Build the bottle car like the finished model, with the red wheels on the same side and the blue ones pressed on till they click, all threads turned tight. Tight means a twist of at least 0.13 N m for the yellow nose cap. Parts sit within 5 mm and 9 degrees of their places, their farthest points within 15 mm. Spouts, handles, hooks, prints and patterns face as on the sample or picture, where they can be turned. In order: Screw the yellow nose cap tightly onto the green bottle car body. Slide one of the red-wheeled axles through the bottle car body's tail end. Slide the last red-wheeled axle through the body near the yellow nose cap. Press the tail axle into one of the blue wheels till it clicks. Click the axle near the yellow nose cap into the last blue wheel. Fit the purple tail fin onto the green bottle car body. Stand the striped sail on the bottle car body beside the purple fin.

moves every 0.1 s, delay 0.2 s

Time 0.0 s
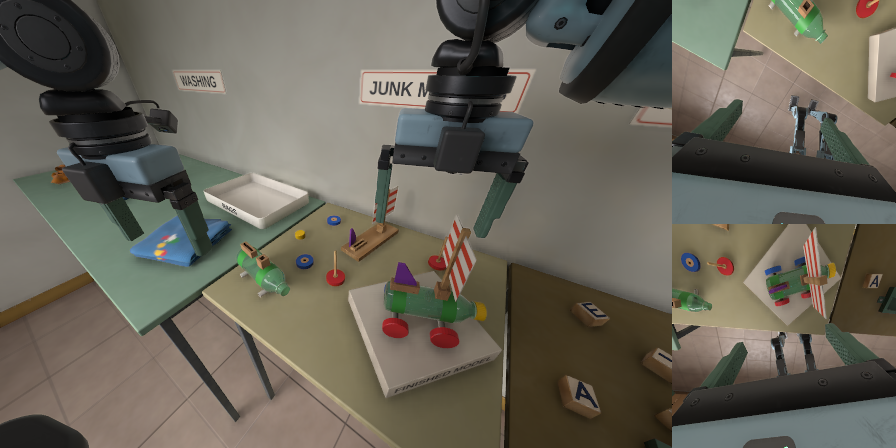C534 R531543311500600500596500473110e588504263 L443550311500600500597500474110e381495265

hold
R500497500e501505504 L500497500
R500489500e502508509 L500490500e501489497
R500481499501500500500e500506510 L500481499501500500500e502480495
R500474499e498500509 L500474499e502475494
R500473499e495495507 L500473499e503474495
R500475500e495492504 L499476500e503476496
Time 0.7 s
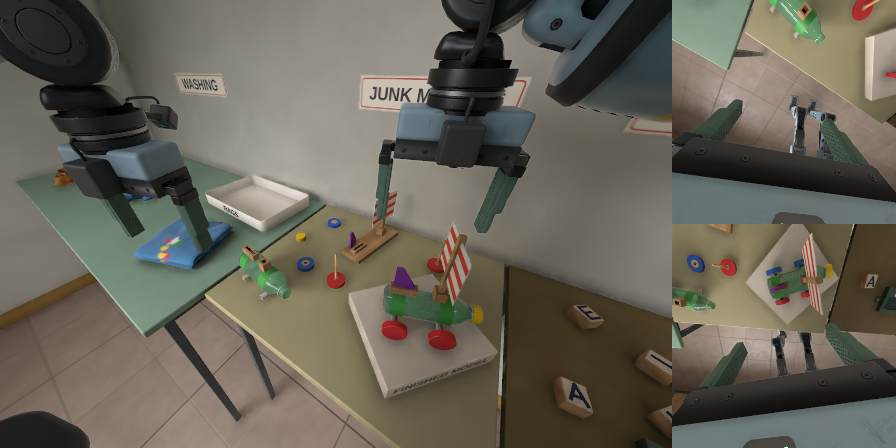C534 R531542312500600501596500473110e589511267 L443549312500600501596501474110e382495265

R500480501e496491503 L500481501e502478498
R500483501e496491503 L500482501e502478499
R500488501e498493502 L500486501e502478500
R501497501499500500500e499500503 L500495501499500500500e501486502
Re499505503
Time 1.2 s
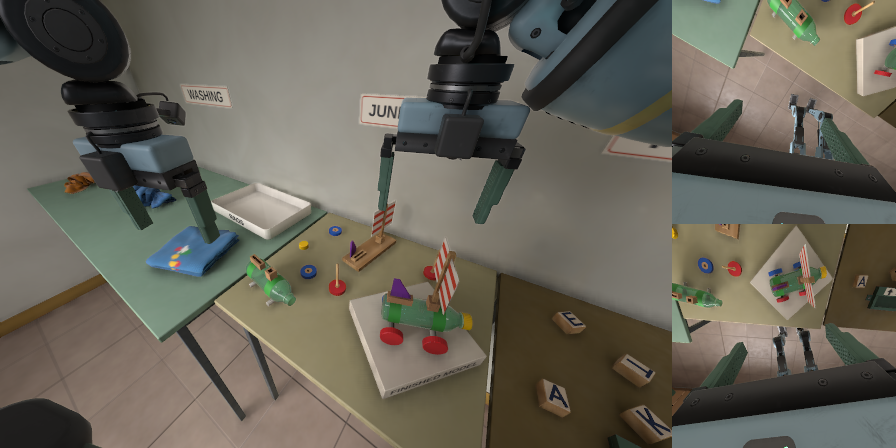C534 R532542316500600501596500473110e588519273 L444549316500600501597500474110e384494267

R500502501 L500502500
hold
hold
R499503502500503500460 L497501501501502499466
R497509505500506500460e500498499 L493505504501505497500
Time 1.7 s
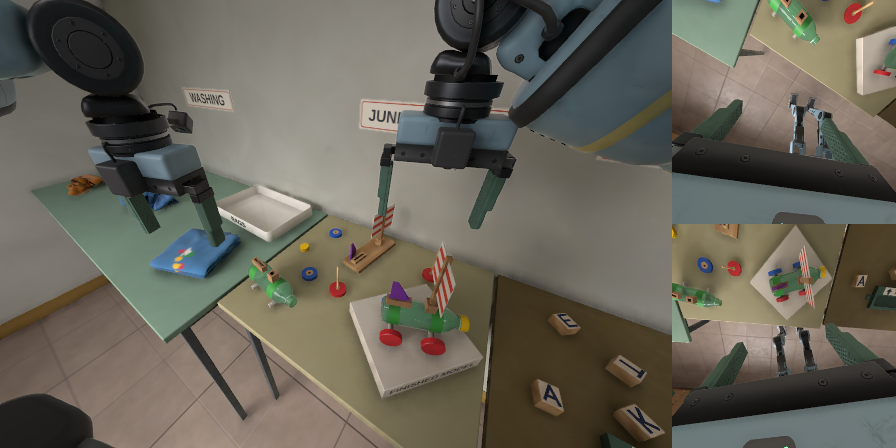C534 R533544318500600500596500473110e587522275 L445552317500600500596500474110e385494268

R496519508500508500460e502494497 L489511506500507495500
R495526510500511500464e501492497 L486515507501509494500
R495532511500513500500e501497498 L485519508502511493500
R496533512500513500500e500502500 L485520508502512493500
R497529510500511500500 L487518507501510494500
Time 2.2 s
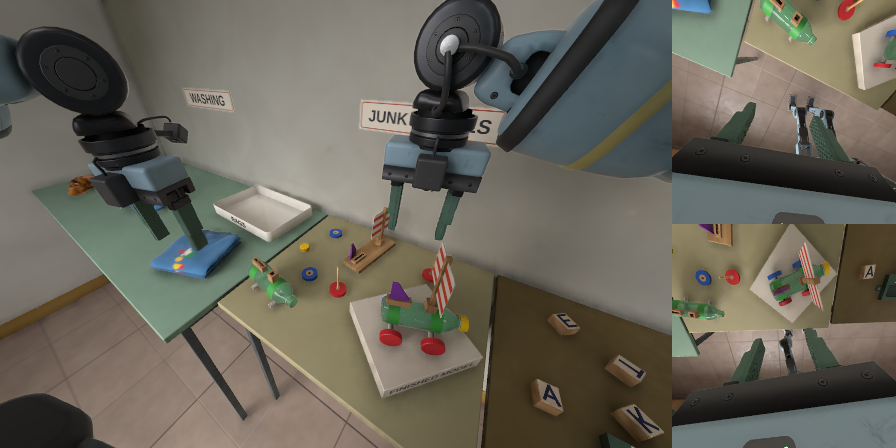C534 R531554321500600500591500459051e588521274 L439557320508600501592493462076e378501268

R498520508500508500500 L491512505501507496500
R500511504 L496506503501503498500
hold
hold
hold
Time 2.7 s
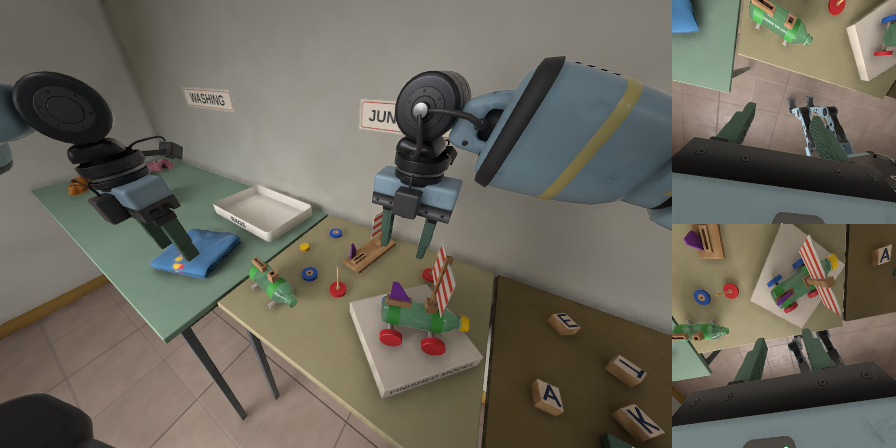C534 R530565325500600499585500447050e587523275 L435564323516599502586487450076e370512268

hold
R500500500500501500500 B505503503
B514510508
R499500502500500500500 L499501502 B524517513
B532523518
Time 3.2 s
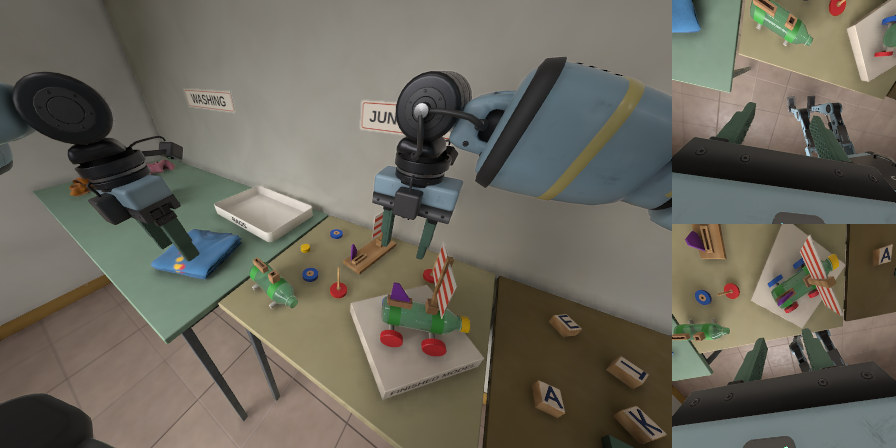C534 R530565325500600500584500446050e587524275 L434563323516599502586487450076e370512269

B540528522
B545532525
B548534527
B550536529
B550536529
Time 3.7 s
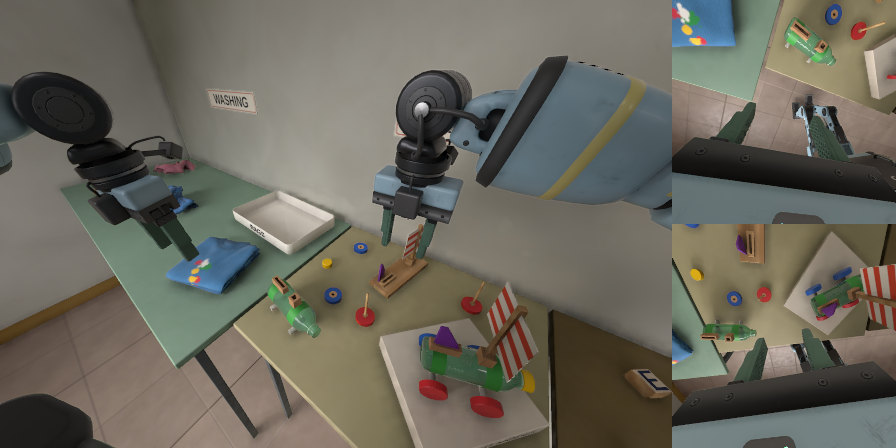C534 R530565325500600500584500446050e588523271 L434564323516599502586487451076e372512266

B546533526
R500500499 B541530523
B536526521
B529520517
B520514511
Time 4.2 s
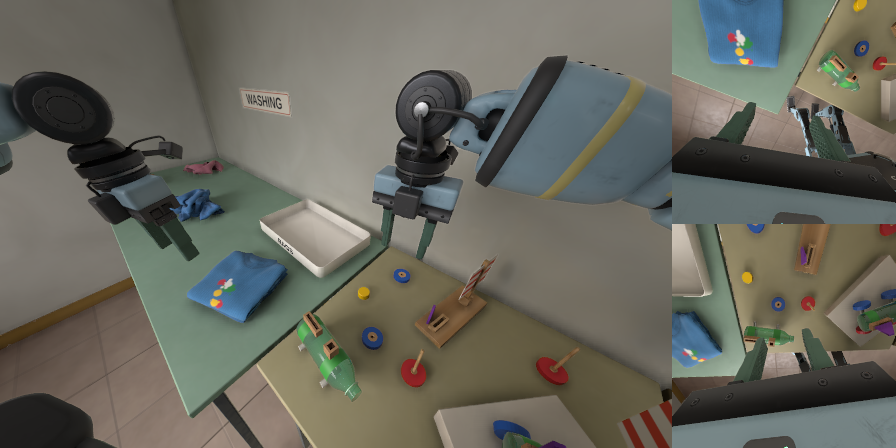C535 R530565325500600500584500446050e588523272 L434564323516599502586487451076e372512266

B510507505
hold
hold
hold
hold
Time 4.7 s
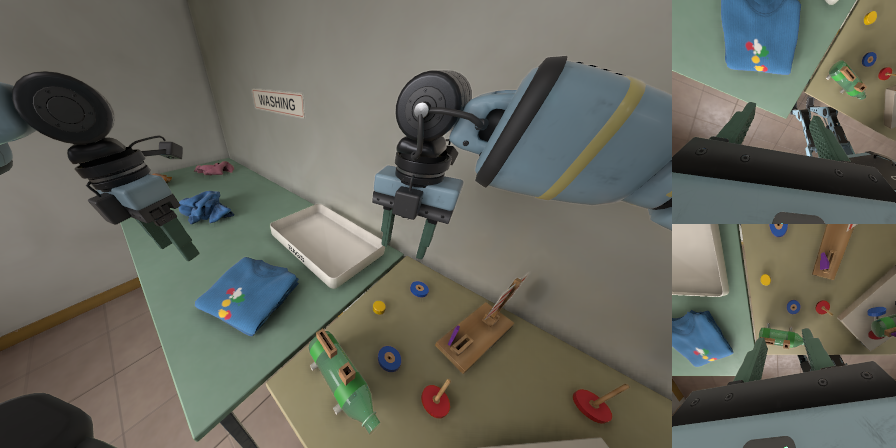C534 R530565325500600500584500446050e587523275 L435564323516599502586487451076e370512268

hold
hold
hold
R501507504500502500500 L498504503500502499500
R501516509500505500500 L495510507501505497500
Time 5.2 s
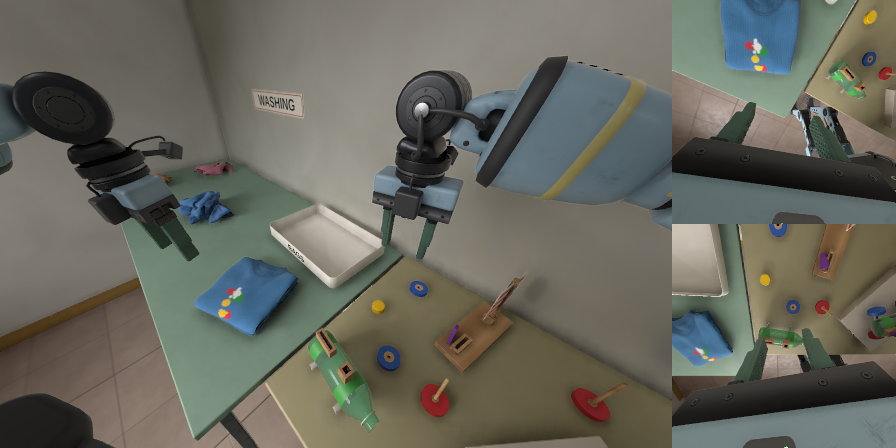C534 R530565325500600500584500446050e587523275 L434564323516599502586487451076e370512268

R500527512500509500500 L491517509502508495500
R498533514500513500500 L486522509503511493500
R498540515500515500500 L483526509504513492500
R498542517501516500500 L482528510505514491500
R500544517501516500500 L482529510506514491500
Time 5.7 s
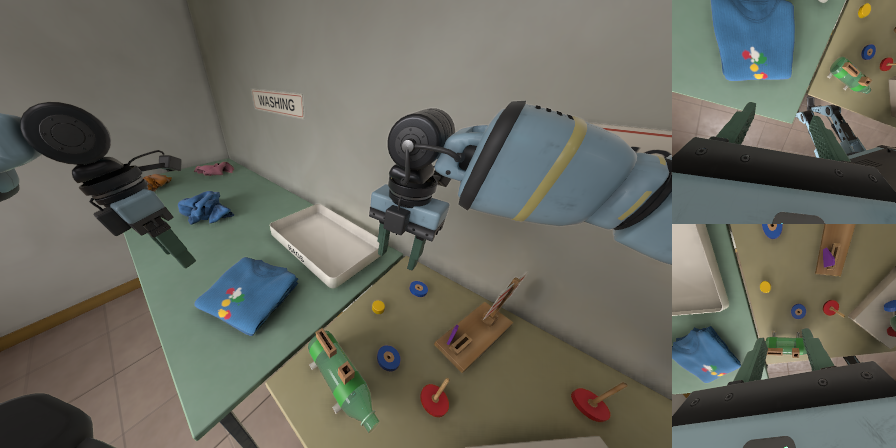C534 R530578331500600500575500434050e585529277 L430571327525597502577482439076e366521268

R501544517500516500500 L482529510506514491500
R501543517500516501500 L483528509507514491500
R502542517500515500500 L484528509507513491500
R502543518500514500500 L484529509508513492500
R503543518501513500500 L484529510508513492500
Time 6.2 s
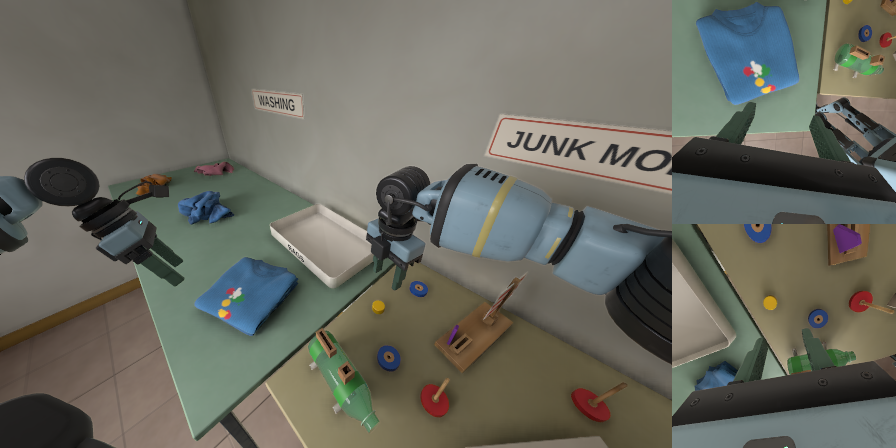C534 R530601340500600500552500414050e581541281 L420587332542590504554479419076e359544263

R504542517501511500500 L485528509508512492500
R504538515501509500500 L487525508507510493500
R503533511500506500500 L490522506506508494500
R503525508 L493516504505506496500e500503499
R502516505 L497510502
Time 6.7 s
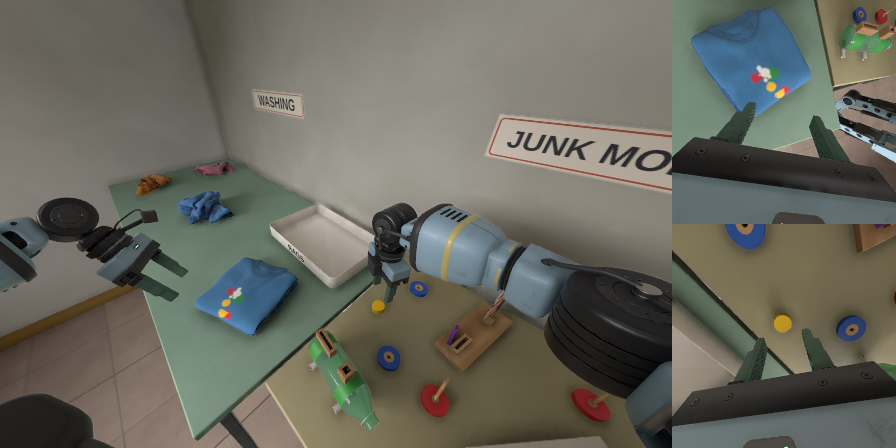C534 R532624348500600500533500406050e572555283 L412601337556583505532484407076e358558260

R501509503 L499505500501501500500
L500502500
R500501500
hold
hold
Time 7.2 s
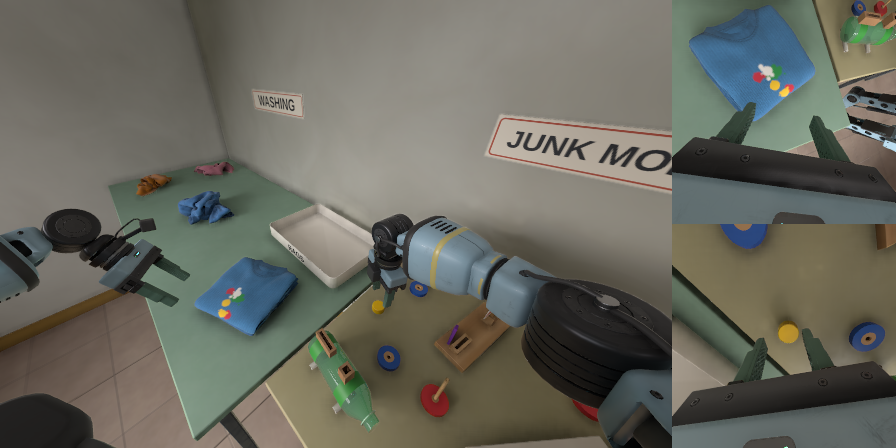C534 R533630350500600500532500405050e567560283 L411605338559581506528487405076e358559260

R500504499500500500495
R499508498
R498512498
R498513498
R498515497
R499514497
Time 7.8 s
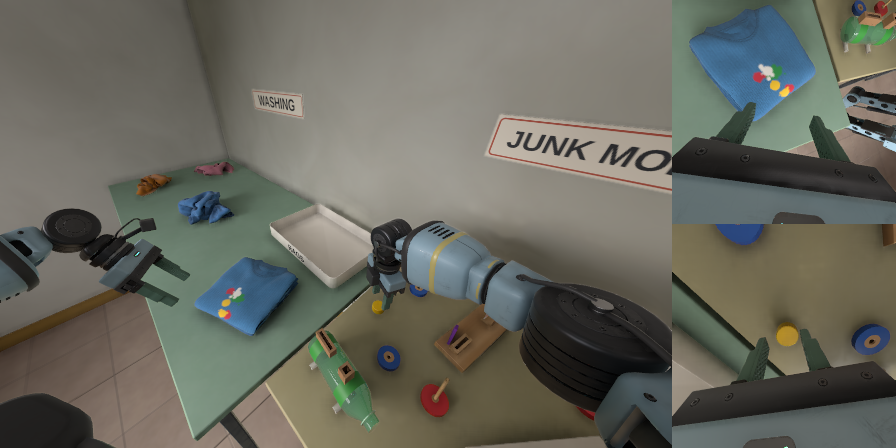C534 R532634350500600500532500405045e567561283 L411605338559581506528487405076e358558260

R499511498
R499509499
R499506499
hold
hold
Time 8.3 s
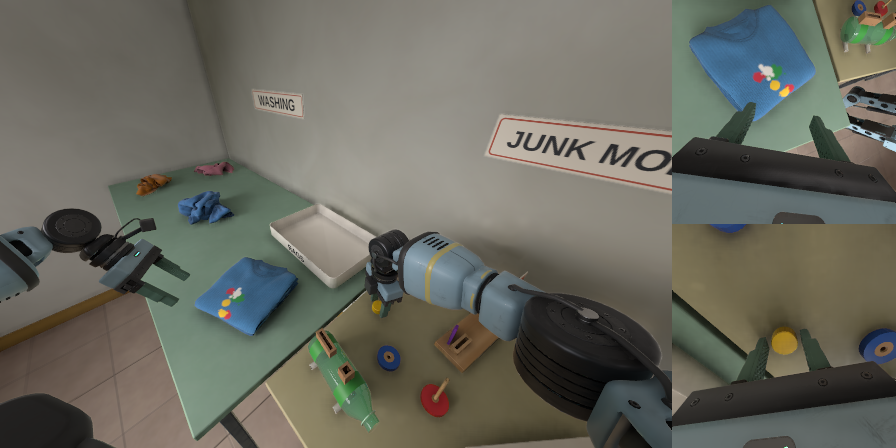C534 R532640348500600500532500405045e566565283 L411605338558581506528487405076e358558260

R500500500500500500460
R500500500500500500460
R500500500500500500461
hold
hold
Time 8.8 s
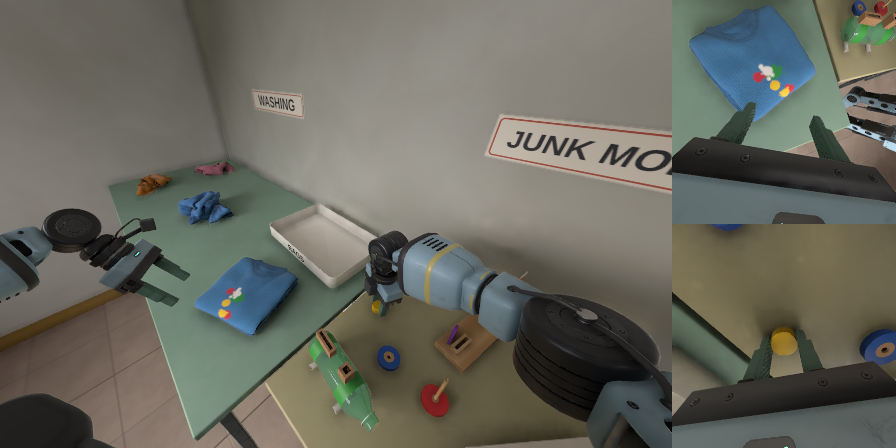C534 R532640348500600500532500405033e566565282 L411605338559581506528487405076e358558260

hold
R500490500
R501479499 L502500499
R507471497500500498500 L511497496503504500500
R513468493500499495500 L522495492506508499500
R519470490501497492500 L533498488509512499500
R522475488501496491500e522475497 L540504484511514500500
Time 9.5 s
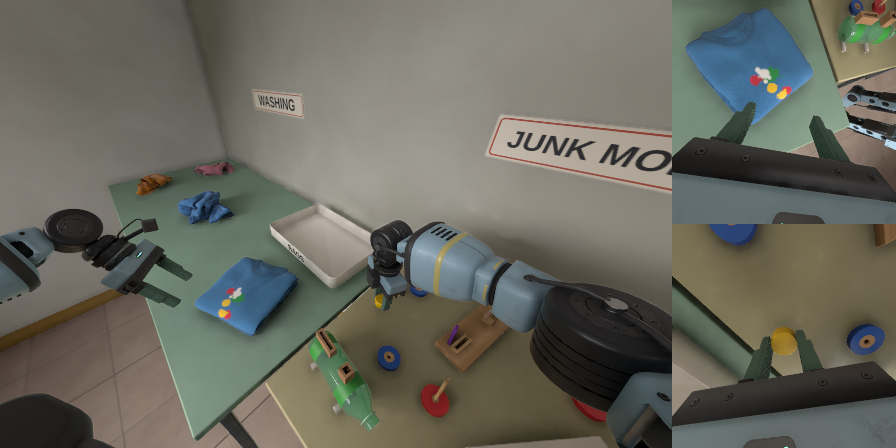C534 R534631347503600500532499405033e570561283 L414604337559581506524490404076e359559259

R524477487502494492500 L543507483512515501500
R524477488503492493500 L543507483512514501500
R524479488504491494500 L542507483512514502500e503503507
R524479488505491495500 L543507482512515502500
R523480489505491496500 L543506483512515503500
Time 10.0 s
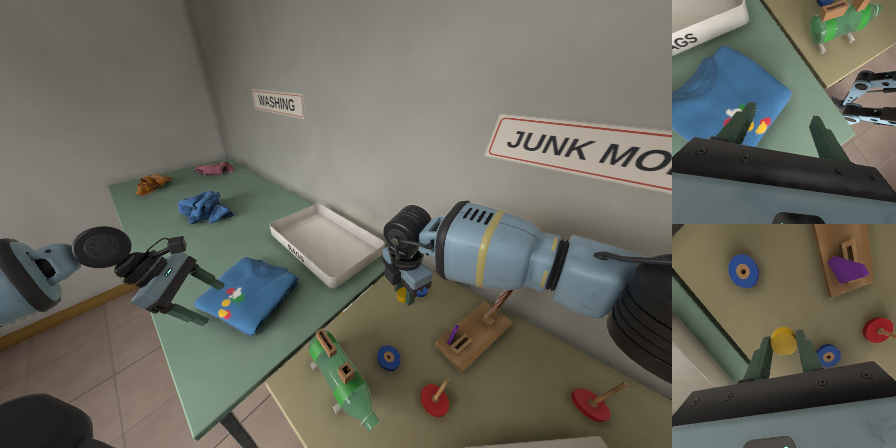C534 R546617341517598506543499409033e583548281 L435607328559580507499510401076e359559260

R522480489505490497500 L543506482512514504500
R521481489506490499500 L541506482512513505500
R521481489506490500500 L541505482512514506500
R521481489506490501500 L540504482511514507500
R520482490506490501500 L539504483511513508500
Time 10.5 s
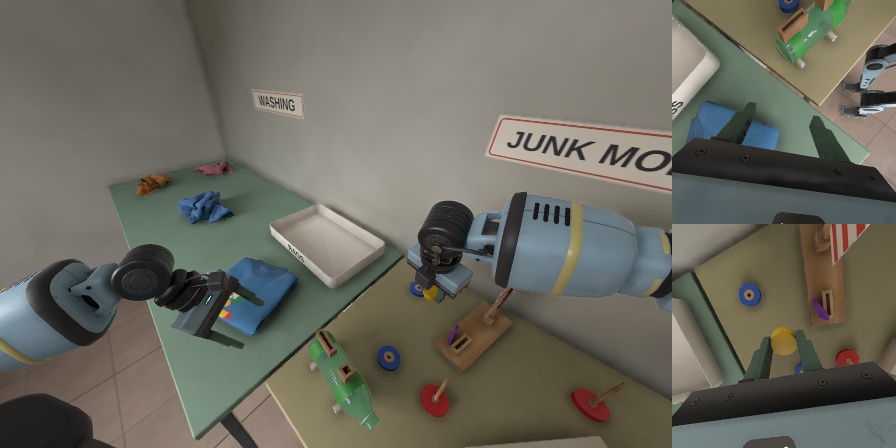C534 R558607335519596520558505419033e600539273 L458611318555583511471531409076e365575266

R520483489507490502500 L538504483511513508500
R520483490507491504500 L538503483510513509500
R519483489507492505500 L537502483510512510500
R518483490507492504500 L537502483509512511500e547514533
R517485491507493504500 L535503485508512511500
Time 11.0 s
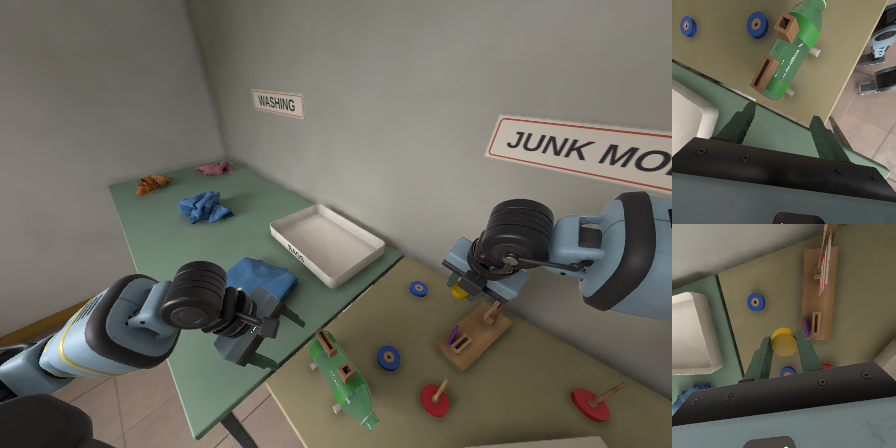C534 R569597329510593535571518432033e617535259 L479613309545588515445540427076e383592280

R515487492507493505500 L532503487508511510500
R512490493506495504500 L527505490506508508500
R509492494505496503500 L522507493504506506500
R505495497503498502500 L514507497502504504500
L507506500
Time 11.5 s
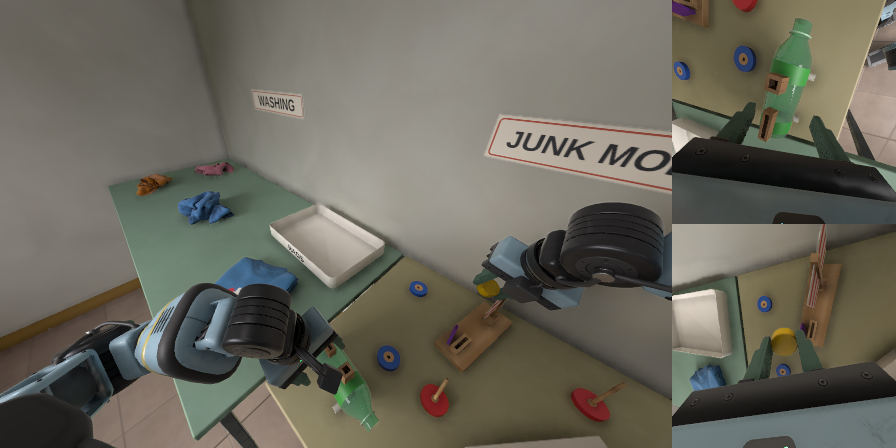C534 R576590325498588547577532444033e629536244 L496615303532593521426538444076e408598295

R500500500
hold
hold
hold
L500504501501500499497
L501508501502500497500
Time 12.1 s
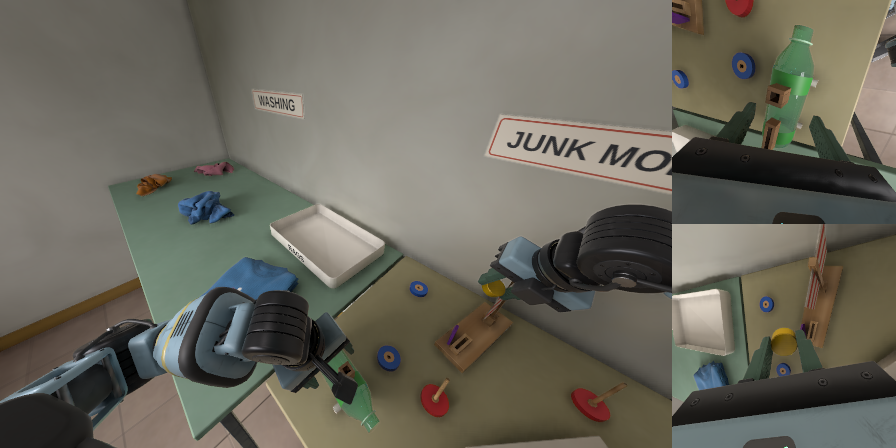C534 R577589324496588548577534446033e631536241 L499617302530593521424536447076e413599296

L502511501503500495500
L502513502504500494500
L503517504505500493500
L504519505505500493500
L505517505505500493500
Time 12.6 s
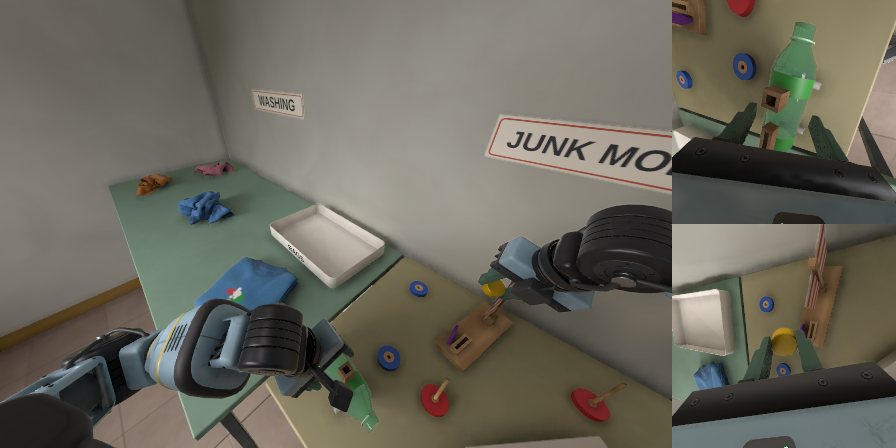C534 R577589324496588548577534445033e631536241 L499622303535590525426543448073e409601292

L505513505504500494500
L504510503
L504507502
L503504501
L501502501
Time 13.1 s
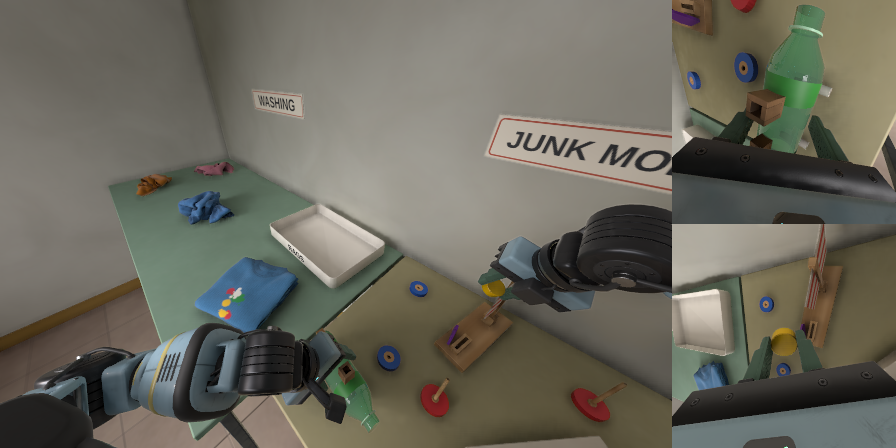C534 R577589324496588548577534445033e631536241 L502630305545584531431554452073e403605286

hold
L500500500
L500500500500500499497
hold
L500500500500500500497
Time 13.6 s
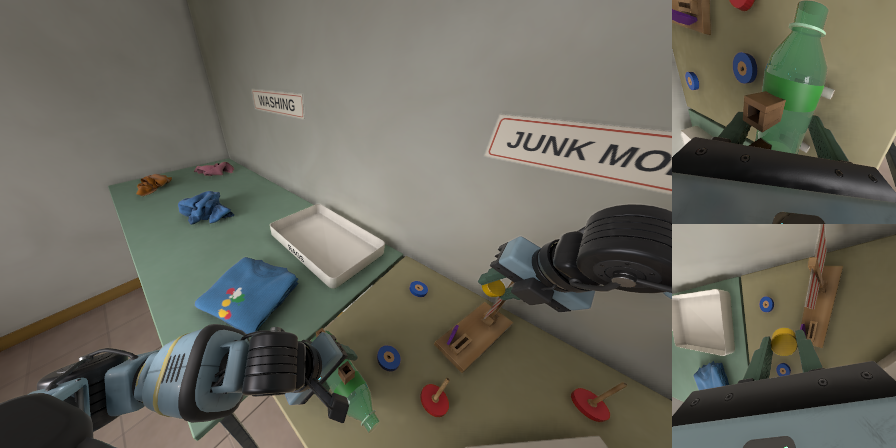C534 R577589324496588548577534445033e631536241 L502631306545584531431554452073e404605286

hold
L500500500500500500497
L500500500
L500500500500500500497
hold
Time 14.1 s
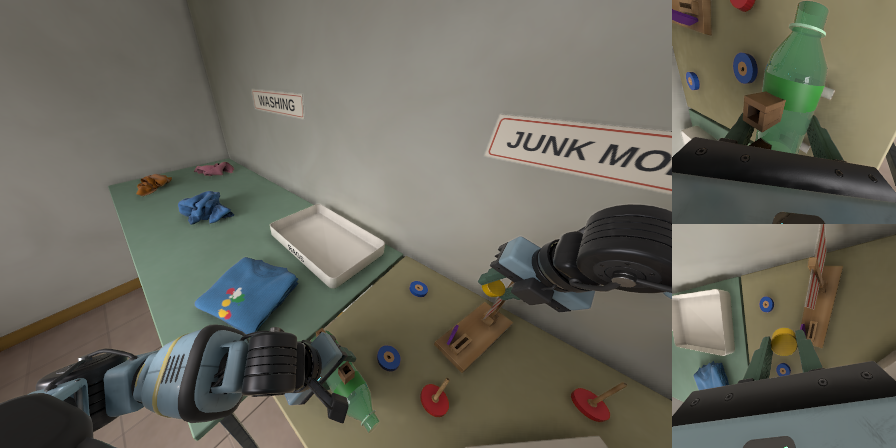C534 R577589324496588548577534445033e631536241 L502631306545584531432555452064e404605286

L500500500500500500497
hold
L500500500500500500497
hold
L500500500500500500497
hold
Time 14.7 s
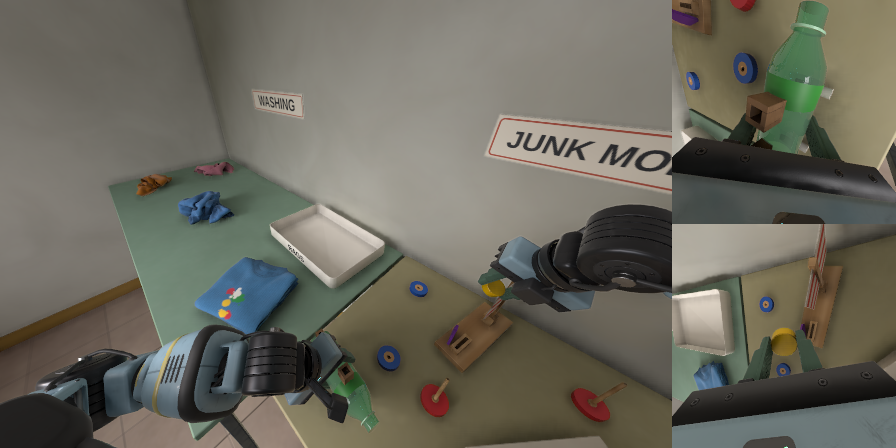C534 R577589324496588548577534445033e631536241 L502631306545584531432555452059e404605286

L500500500500500500497
L500498500
L500490500500500500497
L502479501
R495496499501500503500 L508473504496500499497
R490493497501500506500 L515471509492500497500
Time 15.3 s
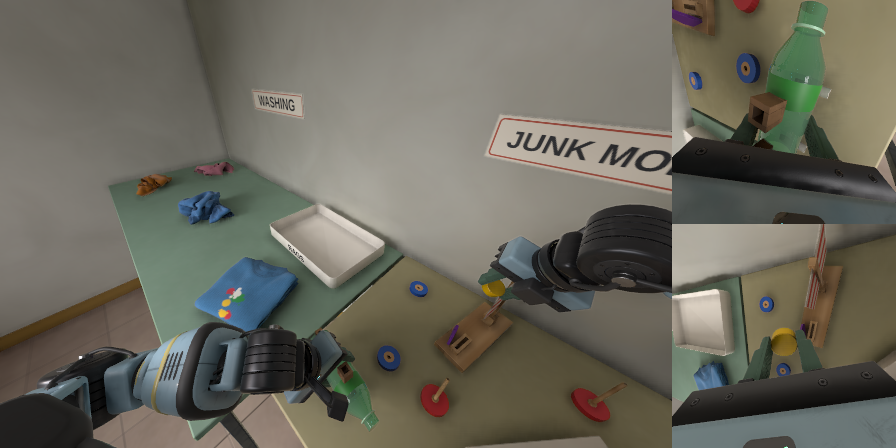C534 R577589324496588548577533445033e631536241 L503628306545584531432555452055e404605286

R486493495502500508500e503498495 L523474515487501495497
R483494493502500510500 L530478518484501494500
R482493492502500512500 L533480519482501494500
R483491492502500512500 L533481519482502494497
R486490491502500512500 L533482519482502495500
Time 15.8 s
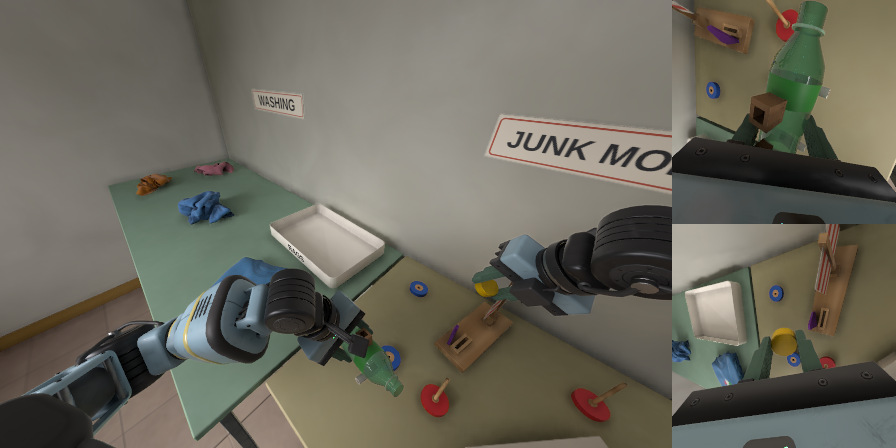C534 R571585321485585551571545446033e632536239 L514615313552585513435549441054e414600295

R487488490502499512500 L533482519482501495500
R489486490501499512500 L532481519482501496500
R490484490501500511500 L532481518482502496500
R492483491501500510500 L531481517483502497500
R493484492500499509500 L528484515485501498500
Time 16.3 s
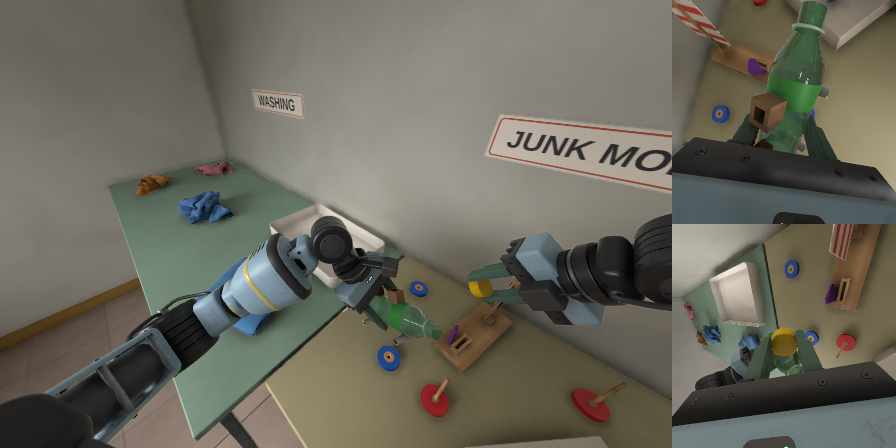C534 R564579317466578553560561448033e635538233 L531604323559578482437532429054e434595303

R494487494500499508500 L523485512487501499500
R495491496500499506500 L518488509490501499500
R496496499500500503500 L512491505494500499500
R496500502 L507495502497500499500
L503498500499500500500
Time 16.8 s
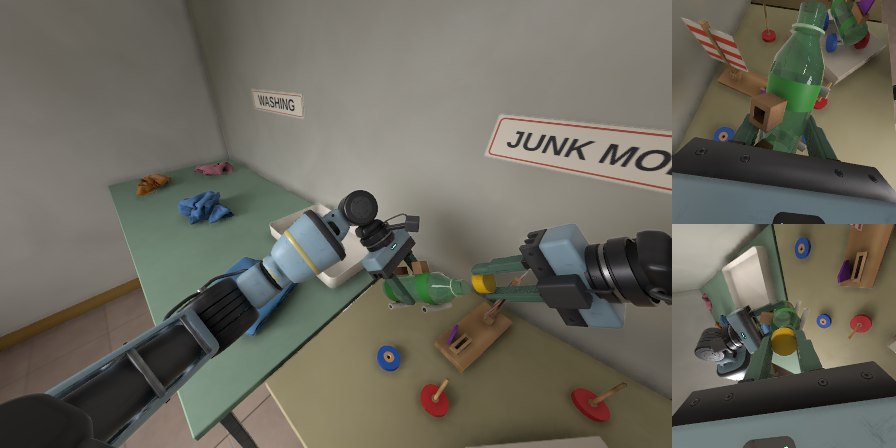C534 R560572313455572553551570449033e637539228 L544596329561569462435516426054e452586307

hold
hold
hold
hold
R499502501501500501500
R499504502
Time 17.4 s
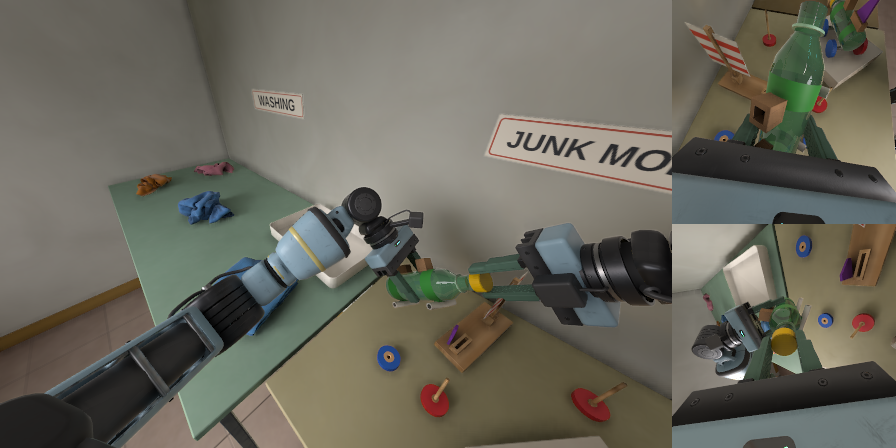C534 R559572314455572553550570449033e637539229 L546595330561568461435515425054e455584307

R499504502
R498503502
R499503501
Re500499500
R500500500
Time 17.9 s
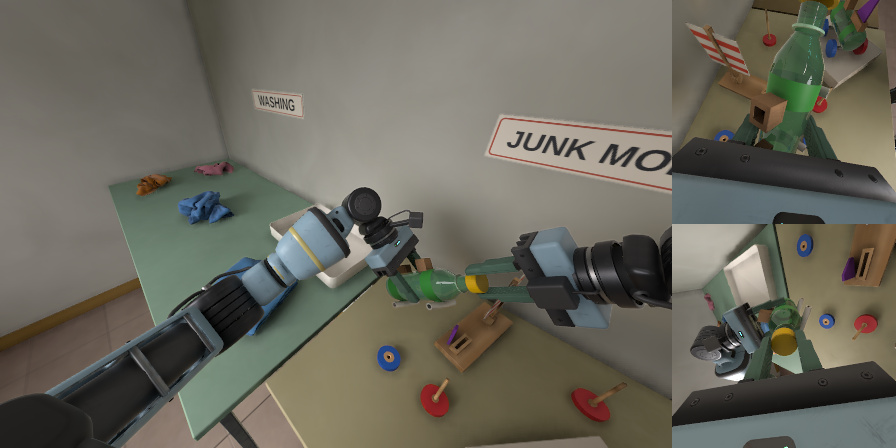C534 R559574315455571554550570449033e637540229 L546595330561568461435515425054e455584307

hold
hold
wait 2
R500501500501500501500
R499501500
R499502501
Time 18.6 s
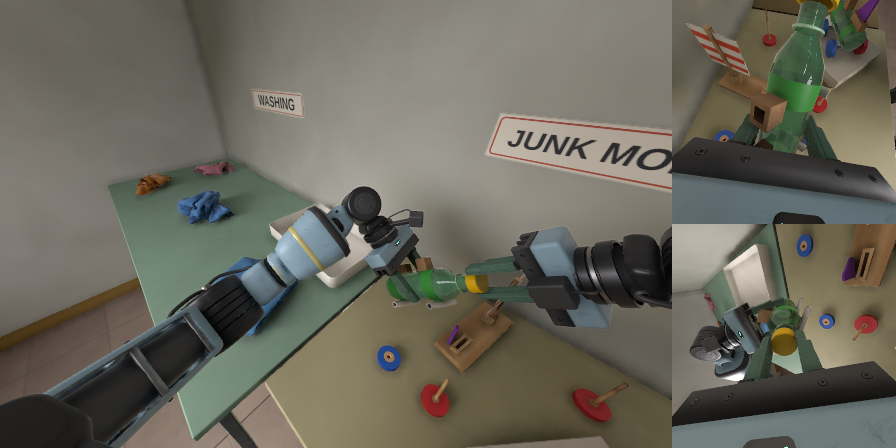C534 R559574314455571554550570449033e637539229 L546595329561568461435515425054e455584307

R498502502
R498503502
R498503502
R499503502
R499502502
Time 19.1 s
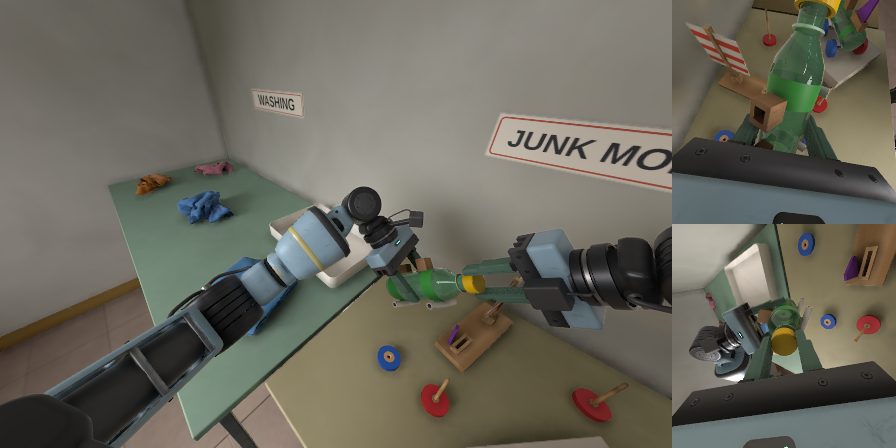C534 R558575315454570555549571450033e637540230 L546595329561568461435515425054e455584307

R498502503
R498503503
R500500500500500500500 L500500500
L501499499
hold
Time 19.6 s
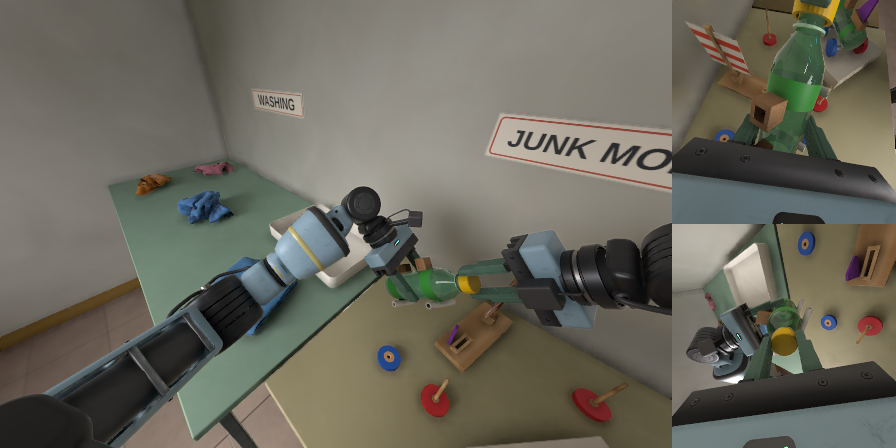C534 R557576316454570554549571450033e636540231 L545595330561569461435515425053e454584307

hold
R500500500
hold
R500500500499501501500
R500500500491513511500
R500500500481528522500
R500500500477535528500
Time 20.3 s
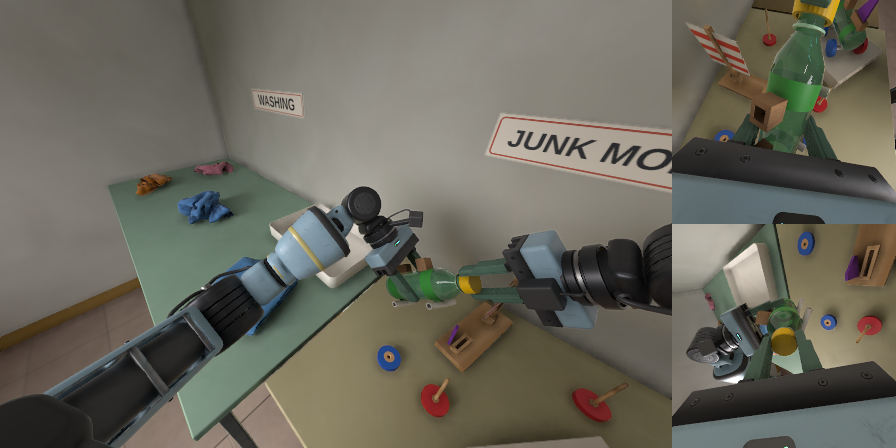C534 R557576316454570554549571449033e636540231 L545595329561569461435515425054e455584307

R500501500476537529500
R500501500476536529500e500497499
R500500500476536529500
R500500500475537529500
R499502500476536528500
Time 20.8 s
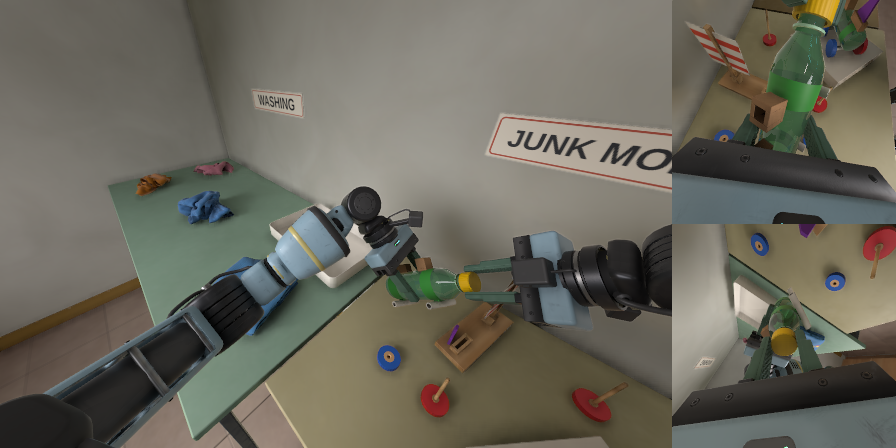C534 R557576316454570554475548416033e636541231 L545595330561569461435515425054e455584307

R500500500481527522500
R500500500488518514500
R500500500491513511500
R500500500492512510500 L500500500501501499500
R500500500492512509500
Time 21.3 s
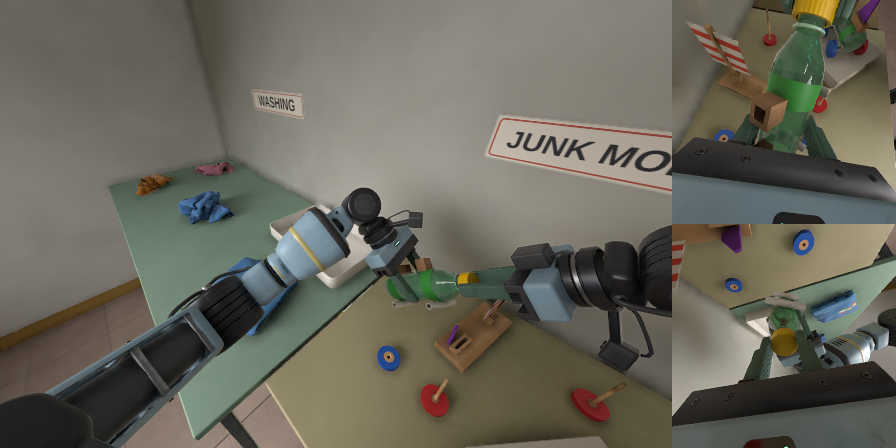C534 R557577316454570554422497438033e636542231 L546595330561568461436514425054e455584307

R500500500491513510500
R499500500485521517500e500498501
R500500500479530525500 L499500499501501500500
R499500499476535528500
R500498500476536529500 L500498500
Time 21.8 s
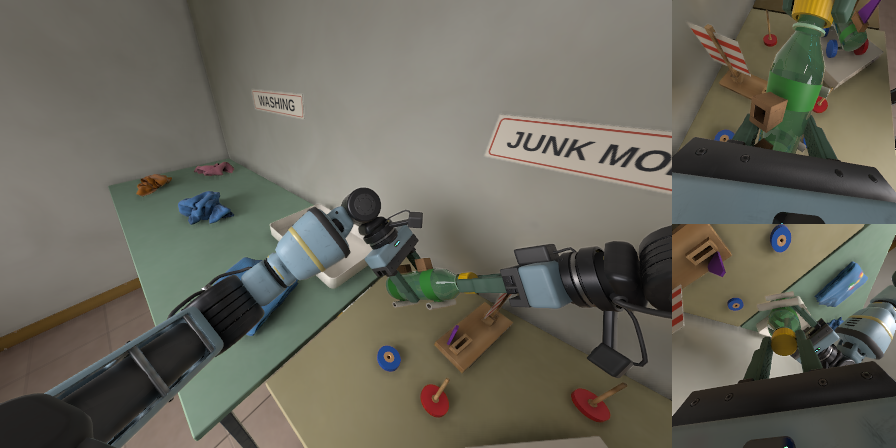C534 R557576316454570555411469465033e636541231 L546595330562568461436515425054e455584307

R500500500476536529500e500498499
R500500500475536529500
R499499500475536529500
R499501500475537529500
R500499500475537529500
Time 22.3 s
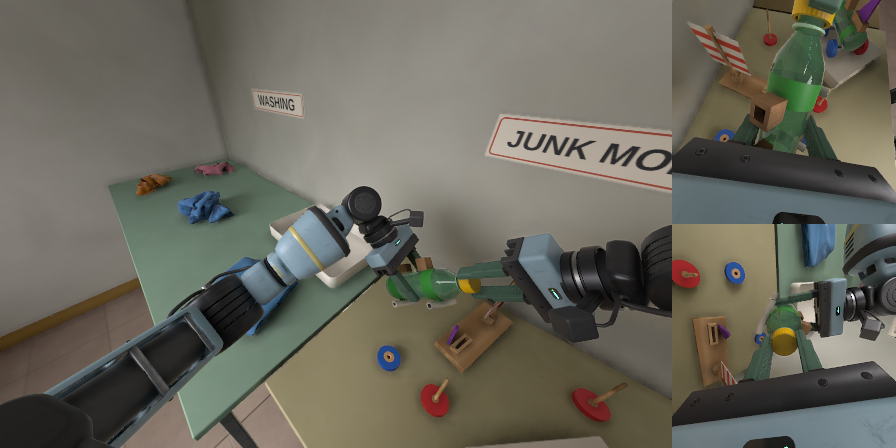C534 R557576316454570555443430542033e636542231 L546595330561569461436515425054e455584307

R500500500476536529500e500500500
R500500500476536529500
R500499500477535528500
R500499500485523519500
R500500500494508508500
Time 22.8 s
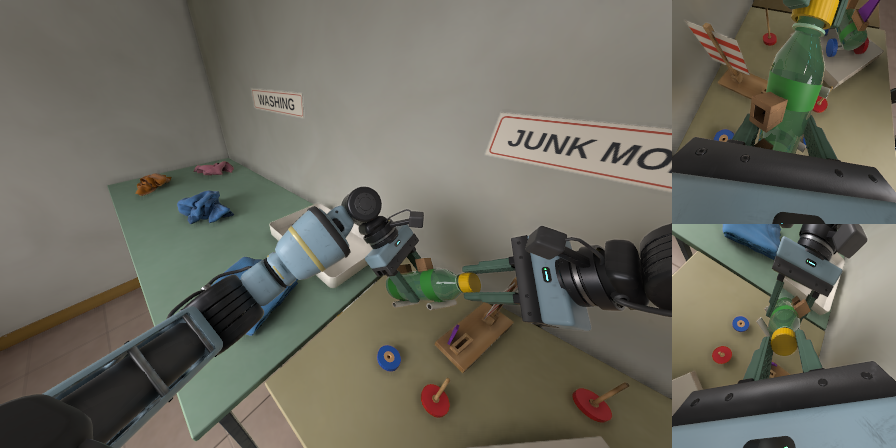C534 R557576316454570554525452584033e636542231 L545595329561569461435515425054e455584307

hold
hold
R500500500500500500511
hold
hold
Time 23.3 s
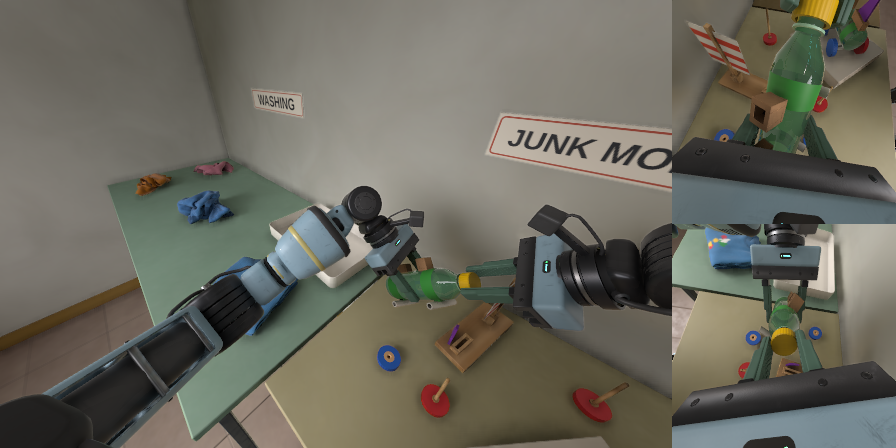C534 R557576316454570554549469582033e636542231 L545594329561569461436515425054e455584307

hold
R499500500501498499500
R499500500509486490500
R500500499518473479500e500497499
R501500499522466473500
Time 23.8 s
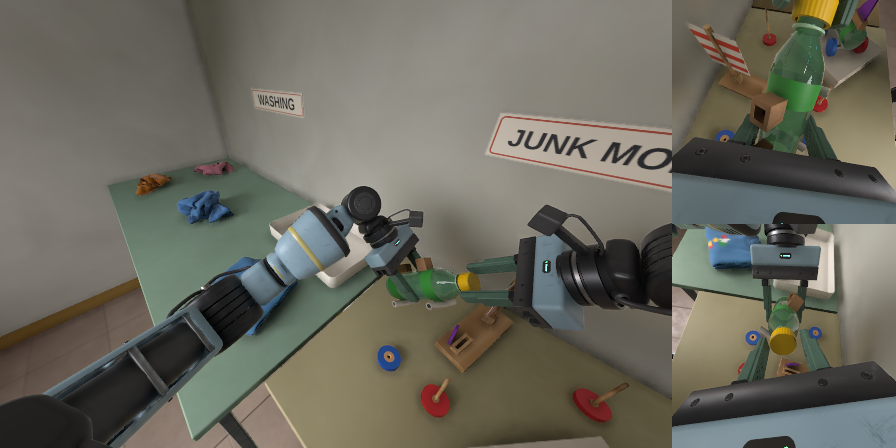C534 R557576316454570554548468582044e636542232 L545594329561569461435516426054e455584307

R500500500524464472500
R500500500524464472500
R500501500523465472500e500498500
R500500500523465472500
R500500500523466473500
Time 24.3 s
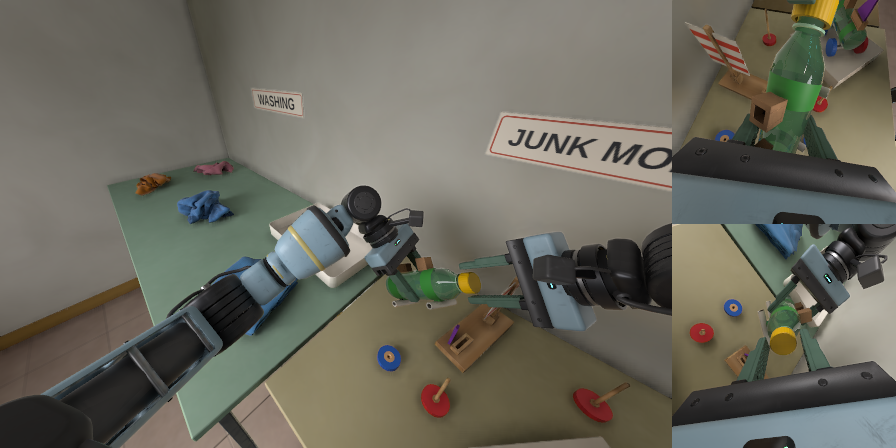C534 R557576316453570554476431568044e636542231 L545594329561569461435516426054e455584307

R501501500515477482500
hold
R500500500
R499500500500500500460
R500500500500500500460
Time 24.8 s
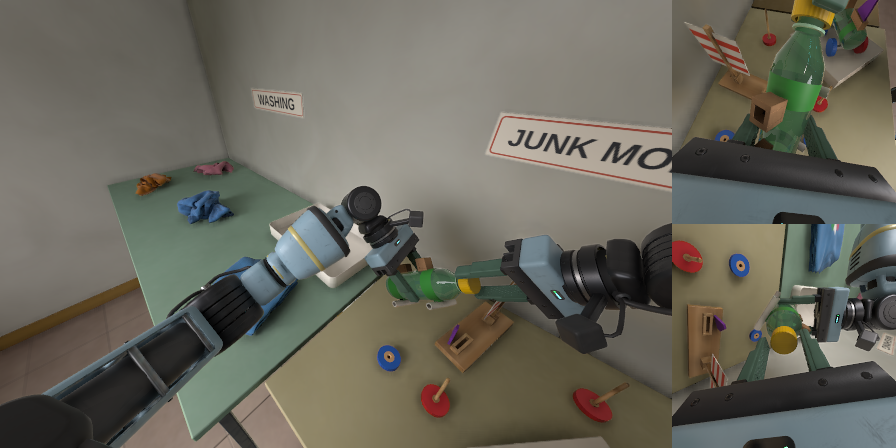C534 R557576316454570554428435523044e636542231 L545594329561569461435516426054e455584307

R500500500500500500460
hold
hold
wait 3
R500500500497505504500
R500500500494509507500e500496499
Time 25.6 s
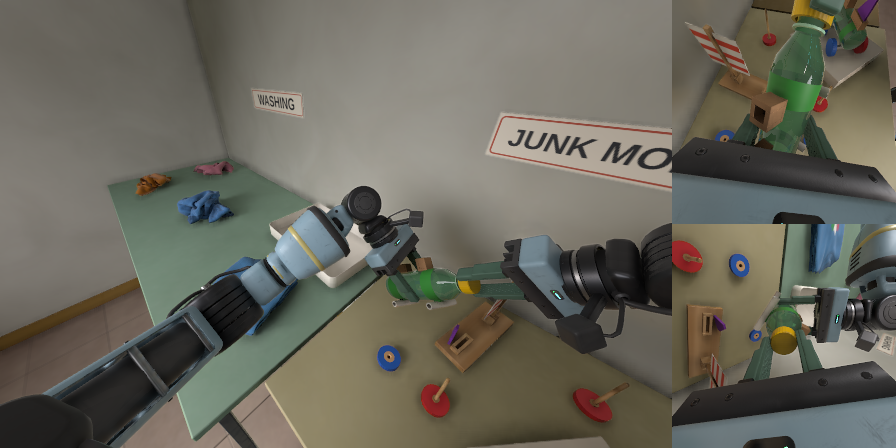C534 R557576316454570554428435523033e636542231 L545594329561569461435516426054e455584307

R500500500493511509500
R500500500493511509500
R500501499492511509500 L500501500499500500500
R500499500493511508500 L500499500
R500499500493511508500
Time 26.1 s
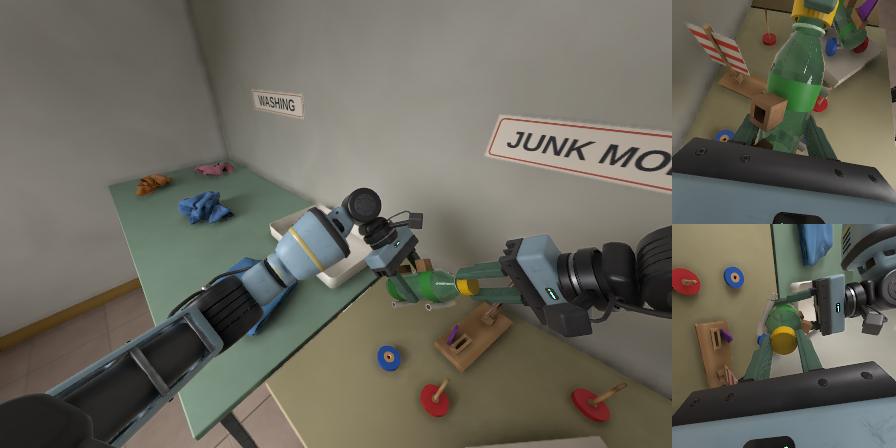C534 R557577316454570554443430542033e636542231 L545596330561569461435515426054e455584307

R500500500493511509500
R500500500493511509500
R500500500493511508500
R500500500493511508500
R500500500493511508500
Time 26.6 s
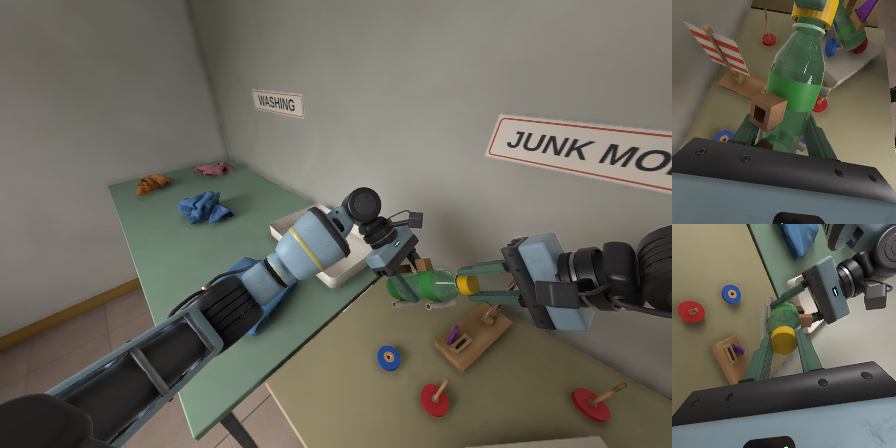C534 R557577316454570554465429561033e636543232 L545595330561569460435515426054e455584307

R500500500493511509500
R500500500493511509500
R500500500493511508500
R500500500493511508500e500497500
R500500500492511508500
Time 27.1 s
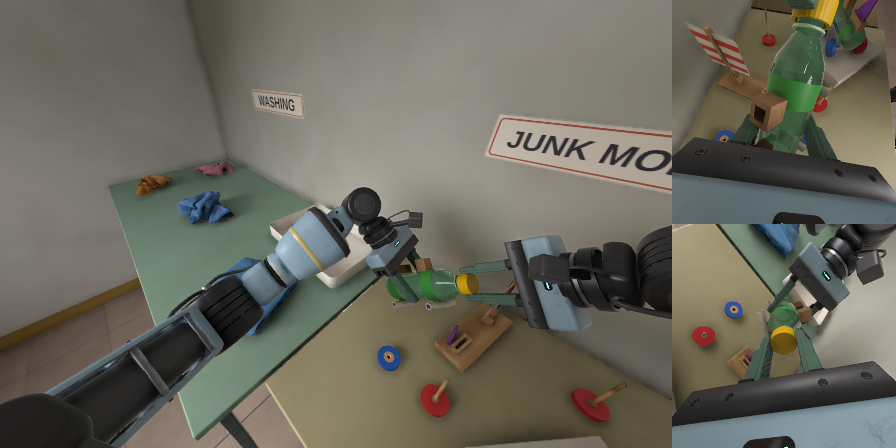C534 R557577316454570555490435575033e636543232 L545595330561568460435515426054e455584307

R500499500492511508500
R500499500493511508500
R500500500493511508500
R500500500493511509500
R500500500493511509500
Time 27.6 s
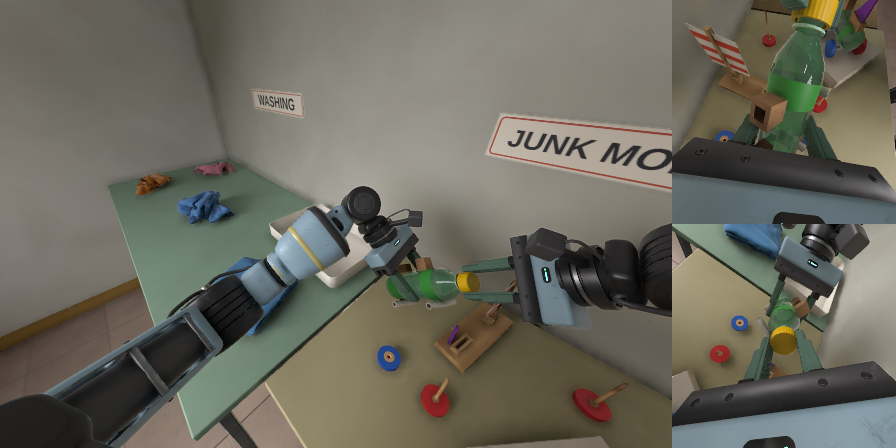C534 R557576316454570555516446583033e636542232 L545595329561568460435515426054e455584307

R500500500493510508500
R500500500493510508500
R500500500492511509500
R500500500493510508500
R500500500495506505500
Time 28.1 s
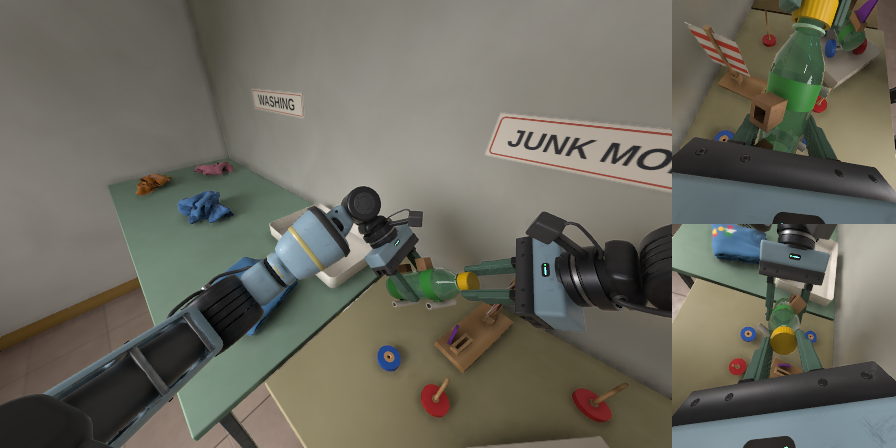C534 R557576316454570555541462583033e636543232 L545595329561568460435515425054e455584307

hold
hold
R500500500500500500511
hold
hold
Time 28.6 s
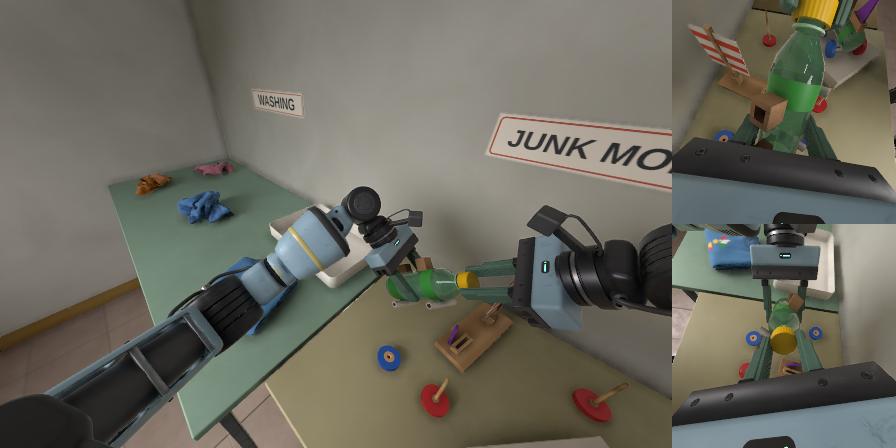C534 R557576316454570554549469581034e636543232 L545595329561568460435515425054e455584307

hold
R500500500502497497500e500497500
R500500500510484487500
R500499500519470477500
R500499500524463472500e500496499
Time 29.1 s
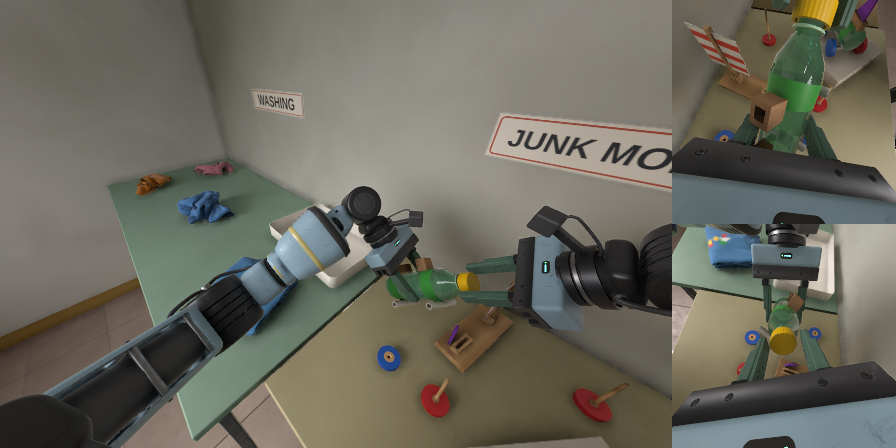C534 R557576316454570554544465583044e636542232 L545594329561568460435515426054e455584307

R500500500525462470500
R500500500526462470500
R500501500525462470500
R500500500525462470500
R500500500525462470500e500498500
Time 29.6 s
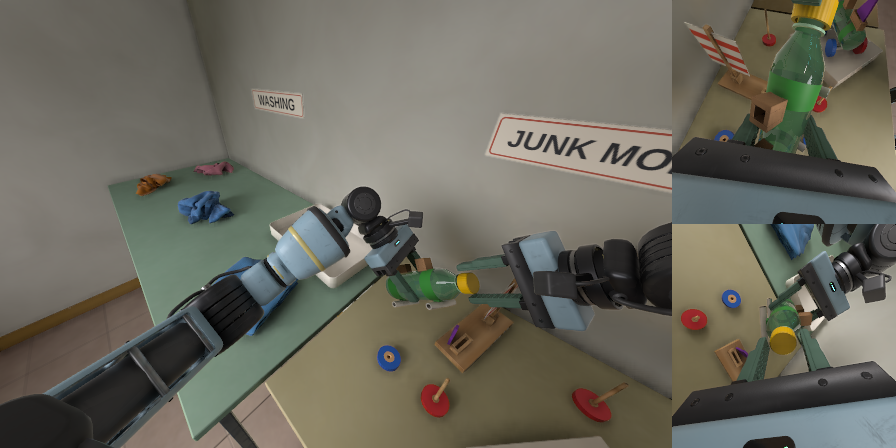C534 R557576316454570554462429559044e636542232 L545595329561568460435515426054e455584307

R499500500525462470500
R500499500525461470500
R500499500526461470500e500498499
R500500500525462471500
R499500500525462470500
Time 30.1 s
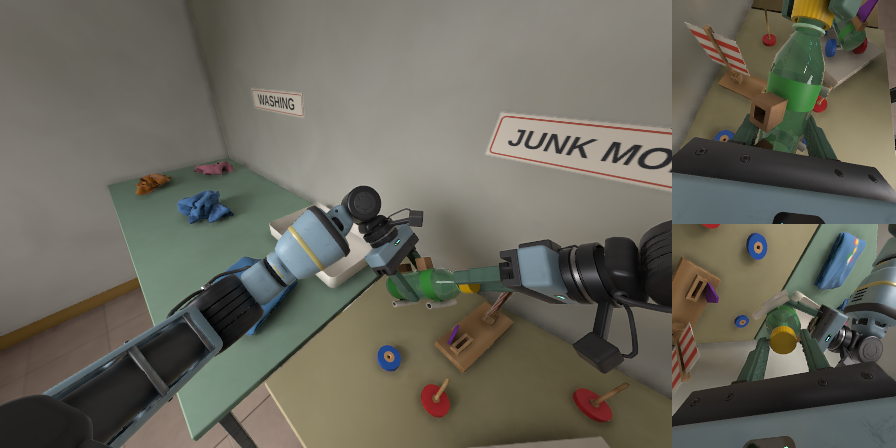C534 R557576316454570554412458480044e636541232 L545594329561568460435515426054e455584307

R500500500525462470500
R500500500525462471500e500496499
R500500500525462470500
R500500500526462470500
R499500500525461470500
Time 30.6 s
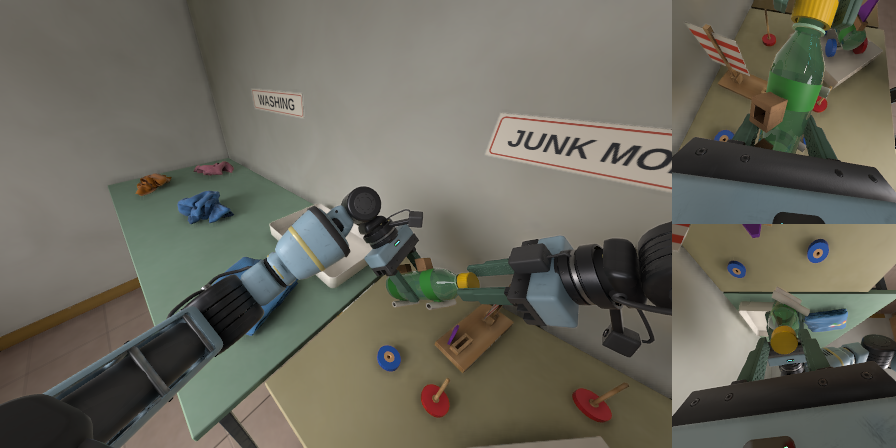C534 R557576316454570554446526420044e636540232 L545595329561568460435515426054e455584307

R500500500525462470500
R500500500525462470500
R500500499525462471500e500498499
R500500499525462470500
R500500500525462470500
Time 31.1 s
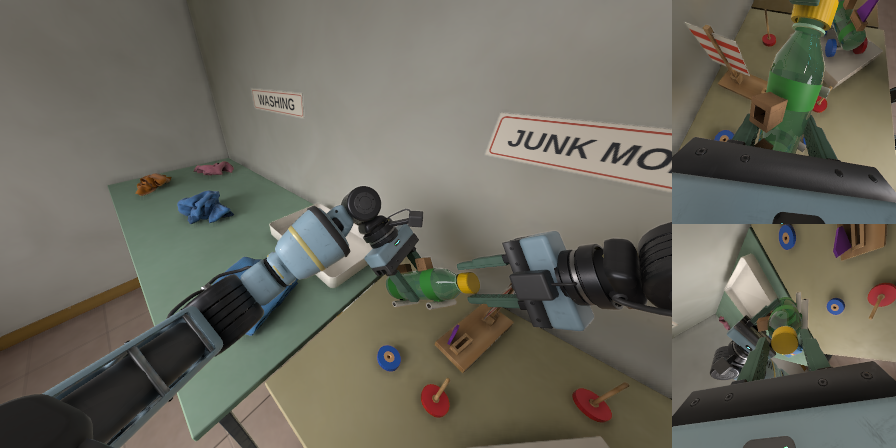C534 R556576316454570554531570436044e636541232 L545594329561568460435515426054e455584307

R500500500525461470500
R500501500525461470500e500496499
R501500500525462470500
R501499500525462470500
R500502500523464472500
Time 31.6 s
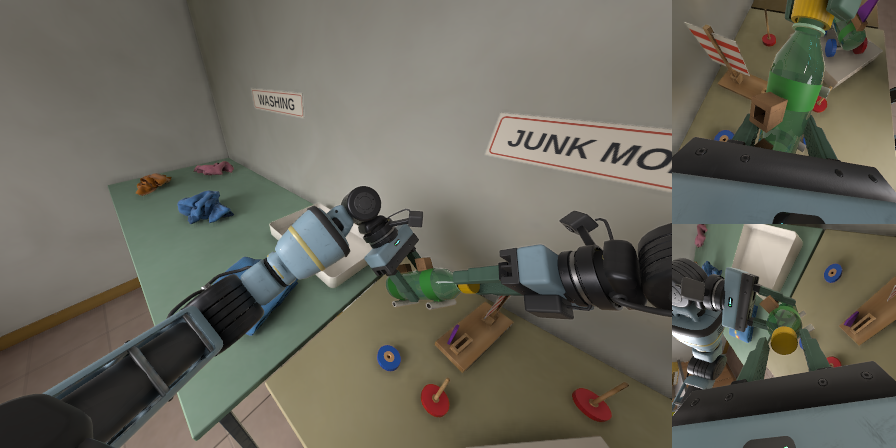C534 R556576316454570554587548513044e636540232 L545595330561568461435515426054e455585307

R500500500515478482500
R500500500506492493500
hold
R500500500500500501460
R500500500499500501460
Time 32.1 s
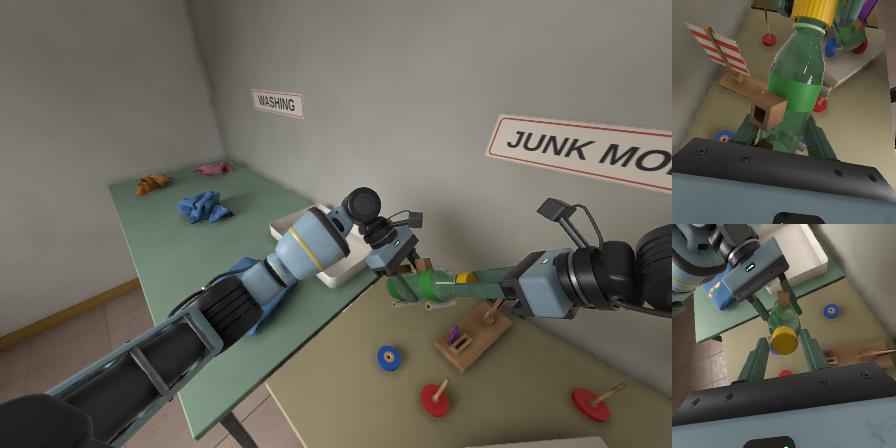C534 R557577316454570554582509557044e636540232 L545595330561568460435515426054e455584307

R500500500500500500466
R500500500
hold
hold
R500500500489516512500
R500500500479531524500e500498500
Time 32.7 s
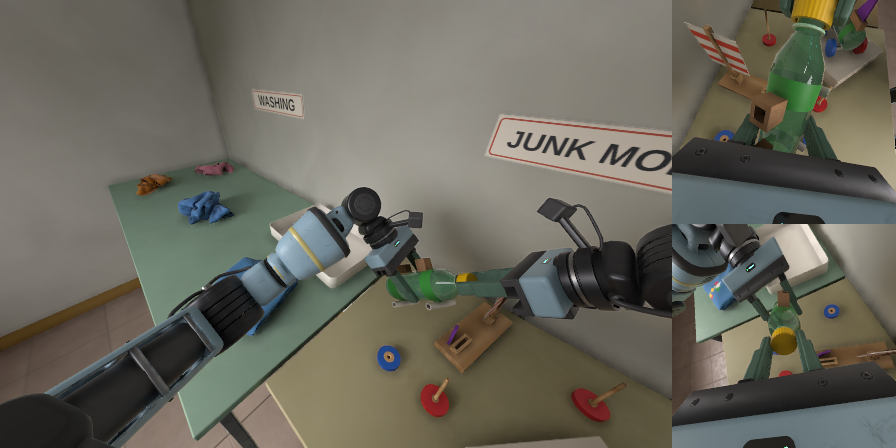C534 R557577316454570554581509557033e636540232 L545595330561568461435515426054e455584307

R500500500475537529500
R500500500475537529500
R499501500475538529500
R499500500475537529500e500499501
R499500500475537530500
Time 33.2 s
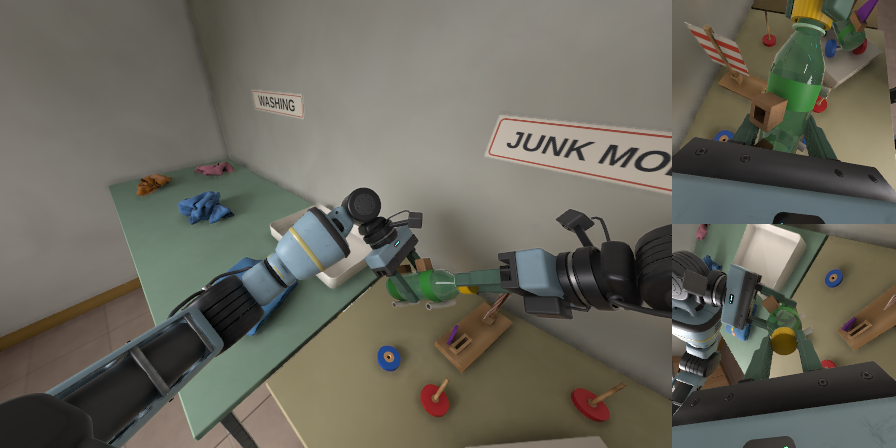C534 R557577316454570555584554502033e636541232 L546595330561568460435515425054e455584307

R499500500475537530500
R499498500475537530500
R499500500476535529500e500499500 L500500500501500500500
R499500500482525521500
R499500499489514513500
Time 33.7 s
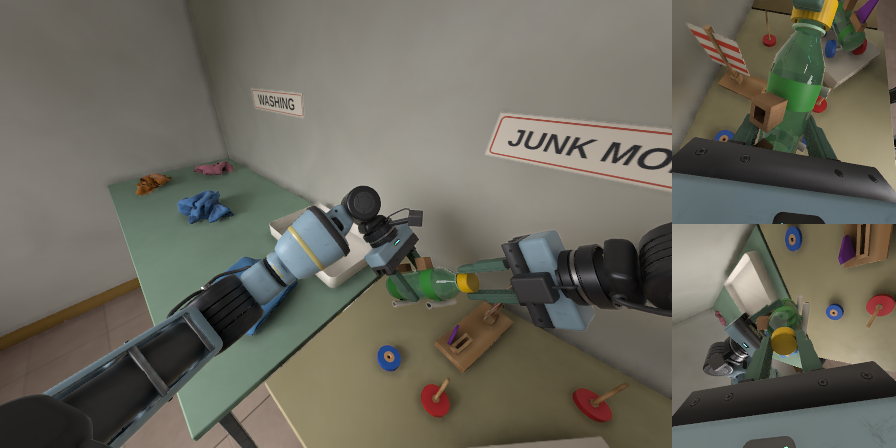C534 R557576316455570555522569431033e636540232 L545594329561568460435515425054e455584307

R499501499493509509500
R499500499494508508500 L501501500
R499500500493509508500
R499500500492510509500
R499500500489515513500
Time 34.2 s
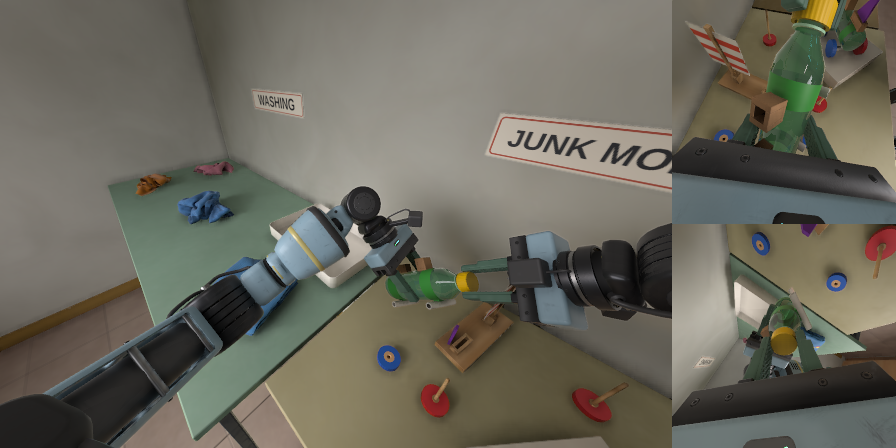C534 R557576316455570555481553417033e636540232 L545595329561568461435515425054e454584307

R499500500485521518500
R499500500484523520500
R499499500484523520500e500500500
R499499500485523520500
R499499500485522519500
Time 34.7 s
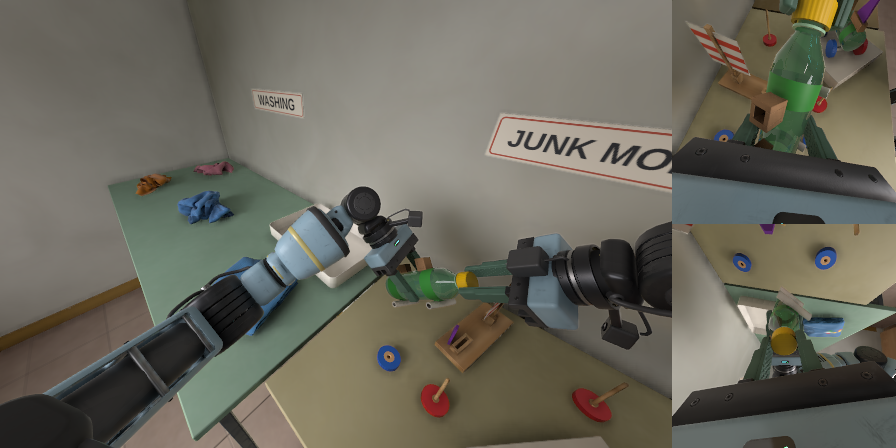C534 R557576316455571555444525421033e636541232 L545595330561568461436515425054e454584307

R499499500486521518500
R499500500486520518500e501499498
R499500500487519517500
R499499500488518516500
R499501500489516514500
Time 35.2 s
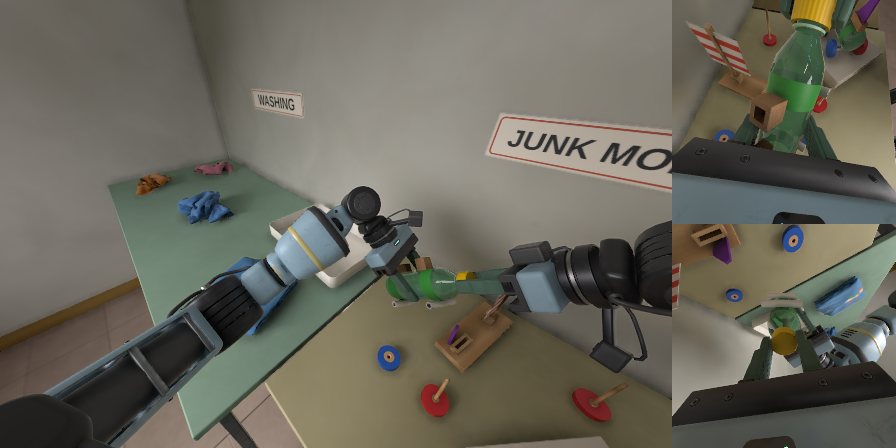C534 R557577317455571554414483451033e636541232 L545595330561568461436515425054e455584307

R500499500491514513500
R500499500492513512500
R499499500492512512500
R499499500492512511500
R499499501493511511500
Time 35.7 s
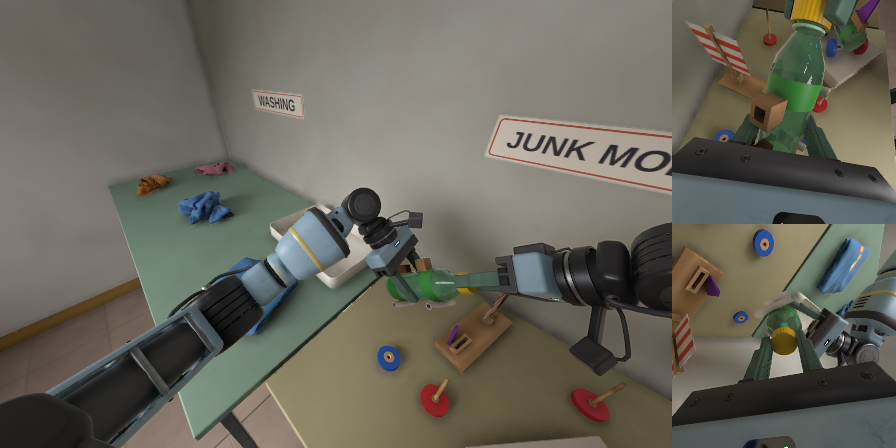C534 R557577317455571554412456485033e636542233 L545595330561569461436515425054e455584307

R499499500493511510500
R500499500493511510500e501497498
R500499500493511510500
R499499500493511510500
R500498501494511510500
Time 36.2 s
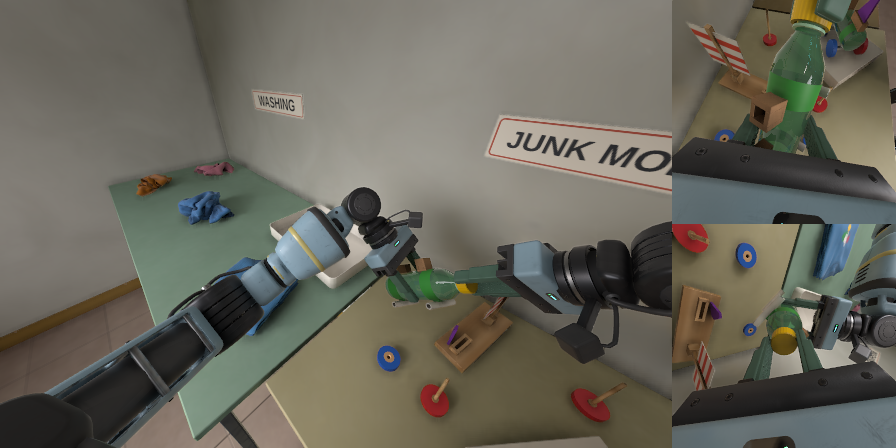C534 R557577317455571554420441512033e636541233 L545595330561569461436515425054e455584307

R500500500493511510500
R500500500493511510500
R500499500493511510500
R500499500493511510500
R500499500494511510500
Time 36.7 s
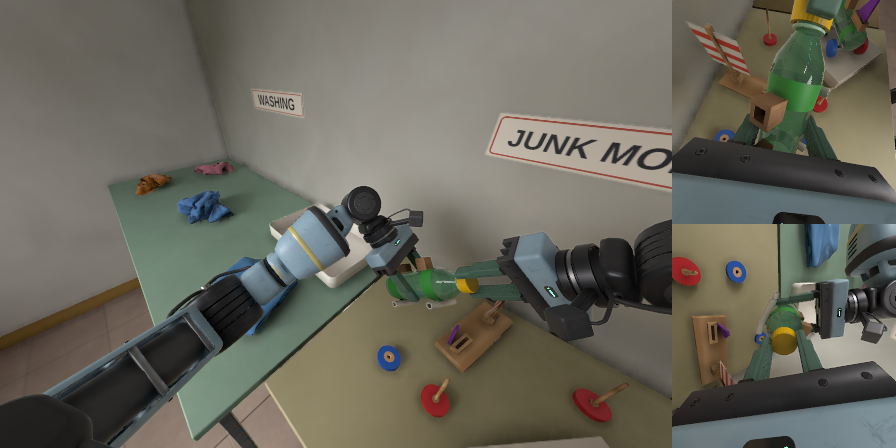C534 R557576316455571554437432537033e636541232 L545594329561569461436515425054e455584307

R499500501495508508500
R500499501497506506500
R500500500500500500500 L500500500500500500500
hold
hold
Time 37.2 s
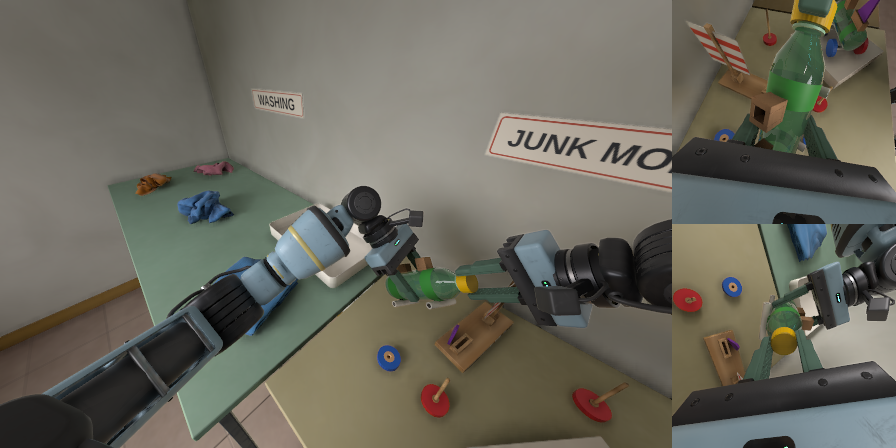C534 R556576316454571554454430554033e636542233 L545594330561569461435515425054e455584307

hold
hold
R500500500499502501500
R500500500498503503500
hold
R500500500499501501500
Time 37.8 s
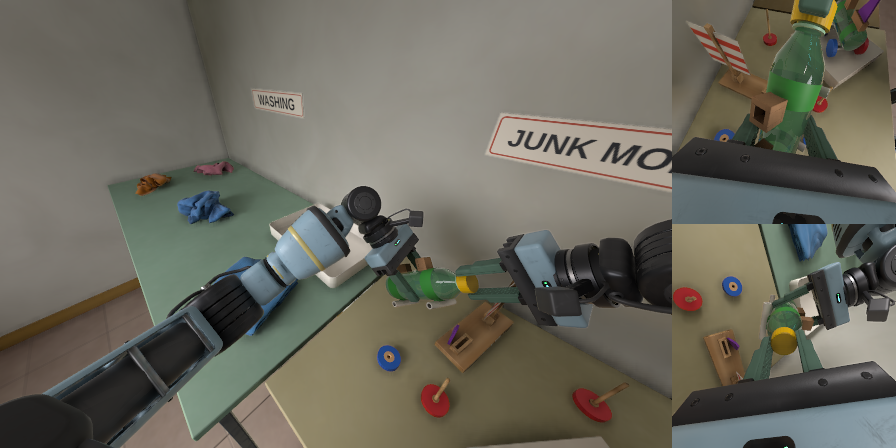C534 R556577316455571554453430553033e636542233 L545595329561569461436515425054e455584307

hold
hold
R500500500499502501500
hold
R500500500499501501500
hold
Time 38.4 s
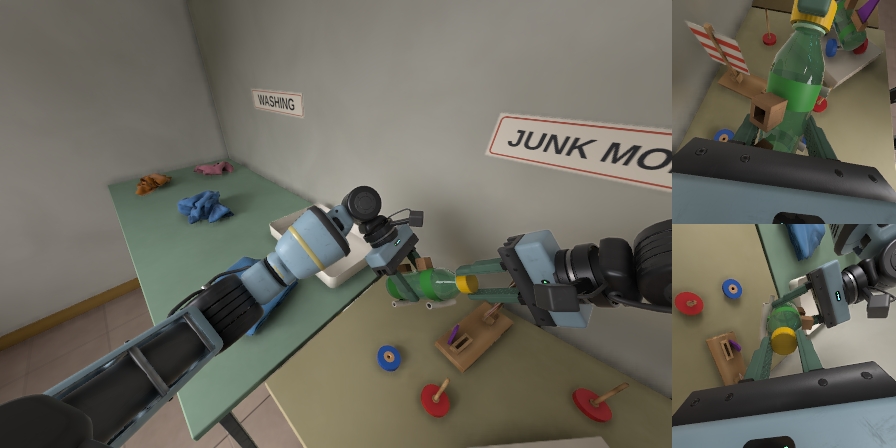C534 R556577316454571554456430556033e636542233 L545595329561569461435514425054e455584307

hold
R500500500499502501500
R500500500499503502500
hold
hold
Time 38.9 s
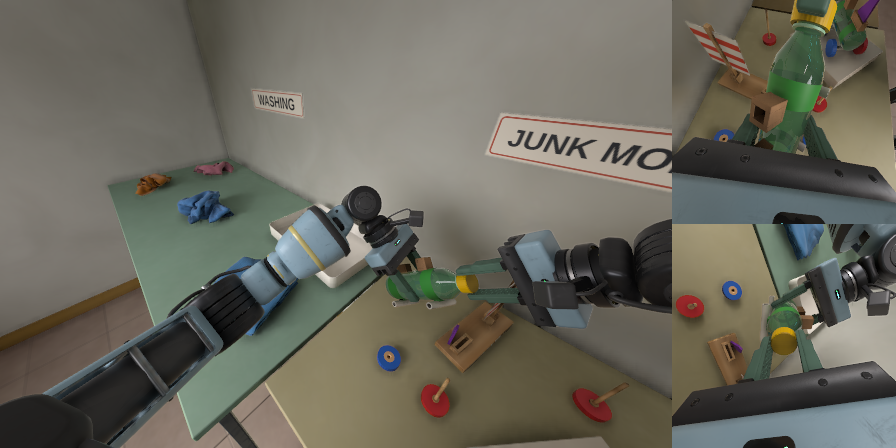C534 R556577316455571554458430558033e636542233 L545595329561569461435514425054e455584307

R500500500499502502500
R500500500498503503500
R500500500498503502500
hold
hold
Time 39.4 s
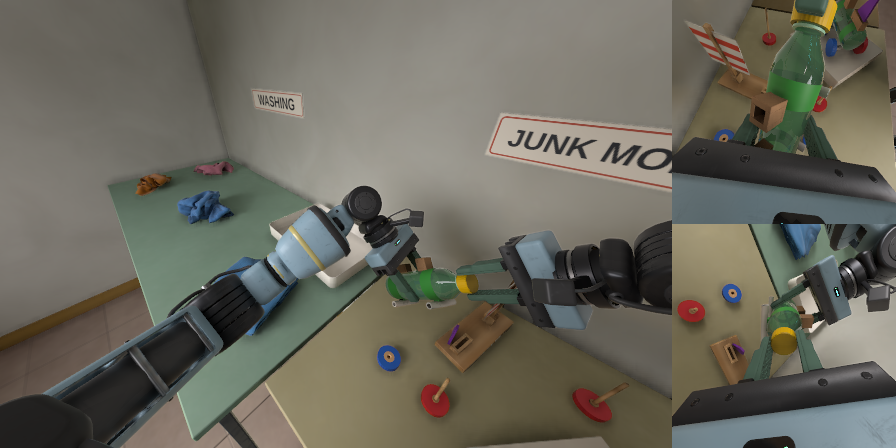C534 R557577316454571554462430561033e636542232 L545595329561569461435514425054e455584307

R500500500498504503500
R500500500496507505500
R500500500497505504500
hold
R500500500499501501500
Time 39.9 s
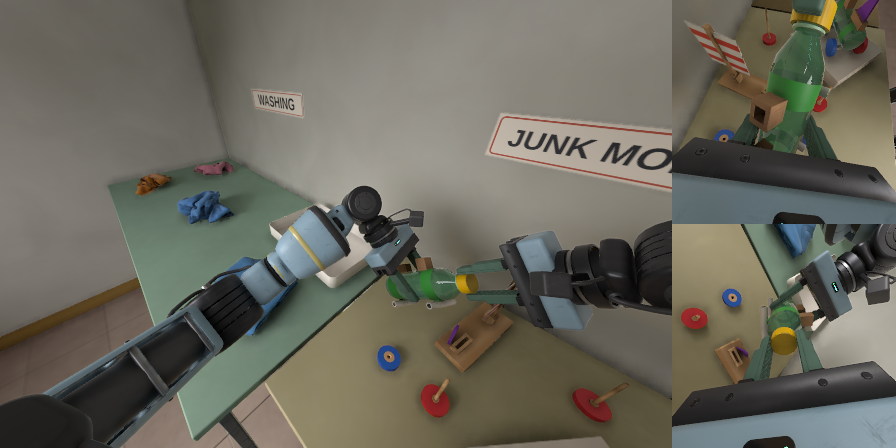C534 R556577316454571554469431565033e636542232 L545595329561569461435515425054e455584307

hold
hold
R500500500499501501512 L500500501501498499500
hold
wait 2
R501499499
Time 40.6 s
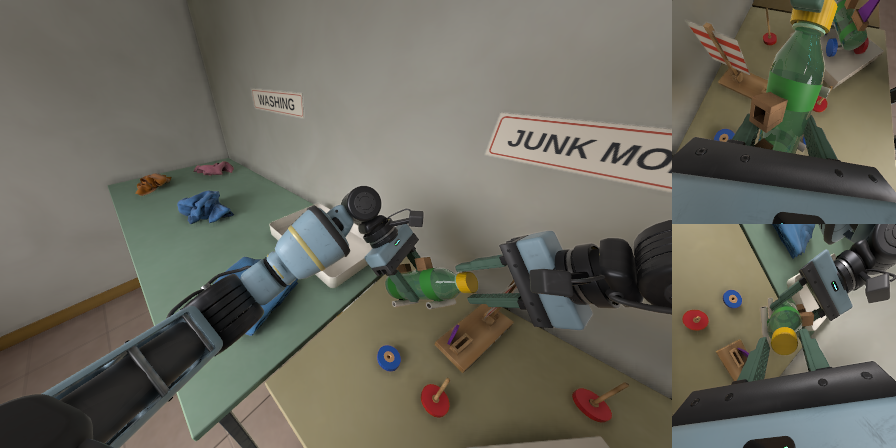C534 R556577316454571553470431566045e636542233 L545595330561569461436515425054e454584307

R505493495
R508486488500500499521 L500499499500501500500
R506485479500501495500
R500489472499501491500
R491500471498501487500e497485503 L500500500
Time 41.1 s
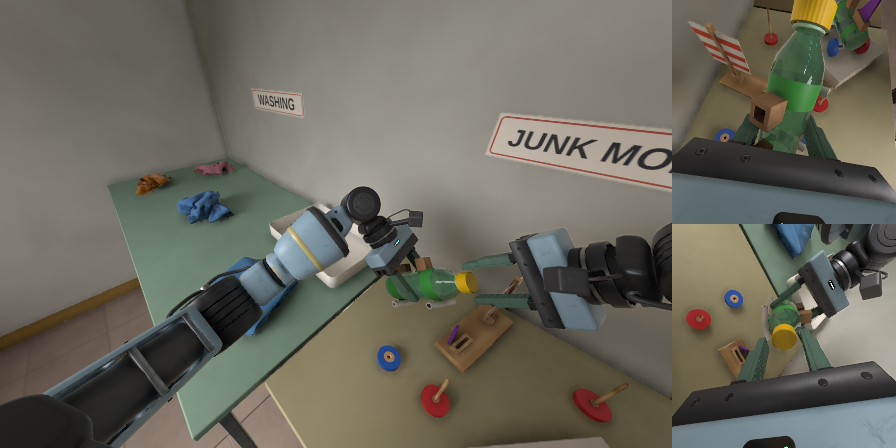C534 R558574314455571553471431566051e637541230 L545595330561569461436515425054e454584307

R484512474497502483500e492482517
R482519479497502482500e486482528
R484522483498502481500
R487520486499503481500
R488521488500503482500
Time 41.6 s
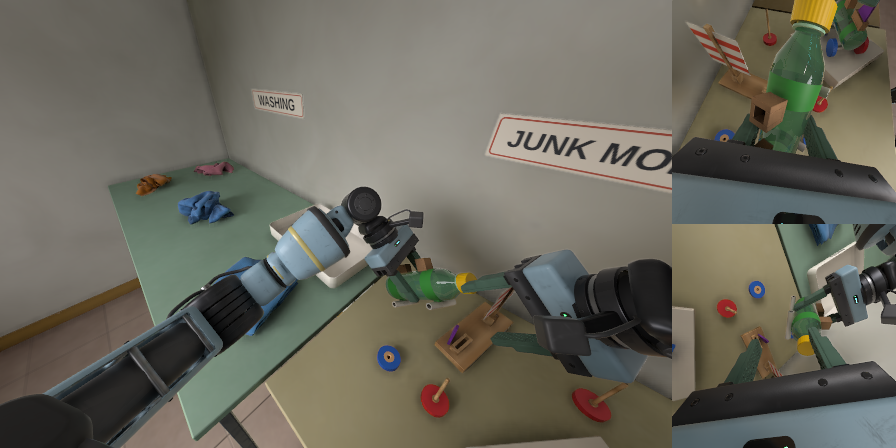C534 R553576300475582552456443570066e634534234 L545595329561569461435515425054e455584307

R489522489500502482500
R491523490500502482500
R493523493500503482500
R495523494501502481500e457496538
R496524494501502481500e455500536
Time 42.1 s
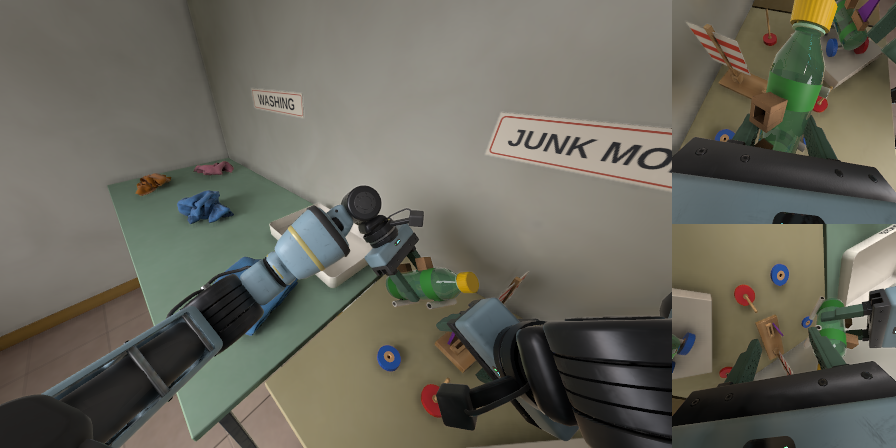C534 R547587293507585552443461572066e619528255 L545594329561569461435515425054e455584307

R497525495501503482500e455506533
R499528497501503482500e454511530
R500531498501502482500
R503534500502502482500
R505538502502502482500
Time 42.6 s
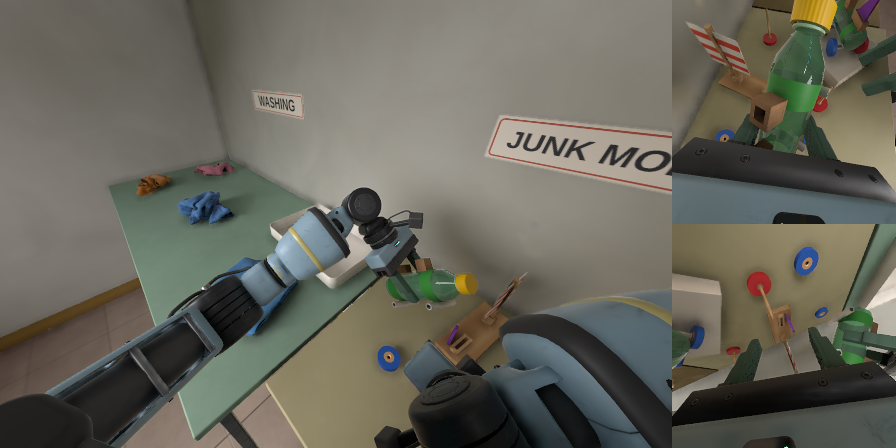C534 R545601291538576552436481574066e595530274 L545595330561569461435515425054e455584307

R507542504501502485500
R508540506501501489500e477528508
R509534506501500493500e486521504
R507527505500500497500e494517501
R505518504e499510500
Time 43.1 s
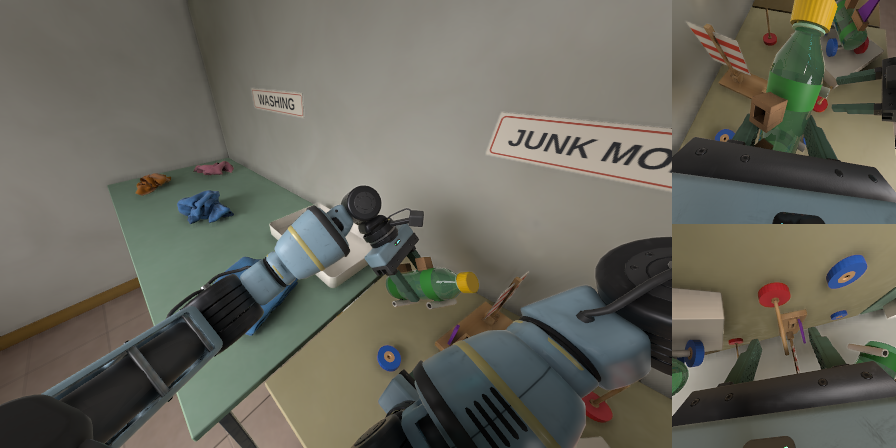C534 R549621292560560553435498576066e576545282 L545594329561569461436515425054e455584307

R503510502500500500500e500506500
R501504501 L500500500
hold
hold
R501503500500500500496
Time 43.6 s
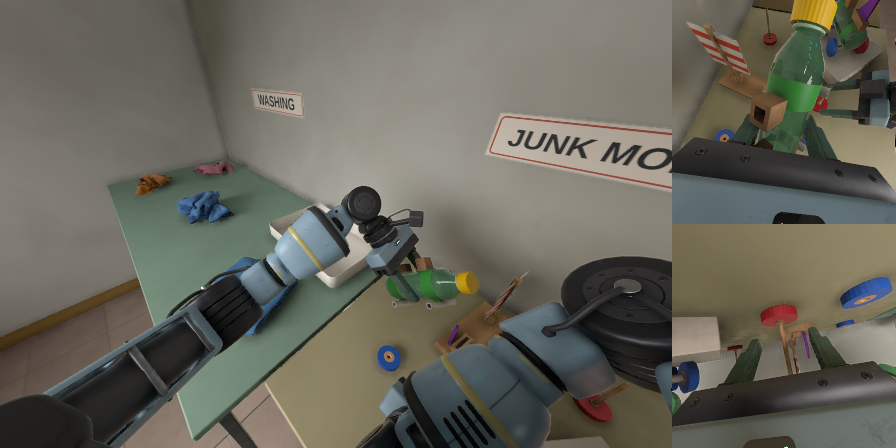C534 R551630294562557553435500576066e575551283 L545594329561569461436515425054e454584307

R501506501
R502509502
R502511502
R502512502
R503511502
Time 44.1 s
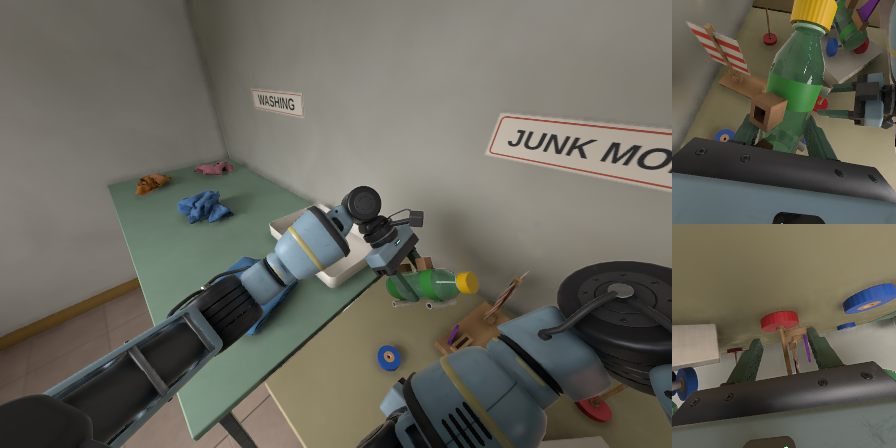C534 R552633295562557553435500576062e575552283 L545594329561569461436515425054e455584307

R503509501
R502507501
hold
R500502500
R500501500499500500460
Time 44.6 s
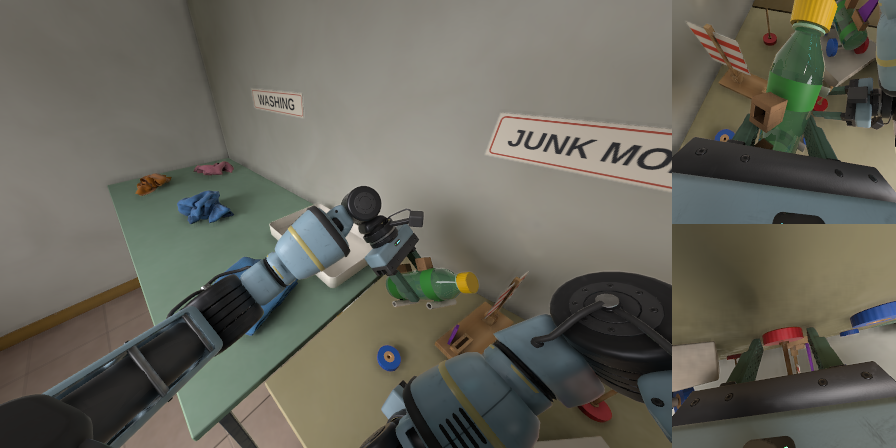C534 R553638295562557553435500576062e575556282 L545594329561569461435515425054e454584307

R500501500499500500460
R499501501500500501460
R500501500500500501490
R500501500500500501490
R500501500500500501490
hold
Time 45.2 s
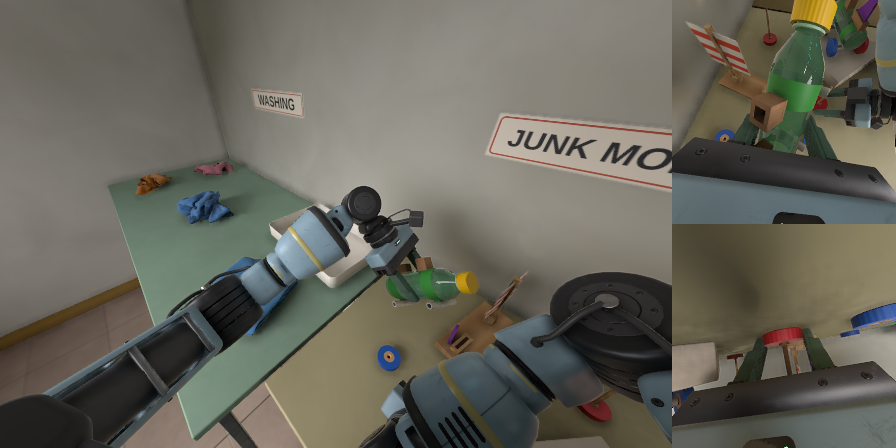C534 R553638295562558553435501576050e575556282 L545594329561569461435515425054e455584307

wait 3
R500491500500500500500
R499480501500500501500 L500499501499500500500
R495469505500499504500e509472499 L500496502498500499500
R491463509499498508500e514466496 L501493504496499498500
R487462512497498512500e521465492 L502491507491497497500
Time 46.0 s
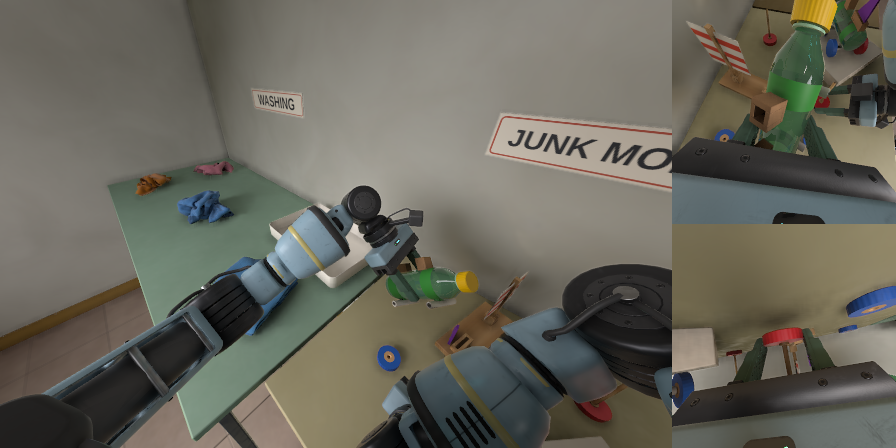C534 R553632296561559553435500576050e576553282 L545594330561568461436515425054e455584307

R485463515496498515500e526466489 L503489508487494495500
R484466517496498517500e527471487 L504488508485493495500
R484468516496499517500e527478486 L504489508484493495500
R485469514495501516500e522482487 L504486508484493494500
R486471514495502515500 L503488507484492495500
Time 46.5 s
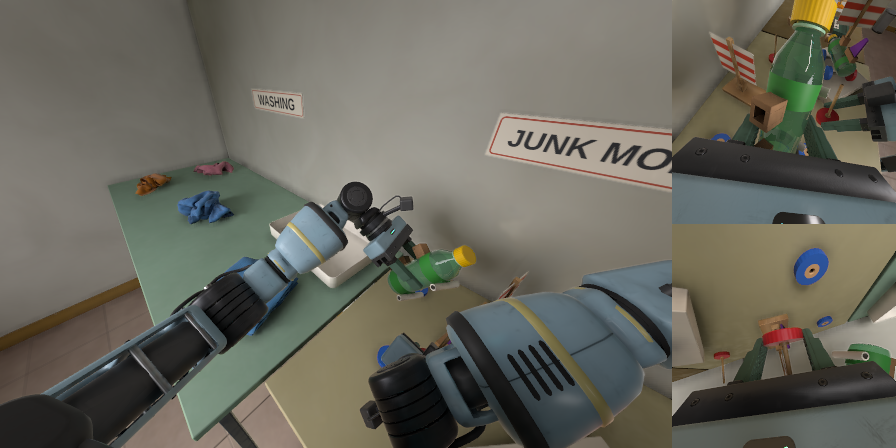C534 R545613303542575550434487574050e588535278 L547589333570554453443503418054e457583307

R487473513494502515500 L503489507484493495500
R487471514494503516500 L504484508484493495500
R487473513493503516500 L504486508484494496500
R486472513493504515500 L503486508483494496500
R487472513493505515500 L503486508483494495500
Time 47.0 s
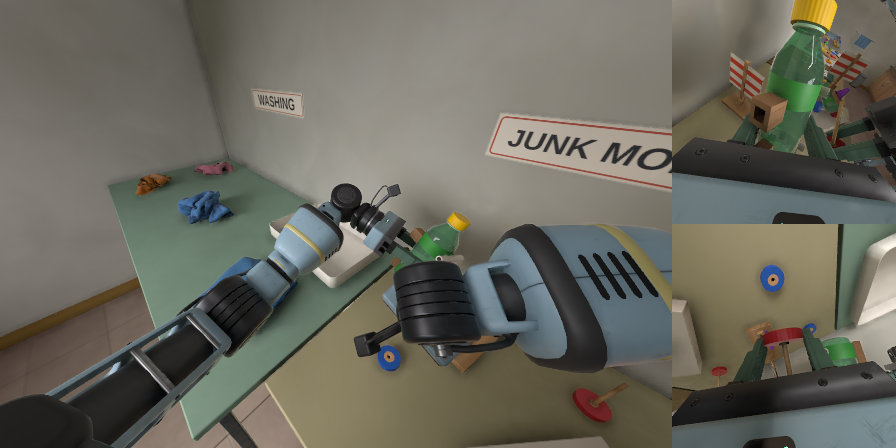C534 R537597311520589540443477579050e598529272 L549581338580532450453482413054e459584306

R486473512493505516500e504496496 L503486508483495495500
R487473512493505516500 L504485508484495496500
R487472512493505516500 L504485508484495496500
R488473512492505516500 L503485508483496496500
R488473512492505516500 L502485508483497495500
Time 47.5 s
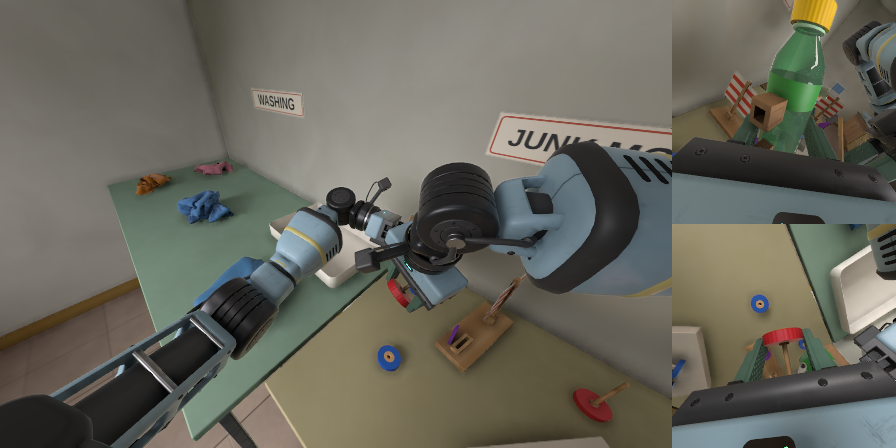C534 R530582317495596527458474587050e601527269 L550573342587510452459459418054e461584305

R488473513492505515500 L503484508484497495500
R488473513492505515500 L503484509484497496500
R488473512493506516500 L502483508484497496500
R489472512493506516500 L502483508484498495500
R489472513493505516500 L502483508485499495500
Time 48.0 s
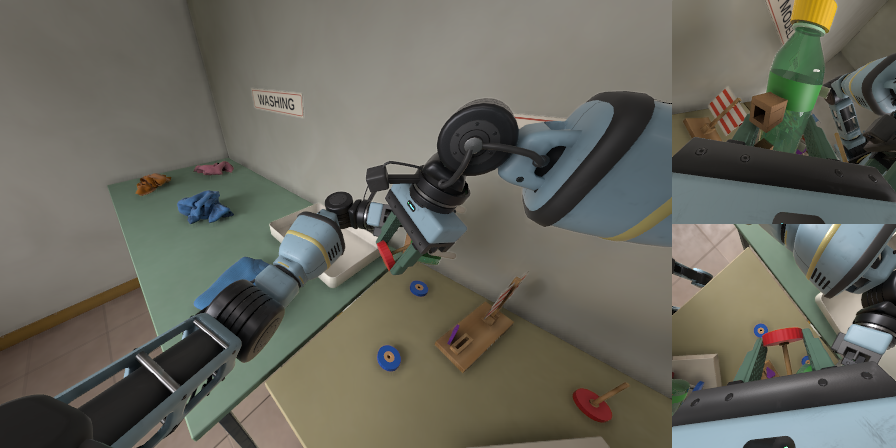C534 R523567324469594514474478594050e600529270 L551565347590488457459439432054e464584304

R489471513493504516500 L502481509485499495500
R489471514493505516500 L502481509484499494500
R490470514493505516500 L502480509484499494500
R490468515494504517500 L501479510484500493500
R491468516496504516500 L500478509484501493500
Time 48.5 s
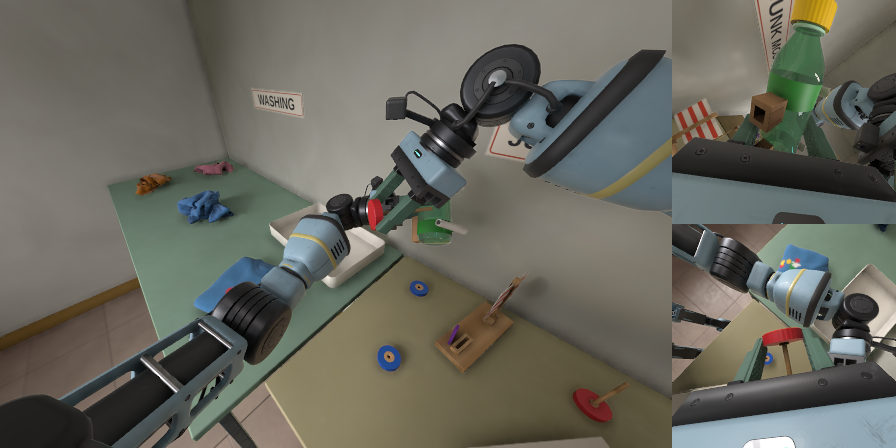C534 R517551332444582507490485598050e597530273 L552555351588467465453426451054e468583303

R493469516497504514500 L500478509484502493500
R496472515499503511500 L499479509486502493500
R499477513501502508500 L498481507488501494500
R502483510502502505500 L496484505491501495500
R504490507501502503500 L495490503495501497500
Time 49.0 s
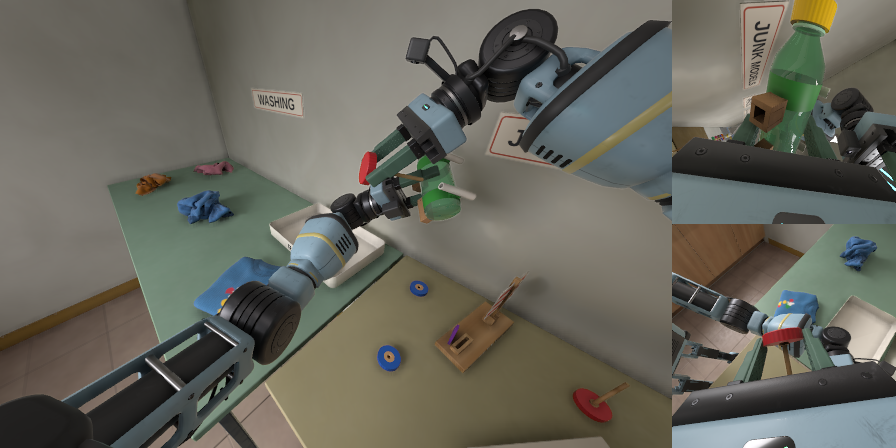C534 R514535340425566506499490599050e591530276 L552544357582448475443422475054e472581302

R505495504501501502500 L496494501498501498500
L497498500
L499499500500500500500
L500500500
hold
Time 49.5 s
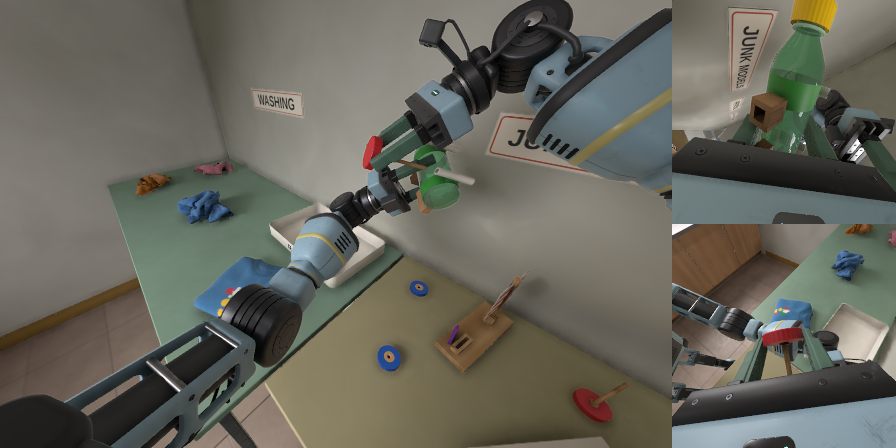C534 R516531342422562509501488599050e590529276 L550540358579443478439423481054e472582302

hold
R505501500
R508501501499501501500
R510500501
R509500501500501501500
hold
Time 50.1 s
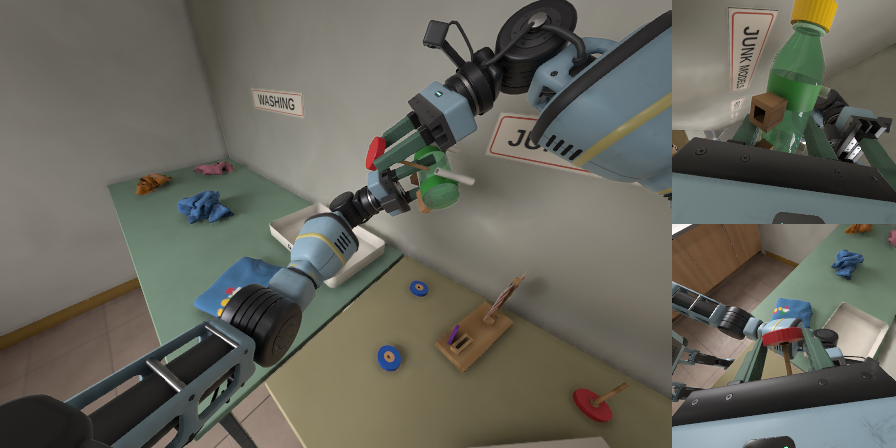C534 R517531343422562509502488599050e591530275 L550540358579443478439423481054e472582302

R502500500
hold
hold
hold
R507493500
R515487500
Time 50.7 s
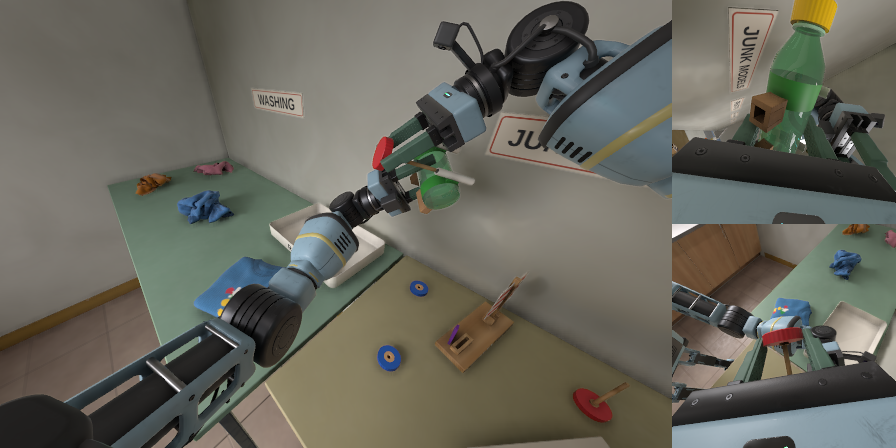C534 R520531343422561510503488599050e593530275 L550540358579443478439423481054e472582302

R520492499500499500500
R521502500
R522506501
R522506501
R521507500
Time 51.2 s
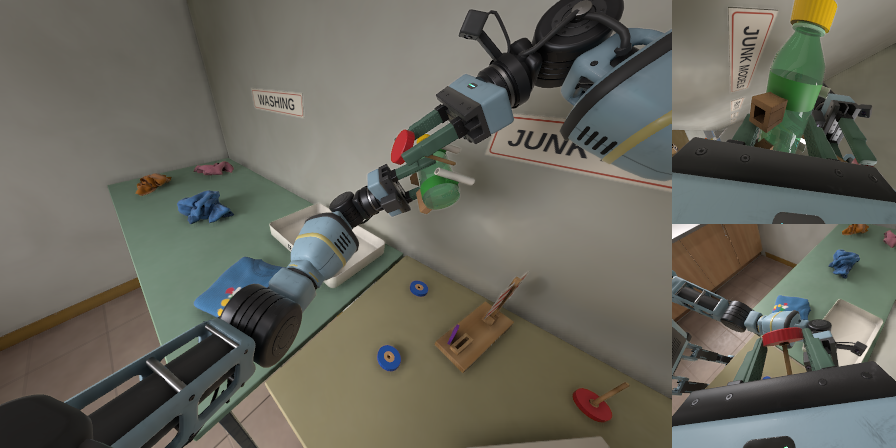C534 R529529343422561509502488599050e595529273 L550540358579443478439423481054e472582302

R520506500
R515504500
R509503500
R504502500
hold
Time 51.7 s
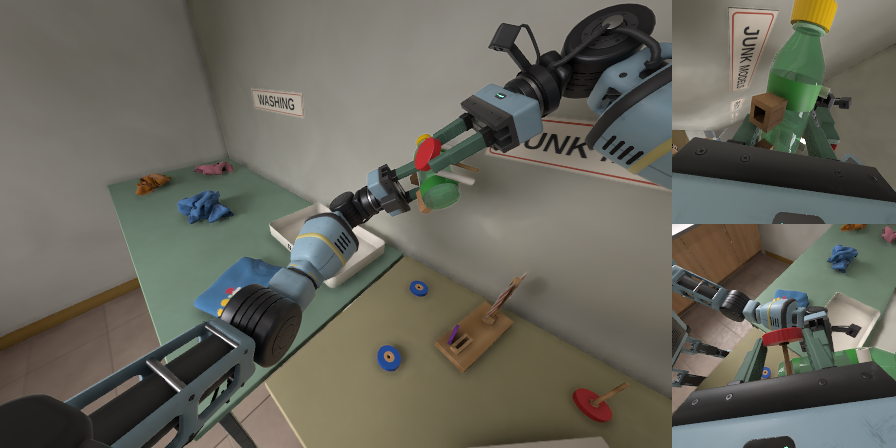C534 R539532343422561509502488599050e600532271 L550540358579443478439423481054e472582302

hold
hold
R494498500
R487496500
R480494499
R476493499
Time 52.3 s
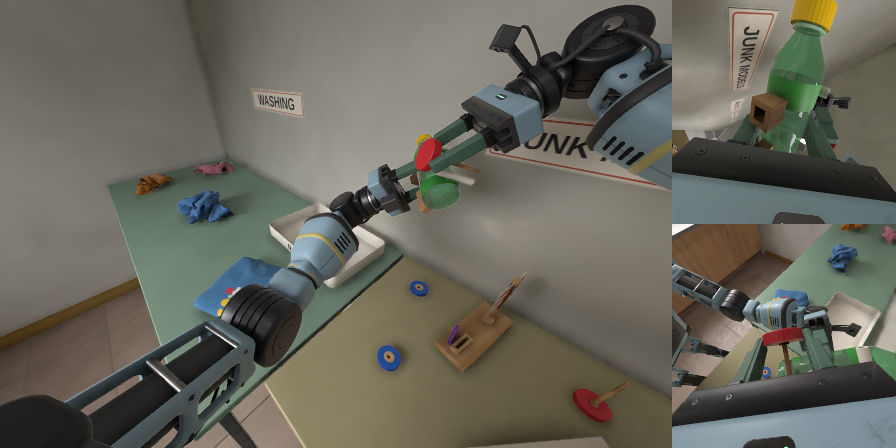C534 R538532343422561509502488599050e600532271 L550540358579443478439423481054e472582302

R474492500
R473493500
R477496500
R481499500
R487503500
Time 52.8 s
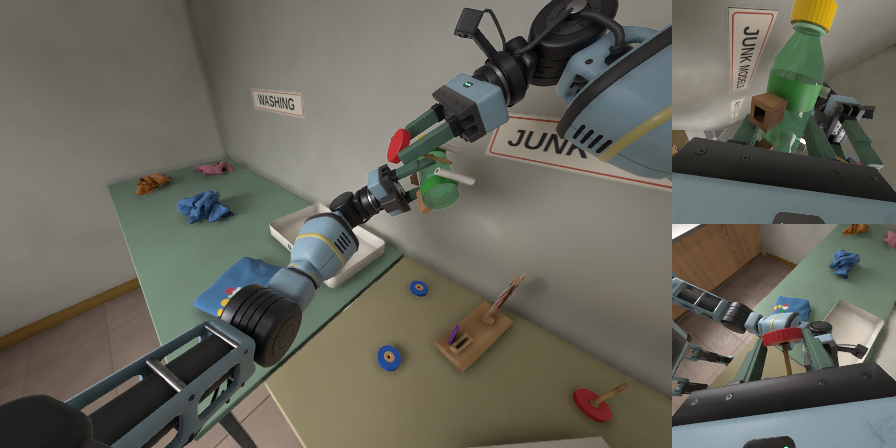C534 R524528343422562509502488599050e594529274 L550540358579443478439423481054e472582302

R493505500500501501500
R498506501
R500506501
R501505500
R501503500
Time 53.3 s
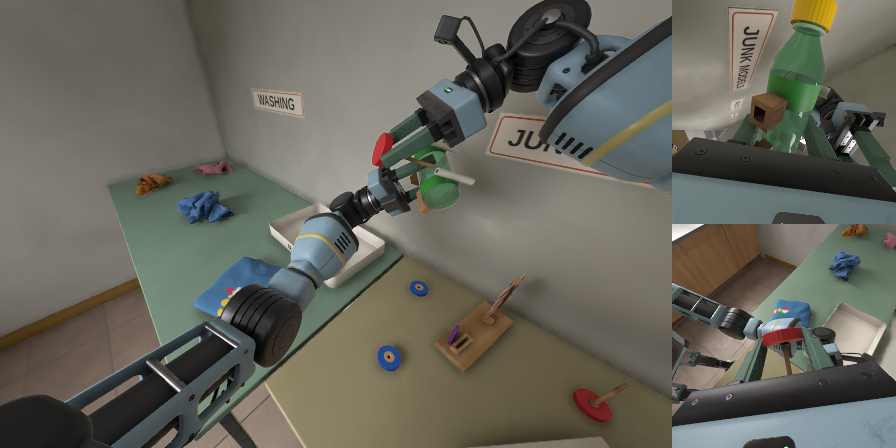C534 R520530343421561510503488599050e592530275 L550540358579443478439423481054e472582302

R501501500
hold
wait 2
R501500500500501500500
R502501500
R503501500
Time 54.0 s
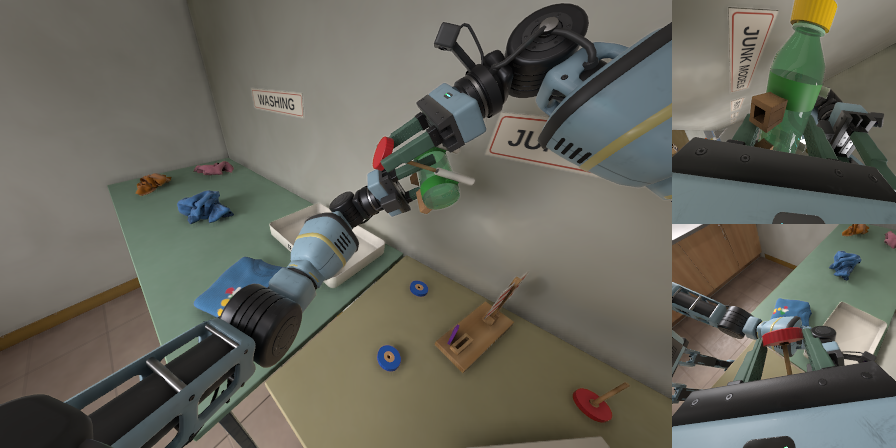C534 R520531343421561510503488599050e593531275 L550540358579443478439423481054e472582302

R504501500
R505501500
R504501500
R503501500
R502501500
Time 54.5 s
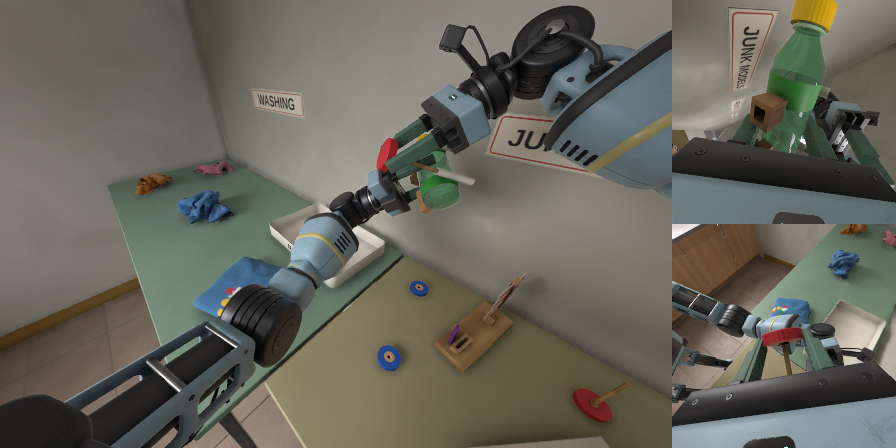C534 R522532343421561510504488599050e594531274 L550540358579443478439423481054e472582302

hold
hold
R504501500
R510503500
R516505500
R519506500499500500500
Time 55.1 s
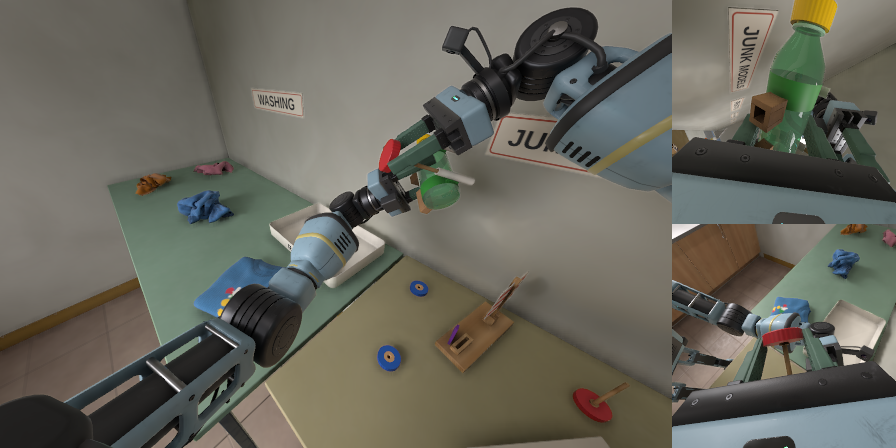C534 R523533343421561510504488599050e595532274 L550540358579443478439423481054e472582302

R521506500
R521506500
R521506499
R520506499
R515505500
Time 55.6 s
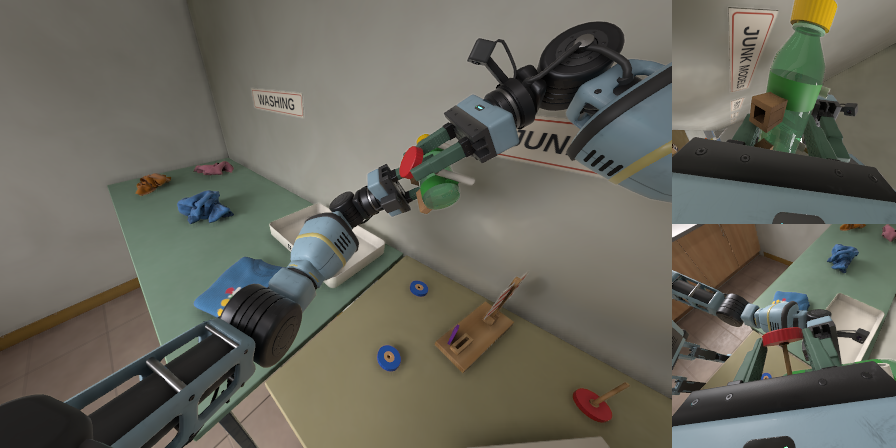C534 R533536343421561510504489599050e600534272 L550540358579443478439423481054e472582302

R510503501
R504501500
hold
hold
R500500500500500500510
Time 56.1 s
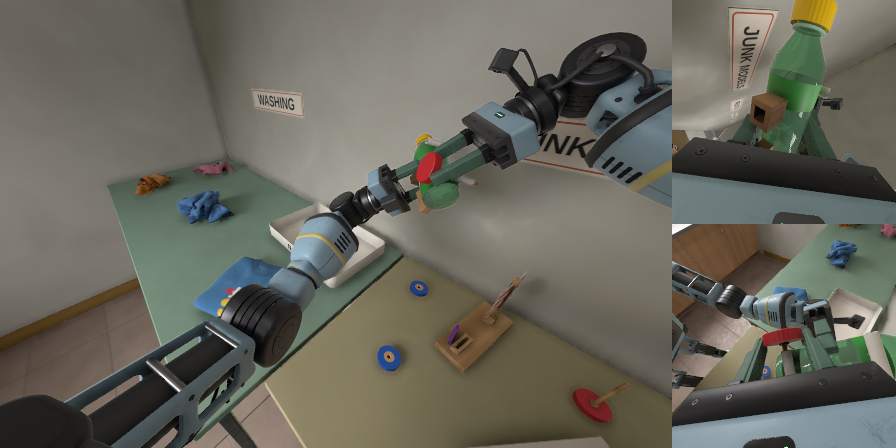C534 R540538343421561510504489599050e603535270 L550540358579443478439423481054e472582302

R500500500500500500509
hold
hold
R501499500
R508494499
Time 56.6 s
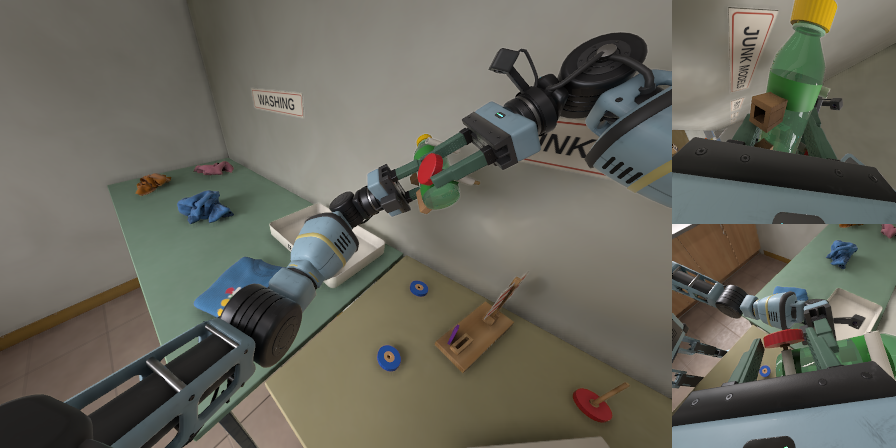C534 R540538343421561510504489599059e603535270 L550540358579443478439423481054e472582302

R517488497501500500507 L499501500
R528484494502500499500 L492504500e491507500
R537485491504498498500 L485508501500500501500
R542496487509496497500 L483508501499499504500
R544509482514494496500 L486504499498499506500
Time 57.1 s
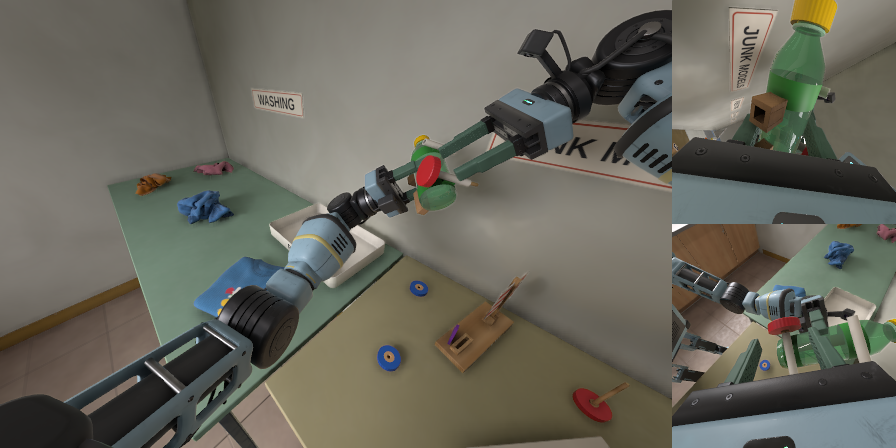C534 R549532341422561511504487599066e605533268 L548541358579443478439423481054e471583302

R542517480517493495500 L490501497498498507500
R539519481517492494500 L493499496498498508500
R533520482516492493500 L495499496497498509500
R531522483516492493500 L495500497497497509500
R530522483516492493500 L496501496497497509500
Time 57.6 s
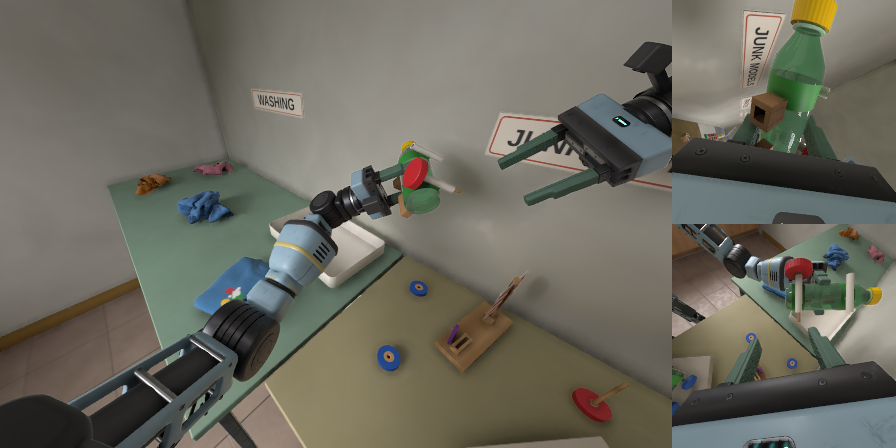C534 R571539332426564519489461591066e621539256 L542542357587453482450415482054e462592301

R529522483516492493500 L497501496497498510500
R528522483516491493500 L496501496496497510500
R526521484515491493500 L496502496496497509500
R525522484515491493500 L496504495497497509500
R524522484515491492500 L496505495497497510500
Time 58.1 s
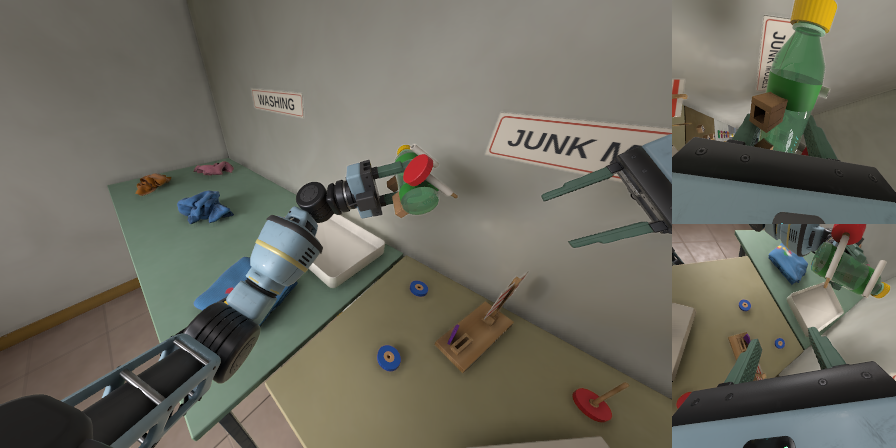C534 R587551322431566528470438573066e632547240 L540543354594469490468406486054e453595302

R523523485515492492500 L495506495496497510500
R522522485515492492500 L495506495496497510500
R522523485515491492500e509504468 L495507495496496510500
R522523485515491491500e507503469 L495507495497496509500e478495504
R520522486515491491500 L494509494497496509500
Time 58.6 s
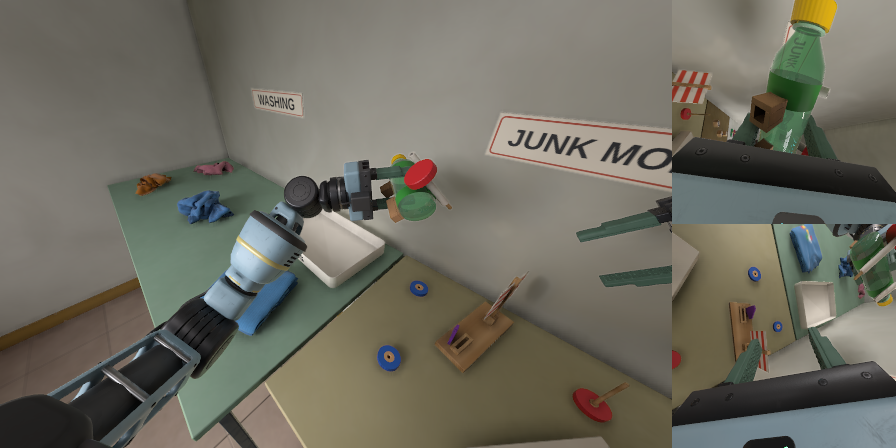C534 R600563314435567536450427547066e639554225 L538546351599487497486401491054e442595303

R519523486515491491500 L493510494496496510500
R519524486514491490500 L493512494495496510500
R519523487514492490500 L494511494496496509500
R518523487514492490500 L493512494496495509500
R517524487514491490500 L492514494496495510500
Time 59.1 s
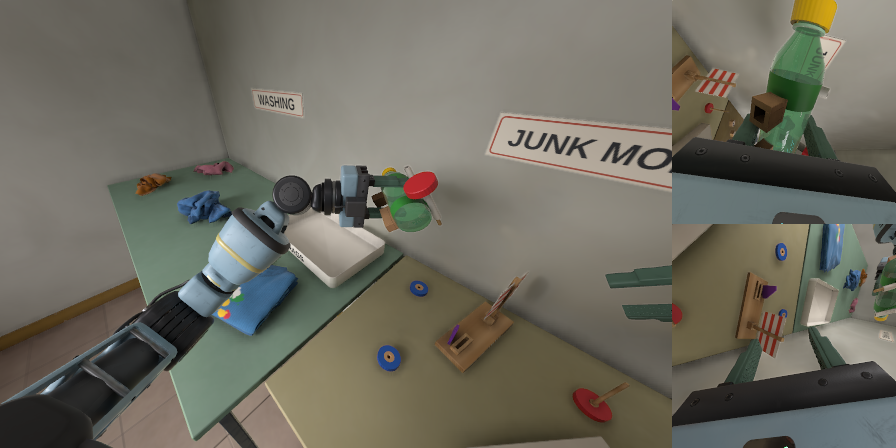C534 R611575306441567544432429516066e642556208 L534551348600504505505400499054e431592305

R516524487514491490500 L492515493496496510500
R515524488514492489500 L492516493496495510500
R514524488514492489500 L491517493496495509500
R514526488514492489500 L490519492496495509500
R514527489514493488500 L489521492496495510500
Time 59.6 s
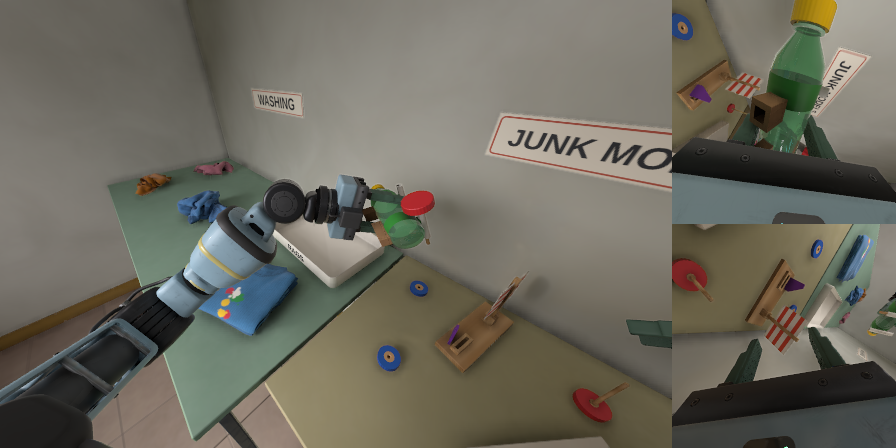C534 R620588299446565553419443488066e642554195 L530559344596523513522403508054e423590305

R513527489513493488500 L489522492496494510500
R512528490513493488500 L488523492495494510500
R511529491513493487500 L488525492495494510500
R510533492513494486500 L487528491496494510500
R508535493513494487500 L486530491496494509500
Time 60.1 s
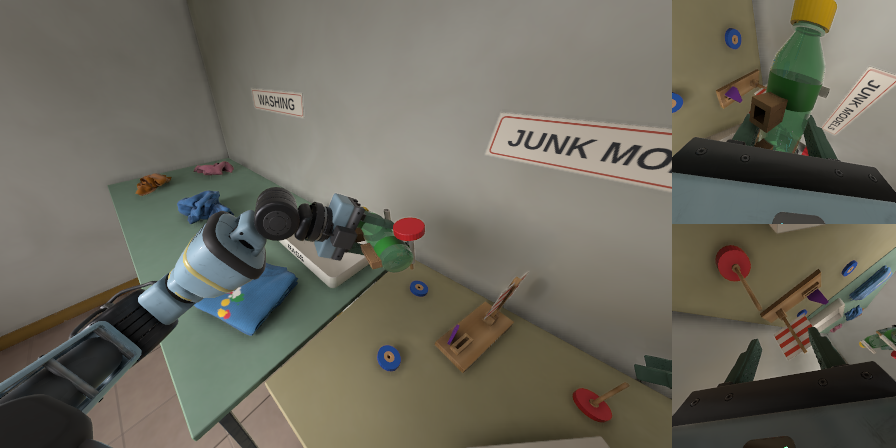C534 R627603293452562562412468465066e641550186 L524571340589541521538409519054e416589303

R505538496512494488500 L486532491496494509500
R503539499510495489500 L487530492497494508500e489504493
R500535502507497491500 L491524494498496506500e491503494
R498528504504499495500 L494516497499498503500e495503496
R498519504 L497510499e497502497
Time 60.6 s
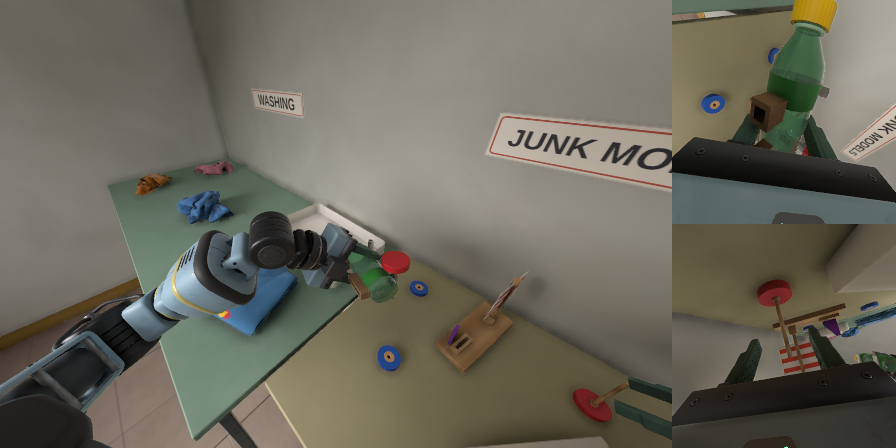C534 R630623291459558570412496452066e641553186 L517588336578556527549418530054e410592300

R498510503
R500503502 L500500500500500500500
R499502500
hold
hold
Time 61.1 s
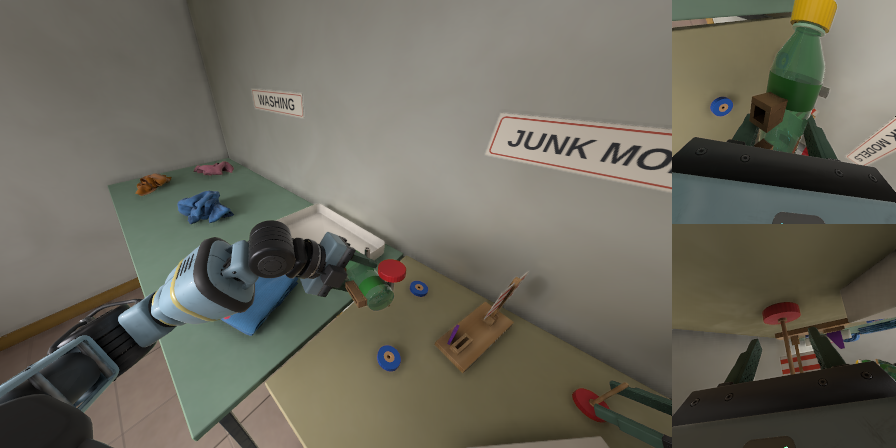C534 R629630292460558571413500451066e641557189 L516591335577558527550419531054e408593298

hold
R500504501500500500496
R499508502
R497513502
R497515502
R498513502499500500500
R499510502
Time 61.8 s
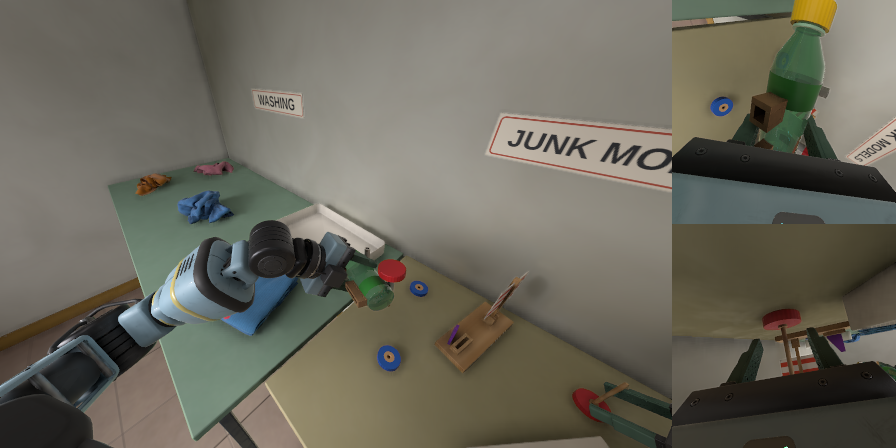C534 R628633293460558571413500451062e641559190 L516591335577558527550419531054e408593298

R499506501
R499503500
hold
R500500500500500500460
R500500500500500500460
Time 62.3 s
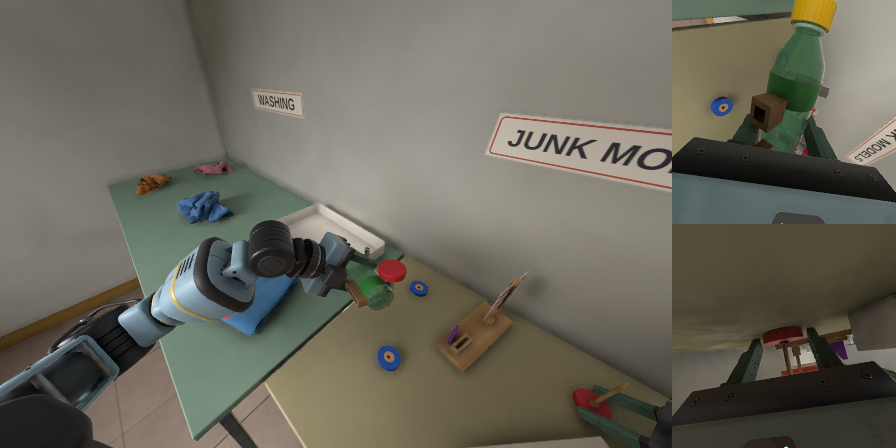C534 R628638294460559571413499451062e641562192 L516591335577558527550419531054e408593298

R500500500500500500460
R500500500500500500490
R500500500500500500490
R500500500500500500490
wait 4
R500490500
R500478500 L500499500
R497466500499499501500 L501492500500501500500
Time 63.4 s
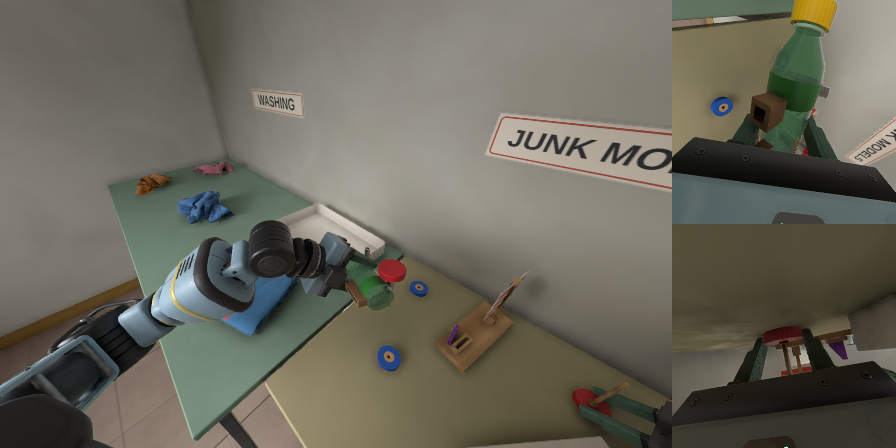C534 R628638294460559571413499451050e641563192 L516591335577558527550419531054e408593298

R492459501497498504500 L503486499501503499500
R485455503495496509500 L507482499502506497500
R478455504493495513500 L509482499503508496500
R475459504491496515500 L510484499504509495500
R474463504490496516500 L511487499504509494500
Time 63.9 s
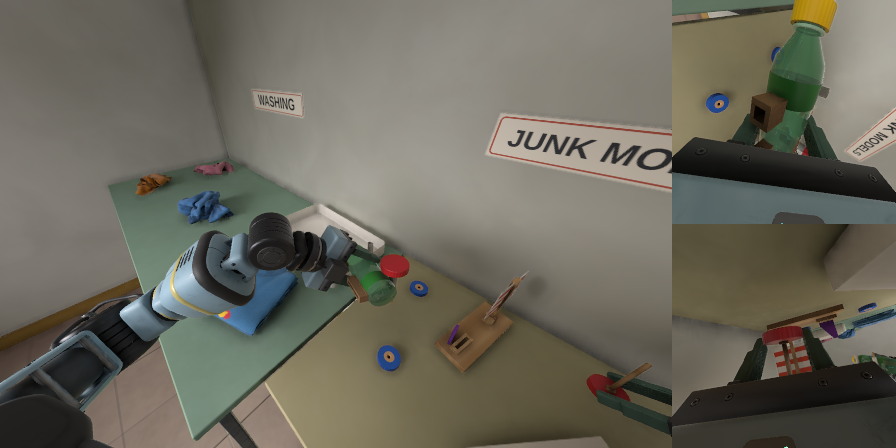C534 R624620294455558567414492449050e641555188 L518586335579556525550418527054e410591300

R474466505490497516500 L511489499504509494500
R474467506489497516500 L511489498504509495500
R475469505489498516500 L510490498504509495500
R475470506489499516500e501502513 L510491499505509494500
R475472506489500515500e501500514 L510492499505509494500
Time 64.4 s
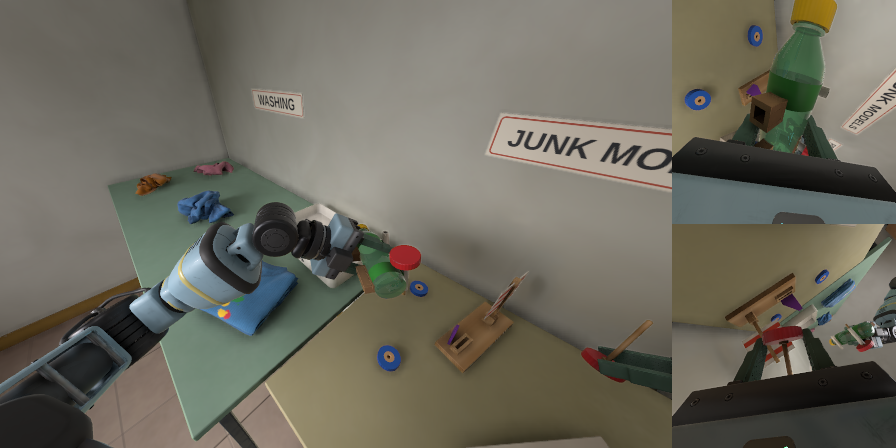C534 R610600297434553553425459449050e642556192 L523579334587547514545412513054e413591302

R476472506489500515500 L510493498505508495500
R476473505489501515500 L510493498505508495500
R476473506489501515500 L510492498505508494500
R476474506488502515500 L510493499505508494500
R476474507488502514500 L510494498505508495500
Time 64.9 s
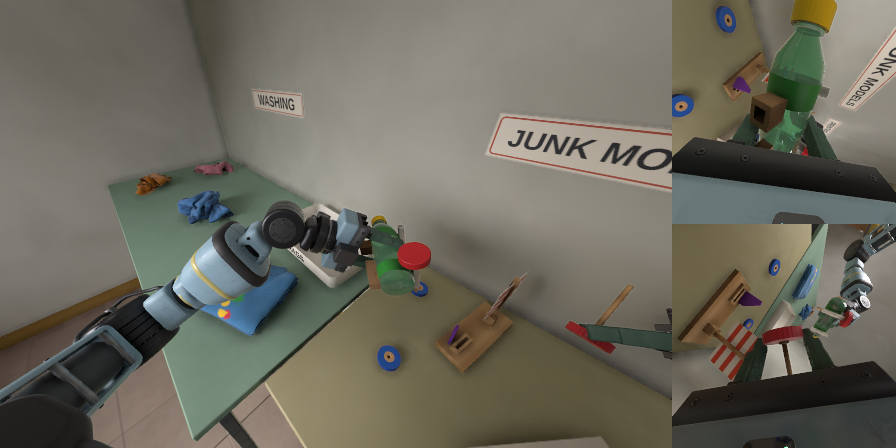C534 R597584300421542544441429461050e642557200 L529575333593537503537407498054e417592302

R477473507488503514500 L510494498505508495500
R477474507488503514500 L509493498505508495500
R476475507487503514500 L509494498505507494500
R476475508487503514500 L510494499506507494500
R477475508487504513500 L510495499506507495500
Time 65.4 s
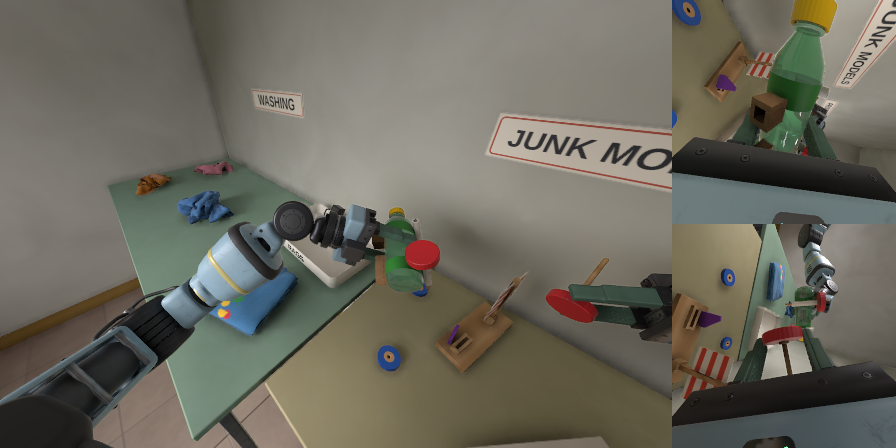C534 R584570304413529539461410481050e642558206 L534571333596528492526405484054e423593303

R477475508487504513500 L510493498505507495500
R476475508487504513500 L509494498505507494500
R476476508487504513500 L509494498506507494500
R476476508487503512500 L510495499506507495500
R476476509486503512500 L510494498506507495500
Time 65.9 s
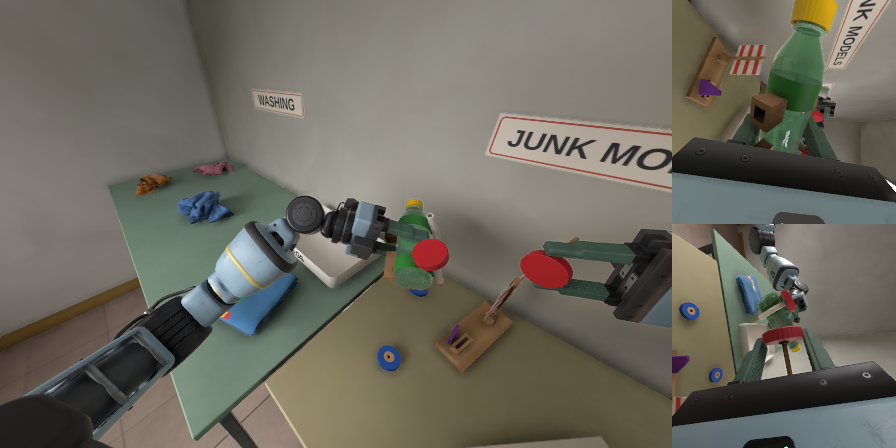C534 R571557309410517540485401507050e641558213 L539568332596519481513405471054e431594303

R476476509486504512500e497491517 L510494498506507494500
R476476509486504512500 L509494498506506494500
R475476509486503512500 L510494498506506495500
R474475510485502512500 L510494498506506495500
R474476511485502511500 L510494499506506495500
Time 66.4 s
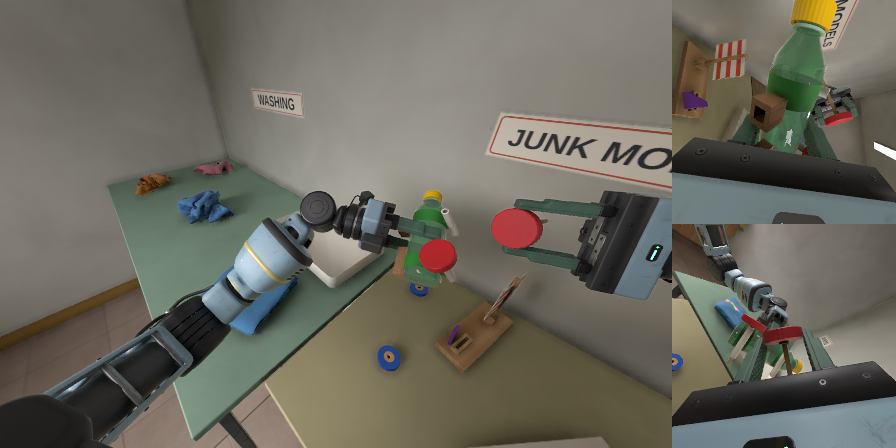C534 R558543314410507543509406533050e639555222 L545565331595511471498409459054e439594304

R474476511485502511500 L510494498506506495500
R474477511485501511500 L510493498506506495500
R474477511485501511500 L509493498505506496500
R476479511485500510500 L508493498504505497500
R479482511486499509500 L507492497504504498500
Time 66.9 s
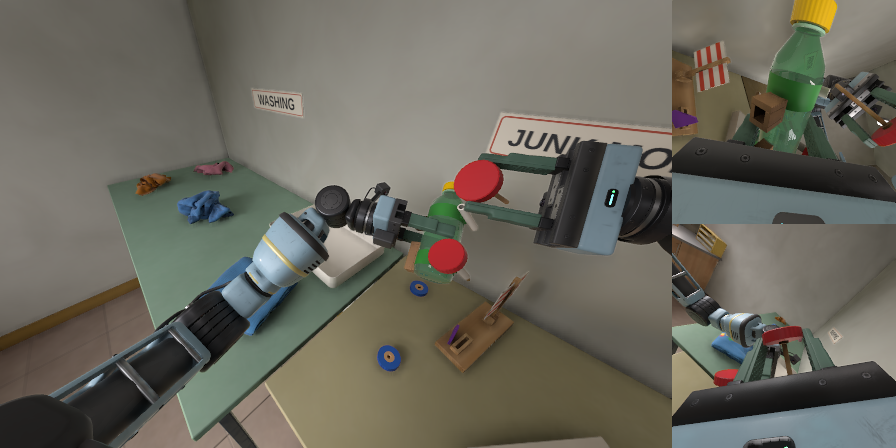C534 R544530319411500545529423556050e636548233 L550561330592506461485415450054e449591305

R485489510489498507500 L504492498503503500500
R491495509492498505500 L502492498
R498500506495499503500 L499493499500500501500
R503503503 L498495499
R504503501
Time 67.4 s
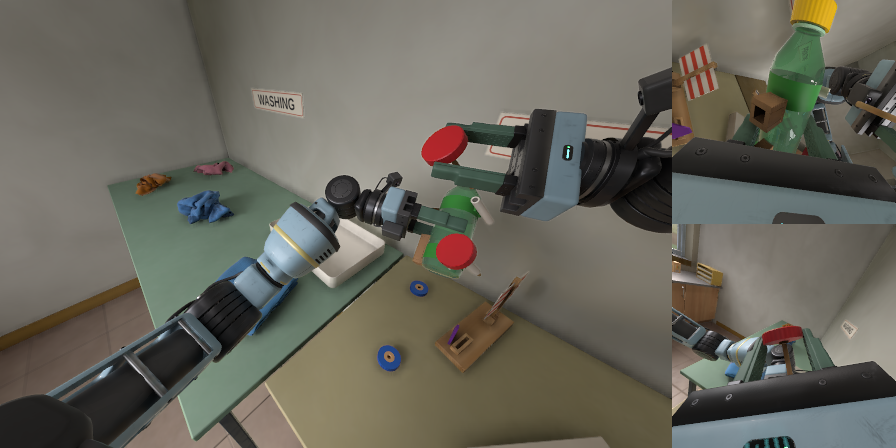C534 R534522325410496544538442573050e631541243 L553557329589506455479418446054e453587306

R502501501500500500500
hold
hold
hold
R503503501499501500500
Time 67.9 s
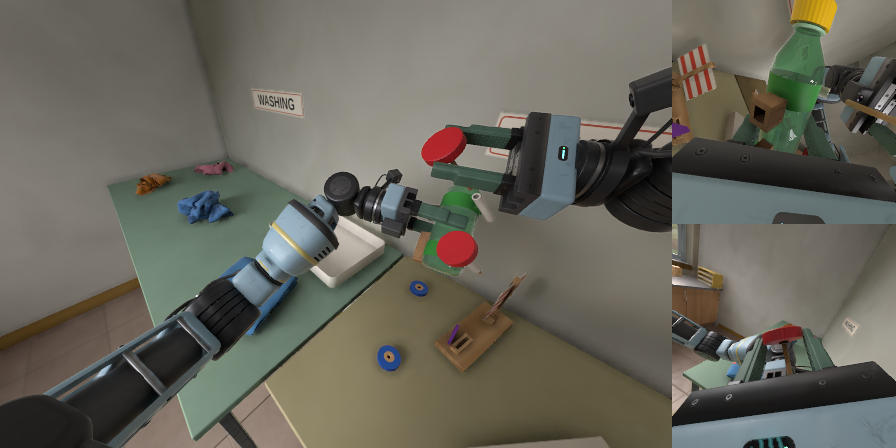C534 R535523326410496544538444574050e630542243 L552556329589507455480418446054e453586306

R506505503499501501500
R508506504499501501500
R507506504499501501500
R504503502
hold
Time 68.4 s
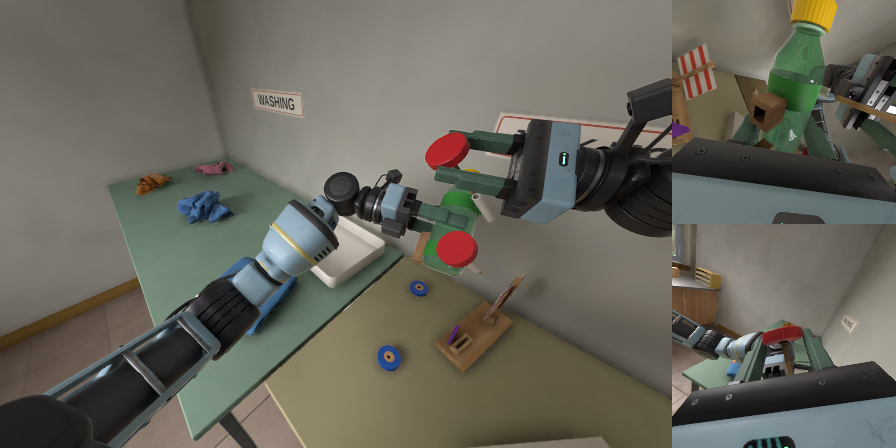C534 R537525327411496545540446574050e631544242 L552556329589507455480418447054e453586306

R500500500
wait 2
R501501500499500500500
hold
R501501500
R502502501
R503503501
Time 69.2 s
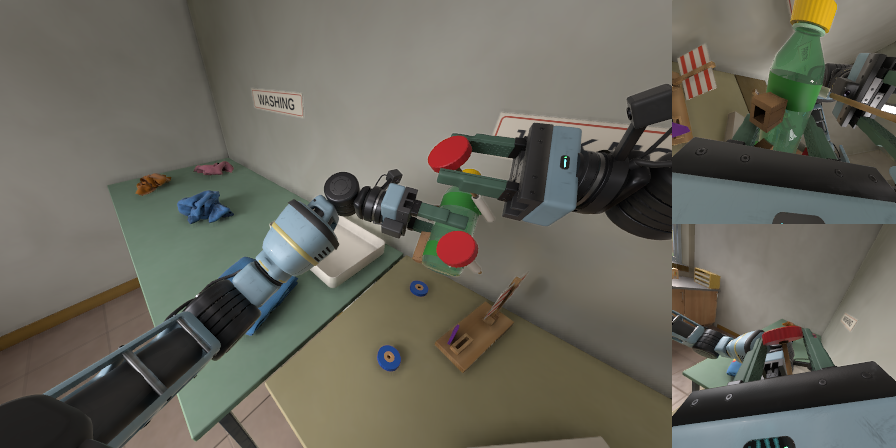C534 R538526328411496545540447575050e631544242 L552556329589507455480418447054e453586306

R503503501
R503503500
R503503500
R502502500
hold
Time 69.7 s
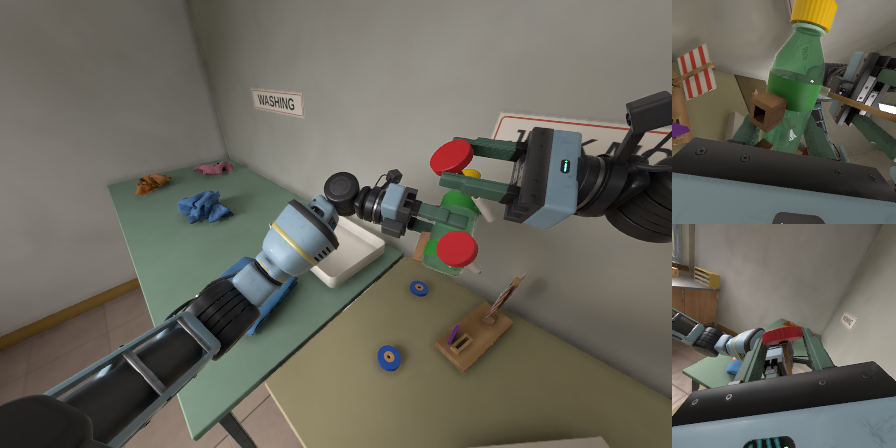C534 R540528328411496545540447574050e632545241 L552556329589507455480418447054e453586306

hold
R503503501
R507507502
R512512502
R515514503
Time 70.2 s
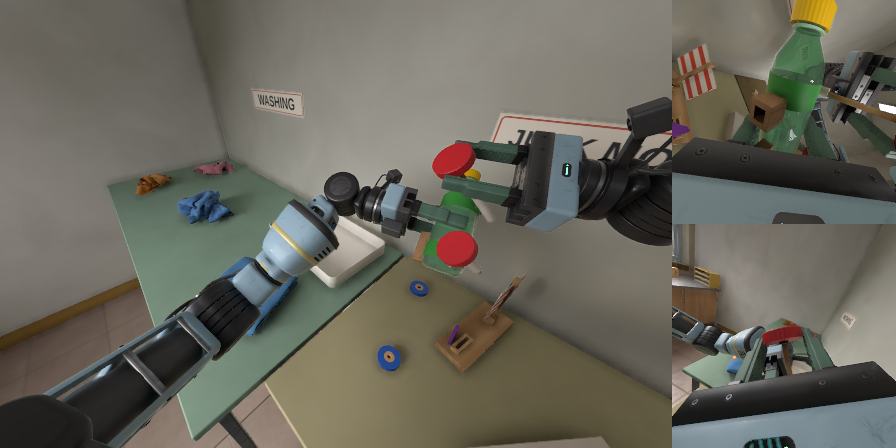C534 R541529328411496545540447575050e632546241 L552556329589507455480418447054e453586306

R516515503
R515515503
R515516503
R514514503
R511511503
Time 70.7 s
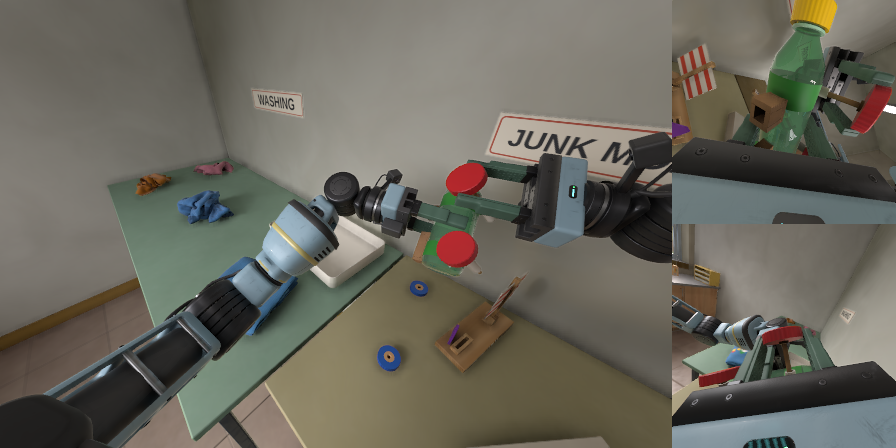C534 R549537330411496545540447575050e633552238 L552556329589507455480418447054e453586306

R507507502
hold
hold
hold
hold
R500500500500500500510
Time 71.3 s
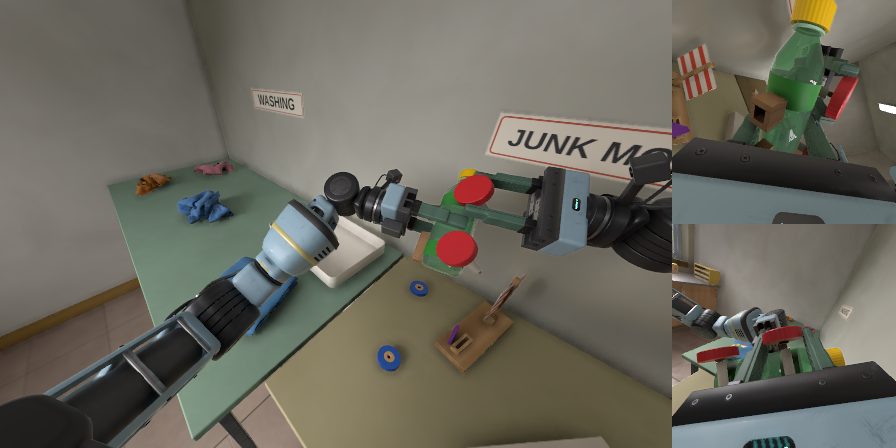C534 R553541331411497545540447575050e634555237 L552556329589507455480418447054e453586306

R500500500500500500509
hold
hold
R501500499
R509501495
R517502491500500499460 L499500500
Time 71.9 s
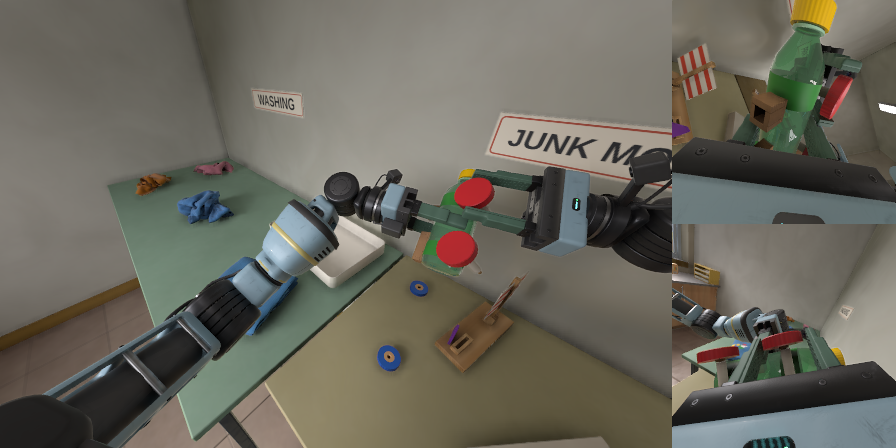C534 R553541331411497545540447575059e634555237 L552556329589507455480418447054e453586306

R523505487499500496460 L494504502499500503500
R522510485498500493490 L489509503498499506500
R512516488496500489470 L486516504496496510500
R500522491494499485500 L485521503495495513500
R493523494493499482500 L486524502494494514500
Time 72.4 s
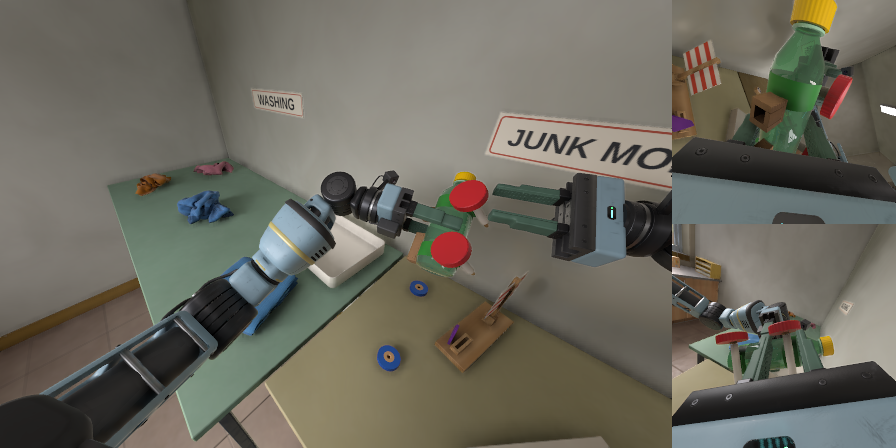C534 R562543326411502546537446575035e637554229 L550558329589510456484416448054e451586307

R491524495493499482500 L487524501494494513500e479500501
R490524496492499483500 L488525501495494513500
R489523496492499483500 L489524501495494513500
R488523496492499482500 L490525500494493513500
R487523495492499482500 L490525500495493512500
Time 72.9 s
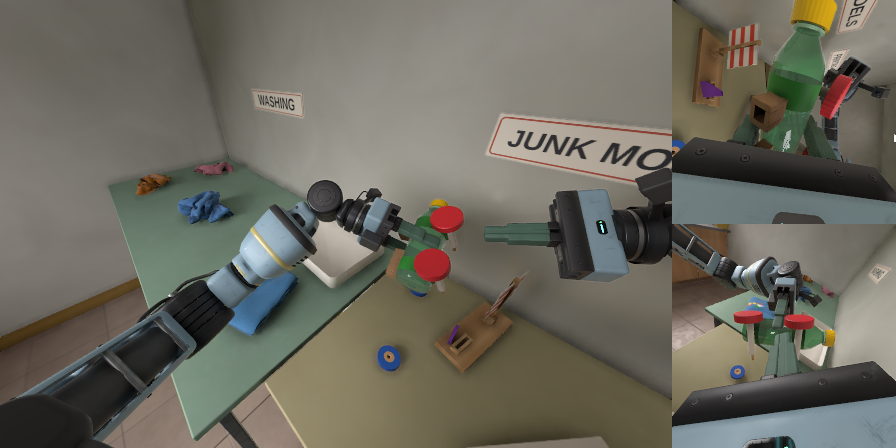C534 R559556322416534541519447583000e637545230 L543570330589528464510411456054e440588307

R487523495492499483500e490477515 L490525500495493511500e492502500
R486523496492499483500e488476517 L490525500495493511500e486502499
R486523496492500483500 L490525500496493511500
R486523496492500484500 L490525500497493510500
R485523495491499484500 L491525499497493509500
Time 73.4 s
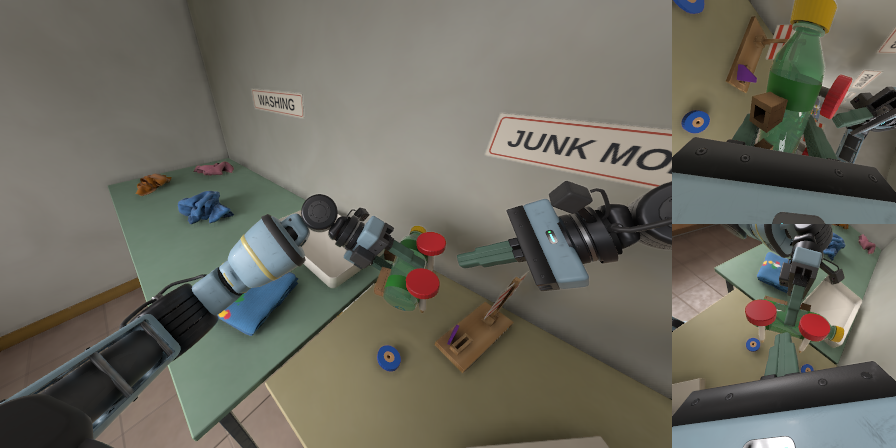C534 R552568320431564532502457590000e632533237 L538584330585544471536412469054e432589307

R485524495491499483500 L491526499496493508500
R484524496491500483500 L491527499497494507500
R484524496491500484500 L491528499498495506500
R483525495490500484500 L491528498498496505500
R483526495490500485500 L492529498498496504500
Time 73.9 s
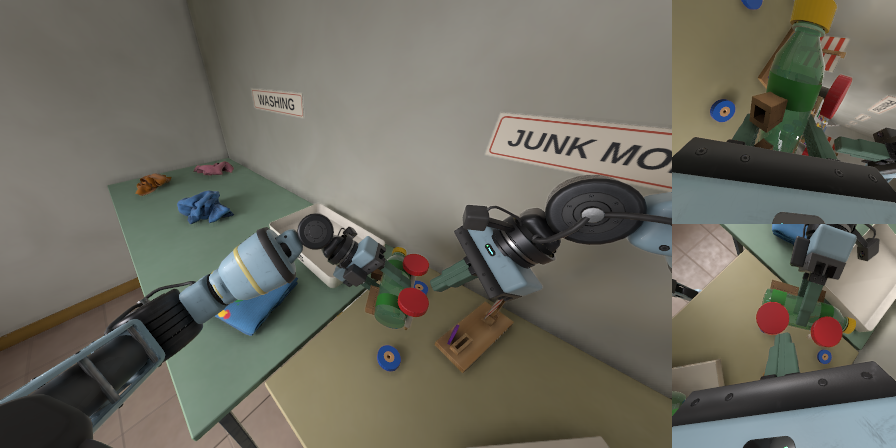C534 R544581317454587519490473596000e621523250 L533598330580556479553418480054e426591305

R483527496491500486500 L493528498
R484528496492500487500 L493528498
R487527497493500489500e469500521 L495525499
R491525498495500493500e477504516 L497521499
R495517499498500497500e488505509 L498514499
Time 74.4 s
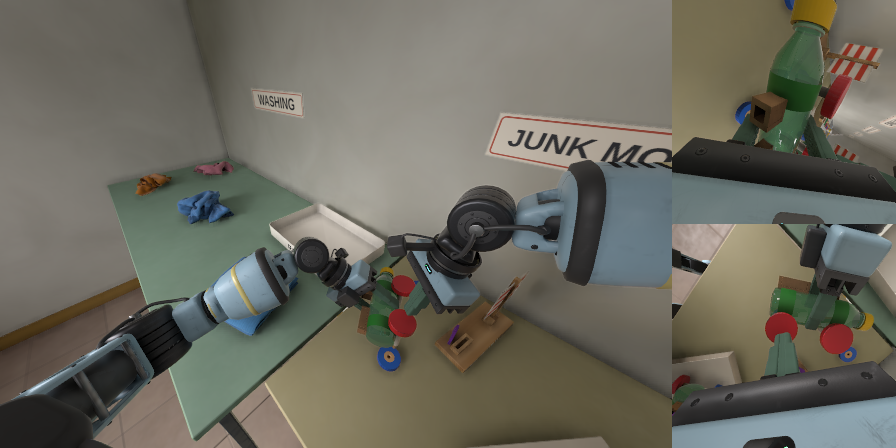C534 R535595315480598503485494599000e602519265 L529614329577560481559420485054e422597300

R499510499499500499500 L500507500
R500504499
hold
L499500500
hold
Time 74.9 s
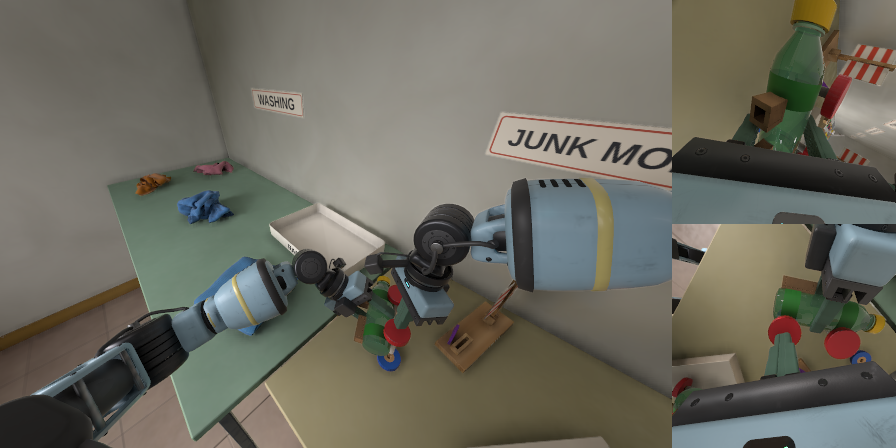C534 R533603314487599498485500599000e596520270 L528620329577560481559420485054e421599298

hold
hold
R500502501 L500502500
R500503501 L500504500500500499500
R499504501 L500505500
R499504501 L500503500500500499500
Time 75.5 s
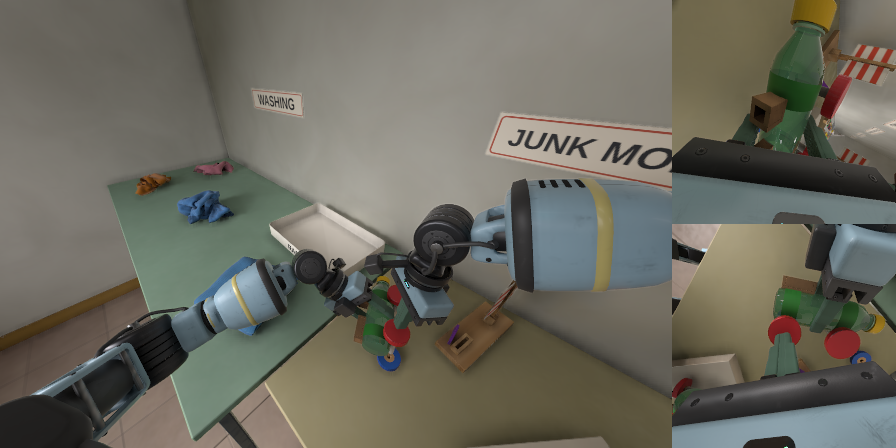C534 R533604314486599498485500599000e596521270 L528621329577560481559420485054e421599298

R499505501 L500503500
R500505500 L500503500
R500505500 L500504500
R500505500 L500505500
R500505500 L500506500
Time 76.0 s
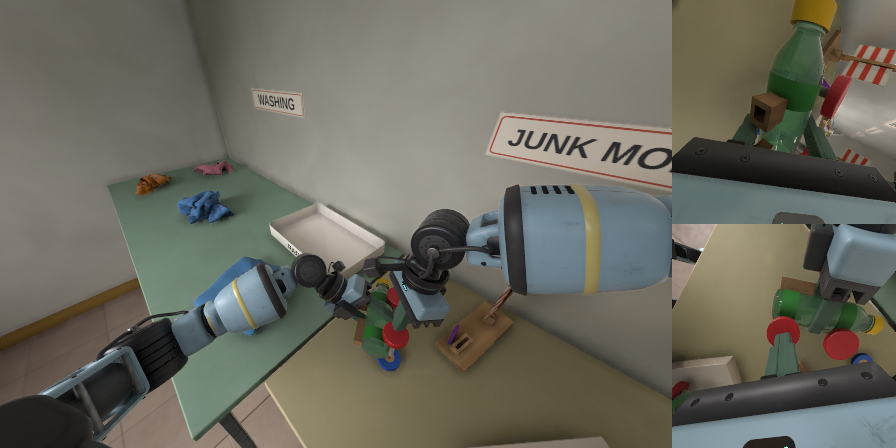C534 R532606314486599498485500599000e595522271 L528623329578559481558420485054e421600297

R500505500 L500505500e499499500
R500505500 L500504500
R500505500 L499503500
hold
R500501500 L500501500
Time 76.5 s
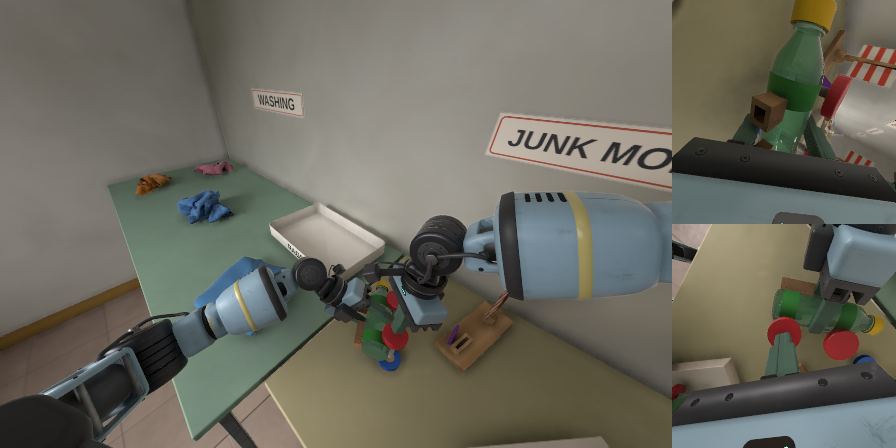C534 R532609314486599498485500599000e595523272 L528625329578559481558420485054e421601297

hold
hold
hold
R500502500
R500505500
R500506500
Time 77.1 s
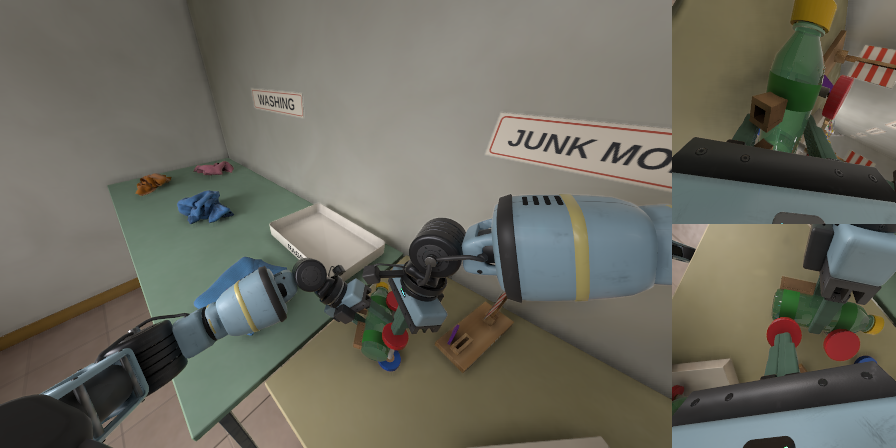C534 R532610314486599498485500599000e595524272 L528626329578559481558420485054e421601297

R500506500
R500505500
R500506500
R500507500
R500509500
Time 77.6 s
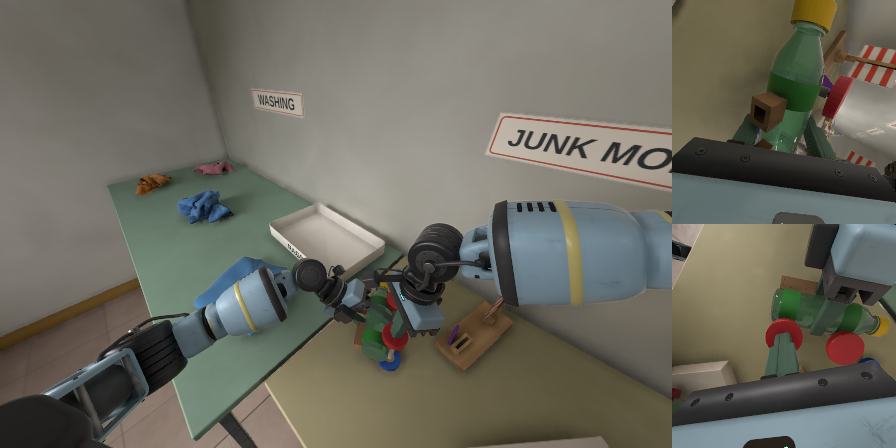C534 R532612314486599498485500599000e595525272 L528626329578559481558420485054e421601297

R500512500
R500514500
R500516500
R500501501500500500500 L500501501
R500501500
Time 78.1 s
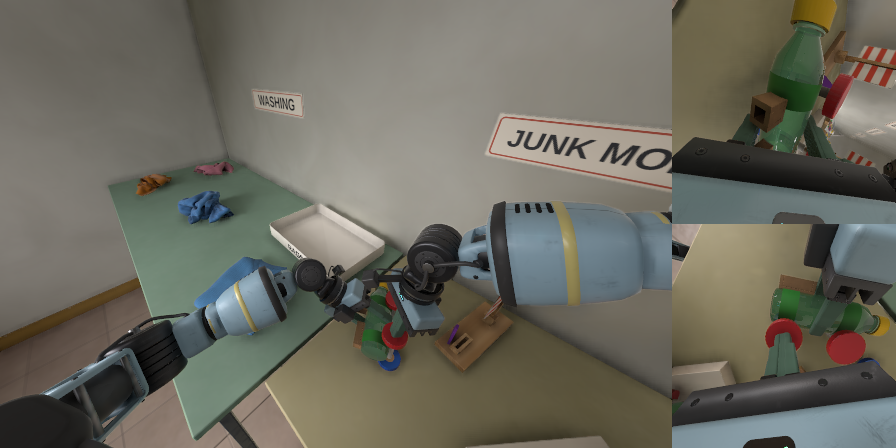C534 R532613315487599499485499599000e594526273 L528626329578559482558420485054e421601297

hold
R500501499 L500498500
hold
hold
hold
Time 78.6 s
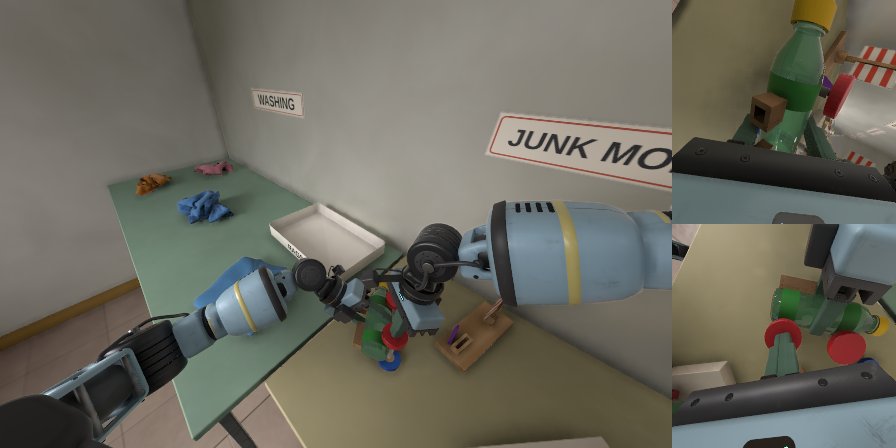C534 R532613315487599499485499599000e594525273 L527626329578559481558420485054e421601297

hold
hold
R500491499 L500495500
R500481499 L500490500
R502470502 L501484502
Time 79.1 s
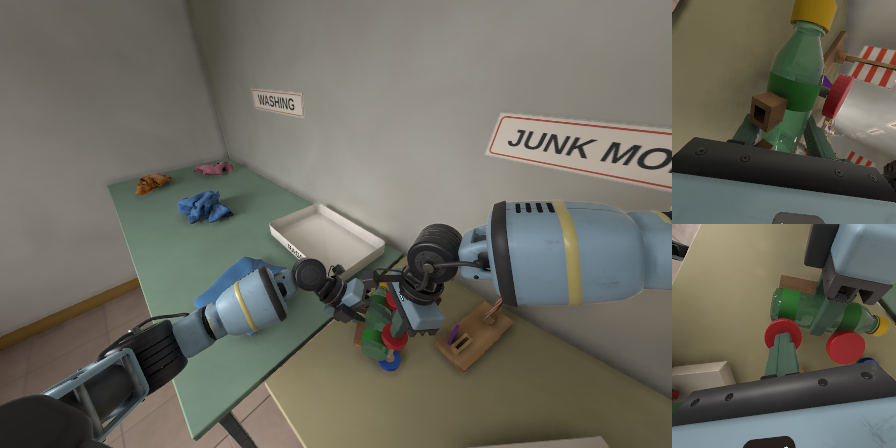C534 R532613315487599499485499599000e594525273 L527626329578559481558420485054e421601297

R505467506 L503482504
R515475520500504500500 L508488512500499500500
R524489534501509499500 L513498519
R529498542502513499500 L518502524500497500500
R528501543502516499500 L521502524500494500500
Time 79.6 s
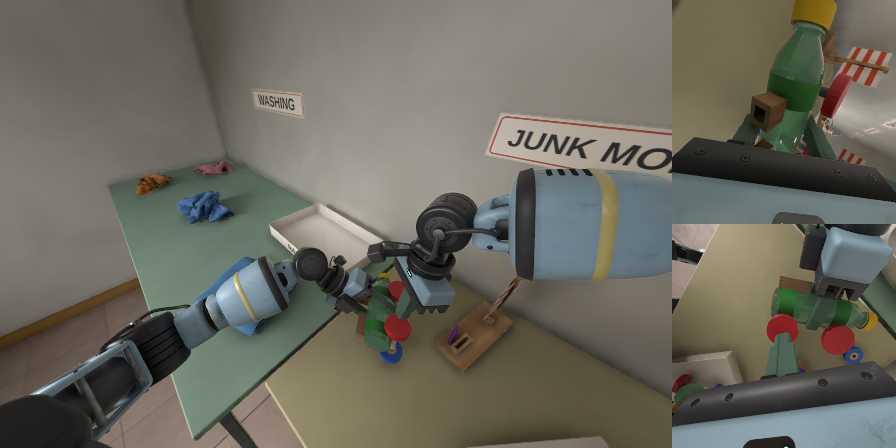C534 R535599319487599499487499599000e596520270 L529619332578559482558420485054e423598300

R528501542503517499500 L522501523501492500500
R527501541503517499500 L523499522501491500500
R527502541503517500500 L525497522501491500500
R526504541503517500500 L525497520501491501500
R524505539503516500500 L525497518500492501500
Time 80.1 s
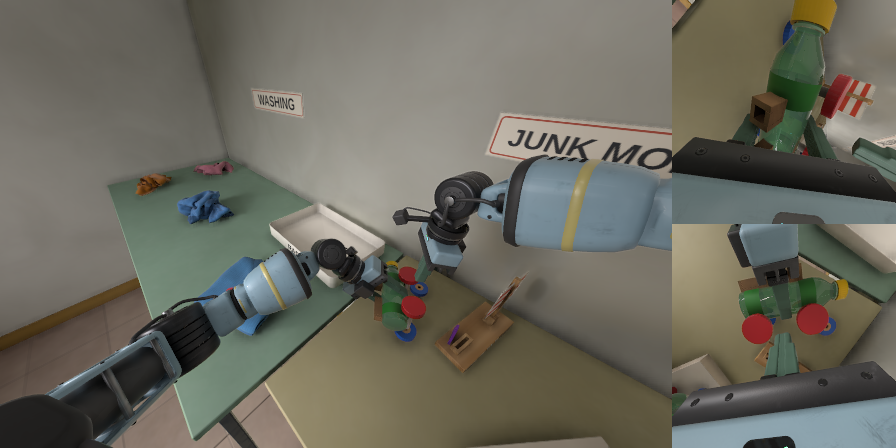C534 R550599341489599506516495599000e594526273 L540620344580560491559420492054e436596303

R520505534503515500500 L524497516500494500500
R516506528503512500500 L520498512
R512508522502509499500 L516500509501498500500
R507508513501506499500 L510502505
R503506506501503500500 L504504502
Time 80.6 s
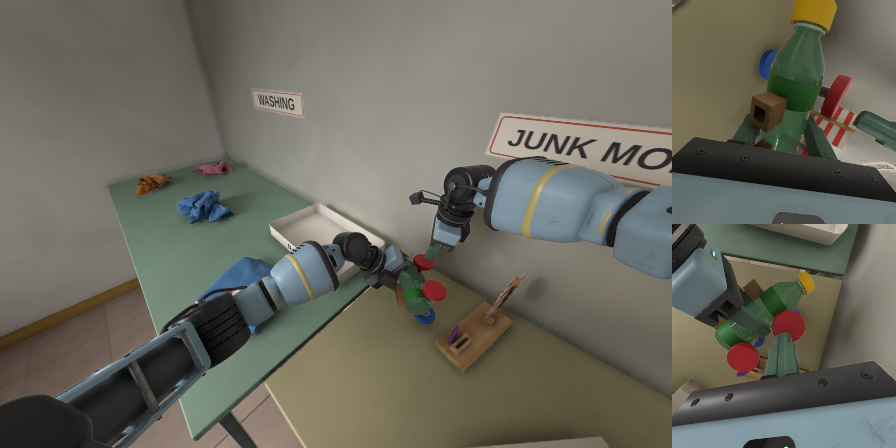C534 R563601360492599514543491590000e585535279 L553619353580560500560420499054e450591304

R501503502 L500503500
L500501500
L500500500
hold
hold
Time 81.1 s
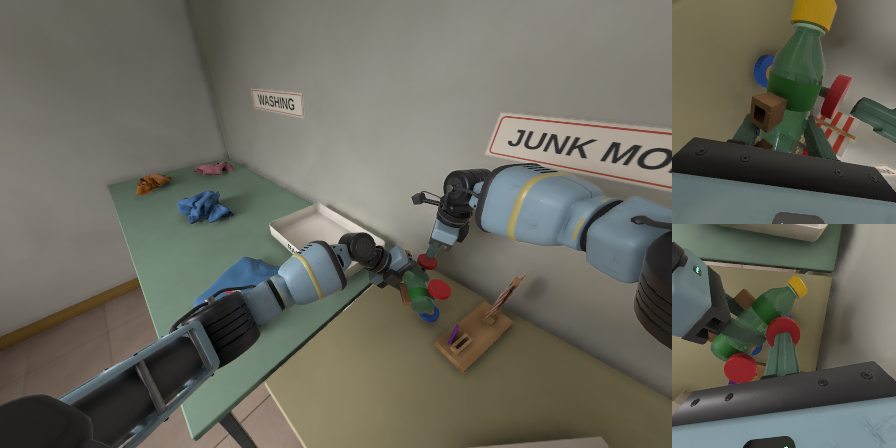C534 R565604364493599515547490587000e582539280 L555620355580560501560420499054e453590304

R501501500 L500502500
R501502500 L501503499499500499500
R500503500 L502504499
R500503501 L502505499499500499500
R500503501 L501504500499500499500
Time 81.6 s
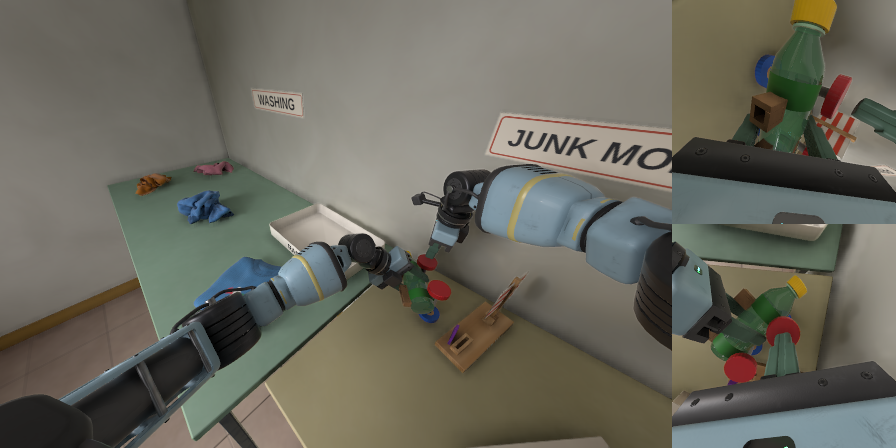C534 R565605364493599515547490587000e582539280 L556621355580560501560420499054e454591304

R500503500 L501503500
R501502500 L500502500
R501503501 L500503500
R500504501 L500504500
R499505500 L500505500
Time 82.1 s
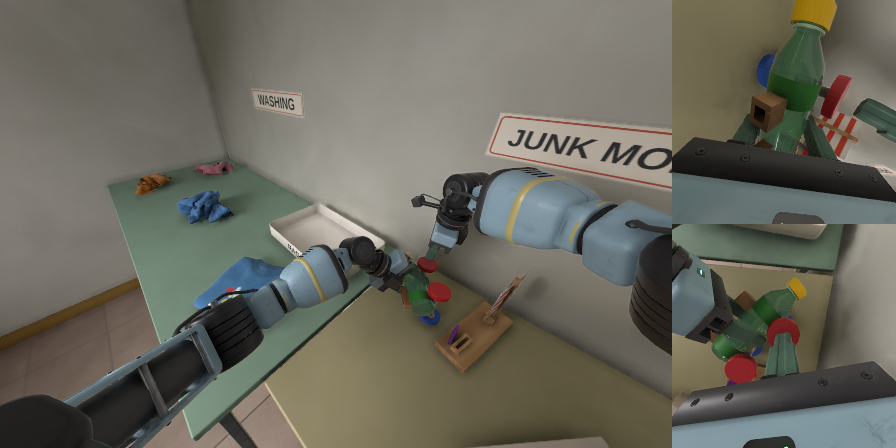C534 R565606364493599515547490587000e582540281 L556623354581559500559419500054e455592303

R500505500 L499505500
R500505500 L500505500
R500506500 L500505500
R500505500 L500504500
R500503500
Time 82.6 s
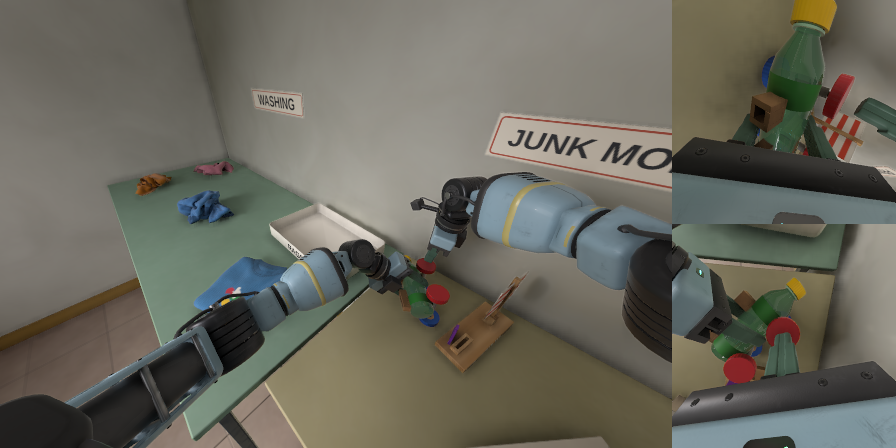C534 R565609364493599515547490587000e581541281 L556625355581559500559419500054e455592302

hold
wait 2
R500501500
R500503500
R500505500
R500506500
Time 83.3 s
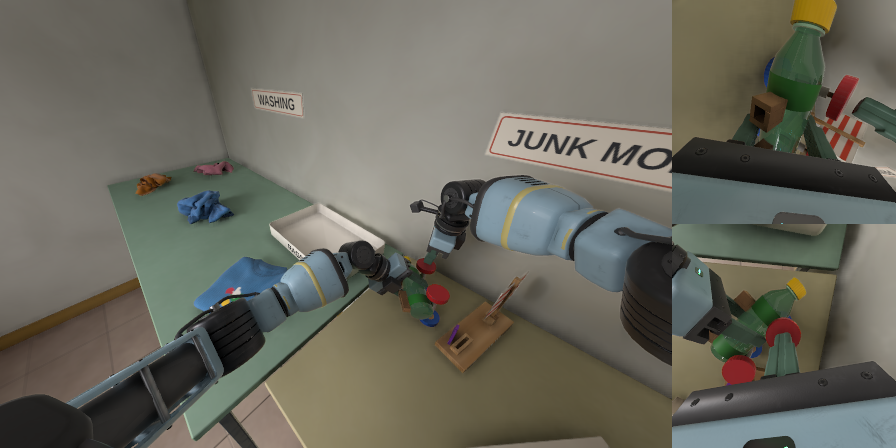C534 R565610364493599515547490587000e581542281 L556626355581559500559419500054e456593302

R500506500
R500506500
R500507500
R500509500
R500512500
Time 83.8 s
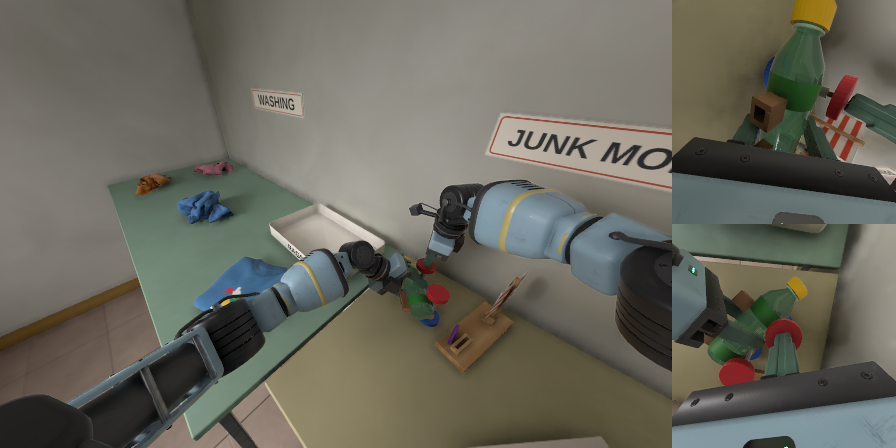C534 R565612364493599516547490587000e581544281 L556626355581559500559419500054e456593302

R500514500
R500516500
R500518500
R501501502500500500500
R501501500
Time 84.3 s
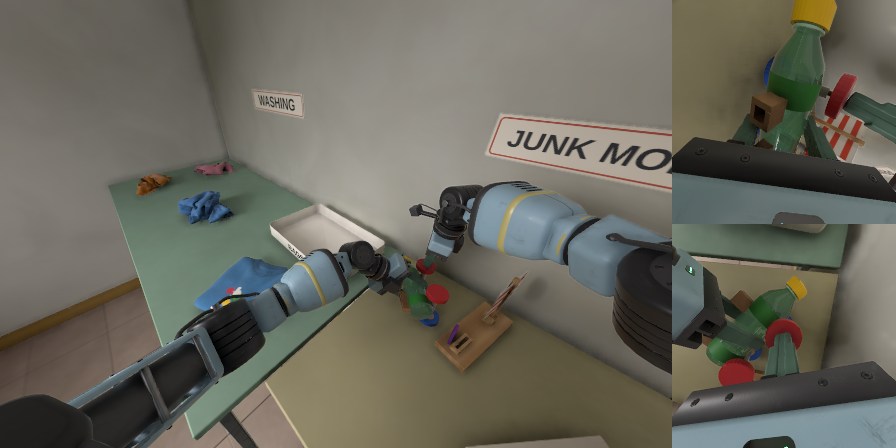C534 R565613365493598516548489587000e581544282 L556626355581559500559419500054e456593303

L500500502
R500502499500500500500
R500502500
hold
hold
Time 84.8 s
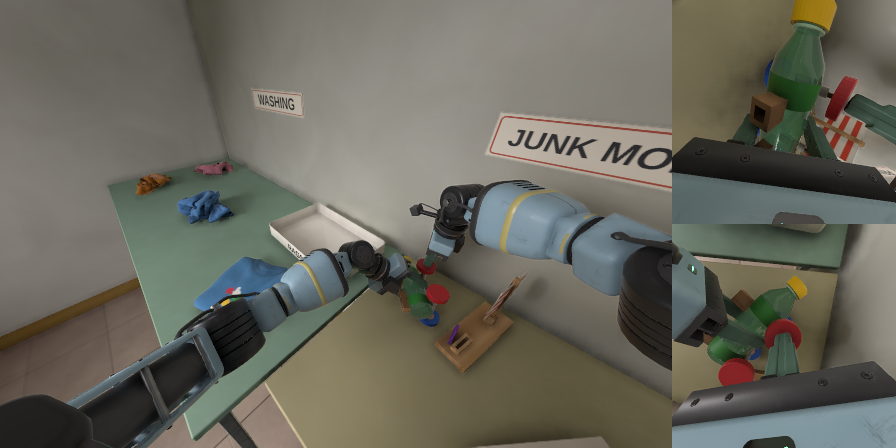C534 R565612364493599516548489587000e581544281 L556626355581559500559419500054e456592302

hold
R500492499 L500495500
R500481499 L499489499
R500471500 L496483497501500501500
R500471499 L491482495503501503500
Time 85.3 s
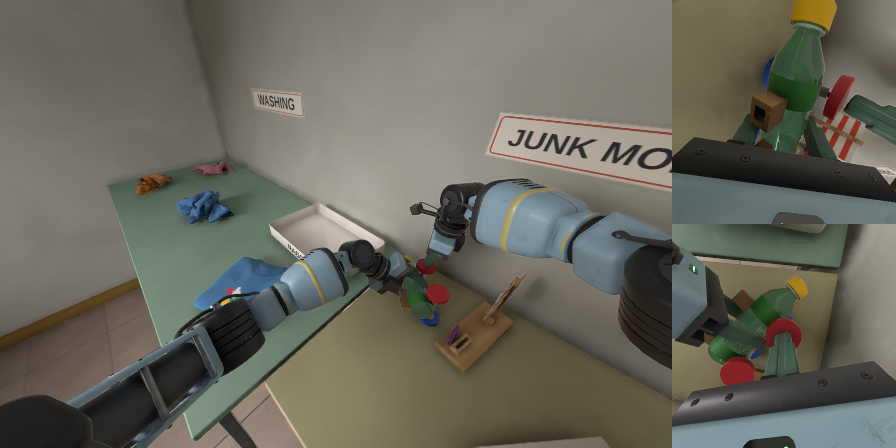C534 R565610364493599515547490587000e581543281 L556625355581559500559419500054e455592302

R500482500 L484485492507503507500
R500494500 L479491489511505510500
L479495488513506512500
L481496489514507512500
L483495490513508512500
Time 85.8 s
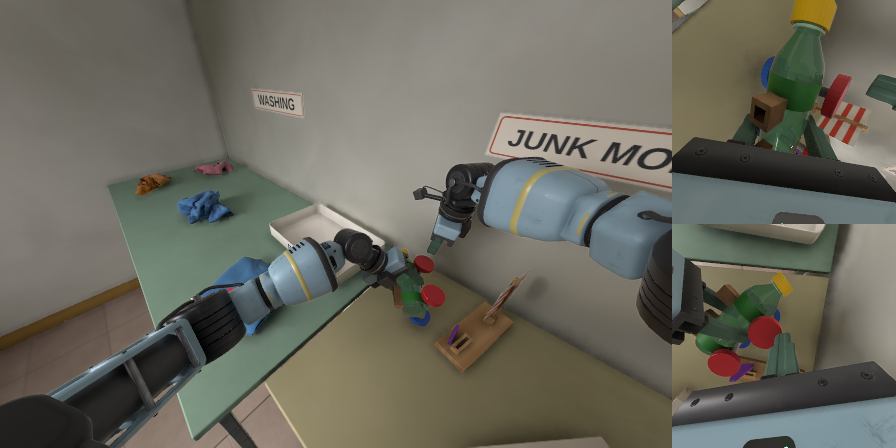C534 R565601364493599515547490587000e582537280 L549618350573568504568428487054e447591305

L484496491512508511500
L485497491512508512500
L486497492513508512500
L487496492512509512500e495485507
L487497493511509512500
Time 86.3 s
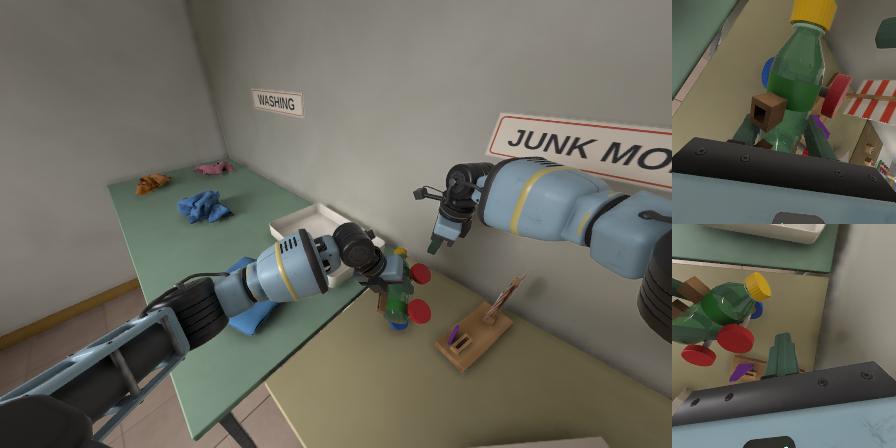C534 R565601364493599516548490587000e582537280 L540616345557581513578451462054e439586308

L488497493511509512500
L489498492511509513500
L490497493510509513500
L491497494510510513500
L491497494510510513500
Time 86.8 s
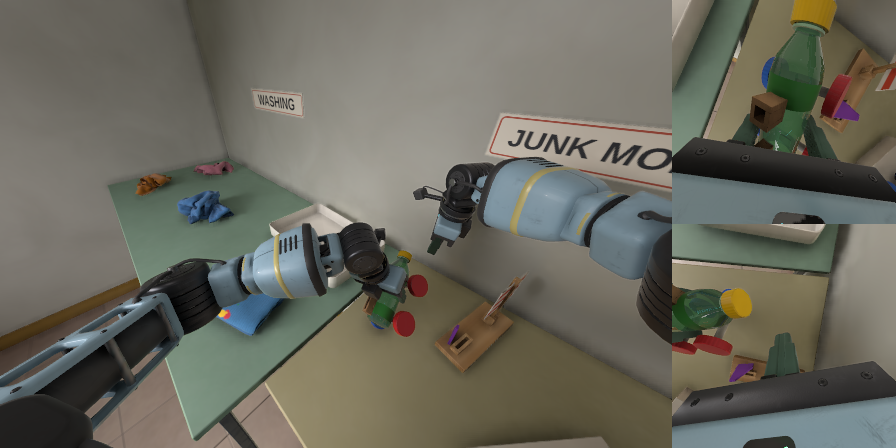C534 R565601364493599515548490587000e582538280 L533614341540588523578480441054e437579311

L492498494509509513500
L493498494509509514500
L493498494509510514500
L494499495508510514500
L495499495508510514500
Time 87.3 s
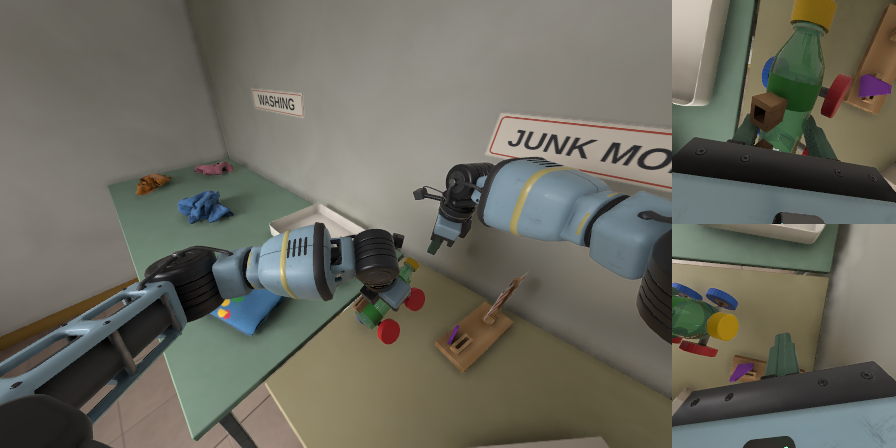C534 R565601364493599515548490587000e582538280 L529613338523591534567510427054e440573313

L497500495508509515500e515486502
L498500496507509515500
L500501496506509515500
L501503497506509515500
L502504498506508515500
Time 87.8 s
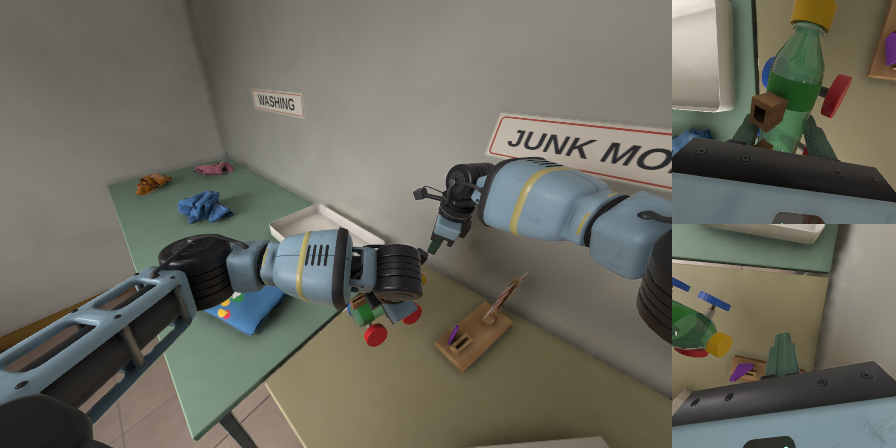C534 R565601364493599516548490587000e582538280 L527613335505590544546537419054e447567315

L504506498504507514500
L505508498503506512500
L504510499502505509500
L502510500502503505500
L501508500501501502500
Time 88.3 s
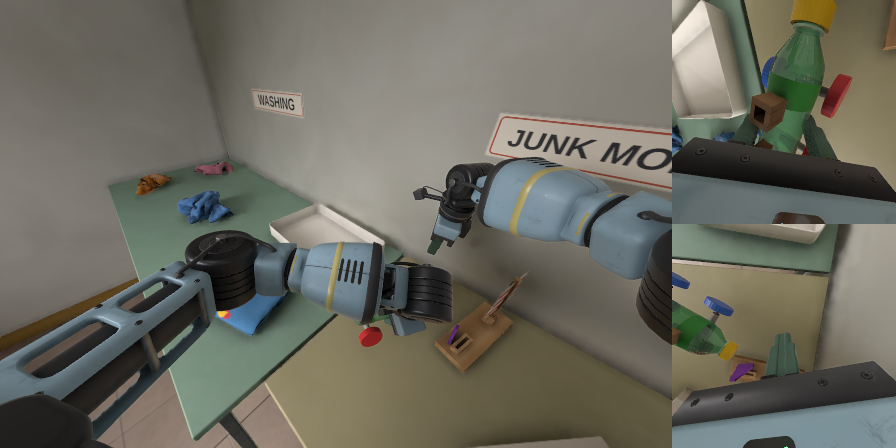C534 R565601364493599515548490587000e582538280 L529617334489585551524552418054e458564313

L501504500
hold
hold
hold
hold
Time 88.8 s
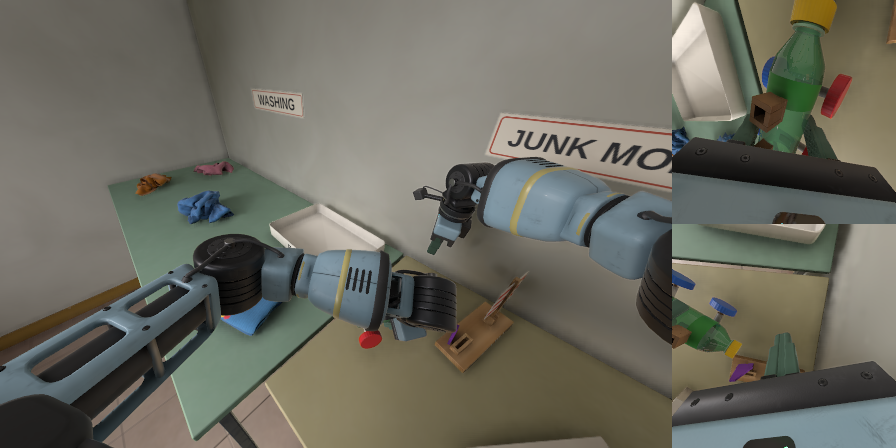C534 R565601364493599516548490587000e582538280 L530620334487584553520554418054e461565312

hold
L500502500
L500504500501500500500
L500504500502500500500
L500504499502500500500
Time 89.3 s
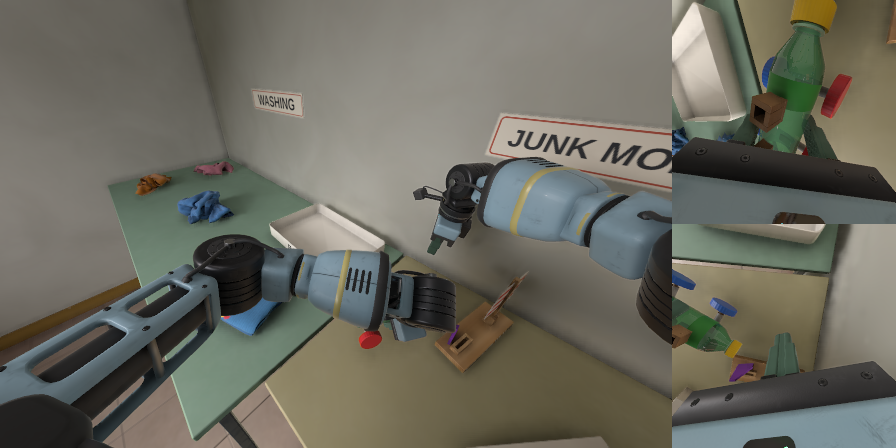C534 R565601364493599516548490587000e582538280 L530620334487584553521554418054e461565312

L500505500502500500500
L500505500502500500500
L500505500502500500500
L500505500502500500500
L500504500
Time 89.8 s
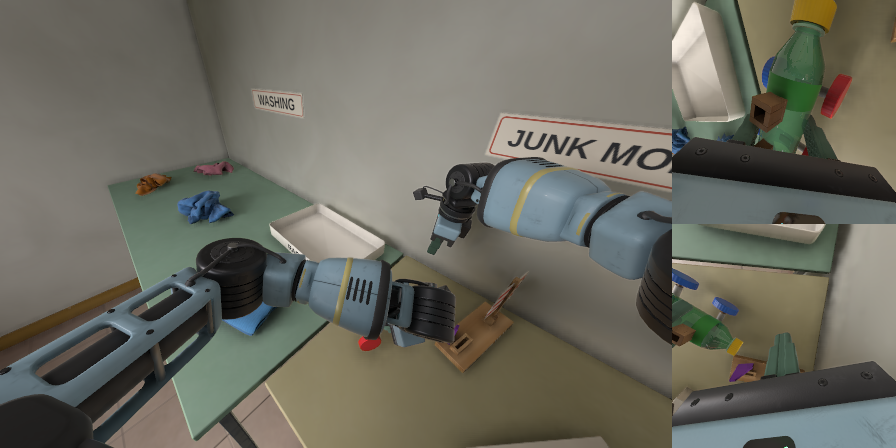C534 R565601364493599516548490587000e582538280 L530623334487582556521557421054e461567311

L500504500
L500504500
L500505500
L500504500e502499500
L500504500
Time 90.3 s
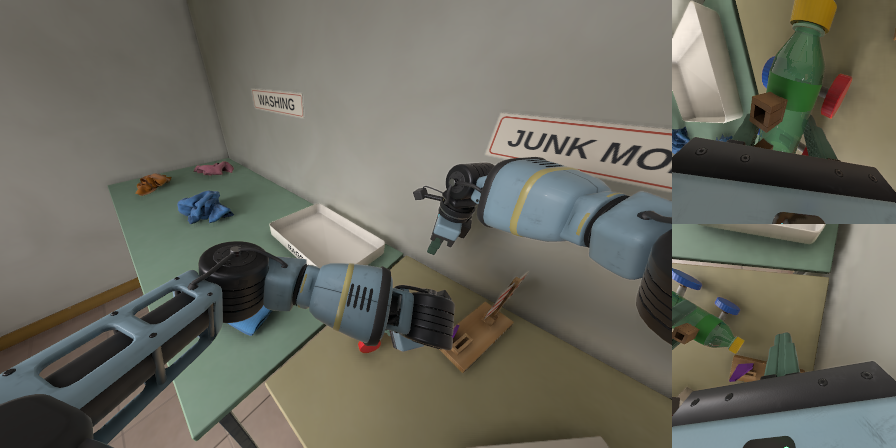C534 R565601364493599516548490587000e582538280 L530625334487581557521558421054e461568311

L500504500
L500500500
hold
hold
L499500500
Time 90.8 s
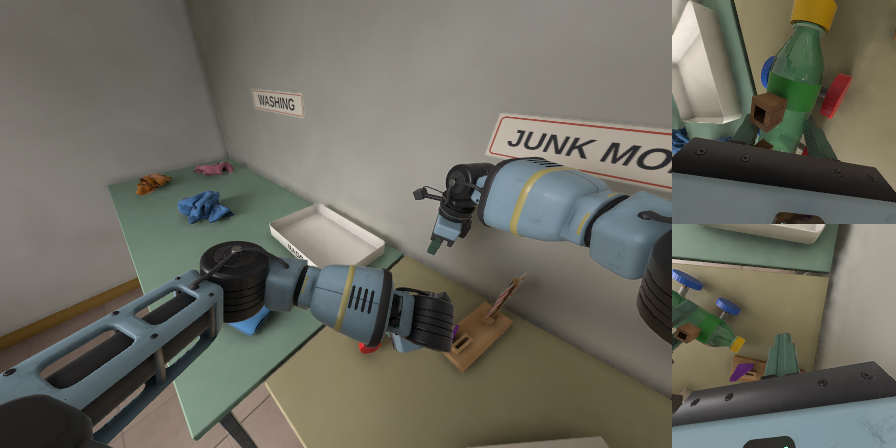C534 R565601364493599516548490587000e582537280 L530626334487581557521558422053e462568311

hold
hold
hold
L500500500500500500520
hold
hold
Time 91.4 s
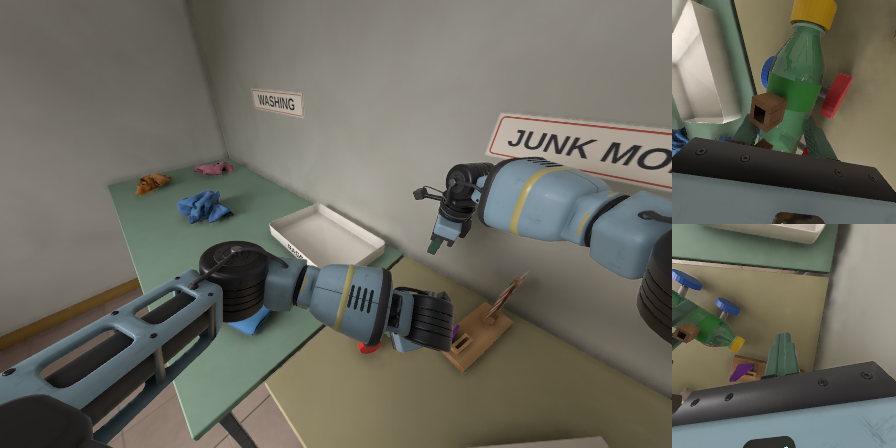C534 R565601364493599516548490587000e582537280 L530626334487581557521558421054e462568311

hold
L500496497
L502488492
L504478485
L505469478
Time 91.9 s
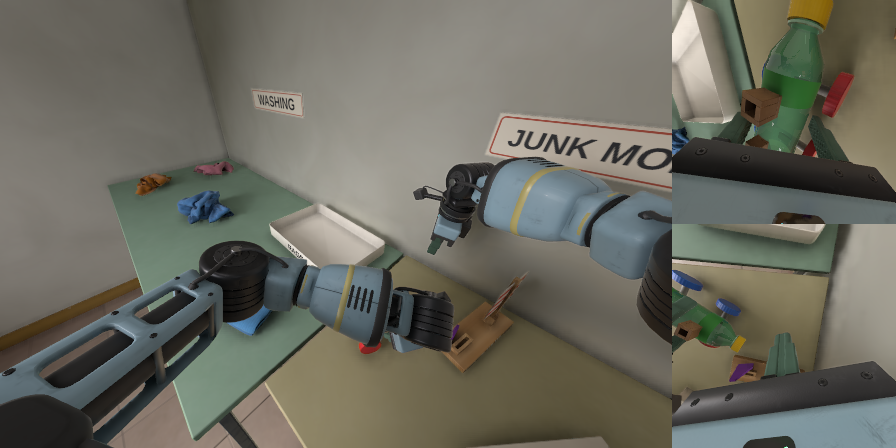C534 R565601364493599516548490587000e582537280 L529625334487581557521558421074e462568311

R500500499500497499530 L503467478500501500500e507476502
R500500497500490498500 L498471484499503500500e499468505
R500499495501484497500 L492479492498505499500e489472507
R500500495501481497500 L490487497497506499500
R500500495501481497500 L489491500497506499500
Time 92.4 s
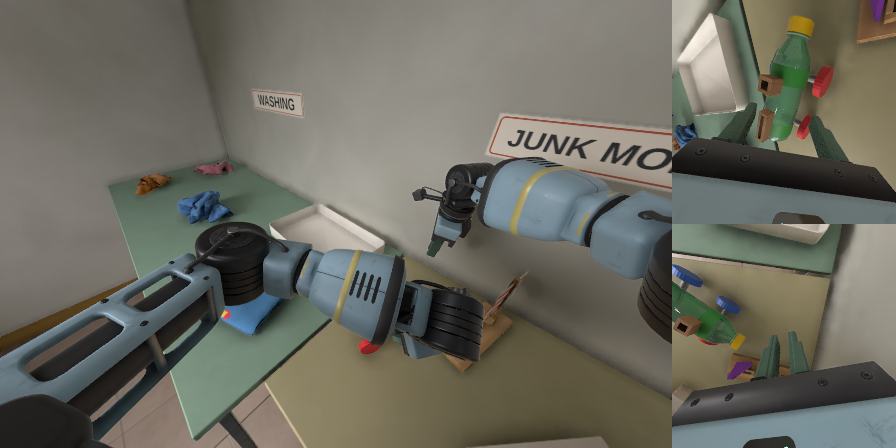C534 R565601364493599515542489590021e582537280 L531611324489581557519558421074e463558312

R500501495501481497500 L489492502497506498500
R500501494501481497500 L488494503497506498500
R500501494500481497500 L488495503497506498500
R500501495500481497500 L489495503497506498500
R500501495500481497500 L489495504498507498500
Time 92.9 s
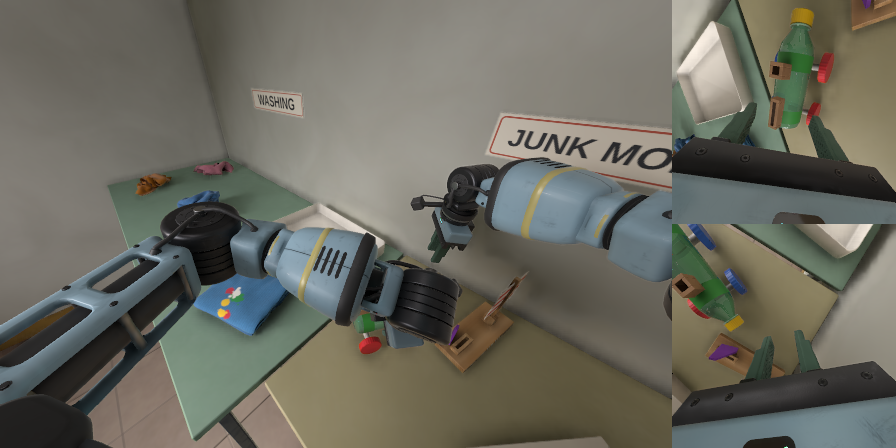C534 R565601360494599514507486599030e587536278 L525605324498584554511554416074e453553315

R501501494501482497500 L488496504498507498500
R501501494501482497500 L488496504498506498500
R500502494500481497500 L488496504498506498500
R500502495500481497500 L488496504498506498500
R501502495500481497500 L488497504498506498500e477504499
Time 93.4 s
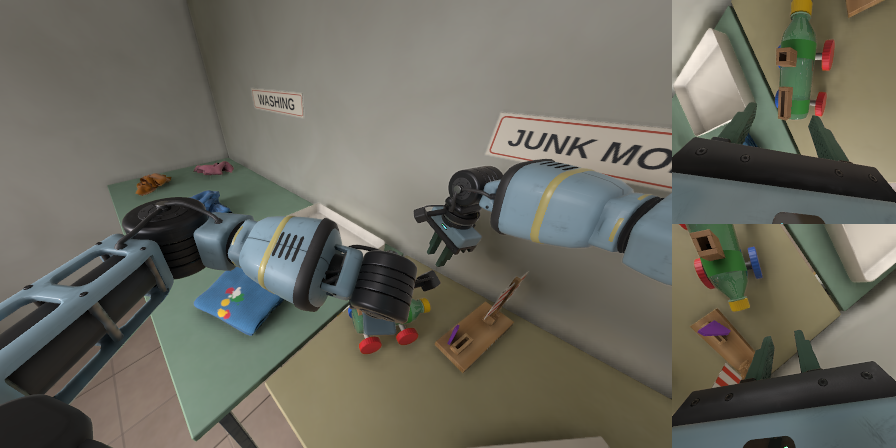C534 R565602358495599513471486595030e590535277 L518602326508586550503550413074e440552317

R500501494501481497500 L488497504498506498500
R500501494501481498500 L488498504498506498500
R501502494500482498500 L488498505498506498500
R501502494500482497500 L488498505498507498500
R500502494500481497500 L488497505499506498500
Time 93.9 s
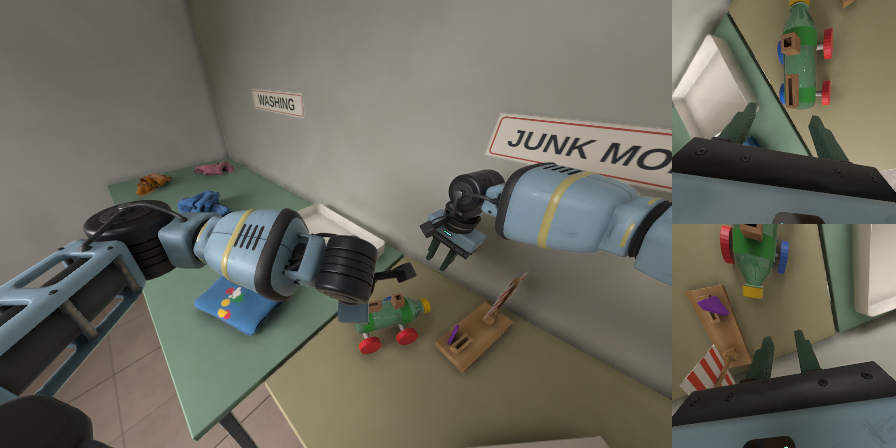C534 R565603355495599512439487578030e592535276 L512601328517588545495547412074e427553316

R500501495500481498500 L488497504499506498500
R501502494500481498500 L488498504499506498500
R501502494500481498500 L488498505498507498500
R501502494500481498500 L488498505498507498500
R500502495500481497500 L487498505499506497500
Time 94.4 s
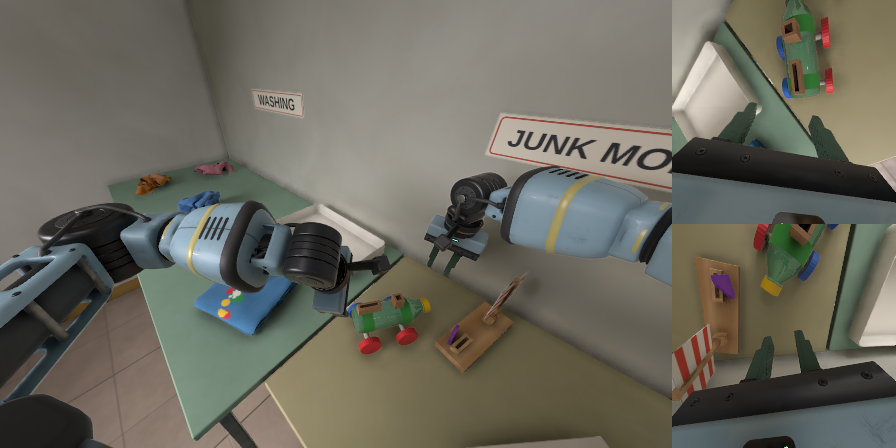C534 R566604351496599511415491552030e595536275 L505599330525588541486545412074e415553314

R500502495500481497500 L487498505499506497500
R501501494500482498500 L488498505499506498500
R501501494500482498500 L488498505499507498500
R501502494500481498500e503497498 L488498505499507498500
R500502494500481498500 L487499505499506498500
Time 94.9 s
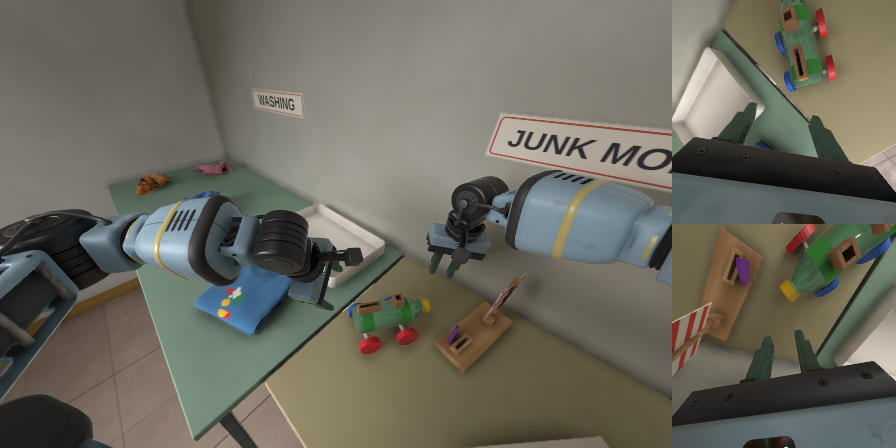C534 R566605348497600509402495519030e598536274 L499598333534587535477544413074e404553310

R500501495500483499500 L488499505499505498500
R501502496500487499500 L491499504500505498500
R501502497500491499500 L495498503
hold
R500500500 L500500500
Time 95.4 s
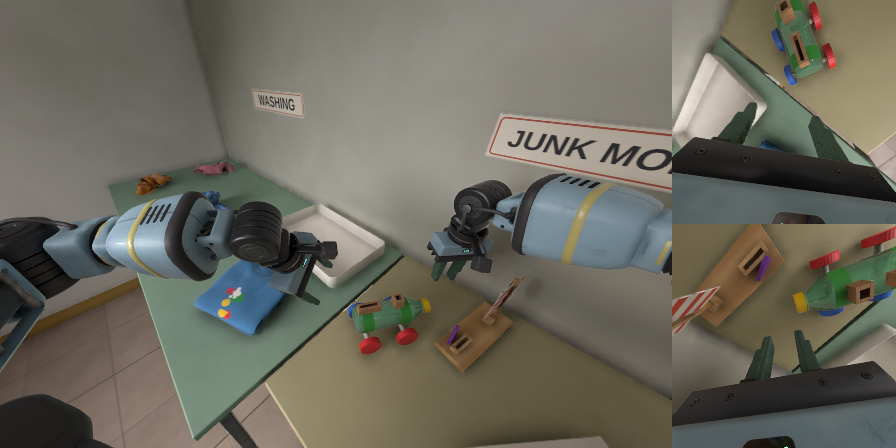C534 R567606345497600508401498487030e600536272 L493598336541586530469544416074e395554305

hold
hold
R500500499500497500500 L497500501499502499500
R501501498500492499500 L495500502499503499500
R501501496500488499500 L492499503500504499500
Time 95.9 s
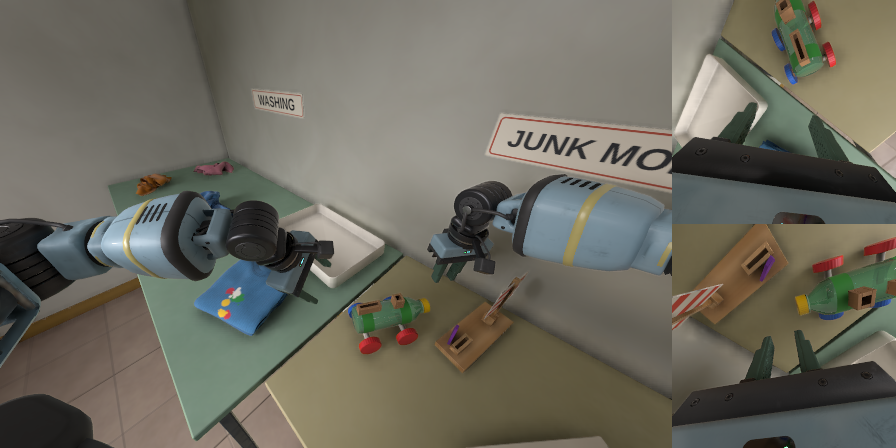C534 R566606345497600508402499483030e600536272 L492597336541586530468544416074e394554305

R500501495500485499500 L490499504500505498500
R500502495500483498500 L488499505500506498500
R501503494500482498500 L487499505500506498500
R501502494499481498500 L487498506500507498500
R502502494499481498500 L487498505499507498500
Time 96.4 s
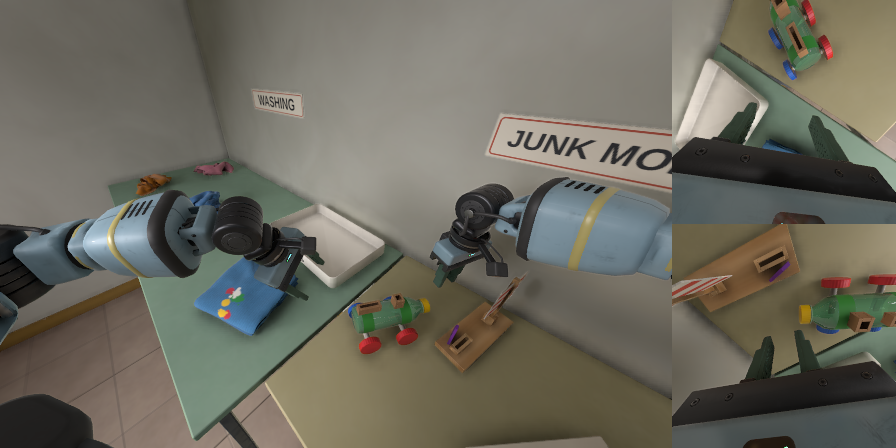C534 R567607343498600508409501458030e602536272 L487597338547585525462545419074e389554302

R501502494500481499500 L487499505499507497500
R501503494500481499500 L487500506500506497500
R501503494500481498500 L487499506500506498500
R501503494499481498500 L487499505500507498500
R501502494499481499500 L487499505500507498500
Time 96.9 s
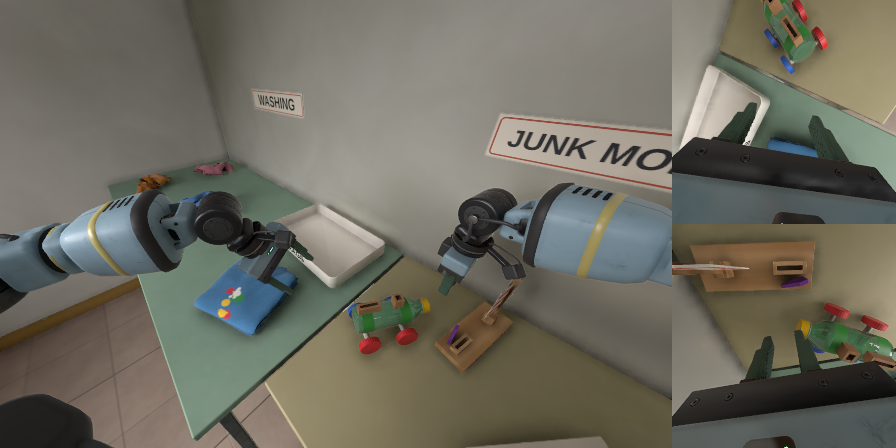C534 R567608340498600506430503429030e604537270 L480596341553583519455547424074e383555297

R501502494500481499500 L487500506500506498500
R501502494500481499500e504498497 L487499506501506498500
R501503494499481499500 L487499505501507498500e493497494
R501503494499481499500 L486500505500507498500
R501502494500481499500 L487499506500507498500
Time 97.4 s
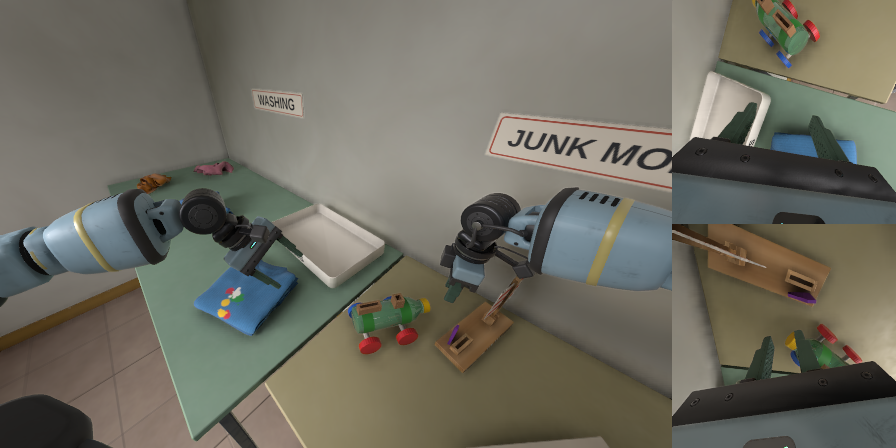C534 R568609336499600505460504408030e606537269 L473595343558580512447549431074e379555293

R501503494500481499500 L487500506500506498500
R501503494499481499500 L486500506501506498500
R501503493499481499500 L486500505501507498500
R502503494500481499500 L487500505501507498500
R502503494500481499500 L487500506501506498500
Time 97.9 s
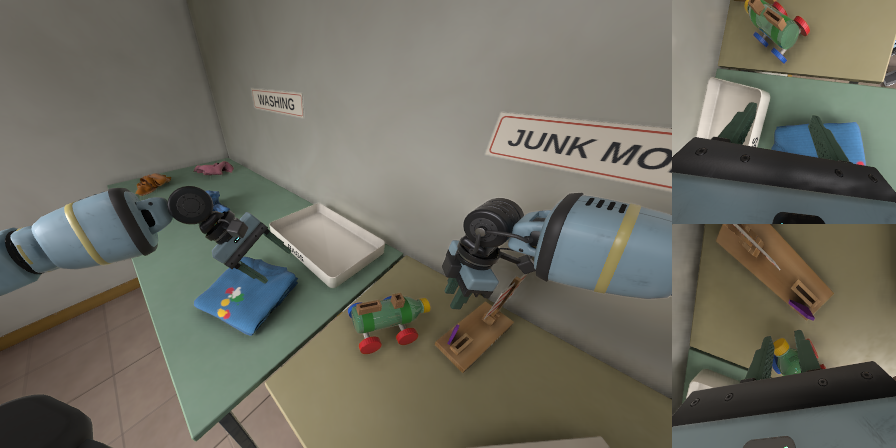C534 R568611333499600503495503400030e608538267 L465595347563578506441552438074e376555290

R501503494499481499500 L486501506500506498500
R501503494499481499500 L486501506500506499500
R502504493499481500500 L486501506501506499500
R502504493499481500500 L486501506501506498500
R502504494499481499500e502499498 L486501506501506498500
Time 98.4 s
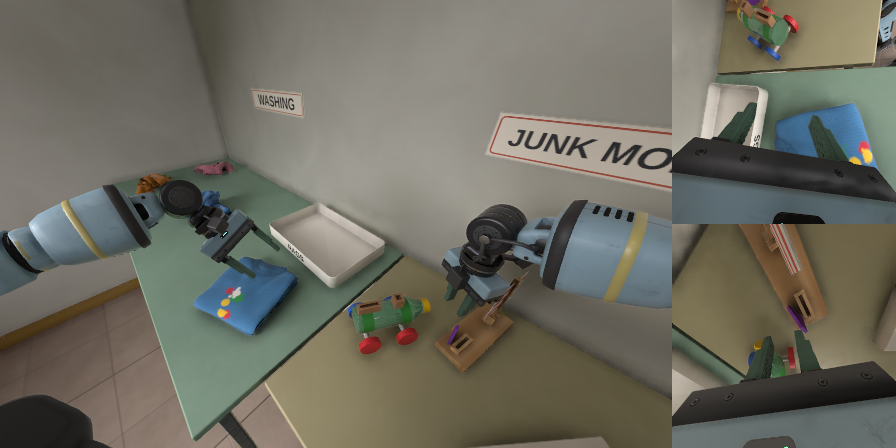C534 R569612329500600502531502405030e610540266 L458595350565576499436555447074e376556289

R501504494499481499500 L486502506501506499500
R501504493500482500500 L486502506501506499500
R502505493500483500500 L487503506501505499500
R502505494499484500500 L487503506501504500500
R501505495499486500500 L489504505501502500500
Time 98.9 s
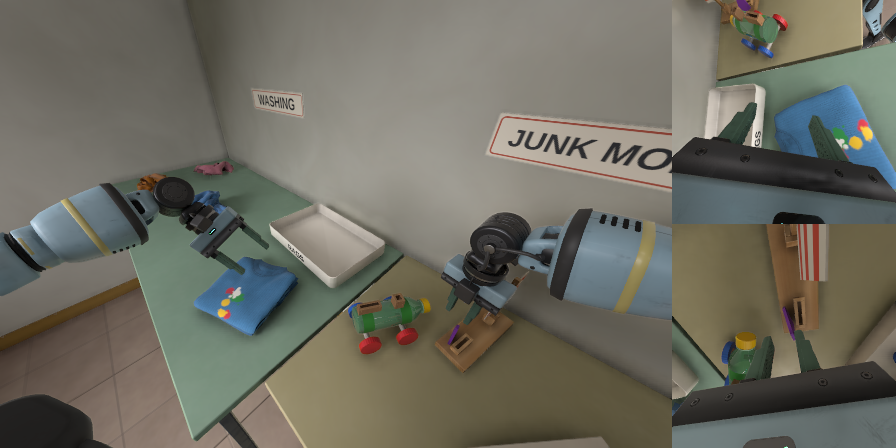C534 R570615326500600501562501422030e613540264 L450596353567574493432558455074e376557290

R501504497500490500500 L491504504501501500500
R501504498500494500500 L494504503
R501504498500497500500 L497504502
hold
hold
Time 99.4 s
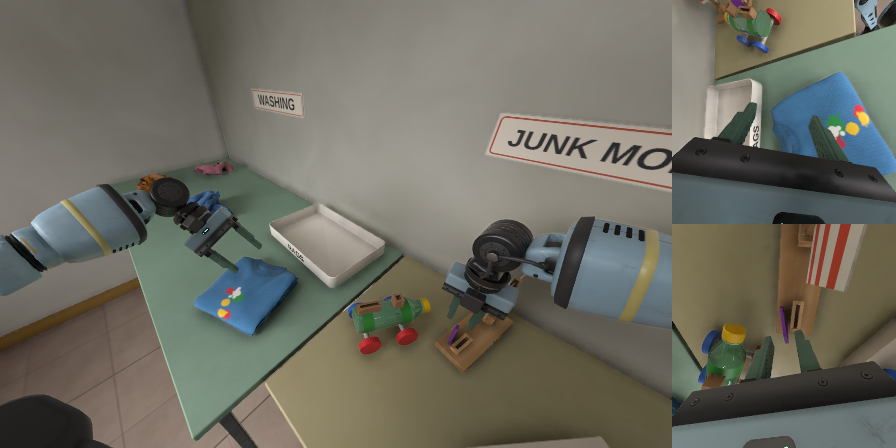C534 R571617324499600500576500435030e614542263 L445598355567574492430559458074e376558290

hold
R500503500500500499495 L499500500
R500506500
R500510500500500500495
R500512501
R501515500
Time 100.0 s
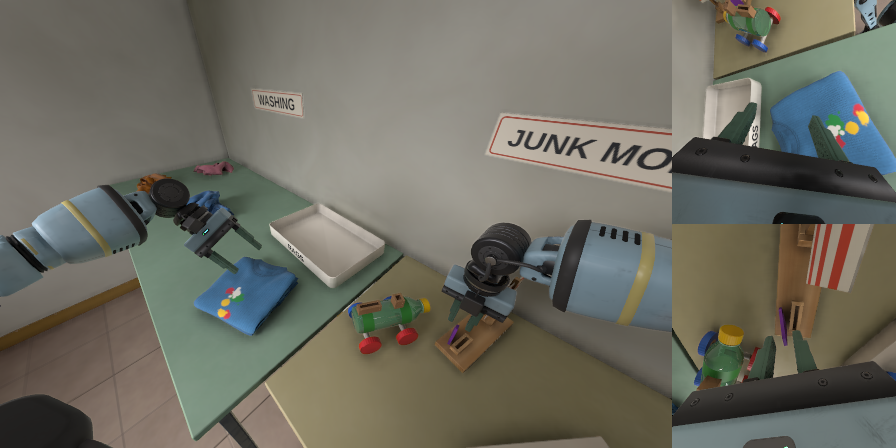C534 R571619323500600500577500436025e614543263 L445598355567574492430559458074e376558290

R501516500
R501516500
R500513501499499500500
R500510500
R500507500500500500500
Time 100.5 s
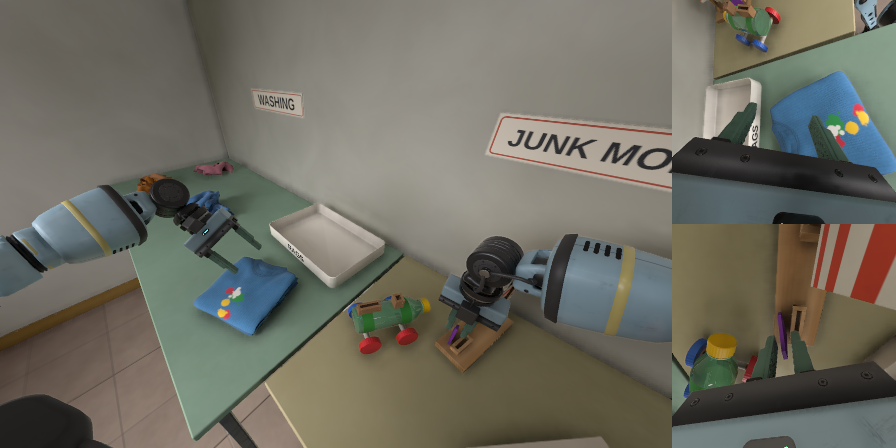C534 R571626323500600500576500436020e613547264 L445598355567574492430558458074e376558290

R501504500
hold
R500501500
R500500500500500500495
R500500500
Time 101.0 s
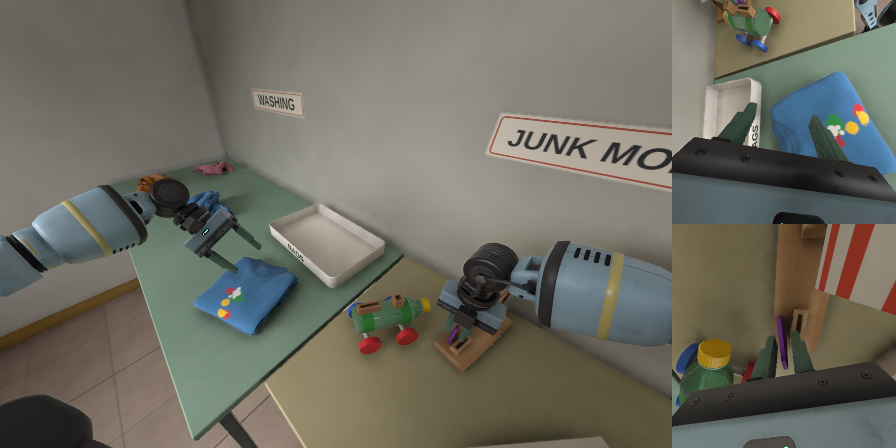C534 R571630324500600500577500436020e613549264 L445598355567574492430558458074e376558290

R500500500500500500495
hold
R500500500500500500497
hold
R500500500500500500497
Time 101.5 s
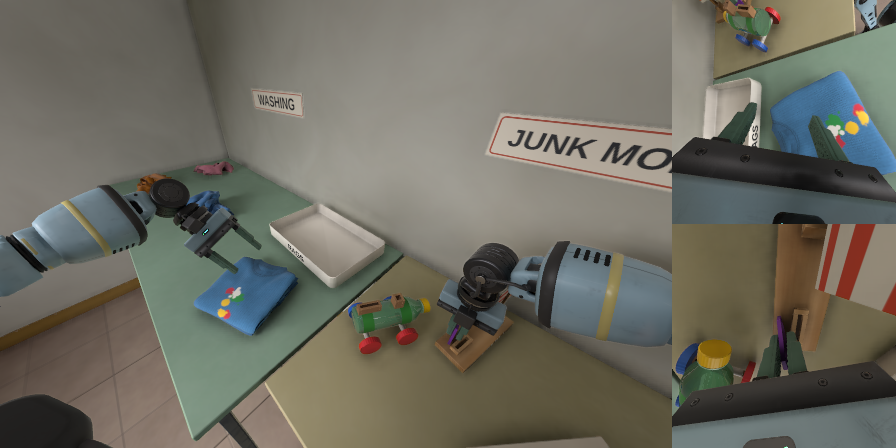C534 R571630324500600500577500436010e613549264 L445598355567574492430558458074e376558290

hold
hold
R500500500500500500505
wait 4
R500490500e500491500
R499478500
R494467499500502500500
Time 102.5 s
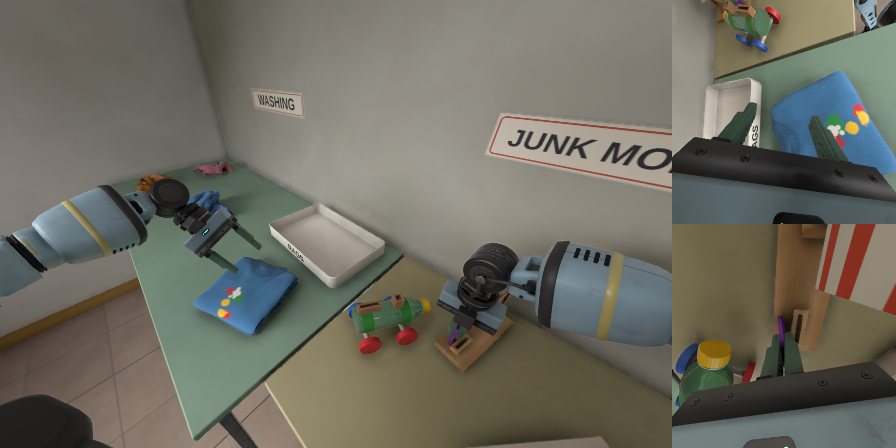C534 R571630324500600500577500436005e613549264 L445598355567574492430558458074e376558290

R487463497500505500500
R473466496500510500500
R459472496500514500500
R452478498500517500500
R449481502500518501500e472486517
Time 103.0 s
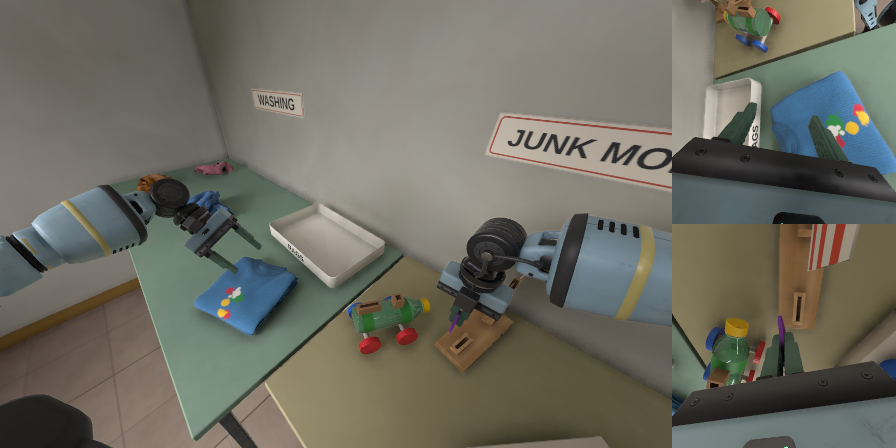C534 R565614323500600500571500430005e612540265 L445598355567574492430558458074e376558290

R449485505500519501500e466487519
R449487507500519500500
R451490508500517500500
R455493510500515500500
R464497509500512500500
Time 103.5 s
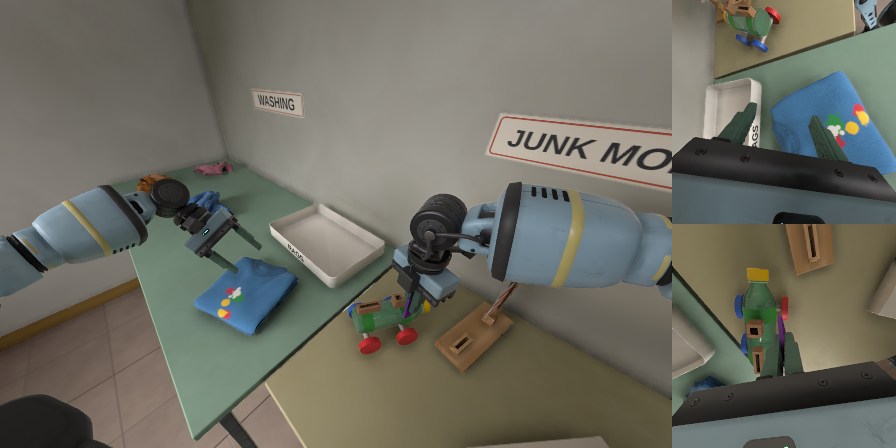C534 R538604324500600500544500410005e595534274 L445599355567574492430558458074e376558290

R473501507500509500500
R484503505500505501500
R492504503500502501500
hold
hold
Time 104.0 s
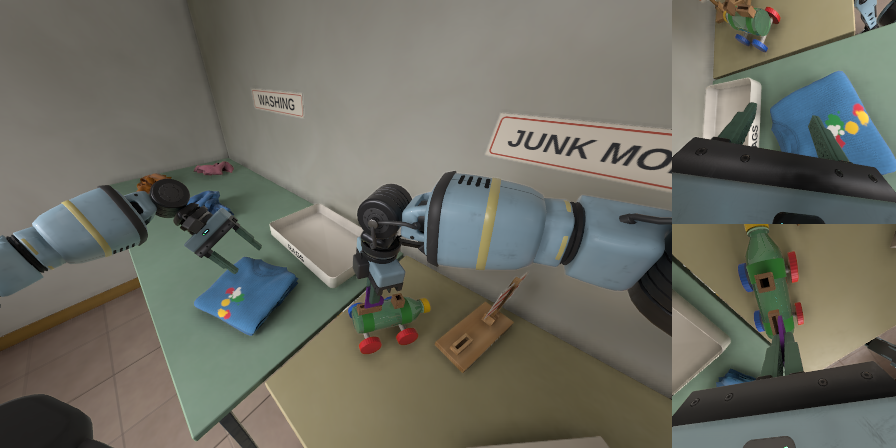C534 R521603328500600500526500403005e579534280 L445599355567574492430558458074e376558290

hold
R500502503500501499500
R499504505500502499500
R498505505500502499500
R499504505500502500500
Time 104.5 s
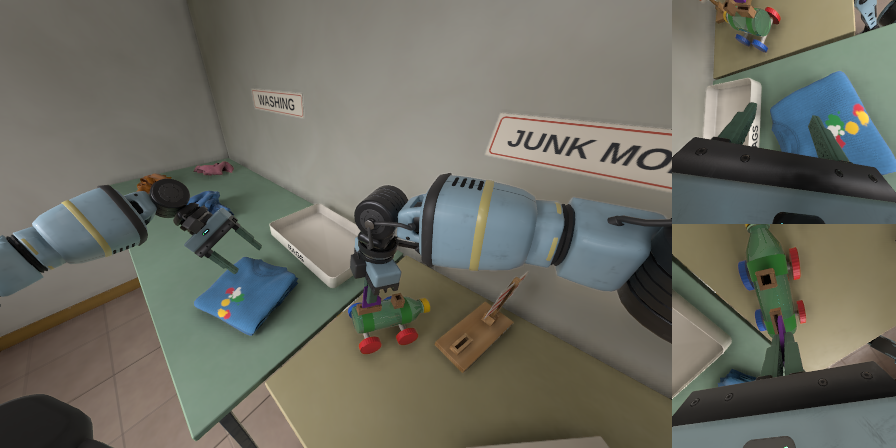C534 R520604329500600500524500403005e578535281 L445598355567574492430558458074e376558290

R500503504
R500502502500501500500
hold
hold
hold
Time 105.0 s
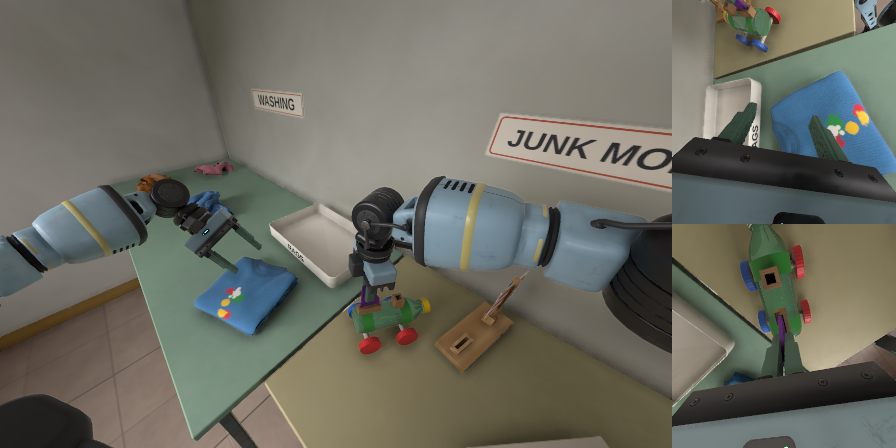C534 R520606331501600500521500402005e576537281 L445599355567574492430558458074e376558290

R500500499
hold
R500501499
R499503500
R500504500
R500505500
R500507500
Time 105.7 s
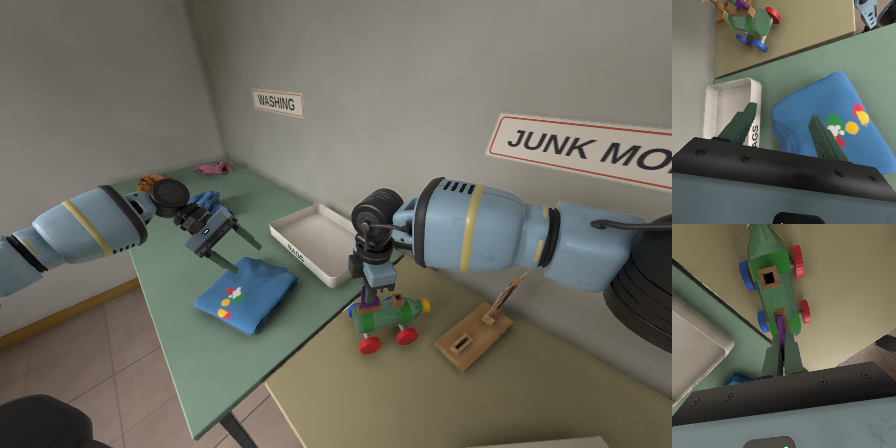C534 R520606331501600500521500402005e576537282 L445599355567574492430558458074e376558290

R500507500
R500506500
R500506500
R500507500
R499507500
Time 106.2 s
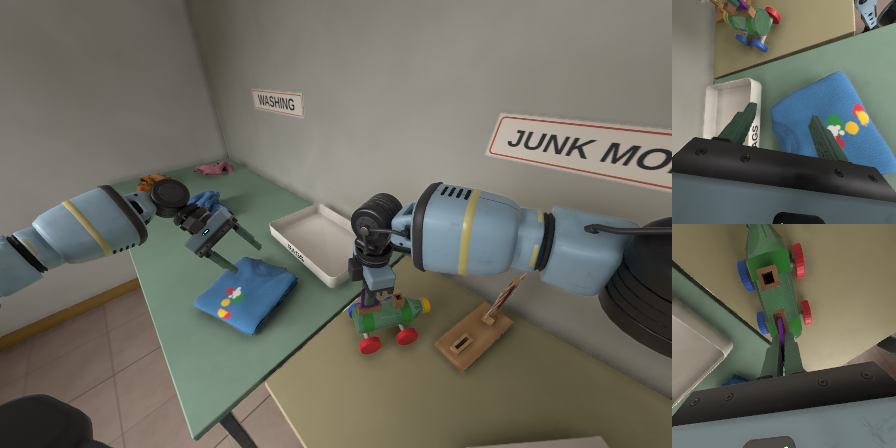C534 R520608331501600500521500402005e576538282 L445599355567574492430558458074e376558290

R499505500
R500504500
hold
hold
hold
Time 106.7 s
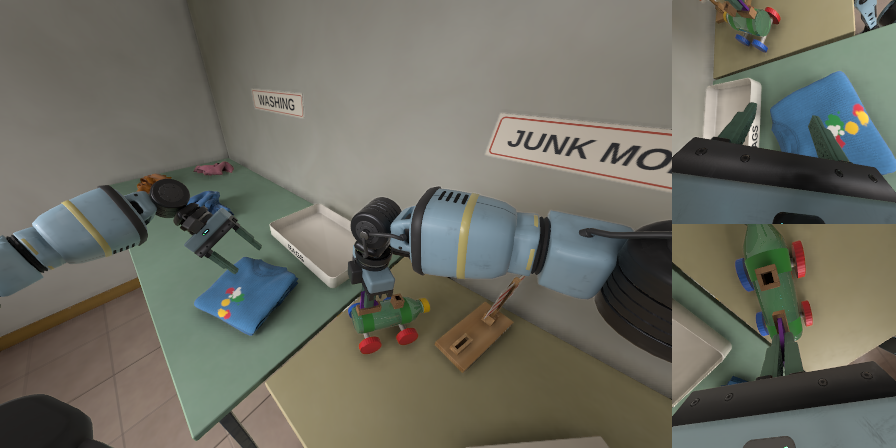C534 R519610331501600500521500402005e576539282 L445599355567574492430559458074e376558290

hold
hold
R500502500501500500513
hold
hold
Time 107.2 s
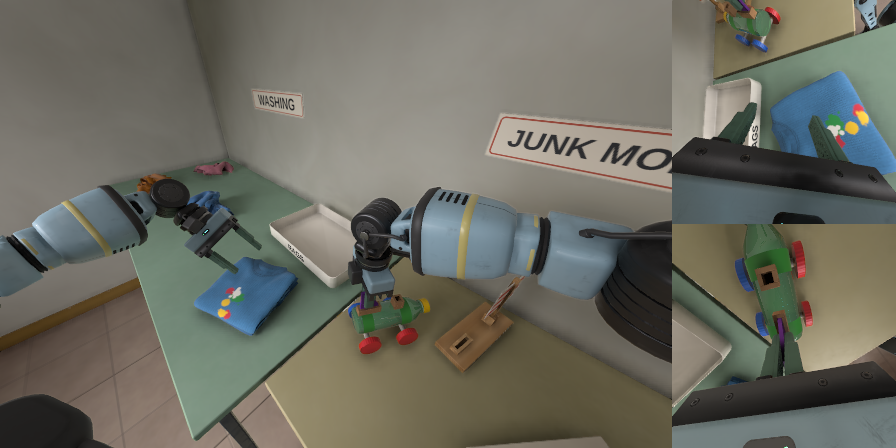C534 R520610331501600500521500402005e576539282 L445599355567574492430558458074e376558290

hold
hold
R500494500
R500485500500500500512
R501474500
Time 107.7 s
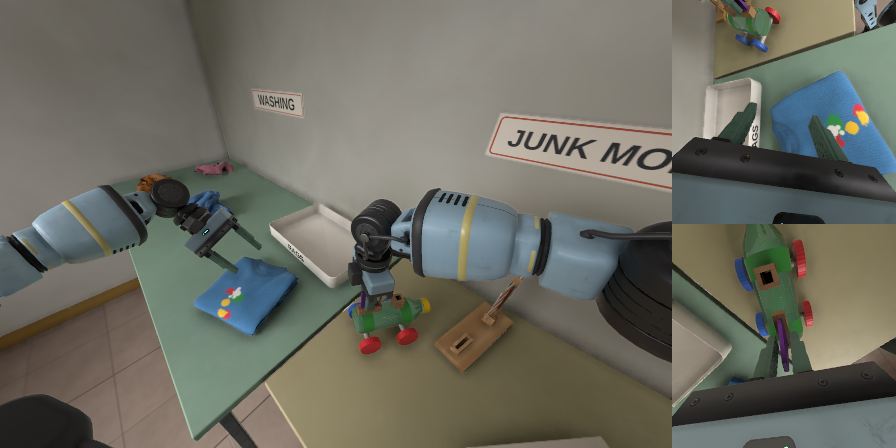C534 R519611331500600501521501402018e576539282 L445598355567574492430559458074e376558290

R503465500
R517467501e513481493
R534477503e524484490
R546486504
R550490504 L501500500
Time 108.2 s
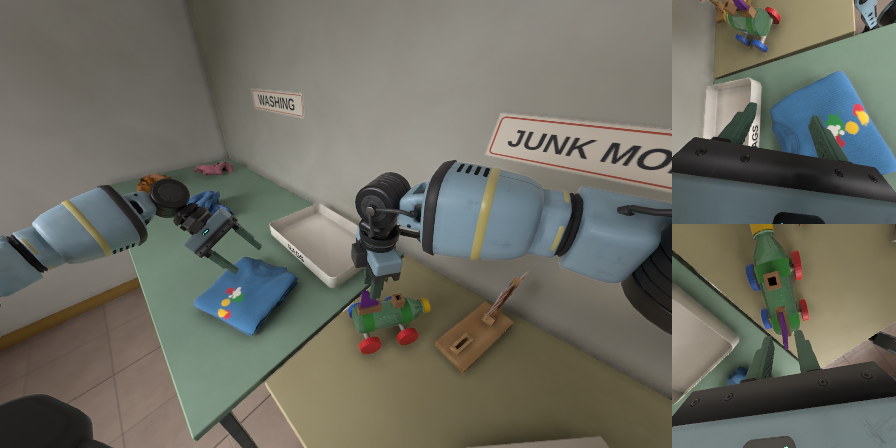C534 R522597331500600501521501402030e579532280 L445599355567574492431559458074e377558290

R550491504499498500500
R550492503499496500500
R549493503500494500500
R549495504500493500500
R550497504500492500500
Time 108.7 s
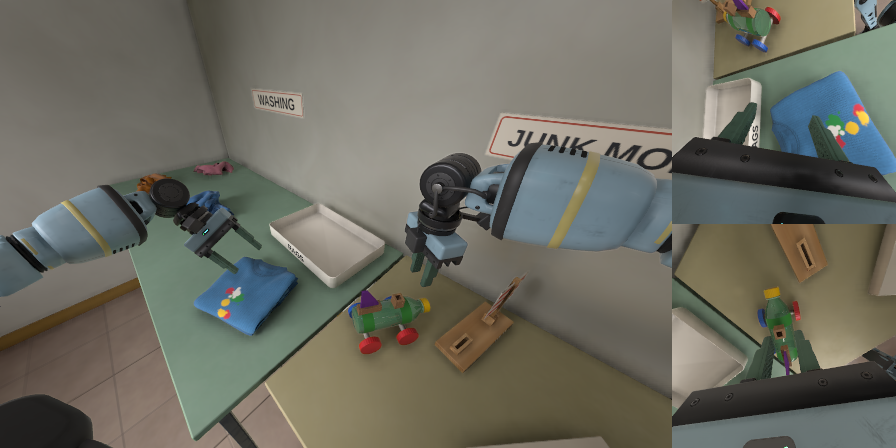C534 R549591333500600500524500403030e596529273 L445598355567574492430559458074e376558290

R551498503500491500500e521502486
R550499503500490499500e519501486
R550501503500490499500e516503488
R547504502500490500500e515505490
R545506502500490500500
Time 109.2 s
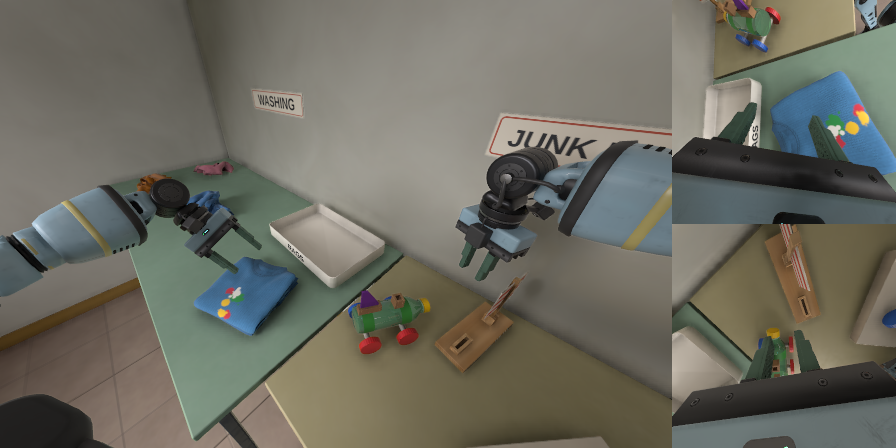C534 R576589335500600500539500408030e609531265 L445598355567574492430559458074e376558290

R538507502500492500500
R530508502500495500500
R520508501
R510507501
R504504500
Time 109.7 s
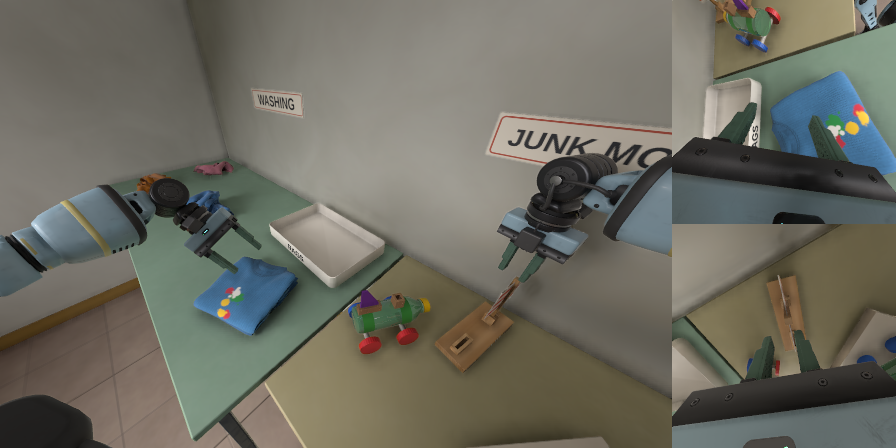C534 R598592336499600500553500415030e615534261 L445598355567574492430558458074e376558290

R501501500
hold
hold
R500503500500500500497
R500507500
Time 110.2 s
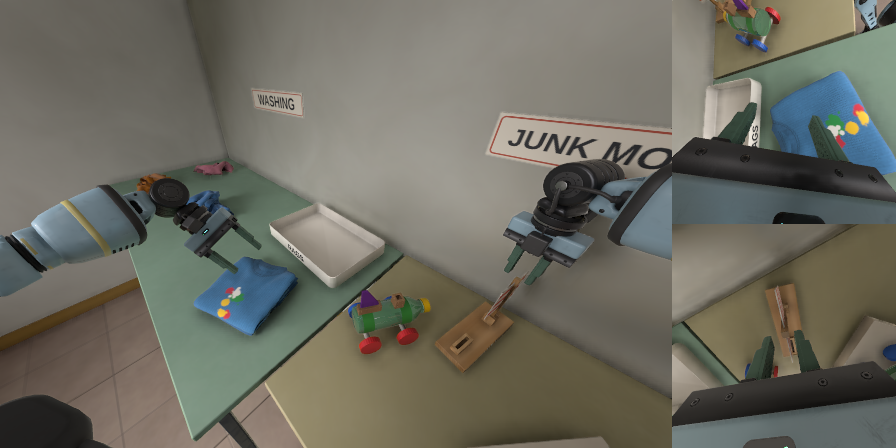C534 R601594336500600500553500415030e616535260 L445598355567574492430558458074e376558290

R501511500500500500497
R501513500
R501516500
R502517500
R502516500
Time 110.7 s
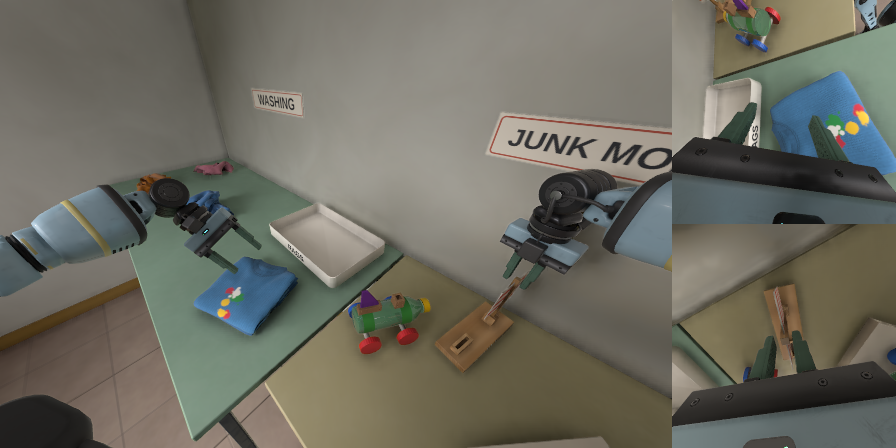C534 R601599336500600500553500415024e616537260 L445598355567574492430558458074e376558290

R501513500500501500500
R501510500
R501508500
R500505500
hold
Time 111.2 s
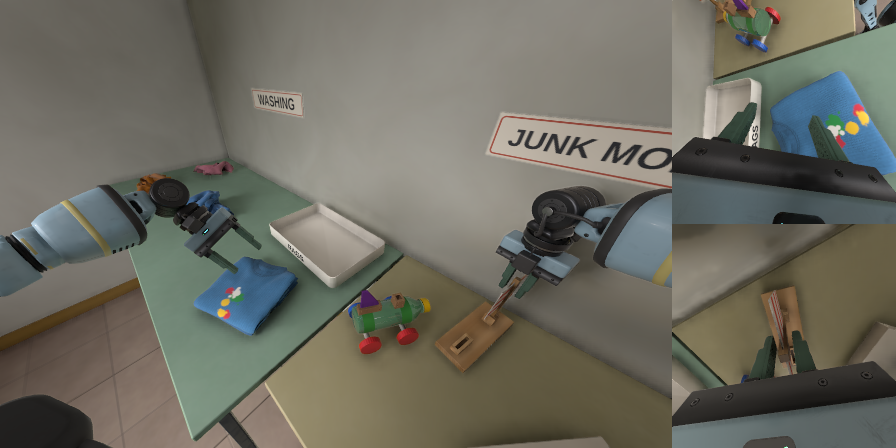C534 R602606336500600500553500415024e616541261 L445598355567574492430558458074e376558290

hold
R500500500500500500497
hold
R500500500500500500497
hold
R500500500500500500497
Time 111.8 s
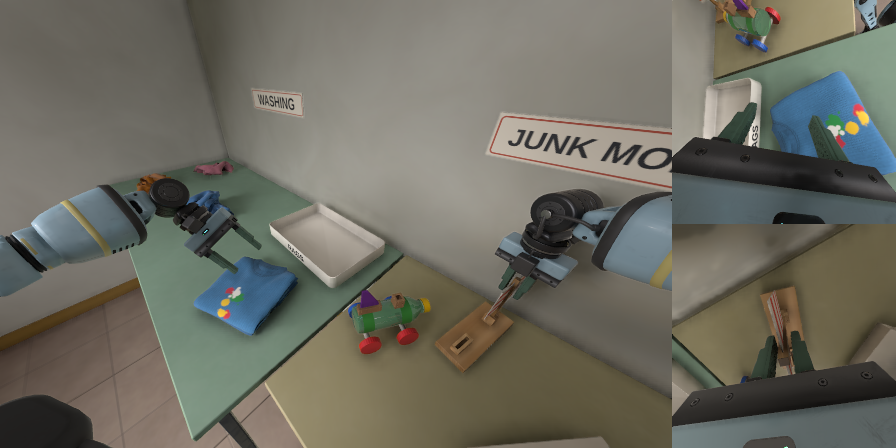C534 R602607336500600500553500415021e616542261 L445598355567574492430558458074e376558290

hold
R500500500500500500497
hold
R500500500500500500497
hold
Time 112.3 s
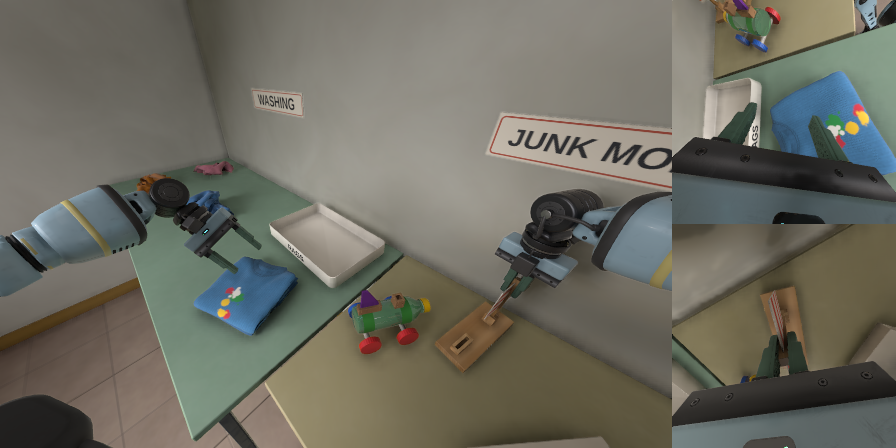C534 R602607336500600500553500415012e616542261 L445598355567574492430558458074e376558290

hold
hold
R500490500
R500479500
R496470500500498500500
R490469499500494499500
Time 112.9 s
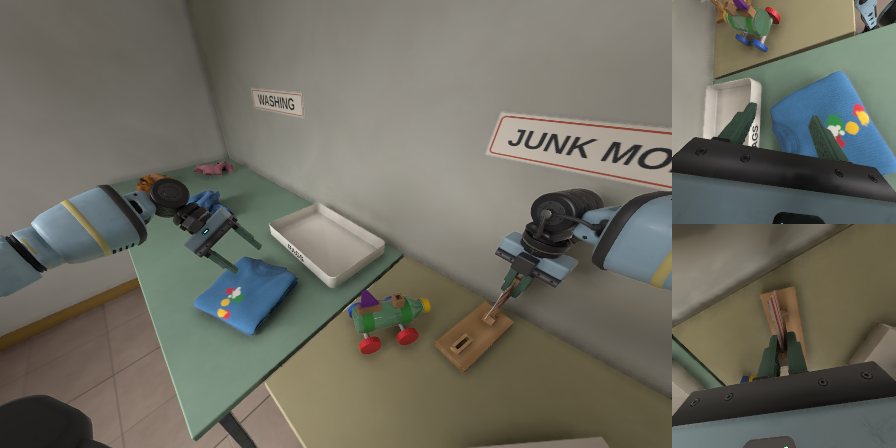C534 R602606336500600500553500415011e616541261 L445598355567574492430558458074e376558290

R479475499500488499500
R471485499499484500500e492489504
R468490499499482500500e490491507
R467490500500481500500e490493507
R467490499500481500500e490494507
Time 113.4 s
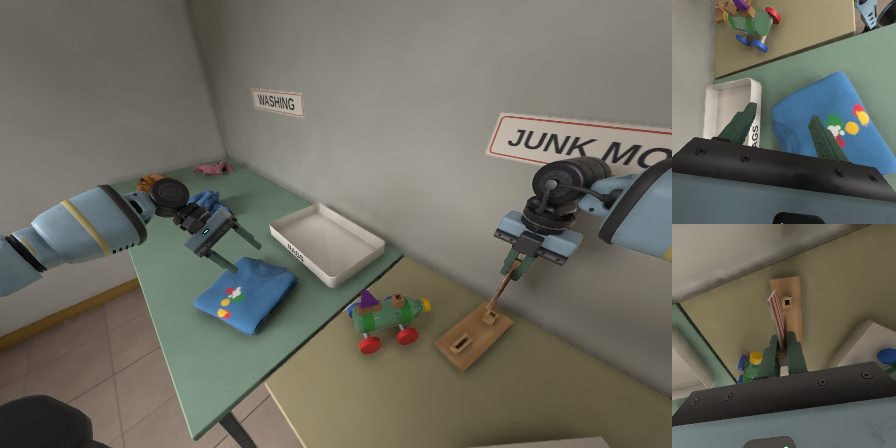C534 R594593335500600500565500424011e614534262 L445598355567574492430558458074e376558290

R467491499500481500500
R467491499500482500500
R467491500500482501500
R467491500500481501500
R468492500500481500500
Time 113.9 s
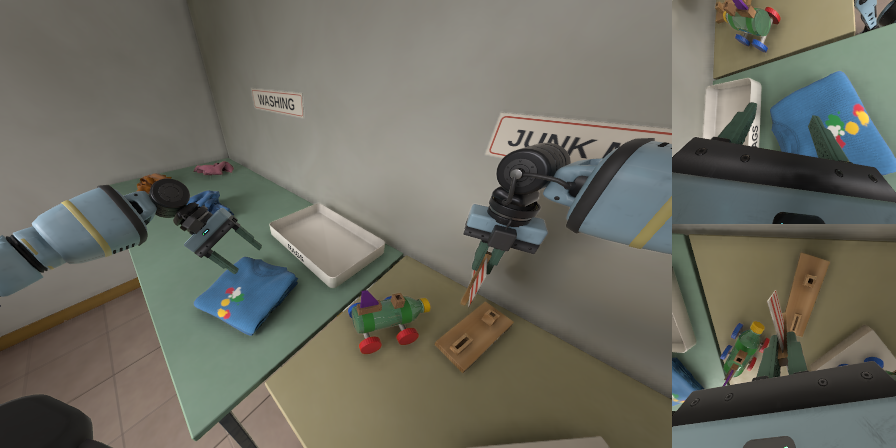C534 R576587335500600500587500452011e608531266 L445598355567574492430558458074e376558290

R467492500500482500500
R467492499500482500500
R467492499500481500500
R468492500500481500500
R470493500500483500500e481494508
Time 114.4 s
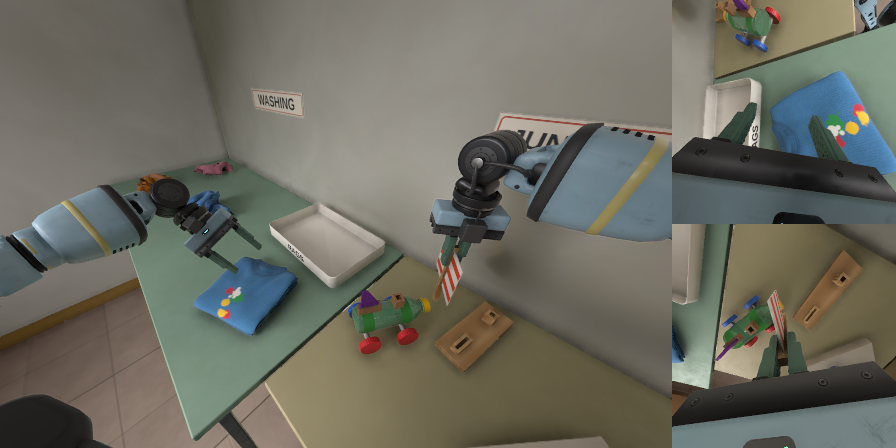C534 R558583335500600500599500485011e600530271 L445598355567574492430558458074e376558290

R472494500500485500500
R477496500500487500500
R482498500500490500500
R489500500500494500500
R494501500500496500500
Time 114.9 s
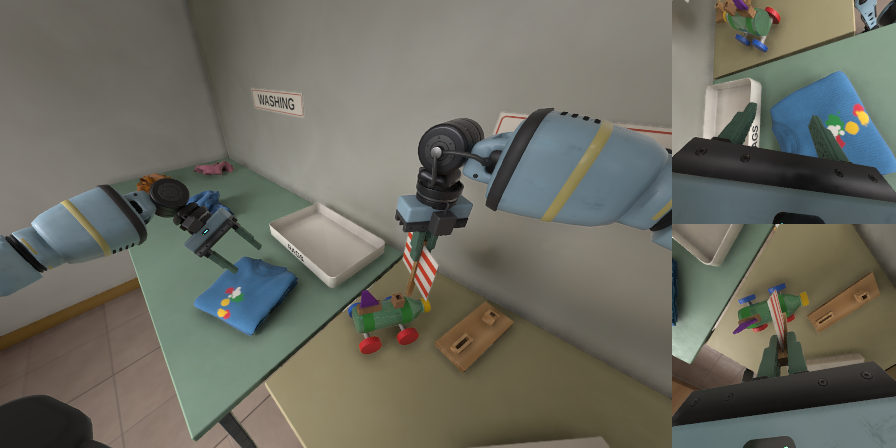C534 R542579335500600500599500516011e590527275 L445598355567574492430558458074e376558290

R498501500
hold
hold
R498503501
R496505501499499501500
R497505501
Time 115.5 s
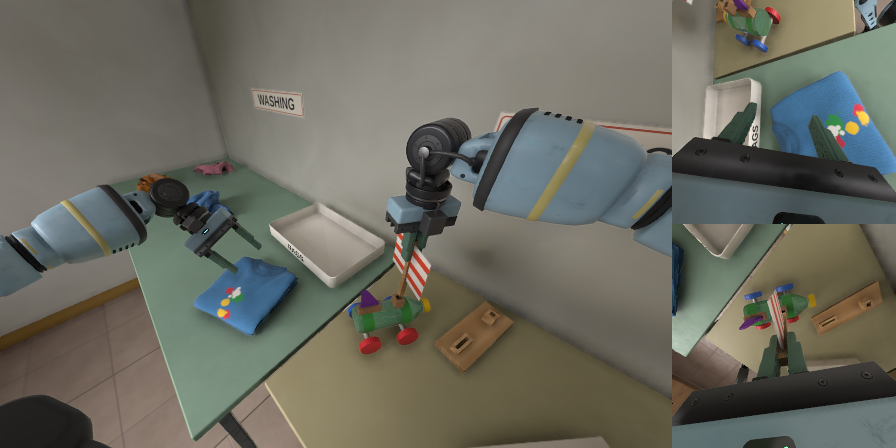C534 R539579335500600500598500522011e588528276 L445598355567574492430558458074e376558290

R499502501500499500500
R500500500
hold
hold
hold
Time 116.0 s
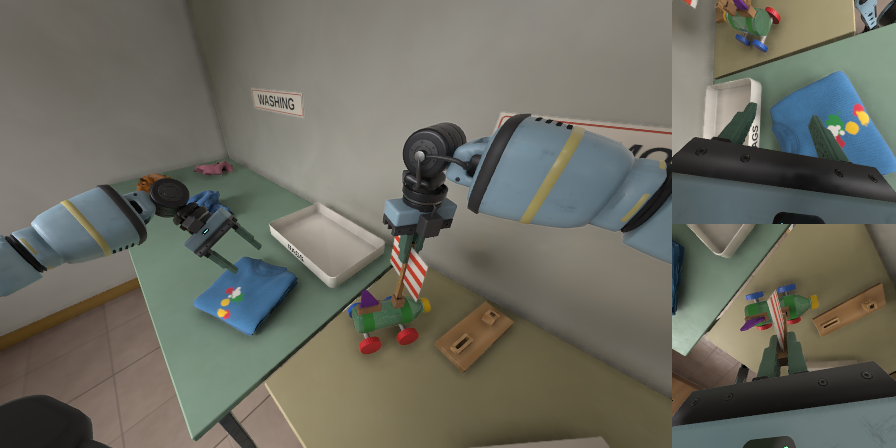C534 R538581335500600499597501524011e587529277 L445598355567574492430558458074e376558290

R500500500500501499500
R501499500
hold
hold
hold
hold
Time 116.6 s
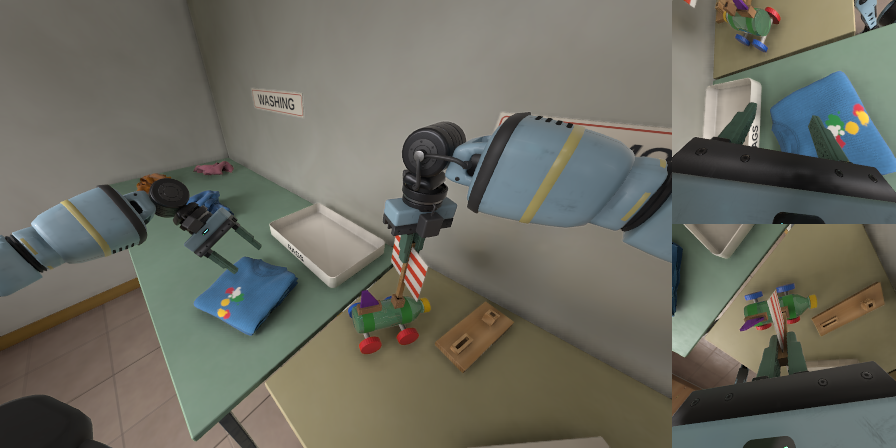C534 R538581335501600499597500523011e587528277 L445598355567574492430558458074e376558290

hold
R500500500501500500500
R500501499
R500502499
R500503500
R500504501
R500504500
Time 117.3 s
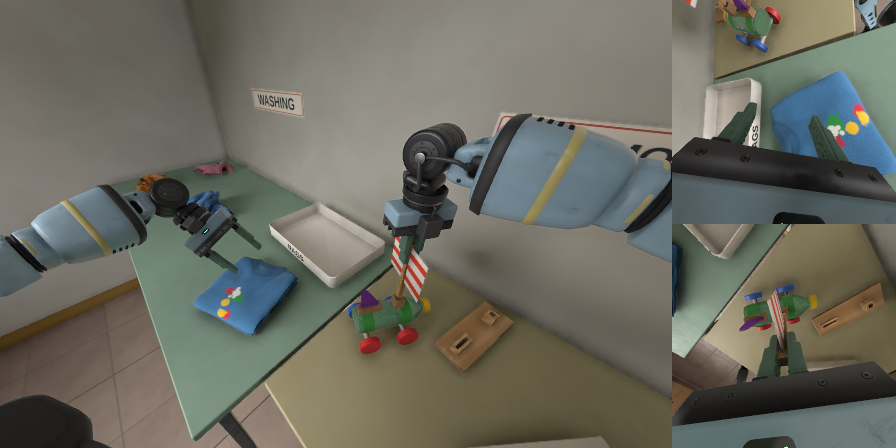C534 R538581335501600500597499523011e588528276 L445598355567574492430558458074e376558290

R500505500
R500505500
R500505500
R500505500
R500505500
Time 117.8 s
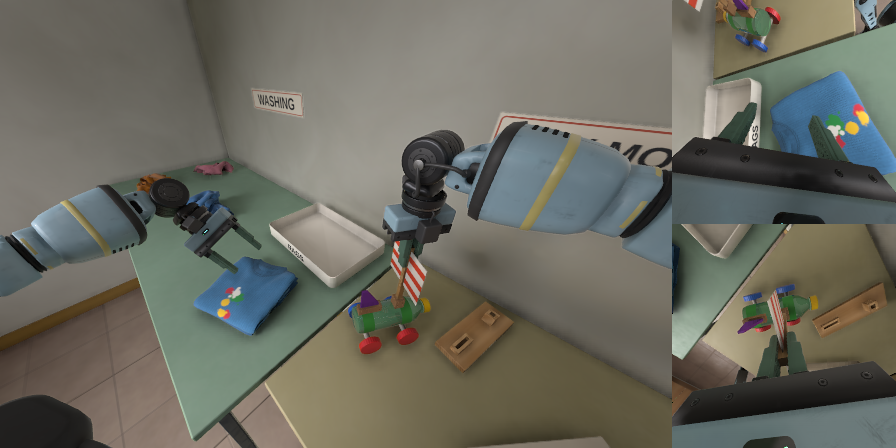C534 R538584335500600500597499523011e588530277 L445598355567574492430558458074e376558290

R500505500
R500505500
R500505500
R500503500
hold
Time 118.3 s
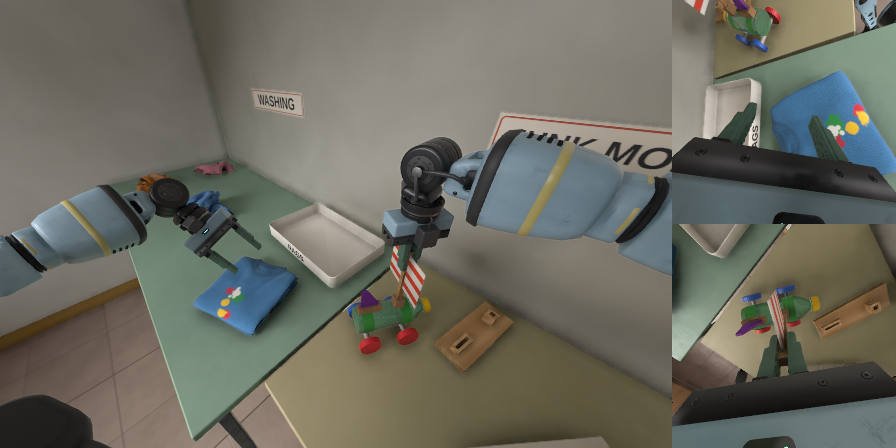C534 R538586335501600500597499523011e588531277 L445598355567574492430558458074e376558290

R500500500
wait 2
R500500500500501500513
hold
R500500500500500500500
hold
R500497500
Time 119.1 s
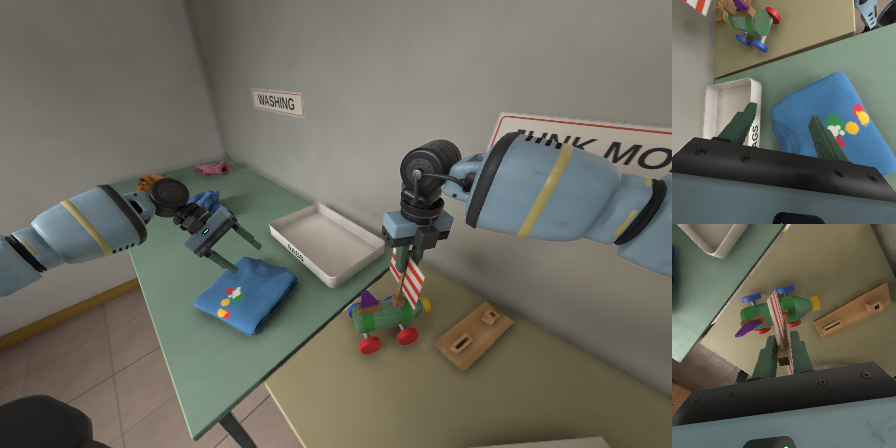C534 R538587335501600500598499522024e588531277 L445598355567574492430558458074e376558290

R500490500
R500478500
R500466500
R500460500500500500536
R500462499
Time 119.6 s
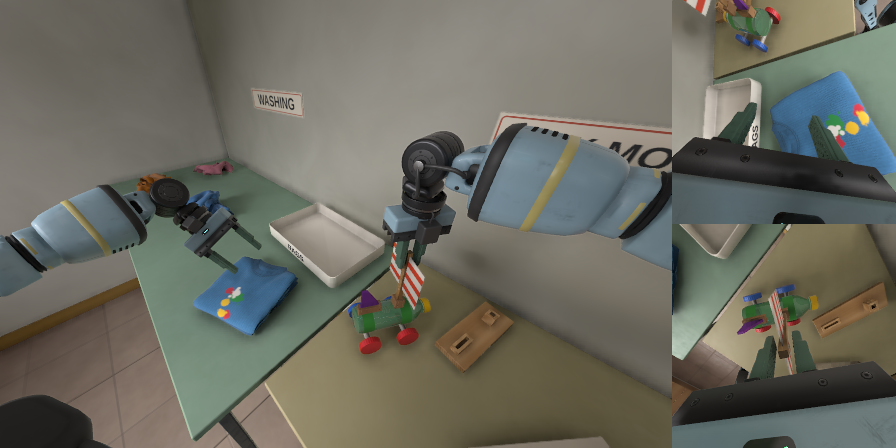C534 R538582335501600500597499522024e588529276 L445598355567574492430558458074e376558290

R500468500e492481497
R500477500e494486497
R500487500
R500496500
hold
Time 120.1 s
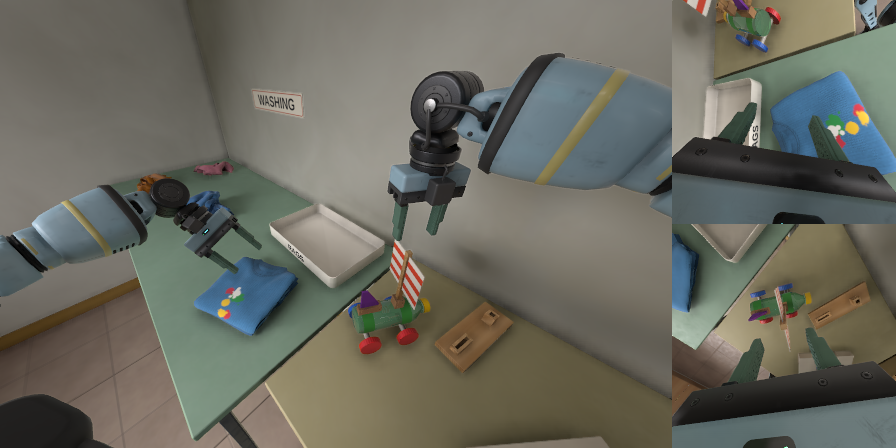C534 R538564335500600501598500522060e585520275 L445598355567574492430559458074e376558290

R500500500
hold
hold
hold
hold
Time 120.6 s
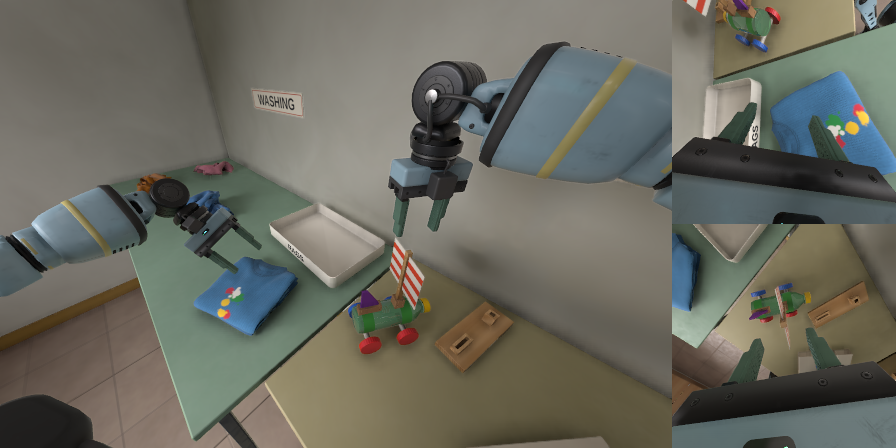C534 R538563335500600500597500522060e584520275 L445598355567574492430558458074e376558290

hold
hold
hold
hold
hold
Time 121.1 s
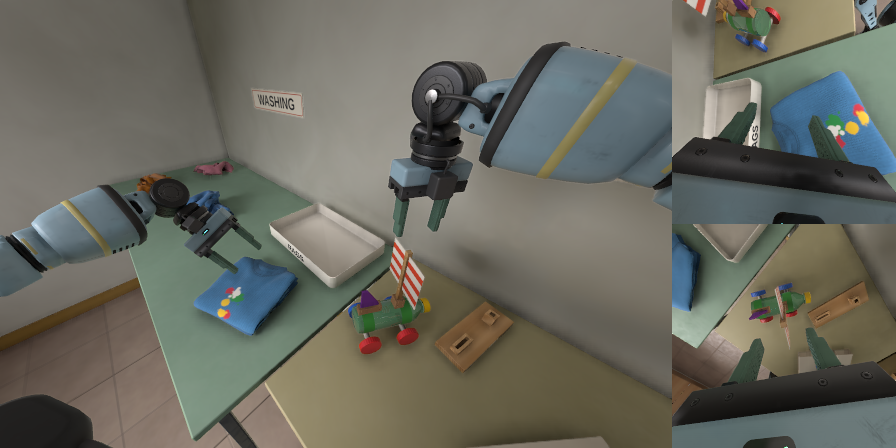C534 R538563335500600500597500522060e584520275 L445598355567574492430558458074e376558290

done
